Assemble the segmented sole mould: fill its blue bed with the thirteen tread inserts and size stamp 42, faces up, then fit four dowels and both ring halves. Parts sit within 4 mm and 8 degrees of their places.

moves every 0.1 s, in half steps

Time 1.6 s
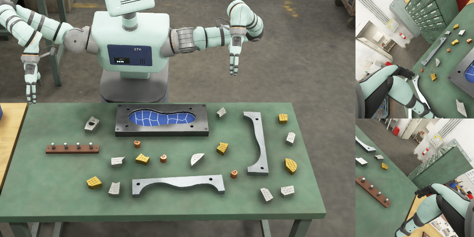C544 R371774564500600500496500400080t513490603i518589604m503590605e328736648 L558760593500600500504500600080t513510603i518411604m503411605e589765662

R499498503 L499498503
B498500505
B494499517
L500496504 B489497532
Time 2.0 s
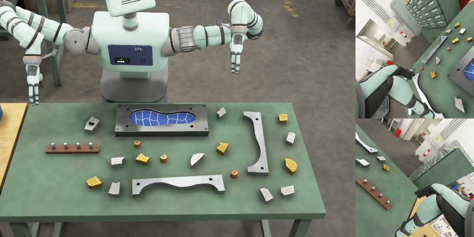C544 R375775562500600500500500400080t513490603i518589604m503590605e328736646 L560760597500600500500500600080t513510603i518411604m503411605e589765666

B484495546
B480494557
B478493565
B477493567
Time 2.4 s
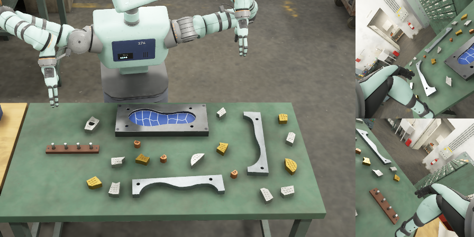C544 R393774560500600500518500402080t513490603i518589604m503590605e332736634 L569760628500600500482500598080t513510603i518411604m503411605e585765697

B477494565
B479494560
B483495550
B487496537
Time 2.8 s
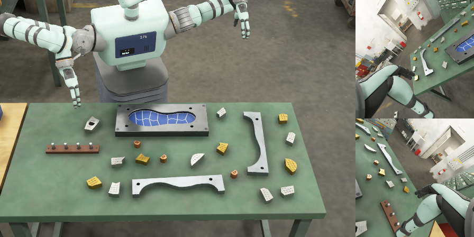C544 R410774559500600500534500406080t513490603i518589604m503590605e338736621 L572760656500600500466500594080t513510603i518411604m503411605e576765729

B493498521
hold
hold
hold
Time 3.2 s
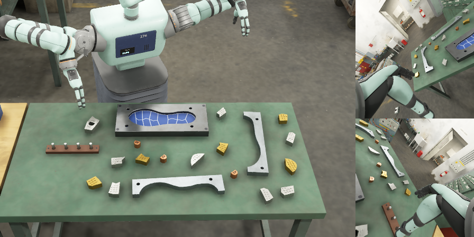C544 R412775559500600500536500407080t513490603i518589604m503590605e339736618 L572760659500600500464500593080t513510603i518411604m503411605e573765735

hold
hold
hold
hold
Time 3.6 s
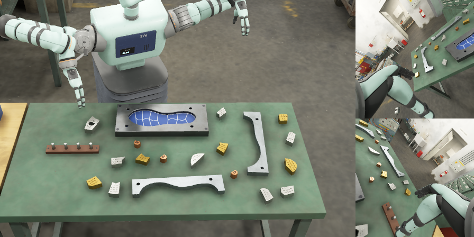C544 R412774559500600500536500407080t513490603i518589604m503590605e339736618 L572760659500600500464500593080t513510603i518411604m503411605e573765735

hold
hold
hold
R498492504e501488506 L498492504e495490507
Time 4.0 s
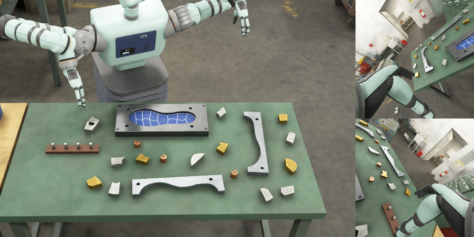C544 R412774559500600500536500407080t513490603i518589604m503590605e339736618 L572760659500600500464500593080t513510603i518411604m503411605e573765735

R496476505e505462518 L497478506e487464521
R496462505e508436523 L497464506499500498500e482442529
R497462506e511428524 L498462504e484440525
R498478504e514440517 L498476501e490454515
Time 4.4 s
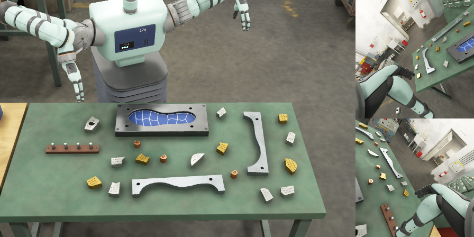C544 R412767560500600500536500407080t513490603i518589604m503590605e341724623 L572753660501600500464501593080t513510603i518411604m503411605e570754740

R499496498e511466507 L501494497501500502500e495478507
R502502495
hold
hold
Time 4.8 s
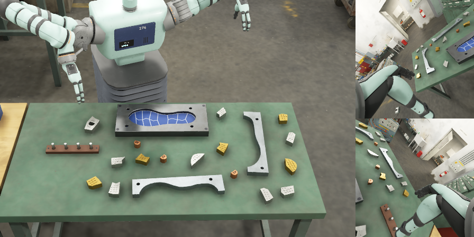C544 R412768559500600500536501407080t513490603i518589604m503590605e343719624 L572753659500600500464500593080t513510603i518411604m503411605e569751741

L498494504
hold
L505496504497500499500
L517494502496498500500
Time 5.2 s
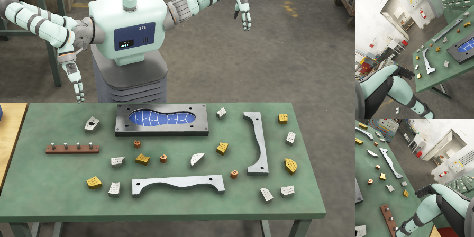C544 R412768559500600500536500407080t513490603i518589604m503590605e343720624 L573753659500600499464501593080t513510603i518411604m503411605e569751741

L534494504491496500500e503520498
L551496505488494502500e507536496
L567498505483494503500e509544492
L582506506483494503500e512552489
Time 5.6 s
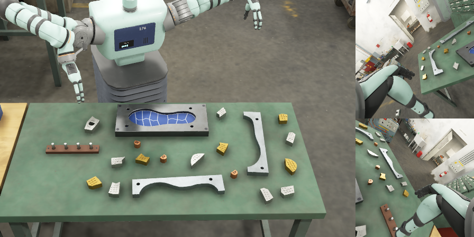C544 R412767559500600500536500407080t513490603i518589604m503590605e343720624 L586753659498599489460509591080t513510603i518411604m503411605e570758740

L593518505481492504500e513560483
Re500500500 L601532500482492505500e517568470
L605550491485494506500e521572456
L604568476488496507500e521576444
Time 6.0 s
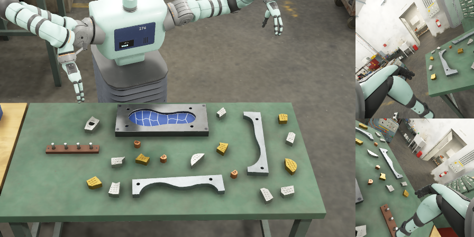C544 R412768559500600500536500407080t513490603i518589604m503590605e343720624 L609762657492597477455517588080t513510603i518411604m503410605e574772734

L595584457490500506500e522574430
L581594436494504506500e522566416
L563600416500510504500e521558403
L543598397504514500500e518548393
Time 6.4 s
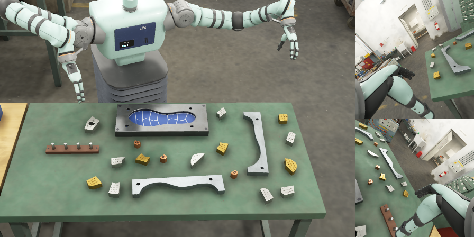C544 R412768559500600500536500407080t513490603i518589604m503590605e343720624 L625784641485596476459516590080t513510603i518411604m503410605e579786716

L525592382507518496500e513536389
L508578376510522494500e509520387
L493562378513522490500e504508390
L482544384513524486500
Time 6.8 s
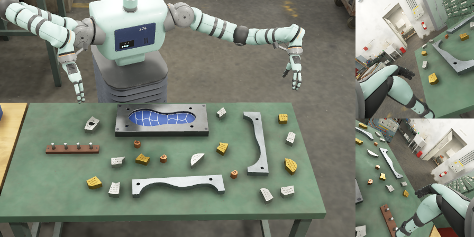C544 R412767559500600500536500407080t513490603i518589604m503590605e343720624 L626801614486598487476509597080t513510603i518411604m503410605e581790691

L477528396513524483500
L477518412511520482500
L479508427509518483500
L483500445508514486500e495478450
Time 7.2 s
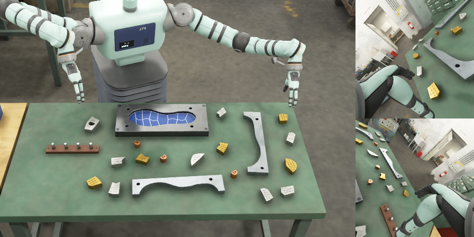C544 R412768559500600500536500407080t513490603i518589604m503590605e343720624 L622805596496600498492502600080t513510603i518411604m503410605e579787673

L486496464506510490500
L492496482503506494500
hold
hold
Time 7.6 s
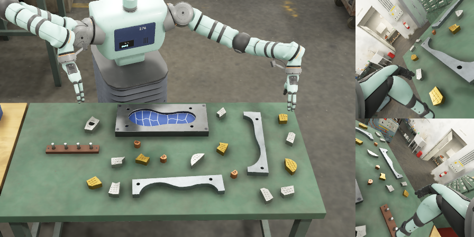C544 R412768559500600500536500407080t513490603i518589604m503590605e343720624 L621805592500600500496500600080t513510603i518411604m503410605e579785668

hold
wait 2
L495492503
hold
hold
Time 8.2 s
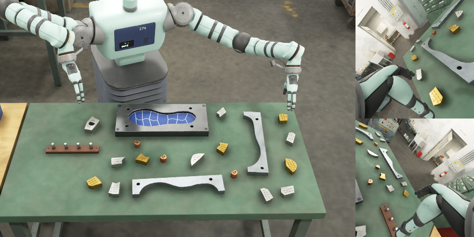C544 R412768559500600500536500407080t513490603i518589604m503590605e343720624 L621805592500600500496500600080t513510603i518411604m503410605e579785669

L499496503
hold
hold
R498498504501500497500
R505498504505504488500e499502498
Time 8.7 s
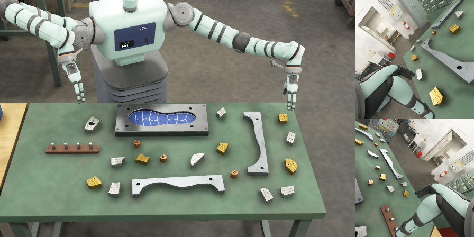C544 R413768559502600501536500407080t513490603i518589604m503590605e342720624 L621805592500600500496500600080t513510603i518411604m503410605e579785669

R517496506509510476500e498506497
R530494508515514462500e492516493
R540490510522518446500e487526489
R551482508532524431500e482532485
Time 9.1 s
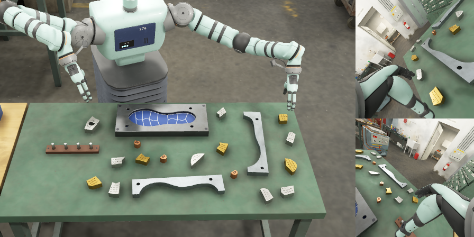C544 R420766560529595510527502404080t513490603i518589604m503590605e341723623 L621805592500600500496500600080t513510603i518411604m503410605e579785669

R556470505541530419500e484540479
R560454500552534409500e483548475
R560438491565536399500
R552426478578540391500
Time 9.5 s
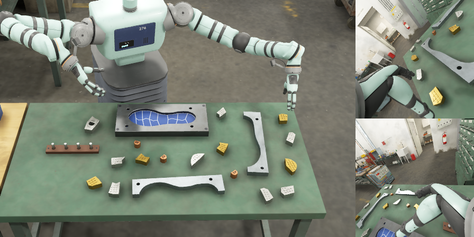C544 R437753559590536524511534407080t513490603i518589604m503590605e337733618 L621805592500600500496500600080t513510603i518411604m503410605e579785669

R540420461593540385500
R525422442607540381500e502568451
R509440423621538381500e511558450
R500468410631534382500
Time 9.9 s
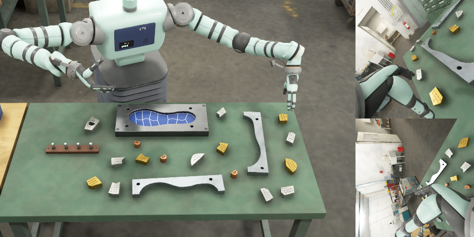C544 R442736543581444483543577452080t513490603i518589604m503590605e337746609 L621805592500600500496500600080t513510603i518411604m503410605e579785669

R499504402639532384500
R506542402644530389500e545556433
R518568414641530392500e556554432
R528574431636534395500e569552431
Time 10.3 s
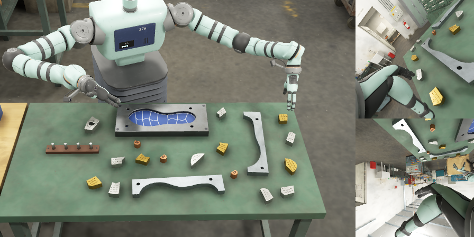C544 R442747520518462409594535504080t513490603i518589604m503590605e346758595 L621805592500600500496500600080t513510603i518411604m503410605e579785669

R535572448630536396500e580552434
R543570471624540402500e588552441
R544580493618542412500e587550451
R535588510607544425500e574542465
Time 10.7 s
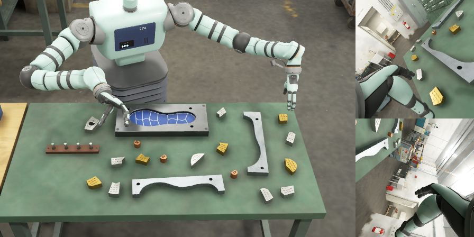C544 R450767514491549413591470473080t513490603i518589604m503590605e363769582 L621805592500600500496500600080t513510603i518411604m503410605e579785669

R520594519595546441500e558534476
R503590521582548454500e540526486
R491584521571552462500e530522492
R485574522561552470500e523518496
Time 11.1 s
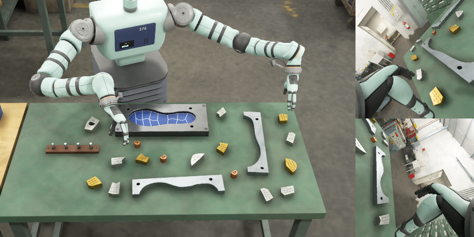C544 R451789520492592461560473425080t513490603i518589604m503590605e372775579 L621805592500600500496500600080t513510603i518411604m503410605e579785669

R485564522551548476500e519516496
R487554521540544482500
R486546520534538487500
R488534516527532491500
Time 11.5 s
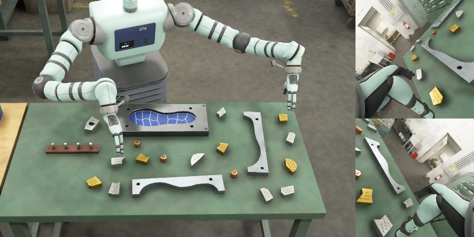C544 R448801525498600491530492405080t513490603i518589604m503590605e375778578 L621805592500600500496500600080t513510603i518411604m503410605e579785669

R492524514519526494500
R493514511511518496500
R495508507508510498500
hold
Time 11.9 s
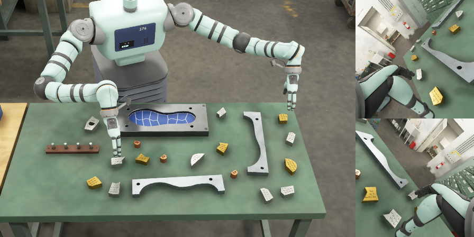C544 R448805527500600500519500402080t513490603i518589604m503590605e376779578 L621805592500600500496500600080t513510603i518411604m503410605e579785669

R497498502500502500500
hold
hold
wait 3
R497494502
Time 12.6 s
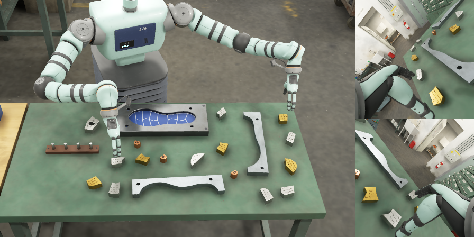C544 R447805527500600500518500402080t513490603i518589604m503590605e375779578 L621805592500600500496500600080t513510603i518411604m503410605e579785669

hold
hold
R498508504t500501500i500499500m500499500 L497510502t500499500i500501500m500501500
R498520504t500506501i500494501m500493500 L497524502t500494501i500506501m500507500
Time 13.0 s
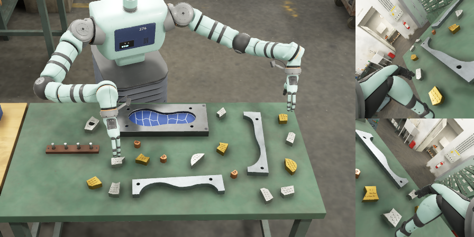C544 R447806527500600500518500402080t513491604i518588605m503589605e375779578 L621807592500600500496500600080t513509604i518412605m503411605e579785669

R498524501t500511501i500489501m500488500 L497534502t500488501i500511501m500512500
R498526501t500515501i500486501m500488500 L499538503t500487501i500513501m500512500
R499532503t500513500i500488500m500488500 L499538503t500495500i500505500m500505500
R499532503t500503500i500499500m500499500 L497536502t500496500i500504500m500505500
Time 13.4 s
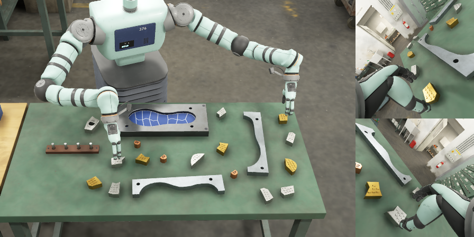C544 R447813527500600500518500402055t513506605i518572606m503574605e375783579 L621816592500600500496500600062t513498605i518424606m504423605e578790670

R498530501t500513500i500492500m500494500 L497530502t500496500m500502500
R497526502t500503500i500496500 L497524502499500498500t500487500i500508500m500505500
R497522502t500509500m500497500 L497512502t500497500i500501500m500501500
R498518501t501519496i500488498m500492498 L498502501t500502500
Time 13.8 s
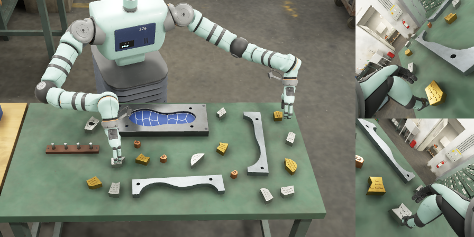C544 R447820527500600500518500402043t513514605i518568606m504570605e375786581 L621821592500600500496500600050t513490605i518428606m504427605e577792671

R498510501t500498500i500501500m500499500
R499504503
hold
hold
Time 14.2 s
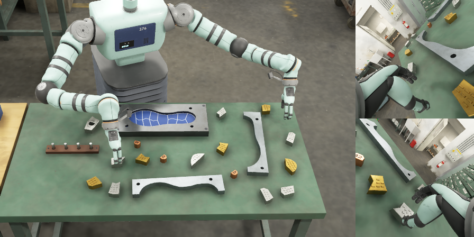C544 R447821527500600500518500402045t513511605i518569606m503569605e375787581 L621821592500600500496500600055t513494605i518427606m504426605e576792670

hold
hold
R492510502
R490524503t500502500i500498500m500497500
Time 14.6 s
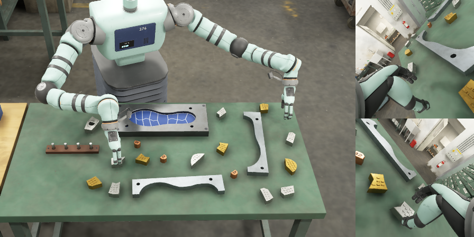C544 R447823527500600500518500402046t513510605i518569606m503569605e374788581 L621821592500600500496500600055t513494605i518427606m504426605e576792670

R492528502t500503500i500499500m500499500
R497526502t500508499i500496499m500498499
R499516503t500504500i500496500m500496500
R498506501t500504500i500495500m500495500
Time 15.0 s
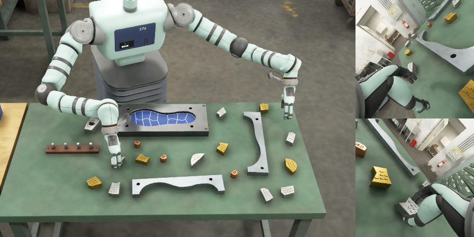C544 R446828527500600500518500402038t513516604i518566605m504567605e374791583 L621821592500600500496500600055t513494605i518427606m504426605e576792670

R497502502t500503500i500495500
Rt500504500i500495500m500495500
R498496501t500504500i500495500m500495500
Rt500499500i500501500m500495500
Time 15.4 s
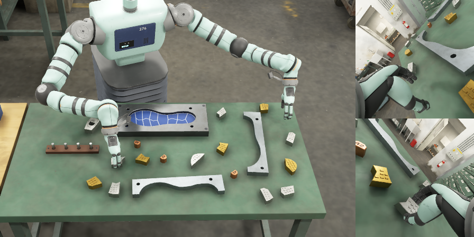C544 R446829527500600500518500402030t513518605i518561606m504561605e374791583 L621821592500600500496500600055t513494605i518427606m504426605e576792670

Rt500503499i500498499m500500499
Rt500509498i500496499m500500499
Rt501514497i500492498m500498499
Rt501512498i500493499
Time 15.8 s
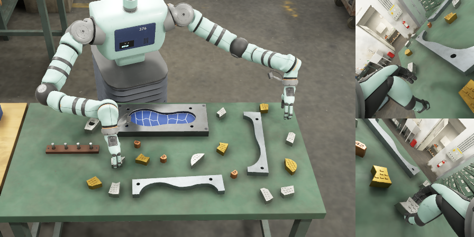C544 R446829527500600500518500402029t513519604i518560605m503562605e374791583 L621821592500600500496500600055t513494605i518427606m504426605e576792670

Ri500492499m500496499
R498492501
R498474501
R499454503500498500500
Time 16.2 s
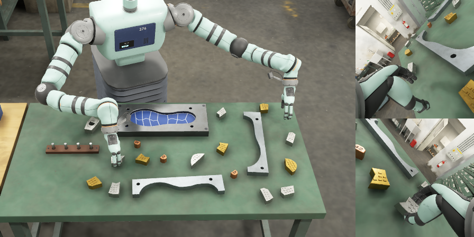C544 R446825527500600500518500402029t513519604i518560605m503561605e374790582 L621821592500600500496500600055t513494605i518427606m504426605e576792670

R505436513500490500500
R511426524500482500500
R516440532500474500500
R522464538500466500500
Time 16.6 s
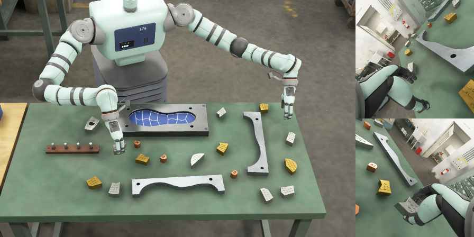C544 R450812533500600499534499406029t513519604i518560605m503561605e373784581 L621821592500600500496500600055t513494605i518427606m504426605e576792670

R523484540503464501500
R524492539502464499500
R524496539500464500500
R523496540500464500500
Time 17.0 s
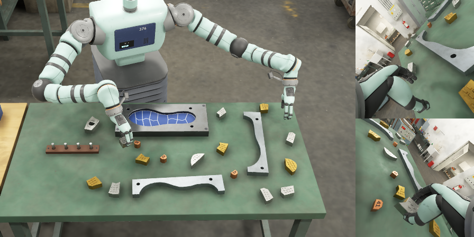C544 R455811541499600500558500419029t513519604i518560605m503561605e372784581 L621821592500600500496500600055t513494605i518427606m504426605e576792670

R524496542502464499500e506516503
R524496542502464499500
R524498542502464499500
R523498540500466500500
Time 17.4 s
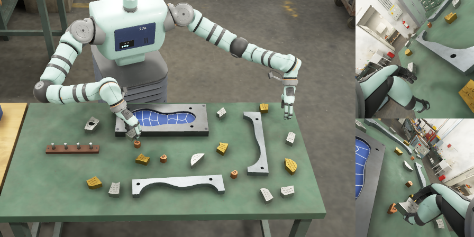C544 R461812550500600500578500438029t513519604i518560605m503561605e373786581 L621821592500600500496500600055t513494605i518427606m504426605e576792670

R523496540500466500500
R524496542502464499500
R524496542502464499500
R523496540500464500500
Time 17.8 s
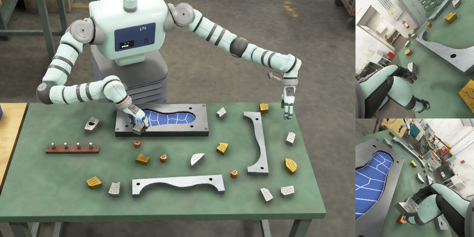C544 R467811559499600500592500461029t513519604i518560605m503561605e376788581 L621821592500600500496500600055t513494605i518427606m504426605e576792670

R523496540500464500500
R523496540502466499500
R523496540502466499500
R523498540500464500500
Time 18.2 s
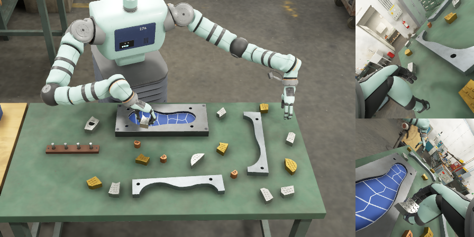C544 R473811567499600500599501488029t513519604i518560605m503561605e380789580 L621821592500600500496500600055t513494605i518427606m504426605e576792670

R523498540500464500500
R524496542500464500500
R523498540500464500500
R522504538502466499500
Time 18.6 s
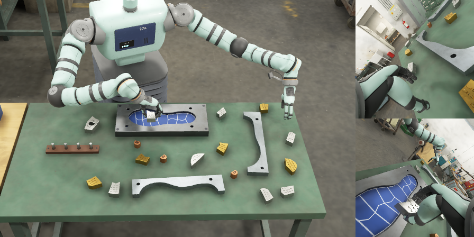C544 R478812576499600500599501516029t513519604i518560605m503561605e386790579 L621821592500600500496500600055t513494605i518427606m504426605e576792670

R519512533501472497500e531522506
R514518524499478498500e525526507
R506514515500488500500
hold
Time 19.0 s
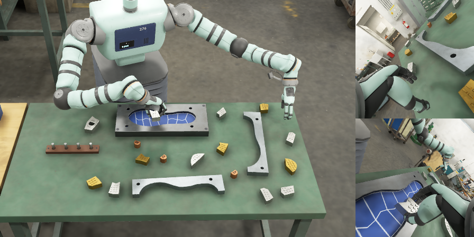C544 R482815580500600500596500529029t513519604i518560605m503561605e391794579 L621821592500600500496500600055t513494605i518427606m504426605e576793670

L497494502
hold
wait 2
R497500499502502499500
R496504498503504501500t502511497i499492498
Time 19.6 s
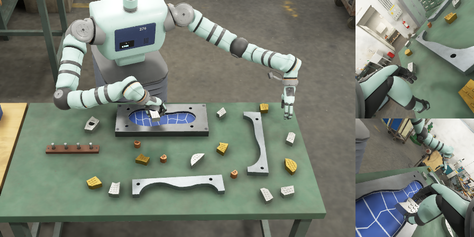C544 R482816580500600501596500528029t513519604i518560605m503561605e391794580 L621821592500600500496500600055t513494605i518427606m504426605e577793670

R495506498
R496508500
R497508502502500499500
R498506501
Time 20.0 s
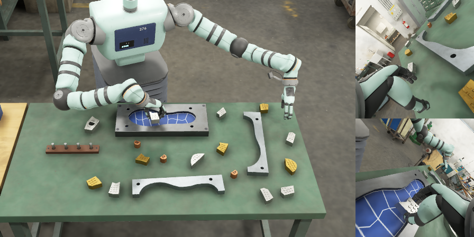C544 R481818580500600502596500527029t514519604i517560605m503561605e391795580 L621821592500600500496500600055t513494605i518427606m504426605e577793670

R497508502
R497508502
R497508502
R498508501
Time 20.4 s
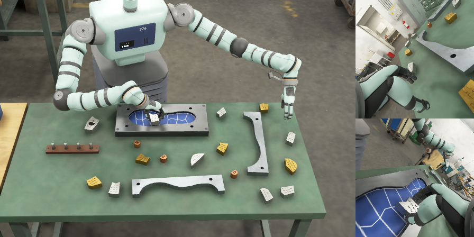C544 R481821580500600502596500527029t514519604i517560605m503561605e390797581 L621821592500600500496500600055t513494605i518427606m504426605e577793670

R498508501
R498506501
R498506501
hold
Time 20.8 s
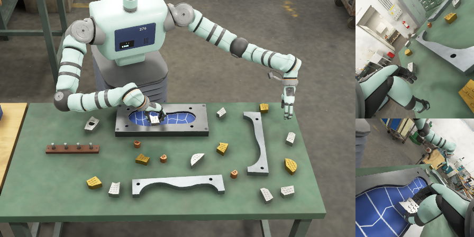C544 R481823580500600502596500527029t514519604i517560605m503561605e390798582 L621821592500600500496500600055t513494605i518427606m504426605e577793670

hold
hold
R498498501500498500500 L495474503
R498498501500496500500t500508499i500494499m500498500 L492454507
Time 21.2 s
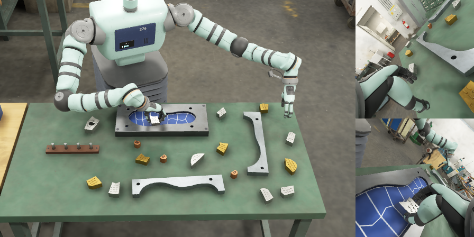C544 R481823580499600502596500528029t514519604i517560605m503561605e390798582 L621818593500600500496500600055t513494605i518427606m504426605e577792671

R498496501500496500500t500503500i500498500m500499500 L473450522
Rt500499500i500501500m500501500 L453454538
Rt500499500i500501500 L439472551
R497492502t500498500i500502500m500502500 L432494555501498502500
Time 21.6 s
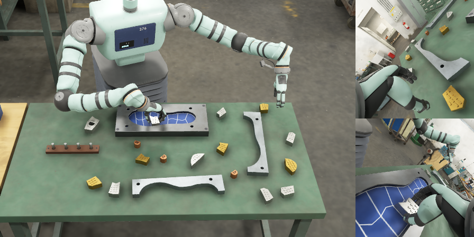C544 R481823580499600502596500529032t513517605i518562606m503562605e391798582 L611811601501600500495500600055t513494605i518427606m504426605e579793682

R497470499497500499500t500498500i500502500m500503500 L437516552
R496446493495504498500t500497500i500503500m500504500 L449534543
R492440465497516499500t500497500i500503500m500502500 L470540524
R486450434500528500500 L489538509
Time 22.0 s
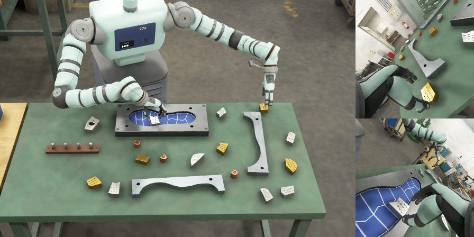C544 R480813574500600500598500521038t513514605i518565606m503565605e390792579 L602818608501600500495500600055t513494605i518427606m504426605e577799695

R481470419500534500500t500493500i500507500m500506500 L497524502
R481488414500536500500t500491500i500509500m500509500e492492498 L497506502
R480496412498536501500e496498500 L497498502
R480498412497538499500
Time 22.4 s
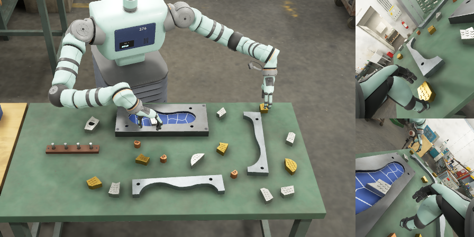C544 R476811555499600501600501494055t513506605i518573606m503574605e388788578 L602821608500600500495500600055t513494605i518427606m504426605e576801695

R481498414497538499500m500501500
R481500414498536501500
R482512416497536499500
R483528422497534499500
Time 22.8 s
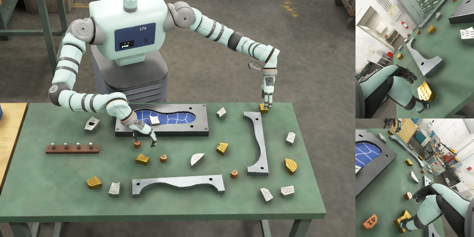C544 R472813536500600501594500467056t513505605i518574606m503574605e388787577 L602821609500600500495500600055t513494605i518427606m504426605e576801695

R488540451497522499500
R495546482
R496530498498502501500 L497496502
R497510502
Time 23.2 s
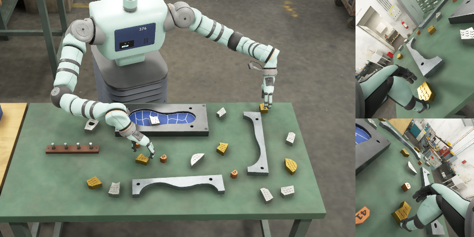C544 R471821531499600500592501460056t513505605i518574606m503574605e389790578 L602821608500600500495500600055t513494605i518427606m504426605e576801695

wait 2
R498498501
hold
L498498501
L498510501
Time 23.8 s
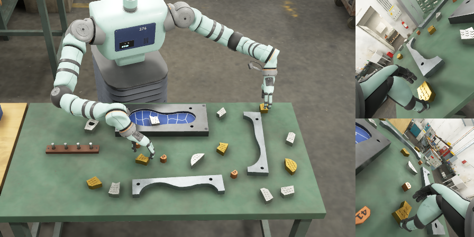C544 R471821531499600500592501460056t513505605i518574606m503574605e389790578 L602821608500600500495500600055t513494605i518427606m504426605e576801695

L497522499500502500500t500498500i500502500m500503500
L497526499i500501500m500501500e488522491
L498524501t500493500i500504500m500502500e486520492
L497516502t500497500m500504500
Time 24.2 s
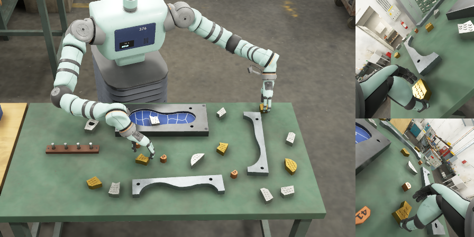C544 R471821531499600500592501460056t513505605i518574606m503574605e389790578 L602827608500600500496500600051t513492605i518428606m504428605e574805695

L497506502t500496500i500504500m500505500
Lt500496500i500504500m500505500
Li500505500m500505500
Lt500496500i500505500m500505500
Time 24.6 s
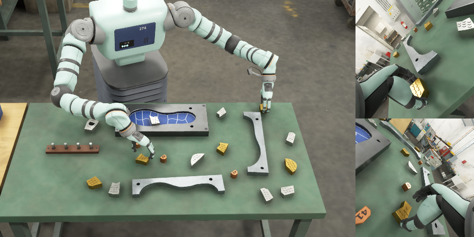C544 R471821531499600500592501460056t513505605i518574606m503574605e389790579 L602828608500600500496500600041t513487605i518433606m504433605e573805695

L498496501t500496500i500501500m500505500
Lt500497500i500502500m500501500
Lt500491498i500506499m500502499
Lt500487497i500509498m500504498
Lt500490498i500507499m500504499
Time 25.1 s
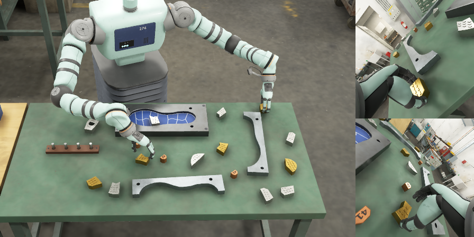C544 R471821531499600500592501460056t513505605i518574606m503574605e389790579 L602829608500600500496500600037t513485604i518435605m504435605e573805695

L498494501t500489498i500508499m500505499
L498490501
L498472501
L494448501
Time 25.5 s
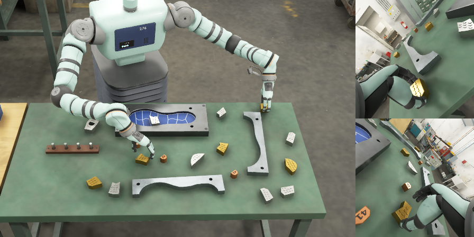C544 R472821531499600500592501460056t513505605i518574606m503574605e389790578 L602827608500600500496500600037t513485604i518436605m504435605e574804695

L478426498t501487498m500505499
L458416491t501486498i499508499m500506499
L430438482t502485497i499509498e511482487
L404468476
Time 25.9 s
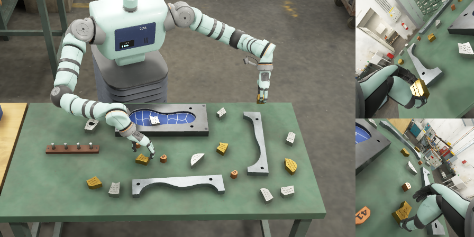C544 R471821531499600500592501460056t513505605i518574606m503574605e389790578 L593812606500600500496500600036t513485604i517437605m504436605e578798694

L395486472
L392492472498502501500t501485497
L391496474e494512465
L391496474e490512455
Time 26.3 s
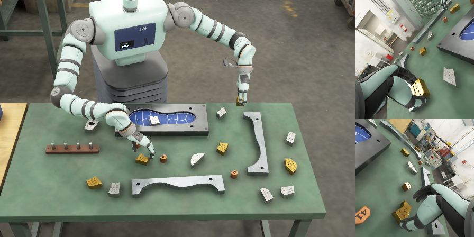C544 R471821531499600500592501460056t513505605i518574606m503574605e389790578 L570811600501600500496500600035t514485604i517437605m504436605e577799690

L392494472e491508448
L393494473e490506441
L391496474e486508434
L393494473e480506429
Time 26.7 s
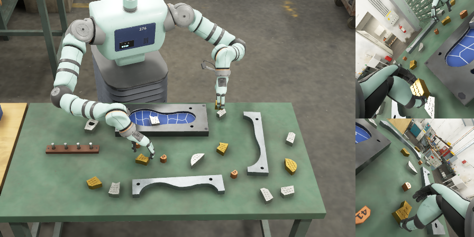C544 R471821531499600500592501460056t513505605i518574606m503574605e389790578 L546812594501600500496500600035t514485604i517437605m504436605e575800677

L393494473500502500500e473506424
L393494473e466506420
L393494473e461506419
L394494475499502503500e456504419
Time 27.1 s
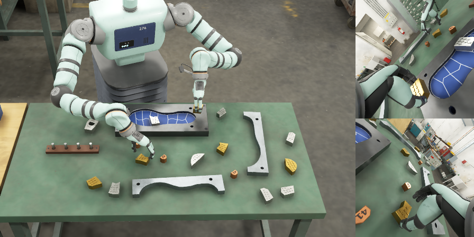C544 R471821531499600500592501460056t513505605i518574606m503574605e389790579 L523812588501600500497500600035t514485604i517437605m504436605e567801660

L396496474t499485497m500506498e449502423
R499496503 L401500476e443504429
L425508485
L452518493
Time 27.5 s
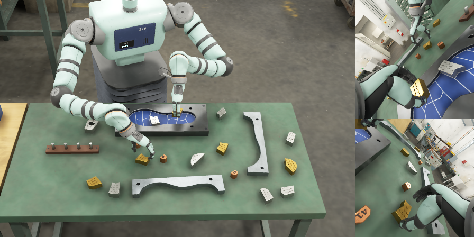C544 R471821531499600500592501460056t513505605i518574606m503574605e389790578 L502813583500600500497500600035t512484604i517437605m503436605e556802646

L477512497
L496502500
hold
hold
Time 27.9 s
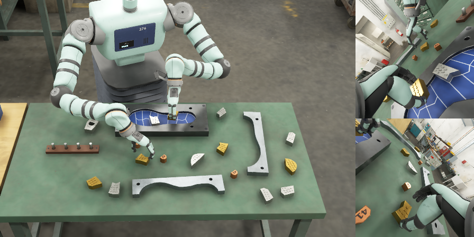C544 R471821531499600500592501460056t513505605i518574606m503574605e389790578 L499815582500600500497500600035t512484604i517437605m503436605e554803645

hold
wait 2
L502496503
hold
hold
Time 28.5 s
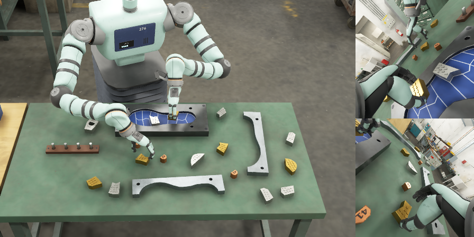C544 R471821531499600500592501460056t513505605i518574606m503574605e389790578 L500815583500600500497500600035t512484604i517437605m503436605e554803645

Lt502485497
hold
hold
L498498504500496496500
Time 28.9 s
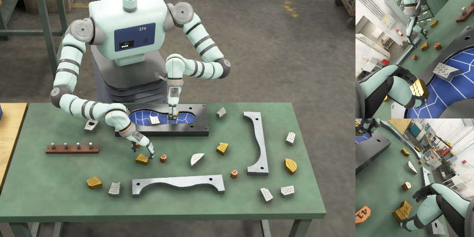C544 R471821531499600500592501460056t513505605i518574606m503574605e389790578 L500816583500600500497500600035t513485604i517437605m503436605e554803645

L493500504503486489500
L490502503503482489500
L494504501501490493500
L498504501
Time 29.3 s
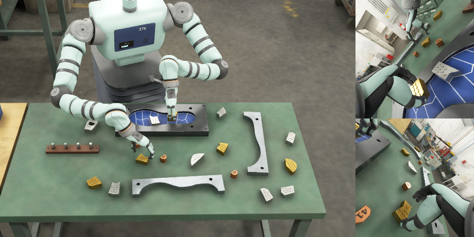C544 R471821531499600500592501460056t513505605i518574606m503574605e389790578 L498817583507600501488499599035t513485604i517437605m503436605e552802642

L500506504
L500506504
L499506503
L499506503
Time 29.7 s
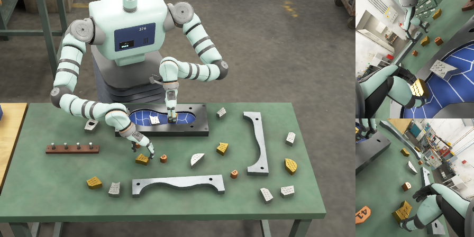C544 R471821531499600500592501460056t513505605i518574606m503574605e389790578 L499820583507600501488499599035t513485604i517437605m503436605e551803643

L499506503
L499506503
L499506503
L501506502
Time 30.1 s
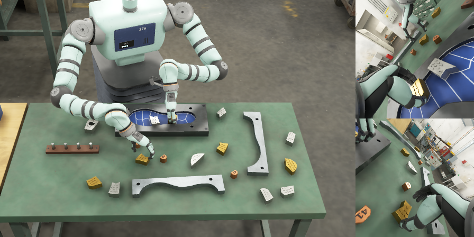C544 R471821531499600500592501460056t513505605i518574606m503574605e389790578 L498822583507600502488499599035t513485604i517437605m503436605e551805644

L501504502
hold
hold
R499498503 Lt500486498i500508499
R501510502 L499498503t500493499i500504499m500503499
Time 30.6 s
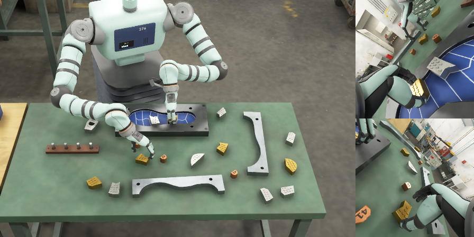C544 R471821531499600500592501460056t513505605i518574606m503574605e389790578 L499823583507600501488499599035t513485604i517437605m503436605e551805644

R501522502500502500500t500502500i500498500m500497500 Lt500501500i500499500m500499500
R499526503t500503500i500499500m500499500
R499524503t500508500i500496500m500498500 L499496503t500502500i500499500m500499500
R501516502t499504500m500496500 Lt500502500i500498500m500498500
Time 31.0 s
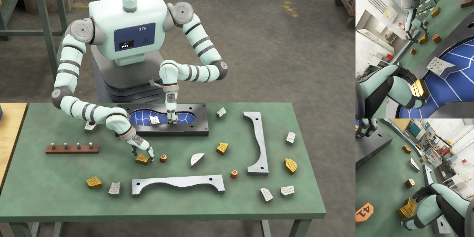C544 R471827531499600500591501460051t513508605i518572606m503572605e390793580 L498823583507600501488499599039t513487604i517435605m503434605e551805644

R502508503t499504500i500496500m500495500 L501492502t500503500i500497500m500497500
Rt500504500i500495500m500495500 L501472502t500505500i500495500m500496500
Rm500495500 L504450500500498500500t500504500
Rt500504500i500495500m500495500 L525440491499492503500
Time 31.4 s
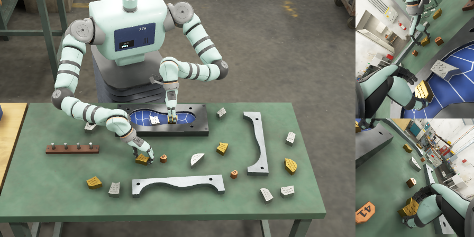C544 R472828531499600500591501460041t513513605i518567606m503567605e390794580 L499818582506600501488499599047t513491604i517431605m503430605e552802642

Rt500498500i500495500m500495500 L546438481498484504500
Rt500502500i500498500m500499500 L567452471498478504500
R499496503t500509499i500496499m500499499 L580470466498476505500e519486510
Rt501516498i500494499m500498499 L585478463498474505500e516494512
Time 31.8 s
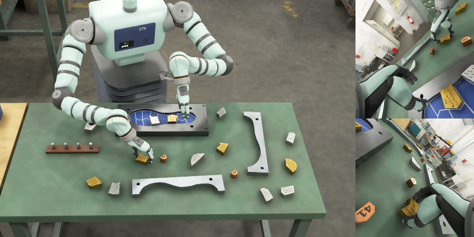C544 R472828531499600500591501460040t513511605i518564606m503565606e390794580 L510809577503600501475500597049t513492604i517430605m503430605e557796642

Rt501516497i500492499m500496499 L585482463498472504500t500498500i500502500m500502500
Rt501516497i500490498m500494499 L583482464497474502500t500495500i500503500m500501500
R499492503m500493499 L577482465497476499500t500498500i500502500m500502500
R499474503 L562486472499480498500
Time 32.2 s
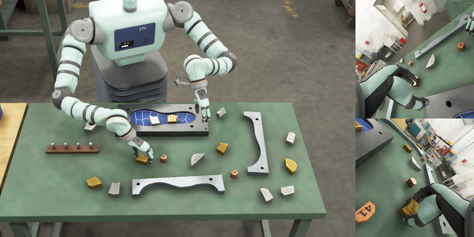C544 R471828531499600500591501460038t513514605i518564605m503565605e390794580 L531805567500600500455499589044t513489605i517432605m503431605e560793643

R498452501499502498500 L545490482499484498500
R493438504499514498500 L524492493
R487434505500526500500
R482448505500532500500
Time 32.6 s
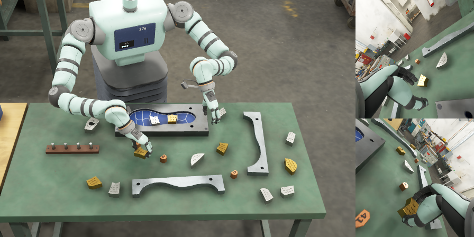C544 R470817532500600500587500450037t513514605i518564605m503565606e387788578 L537804564500600500448500586044t513489604i517432605m503432605e560791642

R482468505500536500500
R482480505500538500500 L498498501
R482484505500536500500
R482486505500536500500
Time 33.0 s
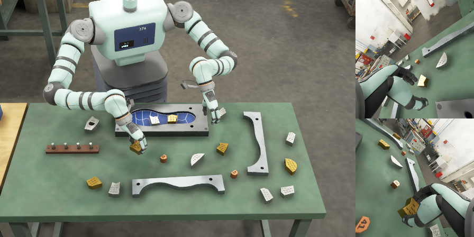C544 R466813532500600500570500428037t513514605i518564605m503565605e383786578 L537804564500600500448500586044t513489604i517432605m503432605e560791642

R482488505501538502500
R482492505501538502500
R483492507500536500500
R481494506500536500500
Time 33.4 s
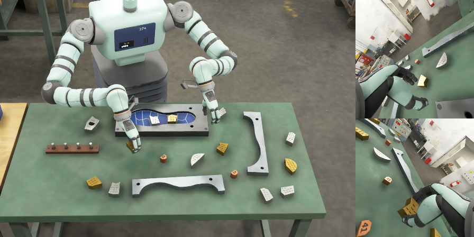C544 R462812533500600500546500411037t513514605i518564605m503565605e382784578 L537804564500600500448500586044t513489604i517432605m503432605e560791642

R482494505500536500500
R482496505500536500500e511504499
R483496507500538500500
R483498507500538500500
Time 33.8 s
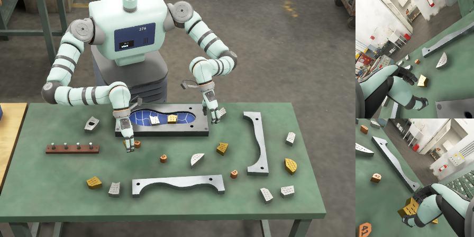C544 R458812534501600500519500402037t513514605i518564605m503565605e383784577 L537804564500600500448500586044t513489604i517432605m503432605e560791642

R483498507501536502500
R482500505499536503500
R482502505498538501500
R481506506500538500500
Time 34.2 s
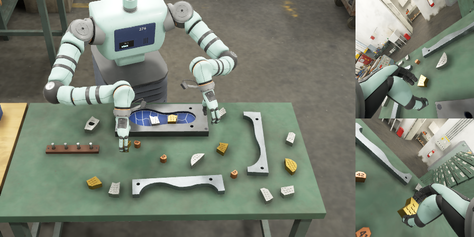C544 R454813535500600500491500400037t513514605i518564605m503565605e385783577 L537804564500600500448500586044t513489604i517432605m503432605e560791642

R481510506500536500500
R482520505500536500500
R485530506500534500500
R490540506500522500500
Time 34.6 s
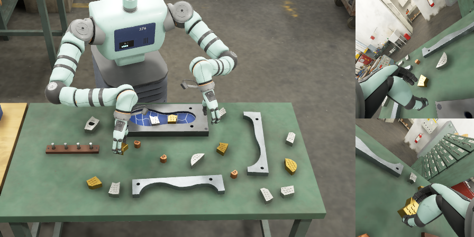C544 R451818536501600500464500407037t513514605i518564605m503565605e386783576 L537804564500600500448500586044t513489604i517432605m503432605e560791642

R496546505501510502500
R497536502
R499520503
R500510504
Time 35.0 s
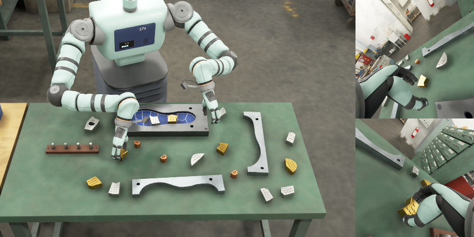C544 R450827536500600501460501408037t513514605i518564605m503565605e387787578 L537804564500600500448500586044t513489604i517432605m503432605e560791642

R499504503
hold
R499496503
hold
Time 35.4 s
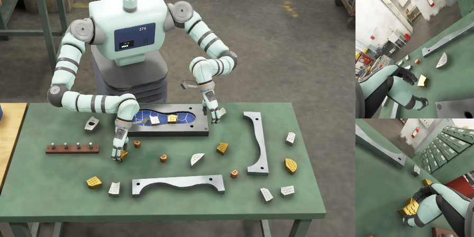C544 R450828536500600501460500408037t513514605i518564605m503565605e387788578 L537804564500600500448500586044t513489604i517432605m503432605e560791642

hold
hold
hold
R501494502
R502494503
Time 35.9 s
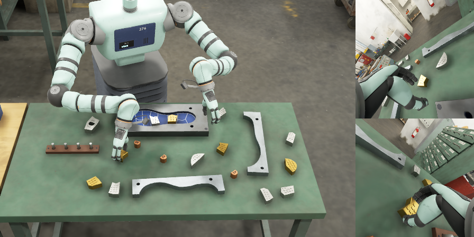C544 R450828536500600501460501408037t513514605i518564605m503565605e387788578 L537804564500600500448500586044t513489604i517432605m503432605e560791642

hold
hold
hold
R499496503t500508499i500495499m500497499 L512502489500486500500
Rt500499500i500499500m500499500 L525508472500472500500
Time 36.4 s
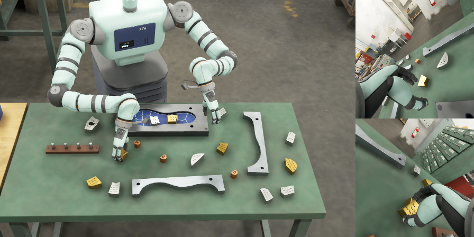C544 R450828536500600501460500408038t513514605i518564605m503565605e387788578 L538804563500600500445500583044t513489604i517432605m503432605e560791641

Ri500501500m500501500 L530512464500466500500
Rt500499500i500502500m500502500 L532514463499466498500
Rt500499500i500503500m500503500 L532514463499466498500
R499492503t500498500i500503500m500503500 L532518463497466499500
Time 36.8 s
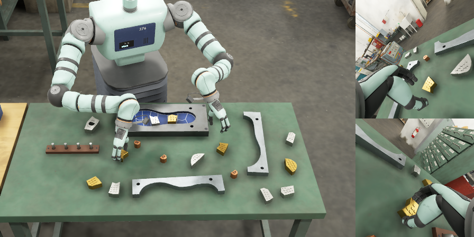C544 R450828536500600501460500408042t513511605i518566605m503566606e387788578 L544807555500600501428499569044t513489604i517432605m503432605e554788635

R498486501t500496500i500504500m500504500 L532530463497466499500
R498478501 L530542467499468498500
R499464503t500498500 L517546481499480498500
R500452504500496500500t500498500i500502500m500502500 L506544494
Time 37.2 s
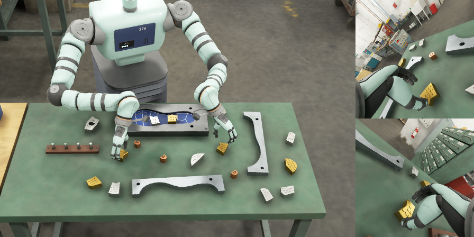C544 R450824536500600501460501408049t513508605i518570605m503570606e387786577 L551817546500600501413499549044t513489604i517432605m503432605e548787630

R498450508500484500500t500496500i500504500m500504500 L504526502497498499500
R494460510500470500500 L500508504
R497476506500454500500
R497492502500442500500
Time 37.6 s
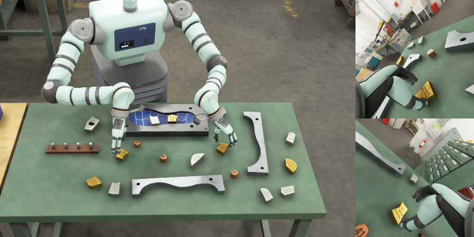C544 R450816537500600500481500402056t512505605i518574605m503574606e382783578 L551821546500600500412500548044t513489604i517432605m503432605e547789631

R498498501500428500500
R499498503502414499500
R499496503501406497500
R499496503499406498500
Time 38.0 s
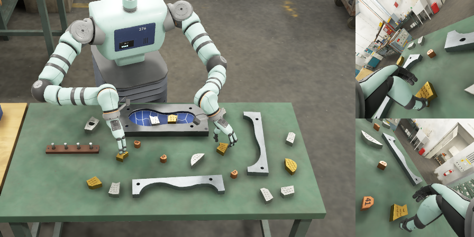C544 R449816537499600501543501410057t513504605i518574605m503574606e370785582 L551821546500600500412500548044t513489604i517432605m503432605e547789631

R499498503499406498500
R500498500501406497500e494510506
R500496500502406499500
R501498502502408499500
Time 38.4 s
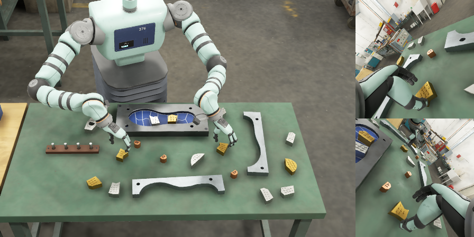C544 R449816537499600500592501460057t513504605i518574605m503574606e368786584 L551821546500600500412500548044t513489604i517432605m503432605e547789631

R501496502502408499500
R502496503500406500500
R502496503500406500500
R502496503500408500500
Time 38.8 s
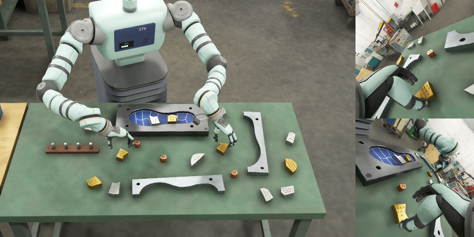C544 R449816537500600500595500530057t513504605i518574605m503574606e379785579 L551821546500600500412500548044t513489604i517432605m503432605e547789631

R501496502500420500500
R499498503498434501500
R500506504499448503500
R500514504499460503500
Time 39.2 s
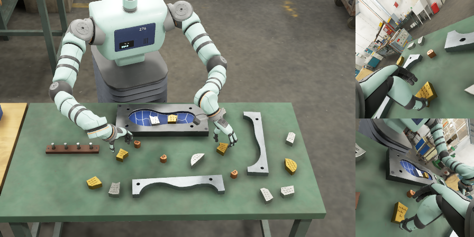C544 R449817537501600500568499574057t513504605i518574605m503574606e392781575 L551821546500600500412500548044t513489604i517432605m503432605e547789631

R499516503499470503500
R499514503499476503500
R499508503
R500502504498496501500
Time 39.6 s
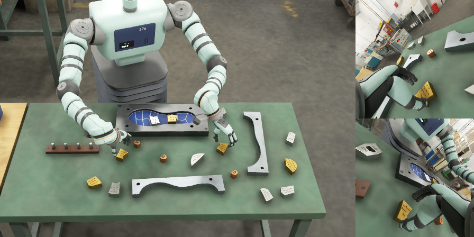C544 R450821537500600500553500585057t513504605i518574605m503574606e398780574 L551821546500600500412500548044t513489604i517432605m503432605e547789631

hold
hold
hold
R498510504
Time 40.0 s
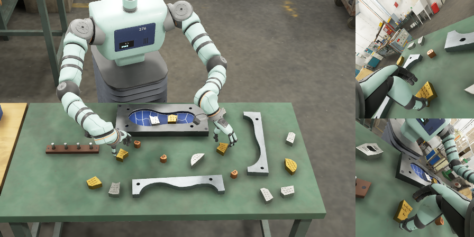C544 R449821537500600500553500585057t513504605i518574605m503574606e398780574 L551821546500600500412500548044t513489604i517432605m503432605e547789631

R497524502500502500500t500502500i500497500m500497500
R497528502m500499500
R498524505t500507500i500495500m500498499
R500516504t500503500i500496500m500495500
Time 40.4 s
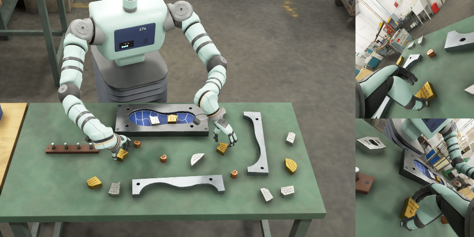C544 R449827537500600500554500584052t513507605i518571605m503573605e398784575 L551821546500600500412500548044t513489604i517432605m503432605e547789631

R500506504t500504500i500495500
R499500503t500504500i500495500m500495500
R499498503i500495500m500495500
Rt500504500i499500500m500495500
Rt500499500i500501500m500495500
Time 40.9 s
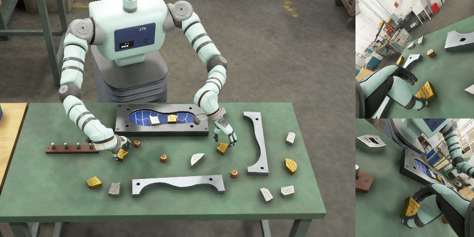C544 R449828537500600500554500584041t513511605i518566605m503565605e399784576 L551821546500600500412500548044t513489604i517432605m503432605e547789631

Rt500503500i500497500m500499500
Rt501509499i500493499m500498499
Rt501515498i500490499m500496499
hold
Rt501516497i500489498m500494498
R498492504
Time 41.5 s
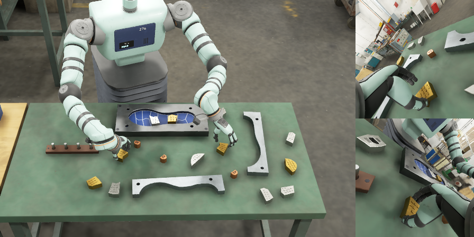C544 R449829537500600500554500584039t513513605i518564605m503564605e399784575 L551821546500600500412500548044t513489604i517432605m503432605e547789631

R498476504
R501452506i499490498
R511430515500506500500
R521418525500512500500
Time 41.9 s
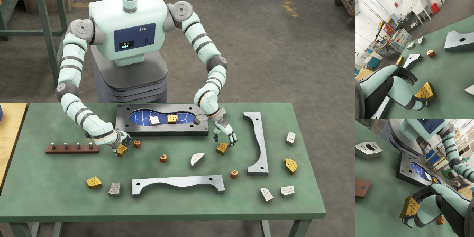C544 R450820538499600500555501583038t513513605i518564605m503564605e396781575 L551821546500600500412500548044t513489604i517432605m503432605e547789631

R537436545500522500500
R551464561502532499500
R556484567501536497500e485532511
R559492568501536497500
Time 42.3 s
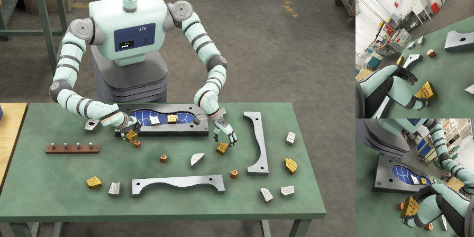C544 R460811549499600499572501570038t513513605i518564605m503564605e391782576 L551821546500600500412500548044t513489604i517432605m503432605e547789631

R560496569502536499500
R560496569502536499500
R559496568501536497500
R559496568501536497500
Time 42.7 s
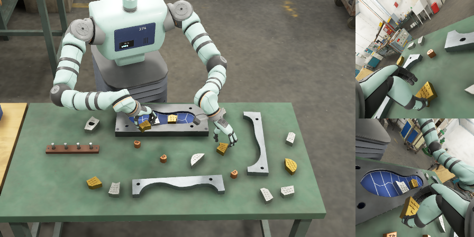C544 R473811563499600500588501548038t513513605i518564605m503564605e390787577 L551821546500600500412500548044t513489604i517432605m503432605e547789631

R560496569499536498500
R560496569499536498500
R559496568502536499500e536514503
R559494568502536499500e545512502
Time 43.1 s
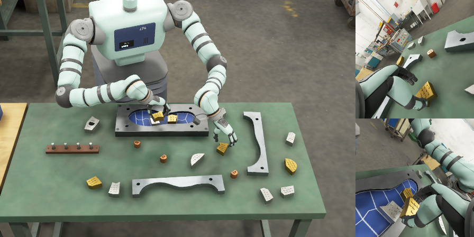C544 R487811577499600500598501522038t513513605i518564605m503564605e396789577 L551821546500600500412500548044t513489604i517432605m503432605e547789631

R559496568499536498500
R556500567499534498500
R543510551501526497500
R527518535501516497500
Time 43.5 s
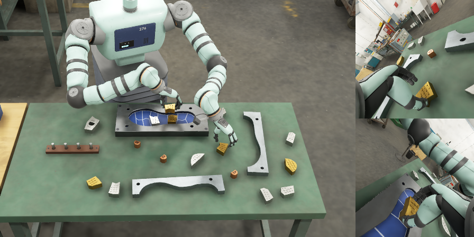C544 R498813590499600500600501497038t513513605i518564605m503564605e406790578 L551821546500600500412500548044t513489604i517432605m503432605e547789631

R513514518499508498500
R503504505
R499498503500500500500
hold
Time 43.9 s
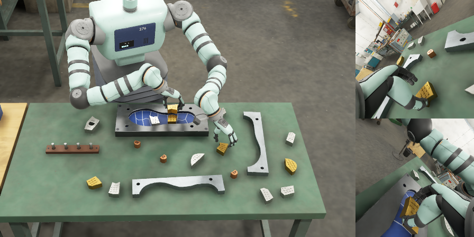C544 R500815592500600500600500494038t513513605i518564605m503564605e408792579 L551821546500600500412500548044t513489604i517432605m503432605e547789631

hold
R499498503
R499502503498496501500
R500506504498494501500
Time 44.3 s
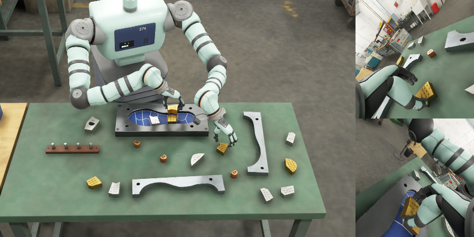C544 R501816592499600500600501496038t513513605i518564605m503564605e408792579 L551821546500600500412500548044t513489604i517432605m503432605e547789631

R500506504
R499506503
R498506501
R498506501
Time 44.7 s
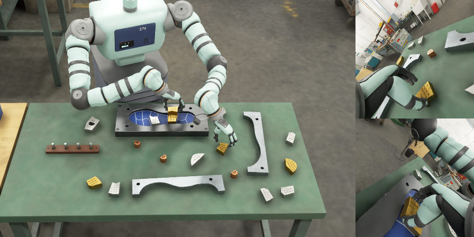C544 R501819592499600499600501496038t513513605i518564605m503564605e408793579 L551821546500600500412500548044t513489604i517432605m503432605e547789631

R499506498
R500506500t500516497m501495499
R498506501
R498506501
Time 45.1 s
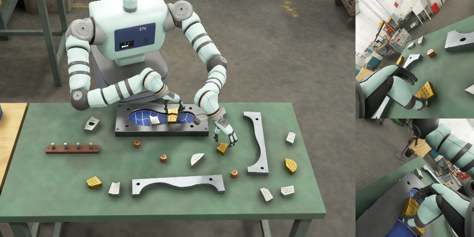C544 R501821592499600500600501496038t512513604i518564605m504564605e408795580 L551821546500600500412500548044t513489604i517432605m503432605e547789631

R498508501
R499508503
R499504503
hold
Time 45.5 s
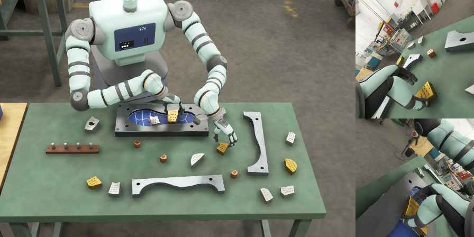C544 R501823592499600500600501496038t512513604i518564605m504564605e408796581 L551821546500600500412500548044t513489604i517432605m503432605e547789631

hold
R499496503t501513498i500491499m500495499 L498508504
R499498503t500506500i500496500m500498500 L495522503t500498500i500503500m500503500
Rt500499500i500501500m500501500 L497526502500502500500t500497500i500502500m500501500
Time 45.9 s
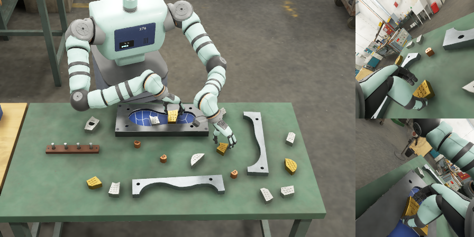C544 R501823592499600499600501496040t512512605i518564606m504565605e408796581 L551824546500600500413500549042t513488604i517434605m503433605e547790631

Rt500499500 L499524503t500492500i500505500m500502500
R498496501t500499500i500502500m500502500 L500516504t500496500m500504500
R498490501t500498500i500502500m500502500 L498506504t500496500i500505500m500505500
R498468501t500496500i500505500m500505500 L499500503t500496500i500505500m500505500
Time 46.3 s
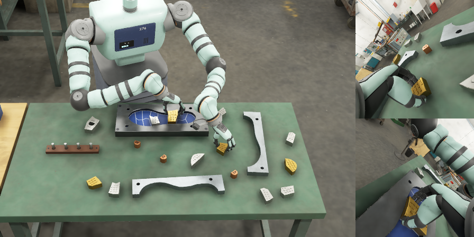C544 R501822592499600499600501496044t512510605i518567605m504567605e408796581 L551828546500600500413500549032t513483605i517438605m503438605e547792632

R494446494502504499500 L499498503i500504500m500505500
R481442471502516499500t501498500e487470485 Lt500496500i500499500m500505500
R469448449500526500500t501498500i500503500m500503500e473472485 Lt500501500m500505500
R462468434500532500500t500494500i500507500m500507500 Lt500496499i500504499m500501499
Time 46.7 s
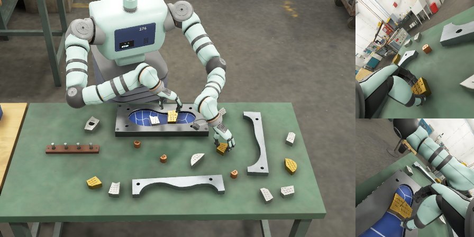C544 R496811584500600500598500482052t513507605i518572605m503572605e405789577 L551828546500600500413500549029t513482605i517439605m503441606e547792632

R460486429500536500500t500494500 Lt500490498i500508499m500503499
R459496427500538500500 Lt501484496i500511498m500504498
R459498427498536501500
R460498429498536501500 Lt501484496i500510498m500506498
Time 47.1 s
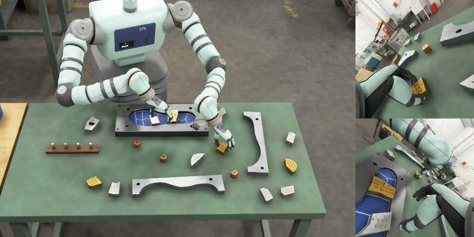C544 R487811567500600500590500456063t513501605i518577605m503577605e396786576 L551828546500600500413500549026t513480604i518441605m503441605e547792632

R460496429498536501500 L499490503
R460496429498536501500 L499472503
R460498429500536500500 L496448505
R460496429500538500500 L483428514500510500500e513480499
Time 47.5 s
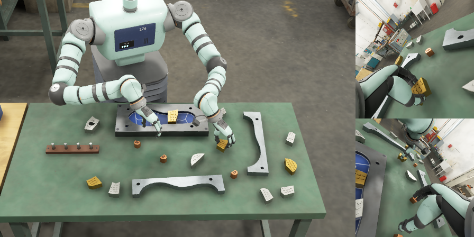C544 R478811551500600501574501433063t513501605i518577605m503577605e389784576 L550821547500600500413500550026t513480604i518441605m503441605e547790631

R460496429497538499500 L471418526500520500500
R460496430497536499500 L460440539500528500500
R460496430498536501500 L451470544500536500500
R460496429498536501500 L448486546502538499500
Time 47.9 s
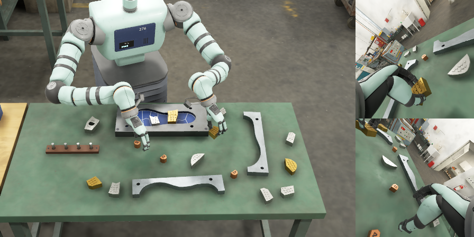C544 R469811535500600501552501414063t513501605i518577605m503577605e387782576 L541811555501600499427501569026t513480604i518441605m503441605e553791636

R460496430498536501500 L448492546503538501500
R460498430498536501500 L448496546503538501500
R460498429498536501500 L447498548501538502500
R461496428498536501500 L447498548501538502500
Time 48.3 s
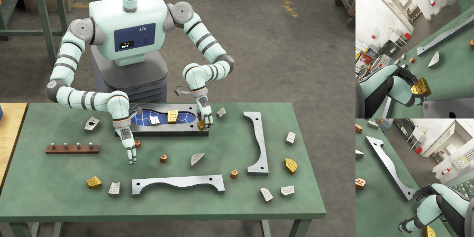C544 R459811518500600501526501404063t513501605i518577605m503577605e387780575 L530811565501600499450501587026t513480604i518441605m503441605e557796642

R462496429498538501500 L446496547501538502500
R460498430498538501500 L446496547503538501500
R460500430497536499500 L446496547503540501500
R463512431497534499500 L446498547501540502500
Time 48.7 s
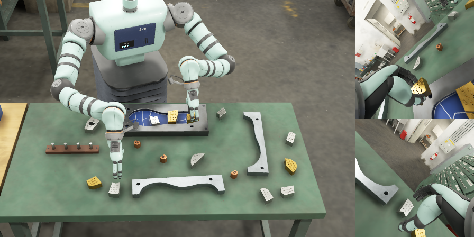C544 R451811502501600501498501400063t513501605i518577605m503577605e393777574 L518811575501600499477501597026t513480604i518441605m503441605e559799646

R467526438498532501500 L448502546501536502500
R479538463498520501500 L457510538501530502500
R491544489497508502500 L468520529501524502500
R497530499 L482514517500514500500
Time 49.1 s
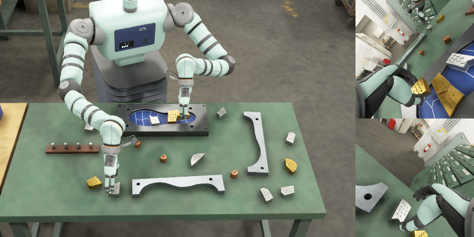C544 R446820494500600501485501401063t513501605i518577605m503577605e400779574 L510815582500600499498501600026t513480604i518441605m503441605e560803650

R499508503
L499498503
hold
L499496503
hold
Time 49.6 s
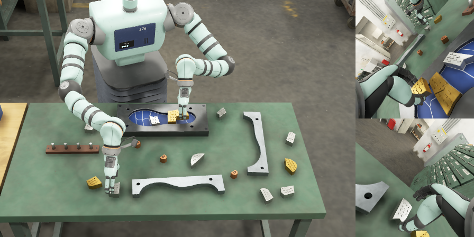C544 R447821494500600500485500401063t513501605i518577605m503577605e400779574 L510816582500600500499500600026t513480604i518441605m503441605e560804651

hold
L499500503500502500500
L501504502500504500500
L501506502t502485496i499511497m501505499
L499506503
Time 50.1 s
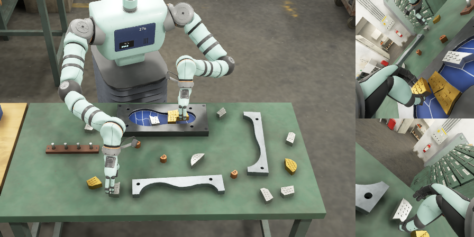C544 R447821494500600500485500401063t513501605i518577605m503577605e400779574 L510817582500600500500500600026t513480604i518441605m503441605e560805652

L499506503
L499506503
L498506504
L498506504
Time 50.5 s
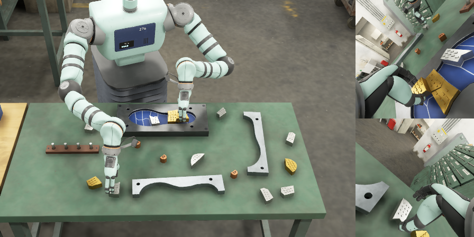C544 R447821494500600500485500401063t513501605i518577605m503577605e400779574 L510820582500600500500500600026t514480604i517441605m504442605e559806653

L499506503
L499506503
L499504503
L498504501
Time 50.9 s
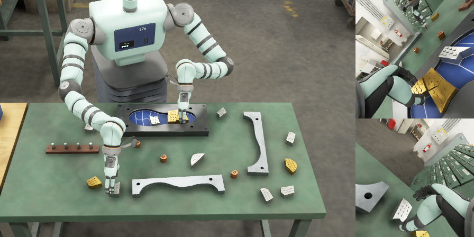C544 R447821494500600500485500401063t513501605i518577605m503577605e400779574 L510822582500600500500500600026t514480604i517441605m504442605e559807654

L498504501
L498502501
hold
hold
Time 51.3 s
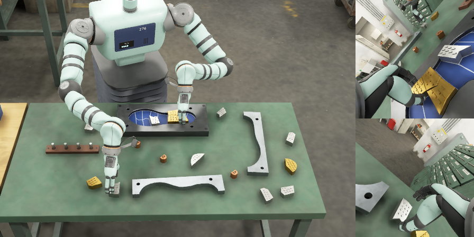C544 R447821494500600500485500401063t513501605i518577605m503577605e400779574 L510823582500600500500500600026t514480604i517441605m504442605e558808654

R498512501500498500500 L499498503t501491498i500506499m500503499
R496526500t500502500i500497500m500497500 Lt500498500i500501500m500501500
R497528502i500499500m500499500 Lt500501500i500499500m500499500
R499526503t500506500i500496500m500498500 Lt500501500i500498500m500498500
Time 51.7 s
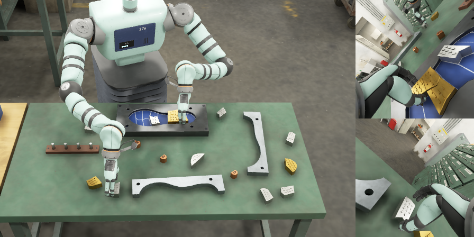C544 R446826494500600500486500401060t513502605i518575605m504576605e400781575 L510823582500600499500501600028t514481605i517440605m504441605e558808654

R500516504t500503500i500496500m500496500 Lt500502500i500498500m500497500
R499506503t500504500i500495500m500495500 L501492502t500502500i500497500m500497500
Rt500504500i500495500m500495500 L501472502t500504500i500495500m500495500
Ri500495500m500495500 L505450504500498500500i500497500
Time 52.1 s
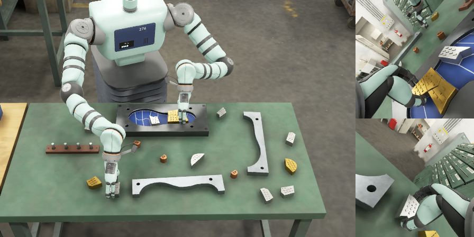C544 R446829494500600500486500401051t513507605i518570605m504571605e401783575 L510821582500600500500500600034t513484605i517437605m504437605e559807654

Rt500504500i500495500m500495500 L525442511500488500500t499502500m500498500
Rt500504500i500499500m500495500 L549446521500476500500t499502500i500499500m500498500
Rt500499500i500501500m500495500 L561464527500468500500t499503500i500498500m500498500
Rt500500499i500499500m500499500 L566484527502466499500m500498500
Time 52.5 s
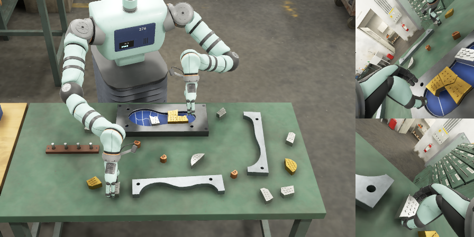C544 R446829494500600500486500401046t513509605i518569605m504566606e401783575 L519811586500600499484501599040t513487605i517435605m504434605e565799655

Rt500505500i500496500 L569494528502466499500
Rt500511499i500493499m500498499 L567498529500466500500e524492539
Rt500513499i500492499m500497499 L567498529500466500500e522492538
R498492504m500496499 L567496529502466499500e522486536
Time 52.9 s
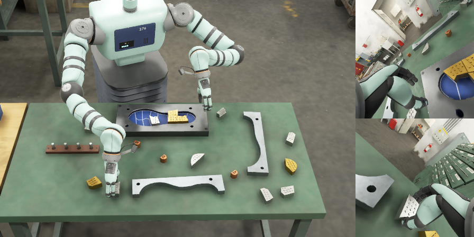C544 R446829494500600500486500401044t513510604i518567605m504566605e401783575 L534811591500600500459500591042t512488605i517434605m504433605e572796663

R498474504t501513499i499492499m500495499 L568496526502466499500
R500450504499498498500 L566502527501466497500
R502432515500488500500 L564514528499468498500
R504424528500478500500 L558528525500470500500
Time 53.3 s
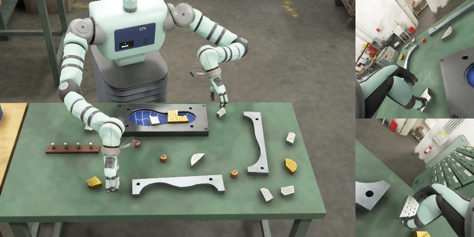C544 R447820495500600500490500400043t513510605i518567605m503566605e398780574 L550812596500600500438500578042t512488605i517434605m504433605e577793673

R506442535500470500500 L535540517500482500500
R508466542502464499500 L511542507501494497500
R508482542502462499500 L501526502501498497500
R508492542502462499500 L498508501
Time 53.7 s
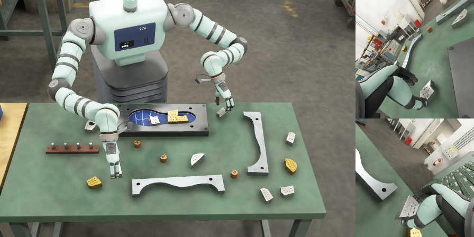C544 R449811503500600499516500401043t513510605i518567605m503566605e389779575 L555821598500600500431500572042t512488605i517434605m504433605e577796677

R509496543502462499500
R510498545502462499500
R509496543500464500500e475502505
R510496542500462500500
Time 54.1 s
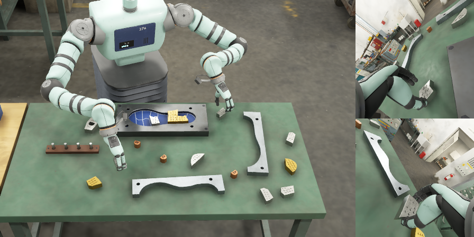C544 R451811512500600499543499410043t513510605i518567605m503566605e381780577 L554821598501600500431500572042t512488605i517434605m504433605e576797677

R510498542502462499500
R510498542502462499500
R509498543502462499500
R509498543502462499500
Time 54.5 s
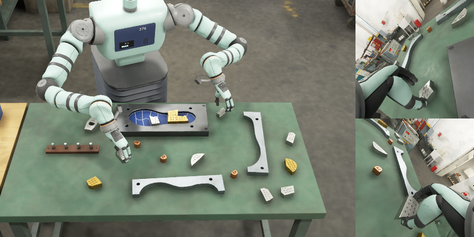C544 R453811521500600499567500425043t513510605i518567605m503566605e377782578 L554821598501600500431500572042t512488605i517434605m504433605e576797677

R510496542502462499500
R509496543503462501500
R509496543501462502500
R510498542500462500500
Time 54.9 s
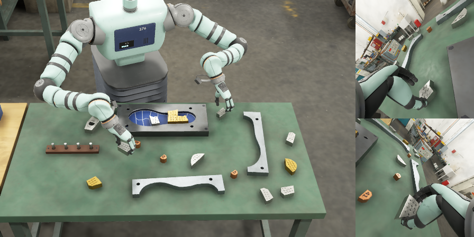C544 R456811530499600500585500448043t513510605i518567605m503566605e375782579 L554821598501600500431500572042t512488605i517434605m504433605e576797677

R510498542502462499500
R509498543502462499500
R509496543502462499500
R510496542502462499500
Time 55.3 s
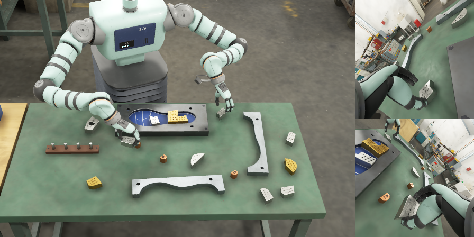C544 R458811539500600500597500474043t513510605i518567605m503566605e374784580 L554821598501600500431500572042t512488605i517434605m504433605e576797677

R510498542500462500500
R510498542500464500500
R509496541500464500500
R509494541502462499500
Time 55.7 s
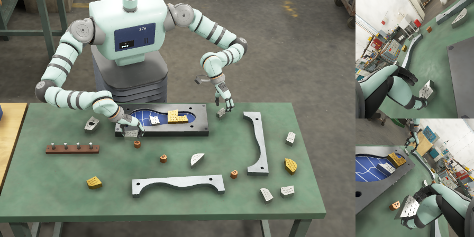C544 R461811548500600499600500502043t513510605i518567605m503566605e376785580 L554821598501600500431500572042t512488605i517434605m504433605e576797677

R509496543503462501500
R509496543501462502500
R509496541500464500500
R510498542500464500500
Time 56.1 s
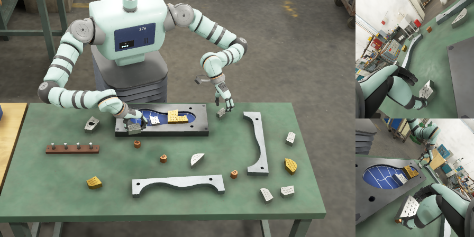C544 R463811557500600500595500531043t513510605i518567605m503566605e379785579 L554821598501600500431500572042t512488605i517434605m504433605e576797677

R509498543500462500500
R508496542500462500500
R509496541502464499500
R510496542503464501500
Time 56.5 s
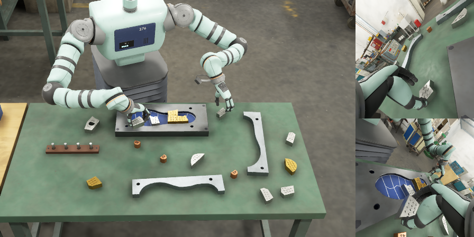C544 R465811566500600500582500557043t513510605i518567605m503566605e383786578 L554821598501600500431500572042t512488605i517434605m504433605e576797677

R510496542501462502500
R510496542500462500500
R508496542500464500500
R508496542500464500500
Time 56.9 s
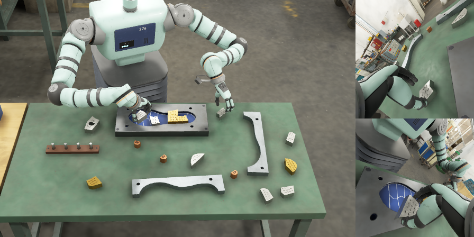C544 R468811575500600500563500578043t513510605i518567605m503566605e389785577 L554821598501600500431500572042t512488605i517434605m504433605e576797677

R508496542500462500500
R509496543500462500500
R510496542500464500500
R508498539502466499500e535504501
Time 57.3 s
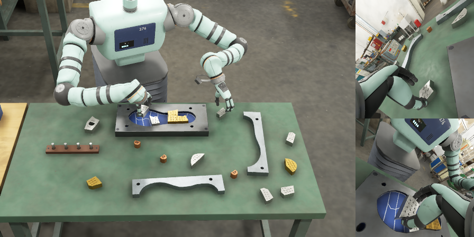C544 R470811584500600499538501593043t513510605i518567605m503566605e395784576 L554821598501600500431500572042t512488605i517433605m504433605e576797677

R504496523502480499500
R500496509500494500500
hold
R497498502
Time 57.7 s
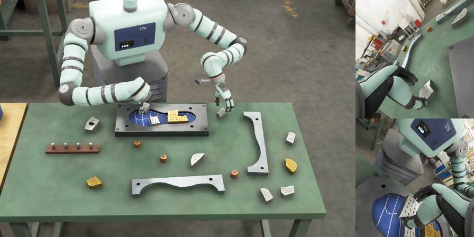C544 R471811587500600500529500596043t513510605i518567605m503566605e398785576 L554821598501600500431500572042t512488605i517434605m504433605e576796677

hold
R498496501
R498496501t500512498
L496496500
hold
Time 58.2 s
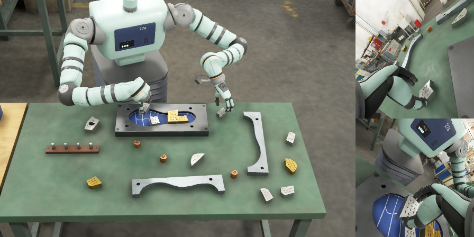C544 R471811587500600500529500596043t512510604i518567605m503566605e398785576 L554821598501600500431500572042t512488605i517434605m504433605e576797677

hold
hold
R501500518500484500500
R505502534500468500500
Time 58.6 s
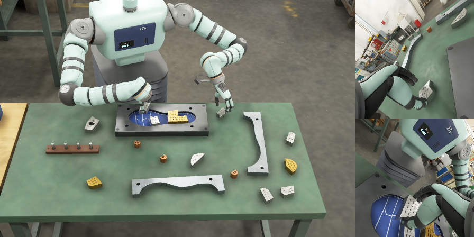C544 R471812590500600500521500598043t512510604i518567605m503566605e399785576 L554821598501600500431500572042t512488605i517434605m504433605e576797677

R508510535500468500500
R507518528500476500500
R502514515500488500500
R497504506
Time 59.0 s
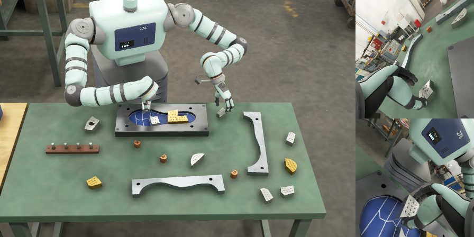C544 R473815594500600500507500600043t512510604i518567605m503566605e404786576 L554821598500600500431500572042t512488605i517434605m504433605e576797677

R497498502
hold
hold
R498498501
R497502502499500503500
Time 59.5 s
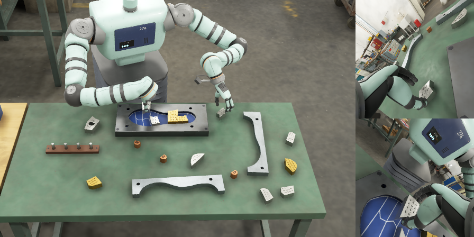C544 R473816594500600500507500600043t512510604i518567605m503566605e404786576 L554821598501600500431500572042t512488605i517434605m504433605e576797677

R496506500499502503500
R496506500
R497506502498502501500
R498508501
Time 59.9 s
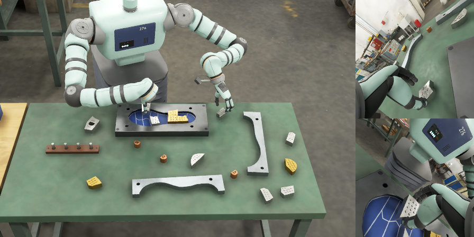C544 R472818594498600499508501600043t512510604i518567605m503566605e404787577 L554821598501600500431500572042t512488605i517434605m504433605e576797677

R498508501
R497508499
R497508499
R497508502
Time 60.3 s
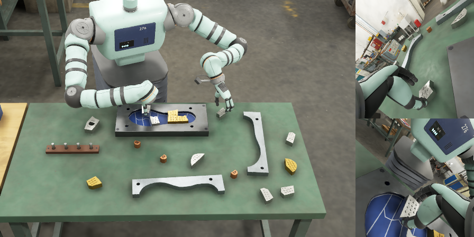C544 R472821594498600499508501600043t512510604i518567605m503566605e404789577 L554821598501600500431500572042t512488605i517434605m504433605e576797677

R498506504
R499506503
R499508503
R499508503
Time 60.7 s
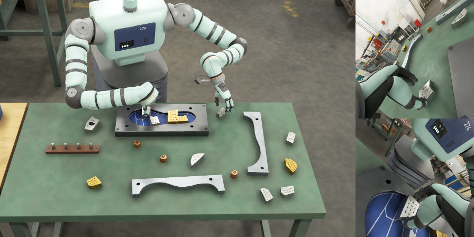C544 R472823594498600499508501600043t512510604i518567605m503566605e404790578 L554821598501600500431500572042t512488605i517434605m504433605e576797677

hold
R497498502
hold
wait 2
Le515470498
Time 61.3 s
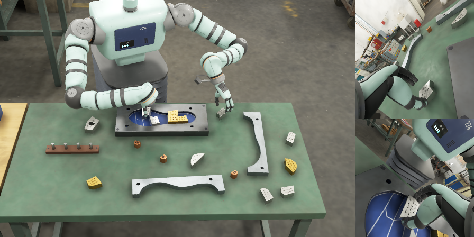C544 R472823594498600499508501600043t512510604i518567605m503566605e403791578 L554821598501600500431500572042t512488605i517434605m504433605e576797677

Le529434498
Le528420496
Le522422494
Le517428493
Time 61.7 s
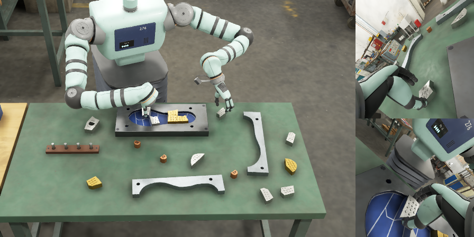C544 R472823594498600499508501600043t512510604i518567605m503565605e403791578 L554821598501600500431501572042t512488605i517434605m504433605e582781676

Le509444492
hold
hold
hold
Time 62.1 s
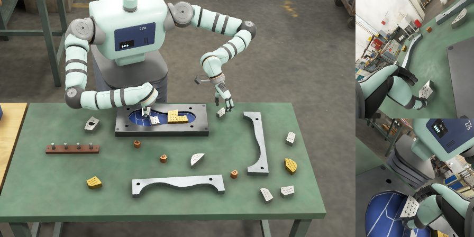C544 R472823594498600499508501600043t512510604i518567605m503565605e403791578 L554821598501600500431500572042t512488605i517434605m504433605e583773675

Rt501511499 L498510501
Rt500505500i500497500m500498500 L497524502t500497500i501503500m500503500
Rt500499500i500501500m500501500 L497526502t500495500m500502500
L497524502t500497500i500502500m500502500
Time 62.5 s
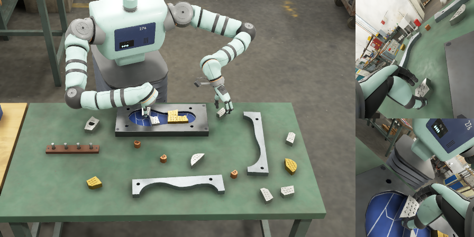C544 R472823594498600499508501600045t512508604i518567605m503565605e403791578 L554825598501600500431500572038t513486605i518435605m504435605e583776675

Rt500499500i500502500m500502500 L498516501t500495500i500505500m500505500
R498492501t500499500i500503500m500503500 L498508501t500495500i500505500m500505500
R497468499501502497500t500497500i500505500m500505500 Lt500495500i500505500m500505500
R495446496501506497500t500496500i500505500m500507500 Lt500495500i500505500m500505500
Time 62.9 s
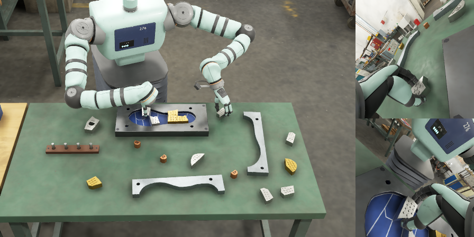C544 R472822594498600499508501600049t512507604i518569605m503568605e403789577 L554828598501600500431500572029t513482605i518440605m504439605e582778676

R486444480501518497500t500498500m500505500e482474489 Lt500495500i500505500m500505500
R479454463501530497500e468482493 Lt500498500i500501500m500501500
R475470457500534500500e461490497 Lt500494498i500503499m500501499
R477486456500536500500e461496499 Lt501489497i499506498m500502498
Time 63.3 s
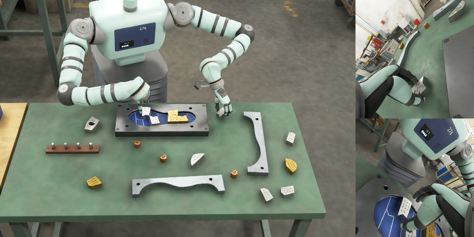C544 R469811587500600500528500596056t512504604i518574605m503573605e396785576 L554828598500600500431500572026t513480605i518442606m504442606e582778676

R477494456500538500500e460500502 Lt501487497i499508498m500504499
R477496456500538500500t500503500i500498500m500498500e462502506 Lt501488497m500504499
R477498456500536500500t501506500i500497500m500499500e465504506 Lt501488497i500508498m500505499
R475498457500536500500t500502500i500498500m500498500 L499492503
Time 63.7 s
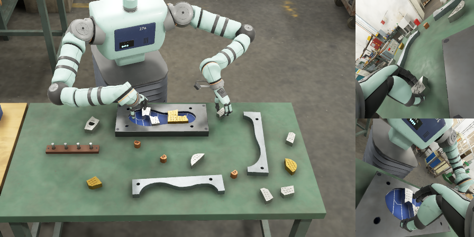C544 R464811577500600500554500584052t512507604i518572605m503572605e387785577 L554828598501600500431500572024t513479604i517442605m504442605e582778676

R475498457500538500500 L499472503
R477498456498538501500t500499500 L496450500
R477498456498536501500 L483432498500510500500
R478496457500536500500 L469424494500522500500
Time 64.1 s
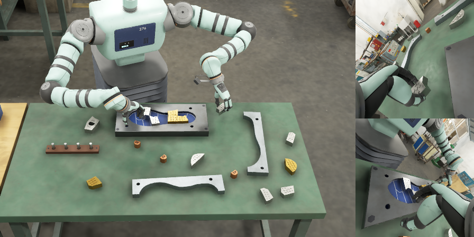C544 R459811567500600500576500565051t513507604i518571605m503571605e380784578 L553819598500600500433500575024t513479604i518442605m504442605e583773675

R478496457499538498500 L458442494500530500500
R477498456497538499500 L449468492500536500500
R477498456498536501500 L448486490500538500500
R478496457500536500500 L448494490501538502500
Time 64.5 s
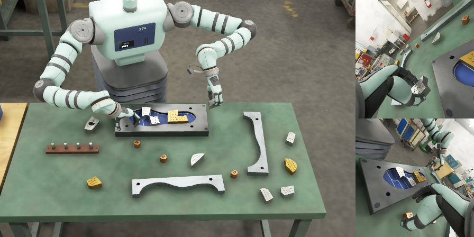C544 R454811556500600500591500541051t513507604i518571605m503571605e373784580 L542811596501600500455500589024t513479604i518442605m504442605e583771672

R478498457500538500500 L447496491499538503500
R478498457500538500500 L447496491498538501500
R478496457497536499500 L447498491500538500500
R478496457497536499500 L447498491500538500500
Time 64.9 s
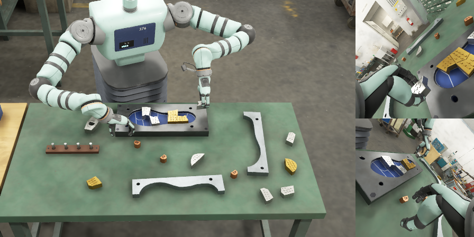C544 R449811546500600500599500514051t513507604i518571605m503571605e369783582 L531811594501600500483500598024t513479604i518442605m504442605e581774668

R478498457500538500500 L447496491499536503500
R478498457500538500500 L448496490499536503500
R477496456498538501500 L449496492500538500500
R478496457498536501500 L449496492500538500500
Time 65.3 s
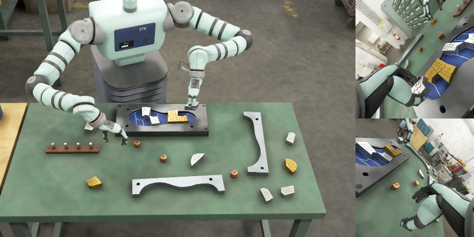C544 R445811538500600501599500488051t513507604i518571605m503571605e366781583 L520811592500600500508500600024t513479604i518442605m504442605e578777662

R479496459498536501500 L447496491500538500500
R478496457498538501500 L447498491498538501500
R478496457499538498500 L449498492498538501500
R478496457499536498500e504504500 L449496492501538502500
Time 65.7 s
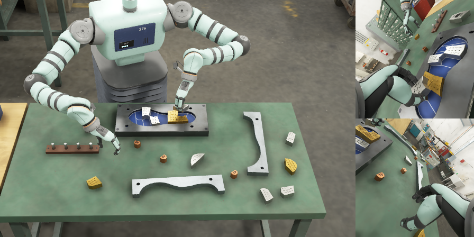C544 R439811526500600501590500457051t513507604i518571605m503571605e365780583 L507811589501600500540500592024t513479604i518442605m504442605e574780656

R478498457498536501500 L448496490501538502500
R478498457498538501500 L447496491498536501500
R479496459498538501500 L449496492498536501500
R479496459498536501500 L449496492500538500500
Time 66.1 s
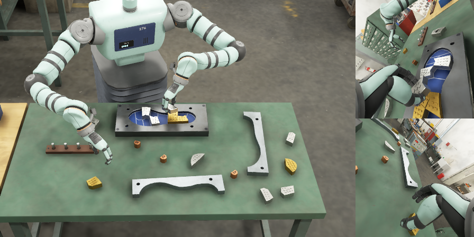C544 R434811516500600501574500433051t513507604i518571605m503571605e366779583 L496811587500600500564500577024t513479604i518442605m504442605e569782648

R481498458498536501500 L449496492500538500500
R480502456498538501500 L448496493498538501500
R478512457498538501500 L449496492498538501500
R481522462498534501500 L449496492500536500500
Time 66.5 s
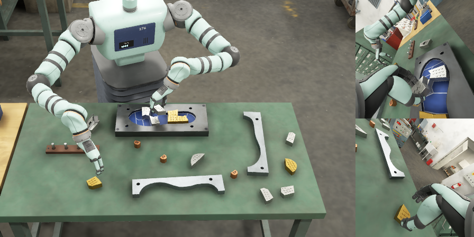C544 R429812506500600501553501415051t513507604i518571605m503571605e369778581 L484811585500600500584500554024t513479604i518442605m504442605e561783639

R489538476498522501500 L448498493500536500500
R495544491498510501500 L448498493500538500500
R499530498500504500500 L449498492499538503500
L452500493498536501500
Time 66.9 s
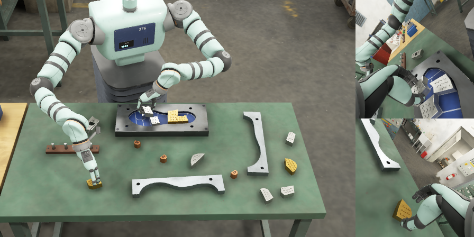C544 R427821502500600501543501410051t513507604i518571605m503571605e371782581 L472812582500600500596500528024t513479604i518442605m504442605e551784631

L458510494500530500500
L469520497500522500500
L484514500498512501500
L497504502
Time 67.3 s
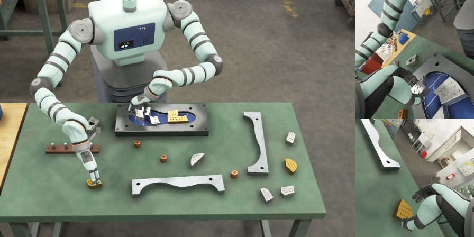C544 R427821502500600501543501410051t513507604i518571605m503571605e371782581 L465815581500600500599500510024t513479604i518442605m504442605e543786627

hold
hold
hold
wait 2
R502496503 L504496502
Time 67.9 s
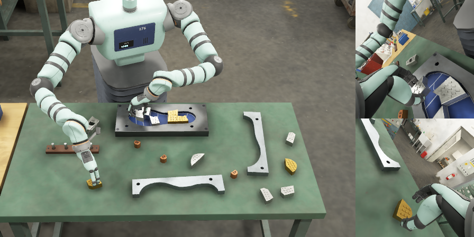C544 R427821502500600501543501410051t513507604i518571605m503571605e371782581 L465815581500600500599500510024t513479604i518442605m504442605e543786627

R503496505
hold
hold
hold
L500500504
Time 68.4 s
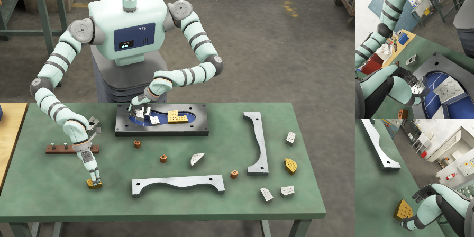C544 R428821502500600501543501410051t513507604i518571605m503571605e371782581 L466815581500600500599500510024t513479604i518442605m504442605e543786627

L498504504497500499500
L497504502496500500500e495516503
L499506503
L500508504
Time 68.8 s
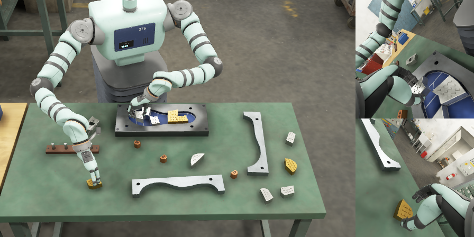C544 R428821502500600501543501410051t513507604i518571605m503571605e371782581 L465817581500600498599500510024t513479604i518442605m504442605e543789628

L502508503
L502508503
L504508502
L504506502
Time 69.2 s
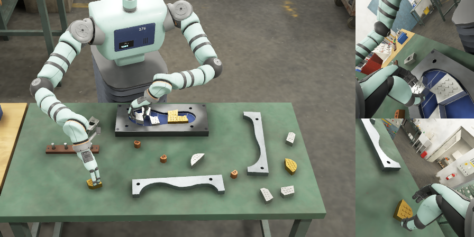C544 R428821502500600501543501410051t513507604i518571605m503571605e371782581 L465820581500600498599500510024t513479604i518442605m504442605e543790629

L502508503
L502508503t500489497m500505498
L501508502
L501508502
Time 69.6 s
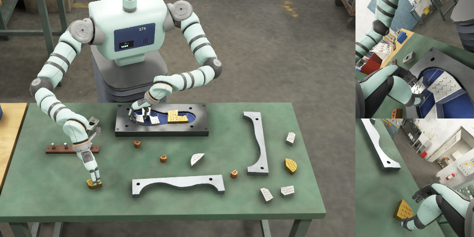C544 R428821502500600501543501410051t513507604i518571605m503571605e371782581 L465822581500600498599500510024t512479604i518443605m504442605e543792629

L501504502
hold
hold
R500508504 L501496502t501486497i500509498
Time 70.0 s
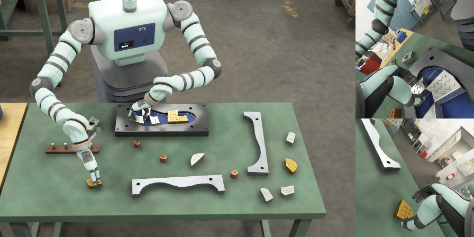C544 R428821502500600501543501410051t513507604i518571605m503571605e371782581 L465823581500600498599500510024t512479604i518443605m504442605e543792629

R500522504t500503500i500497500m500497500 Lt500488497i500507498
R500528504t500504500i500498500m500499500 Lt500496499i500502499m500501499
R500524504t501509500i500495500m500498500 Lt500501500i500499500m500499500
R501514502t500504500i500496500m500496500 L501496502t500501500i500498500m500499500
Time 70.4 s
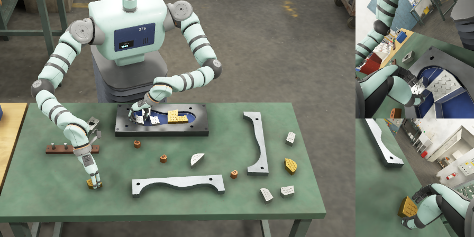C544 R428827502500600501543501410045t513511604i518569605m503570605e371785581 L465823581500600498599500510026t512480604i518442605m504442605e542792629

R501506502t500504500i500495500m500495500 L501492502t500502500i500498500m500498500
Rt500504500i500495500m500495500 L503470501503500501500t500502500i500498500m500497500
R500498504i500495500m500495500 L510446501504498500500t500504500i500496500m500496500
Rt500499500i501500500m500495500 L536438495502494499500
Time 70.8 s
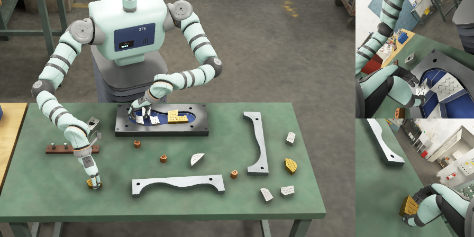C544 R428828502500600501543501410036t513515604i518564605m503564605e372785582 L466817581500600500599500511032t512483604i518439605m503438605e543788628

Rt500499500i500499500m500501500 L567442488500488500500
Rt500506499i500495499m500499499 L588458485500484500500t501501500
Rt501513498i499491499m500497499 L598478481500484500500
Rt501516497i499489498m500495499 L603486478500482500500
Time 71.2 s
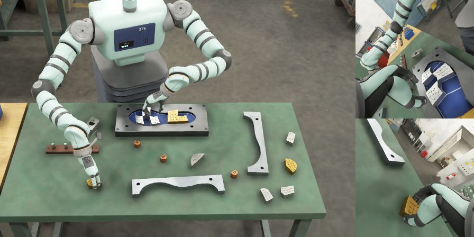C544 R427828502500600501543501410034t513516604i518563605m503563605e372786582 L484809576500600499598500522036t513485604i518437605m503437605e554782632

L604488480500482500500
Rt501516497i500489498m500495499 L602488481500482500500
R501490502 L602488481500482500500
R501474502 L604488480502482499500
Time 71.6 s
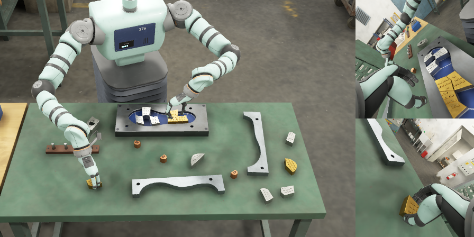C544 R427828502500600501543501410033t512517604i518562605m503562605e372785582 L507807571499600500594501535036t513485604i518437605m503437605e563780640

R503452505 L604486480501482497500
R511428515498496501500 L600486482499482498500
R523416528498492501500 L594486483499482498500
R541436552500488500500 L580490487499486498500
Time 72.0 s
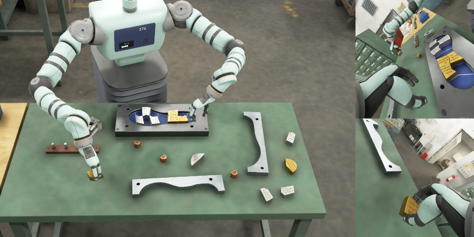C544 R430815505499600500546500411033t512517604i518562605m503562605e370780581 L529804566500600500588500548036t513485604i518437605m503437605e568776644

R560464569502482499500 L559492490500490500500
R567484577502478499500 L531494494500494500500
R570492580500478500500 L509496500
R571494581500478500500
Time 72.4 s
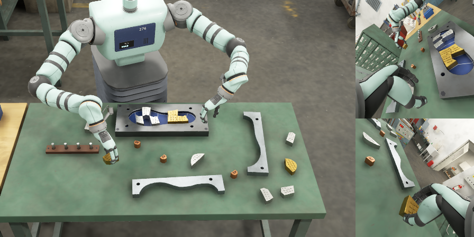C544 R444811521499600500558500419033t512517604i518562605m503562605e370780581 L537804564499600500585500552036t513485604i518437605m503437605e568775644

R570494582502478499500
R570496582502478499500
R571496581502478499500
R570494580502476499500
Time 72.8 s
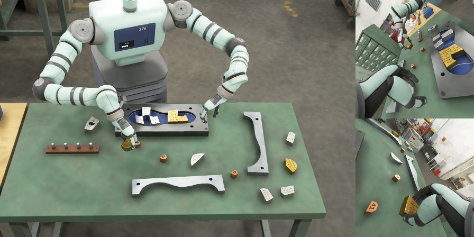C544 R460811538500600500571500429033t512517604i518562605m503562605e375782579 L537804564500600500585500552036t513485604i518437605m503437605e568775644

R569494581500476500500
R569494581500478500500
R569494581502478499500
R569496581502478499500
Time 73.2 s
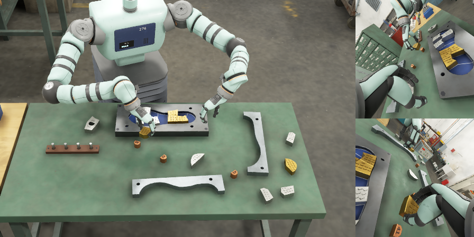C544 R474811553499600500581500441033t512517604i518562605m503562605e385783577 L537804564500600500585500552036t513485604i518437605m503437605e568775644

R568496579500478500500
R568494579500478500500
R568494579502478499500
R568494579501478497500
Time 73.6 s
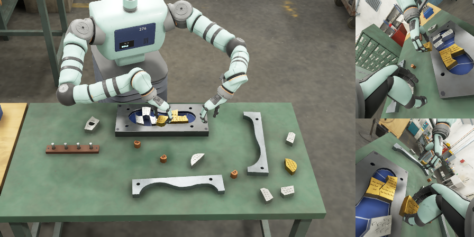C544 R492811572499600500590501457033t512517604i518562605m503562605e399784575 L537804564500600500585500552036t513485604i518437605m503437605e568775644

R568494579499478498500
R565498578500480500500
R560500574502480499500t502515497
R545510555501484497500
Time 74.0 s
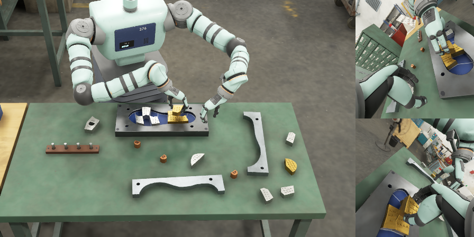C544 R507812588499600500596501472033t512517604i518562605m503562605e415785577 L537804564500600500585500552036t513485604i518437605m503437605e568775644

R526518534499490498500e530526517
R510512517e513522511
R500502504
hold
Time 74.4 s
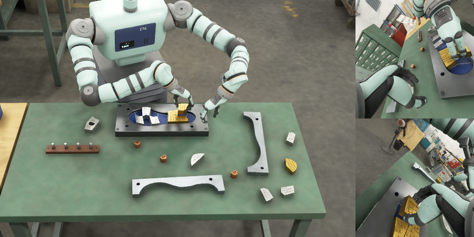C544 R511815593500600500597500477033t513517605i518562605m503562605e419788579 L537804564500600500585500552036t513485604i518437605m503437605e568775644

hold
hold
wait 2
R494496501 L494496501
hold
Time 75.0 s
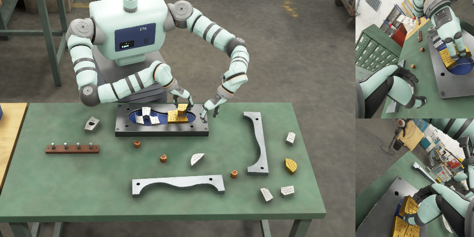C544 R511816593500600500597500477033t513517605i518562605m503562605e418789579 L537804564500600500585500552036t513485604i518437605m503437605e568775644

hold
hold
R498496501
R499498503497496502500
R500502504492494502500
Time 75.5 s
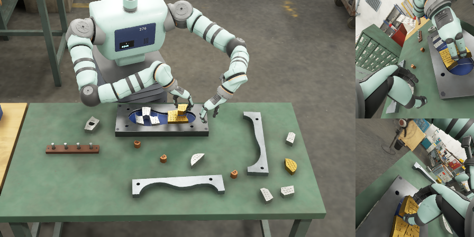C544 R511816593499600498598501478033t513517605i518562605m503562605e418788579 L537804564500600500585500552036t513485604i518437605m503437605e568775644

R499506503492496502500
R497506502
R497506502
R497504499
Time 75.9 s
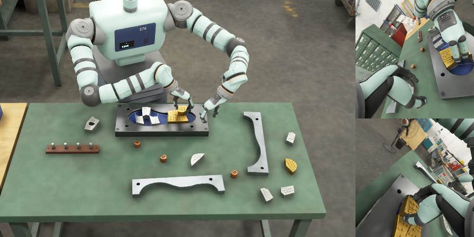C544 R511818593498600495598501480033t513517605i518562605m503562605e419789580 L537804564500600500585500552036t513485604i518437605m503437605e568775644

R497504499497500499500
R498500504487500498500
R497498506480500497500
R496498509477500499500
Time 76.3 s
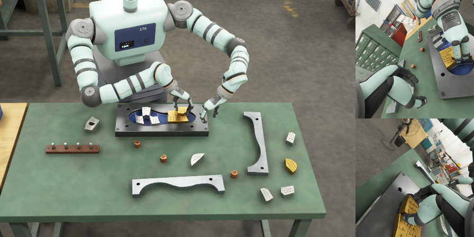C544 R511820593499599485598498480033t513517605i518562605m503562605e419790580 L537804564500600500585500552036t513485604i518437605m503437605e568775644

R497498511479500500500
R498496505488500500500
hold
hold
Rt500516496
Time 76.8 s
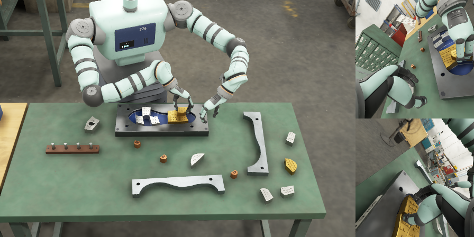C544 R511820593499597478598497480033t514517605i518562605m503562605e420790581 L537804564500600500585500552036t513485604i518437605m503437605e568775644

R497496502t500510498i500493499m500497500
Rt500502500i500498500m500499500
Rt500499500i500501500m500501500
Rt500498500i500501500
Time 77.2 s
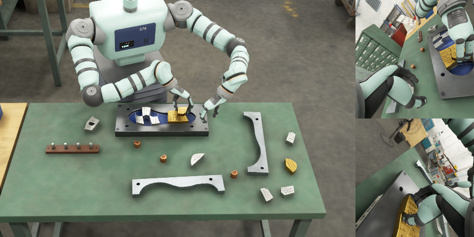C544 R511820593499597478598497480035t513516605i518564606m503563605e420790581 L537804564500600500585500552036t513485604i518437605m503437605e568775644

Rt501498500i500502500m500502500
hold
Rm500501500
Rt500499500
R498494501t500496500i500503500m500503500
R498492501t499496500
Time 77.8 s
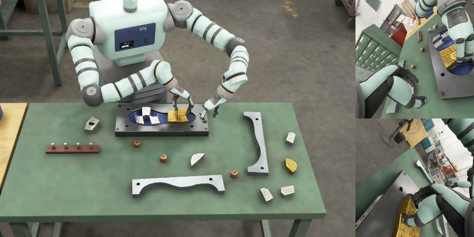C544 R511820593499597478598497480040t514513605i518566606m503565605e420790580 L537804564500600500585500552036t513485604i518437605m503437605e568775644

R497490502504500500500t499498500i500502500
R495488498518500499500
R486488496529500498500
R468490495529500498500
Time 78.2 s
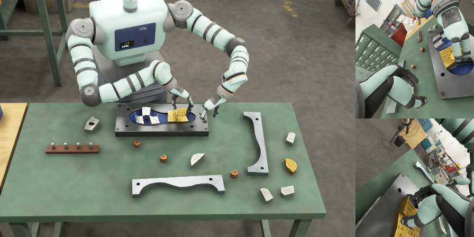C544 R510818593500599490598498479044t513511605i518568606m503567605e418790580 L537804564499600500585500552036t513485604i518437605m503437605e568775644

R459496496522500499500
R474504499512500500500
R491512500
R498512501i500499500
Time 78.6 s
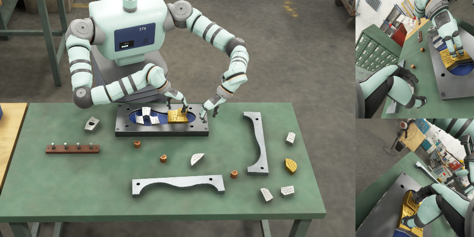C544 R504818593501600500598499479044t513511605i518569606m503567605e411791579 L536803564500600500585500552036t513485604i518437605m503437605e568775644

R498514501
R498514501i500499500
R498508501498500504500
R498492501491500505500i500498500
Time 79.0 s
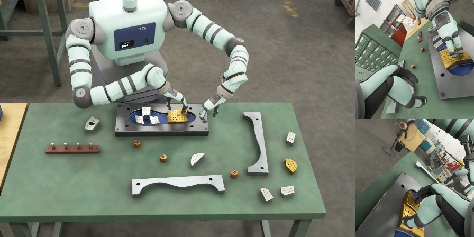C544 R504820593501600499598499479044t513511605i518568605m503567605e411792579 L536804564500600500585500552036t513485604i518437605m503437605e568775644

R502464503483500503500i500499500
R509446508480500502500
R519446510480500502500t500496500i500504500m501504500
R527464508479500500500t500491500i500510500m501510500
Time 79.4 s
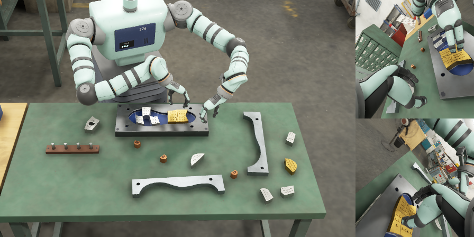C544 R507811593499599486598498479045t513510605i518568605m503568605e417784577 L537803564500600500585500552036t513485604i518437605m503437605e568775644

R526482506482500501500
R514492501
R503496501497500499500
R497496502
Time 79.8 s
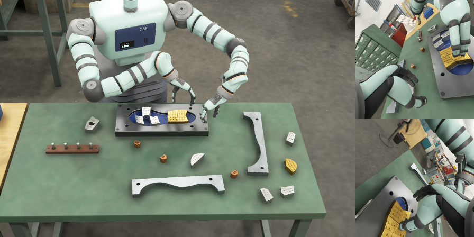C544 R511809593499598478598497480062t513502605i518577605m504577605e422782578 L537804564499600500585500552036t513485604i518437605m503437605e568775644

hold
B500501499
B499506494
B499513486
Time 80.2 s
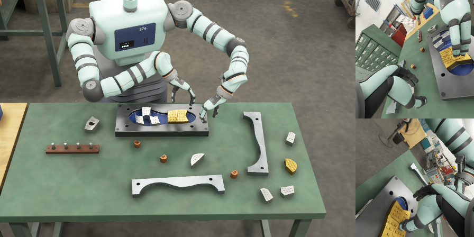C544 R510809593499598478598496479062t513502605i518577605m504577605e422782579 L536804563500600500586500551036t513485604i518437605m503437605e569775644

B499522477
B498530469
B498538460
B498545453
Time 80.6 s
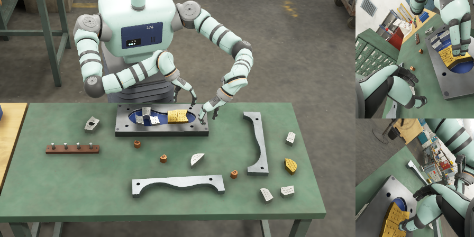C544 R513809593497598478595496470062t513502605i518577605m504577605e423782587 L536803561500600500590500543036t513485604i518437605m503437605e576775638

B498551447
B498556441
B498561436
B498565432
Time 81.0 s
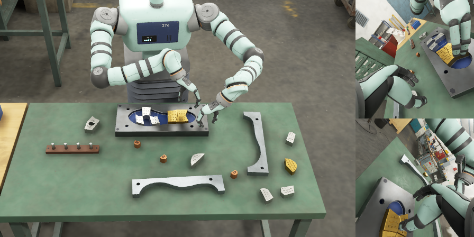C544 R517809592493598479588496453062t513502605i518577605m504577605e428782601 L534803556500600500597500526036t513485604i518437605m503437605e587775624

B498567429
B498568428
B498569428
B498569429
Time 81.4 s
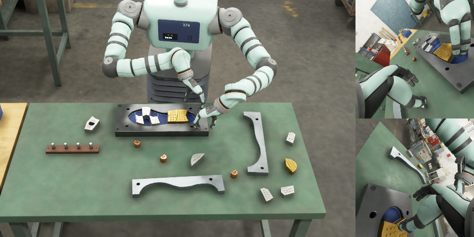C544 R523809589489598481576496435062t513502605i518577605m504577605e438782618 L531803551500600500600500504036t513485604i518437605m503437605e597775605

B499567430
B499563433
B498559438
B498555443
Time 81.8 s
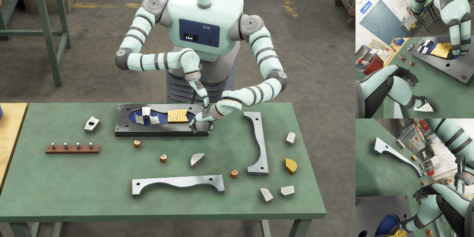C544 R527809585485598484561497421062t513502605i518577605m504577605e449782631 L528804546500600501599500484036t513485604i518437605m503437605e603775586

B498549448
B498542455
B498536463
B498528471
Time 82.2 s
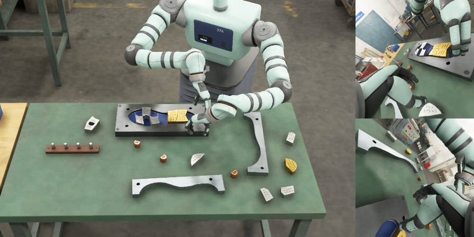C544 R529809582483598486549497413062t513502605i518577605m504577605e459782639 L524804543500600500595500470036t513485604i518437605m503437605e605775572

B499519479
B499511488
hold
hold
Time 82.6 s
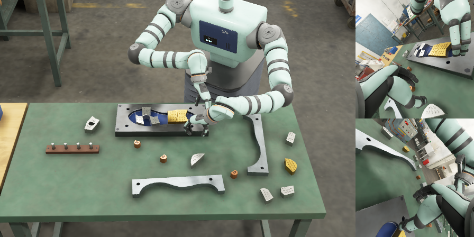C544 R530809581482598487545497411062t513502605i518577605m504577605e462782641 L523804543500600500594500466036t513485604i518437605m503437605e605775568

hold
hold
hold
R477496508500502500500 L522498490500486500500t500504500i500495500m500495500
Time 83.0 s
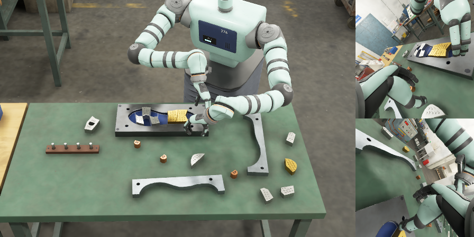C544 R530809581482598487545497411062t513502605i518577605m504577605e462782641 L523804543500600500594500466036t513485604i518437605m503437605e605775568

R451492514499504498500 L539500480500470500500t500505500i500494500m500494500
R429490520503506494500 L547500478498464501500
R414490523508508486500 L551500476499462498500
R407490523512508484500 L550500474499462498500
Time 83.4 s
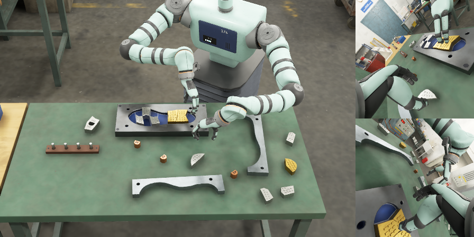C544 R515807585487599490541496409063t513502605i518577605m504577605e451782650 L533804537500600500600500491046t513490604i518431605m503431605e617775569

R404490522512508484500 L550502474500464500500
R406490521512510484500 L550502474500464500500
R407490523511510487500 L550502474500462500500
R405490524507508492500e462498563 L551500473500462500500
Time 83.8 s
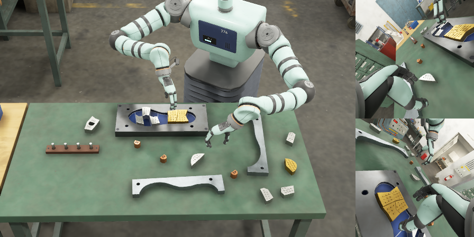C544 R495806590499600499535499406063t513502605i518577605m504577605e439780666 L544806530500600500598500520046t513490604i518431605m503431605e628774572

R408490525502508496500 L551500473500464500500
R410492524501510502500 L550502474500464500500
R416492522501508502500 L550500474499462498500
R432492518500506500500 L551500473499462498500
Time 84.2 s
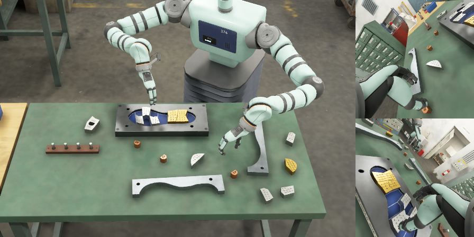C544 R475804595500600500529500404063t513502605i518577605m504577605e432778680 L555806524500600500588500547046t513490604i518431605m503431605e636771575

R449492515500506500500 L551500473500462500500
R473494509 L551502473500462500500
L550502474500464500500
L550502474499464498500
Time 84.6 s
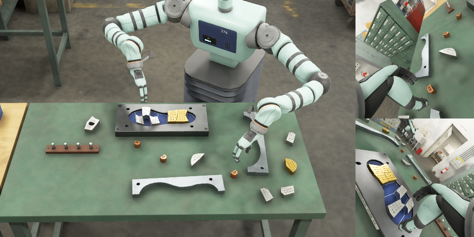C544 R468804597500600500527500404063t513502605i518577605m504577605e431777684 L566807517500600500571500570046t513490604i518431605m503431605e642768577

R501498502 L551500473499462498500
L550500474500462500500
L550500474498464501500
L550502474499464498500
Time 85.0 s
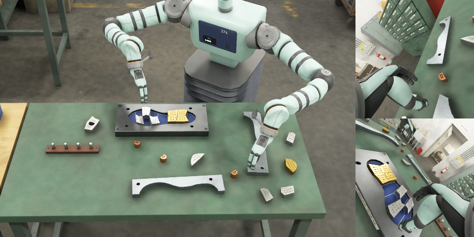C544 R468804597500600500527500404063t513502605i518577605m504577605e431777684 L577808511499600500548500588046t513490604i518431605m503431605e646766579

L551502473499462498500
L550500474499462498500
L550500474499462498500
L550500474500464500500
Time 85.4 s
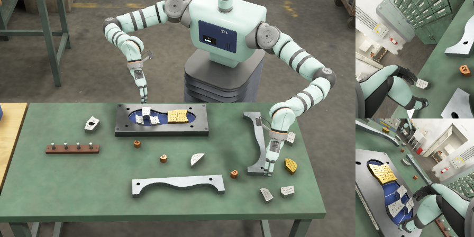C544 R468804597500600500527500404063t513502605i518577605m504577605e431777684 L588809504500600500521500598046t513490604i518431605m503431605e647765580

L550502474500464500500
L550502474499462498500
L550504474499462498500
L548514475499464498500
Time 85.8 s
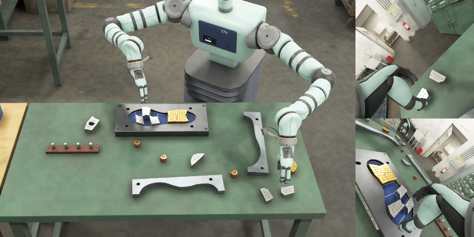C544 R468804597500600500527500404063t513502605i518577605m504577605e431777684 L600811497500600501492499600046t513490604i518431605m503431605e645765579

L544528477499466498500
L531540485497476499500
L513546495497490499500
L503530501
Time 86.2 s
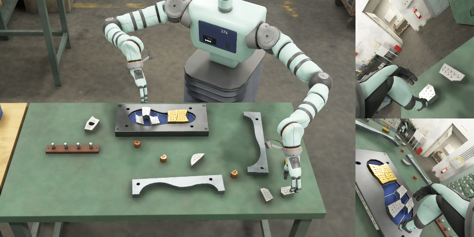C544 R468804597500600500527500404063t513502605i518577605m504577605e431777684 L606819493500600500475500597046t513490604i518431605m503431605e643770578

L499508503500500500500
L500498504
hold
L499496503
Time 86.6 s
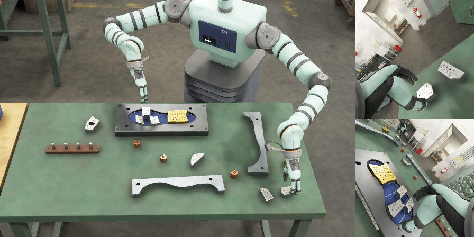C544 R468804597500600500527500404063t513502605i518577605m504577605e431777684 L606821493500600500475500597046t513490604i518431605m503431605e643770578

hold
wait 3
Le492520498
Le490534499
Le491532500
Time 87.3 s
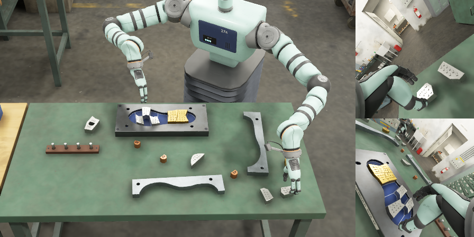C544 R468804597500600500526500404063t513502605i518577605m504577605e431777684 L606821493500600500475500597046t513490604i518431605m503431605e643774578

hold
hold
hold
L500508504500498500500
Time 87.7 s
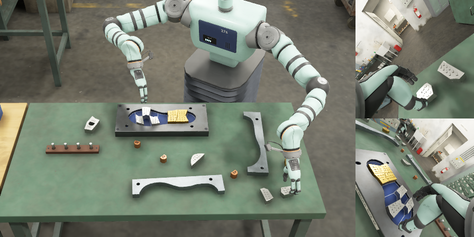C544 R468804597500600500527500404063t513502605i518577605m504577605e431777684 L606821493500600500475500597046t513490604i518431605m503431605e643775579

L503522505t500498500i500503500m500503500
L502526503500498500500t500495500i500502500m500501500
L499524503t500491499i499505500m500502500
L499516503t500496500i500504500m500504500
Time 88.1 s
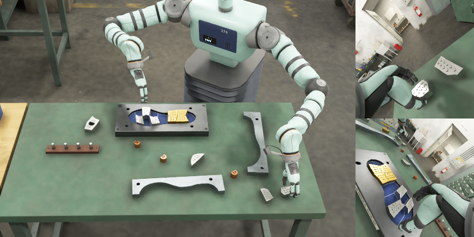C544 R468804597500600500527500404063t513502605i518577605m504577605e431777684 L607827493500600500473499596040t513485604i518434605m503432605e642778579

L500506504t500496500i500505500m500505500
Lt500497500i500505500m500505500
L501496502t500497500i500505500m500505500
Lt500497500i499500500m500505500
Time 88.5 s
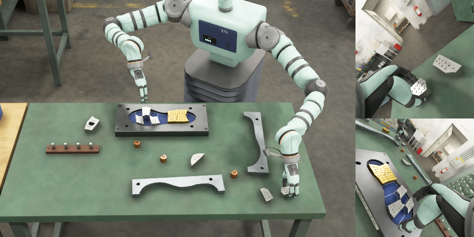C544 R468804597500600500527500404063t513502605i518577605m504577605e431777684 L607828493500600500473500596031t513482604i518439605m504438605e642779579

L499496503t500501500i500499500m500505500
Lt500498500i500503500m500500499
Lt500493499i500506499m500501499
Lt501488498i500508499m500502499
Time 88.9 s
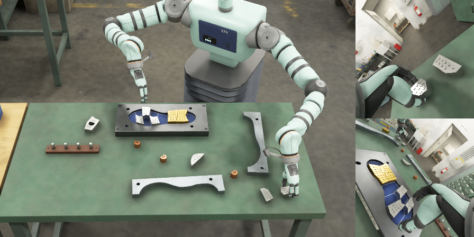C544 R468804597500600500527500404063t513502605i518577605m504577605e431777684 L607828493500600500473500596030t513482605i518440605m503440605e642779579

Lt501488497m500503499
Lt501488497i500508498m500504499
L499492503
L499472503
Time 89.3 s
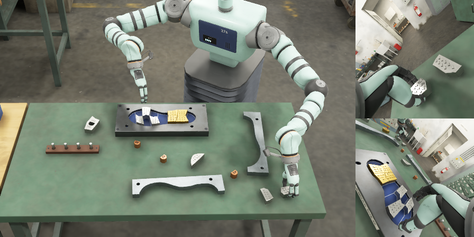C544 R468804597500600500527500404063t513502605i518577605m504577605e431777684 L607828493500600500473500596028t513481604i518440605m503440605e642779579

L500450504499502498500m500504499
L494432513500512500500
L486426524500522500500
L482442533500530500500
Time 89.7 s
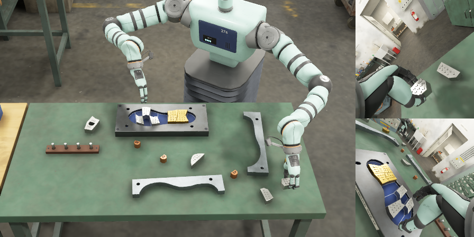C544 R468804597500600500527500404063t513502605i518577605m504577605e431777684 L605816496501600500482500598028t513481604i518440605m503440605e646773580

L479466535500536500500
L477484536500538500500
L478492538501538502500
L478494538501538502500
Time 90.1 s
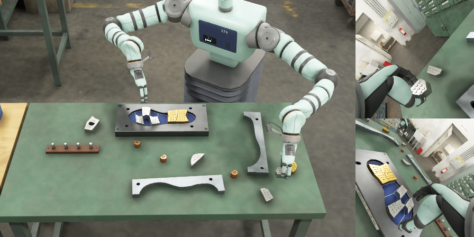C544 R468804597500600500527500404063t513502605i518577605m504577605e431777684 L601812503501600499510501600028t513481604i518440605m503440605e652769584

L478496538501538502500
L478496538501538502500
L478496538500538500500
L478496538500538500500
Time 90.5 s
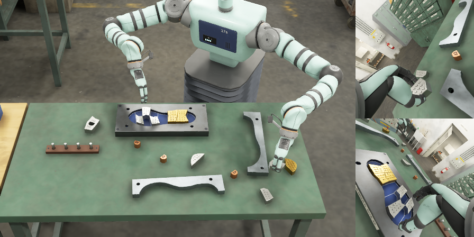C544 R468804597500600500527500404063t513502605i518577605m504577605e431777684 L596811511500600499538501593028t513481604i518440605m503440605e656767587

L478496538503538501500
L478496538503538501500
L478498538500538500500
L478496538500538500500
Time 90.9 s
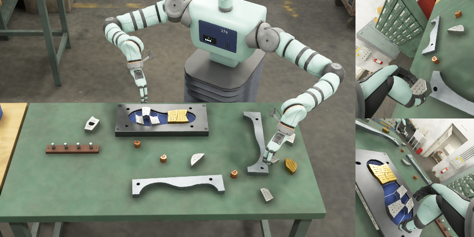C544 R468804597500600500527500404063t513502605i518577605m504577605e431777684 L591811519501600499562500578028t513481604i518440605m503440605e658766589

L478496538501538502500
L478496538501538502500
L478496538500538500500
L478496538500538500500
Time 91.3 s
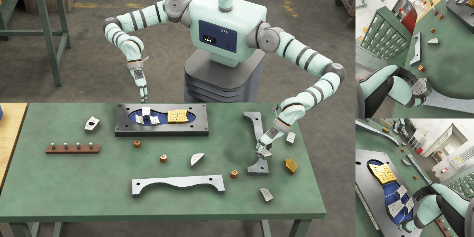C544 R468804597500600500527500404063t513502605i518577605m504577605e431777684 L587811526500600499580500560028t513481604i518440605m503440605e659767590

L478496538503538501500
L478498538503536501500
L480496537500536500500
L478496538500538500500
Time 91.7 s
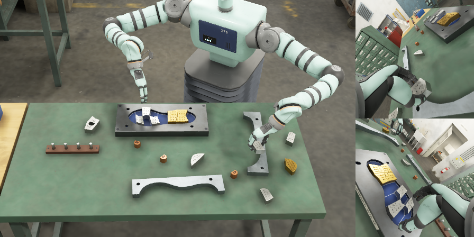C544 R468804597500600500527500404063t513502605i518577605m504577605e431777684 L582811535500600500595500531028t513481604i518440605m503440605e658770590

L478496538500538500500
L478496538500538500500
L478496538500536500500
L480496537502536499500
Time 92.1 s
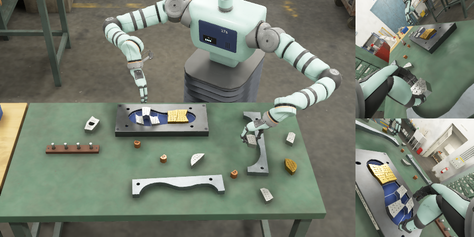C544 R468804597500600500527500404063t513502605i518577605m504577605e431777684 L577811543500600499600500503028t513481604i518440605m503440605e656773588

L479496535503538501500
L477496536501538502500
L478496538500536500500
L480496537500536500500
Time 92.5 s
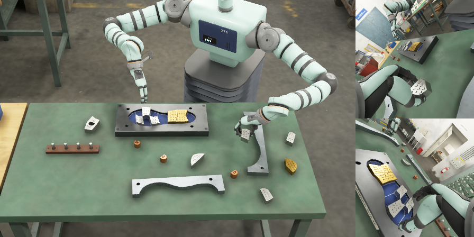C544 R468804597500600500526500404063t513502605i518577605m504577605e431777684 L572811551500600500597500474028t513481604i518440605m503440605e652776585

L478496538500538500500
L478496538500538500500
L478496538500536500500
L480496537502536499500
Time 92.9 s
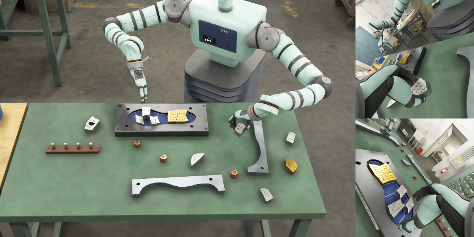C544 R468804597500600500526500404063t513502605i518577605m504577605e431777684 L567811559500600499585500447028t513481604i518440605m503440605e647778582

L478496538502538499500
L477496536500538500500
L479496535500536500500
L480496537500536500500
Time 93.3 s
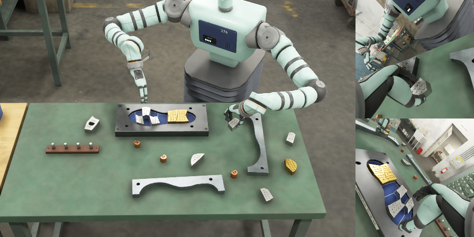C544 R468804597500600500526500404063t513502605i518577605m504577605e431777684 L563811565500600500569500428028t513481604i518440605m503440605e640779578

L478498538500538500500
L478502538501538502500
L480504534500534500500
L490502522500520500500
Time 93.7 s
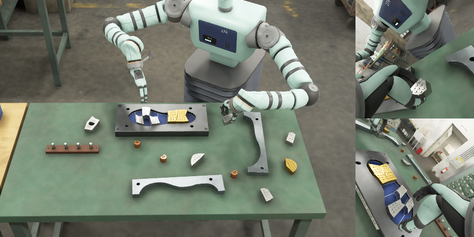C544 R468804597500600500526500404063t513502605i518577605m504577605e431777684 L558812574500600500543500410028t513481604i518440605m503440605e632781575

hold
hold
L501496502500500500500
L498500505500502500500
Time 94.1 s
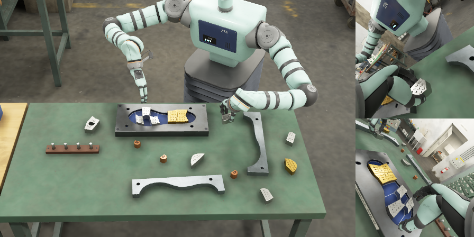C544 R468804597500600500527500404063t513502605i518577605m504577605e431777684 L557813575500600500540500409028t513481604i518440605m503440605e632781575

L491520517500514500500
L484542525500526500500
L490550519500520500500
L496550509
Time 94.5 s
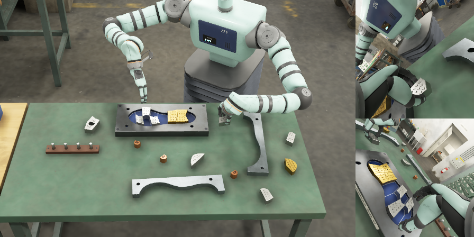C544 R468804597500600500526500404063t513502605i518577605m504577605e431777684 L555821578500600500528500404028t513481604i518440605m503440605e628787575

L500536504
L502522503
L501512502
L501506502
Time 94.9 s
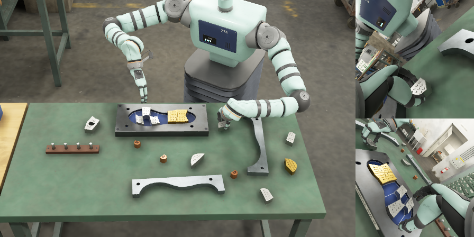C544 R468804597500600500527500404063t513502605i518577605m504577605e431777684 L555828579500600500528500404028t513481604i518440605m503440605e627791576

hold
hold
hold
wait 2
L502496499
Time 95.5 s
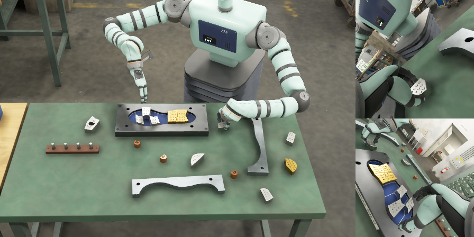C544 R468804597500600500527500404063t513502605i518577605m504577605e431777684 L555828579500600500528500404028t513481604i518440605m503440605e627791577

hold
hold
hold
Le493516504
Le489530509
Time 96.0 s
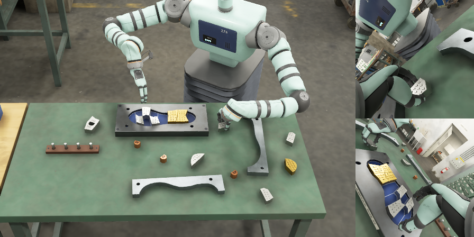C544 R468804597500600500527500404063t513502605i518577605m504577605e431777684 L555828578500600500528500404028t513481604i518440605m503440605e627792577

Le487530510
hold
hold
R529500498500488500500 Lt501490498
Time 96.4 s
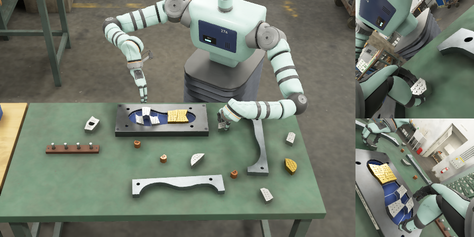C544 R468804597500600500527500404063t513502605i518577605m504577605e431777684 L555828578500600500528500404028t513481604i518440605m503440605e626796578

R560502491500476500500 L501498502t500496500i500503500m500501500
R577502486500470500500 Lt500501500i500499500m500499500
R588504485500464500500 Lt500501500i500499500
R591504485500462500500e533524437 Lt500501500i500498500m500498500
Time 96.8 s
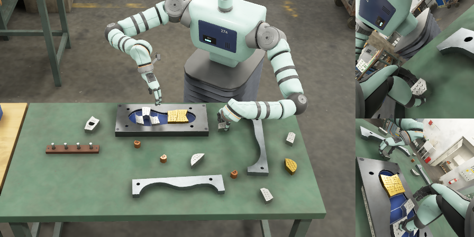C544 R484805594500600500547500412063t513502605i518577605m504577605e435780674 L555828578500600500528500404031t513483604i518439605m503439605e626796578

R591502485500464500500 L502490503t500502500i500498500m500497500
R592504487500464500500 L502468503t500503500i500497500m500496500
R592504487499462498500 L503446501i500497500
R591504485499462498500 L517428497500494500500t500502500
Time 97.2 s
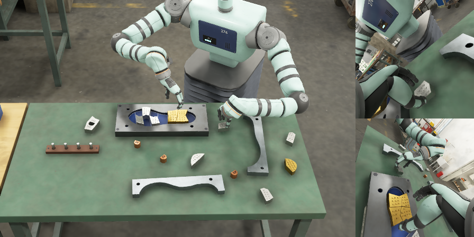C544 R504807590500600501570501429063t513502605i518577605m504577605e443783660 L555822578500600500528500404037t513485604i518436605m503435605e627792577

R589504486499464498500 L540422493500486500500t500502500i500498500m500499500
R591504485497464499500 L568446487500476500500t500503500i500498500m500498500e569462516
R592504487498462501500 L589474482502470499500i500498500e587476536
R592502487500464500500 L598490479502466499500e594476548
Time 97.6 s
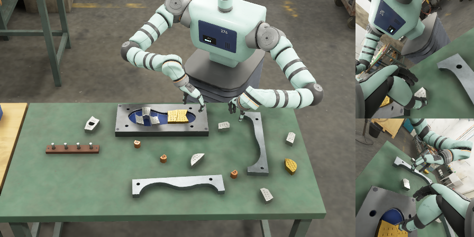C544 R524808586499600500588501452063t513502605i518577605m504577605e456784647 L569811575500600500543500410042t512488604i518434605m503433605e642783580

R589502486499464498500 L599496480500464500500e592472556
R589504486499464498500 L599498480500464500500e583468561
R587506487497464499500 L597496480501466497500e571464561
R584518487497464499500 L597498480501466497500e563464563
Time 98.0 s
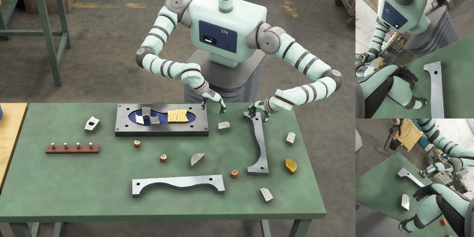C544 R544810582500600500598500479063t513502605i518577605m504577605e473784636 L591810569499600500566500425043t512488604i518433605m503433605e662775594

R576534489499468498500 L599498480501464497500e553472562
R547544494499480498500 L599498480499466498500
R518546499 L597502480499466498500
R502530503 L590514481501468497500
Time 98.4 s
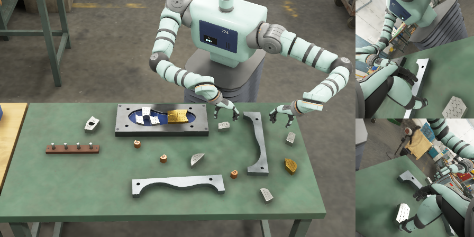C544 R555819580500600501600500495063t513502605i518577605m504577605e485788633 L613811564499600500584501445043t512489604i518433605m503433605e673772608

R497508502498500501500 L579528485501472497500
R497500502 L551542492501482497500
R499498503 L521546500
L504528502500498500500
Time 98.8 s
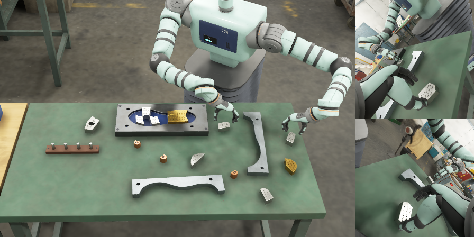C544 R555821580500600500600500495063t513502605i518577605m504577605e486789633 L624819561500600500590500457043t512489604i518433605m503433605e675777614

L499508503
L499500503
hold
hold
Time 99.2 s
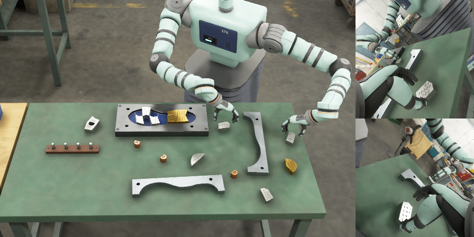C544 R555821580500600500600500495063t513502605i518577605m504577605e485789633 L624821561500600500591501458043t512489604i518433605m503433605e675778614

R499510498
R497522495500502500500t500502500i500497500m500497500
R498526497i500498500m500499500
R498524501t500506500i500495500m500498500
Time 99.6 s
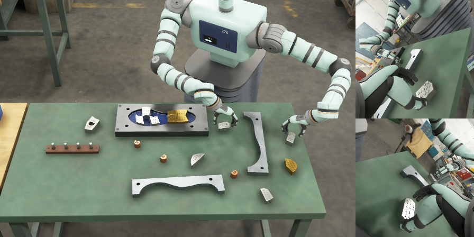C544 R555826578500600500600500494059t513503605i518575605m504576605e487791634 L624821561500600500591500458043t512489604i518433605m503433605e675779614

R500516504t500503500i500496500m500496500
R499508503t500504500i500495500m500495500
Rt500503500i500495500m500495500
R499498503t500503500i500495500m500495500
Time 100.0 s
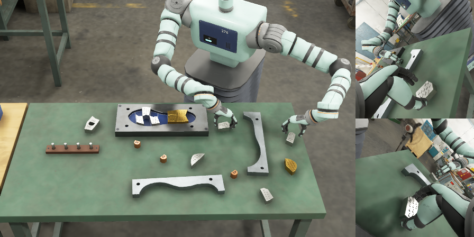C544 R555828578500600500600500494049t513508605i518569605m504570605e487792634 L624821561500600500591500458043t512489604i518433605m503433605e675779614

Rt500504500i500501500m500495500
Ri500502500m500495500
Rt500498500m500495500
Rt500502500i500497500m500499500
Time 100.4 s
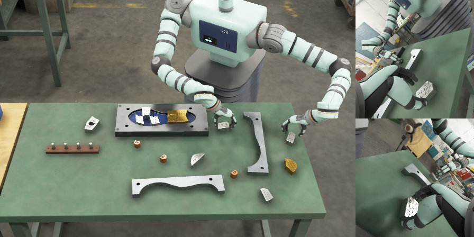C544 R555828579500600500600500494048t513508605i518570605m504566606e487792634 L624821561500600500591500458043t512489604i518433605m503433605e675779614

Rt500508499i500494499m500498499
Rt500514499i500491499m500498499
Rt500512499m500497499
R499492503t501513499i500492500m500495499
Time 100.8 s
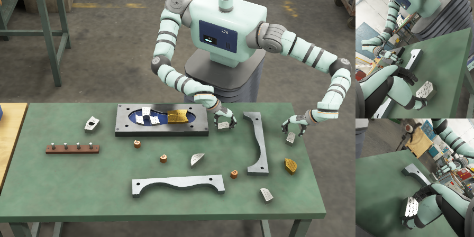C544 R555828579500600500600500494044t513510605i518568605m504567605e487792634 L624821561500600500591500458043t512489604i518433605m503433605e675779614

R499472503
R498450504500502500500
R485432506500512500500
R470424508499522498500
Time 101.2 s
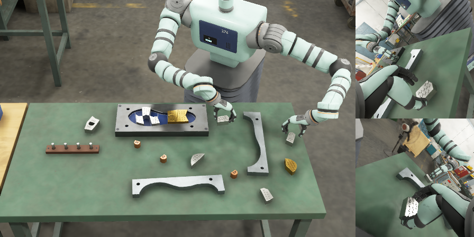C544 R553817579500600500599500487044t513510605i518567606m504567605e484788633 L624821561499600500591501458043t512489604i518433605m503433605e675779614

R458444510499528498500
R451468512500534500500
R450486510500538500500
R450494510502538499500e454508524
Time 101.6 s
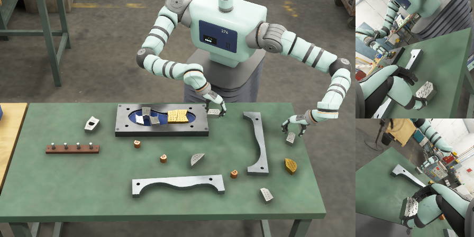C544 R542811581500600499592500461044t513510605i518567606m504567605e471785637 L624821561500600500591501458043t512489604i518433605m503433605e675779614

R449496511502536499500e458508526
R449496511500536500500e458504526
R449498511501538502500
R449498511501538502500
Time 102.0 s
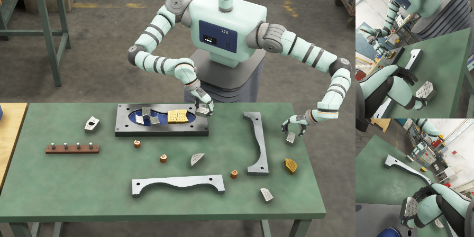C544 R532811583500600500580500440044t513510605i518567606m504567605e461786643 L624821561499600500591501458043t512489604i518433605m503433605e675779614

R449496511500536500500
R449496511500536500500
R450496510500536500500
R450498510500538500500
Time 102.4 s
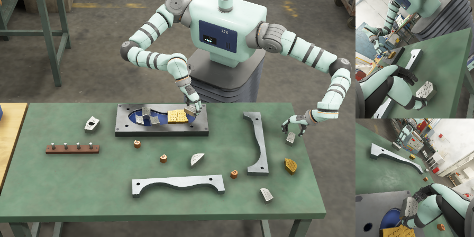C544 R520811585500600500556500417044t513510605i518567606m504567605e453785650 L624821561500600500591501458043t512489604i518433605m503433605e675779614

R449498511500538500500
R449496511501536502500
R449496511501536502500
R449496511500538500500
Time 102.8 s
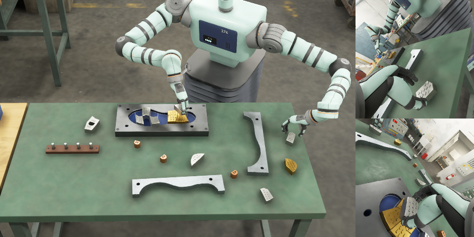C544 R508811587500600500530500405044t513510605i518567606m504567605e447783656 L624821561500600500591501458043t512489604i518433605m503433605e675779614

R450496510500538500500e482498522
R451496512500536500500
R449498511501536502500
R449498511501538502500
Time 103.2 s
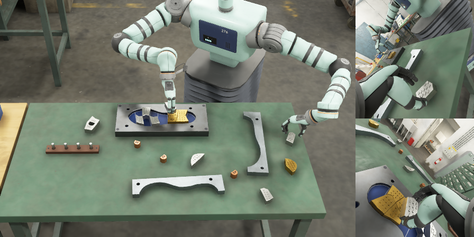C544 R497812589500600500502500400044t513510605i518567606m504567605e442782661 L624821561500600500591501458043t512489604i518433605m503433605e675779614

R450496510500538500500
R450496510500536500500
R449498511500536500500
R450502510499536503500
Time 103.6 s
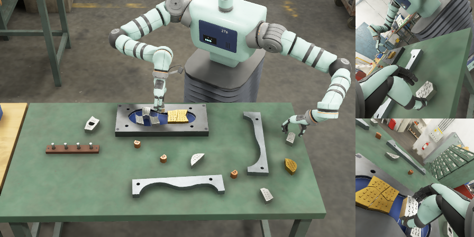C544 R486812591501600500474500404044t513510605i518567606m504567605e439779665 L624821561500600500591501458043t512489604i518433605m503433605e675779614

R459512509499532503500
R470518508500524500500
R482514505500512500500
R493504504500504500500
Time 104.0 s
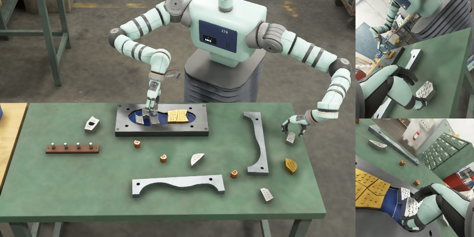C544 R480815591500600500460500408044t513510605i518567606m504567605e438780667 L624821561500600500591500458043t512489604i518433605m503433605e675779614

hold
hold
R501498502
R501502502499502498500
R500506504500504496500
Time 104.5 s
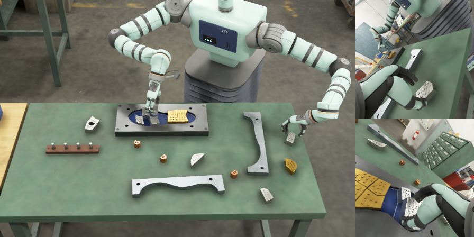C544 R481816591501600500459500409044t513510605i518567606m504567605e438781667 L624821561500600500591500458043t512489604i518433605m503433605e675779614

R500506504
R499506503
R499508503
R498508501
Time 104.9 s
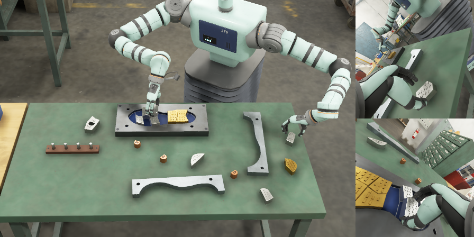C544 R481819592502600500458501409044t513510605i518567606m504567605e438782668 L624821561500600500591500458043t512489604i518433605m503433605e675779614

R498508501498500501500
R499508503492500502500
R501506506485500506500
R500504509483500507500
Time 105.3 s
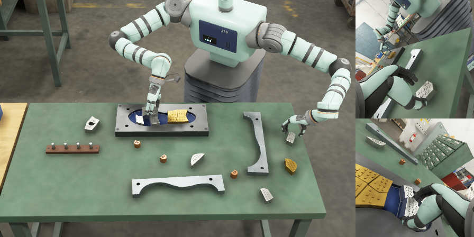C544 R480821592499600493458493410044t513510605i518567606m504567605e438785669 L624821561500600500591501458043t512489604i518433605m503433605e675779614

hold
R500500504
hold
hold
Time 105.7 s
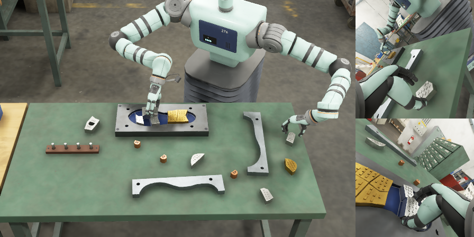C544 R480821592498599490458490410044t513510605i518567606m504567605e438786670 L624821561500600500591500458043t512489604i518433605m503433605e675779614

Rt501507499i499495499m500497499 L498508504
Rt500501500i500499500m500499500 L496522505t500497500i500503500m500503500
Rt500499500i500501500m500501500 L496526505t500496500i500502500m500501500
R499496503 L498522504t501492499i500505499m500502499
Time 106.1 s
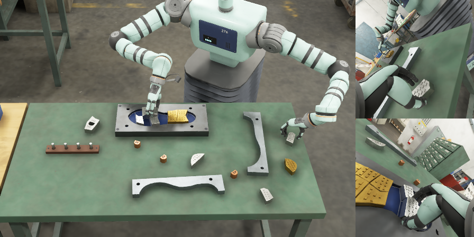C544 R481821592498600490458490410047t512509605i518569606m504568605e438786670 L624826562500600500591501458038t513486604i518435605m503434605e675781614

R499494503t500499500i500501500m500501500 L499514503t500496500i500504500m500504500
R499490503t500498500i500502500m500502500 L499506503t500496500i500505500m500505500
R499484503506500499500t500496500i500505500m500506500 L499502503t500497500i500504500
R498480505512500498500 Lt500497500i500505500m500504500
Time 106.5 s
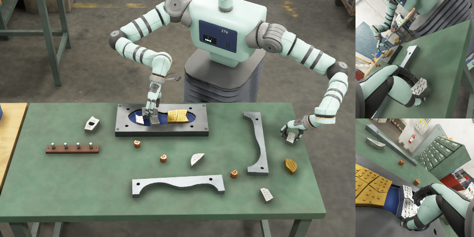C544 R481819592499600494458494409053t512506605i518572606m504572605e438785670 L624828562500600500591500458028t513481604i518440605m503439605e674783614

R500482516512500498500 Lt500497500i500502500m500504500
R500490525511500499500 Lt500501500i500499500m500504500
R499502519506500499500 Lt500499500i500501500m500499500
R499512507 Lt500495499i499505499m500500499
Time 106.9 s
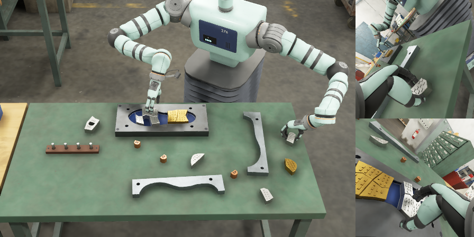C544 R481819596500600500458500409056t512505605i518574606m504574605e437782670 L624828562500600500591500458027t513481604i518441605m503441605e674783614

R499512503 Lt501489498i499507499m500502499
R501508502 Lt501488497i500508498m500504499
hold
R499496503 L500492504i500508498
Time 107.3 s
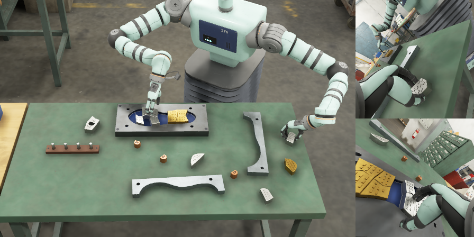C544 R481820596500600500458500409056t512505605i518574606m504574605e437783670 L624828562500600500591501458025t513479604i518442605m503441605e674783614

R498474504 L499474503
R490450506 L497450502
R462442519500498500500 L482430505499498498500
R434446530500496500500 L459420509500494500500
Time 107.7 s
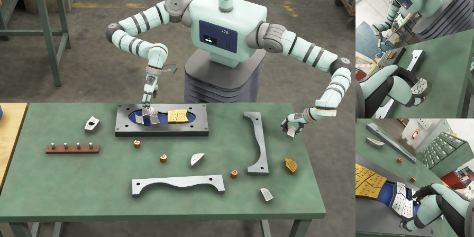C544 R475811598500600500459500409056t512505605i518574606m504574605e435777673 L621817562500600500591500459025t513479604i518442605m503442605e675777614

R416462538500494500500 L429440513500492500500
R406478542500494500500 L405470515500490500500e483496466
R405486543500496500500 L395488514501488502500
R406486542500496500500 L394496512499486503500
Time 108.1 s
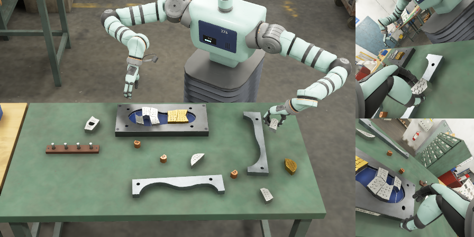C544 R455806607500600500463500407056t512505605i518574606m504574605e428772692 L600811565501600500594499467025t513479604i518442605m503442605e672774607

R408484541500494500500 L395496514498486501500
R413486540 L394496516499488503500
R427488534500498500500 L394496516499488503500e452522444
R446490526500496500500 L393496515499486503500
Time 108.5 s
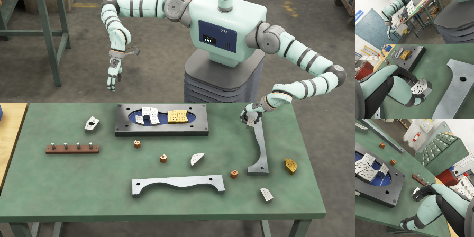C544 R438804615500600500466500406056t512505605i518574606m504574605e427765708 L577811568501600500597499476025t513479604i518442605m503442605e664774596

R471494514e501500518 L391496514499486503500
R491498505 L391498514499488503500
L392496513499488503500
L393494515498486504500
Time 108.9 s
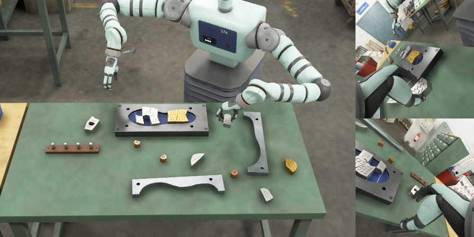C544 R435804616500600500467500406056t512505605i518574606m504574605e428765711 L553811571501600501599499486025t513479604i518442605m503442605e648781583

L393496517498488504500
L393496517498488501500e397532460
L392496516498488501500
L391496514499488503500
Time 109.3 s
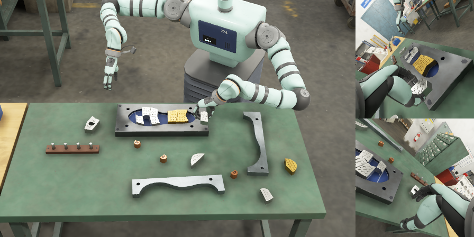C544 R435804616500600500467500406056t512505605i518574606m504574605e428764711 L529811574501600501600499495025t513479604i518442605m503442605e626786574

L393498515499486503500
L393498515498486501500
L393496515497488502500
L394496516497488502500
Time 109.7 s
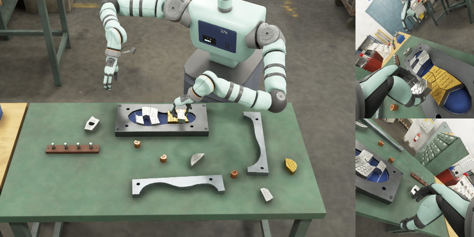C544 R435804616500600500467500406056t512505605i518574606m504574605e428764711 L506811577501600501600499505025t513479604i518442605m503442605e602787571

L394496516498488501500e392502516
L393496515498488501500
L394498516498486504500
L400502515498488504500
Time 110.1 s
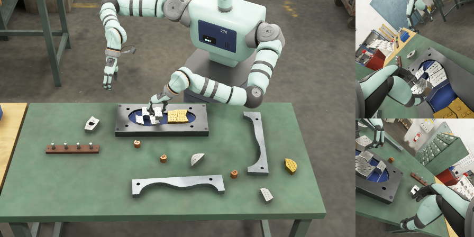C544 R435804616500600500467500406056t512505605i518574606m504574605e428764711 L482812580501600501599499515025t513479604i518442605m503442605e579785576

L428512511498492501500
L457522509498494501500
L480516505
hold
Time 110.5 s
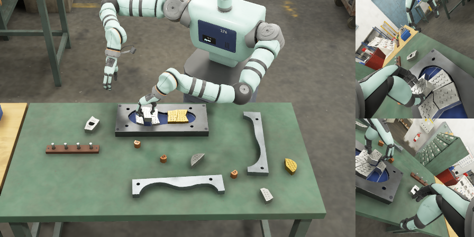C544 R435804616500600500467500406056t512505605i518574606m504574605e428764711 L473815582501600501598499518025t513479604i518442605m503442605e569785581

L503498501
L503498501
L503498501498500501500
hold
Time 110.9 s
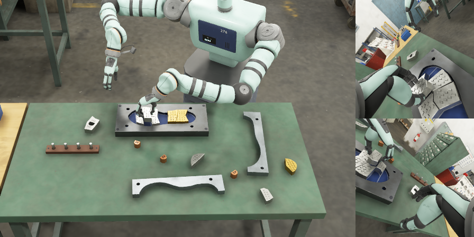C544 R435804616500600500467500406056t512505605i518574606m504574605e428764711 L473816582500600500598500518025t513479604i518442605m503442605e569786581

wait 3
R504496500
R506496499
hold
hold
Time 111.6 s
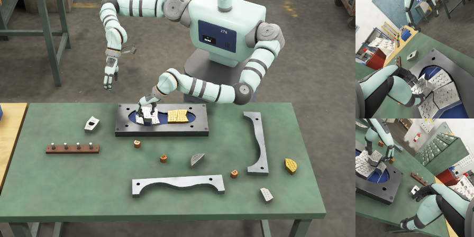C544 R435804616500600500467500406056t512505605i518574606m504574605e428764711 L473816582500600500598500518025t513479604i518442605m503442605e569786581

hold
L503498498498498501500
L503500494
L502502495497498499500
L501504497
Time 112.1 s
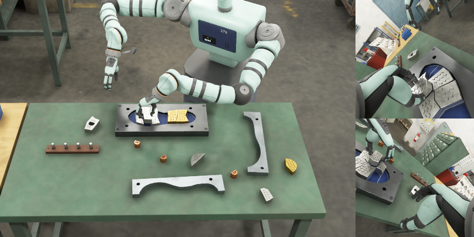C544 R435804616500600500467500406056t512505605i518574606m504574605e428764711 L473817580500600498598500519025t513479604i518442605m503442605e569786581

L503506501
L504508502
L503506505
L502506503504500502500
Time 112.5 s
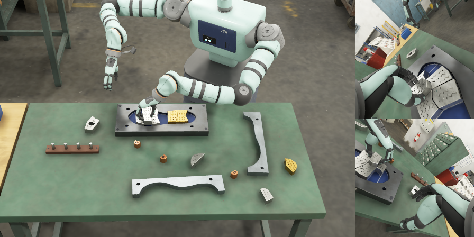C544 R435804616500600500467500406056t512505605i518574606m504574605e428764711 L473819581500600498598500520025t513479604i518442605m503441605e569787581

L502502499514500501500
L502500496521500500500
L503498498
hold
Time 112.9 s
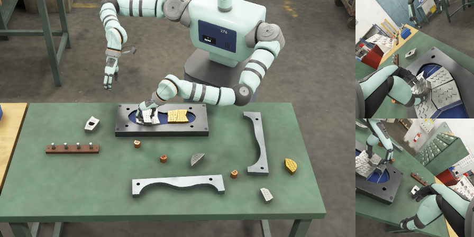C544 R435804616500600500467500406056t512505605i518574606m504574605e428764711 L473820580500600508598498520025t513479604i518442605m503441605e569788582

hold
Lt500491499i499507499
Lt500496500i500503500m500502500
Lt500501500i500499500m500499500
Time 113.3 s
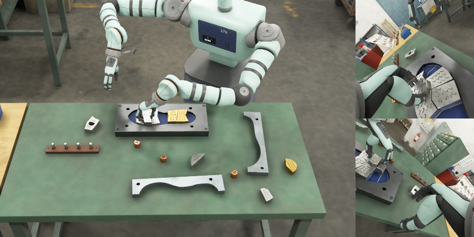C544 R435804616500600500467500406056t512505605i518574606m504574605e428764711 L473820580500600508598498520025t513480605i518442606m503441605e569788582

hold
Lt500501500i500498500m500498500
Lt500501500i500497500m500498500
Lt500502500m500498500
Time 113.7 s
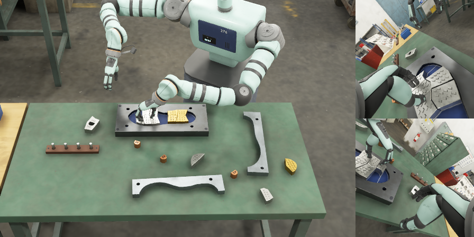C544 R435804616500600500467500406056t512505605i518574606m504574605e428764711 L473820580500600508598498520029t512481604i518440606m503440605e569788582

Lt500502500
hold
hold
L503494501t500501500i500499500m500499500
L503492501t500502500i500498500m500498500
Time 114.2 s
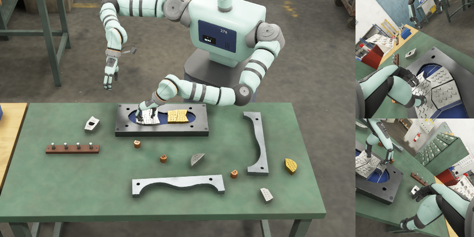C544 R435804616500600500467500406056t512505605i518574606m504574605e428765711 L473819580500600508598498520033t512483604i518438606m503438605e569788582

L503492501
L502488503496500500500
L498486504491500500500
L486488508488500500500
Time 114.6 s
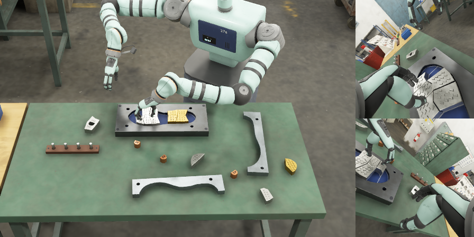C544 R435804616500600500467500406056t512505605i518574606m504574605e428764711 L472818581500600504598499520035t512485604i518436606m503436605e568787582

L473492513488500500500
L476500511
L491510505
L503512501
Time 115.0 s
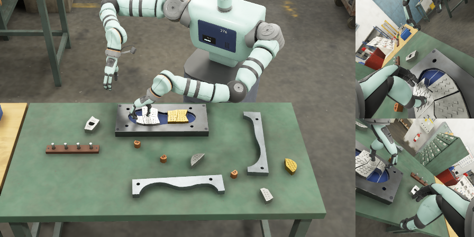C544 R435804616500600500467500406056t512505605i518574606m504574605e428764710 L468819582500600500598500520035t512485604i518436606m503436605e564786584

L504508500
hold
hold
L505478502
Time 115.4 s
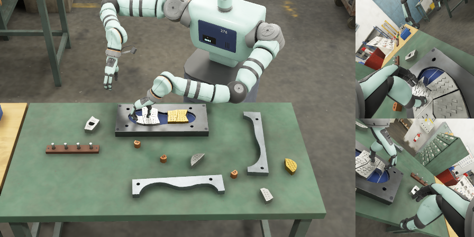C544 R435804616500600500467500406056t512505605i518574606m504574605e428764710 L468820582500600500598500520036t512485604i518436606m503436605e564787584

L509452500
L537444488
L570452477t500502500i500499500m500499500
L590470467500498500500t500507500i500494500m500493500
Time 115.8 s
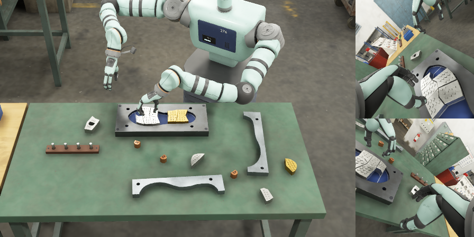C544 R435804616500600500467500406056t512505605i518574606m504574605e428764710 L478810578499600499598501520037t512486604i518436606m503436605e571783579

L598486463t500509500i500491500m500491500
L601496463
L602498465
L601498463
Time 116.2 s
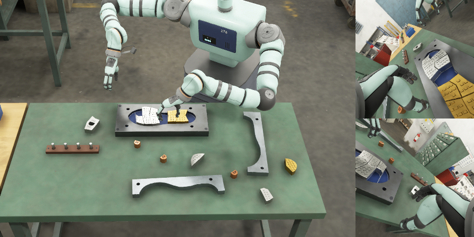C544 R435804616500600500467500406056t512505605i518574606m504574605e428764711 L499809570499600499598501521053t512493604i518427606m503428605e591785572

L601498463
L601498463
L603498462
L603498462502498499500e590500509
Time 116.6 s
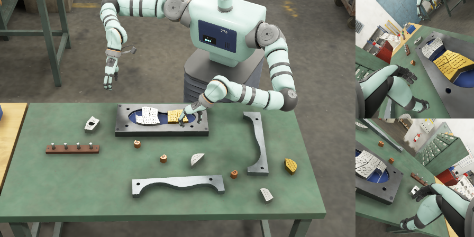C544 R435804616500600500467500406056t512505605i518574606m504574605e428764711 L521809561499600499598501521054t512494604i518427606m503427605e612785571

L601498463e587498515
L601500463e585490521
L601498463e583486524
L602498465e578484527
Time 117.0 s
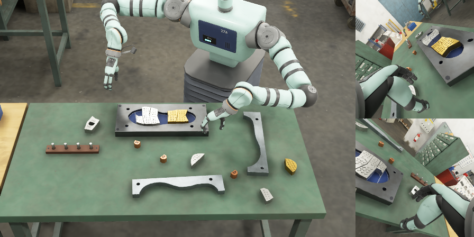C544 R436804616500600500467500406056t512505605i518574606m504574605e428765711 L543809553499600500598501521054t512494604i518427606m503427605e632783575

L601498463e572482530
L601498463499498498500e567480533
L599498464e561480534
L599498464e554480534
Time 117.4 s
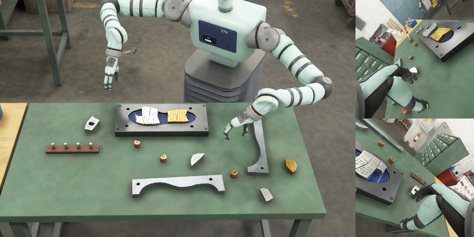C544 R436804615500600500467500406056t512505605i518574606m504574605e428765711 L564809544499600499598501522054t512494604i518427606m503427605e649779583

L599498464e546480532
L599498464e540482530
L599498464e535484529
L599498464e528486525
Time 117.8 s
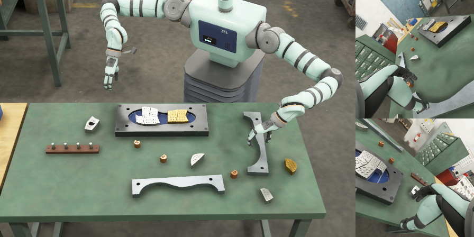C544 R436804615500600500467500406056t512505605i518574606m504574605e427765710 L586809536499600500598501522054t512494604i518427606m503427605e659774590

L600498466501498497500e521490520
L600498466e517492518
L599500464
R501498502 L592516468
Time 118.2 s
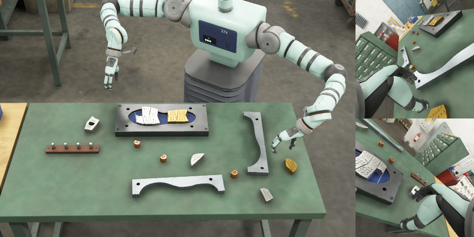C544 R436804616500600500467500406056t512505605i518574606m504574605e427765710 L605809528499600500597501523054t512494604i518427606m503427605e663772595

L581534472
L553546484
L522550494
L504534500
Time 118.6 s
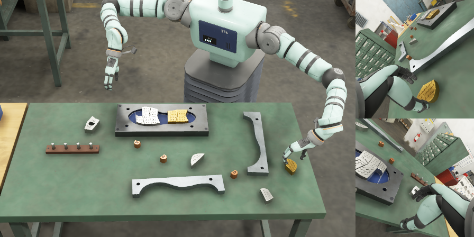C544 R436804615500600500467500406056t512505605i518574606m504574605e427765710 L617820524500600500597500523054t512494604i518427606m503427605e663777595

L499512503
L499500503500498500500
hold
hold
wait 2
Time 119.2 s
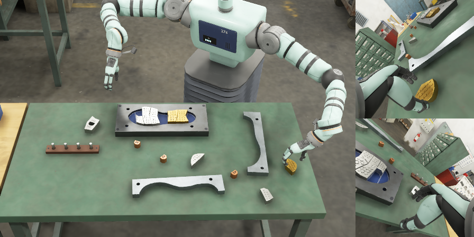C544 R436804615500600500467500406056t512505605i518574606m504574605e427765710 L617821524500600500597500524054t512494604i518427606m503427605e663779596

L498498504
hold
hold
L498510508
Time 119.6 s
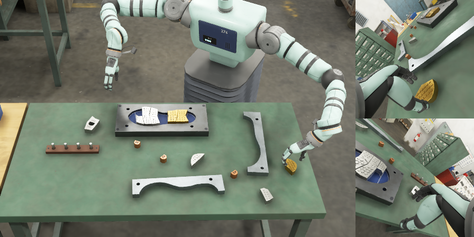C544 R436804615500600500467500406056t512505605i518574606m504574605e427765710 L617821524500600500597500524054t512494604i518427606m503427605e663779596

L497522511500502500500t501497500i500502500m500503500
L498526508i500501500m500501500
L500524504t501492500i500504500m500502500
L499516503t500496500m500504500
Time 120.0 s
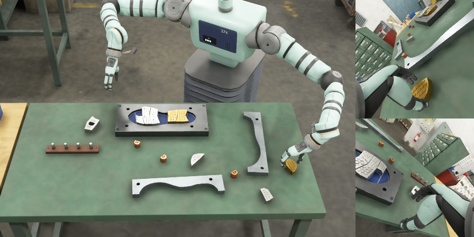C544 R436804615500600500467500406056t512505605i518574606m504574605e427765710 L616827525500600500597500523049t513490604i518429606m503429605e663782596

L501508502t500496500i500504500m500505500
Lt500496500i500504500m500505500
Lt500501500i500505500m500505500
L499496503i500505500m500505500
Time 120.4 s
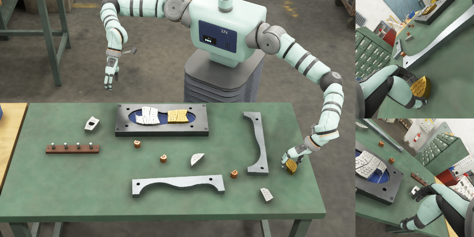C544 R436804615500600500467500406056t512505605i518574606m504574605e427765710 L616829525500600500597500523040t513487605i518434606m503435605e662783597

Li500506500m500505500
Li500506500m500499500
Lt500496500i500503500m500501500
Lt500489499i499506498m500503499
Lt501486498i499508498m501505499
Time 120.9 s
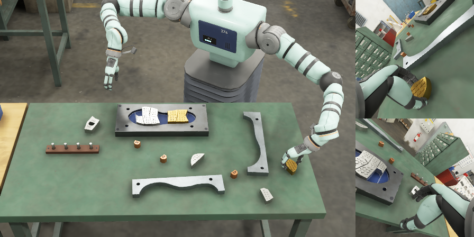C544 R436804615500600500467500406056t512505605i518574606m504574605e427765710 L616828525500600500597500523036t513487605i518439605m503437605e662783597

Lt500489498i500507498m501503499
L499492503t501488498i500508498m500504499
L499474503
L498450504t501487498i499509498
L486426512t501486498i499510498m500505499
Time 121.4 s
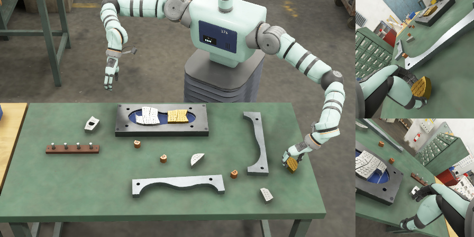C544 R436804615500600500467500406056t512505605i518574606m504574605e427765710 L616824525500600500597500523036t513487604i518439605m503438605e663780596

L467414523498502501500t501484497i499511497
L442436540500504500500t501483497
L421466552500506500500
L411484558500506500500i500511498
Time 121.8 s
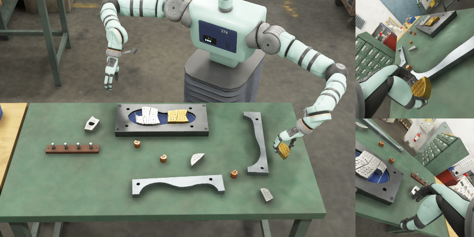C544 R436804615500600500467500406056t512505605i518574606m504574605e427765710 L604812533500600500598500520035t513487604i517439605m503438605e665772597

L410492560501506502500
L408494561501506502500
L408494561501506502500
L408494561499506503500
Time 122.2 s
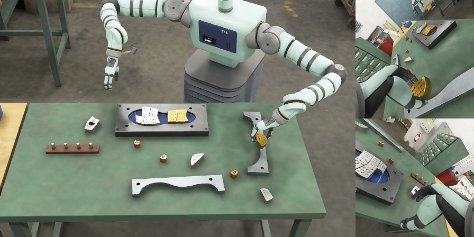C544 R436804615500600500467500406056t512505605i518574606m504574605e427765710 L584812546501600500599499516035t513486604i518439605m503438605e663772594

L408494561499506503500
L408494561501506502500
L407494560501506502500
L409494559499506503500m501506498
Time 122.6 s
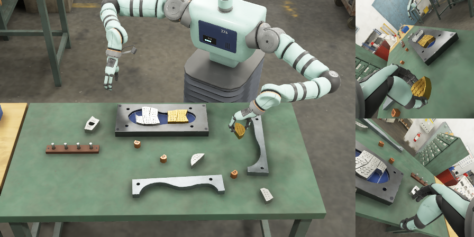C544 R436804615500600500467500406056t512505605i518574606m504574605e427765710 L565812559501600500599499512035t513486604i518439605m503438605e655776587

L408494561499508503500e433538460
L408494561501508502500e423540458
L409492559501506502500
L408494561499506503500
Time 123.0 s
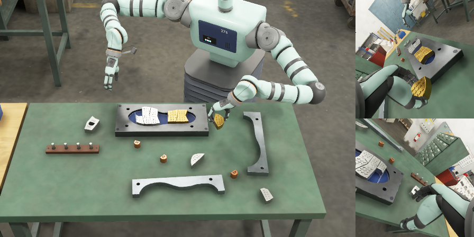C544 R436804615500600500467500406056t512505605i518574606m504574605e428765710 L545812572501600500600499507035t513486604i518439605m503438605e639783578

L410494560498506501500
L412494559500506500500
L417498556501506502500
L437510543e429530497
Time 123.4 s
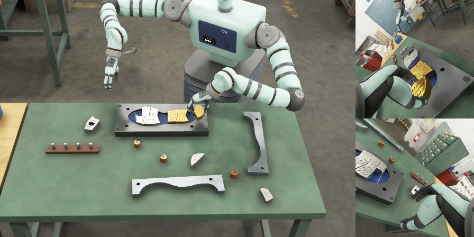C544 R436804615500600500467500406056t512505605i518574606m504574605e428765710 L525812584501600500600499502035t513486604i518439605m503438605e618786572

L462518526499502503500
L485512513
L498502504
L503498501
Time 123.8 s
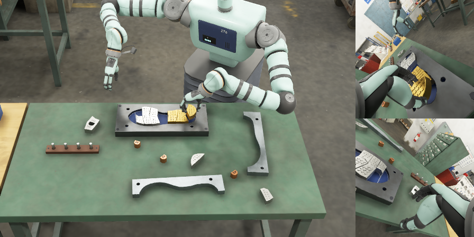C544 R436804615500600500467500406056t512505605i518574606m504574605e428765711 L520815588500600500600500502035t513487604i518439605m503438605e613791573

hold
hold
hold
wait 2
L505494502
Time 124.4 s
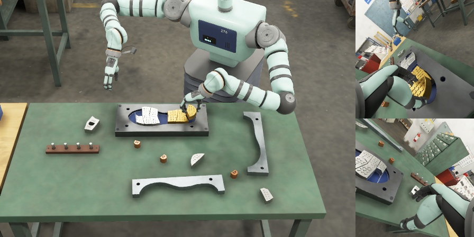C544 R436804615500600500467500406056t512505605i518574606m504574605e428765711 L520816588500600500600500502035t513486604i518439605m503438605e613791573

hold
hold
hold
L499496503496502500500
L499500507491504500500
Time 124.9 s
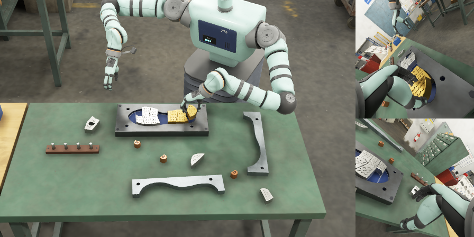C544 R436804615500600500467500406056t512505605i518574606m504574605e428765710 L520816588500600499600500501035t513487604i518439605m503438605e613791573

L500504509489504501500
L501506506
L502504503498502501500
L501504502
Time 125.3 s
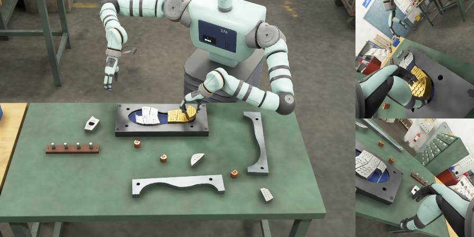C544 R436804616500600500467500406056t512505605i518574606m504574605e428765710 L520818589499600494600501499035t513487604i518439605m503438605e613793574

L500506500
L501506502499500503500
L504504502498500513500
L508502502499500519500
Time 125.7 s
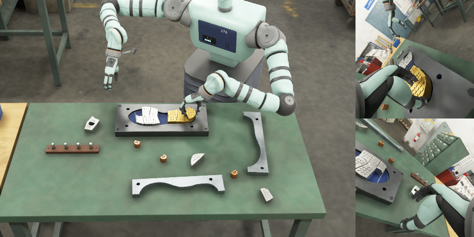C544 R435804615500600500467500406056t512505605i518574606m504574605e428765710 L519820589495600493600505499035t513487604i518439605m503438605e615796576

L507500501499500514500
hold
hold
hold
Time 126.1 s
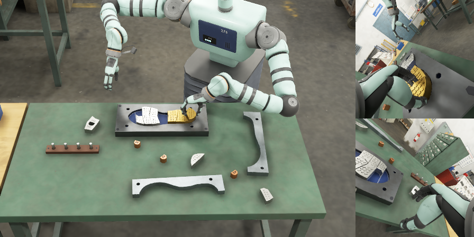C544 R436804615500600500467500406056t512505605i518574606m504574605e428765710 L520821588489599493599511498035t513487604i518439605m503438605e618799578

hold
R504490502 L504498502t500488498i499507498m500504499
R504484502 Lt500496500i500502500m500501500
R501486502 L503496501t500501500i500499500m500499500
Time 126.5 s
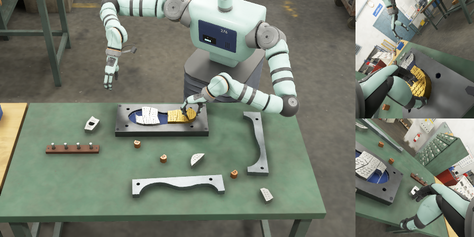C544 R436803616500600500467500406056t512505605i518574606m504574605e428764710 L520821589489599493599511499036t513487605i518439605m503438605e618799578

L501494502
L501492502t500502500i500497500m500498500
L501490502502500499500t500505500i500492500m500493500
L503486501505500493500t500503500i500493500m500494500
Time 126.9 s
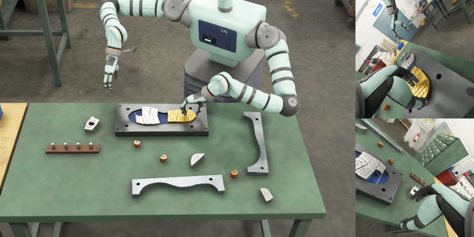C544 R435802616500600500467500406056t512505605i518574606m504574605e428764710 L520820589489599494599511499041t513489605i518435605m503435605e618798577

L507482501508500486500
L517486506508500486500
L527492510507500489500
L520502507505500493500
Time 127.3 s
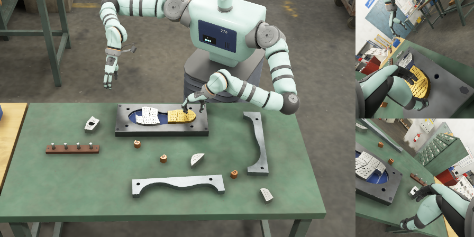C544 R435802616500600500467500406056t512505605i518574606m504574605e428764710 L523818590499600499600501499047t513491605i518431605m503431605e617792574

L509510504501500497500
L503512501
L501508502
L501504502
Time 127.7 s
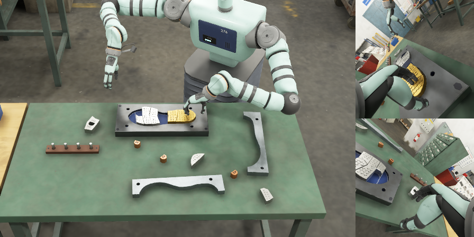C544 R435802616500600500467500406056t512505605i518574606m504574605e428764710 L524820590500600500600500499047t513491605i518431605m503431605e618793575

L503496501
L503476501498500504500
L501454502495500507500
L496436500494500510500
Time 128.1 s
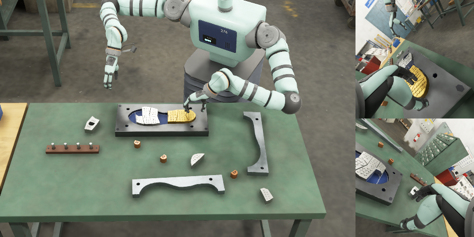C544 R436802616500600500467500406056t512505605i518574606m504574605e428764710 L524816590497600498600503499047t513491605i518431605m503431605e618791574

L489426497494500510500t499502500i500498500m500498500e486474487
L484436495494500510500t499508500i500492500m500492500
L482456496496500509500t500510500i500490500m500490500
L489476497t500508500m500492500
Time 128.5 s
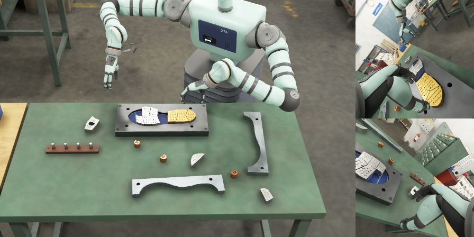C544 R435802616500600500467500406056t512505605i518574606m504574605e428764710 L520803589490599494599510499060t513497605i518424606m503424605e615786572

L500490500499500503500
L503496501
hold
hold
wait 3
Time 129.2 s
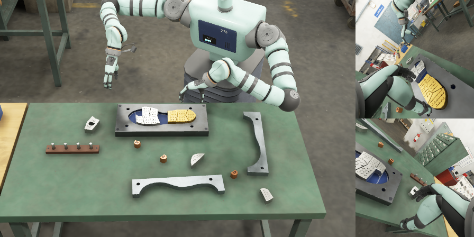C544 R435802616500600500467500406056t512505605i518574606m504574605e428764710 L520802589489599494599511499068t513501605i518421605m503420605e615786572

R501496502
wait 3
B502493504
B506480512
B510467520
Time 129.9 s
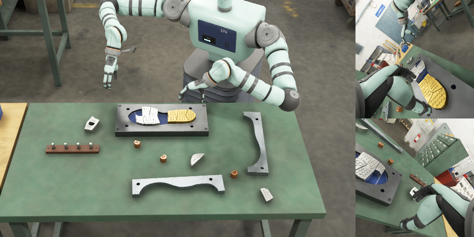C544 R434801614499600500468500405056t512505605i518574606m504574605e423764709 L519802588488599494599512500068t513501605i518421605m503420605e613786574

B514456525
B517448530
B518445532
B517446532
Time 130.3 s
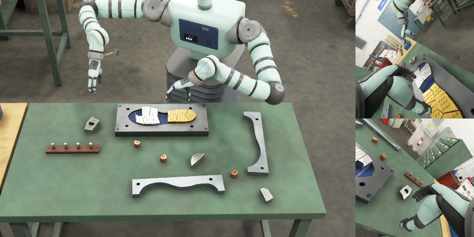C544 R417802608500600500477500403056t512505605i518574606m504574605e400764701 L504802589489599493599511509068t513501605i518421605m503420605e600786583

B516450530
R508494502 B514458525
B510469518
B505482510
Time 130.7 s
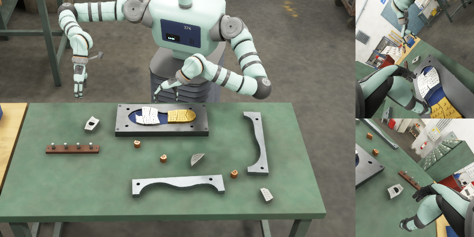C544 R404803600500600500484500401056t512505605i518574606m504574605e381764692 L492802589490599492598511517068t513501605i518421605m503420605e590786590

hold
hold
hold
hold
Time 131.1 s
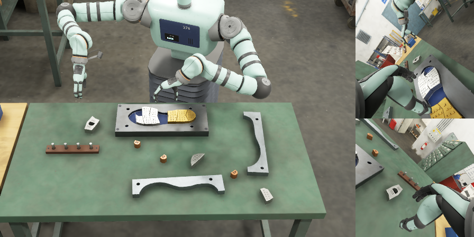C544 R405801600499600500485500401056t512505605i518574606m504574605e379764691 L493802589490599492598512517068t513501605i518421605m503420605e589786590

hold
hold
hold
hold
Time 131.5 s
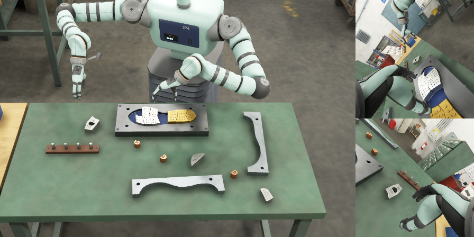C544 R404802600500600500485500401056t512505605i518574606m504574605e379764692 L492802589490599492598511517068t513501605i518421605m503420605e589786590

hold
hold
R501504502 L501502502e504490495
R500518500e499512494 L500518500e513476486
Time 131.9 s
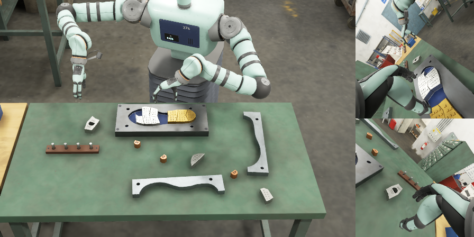C544 R404803600500600500485500401056t512505605i518574606m504574605e379764692 L492802589490599492598511517068t513501605i518421605m503420605e589785590

R500530500502500499500e495520491 L500530500e513474479
R502530499e494526494 L502530499e510482478
R503516501498500501500e496516498 L503518501e506482483
R503498505 L503500505e504476491
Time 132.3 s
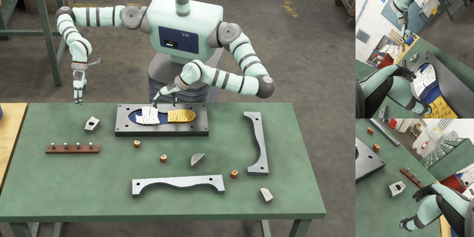C544 R404809599500600500485500401056t512505605i518574606m504574605e378768691 L492809588490599492598511518068t513501605i518421605m503420605e592780585

Le502484499
L503494505
hold
hold
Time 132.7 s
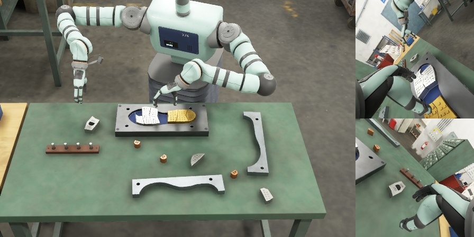C544 R404808600500600500485500401056t512505605i518574606m504574605e378767692 L493809589490599492598511517068t513501605i518421605m503420605e592778585

R506500490500484500500t500499500i500501500m500501500 L522498478501488502500
R512500484500468500500 L541498458503478501500
R513498483500464500500 L545498458504476500500
R512498484500464500500 L539498464503480498500
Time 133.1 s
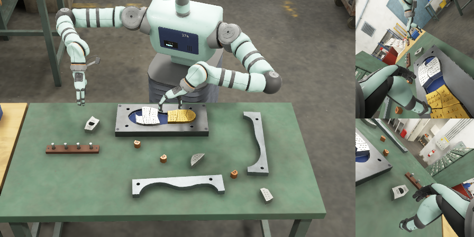C544 R406809597500600500500500400058t512504605i518575606m504575605e378770689 L498809583490599492595511528068t513501605i518421605m503420605e599776588

R511500482500462500500 L534498467503482498500
R510500481500462500500 L534498467505480497500
R511498482500464500500 L533498465504480495500
R512498484500464500500 L534498467504482495500
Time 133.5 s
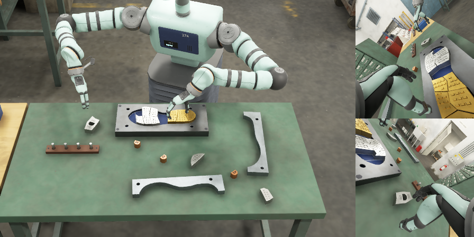C544 R408809593500600500532500405058t512504605i518575606m504575605e379774684 L506809574494600495590508544068t513501605i518421605m503420605e604773591

R512500484500462500500 L534498467504482495500
R511500482499462498500 L534498467504480495500
R511500482499464498500 L534498467502480496500
R511502482500464500500 L534498467502482496500
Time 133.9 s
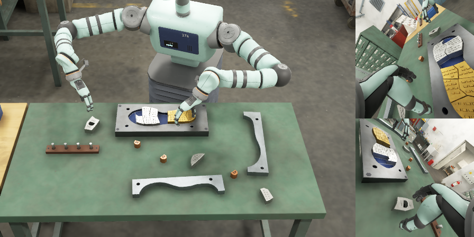C544 R410810589501600500555500416058t512504605i518575606m504575605e381779676 L513809567497600498583504555068t513501605i518421605m503420605e607771593

R512502484498464501500 L534498467504482495500
R512504484498464501500 L537498463502480496500
R511506482500464500500 L549498452502472499500
R511508482501464502500 L560498440500466500500
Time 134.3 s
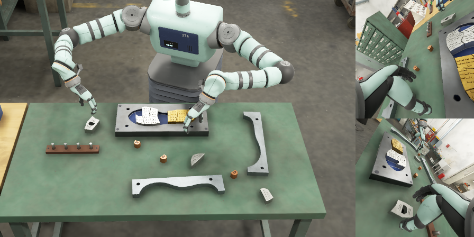C544 R412812584501600500578500438058t512504605i518575606m504575605e384782667 L522809557500600500571500570068t513501605i518421605m503420605e611769595

R512512484501464502500 L568500434499462498500
R512520484500464500500 L568500434499462498500
R507534489498474501500 L568498434500462500500
R504542495498488501500 L567498432500462500500
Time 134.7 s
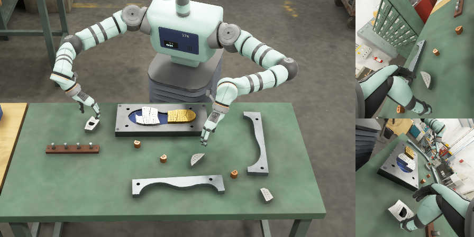C544 R414817580500600500591500459058t512504605i518575606m504575605e389786659 L537810541499600501549499587068t513501605i518421605m503420605e614767598

R503528501500496500500 L568498434497462499500
R501508502 L566498435497462499500
L566498435499462498500
L567500432499462498500
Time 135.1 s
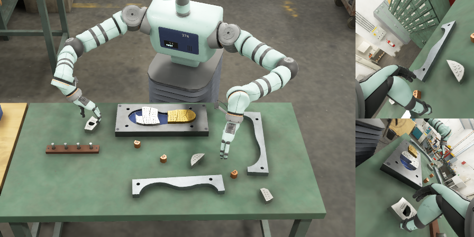C544 R415821580500600500592500461058t512504605i518575606m504575605e389788658 L552810526499600501521499598068t513501605i518421605m503420605e614767598

L567500432497462499500
L565498433497462499500
L565498433499462498500
L565498433499462498500
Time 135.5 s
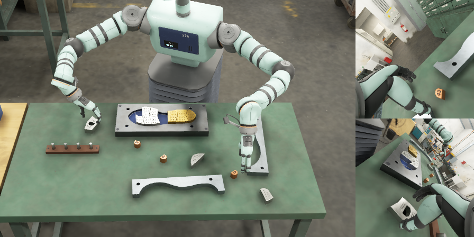C544 R415821580500600500592500461058t512504605i518575606m504575605e389788658 L567810510499600501492499600068t513501605i518421605m503420605e609769594

L565498433498462497500
L564502434496462498500
L562512435497464499500
L557526442499466498500
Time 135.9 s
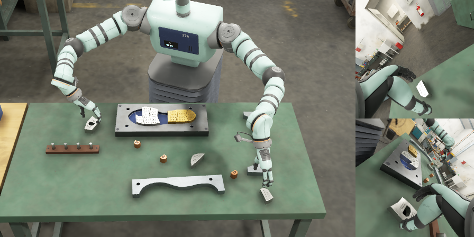C544 R415821580500600500592500461058t512504605i518575606m504575605e389788658 L581812494498600501464498593068t513501605i518421605m503420605e598771587

L536540466498478497500
L512546489
L502530499496498498500
L499508503
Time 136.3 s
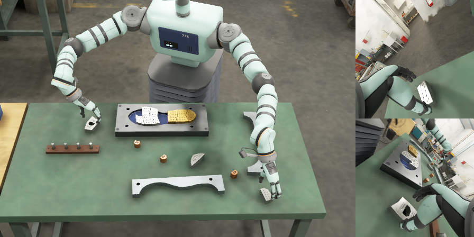C544 R415821580500600500592500461058t512504605i518575606m504575605e389788658 L586821489499600501455499589068t513501605i518421605m503420605e589775584

hold
hold
hold
hold
L498496505
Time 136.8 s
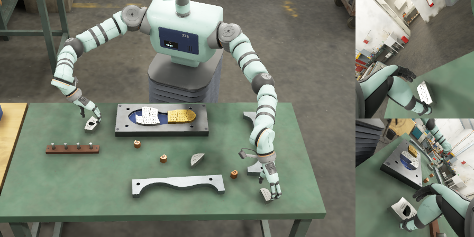C544 R415821580500600500592500461058t512504605i518575606m504575605e389788658 L586821489500600500455500589068t513501605i518421605m503420605e589775584

L498496508
hold
L498496505
hold
hold
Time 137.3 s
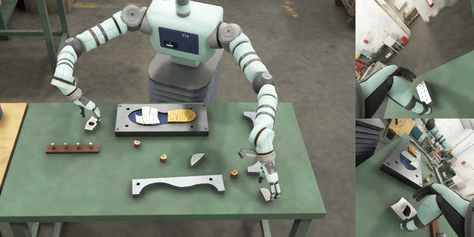C544 R415821580500600500592500461058t512504605i518575606m504575605e389788658 L586821489500600500455500589068t513501605i518421605m503420605e590775584

L500508504
L503520505t500498500i500503500m500503500
L503526505500502500500i500502500m500501500
L500524504t500493501i499505501m500503500
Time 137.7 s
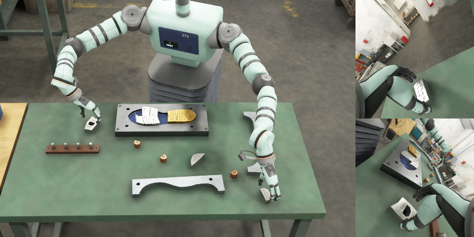C544 R415821580500600500592500461058t512504605i518575606m504575605e389788658 L586825489500600500456500590065t513500605i518422605m503422605e590777584

L498516504t500497500i500504500m500504500
L498506505t500497500i500504500m500505500
L500500504m500505500
Lt500498500i500504500m500505500
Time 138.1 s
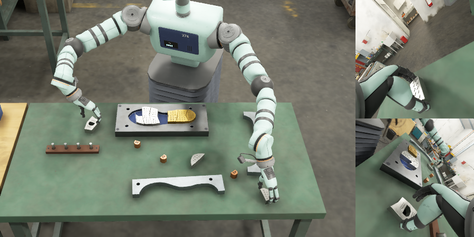C544 R415821580500600500592500461058t512504605i518575606m504575605e389788658 L586828489500600500456500590057t513496605i518426606m503426605e589779584

Lt500498500m500505500
Lt500498500i500504500m500505500
Lt500502500i500499500m500505500
Lt500499500i500501500m500501500
Lt500493500i500504500
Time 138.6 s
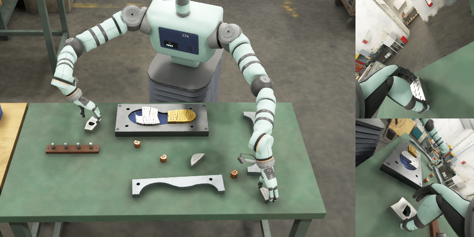C544 R415821580500600500592500461058t512504605i518575606m504575605e389788658 L586828489500600500456500590053t513496605i518429606m503432605e589779584

Lt500487499i500507499m500501499
Lm500503499
L500490504t500489499i500508499m500505499
L498472505t501489499m500506499
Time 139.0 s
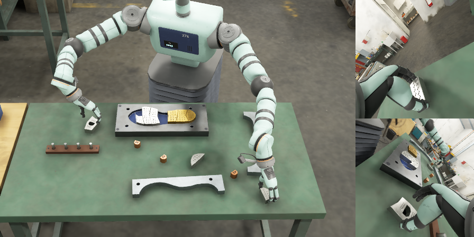C544 R415821580500600500592500461058t512504605i518575606m504575605e389788658 L586827489500600500456500590050t513493605i518430605m503431605e589779584

L498450508
L487430517500510500500
L474422526500520500500e534464511
L464442534500528500500
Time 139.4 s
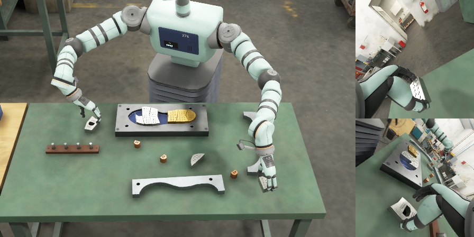C544 R415821580500600500592500461058t512504605i518575606m504575605e389788658 L582814493500600500465501594050t513494604i518431605m503432605e595773586

L456468541501534502500
L451488544501538502500
L450494542501538502500
L452496541501538502500
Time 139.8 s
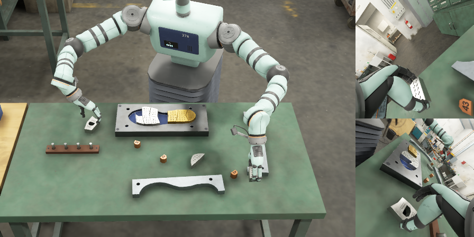C544 R415821580500600500592500461058t512504605i518575606m504575605e389788658 L572812501500600500492500600050t513494604i518431605m503432605e604771591

L453496543501538502500
L451496544503538501500
L450496542503538501500
L450498542500538500500
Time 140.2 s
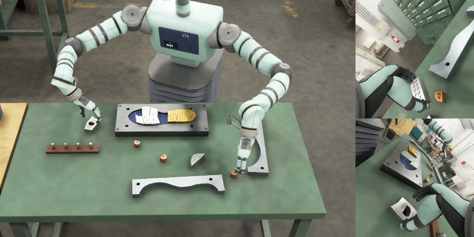C544 R415821580500600500592500461058t512504605i518575606m504575605e389788658 L561812510500600500521500598050t513494604i518431605m503432605e609771594

L453498543501538502500
L453496543501538502500
L450496542501538502500
L450496542501538502500
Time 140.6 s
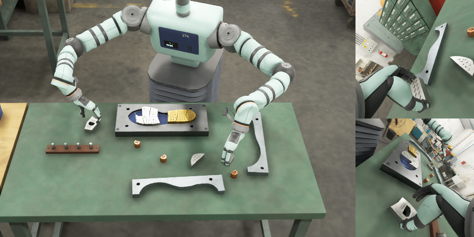C544 R415821580500600500592500461058t512504605i518575606m504575605e389788658 L551812519500600500548500588050t513494604i518431605m503432605e611771596

L450496542501538502500
L450498542500538500500
L450498542500538500500
L452496541501538502500
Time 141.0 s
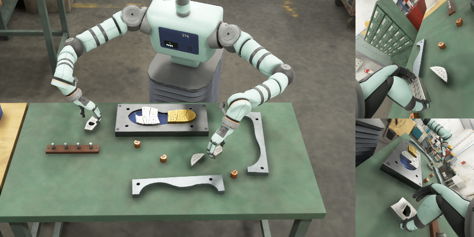C544 R415821580500600500592500461058t512504605i518575606m504575605e389788658 L540812528500600499571500571050t513494604i518431605m503432605e611773595

L453496543501538502500
L453496543503538501500
L452496541502538499500
L452496541500536500500
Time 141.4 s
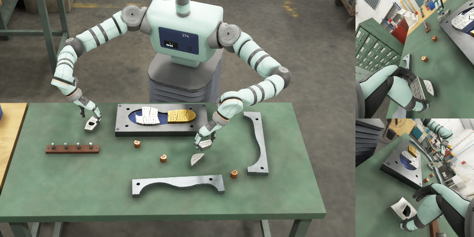C544 R415821580500600500592500461058t512504605i518575606m504575605e389788658 L530812537501600500588499547050t513494604i518431605m503432605e608775593

L452496541501536502500
L452496541501538502500e474508483
L453496543500538500500
L453496543500538500500
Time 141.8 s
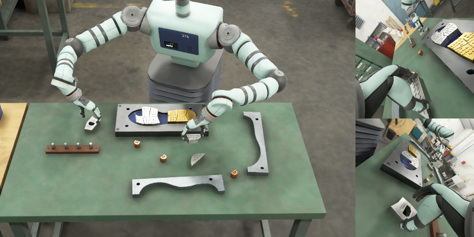C544 R415821580500600500592500461058t512504605i518575606m504575605e389788658 L519812546500600500598500520050t513494604i518431605m503432605e603777590

L454496540501536502500
L454496540500536500500
L454496540500536500500
L453496543500536500500
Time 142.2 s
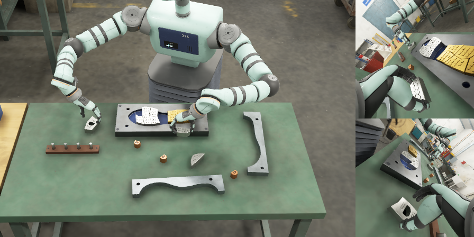C544 R415821580500600500592500461058t512504605i518575606m504575605e389788658 L509812555500600500600500492050t513494604i518431605m503432605e596779587

L453496543500538500500
L452496541501538502500
L454496540501536502500
L455498542500536500500
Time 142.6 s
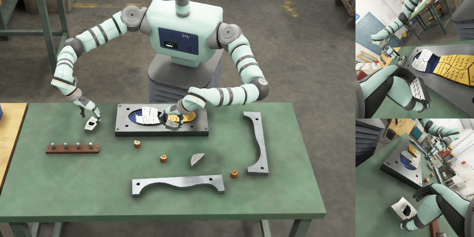C544 R415821580500600500592500461058t512504605i518575606m504575605e389788658 L498812564500600500593500464050t513494604i518431605m503432605e586781583

L453496543500538500500
L454496540500538500500
L454496540500536500500t499488500i499508500
L455496542500536500500
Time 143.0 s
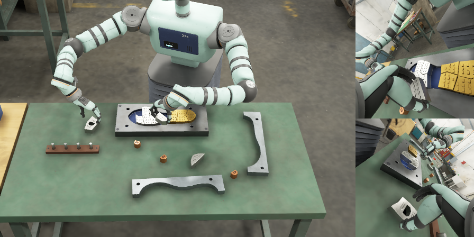C544 R414821580500600500592500461058t512504605i518575606m504575605e389788658 L488812573500600500579500439050t513494605i518431605m503432605e573782581

L455496542500536500500
L455496542501536502500
L457496538501534502500
L474496524498520501500
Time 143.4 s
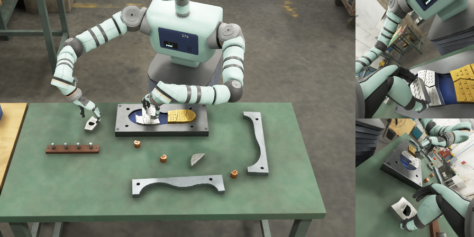C544 R414821580500600500592500461058t512504605i518575606m504575605e389788658 L478812581500600501561500421050t512494605i518431606m503432605e559782581

L494498510498506501500
hold
L503496501500500500500
L503496501t501487499m501505499
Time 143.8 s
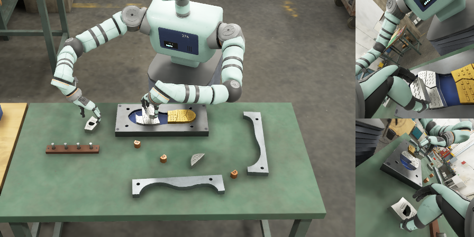C544 R415821580500600500592500461058t512504605i518575606m504575605e389788658 L478812582500600500560500420050t512494605i518431606m503432605e558782581

L498496505500502500500
L481496520500516500500
L463496532500530500500
L455498539500536500500
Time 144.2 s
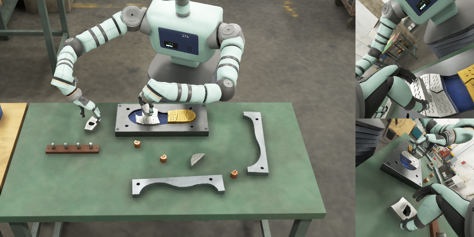C544 R414821580500600500592500461058t512504605i518575606m504575605e389788658 L472812586500600500547500412049t512494605i518431606m504432605e551781582

L456502541498536501500
L464512534498530501500
L475520525500522500500
L487514514500512500500
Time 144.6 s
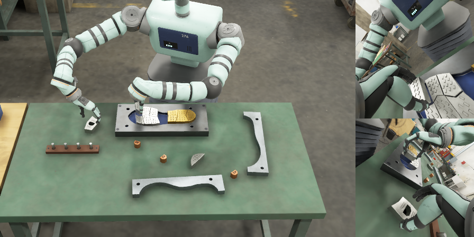C544 R414821580500600500592500461058t512504605i518575606m504575605e389788658 L465815593501600500528500404049t512494605i518431606m504432605e539781585

L498502505t502488499
hold
hold
hold
hold
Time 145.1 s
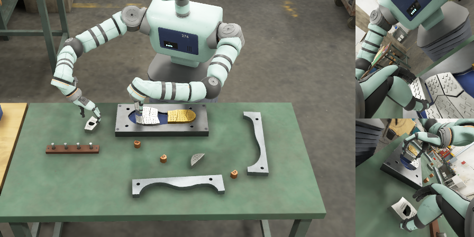C544 R414821580500600500592500461058t512504605i518575606m504575605e389788658 L464816593501600500527500404049t513494604i518431606m504432605e538782585

hold
L504498500
L506498499
hold
hold
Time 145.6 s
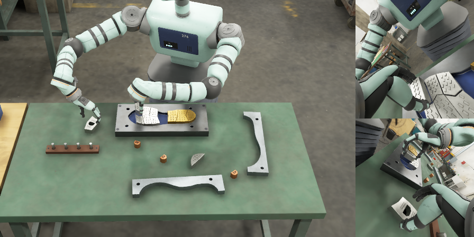C544 R414821580500600500592500461058t512504605i518575606m504575605e389788658 L465816592501600500527500404049t513494604i518431606m504432605e538782585

hold
L502498503
L500500504502502499500
L499504507503504498500
L500506504t499488499
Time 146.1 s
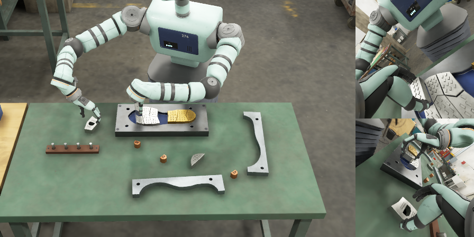C544 R414821580500600500592500461058t512504605i518575606m504575605e389788658 L464817593502600501525501403049t513494604i518431606m504432605e537782586

L502508503
L504508502
L504506500
L503506498
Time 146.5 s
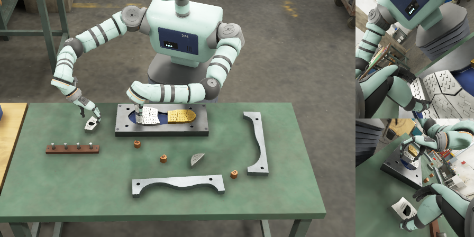C544 R414821580500600500592500461058t512504605i518575606m504575605e389788658 L465819593502600501526501403050t512494604i518431606m504432605e537784586

L503506501492500498500
L501506506484500495500
L502504508484500495500
L503500505492500498500
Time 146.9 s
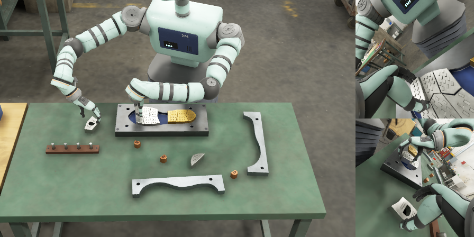C544 R414821580500600500592500461058t512504605i518575606m504575605e389788658 L464821593504600492525491404050t512494604i518431606m504432605e537783586

Lt501487500i500507499
L503498501
hold
hold
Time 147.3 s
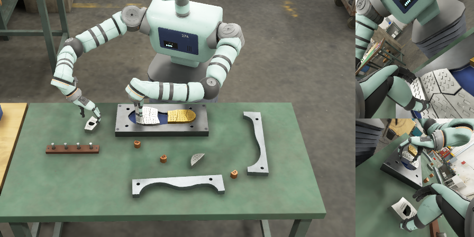C544 R414821580500600500592500461058t512504605i518575606m504575605e389788658 L464821593504600492525491404049t512494605i518431605m504432605e537783586

R503508498500498500500 Lt501490500i500506500m500504500
R506520494t500501500i500498500m500497500 L503498501500500500500t500496500i500502500m500501500
R505526497500498500500t500502500i500499500m500499500 Lt500501500i500499500m500499500
R504524500t500506500i500496500m500498500 L503496501
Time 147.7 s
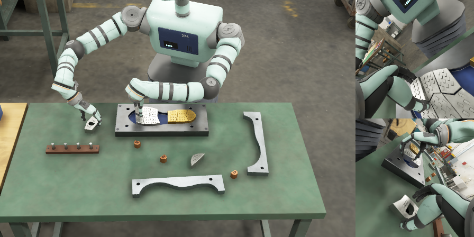C544 R415827579501600501593500463055t513505605i518574606m504573605e390790657 L464821593505600491525491404052t512495605i518430605m504431605e536783586

R504516502t500503500i500496500m500496500 L504492502t500501500i500499500m500499500
R502506503t500503500i500496500m500495500 L504488502t500502500i500498500m500498500
Rt500503500i500496500m500495500 L504482502506500503500t500504500i500494500m500493500
Ri500495500m500495500 L502476503510500506500t500502500
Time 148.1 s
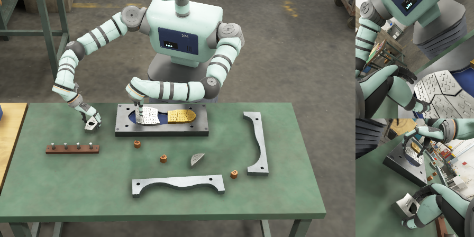C544 R415828579501600500593500463046t513510605i518568606m504568605e391792658 L465819594503600495525494403059t512498605i518426605m504426605e537782586

R503498501t500504500i500495500m500495500 L500482509510500506500
Rt500504500i500495500m500495500 L499492514509500504500
Rt500500499i500499500m499500500 L500504512506500503500
Rt500505499i500497499m500499499 L501512506
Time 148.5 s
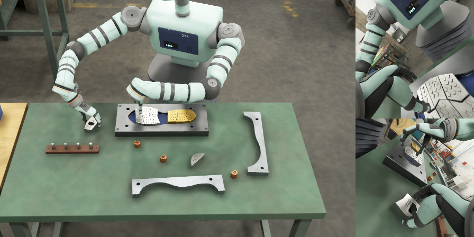C544 R415829579501600500593500463043t513510604i518566606m503566605e391792657 L464819596500600500526500403061t512498605i518424605m504424605e537784586

Rt501511499i499494499m500498499 L501512502
Rt501514499i499492499m500496500 L503508501
Rm500496500
R503490501t500513498i500490498m500494499 L504494502
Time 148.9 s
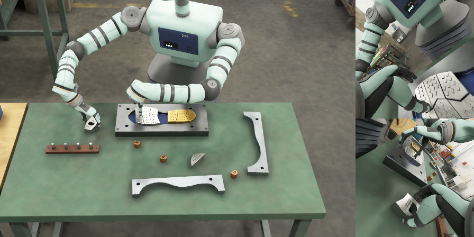C544 R415829579500600500593500463040t513513605i517565605m503565605e391792658 L464820596500600500525500403061t512498605i518424605m504424605e537785586

R503474501 L504472500
R505454502 L510450494498498501500
R518432504498498501500t501514498i500491499 L531446473498492501500
R536422507498494501500 L553454452500484500500
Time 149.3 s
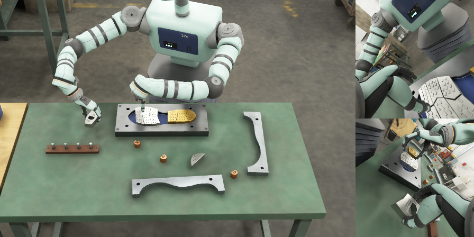C544 R417818579500600500593500464040t512512605i518564605m504565605e390787657 L468811591500600499530499405061t512498605i518424605m504424605e541780584

R565440509500490500500 L567472436500480500500
R591466510502486499500 L573490431500478500500
R601486512500484500500 L574498428502478499500
R603492511500484500500 L574498428502478499500t500498500i500503500m500503500
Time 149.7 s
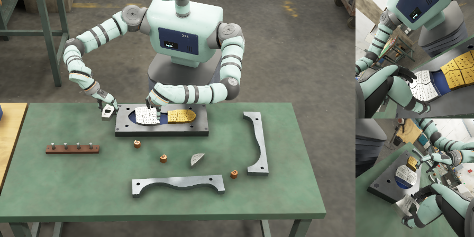C544 R434812581500600500596500472040t512512605i518564605m504565605e392785653 L481809577500600500544500410061t512498605i518424605m504424605e555779581

R604496512502484499500 L572498429500478500500t500496500i500505500m500505500
R605496514500484500500 L572496429499478498500t500496500m500505500
R603496515499484498500 L573496431499478498500t500496500i500505500m500505500
R602494513499484498500 L573498431500478500500t500496500i500505500m500504500
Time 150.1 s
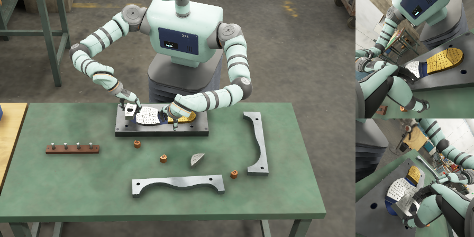C544 R459812583500600500599500486040t512512605i518564605m504565605e398786645 L499809559500600501560501420051t513493605i518430605m504430605e568778580

R602496513500484500500 L572498429498478501500t500496500
R601496512500484500500 L572498429497478499500t501500500i500501500m500501500
R599498513499484498500 L571498430499478498500t500496500i500503500m500502500
R593502514499486498500 L569500431499478498500t500498500i499500500m500501500
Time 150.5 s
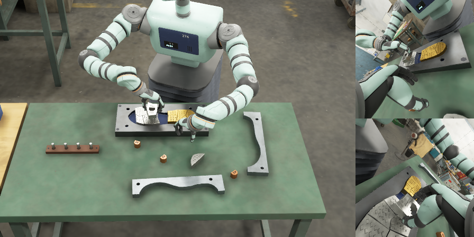C544 R482812585499600500600501498040t512512605i518564605m504565605e409787635 L515810542500600501573501432044t513490605i518433605m504432605e574776580

R568512510499490498500 L562518439499480498500t500496500i500502500m500501500
R541520507501494497500 L552538450497484499500t500499500i500499500
R519514505 L528548473497490499500
L508546493t500501500
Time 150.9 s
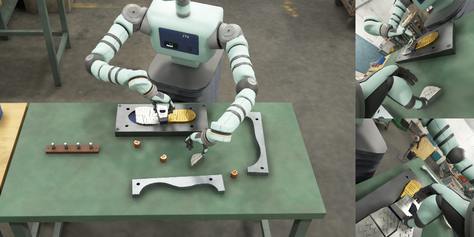C544 R490816586500600501600500502040t512512605i518564605m504565605e416789631 L524819532500600501580501439043t513488605i518433605m504433605e573778580

R498498504 L499526503m500499500
L497508506
hold
hold
hold
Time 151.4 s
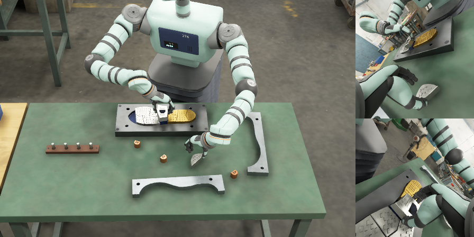C544 R490816586500600500600500502040t512512605i518564605m504565605e416790632 L524821532500600500579500439044t513489605i518433605m504432605e573780581

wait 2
R498496504 L497496506
hold
L498496505
hold
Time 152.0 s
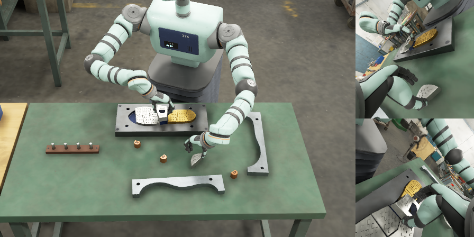C544 R489816586500600500600500502040t512512605i518564605m504565605e415790632 L524821532500600500579500439044t513489605i518433605m504432605e573780581

hold
R499496503498500501500
R501500506
R502504508497500499500
R501506506
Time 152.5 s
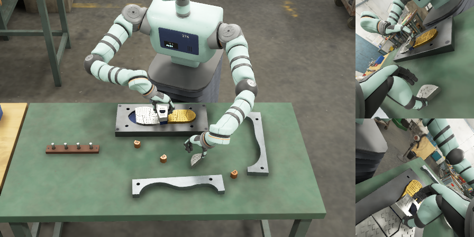C544 R490817587500600499600500502040t512512605i518564605m504565605e415791632 L524821532500600500579500439044t513489605i518433605m504432605e573780581

R500506504
R499508503
R499508503
R499504503
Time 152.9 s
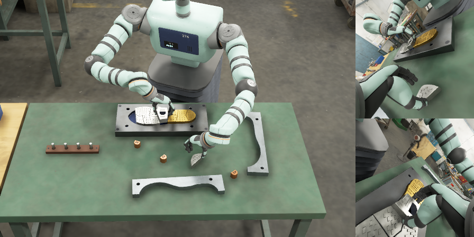C544 R490819587500600499600500502040t512512605i518564605m504565605e415792633 L524821532500600500579500439044t513489605i518433605m504432605e573780581

R499502503
hold
hold
hold
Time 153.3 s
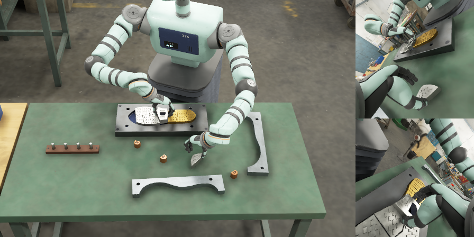C544 R490820587500600499600500502040t512512605i518564605m504565605e415793633 L524821532500600500579500439044t513489605i518433605m504432605e573780581

R499496503t501507499i499496499m500498499 L501506506
Rt501500500i500499500m500499500 L502518508t500497500i500503500m500503500
Rt500499500i500501500m500501500 L501524506t500496500i500502500m500501500
R499494503 L500524504500502500500t500492499i500505499m500502499
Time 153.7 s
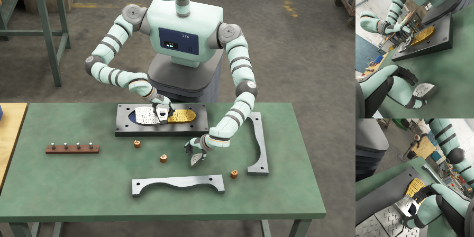C544 R490820587500600499600500502043t513510605i518565605m503565605e415793633 L524826533500600500579500439039t513486605i518435605m504434605e574782581

R499492503t500499500i500501500m500502500 L498516504t500496500i500504500m500504500
R498488501t500497500i500505500m500504500 L498506504t500496500i500505500m500505500
R497468502i500506500m500505500 L500500504t500497500i500504500
R491450500503504501500m500504500 Lt500496500i500505500m500505500
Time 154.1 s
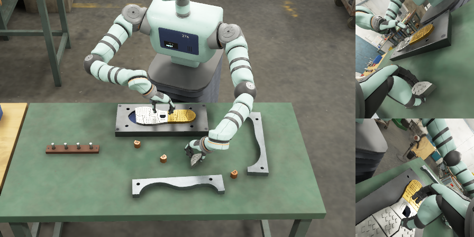C544 R489815587500600499600500501049t513508605i518570605m503570605e415791632 L524828533500600500579500439029t513481604i518440605m504439605e573784581

R469446497503514501500 Lt500496500i500504500m500505500
R442452491500526500500 Lt500501500i500499500m500505500
R428468490500532500500 Lt500499500i500501500m499500500
R422484489500534500500 Lt500494498i500504499m500500499
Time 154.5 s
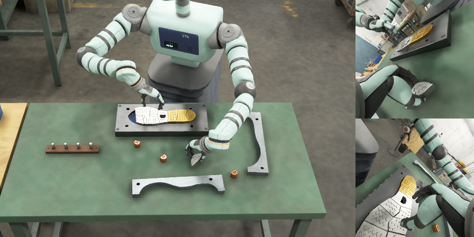C544 R477807585500600500598500481051t513507605i518571605m503571605e407784636 L524828533500600500579500439028t513482605i518441605m503441605e573784581

R422492489500534500500 Lt501488498i500507499m500502499
R422494489500534500500t500503500i500497500m500497500 Lt501487497i500508498m500503499
R424494488500534500500t500509500i500492500m500492500e469500534
R422494489501534502500t500512500i500488500m500488500 L500492504i499508498m500504499
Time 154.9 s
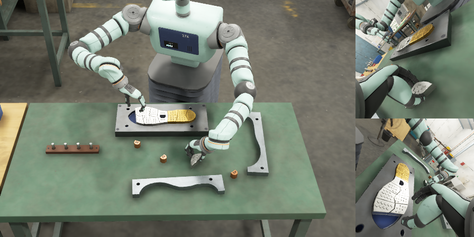C544 R459806582500600500590500456041t513513605i518566605m503566605e397783645 L524828533500600500579500439025t513480604i518441605m503441605e573784581

R422492489501534502500t500504500i500498500m500499500 L500476504
R424492488500534500500i500499500m500499500 L498454505500498500500
R424494488500534500500t500503500i500497500m500497500 L489432513500496500500
R422494489498534501500m500497500 L473422525500490500500
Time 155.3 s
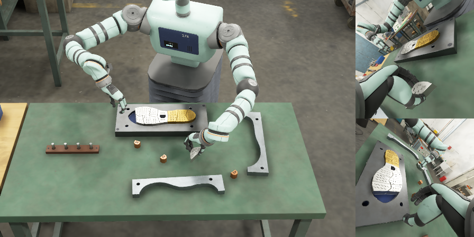C544 R442806579501600500575500434032t513517605i518561605m503561605e391781654 L522817534500600500580500441025t513480604i518441605m503442605e574780581

R422492489498534501500t500502500i500498500 L451442544500482500500
R425492490501534502500t500502500i500498500m500499500 L432468559500476500500
R424492488501534502500t500506499i499496499m500497499 L424486564501472502500
R424494488498534501500t500502500i500498500m500499500 L422494565501470502500
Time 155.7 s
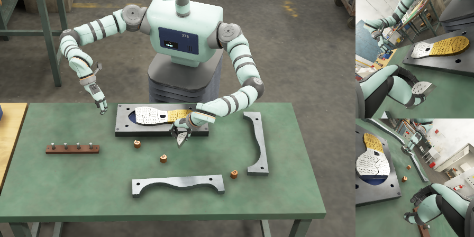C544 R427805576500600501558500419026t513520605i518558605m503560605e386778660 L509811545501600500589499454025t513480604i518441605m503442605e580779582

R435494491498530501500i500501500m500499500 L420496566501470502500e492522502
R450494494500522500500t500498500i500501500 L418498567501472502500e484518500
R473496497500512500500i500501500 L420498566501472502500
R493496499499504503500 L420498566501470502500
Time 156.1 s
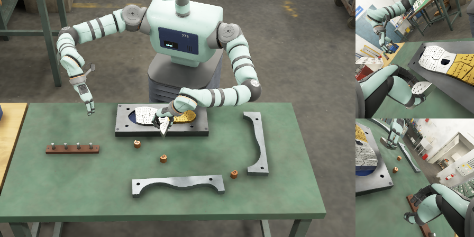C544 R416804574501600500544500410026t513520604i518558605m503559605e385777663 L489811561501600500598499478025t513480604i518441605m503442605e578782582

L420496566499470503500
L421496568499472503500
L420496566501472502500
L420496566500470500500
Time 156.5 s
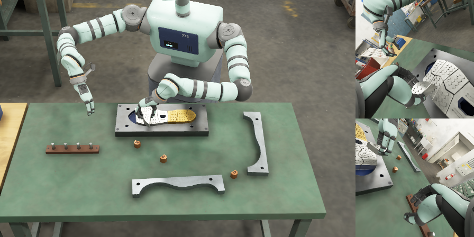C544 R416804574500600500543500410026t513520604i518559605m503559605e385777663 L472811576501600501600499500025t513480604i518441605m503442605e568780580

L422498565498472501500
L426502560499474503500
L446512547499480503500
L468520529498488501500
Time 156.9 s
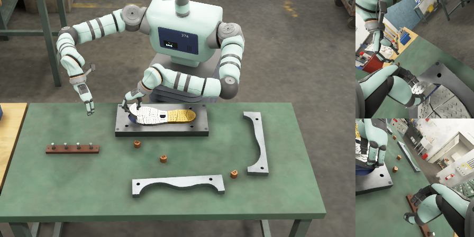C544 R415804575500600500544500410026t513520604i518559605m503559605e385777663 L458814587500600500598500517025t513480604i518441605m503442605e555778581

L486514515500494500500
hold
L503498501
L503498501499500503500
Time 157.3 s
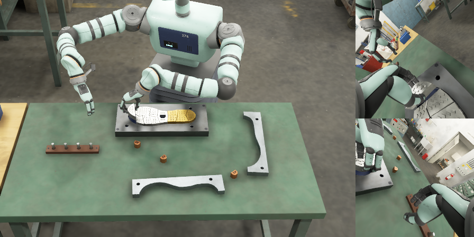C544 R416804574500600500544500410026t513520604i518559605m503559605e385777663 L457816588500600500598499519025t513480604i518441605m503442605e552779581

hold
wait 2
Lt500489498
L504496500
R505496502 L506496499
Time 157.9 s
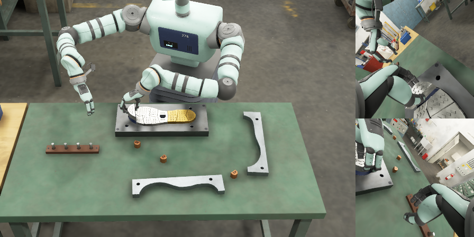C544 R415804574500600500544500410026t513520604i518559605m503559605e385777663 L457816588500600500598500519025t512480604i518442605m503442605e553780581

hold
hold
hold
L504498502499500498500
L503502505498502497500
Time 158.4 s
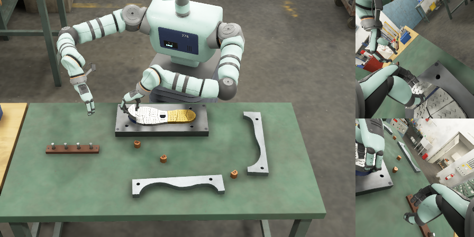C544 R416804574500600500544500410026t513520604i518559605m503559605e385777663 L457816588500600500598500519025t512480605i518442605m503442605e553779581

L500504504
L501504502
L504506502498500501500
L504508502
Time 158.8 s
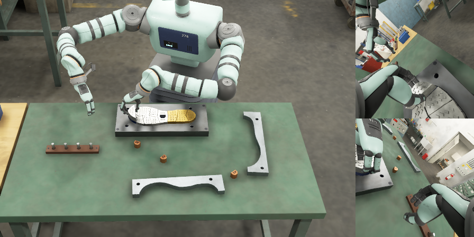C544 R416804574500600500544500410026t513520604i518559605m503559605e385777663 L457818588501600499598499518025t512480605i518442605m503442605e552780581

L505508502
L504506502501500493500
L499506503502500483500
L497502502504500482500
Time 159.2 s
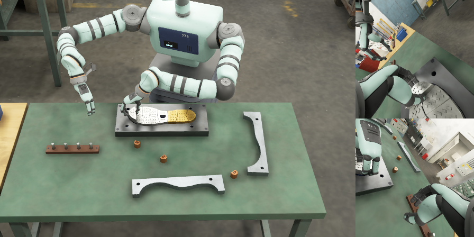C544 R416804574500600500543500410026t513520604i518559605m503559605e385777663 L457820588507600499598493518025t512480605i518442605m503441605e550780582

hold
L501496502
hold
hold
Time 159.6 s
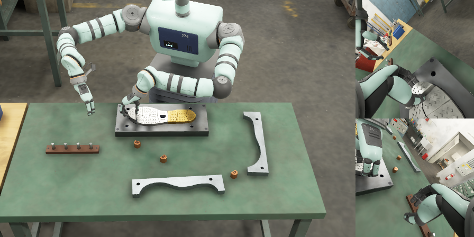C544 R416804574500600500544500410026t513520604i518559605m503559605e385777663 L457820588511599500598489518025t512480605i518442605m503441605e548778582

R486502480500514500500 Lt500494499i500504500m500502500
R468508456500526500500 Lt500499500i500501500m500501500
R458510443500534500500 Lt500501500i500499500m500499500
R457510440498538501500 Lt500499500i500500499m500500499
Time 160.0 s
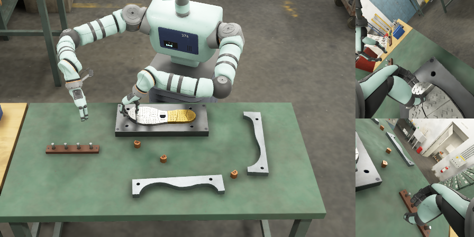C544 R410806566501600501528501404026t513520604i518559605m503559605e387777658 L457821588511599500598489518028t512481605i518441606m503441605e548778582

R456510438498538501500 L503492501t500500499
R455512436498538501500 L504490502t500503500i500498500m500498500
R453516437499540503500 L503486501499500507500t500506500i500495501m500495501
R457520440498538504500 L500484500499500514500
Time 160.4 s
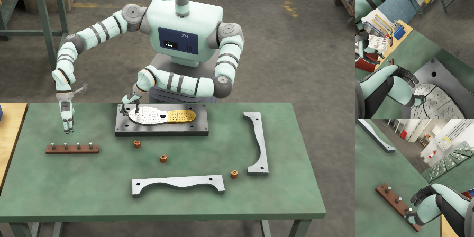C544 R399810552502600501499501400026t513520604i518559605m503559605e394777648 L457819588509600500598491518032t512483605i518439605m503439605e549778582

R468528456498528504500 L492486493500500516500t501502500i500497500
R482536476498518504500 L484492488501500513500
R492524491 L487504494
R499508498498502501500 L496510500
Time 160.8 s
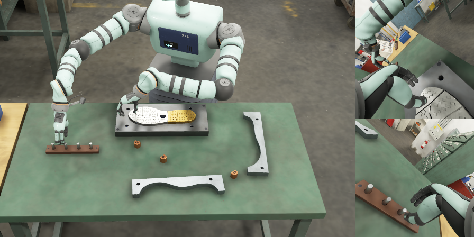C544 R394817545500600501485501401026t513520604i518559605m503559605e400779642 L454818586501600500598499518036t513485605i518436605m503436606e550781582

L502510503
L504508502
hold
L503496501
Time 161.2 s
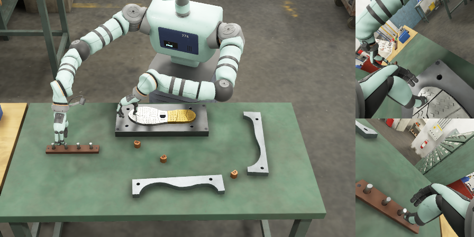C544 R393817545500600500485500401026t513520604i518559605m503559605e400779642 L454820586500600500598500518036t513485605i518436605m503436606e550782582

L504474500
L508450493500498500500
L524444470500488500500
L545454442500480500500t500501500m500499500
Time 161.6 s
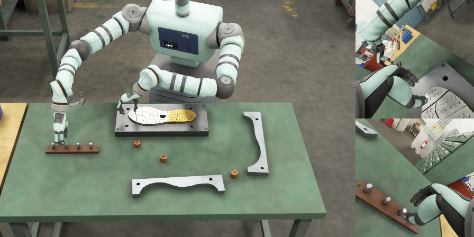C544 R393817545500600500485500401026t513520604i518559605m503559605e400779642 L456812583500600500597500522036t513485605i518436605m503436606e552777581

L558474428500476500500
L563488421500472500500
L564496418500472500500
L562498419498472501500
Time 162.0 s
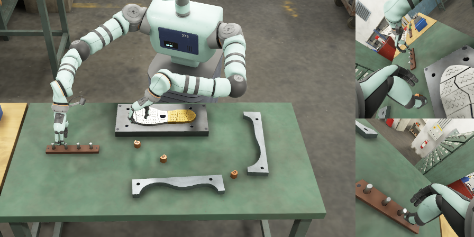C544 R393817545500600500485500401026t513520604i518559605m503559605e400779642 L468809565500600501591500541038t513486605i518436605m503435606e563774580

L562498419497472499500
L562496419499472498500
L560496420500472500500
L560500420500472500500
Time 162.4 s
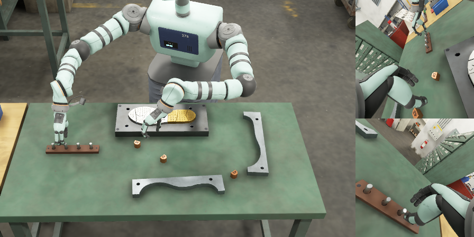C544 R393817545500600500485500401026t513520604i518559605m503559605e400779642 L481809546500600501580500560038t513486605i518436605m503435606e572774580

L557518426500474500500
L547536441497478499500
R502496503 L529544465497486499500
L512544489
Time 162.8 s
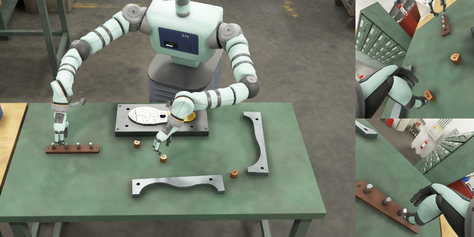C544 R394817545500600500485500401026t513520604i518559605m503559605e400779642 L491816533500600501570500572038t513486605i518436605m503435606e575777581

L503528501
L499508503
hold
hold
hold
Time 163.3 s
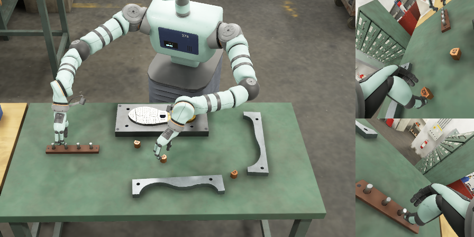C544 R393817545500600500485500401026t513520604i518559605m503559605e400779642 L491821532500600500569500572038t513486605i518436605m503435606e575779581

hold
hold
R500496504 L500496504
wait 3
L500510504500498500500
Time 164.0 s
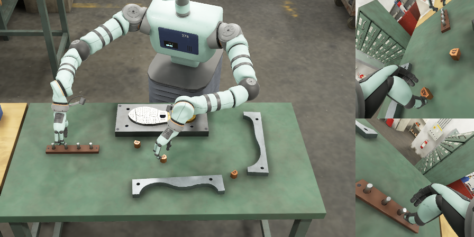C544 R393817545500600500485500401026t513520604i518559605m503559605e399779642 L491821533500600500569500572038t513486605i518436605m503435606e575779581

L498522505t500497500i500503500m500503500
L498524505500498500500t500496500m500502500
L500524504t500498500i500502500m500503500
L502516503t500495500i500505500m500506500
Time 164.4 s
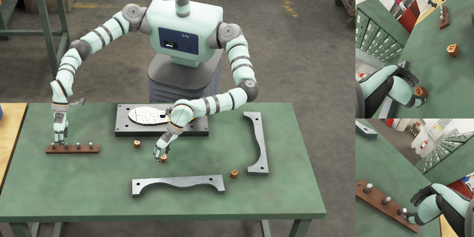C544 R393817545500600500485500401026t513520604i518559605m503559605e399779642 L491826533500600500568500573032t513483605i518438605m503438606e575782581

L503508501i500505500
Lt500495500i500505500m500506500
Lt500496500i500505500m500506500
Lt500495500i500505500m500506500
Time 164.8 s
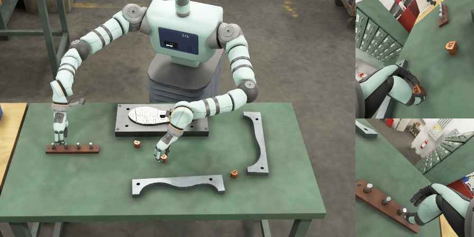C544 R393817545500600500485500401026t513520604i518559605m503559605e399779642 L491828533500600500568500573022t513479605i518444606m503444606e575783582

Lt500499500i500502500m500502500
Lt500495499i500503499m500502499
Lt500490497i500505498m501503498
Lt501487497i500507498m501504498
Lt501488497
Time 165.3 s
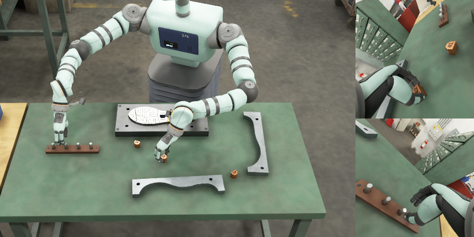C544 R393817545500600500485500401026t513520604i518559605m503559605e399779642 L491828533500600500568500573019t513478605i518446605m504446606e575783582

Lt501487497i499508498m500506498
L502492503
L502476503
L500454504500502500500
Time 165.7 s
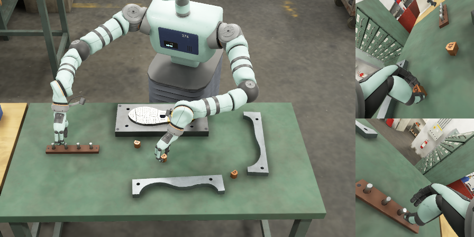C544 R393817545500600500485500401026t513520604i518559605m503559605e399779642 L491827533500600500568500573017t513477605i518448605m503445606e575782581

L500434516499506498500
L499422531499512498500
L498438554502522499500
L498462573502532499500
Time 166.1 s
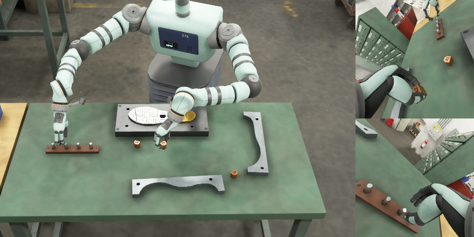C544 R393817545500600500485500401026t513520604i518559605m503559605e399779642 L491813538501600500573500568018t513477605i517447605m503446606e578775581

L499480579501534497500
L500490581502536499500
L498494582502536499500
L497494580502536499500
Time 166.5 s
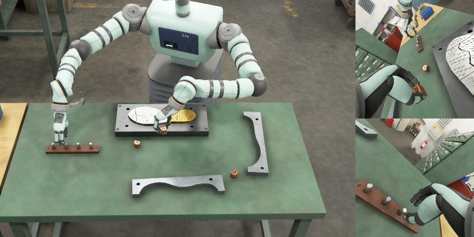C544 R393817545500600500485500401026t513520604i518559605m503559605e399779642 L490810557502600499590499544019t513477605i518446605m503446606e583774582

L497494580503536498500
L498494582503536498500
L498494582502534499500
L497494580502534499500
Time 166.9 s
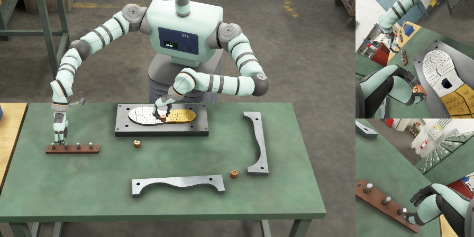C544 R393817545500600500485500401026t513520604i518559605m503559605e399779642 L490809574503600499598497519019t513477605i518446605m503446606e585775582

L498494570503530498500
L499494556503524498500
L500498532502514499500
hold
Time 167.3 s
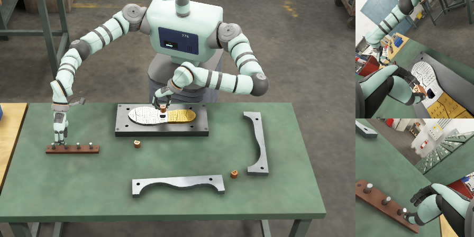C544 R393817545500600500485500401026t513520604i518559605m503559605e400779642 L490809586504600499600496501019t513477605i518446605m503446606e584775582

hold
hold
L500500504
L501504506
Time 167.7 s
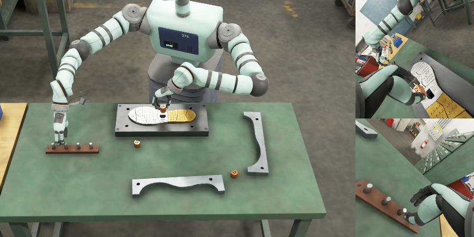C544 R393817545500600500485500401026t513520604i518559605m503559605e400779642 L490809586504600500600496501019t513477605i518446605m503446606e584775582

L501506506
L501506506
L501508506
L500508504
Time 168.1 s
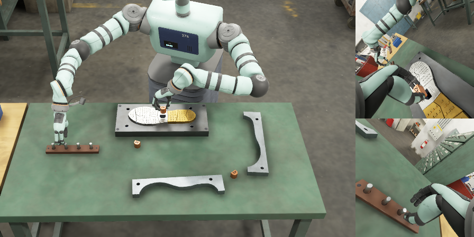C544 R393817545500600500485500401026t513520604i518559605m503559605e399779642 L490811587504600500600496501019t513477605i518446605m503446606e584776582

L500506504
L501506506
L499506507
L499506507
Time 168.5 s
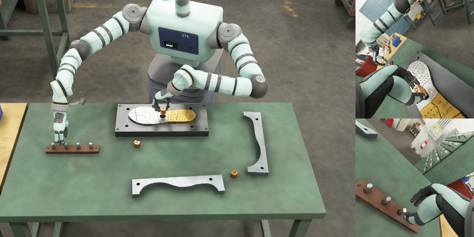C544 R393817545500600500485500401026t513520604i518559605m503559605e400779642 L490814588504600500600496501019t513477605i518446605m503446606e584778583

L501508506
L503508505t500488496m500505498
L502508503
L501508502
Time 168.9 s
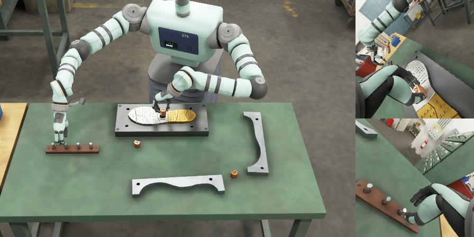C544 R393817545500600500485500401026t513520604i518559605m503559605e400779642 L490816588504600500600496501019t513478604i518446605m503446606e584779583

L501508502
L502508503
L502510503
L501494502
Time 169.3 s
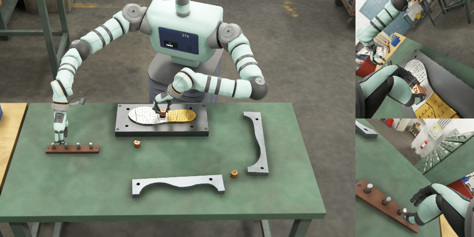C544 R393817545500600500485500401026t513520604i518559605m503559605e400779642 L490818588504600500600496501018t512478604i517446605m503447605e584781583

hold
hold
hold
hold
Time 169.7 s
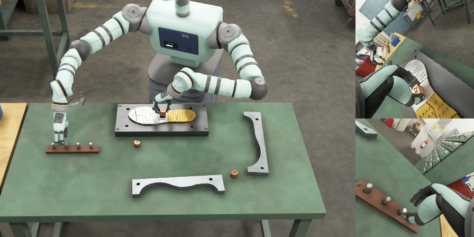C544 R393817545500600500485500401026t513520604i518559605m503559605e399779642 L490817588504600500600496501019t512478604i518446605m503447605e584780583

L501496502
L499492503
L499482503
L501476502
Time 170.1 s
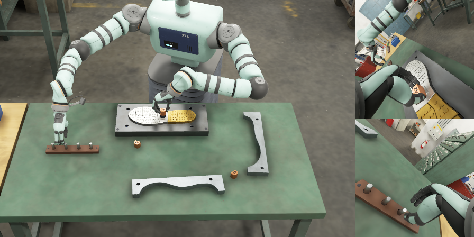C544 R393817545500600500485500401026t513520604i518559605m503559605e400779642 L490816588504600500600496501019t512478604i518446605m503447605e584779583

L501474502
L501472502
L501472502
L501478502
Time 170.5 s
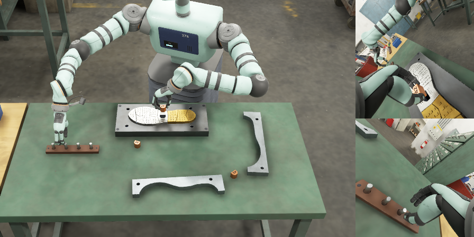C544 R393817545500600500485500401026t513520604i518559605m503559605e399779642 L490811588504600500600496501019t512478604i518446605m503447605e584775582

L501486502
hold
hold
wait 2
L501498502500498500500
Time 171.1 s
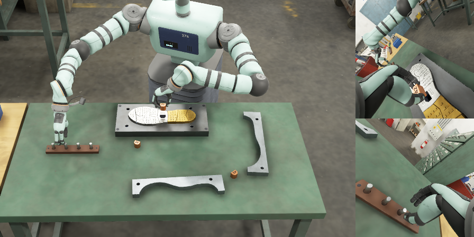C544 R393817545500600500485500401026t513520604i518559605m503559605e400779642 L490809588504600500600496501019t512478604i518446605m503447605e584775582

L501502502
L502508503500498500500
L502508503498498501500
L501508502498498501500
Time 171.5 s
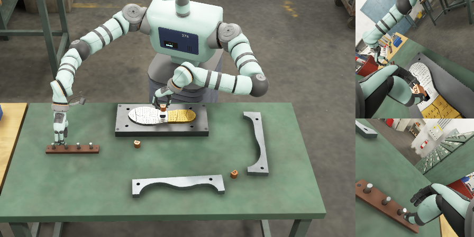C544 R393817545500600500485500401026t513520604i518559605m503559605e400779642 L490811588504600500600496503019t512478604i518446605m503447605e584776582

L503508501499496498500t502487497m501504499
L503508501
L501508502498498501500
L501508502498498501500
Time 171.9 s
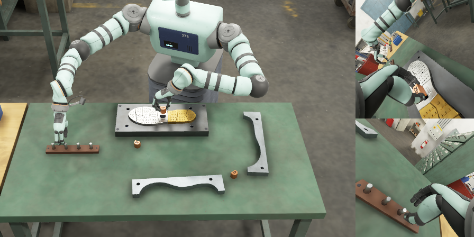C544 R393817545500600500485500401026t513520604i518559605m503559605e400779642 L490814588504600499600496505019t513477604i518446605m503446606e584777583

L501508502499498498500
L501508502499498498500
L501506502
L502506503
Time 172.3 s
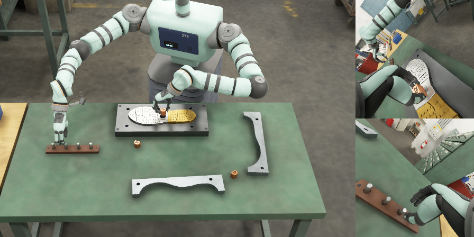C544 R393817545500600500485500401026t513520604i518559605m503559605e400779642 L490816588505600499600495506019t513477604i518446605m503446606e584778583

L502508503
L501508502
L501508502
L501510502
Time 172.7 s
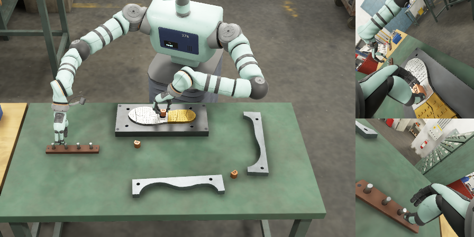C544 R393817545500600500485500401026t513520604i518559605m503559605e400779642 L490818588505600498600496506018t513478604i518446605m503447606e584779583

L501496502
hold
hold
L501496502
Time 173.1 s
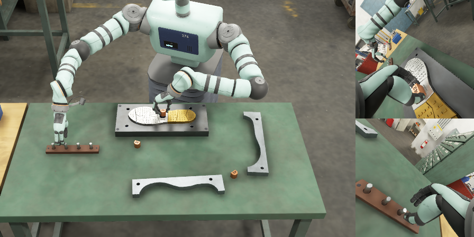C544 R393817545500600500485500401026t513520604i518559605m503559605e400779642 L490818588505600499600495506019t513478604i518446605m503447606e584779583

hold
hold
L501486502
L501474502
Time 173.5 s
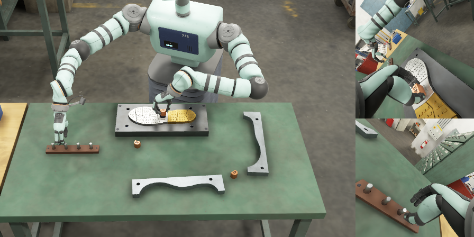C544 R393817545500600500485500401026t513520604i518559605m503559605e399779642 L490817588505600499600495506019t513477604i518446605m503447606e584779583

L501470502
L502470503
L502470503
L501472502
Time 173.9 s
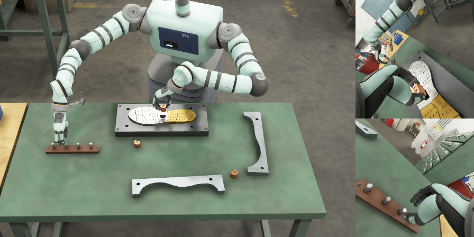C544 R393817545500600500485500401026t513520604i518559605m503559605e399779642 L490811588505600498600495506018t513477604i518446605m503447606e584775582

L501482502
L501490502
hold
hold
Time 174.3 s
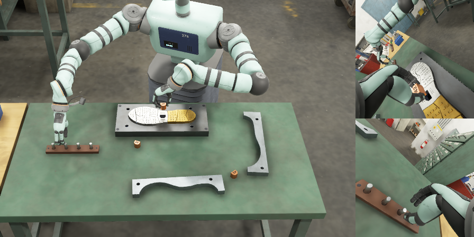C544 R393817545500600500485500401026t513520604i518559605m503559605e400779642 L490809588505600499600495506018t513477604i518446605m503447606e584773582

hold
L501500502
L500504500500498500500
L502506499
L502508499
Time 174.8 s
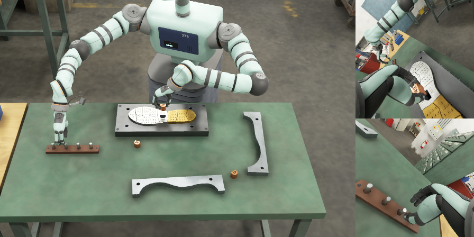C544 R393817545500600500485500401026t513520604i518559605m503559605e400779642 L490810588505600499600495507018t513477604i518446605m503447606e584774582

L500508500498500501500
L500508500
L500508500498498501500
L500506500
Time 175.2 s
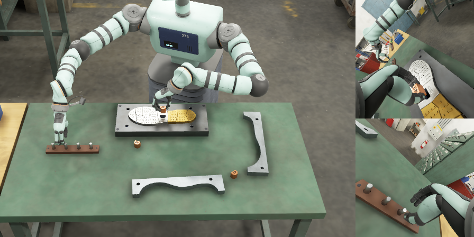C544 R393817545500600500485500401026t513520604i518559605m503559605e400779642 L490813587504600498600496508018t513477604i518446605m503447606e584776582

L500506500
L501508497
L501508497
L500506500
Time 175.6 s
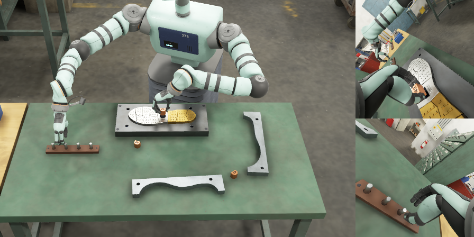C544 R393817545500600500485500401026t513520604i518559605m503559605e400779642 L490815586504600498600496508018t513477604i518446605m503447606e584777583

L500506500498498501500
L502508499
L501508502
L501508502
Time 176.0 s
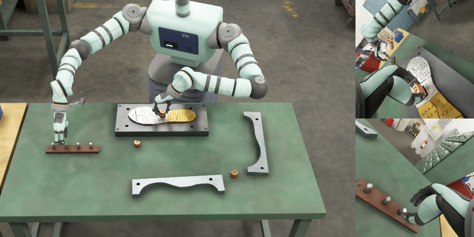C544 R393817545500600500485500401026t513520604i518559605m503559605e400779642 L489817586504600497600496509018t513477604i518446605m503447606e584779583

L501508502
L501508502
hold
L502502499
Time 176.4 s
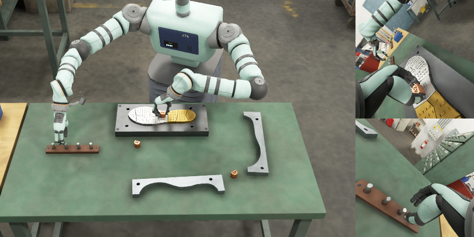C544 R393817545500600500485500401026t513520604i518559605m503559605e400779642 L489819586504600497600496509018t513478604i518446605m503447606e584780583

hold
L501496502
Lt501488497m500504498
R502504503 Lt500494499i500504499m500502499
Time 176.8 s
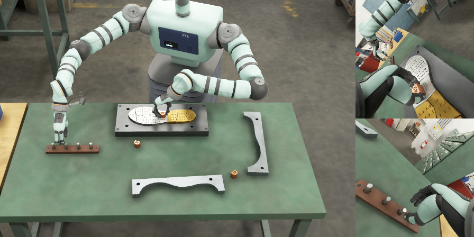C544 R393817545500600500485500401026t513520604i518559605m503559605e400779642 L489820586504600497600496509018t514477604i518446605m503447606e584780583

R505516504 Lt500501500i500499500m500499500
R505522504t500501500
R502524503t500505499i500497499m500499499 Lt500501500i500498500m500498500
R501520502t500502500i500498500m500498500 Lt500502500i500498500m500498500
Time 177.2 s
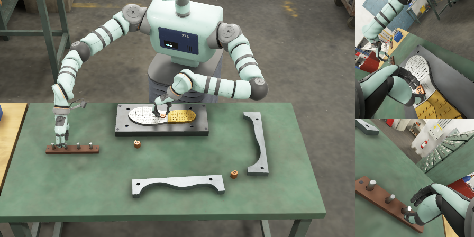C544 R394822545500600500485500401024t513521604i518558605m503558605e400782642 L489820586504600497600496509021t513479605i518444606m503445606e584780583

R501510502t500504500i500496500m500496500 Lt500505500i500494500m500493500
R502502503 L503480501t500503500
Rt500503500i500496500m500496500 L503452498500498500500i500497500
Rt500503500i500496500m500496500 L513442483501488502500
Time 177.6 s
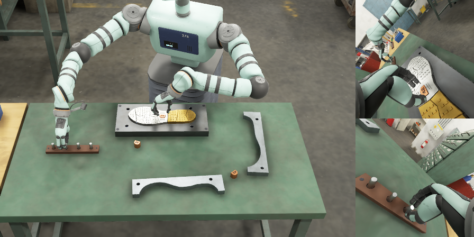C544 R394824545500600500485500401017t513525604i518554605m503554605e400783642 L490815585504600497599496510031t513482605i518439606m503439606e584777583

Rt500503500i500496500m500496500 L530448460502474503500i500501500m500501500
Rt500503500i500496500m500496500 L540462445502466503500t499505500i500495500m500495500
Rt500503500i500496500m500496500 L543478439500464504500t499511500i500489500m500490500
Rt500503500i500496500m500496500 L543488439500462504500t500515500i500485500m500485500
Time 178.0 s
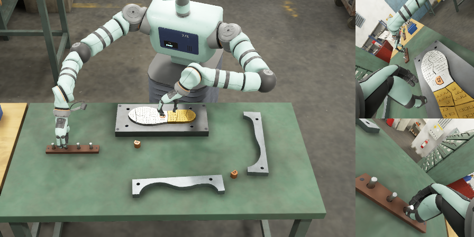C544 R394824545500600500485500401009t513528604i518550605m504549605e400783642 L497807574501600499595499532040t513487605i518434606m503434606e592771585

Rt500499500i500501500m500496500 L542492440502462503500
Ri500501500m500496500 L542492440501464502500m500494499
Rm500495500 L542492440498464501500
R502482503t500502500i500498500m500501500 L543490441499462498500t500501500
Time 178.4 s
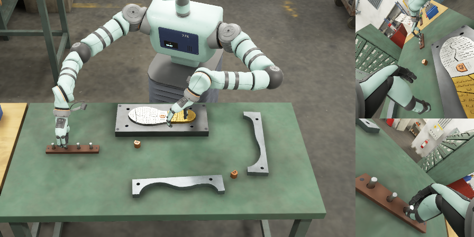C544 R394824545500600500485500401008t513527604i518550605m503545605e400783642 L505806562499600500584500555061t513498605i518424606m503424605e598769587

R502462503t500507498i500495498m500500499 L543490441499462498500
R512442514500496500500m500500499 L540490441498464501500
R527426528500490500500t500506499i500496499 L540490441498464501500
R547438547500484500500t500498502i500501502m500499501 L540490445499466498500
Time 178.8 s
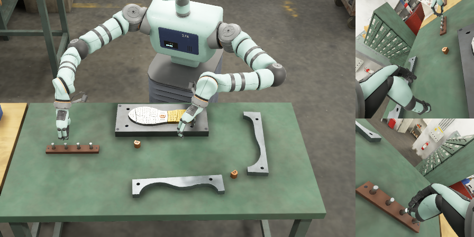C544 R397813548500600500488500401000t513533603i518545604m503544604e397778645 L515804546499600500562500578062t513498605i518424606m503423605e600767589

R548468549500484500500t500500502i500499502m500497501 L528492464499476498500
R525490527502490499500t500502501i500497501 L511496487
Rt500505500i500495499
Rt500504498i500495498m500498499
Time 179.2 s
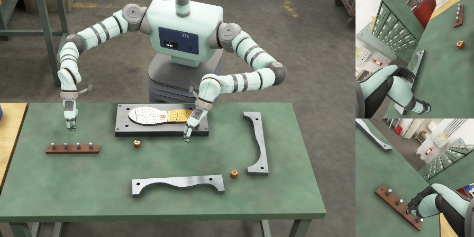C544 R403809554500600500496500400000t513534605i518544606m503542605e393778649 L519804541500600500553500585062t513498605i518424606m503423605e600766589

R495498498500502500500t500503499i499497499m500499500 L501498502500500500500
R481500488500504500500t500497499i500504500m500506500
R469506474500506500500t500489500i500513501m500512500
R461518464498506501500t500486500i500515500m500516500
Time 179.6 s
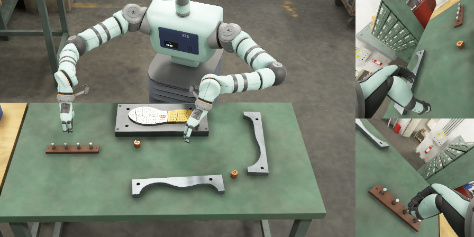C544 R399810550500600501493501400003t513531604i518547606m503547605e396778646 L519804541500600500553500585062t513498605i518424606m503423605e600766589

R463528468498506501500
R479532484
R492528498498502501500
R499516503
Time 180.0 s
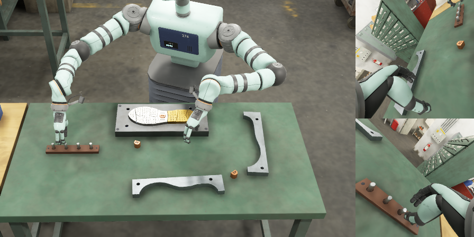C544 R393817546500600500491500400025t513520604i518558606m503558605e399780642 L519804541500600500553500585062t513498605i518424606m503423605e600766589

hold
hold
R501510502
R501524502500502500500t500503500i500497500m500497500
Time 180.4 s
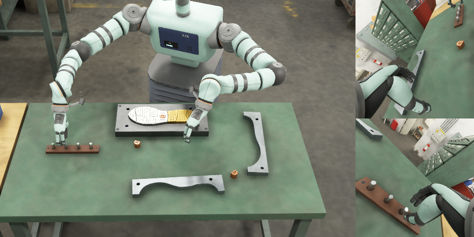C544 R393819545500600500490500400026t513520604i518558606m503558605e400781642 L519804541500600500553500585062t513498605i518424606m503423605e600766589

R502528503m500499500
R502526503t501508499i500494499m500498499
R502516503t500504500i500495500m500496500
R502506503t500503500i500495500m500495500
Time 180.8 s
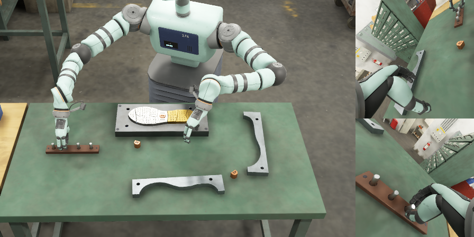C544 R394825545500600500489500401016t513526604i518553605m503555605e400784642 L519804541500600500553500585062t513498605i518424606m503423605e600766589

Rt499502500i500495500
Rt500503501i500494500m500495500
Ri500494500m500495500
Rt500499500i500499500m500495500
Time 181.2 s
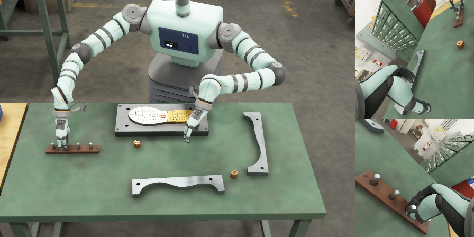C544 R394826545500600500490500401009t513527605i518548606m503549605e400784642 L519804541500600500553500585062t513498605i518424606m503423605e600766589

Rm500495500
Rm500495500
Rt500502500i500498500m500499500
Rt501508498i500494498m500499499
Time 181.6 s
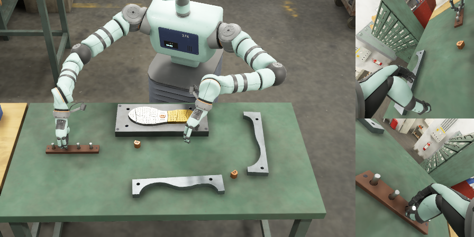C544 R394826545500600500490500401008t513526605i518548606m503545606e400784642 L519804541500600500553500585062t513498605i518424606m503423605e600766589

Rt501512497i499491497m500498498
R502492503
R502474503m500497498
R503450505500498500500
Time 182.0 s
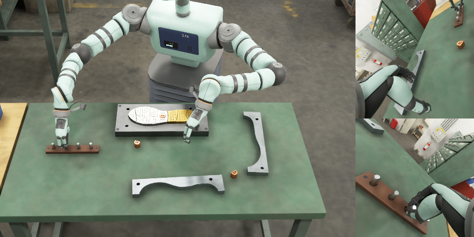C544 R394824545500600500490500401004t513529604i517546606m503545605e400784642 L519804541500600500553500585062t513498605i518424606m503423605e600766589

R513428515500496500500t501510497
R528420530500492500500i500492497
R552440551500484500500t501511497i500491497
R569470569500476500500t501513496i499490496m501497499
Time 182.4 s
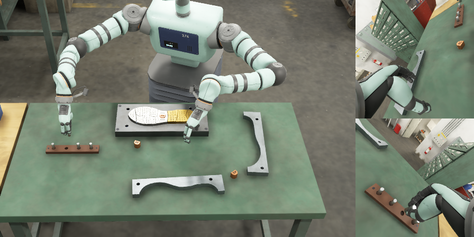C544 R400810551499600500497500400004t513529604i518546606m503545604e395779648 L519804541500600500553500585062t513498605i518424606m503423605e600766589

R576488577502474499500t501514495m501496498e465500548 L499496503
R578496577501474497500e470498545
R581498578502474496500
R579498579503474498500
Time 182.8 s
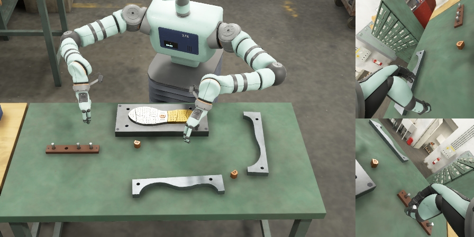C544 R417809568499600499516499401004t512529604i517546606m504545605e387778659 L518804541500600500553500585062t513498605i518424606m503423605e600766589

R579498579502474499500
R581498578502474499500
R581498578503472498500
R580498576503472498500
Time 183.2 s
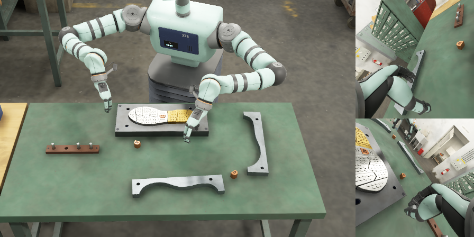C544 R435809584499600499535500406004t512529604i517546606m504545605e384778665 L518804541500600500553500585062t513498605i518424606m503423605e600766589

R577502576502474499500
R573510571502476499500
R553524553501482497500
R530534529502490496500
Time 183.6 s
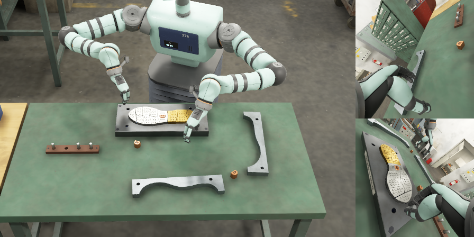C544 R450812598499600499550500413004t512529604i517546606m504545605e384779667 L519804541500600500553500585062t513498605i518424606m503423605e600766589

R512524514
R503508505
hold
hold
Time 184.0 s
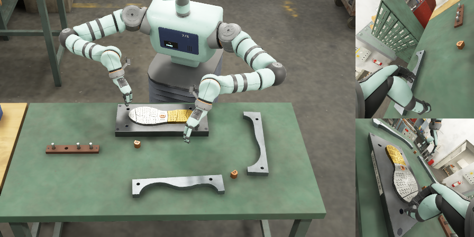C544 R451815600500600500552500414004t512529604i517546606m504545605e384781667 L518804541500600500553500585062t513498605i518424606m503423605e600766589

hold
L486500520t500499500
L467504539t500496500i500501500m500502500
L453506554495500503500t500498500
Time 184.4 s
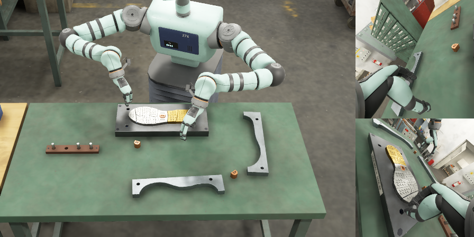C544 R452815599500600500552500414004t512529604i517546606m504545605e384781667 L514805546500600500553501585060t513496605i518424606m503424605e599766588

L441508566491500505500i500500499m500501500
L439510571490500506500t500494500i500503500m500502500
L439510574490500506500t499500500i500499500m500501500
L439510574491500505500t500496500i500503500m500502500
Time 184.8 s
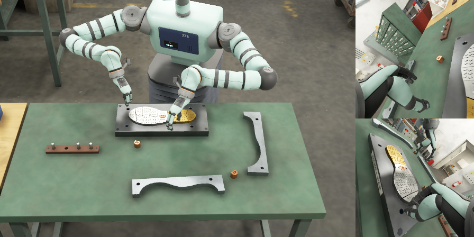C544 R451815600500600500552500414004t512529604i517546606m504545605e384781667 L500808562495600492553510584056t513494605i518425605m503426605e591769584

L438510572492500507500t500501500i500501500m500501500
L438512570491502508500t500501500
L445516566490502506500
L461520550490500506500
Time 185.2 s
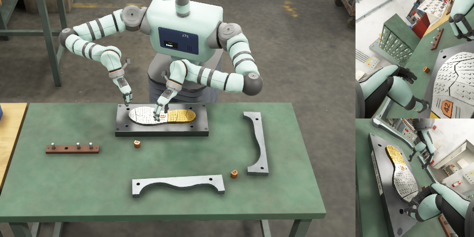C544 R451815600501600500552500414004t512529604i517546606m504545605e384781667 L487811576490598484552519583055t513494605i518426605m503427605e578773581

L478524531492500507500
L492516514496500505500
L500506504
hold
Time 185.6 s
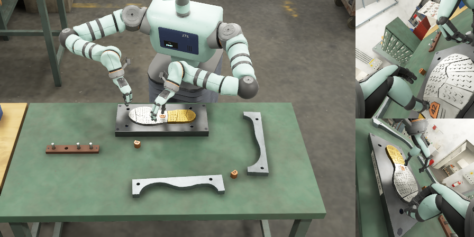C544 R451815600501600500552500414004t512529604i517546606m504545605e384781667 L485815578488597481552522583055t513495605i518426605m503427605e574777581

hold
hold
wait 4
R505482504497500502500t502513496i500489496m500496499
R507472505
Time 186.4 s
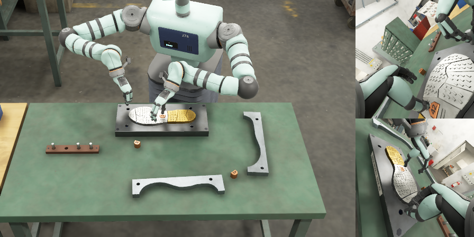C544 R452813600500600499552499414003t512529604i518546606m503545605e384781667 L485815578488597481552522583055t513495605i518426605m503427605e574777581

R506498503497500499500
R505528502
R502526503
R501508502
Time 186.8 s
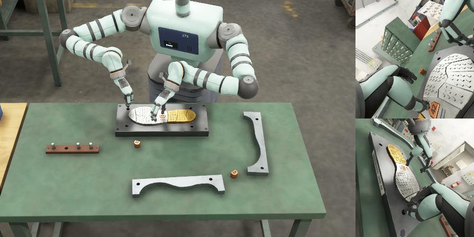C544 R452817600501600498552498414002t512530604i519544605m503546606e384783668 L485815578488597481552522583055t513495605i518426605m503427605e574777581

hold
hold
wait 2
R501498502t503512496i498492496m501495497
hold
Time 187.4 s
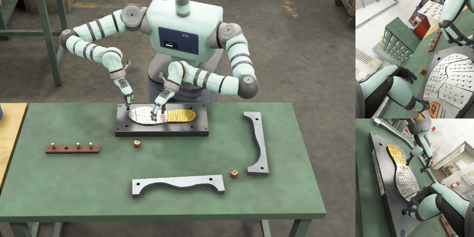C544 R452817600501600498552498414002t512530604i519544605m503546606e384783668 L485815578488597481552522583055t513495605i518426605m503427605e574777581

hold
hold
R503498501498500504500
R503500501496500505500
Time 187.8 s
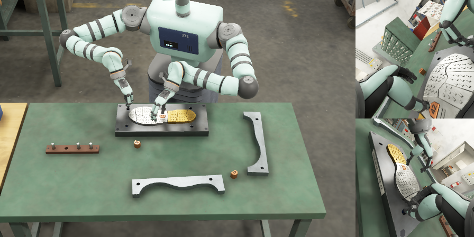C544 R452817600499600498552498414003t513530604i519545605m504546605e384783667 L485815578488597481552522583055t513495605i518426605m503427605e574777581

R501502502495500503500
R502506503
R502508503
R501508502
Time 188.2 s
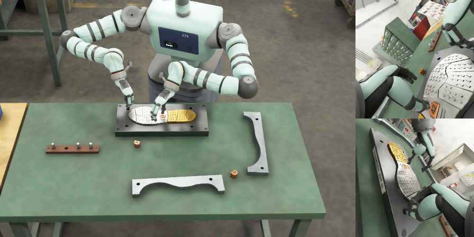C544 R452819600498600495552497414003t513530604i519545605m504546605e384785668 L485815578488597481552522583055t513495605i518426605m503427605e574777581

R501508502
R501508502
R503508501
R503508501
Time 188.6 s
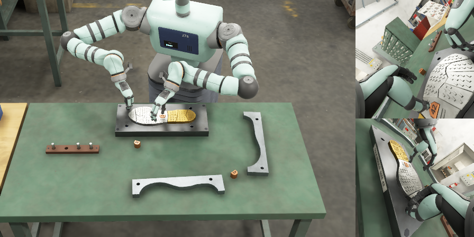C544 R452822600498600495552497414003t513530604i519545605m504546605e384786668 L485815578488597481552522583055t513495605i518426605m503427605e574777581

R501504502
hold
hold
Rt501507498i499495498m500497499
Rt500501500i500499500m500499500
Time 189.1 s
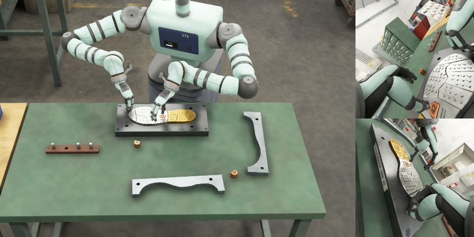C544 R452823600498600495552497414004t513529604i519546605m504546606e384787668 L485815578488597481552522583055t513495605i518426605m503427605e574777581

Rt500499500i500501500m500501500
Rt500498500i500501500m500502500
Rt500498500i500502500m500503500
Rt500498500i500503500m500503500
Rt500494500i500509500m500508500
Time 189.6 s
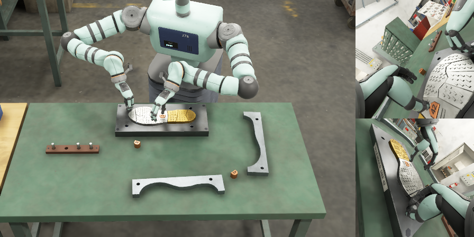C544 R452823600498600495552497414008t513527605i519548606m504549606e384787668 L485815578488597481552522583055t513495605i518426605m503427605e574777581

Rt500496500i499507500m500506500
Rt500498500
hold
hold
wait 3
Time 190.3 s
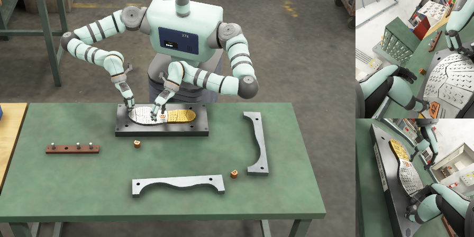C544 R452823600498600495552497414019t513523605i518555606m504555606e384787668 L485815578488597481552522583055t513495605i518426605m503427605e574777581

R501484502
R500460500
R487446489500506500500
R463448471502518499500
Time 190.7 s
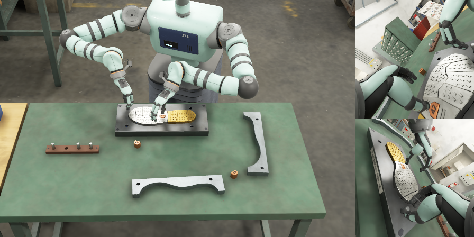C544 R451816599498600495550497413019t513523605i518555606m504555606e384782668 L485815578488597481552522583055t513495605i518426605m503427605e574777581

R441460453503526498500t500497500i500504500m500504500e498480497
R429478444503530498500
R423492441503534498500
R422498439503536498500
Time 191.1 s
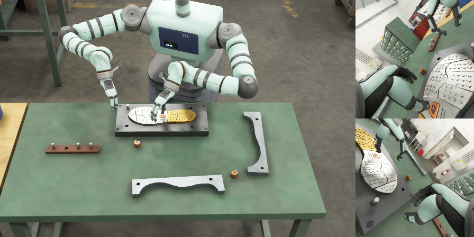C544 R436811587500600499529499404025t513521605i518559606m504559606e383778667 L485815578488597481552522583055t513495605i518426605m503427605e574777581

R422498439502534499500
R422496439500534500500
R422498439499536503500
R423498441499534503500
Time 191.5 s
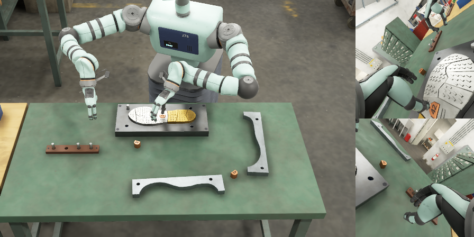C544 R418811573501600501503501400026t513520605i518559606m504559606e385778663 L485815578488597481552522583055t513495605i518426605m503427605e574777581

R422498439498534504500
R422498439497534502500
R423498441498536501500
R423498441499536503500
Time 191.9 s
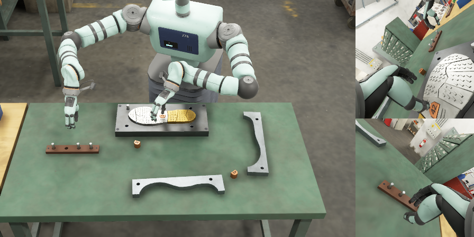C544 R400811560502600501478501403026t513520605i518559606m504559606e390778654 L485815578488597481552522583055t513495605i518426605m503427605e574777581

R424500440498534504500
R427504440498532504500
R438512452498528504500
R463526471498518504500
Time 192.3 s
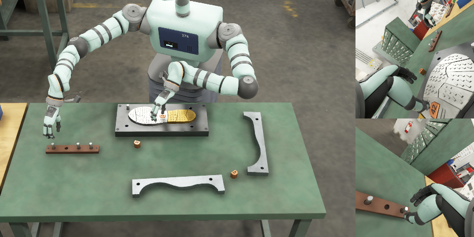C544 R384813547502600501455501411026t513520605i518559606m504559606e399776642 L485815578488597481552522583055t513495605i518426605m503427605e574777581

R484528488498510504500
R495516498499504503500
hold
R504498502
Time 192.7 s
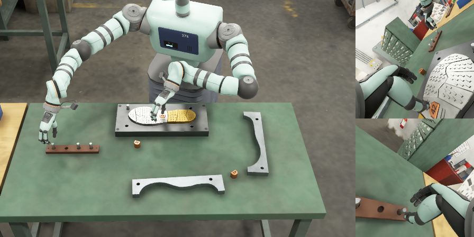C544 R381817545501600500452501413026t513520605i518559606m504559606e402778640 L485815578488597481552522583055t513495605i518426605m503427605e574777581

L503498501
hold
hold
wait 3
R503494505
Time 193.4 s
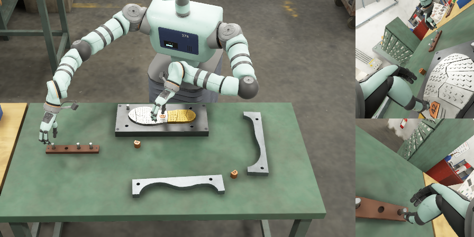C544 R381817545500600500452500412026t513520605i518559606m504559606e402778640 L486815578488597481552522583055t513495605i518426605m503427605e574777581

hold
hold
hold
R504510502
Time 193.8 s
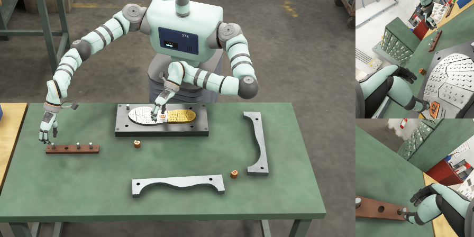C544 R381817545500600500452500412026t513520605i518559606m504559606e401778640 L486815578488597481552522583055t513495605i518426605m503427605e574777581

R504522502t500503500i500497500m500497500
R502526503t500505499i500497499m500498499
R502524503t500503500i500497500m500497500
R502516503t500504500i500495500m500494500
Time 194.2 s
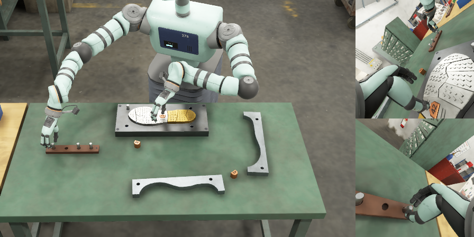C544 R381823545501600500452501412019t513524604i518556605m504556605e402781640 L485815578488597481552522583055t513495605i518426605m503427605e574777581

R502506503m500495500
R502500503t500504500i500495500m500494500
Rt500504500i500495500m500494500
Rt500504500i500495500m500494500
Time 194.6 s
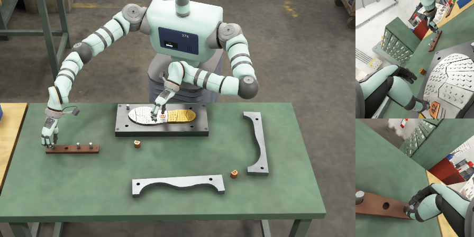C544 R381824545500600500452500412008t513528605i518550606m504548606e402781640 L486815578488597481552522583055t513495605i518426605m503427605e574777581

Rt500504500i500494500m500494500
Rt500499500i500499500m500494500
Rt500504499i499496499m500499499
Rt501509497i499494497m500500498
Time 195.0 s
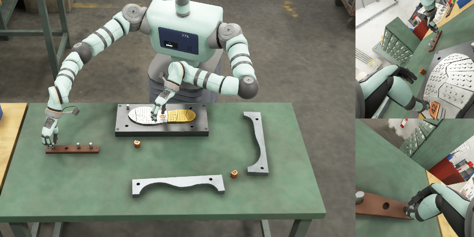C544 R381824545500600500452500412005t513528605i518548606m503544606e402781640 L486815578488597481552522583055t513495605i518426605m503427605e574777581

hold
Rt501510497i499493498m500498499
R502492503t501509498
R502474503t501508498
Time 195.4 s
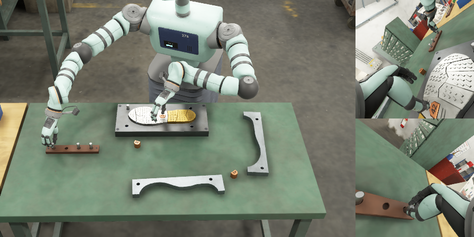C544 R381823545500600500452500412004t513530605i518549606m503545605e402781640 L485815578488597481552522583055t513495605i518426605m503427605e574777581

R506452506i500492497
R523434512500494500500
R541428520500488500500
R567448529500482500500t501510497
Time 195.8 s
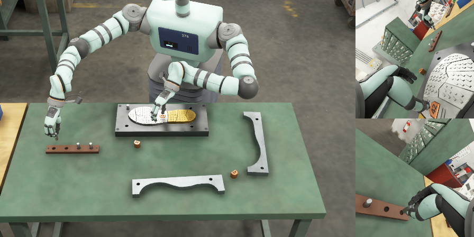C544 R387810548500600500457500410004t512530605i518548606m503545605e399777642 L486815578488597481552522583055t513495605i518426605m503427605e574777581

R588474537500476500500i499492497e475498528
R597490541502472499500t502512496i499491497
R598496543502472499500
R598498543502472499500
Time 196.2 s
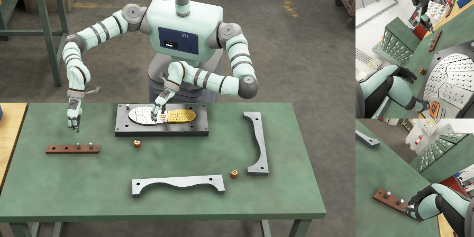C544 R408809556499600499476499403003t512531604i519548606m503545605e393777649 L486815578488597481552522583055t513495605i518426605m503427605e574777581

R600496542501472497500m500497499
R601498544501472497500
R600498542502472499500
R600498542503472498500
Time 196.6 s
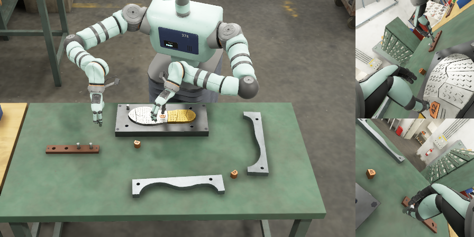C544 R430809565499600499497499400003t512531604i519548606m503544605e392779651 L486815578488597481552522583055t513495605i518426605m503427605e574777581

R600498542503472498500
R597502541502472499500t503511496i498490496m501498499
R591508538501474497500
R563522526501482497500
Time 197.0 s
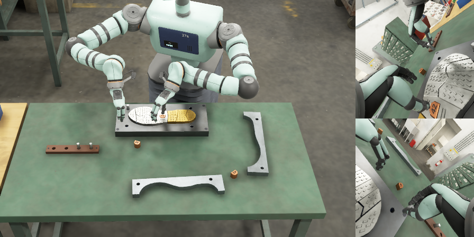C544 R450811573500600500516500401003t513530604i518548606m504544605e394780648 L486815578488597481552522583055t513495605i518426605m503427605e574777581

R534534515502490499500
R514524508t502509497i500491497m500499500
R505508504t501508498i500492497m499500500
hold
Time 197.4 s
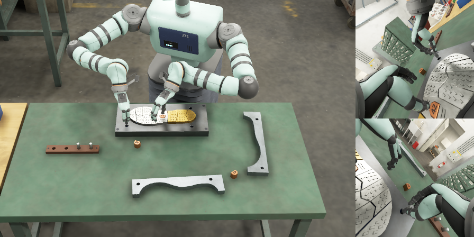C544 R452815574500600501519501402003t513530604i518548606m503544605e395784648 L486815578488597481552522583055t513495605i518426605m503427605e574777581

hold
Ri499492497
hold
R500496500
hold
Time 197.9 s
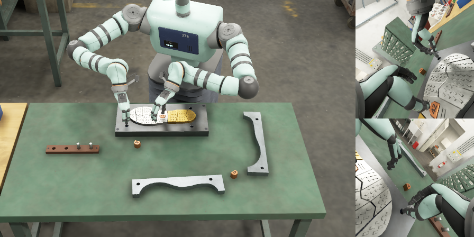C544 R452815574500600501519501402003t512530605i518548606m503544605e395784648 L486815578488597481552522583055t513495605i518426605m503427605e574777581

R500498500
hold
hold
hold
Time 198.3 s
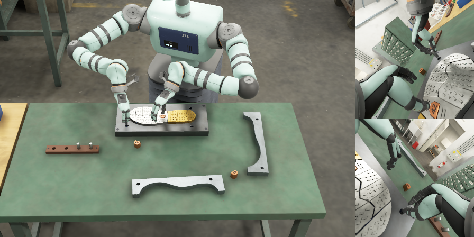C544 R452815573500600501519501402003t512530605i518548606m503544605e395784648 L486815578488597481552522583055t513495605i518426605m503427605e574777581

Rt501504499i499496499 L516480491t500504500i500497500m500497500
Rt499500500i500499500 L534466474
Rt500499500i500501500m500501500 L555470455507498496500t500503500m500497500
Rt500498500i500501500m500502500 L573478438514498492500
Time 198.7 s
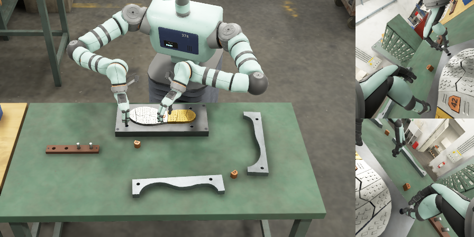C544 R452815573500600501519501402006t512529605i518550606m503545605e395784648 L494810570490598485552518584062t512498605i518423605m503424605e583773582

Rt500498500i500502500m500503500 L581484431517498490500
R501490502t500497500i500503500m500504500 L582486430516498488500
R498466501t500495500i500506499m500509500 L581486431516498488500
R489444497498504501500i500504499 L581484431516498491500
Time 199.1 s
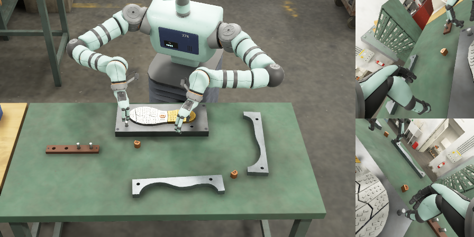C544 R452811573500600500519500402015t512525605i518554606m503552605e395782648 L512807554498600498551503586062t512498605i518423605m503423605e598767587

R460446479500516500500 L581486431509496495500
R434458461500528500500t501500500m501502500 L582486430
R420476453500536500500t501497500i499504500m501504500 L582486433499498498500
R416492449500538500500 L577488438499498498500
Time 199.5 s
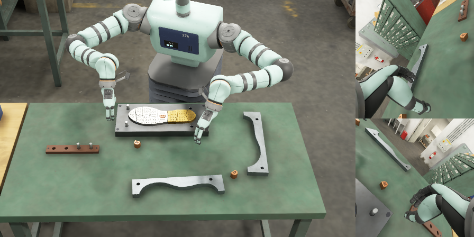C544 R437804564501600501497501400022t513522605i518557605m504557605e395776647 L530805539500600500550500587062t512498605i518423605m503423605e608764593

R413498448498538501500 L564490447
R414498450498538501500 L547490462
R414498450498538501500 L524492482
R415502452499538503500 L507496496
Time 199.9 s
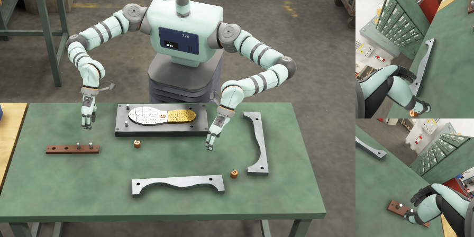C544 R418804553501600501468501405026t513520605i517559605m504559605e397774644 L539804531500600500550500587062t512498605i518423605m503423605e611764595

R421522455499536503500
R433544462497530502500 L499496503500498500500
R460554479497518502500
R485552495
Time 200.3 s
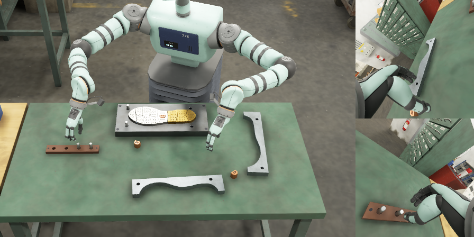C544 R406814546501600501452501412026t513520605i517559605m504559605e402777639 L539804531500600500549500587062t512498605i518423605m503423605e611764595

R497532502
R500512504
R502500503
hold
L499498503
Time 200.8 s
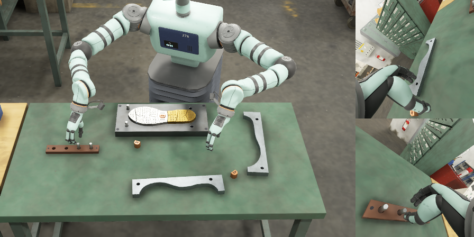C544 R406817546500600500452500412026t513520605i517559605m504559605e402779640 L539804531500600500549500587062t512498605i518423605m503423605e611764595

hold
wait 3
R498496505 L498496504
hold
R499498503
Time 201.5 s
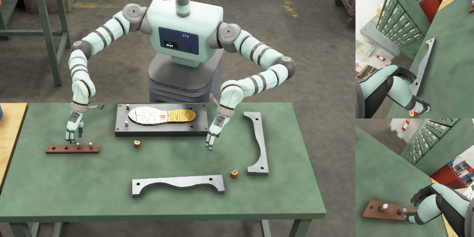C544 R406817546500600500452500412026t513520605i517559605m504559605e401779640 L539804531500600500549500587062t512498605i518423605m503423605e611764595

hold
hold
R501510502
R501522502t500503500i500497500m500497500
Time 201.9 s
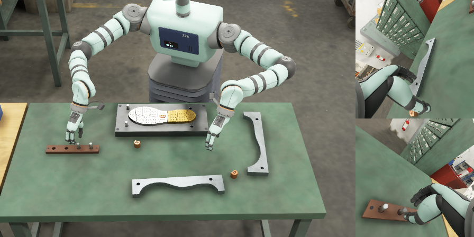C544 R406818546500600500452500412026t513520605i517559605m504559605e402780640 L539804531500600500549500587062t512498605i518423605m503423605e611764595

R499528503t500505499i500498500m500499500
R499526503t500509498i500496499m500498499
R499516503t500505500i500496500m500496500
R502506503i500496500m500496500
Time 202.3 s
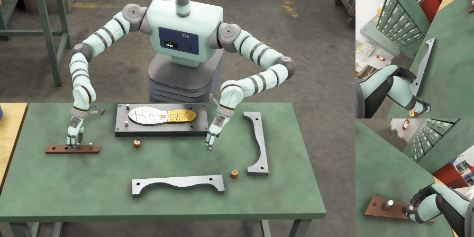C544 R406824546500600500452500412015t513527604i517555605m504556605e402783640 L539804531500600500549500587062t512498605i518423605m503423605e611764595

R502500503t500501501i500497501m500496501
Rt500504500i500496500m500495500
R499498503t500505500i500495500m500495500
Rt500505500i500494500m500495500
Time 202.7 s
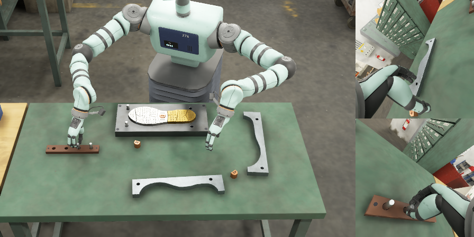C544 R406824546500600500452500412008t513530605i517551606m504550605e402783640 L539804531500600500549500587062t512498605i518423605m503423605e611764595

Rt500499500i500499500m500495500
Rm500495499
Rt500505499i500496499m500499500
Rt500511497i500493498m500500499
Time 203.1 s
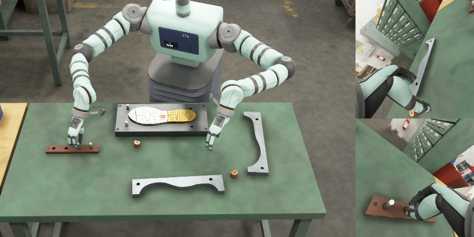C544 R406824546500600500452500412006t513528605i517550606m504546606e402783640 L539804531500600500549500587062t512498605i518423605m503423605e611764595

Rt501512497i500492498m500500499
R500492504m500498499
R500474504
R505450504500498500500
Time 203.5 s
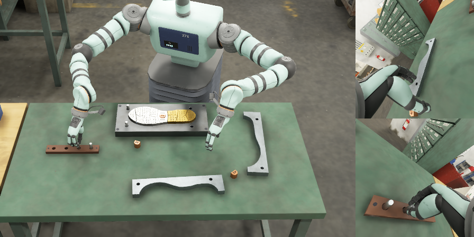C544 R406822546500600500452500412004t513531605i518549606m504547606e402782640 L539804531500600500549500587062t512498605i518423605m503423605e611764595

R524432509500492500500
R547426515500484500500i499492497m500497498
R575448522500474500500t501510497
R596476528500466500500t502511496i499491497
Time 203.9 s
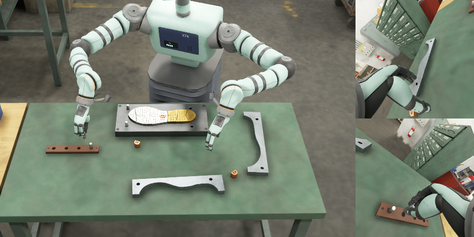C544 R416809548500600500463500407004t512531605i518548606m503547605e401777640 L539804531500600500549500587062t512498605i518423605m503423605e611764595

R605492530502464499500t502513496m500497499
R606496529502462499500e508502491
R606496529502462499500t502512496
R607498531502462499500i499490496
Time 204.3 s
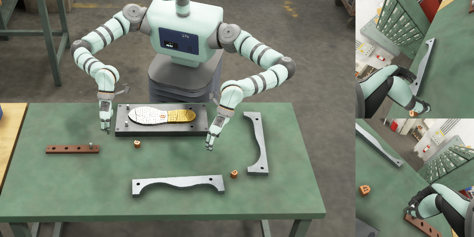C544 R437809553499600500487500401003t513532605i518549606m503547605e402778639 L539804531500600501549500587062t512498605i518423605m503423605e611764595

R607498531501462497500
R607498531501462497500
R607496531500462500500
R607496531500462500500
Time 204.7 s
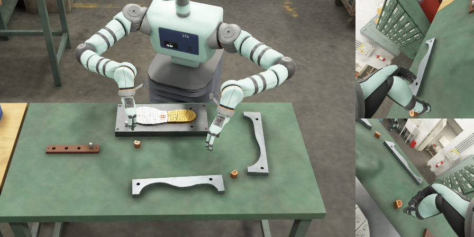C544 R463809560499600500519500402003t513532605i518549606m503547605e407779635 L539804531500600500549500587062t512498605i518423605m503423605e611764595

R606498532501462497500
R605498530501462497500
R605496530499462498500
R605496530500462500500
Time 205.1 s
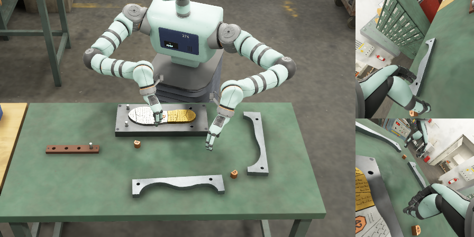C544 R487809566500600500546500411003t513532605i518549606m503547605e417781628 L539804531500600500549500587062t512498605i518423605m503423605e611764595

R605496530502462499500
R603498531501464497500
R600502531499464498500
R595506529499466498500
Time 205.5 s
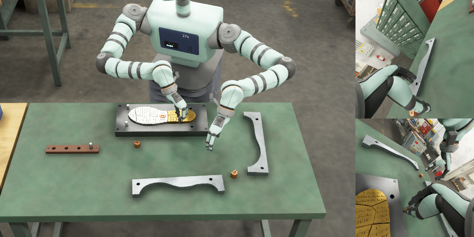C544 R510809571500600501569501428003t513532605i518549606m503547605e431782622 L539804531500600500549500587062t512498605i518423605m503423605e611764595

R567520522499476498500
R535532512499488498500
R510524506499494498500
R502508503
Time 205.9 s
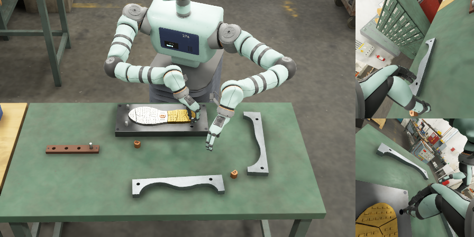C544 R521815574500600500578500437003t513532605i518549606m503547605e438786621 L539804531500600500549500587062t512498605i518423605m503423605e610764595

hold
hold
Rt501509497i499492497
Rt500503499i500497499m500499500
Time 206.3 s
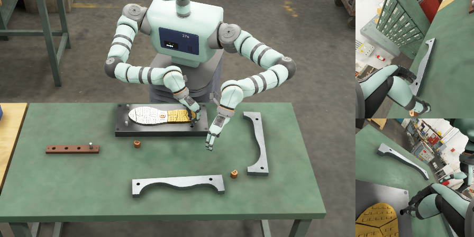C544 R521815574500600500578500437003t513531605i518549606m503547605e438786622 L539804531500600500549500587062t512498605i518423605m503423605e611764595

Rt500499500i500501500m500501500
Rt500499500i500501500m500502500
Rt500499500i500502500m500502500
Rt500498500i500502500m500503500
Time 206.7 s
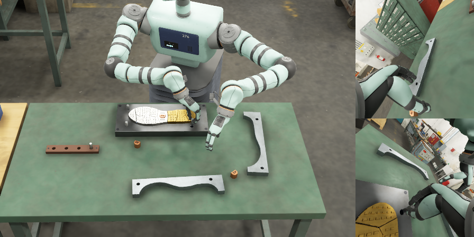C544 R521815574500600500578500437008t512529605i518551606m503549605e438786622 L539804531500600500549500587062t512498605i518423605m503423605e610764595

Rt500494500i500505500m500505500
Rm500506500
hold
hold
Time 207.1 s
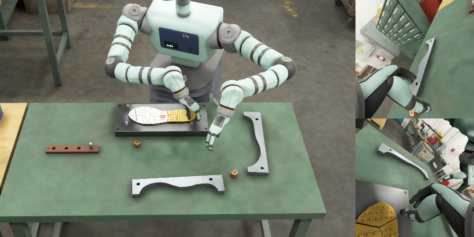C544 R521815574500600500578500437018t512524605i518555606m503554605e438786622 L539804531500600500549500587062t512498605i518423605m503423605e610764595

hold
Ri499500499
Rt501500499
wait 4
R498496504
R498490504
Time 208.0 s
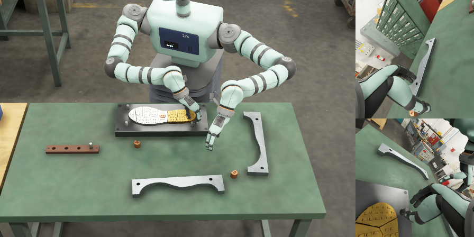C544 R521815574500600500578500437019t513524604i517555605m503555606e438786622 L539804531500600500549500587062t512498605i518423605m503423605e610764595

R497468502500502500500
R487446498500504500500
R456446491500512500500
R420458481500522500500t500496500i500503500m501503499
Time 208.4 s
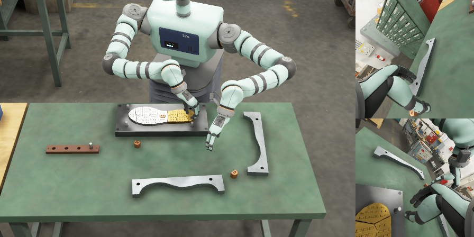C544 R516807573500600500575500434019t513524604i517555605m503555606e435780621 L539804531500600500549500587062t512498605i518423605m503423605e610764595

R401474476500530500500
R395490472501532502500m500503500
R395496472501530502500
R395498472500530500500e449506527
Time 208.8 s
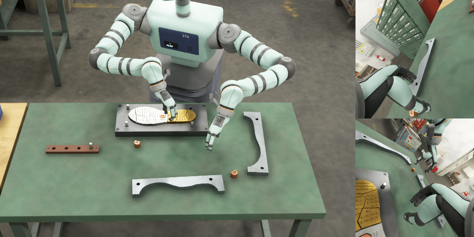C544 R494804567500600500558500418026t513520604i517558605m503559605e421778626 L539804531500600500549500587062t512498605i518423605m503423605e611764595

R395498472500532500500e453506527
R396498474501532502500
R397496473498530501500
R396496471498530501500
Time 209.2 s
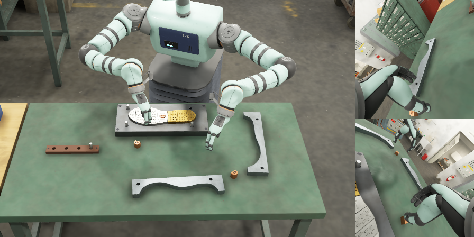C544 R470804560500600500537500407026t513520604i517558605m503559605e410778633 L539804531500600500549500587062t512498605i518423605m503423605e611764595

R395498472501532502500
R395498472500532500500
R395496472498530501500
R395496472498530501500
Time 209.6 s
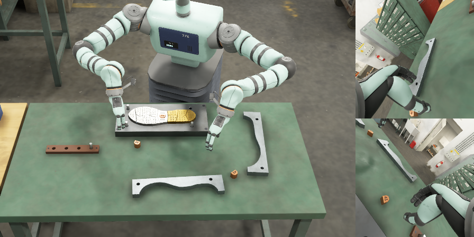C544 R447804554501600500514500401026t513520604i517558605m503559605e404777638 L539804531500600500549500587062t512498605i518423605m503423605e611764595

R395498472500532500500
R397502473501532502500
R408520476499528503500
R425542481498522501500
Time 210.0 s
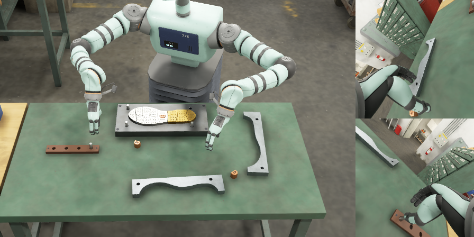C544 R424806548501600501491501400026t513520604i517558605m503559605e401776640 L539804531500600500549500587062t512498605i518423605m503423605e611764595

R456554491498514501500
R486552499
R499530503
R502510503
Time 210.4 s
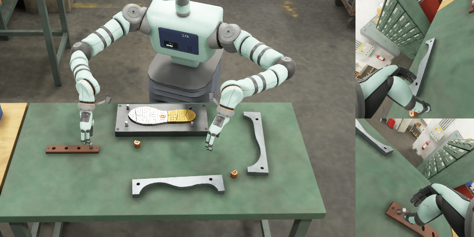C544 R418816546500600500484500401026t513520604i517558605m503559605e401781641 L539804531500600500549500587062t512498605i518423605m503423605e611764595

hold
hold
hold
R501510502
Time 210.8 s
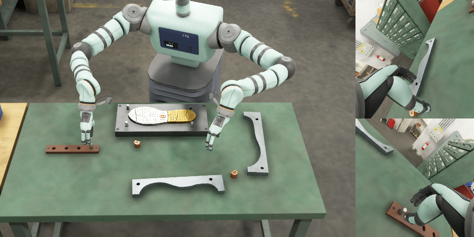C544 R419817546500600500485500401026t513520604i517558605m503559605e401782641 L539804531500600500549500587062t512498605i518423605m503423605e611764595

R503524501t500502500i500498500m500497500
R501528502i500499500m500499500
R501524502t500506499i500496499m500498499
R502516503t500503500i500496500m500496500
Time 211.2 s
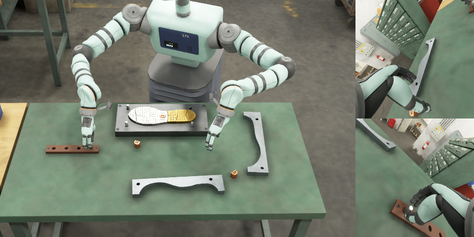C544 R419823546500600500485500401022t513522604i517556605m503557605e402785641 L539804531500600500549500587062t512498605i518423605m503423605e611764595

R500508504t500503500m500496500
Rt500502501i500497501m500496501
Ri500496500m500495500
Rt500503500i500495500m500495500
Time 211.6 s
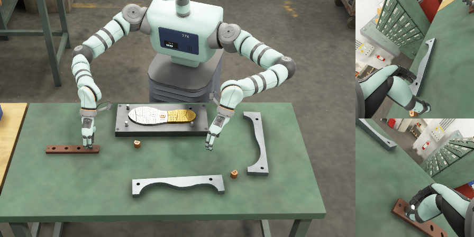C544 R419824546500600500485500401013t513526605i517551605m503551605e402785641 L539804531500600500549500587062t512498605i518423605m503423605e611764595

Rt500505500i500495500m500494500
Ri500495500m500495500
Rt500504500m500495500
Rt500502499i500498499m500499499
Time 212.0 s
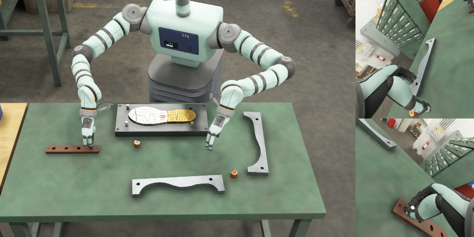C544 R419824546500600500485500401006t513528605i517548606m503546606e402785641 L539804531500600500549500587062t512498605i518423605m503423605e611764595

Rt500506498i500496498m500499499
Rt501511496i500494497m501498498
R501492502t501512496i500493497m501497498
R501474502m500496498
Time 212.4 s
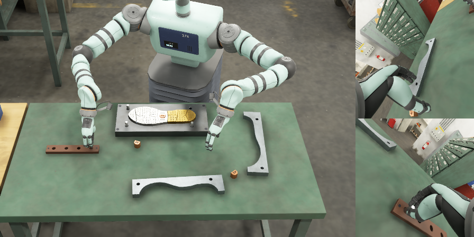C544 R419824546500600500485500401004t513530604i518547605m504546605e402785641 L539804531500600500549500587062t512498605i518423605m503423605e611764595

R503452505500498500500t501510497
R521432516500490500500
R541424527500484500500
R564448540500474500500
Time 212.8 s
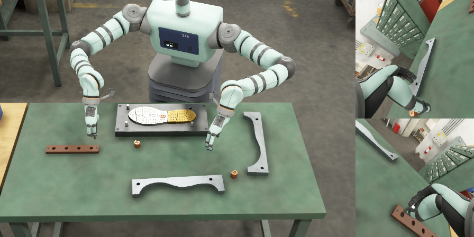C544 R425810550500600500494500400003t513530604i518547605m503546605e400780641 L539804531500600500549500587062t512498605i518423605m503423605e611764595

R583476549500466500500
R592492556502462499500
R594496557502462499500
R594498557502462499500
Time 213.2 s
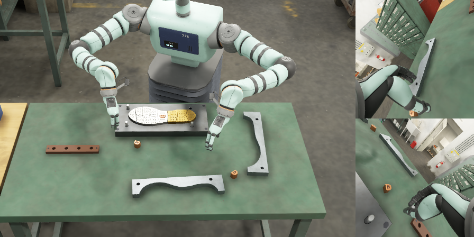C544 R446809561499600500521500402003t514531604i518547605m503546605e399780643 L539804531500600500549500587062t512498605i518423605m503423605e611764595

R594498557502462499500
R596498556501462497500
R596498556501462497500
R594498557502460499500
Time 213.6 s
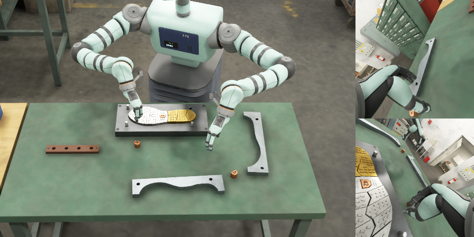C544 R467809572500600499548500412003t514531604i518547605m503546605e401782641 L539804531500600500549500587062t512498605i518423605m503423605e611764595

R594498557502460499500
R594498557502462499500
R594498557502462499500
R594498557502462499500
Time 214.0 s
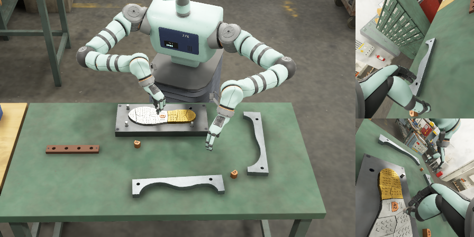C544 R488809584499600500571501430003t514531604i518547605m503546605e408783635 L539804531500600500549500587062t512498605i518423605m503423605e611764595

R593496558499462498500
R592496556499462498500
R592498556502462499500
R591502554502464499500
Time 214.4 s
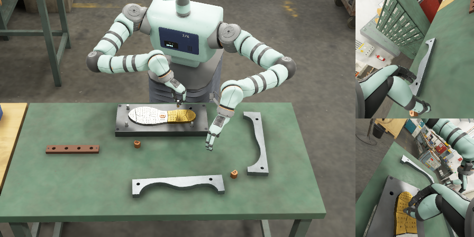C544 R509809596499600500588501453003t514531604i518547605m503546605e419784628 L539804531500600500549500587062t512498605i518423605m503423605e611764595

R584508551502466499500
R558520538499476498500e545530490
R529532523499488498500e524540502
R510524510
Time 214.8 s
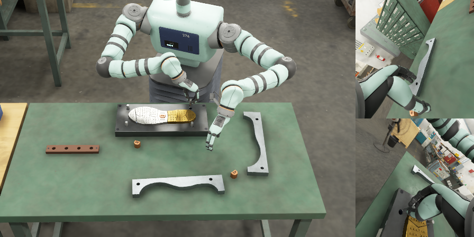C544 R520815602500600500595500467003t514531604i518547605m503546605e429788625 L539804531500600500549500587062t512498605i518423605m503423605e610764595

hold
R499498503
R499498503
hold
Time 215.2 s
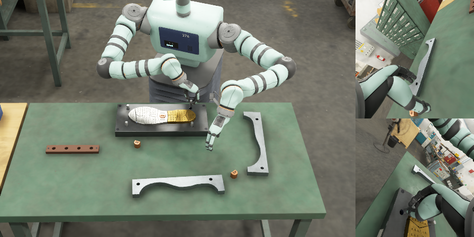C544 R520815602500600500594500467003t514531604i518547605m503546605e429790625 L539804531500600500549500587062t512498605i518423605m503423605e610764595

hold
Rt500509497i499494498m501495498
hold
hold
R497496502
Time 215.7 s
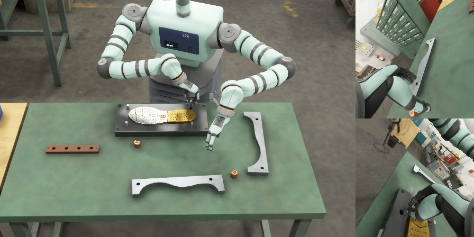C544 R520815602500600500594500467003t514531604i518547605m503546605e429790625 L539804531500600500549500587062t512498605i518423605m503423605e610764595

hold
hold
hold
R500500504498500501500
R499502507494500501500
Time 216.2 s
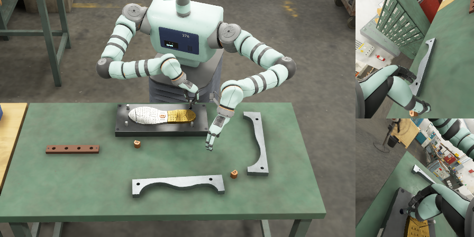C544 R520816602500600500594500467003t514531604i518547605m503546605e429790625 L539804531500600500549500587062t512498605i518423605m503423605e610764595

R499504507493500499500
R498508505
R500508504
R499508503
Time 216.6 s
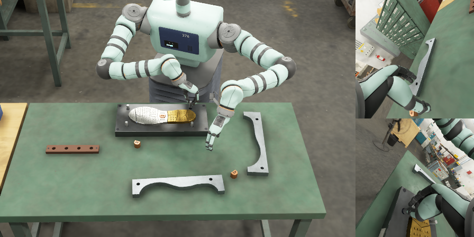C544 R520818603500600497594499467003t514531604i518547605m503546605e429792626 L539804531500600500549500587062t512498605i518423605m503423605e610764595

R499508503
R499508503
R499508503
R499508503
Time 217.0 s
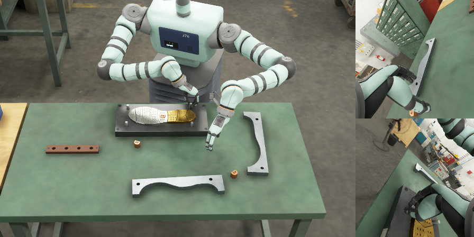C544 R520820602500600497594499467003t514531604i518547605m503546605e429793627 L539804531500600500549500587062t512498605i518423605m503423605e610764595

hold
hold
hold
Rt500505499i499496499m500497499 L483500487500496500500
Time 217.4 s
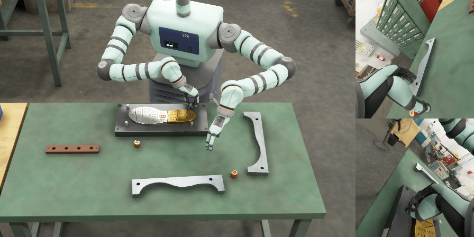C544 R520821603500600497594499467003t514530604i518547605m503546605e429794627 L538804531500600500548500587062t512498605i518423605m503423605e610764595

Rt500501500i500499500m500499500 L464504470500490500500
R497498502t500499500i500501500m500501500 L448508456497484499500
Rt500499500i500502500m500502500 L437510446497482499500
Rt500498500i500502500m500503500 L434512441498480501500
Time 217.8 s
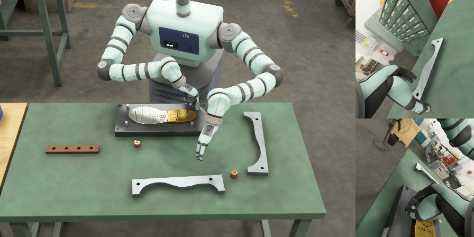C544 R520821602500600497594499467007t513528604i518549605m503548606e429794627 L527807520500600501538499593062t512498605i518423605m503423605e598768587

R499492503t500498500i500503500m500503500 L433512439498480501500
R498470504t500495500i500506500m500508500 L431512440497480499500
R489446501t500496500m500506500 L432516442497480499500
R458442499502502499500 L443532452497482499500
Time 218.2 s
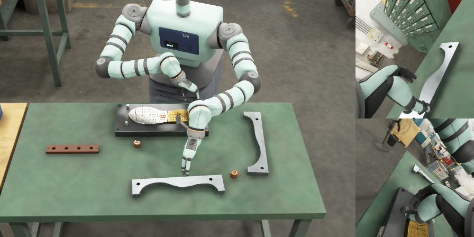C544 R519815602500600497594499467017t513525605i518554605m503554606e428789626 L514810508500600502525499597062t512498605i518423605m503423605e575771580

R425452494503504501500 L457550465497486499500
R406468492503506501500e426488533 L473550481496492500500
R398484491504506500500t499500500 L491542496
R396492490504506500500 L499524503
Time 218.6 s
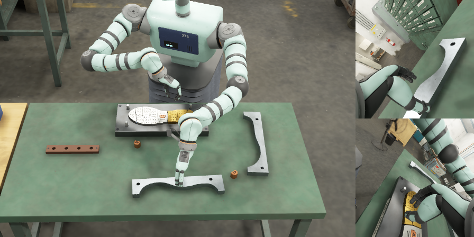C544 R497808600500600499593499463019t513524604i518555605m503555606e413785633 L508822502500600501519499598062t512498605i518423605m503423605e564776580

R396492490503504501500 L502508503
R394492491501504502500
R394492491501506502500
R394492491503506501500e448500559
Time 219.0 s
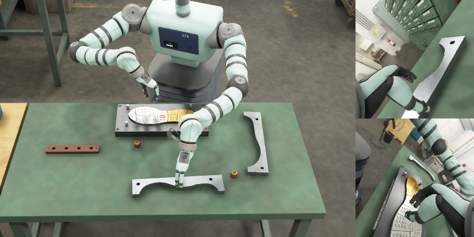C544 R474807598500600500591500459019t512524604i518555605m503555606e397784646 L508822502500600500519500598062t512498605i518423605m503423605e564777580

R393492490501506502500
R395492489500506500500
R396492490500506500500
R396494490501506502500
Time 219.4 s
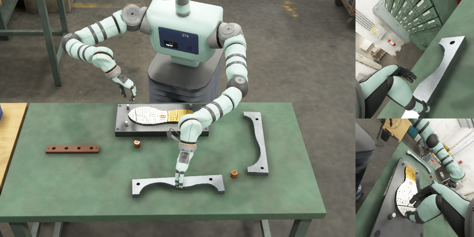C544 R450805596501600500590499455019t512524604i518555605m503555606e388783659 L508823502500600500519500598062t512498605i518423605m503423605e564777580

R396494490501506502500
R397492492501506502500
R401492492
R420492493499504503500
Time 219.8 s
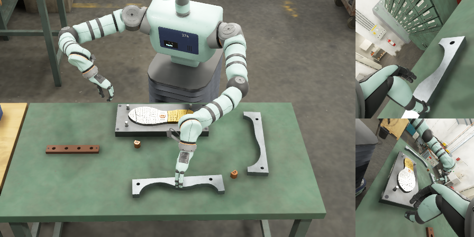C544 R428804594501600500588499452019t512524604i518555605m503555606e383780668 L507822502500600500519500598062t512498605i518423605m503423605e564777580

R441494494499504503500
R469496497
hold
hold
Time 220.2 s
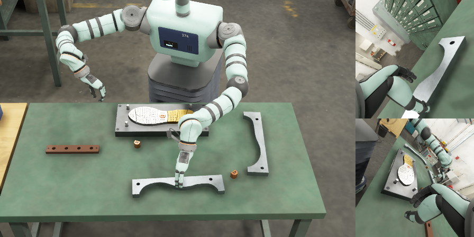C544 R422804593500600500587500451019t512524604i518555605m503555606e382779670 L507822502500600500519500598062t512498605i518423605m503423605e564777580

hold
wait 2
R504496502
hold
L504496502
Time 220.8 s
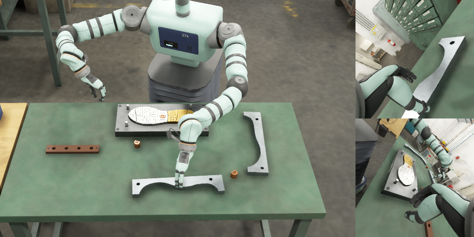C544 R423804593500600500587500451019t512524604i518555605m503555606e382779670 L507822502500600500519500598062t512498605i518423605m503423605e564777580

R503498501
hold
L502500503
L503510505
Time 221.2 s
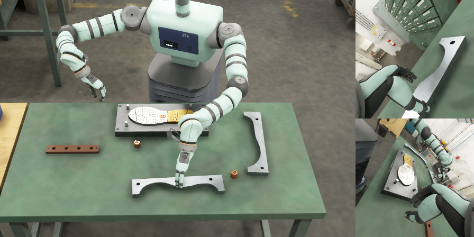C544 R423804593500600500587500451019t512524604i518555605m503555606e383779670 L508823502500600500519500598062t512498605i518423605m503423605e564777580

L503520505t500498500i500502500m500503500
L502524503m500501500e488508500
L502524503t501491500i500506500m500503500
L502516503t500497500i500504500m500504500
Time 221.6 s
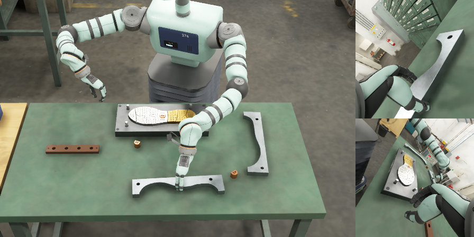C544 R423804593500600500587500451019t512524604i518555605m503555606e383779670 L508828503500600500519500598057t513495605i518426605m503425605e564779580

L502508503t500497500i500505500m500505500
Lt500497500i500505500m500505500
Li500505500m500505500
Lt500497500i500499500m500505500
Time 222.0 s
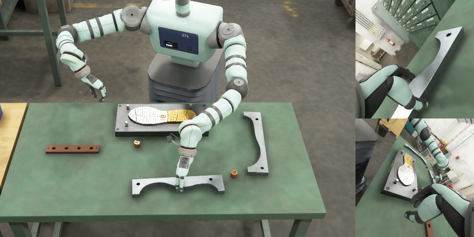C544 R423804593500600500587500451019t512524604i518555605m503555606e383779670 L508830503500600500519500598047t513491605i518431605m503431605e564779580

Lt500496500i500499500m500505500
Lm500499500
L502496503t500501500m500499500
Lt500492499i500506500m500504499
Lt501482497i500513499m500508499
Lt502475494i499517497m500510498
Lt501476494
L502494503t501474494i499517497m501511498
hold
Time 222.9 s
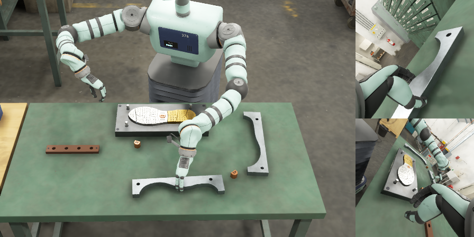C544 R423804593500600500587500451019t512524604i518555605m503555606e383779670 L508830503500600500519500598041t513487605i518432605m503434605e564779580

L502486503
R502496503 L502474503t500481496i500512498m500508498
L502460503t501479495i500513498m500509498
L501450506t501476494i499515497m500510497
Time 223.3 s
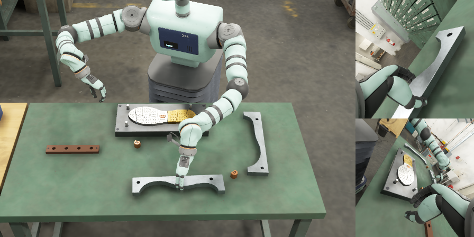C544 R423804593500600500587500451019t512524604i518555605m503555606e382779670 L508828502500600500519500598041t513487605i518433605m503434606e564778580

L501446506t501474493i499516497
L500454504m501511497
L500474504
hold
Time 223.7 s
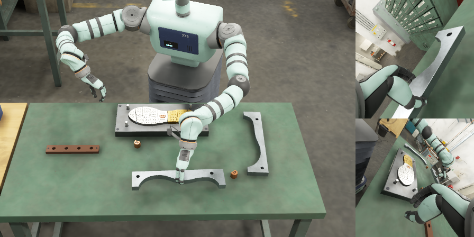C544 R423804593500600500587500451019t512524604i518555605m503555606e382779670 L508820503500600500519500598041t513487605i518433605m503434606e565775580

hold
L502490503
hold
hold
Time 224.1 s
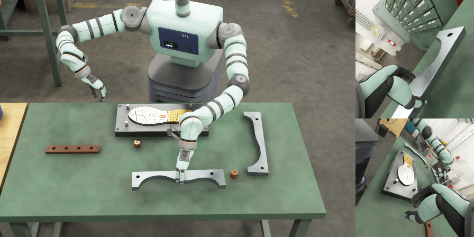C544 R423804593500600500587500451019t512524604i518555605m503555606e382779670 L508820502500600500519500598041t513487605i518433605m504434606e565775580

hold
hold
L501474506499500498500
L500456509
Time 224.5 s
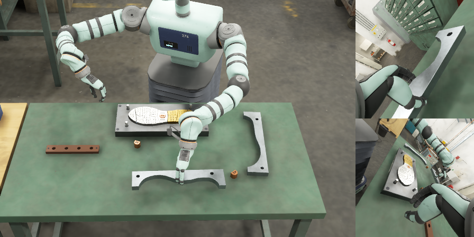C544 R423804593500600500587500451019t512524604i518555605m503555606e382779670 L508819502500600500519500598041t513487605i518433605m504434606e565774580

L496446530
L494450554
L489462578
L485478596500502500500e539486503
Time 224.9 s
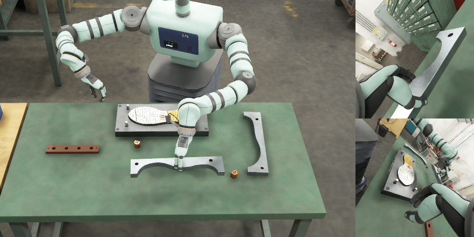C544 R423804593500600500587500451019t512524604i518555605m503555606e382779670 L506810513500600499519501598041t513487605i518433605m504434606e572770580

L483490604e534488504
L482492607e523490503
L482492607e513488502
L482492607502502499500t503474493m500511497e505486502
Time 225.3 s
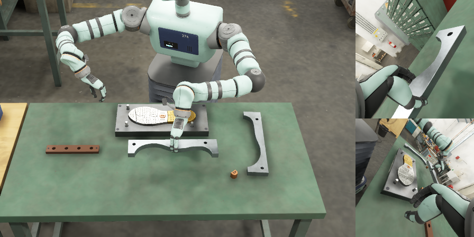C544 R423804593500600500587500451019t512524604i518555605m503555606e382779670 L502810535500600498519502598041t513487605i518433605m504434606e580767581

L481492608e500488500
L482492607e490484499
L482494607e485484497
L481492605e475482496
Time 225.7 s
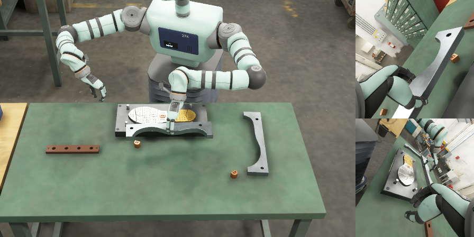C544 R423804593500600500587500451019t512524604i518555605m503555606e382779670 L499810558500600498520501598041t514487605i518433605m503434606e579764581

L481492605502502499500e468478495
L482492607e459474496
L482492607e450470496
L481492605502502499500e440466500
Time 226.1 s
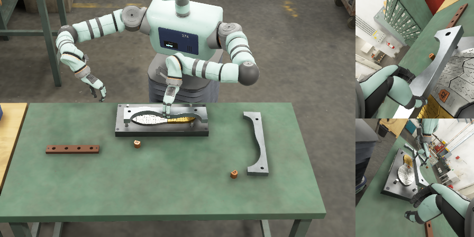C544 R423804593500600500587500451019t512524604i518555605m503555606e382779670 L495810581500600499521501598041t514487605i518433605m503434606e570758580

L483494595e439466502
L485498582
L491508561
L496514537t500474493
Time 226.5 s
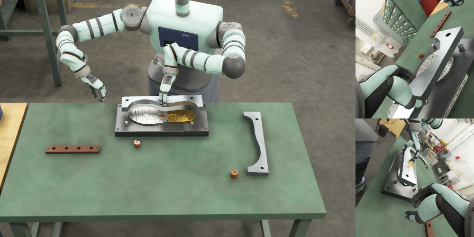C544 R422804594500600500587500451019t512524604i518555605m503555606e383779670 L492812598501600499522501598041t514487605i518433605m503434606e557752582

L501508518
L503500505
hold
hold
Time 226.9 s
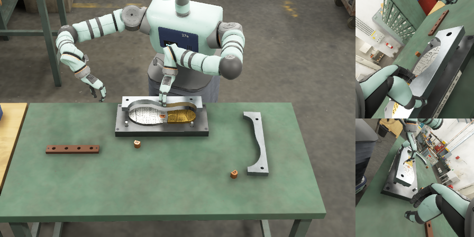C544 R423804593500600500587500451019t512524604i518555605m503555606e383779670 L491814600501600499522500598041t513487605i518433605m503434606e555753582

L502490503
hold
hold
L502496503502502499500
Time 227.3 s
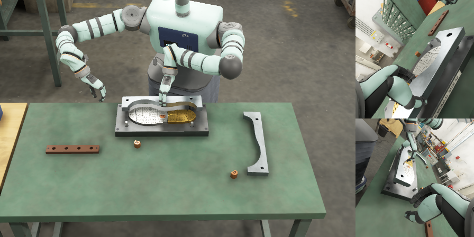C544 R423804593500600500587500451019t512524604i518555605m503555606e383779670 L491814600501600499522500598041t513487605i518433605m503434606e555753582

L502500503
L502502503
L502504503
L501504502
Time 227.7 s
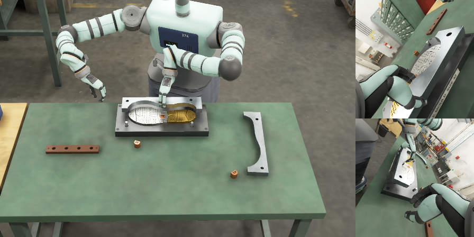C544 R423804593500600500587500451019t512524604i518555605m503555606e383779670 L491816601502600500523499597041t513487605i518433605m503434606e555754581

L501502502
L504502502500502500500
L504502502
L504502502
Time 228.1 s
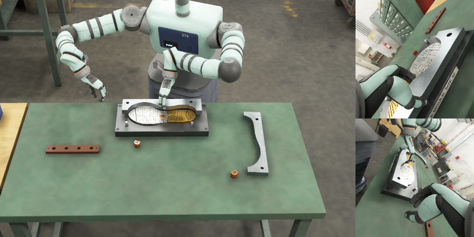C544 R423804593500600500587500451019t512524604i518555605m503555606e383779670 L491819601502600500524499597041t513487605i518433605m503434606e555757581

L502500503
hold
L501494502
hold
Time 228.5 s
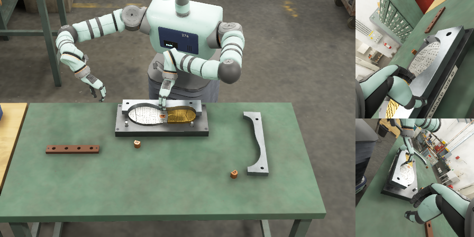C544 R423804593500600500587500451019t512524604i518555605m503555606e383779670 L491820601502600500524499597041t513487605i518433605m503434606e554758581

hold
hold
hold
L504496502t500483497i500511499m501507498
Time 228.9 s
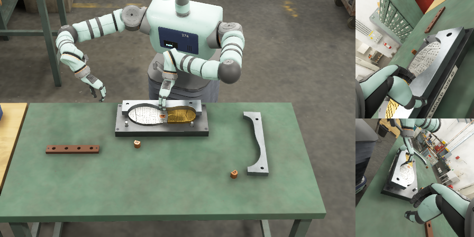C544 R423804593500600500587500451019t512524604i518555605m503555606e383779670 L491820601502600501524499597041t513487605i518433605m503434606e554758581

Lt500496500i500503500m500502500
Lt500501500i500499500m500499500
Lt500501500i500498500m500499500
Lt500501500i500498500m500498500
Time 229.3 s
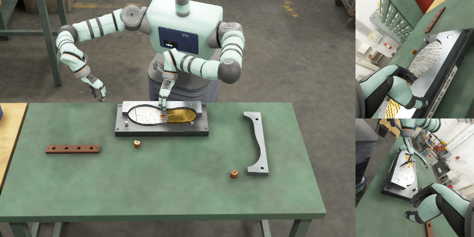C544 R423804593500600500587500451019t512524604i518555605m503555606e383779670 L491820601502600500524499597045t513489605i518431605m503432606e555758581

Lt500502500i500498500m500498500
Lt500508500i500494500m500494500
Lt499506500
Li500498500
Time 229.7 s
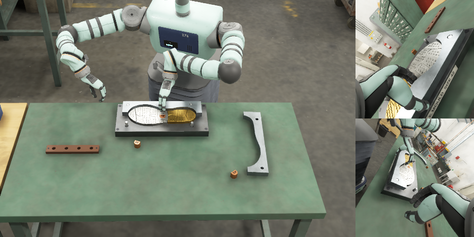C544 R423804593500600500587500451019t512524604i518555605m503555606e383779670 L491820601502600500524499597056t513495605i518425606m503427606e555758581

Lt499500500m500499500
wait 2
L501496502
hold
L503488501
L504468502499500503500
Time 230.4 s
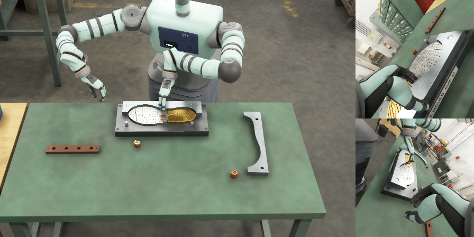C544 R423804593500600500587500451019t512524604i518555605m503555606e383779670 L491818601502600500524499597056t512495605i518426606m503426606e555757581

L504452502
L502450503499500503500e511474503
L501458502e508484502
L503476501
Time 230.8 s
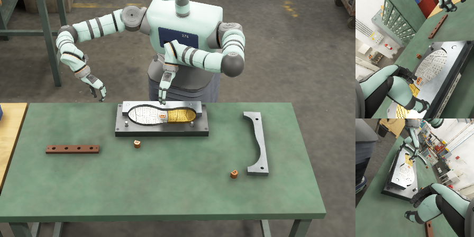C544 R423804594500600500587500451019t512524604i518555605m503555606e382779670 L491809601500600500524500597056t512495605i518426606m503426606e557751582

L503490501
hold
hold
B500502499
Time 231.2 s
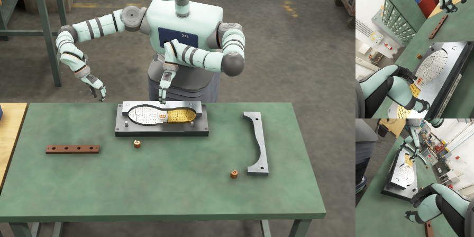C544 R423804593500600500587500451019t512524604i518555605m503555606e382779670 L491809601500600500524500597056t512495605i518426606m503426606e557750582

B497510494
B494524486
B491538478
B489548472
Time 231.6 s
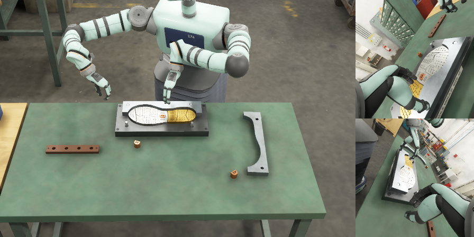C544 R430804597500600500585500447019t512524604i518555605m503555606e391779674 L499809601500600500529500596056t512495605i518426606m503426606e563750579

B487554468
B487554468
B489549471
B491539477
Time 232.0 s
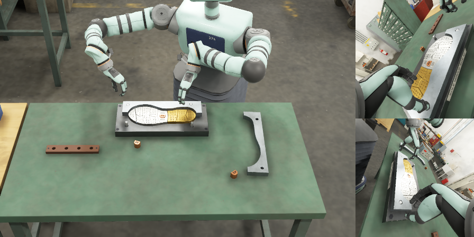C544 R445803603499600500579501439019t512524604i518555605m503555606e413779683 L514809600500600500537500593056t512495605i518426606m503426606e574750573

B494527484
B497513493
hold
hold
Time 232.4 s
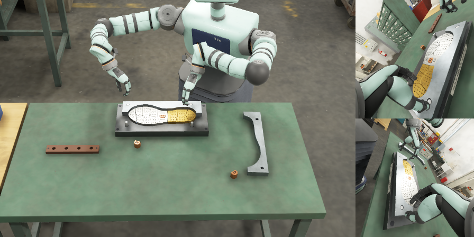C544 R447804603500600500578500438019t512524604i518555605m503555606e420779686 L516809599500600500539500592056t512495605i518426606m503426606e578750570

hold
hold
hold
hold
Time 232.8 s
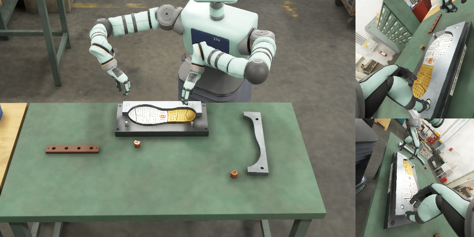C544 R448804604500600500578500438019t512524604i518555605m503555606e420779686 L517809600500600500539500592056t512495605i518426606m503426606e578750570

hold
hold
hold
L504498502503502498500
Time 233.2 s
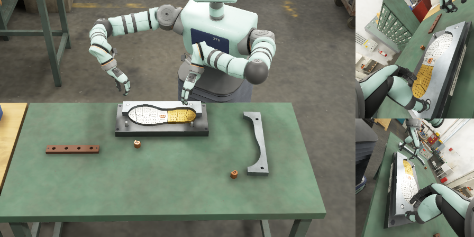C544 R447804604500600500578500438019t512524604i518555605m503555606e420779686 L516809600500600500539500592056t512495605i518426606m503426606e578750570

L505500504508506498500e515528489
L506500506513512495500
L507502505521518493500e532554484
L510502501526522492500e543572483
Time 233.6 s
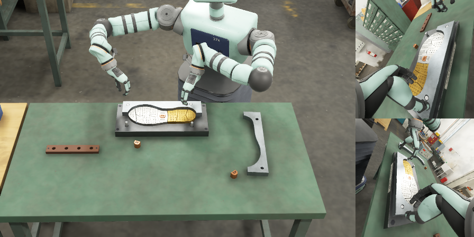C544 R447804604500600500578500438019t512524604i518555605m503555606e420779686 L517810601506599513549486586056t512495605i518426606m503426606e582757568

L516500496528524496500e554582486
L523498487530528499500e567590492
L530498476531532501500e575596499
L541498463529534507500e586596509
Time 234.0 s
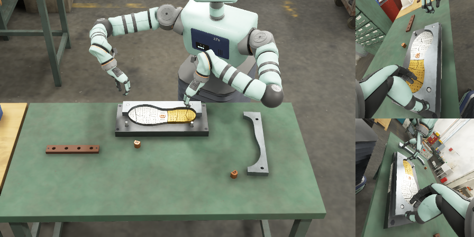C544 R447804604500600500578500438019t512524604i518555605m503555606e420779686 L522809597512594533566468568056t512495605i518426606m503426606e596775566

L555500451524534514500e597594521
L568504438517534518500e605586535
L585508431511532519500e607576547
L599510428503530521500e608562556
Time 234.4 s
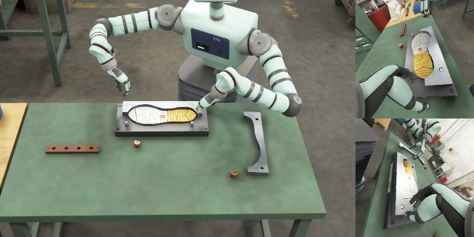C544 R447804603500600500578500438019t512524604i518555605m503555606e420779686 L535810585509591541583470547056t512495605i518426606m503426606e619794573

L609510429494526522500e606548564
L617510434486524520500e600530567
L620508441479524516500e592514569
L619502451475522512500e581502566
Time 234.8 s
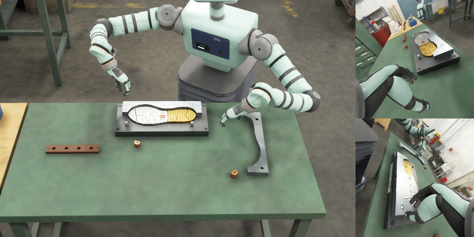C544 R447804603500600500578500438019t512524604i518555605m503555606e420779686 L563813568500596529595491530056t512495605i518426606m503426606e642801588

L612496459473520509500e571490561
L601492468472518504500e560482553
L587488476474516499500e548476544
L572486482476514498500e536476535
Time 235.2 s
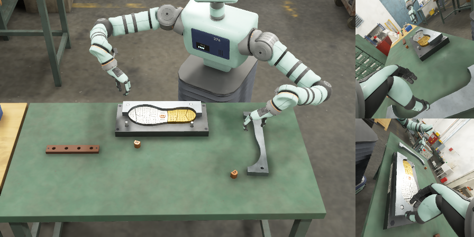C544 R448804603500600500578500438019t512524604i518555605m503555606e420779686 L585811560499600509598500518056t512495605i518426606m503426606e657798601

L555486487480512497500e526478526
L537488493486510496500e519480517
L521492497492506498500e511486507
L509494500e503494501
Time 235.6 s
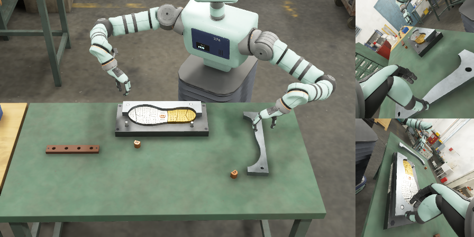C544 R448804604500600500578500438019t512524604i518555605m503555606e420779685 L592810558500600500599500512056t512495605i518426606m503426606e662795606

hold
hold
L500498504
hold
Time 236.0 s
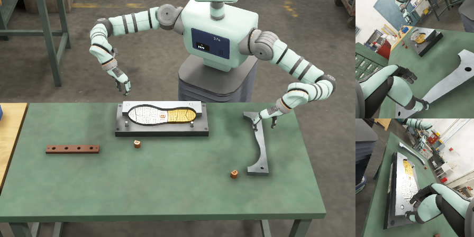C544 R448804603500600500578500438019t512524604i518555605m503555606e420779685 L592810558500600500599500512056t512495605i518426606m503426606e662795606

Le510472501
Le522440506
Le524426509
Le515428505
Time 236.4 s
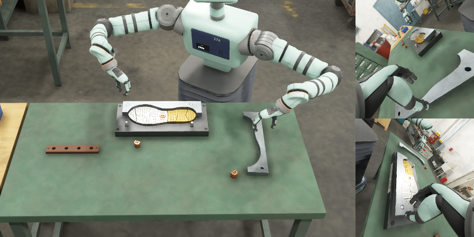C544 R448804603500600500578500438019t512524604i518555605m503555606e420780685 L592810558500600500599500512056t512495605i518426606m503426606e666784607

Le510442506
hold
hold
hold
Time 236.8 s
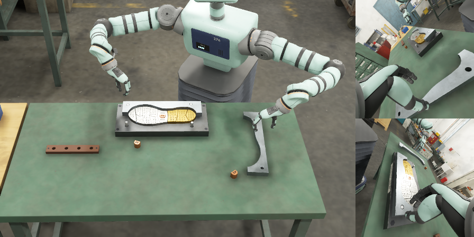C544 R448804603500600500578500438019t512524604i518555605m503555606e420779685 L592810558500600500599500512056t512495605i518426606m503426606e667777608

R501496502 L501522502t500498500i500503500m500504500
L499548503t500497500i500504500m500505500
L499552503i500504500
L500546504t500497500i500503500
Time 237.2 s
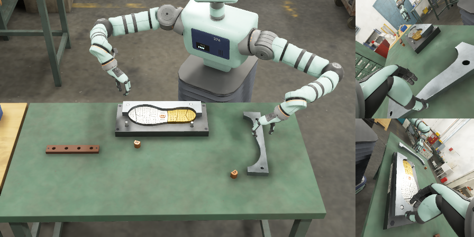C544 R448804603500600500578500438019t512524604i518555605m503555606e420779685 L592818558500600500599500512050t513493605i518430606m503431606e667781609

L500528504t500501500i499500500
R502498503 Lt500495500i500504500m500503499
L499498503t500500499i500501500m500501500
Lt500497500i500503500m500502500
L501496502t500500499i500499500m500499500
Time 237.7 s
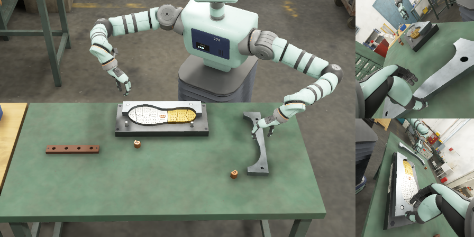C544 R448804604500600500578500438019t512524604i518555605m503555606e420779685 L592822558500600500599500512044t513490605i518433606m503433606e667783609

hold
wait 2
R499496503 Lt500500501
L498496501
hold
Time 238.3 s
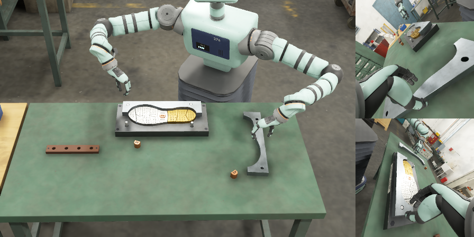C544 R448804604500600500578500438019t512524604i518555605m503555606e420779685 L591822558500600500599500512045t513490605i518432606m503432605e667783609

hold
hold
L498512504
L496526505t500498500i500503500m500503500
L498528504t500496500m500502500
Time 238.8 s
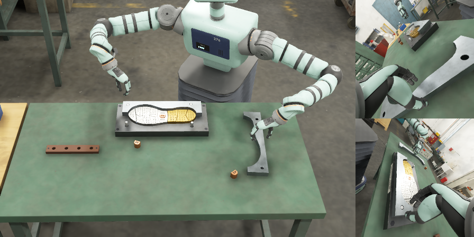C544 R448804604500600500578500438019t512524604i518555605m503555606e420779685 L591826558500600500599500512044t513489605i518432606m503432605e666785609

L499524503t501488498i500507499m500504499
L499516503t500497500i500504500m500504500
L501506502t500496500i500505500m500505500
L501500502t500502500i500504500m500504500
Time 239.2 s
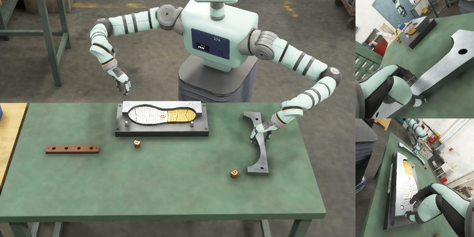C544 R448804604500600500578500438019t512524604i518555605m503555606e420779685 L591830558500600500599500512033t513483605i518438605m503437605e666787609

Li500505500m500505500
Li500505500m500505500
Li500499500m500505500
Li500499500m500505500
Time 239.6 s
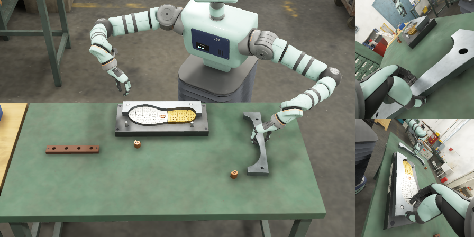C544 R448804604500600500578500438019t512524604i518555605m503555606e420779685 L590830558500600500599500512030t513485604i518441606m503443606e666787609

Lt500492499i500507498m500502499
Lt501481496i499515496m500505497
Lt502472491i499520493m501509496
Lt503473491m501510496
Lt503473491i499520493
Lm500510497
L501494502
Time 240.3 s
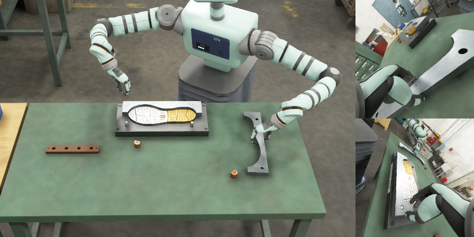C544 R448804604500600500578500438019t512524604i518555605m503555606e420779685 L591830558500600500599500512025t512481604i517443605m504443605e666787609

L501486502
L501476502
L499462503
L500452504
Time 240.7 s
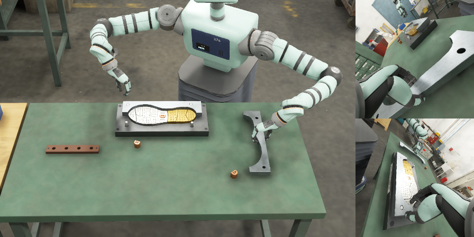C544 R448804603500600500578500438019t512524604i518555605m503555606e420779685 L591827558500600500599500512025t513481604i516443605m503444605e666785609

L498448505
L498456504
L499474503
hold
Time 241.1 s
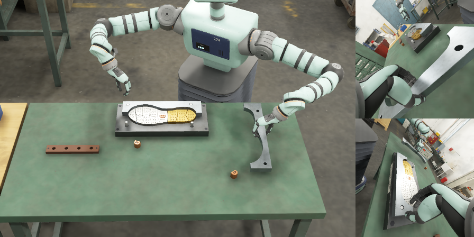C544 R448804603500600500578500438019t512524604i518555605m503555606e420779686 L591820558500600500599500512025t513481604i516443605m503444605e667781609

R499498503 L499494503
hold
hold
hold
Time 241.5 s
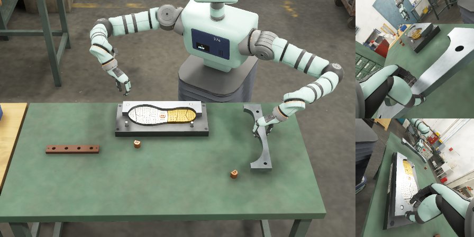C544 R448804603500600500578500438019t512524604i518555605m503555606e420779686 L591820558500600500599500512025t513481604i516443605m503444605e667781609

hold
R478498515 L500474504497500502500
R458498526 L496456505494502501500
R442498535 L474446508494510501500
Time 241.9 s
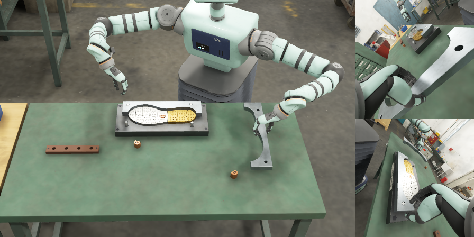C544 R443804606500600500578500438019t512524604i518555605m503555606e419779689 L590816558499600498599501512025t513481604i516444605m503444605e667780609

R432496539 L451448512495522503500t501472490i501520493
R439498535 L432464513496530505500
R457498525 L423482514496534505500e458488439
R477498513 L420490513497536502500e451510434
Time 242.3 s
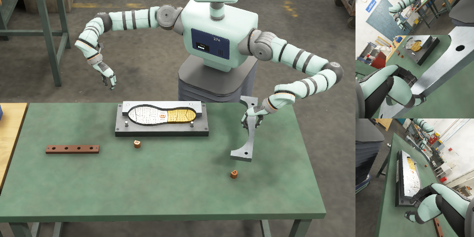C544 R431804613500600500578500438019t512524604i518555605m503555606e419777695 L577810560497600495600503491025t513481604i518444605m503444605e661774599

R494498506500500500500 L420492513499536503500
R500496504 L418492514499536503500
L418492517499538503500
L415490516499538503500
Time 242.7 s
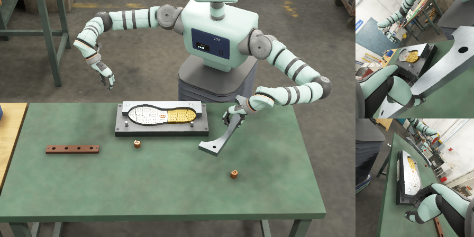C544 R430804613500600500578500438019t512524604i518555605m503555606e419777696 L559810563495600496593503463025t511481604i518444605m503444606e646782584

L415490516498538501500
L418490517498536501500
L419490516501536502500t504472490i499519493
L419490516501536502500
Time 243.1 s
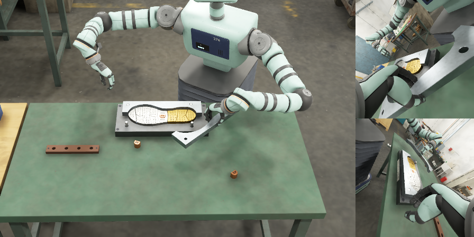C544 R430804613500600500578500438019t512524604i518555605m503555606e419777696 L540810566495600498579503438025t511481604i518444605m503444606e625787573

L418492514499536503500
L420492513499536503500
L421490515499536503500
L421490515499536503500
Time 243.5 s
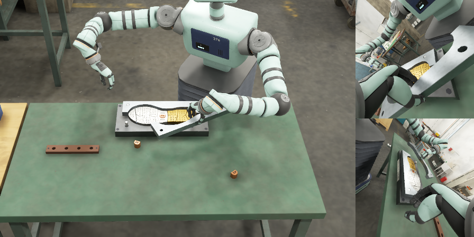C544 R430804613500600500578500438019t512524604i518555605m503555606e419777696 L522810568494600500558503419025t512481604i518444605m503444606e602787568

L420492513498536501500
L420492513498536501500
L420490513499534503500t505472490
L425492513499534503500
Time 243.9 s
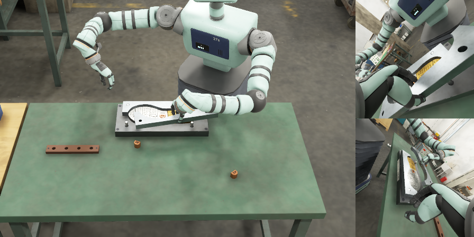C544 R430804613500600500578500438019t512524604i518555605m503555606e419777696 L503810571494600502533503406025t512481604i518444605m503444606e578783570

L431498512499532503500
L450506510499524503500
L472514507498514501500
L490510503498506501500
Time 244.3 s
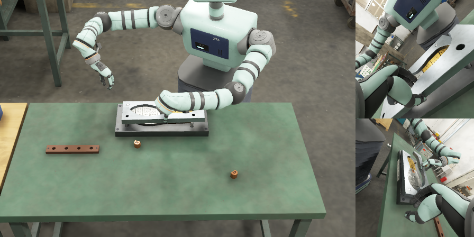C544 R429804613500600500578500438019t512524604i518555605m503555606e419777696 L491813573495600503515503401025t514481604i518444606m503444605e560780576

hold
hold
hold
L504492502
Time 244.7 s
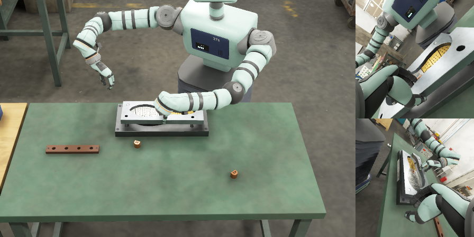C544 R430804613500600500578500438019t512524604i518555605m503555606e419777696 L491814573494600502514503401025t514481604i518444606m503444605e560780577

hold
hold
hold
R505496502 L506490503
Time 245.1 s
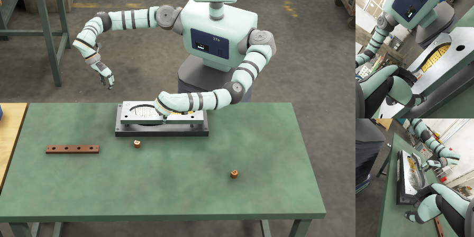C544 R430804613500600500578500438019t512524604i518555605m503555606e419777696 L490814573494600502514503401025t514481604i518444606m503444605e560780577

R505494502 L508490502
hold
R504496502 Lt501472490m500508497
hold
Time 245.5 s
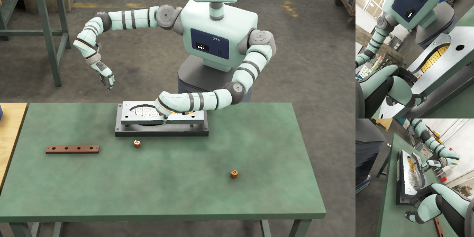C544 R430804613500600500578500438019t512524604i518555605m503555606e419777696 L491814573494600502514503401025t514481604i518444606m503444605e560781576

hold
L502494503503498501500
L500496500505496504500
L500500500505498504500
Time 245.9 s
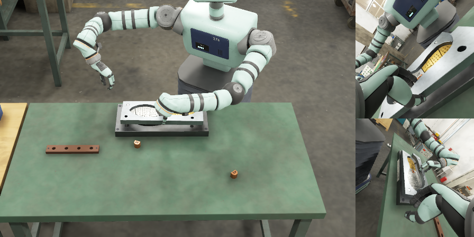C544 R430804613500600500578500438019t512524604i518555605m503555606e419777696 L490815573493600504516505401025t513481604i518444606m503444606e560781577

L503502501
L504502502
L504502502
L504506502
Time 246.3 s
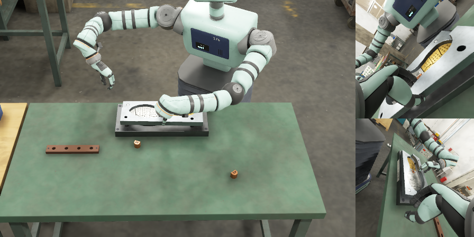C544 R430804613500600500578500438019t512524604i518555605m503555606e419776696 L490816573492600505516506401024t513481604i518444605m503444605e560782577

L503510501
L503514501
L503492501500500500500
hold
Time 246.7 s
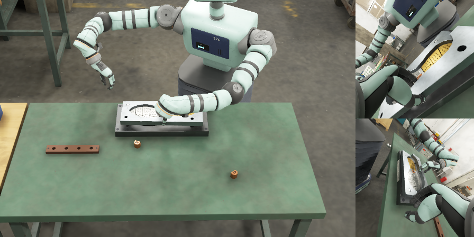C544 R430804613500600500578500438019t512524604i518555605m503555606e419777696 L490816573492600505516506401025t513481604i518444605m503444605e559782577

hold
hold
hold
hold
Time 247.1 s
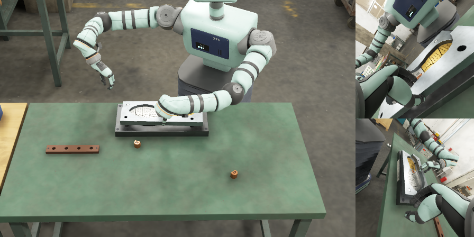C544 R430804613500600500578500438019t512524604i518555605m503555606e419777696 L490816573492600505516506401025t513481604i518444605m503444605e560782577

hold
L505488502
L505484502
L504484502
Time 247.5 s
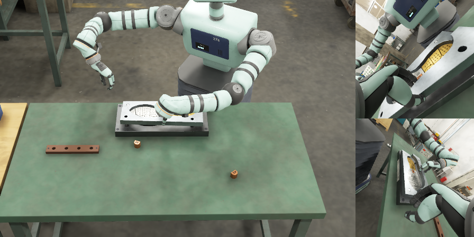C544 R430804613500600500578500438019t512524604i518555605m503555606e419777696 L490815573492600505516506401025t513481604i518444605m503444606e560782577

L505484504
L505488504
hold
hold
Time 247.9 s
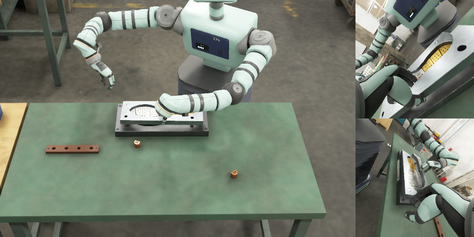C544 R430804613500600500578500438019t512524604i518555605m503555606e419776696 L490815573492600505516506401025t513481604i518444605m503444606e560781577

hold
L504492502500498500500
L505492502501494502500
L505494502501492502500
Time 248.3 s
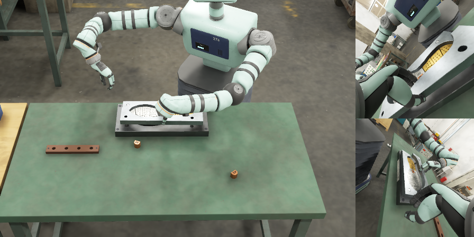C544 R430804613500600500578500438019t512524604i518555605m503555606e419777696 L490815573492600505519506402025t513481604i518444605m503444606e561782576

L505498502
L504502502
L505504504
L505504504
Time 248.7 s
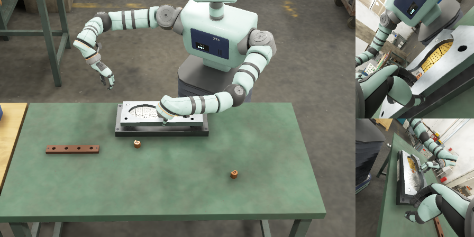C544 R430804613500600500578500438019t512524604i518555605m503555606e419777696 L490817573492600505520506402025t513481604i518444605m503444606e562783576

L504502502t504472490
L504502502
L504502502
L504502502
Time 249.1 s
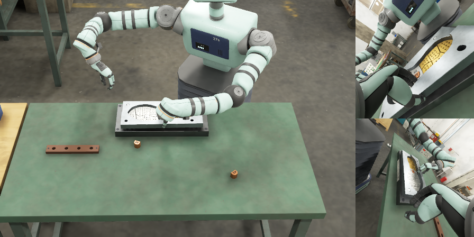C544 R430804613500600500578500438019t512524604i518555605m503555606e419777696 L490819573492600505520506402025t513481604i518444605m503444606e561785577

L504498502
hold
L505492502
hold
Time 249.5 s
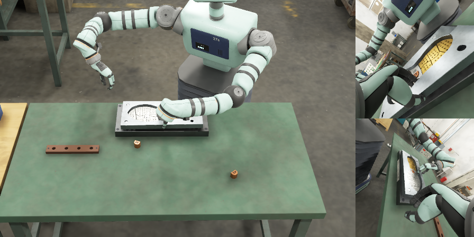C544 R430804613500600500578500438019t512524604i518555605m503555606e419777696 L490820573492600505520506402025t513481604i518444605m503444606e561785577

hold
Lt503473491
L504496502t501486497i499509498m500504499
Lt500501500i500499500m500499500
hold
Lt500501500i500498500m500498500
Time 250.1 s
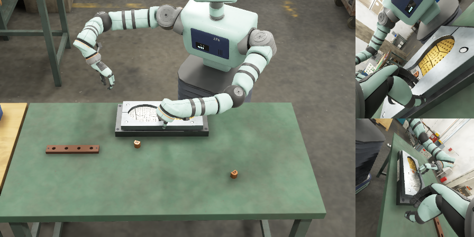C544 R430804613500600500578500438019t512524604i518555605m503555606e419777696 L490820573492600505520507402029t513484604i518442606m503443606e561785577

L504496502t500501500i500498500m500498500
Lt500502500i500497500m500496500
Lt500505500i500493500m500493500
Lt500503500
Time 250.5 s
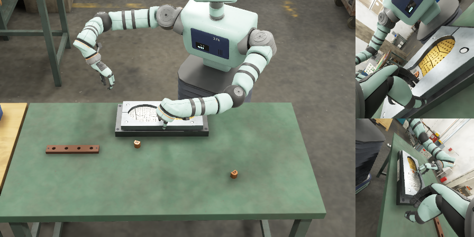C544 R430804613500600500578500438019t512524604i518555605m503555606e419777696 L490820573492600505520507402037t513487605i518437606m503437606e561785577

Lt500501500
Lt500499500i500499500
hold
Lt500499500
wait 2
L504478500
L505450497500498500500
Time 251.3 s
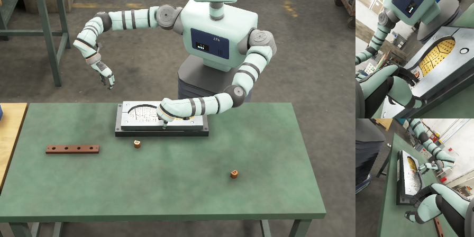C544 R430804613500600500578500438019t512524604i518555605m503555606e419777696 L490819573492600505520507402039t513487605i518435606m503435606e561785577

L518436483499488498500
L535436460500476496500
L546446444498468492500t500505500i499494500m501494500
L550462437498464492500t500511500i499489500m501489500
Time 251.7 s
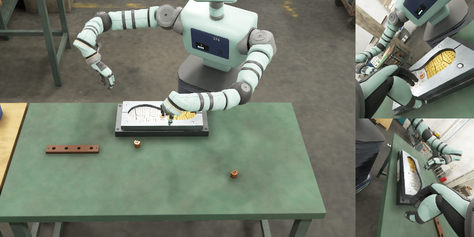C544 R430804613500600500578500438019t512524604i518555605m503555606e419777696 L496806564495600503535504407041t513487605i518434606m503434606e568777572

L550470435498462492500t500515500i500486499m500486499
L550472435497462490500
L545474442496466493500i500495500
L540480452497472499500i500498500m500498500
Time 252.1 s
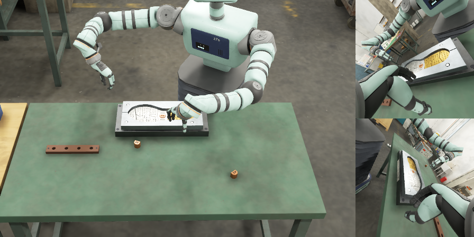C544 R430804613500600500578500438019t512524604i518555605m503555606e419777696 L506800550500600500560500420069t513502605i518420605m503420605e577773569

L527486471500482500500
L512492489
hold
hold
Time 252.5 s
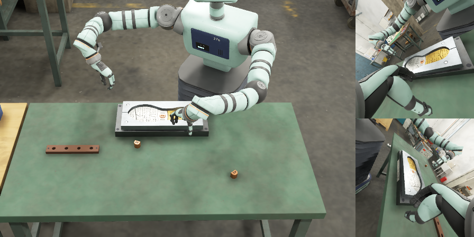C544 R430804613500600500578500438019t512524604i518555605m503555606e419777696 L509799545500600500566500425070t513503605i518419605m503419605e579772568

L504498502
hold
hold
L503498501
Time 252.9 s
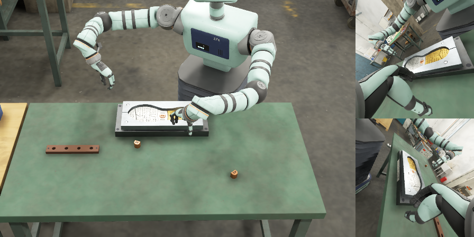C544 R430804613500600500578500438019t512524604i518555605m503555606e419777696 L510799545500600500566500425071t513503605i518419605m503419605e580772568

hold
hold
hold
hold
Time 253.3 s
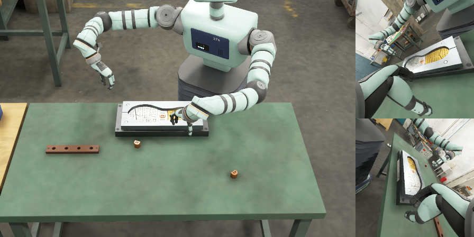C544 R430804613500600500578500438019t512524604i518555605m503555606e419777696 L509799545500600500566500425071t513503605i518419605m503419605e579772568

hold
hold
hold
hold
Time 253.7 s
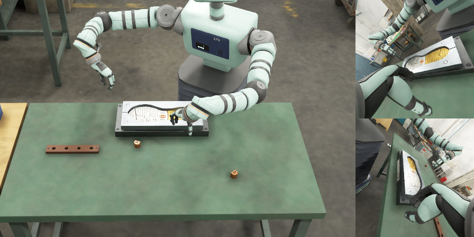C544 R430804613500600500578500438019t512524604i518555605m503555606e419777696 L509799545500600500566500425071t513503605i518419605m503419605e579772568

done
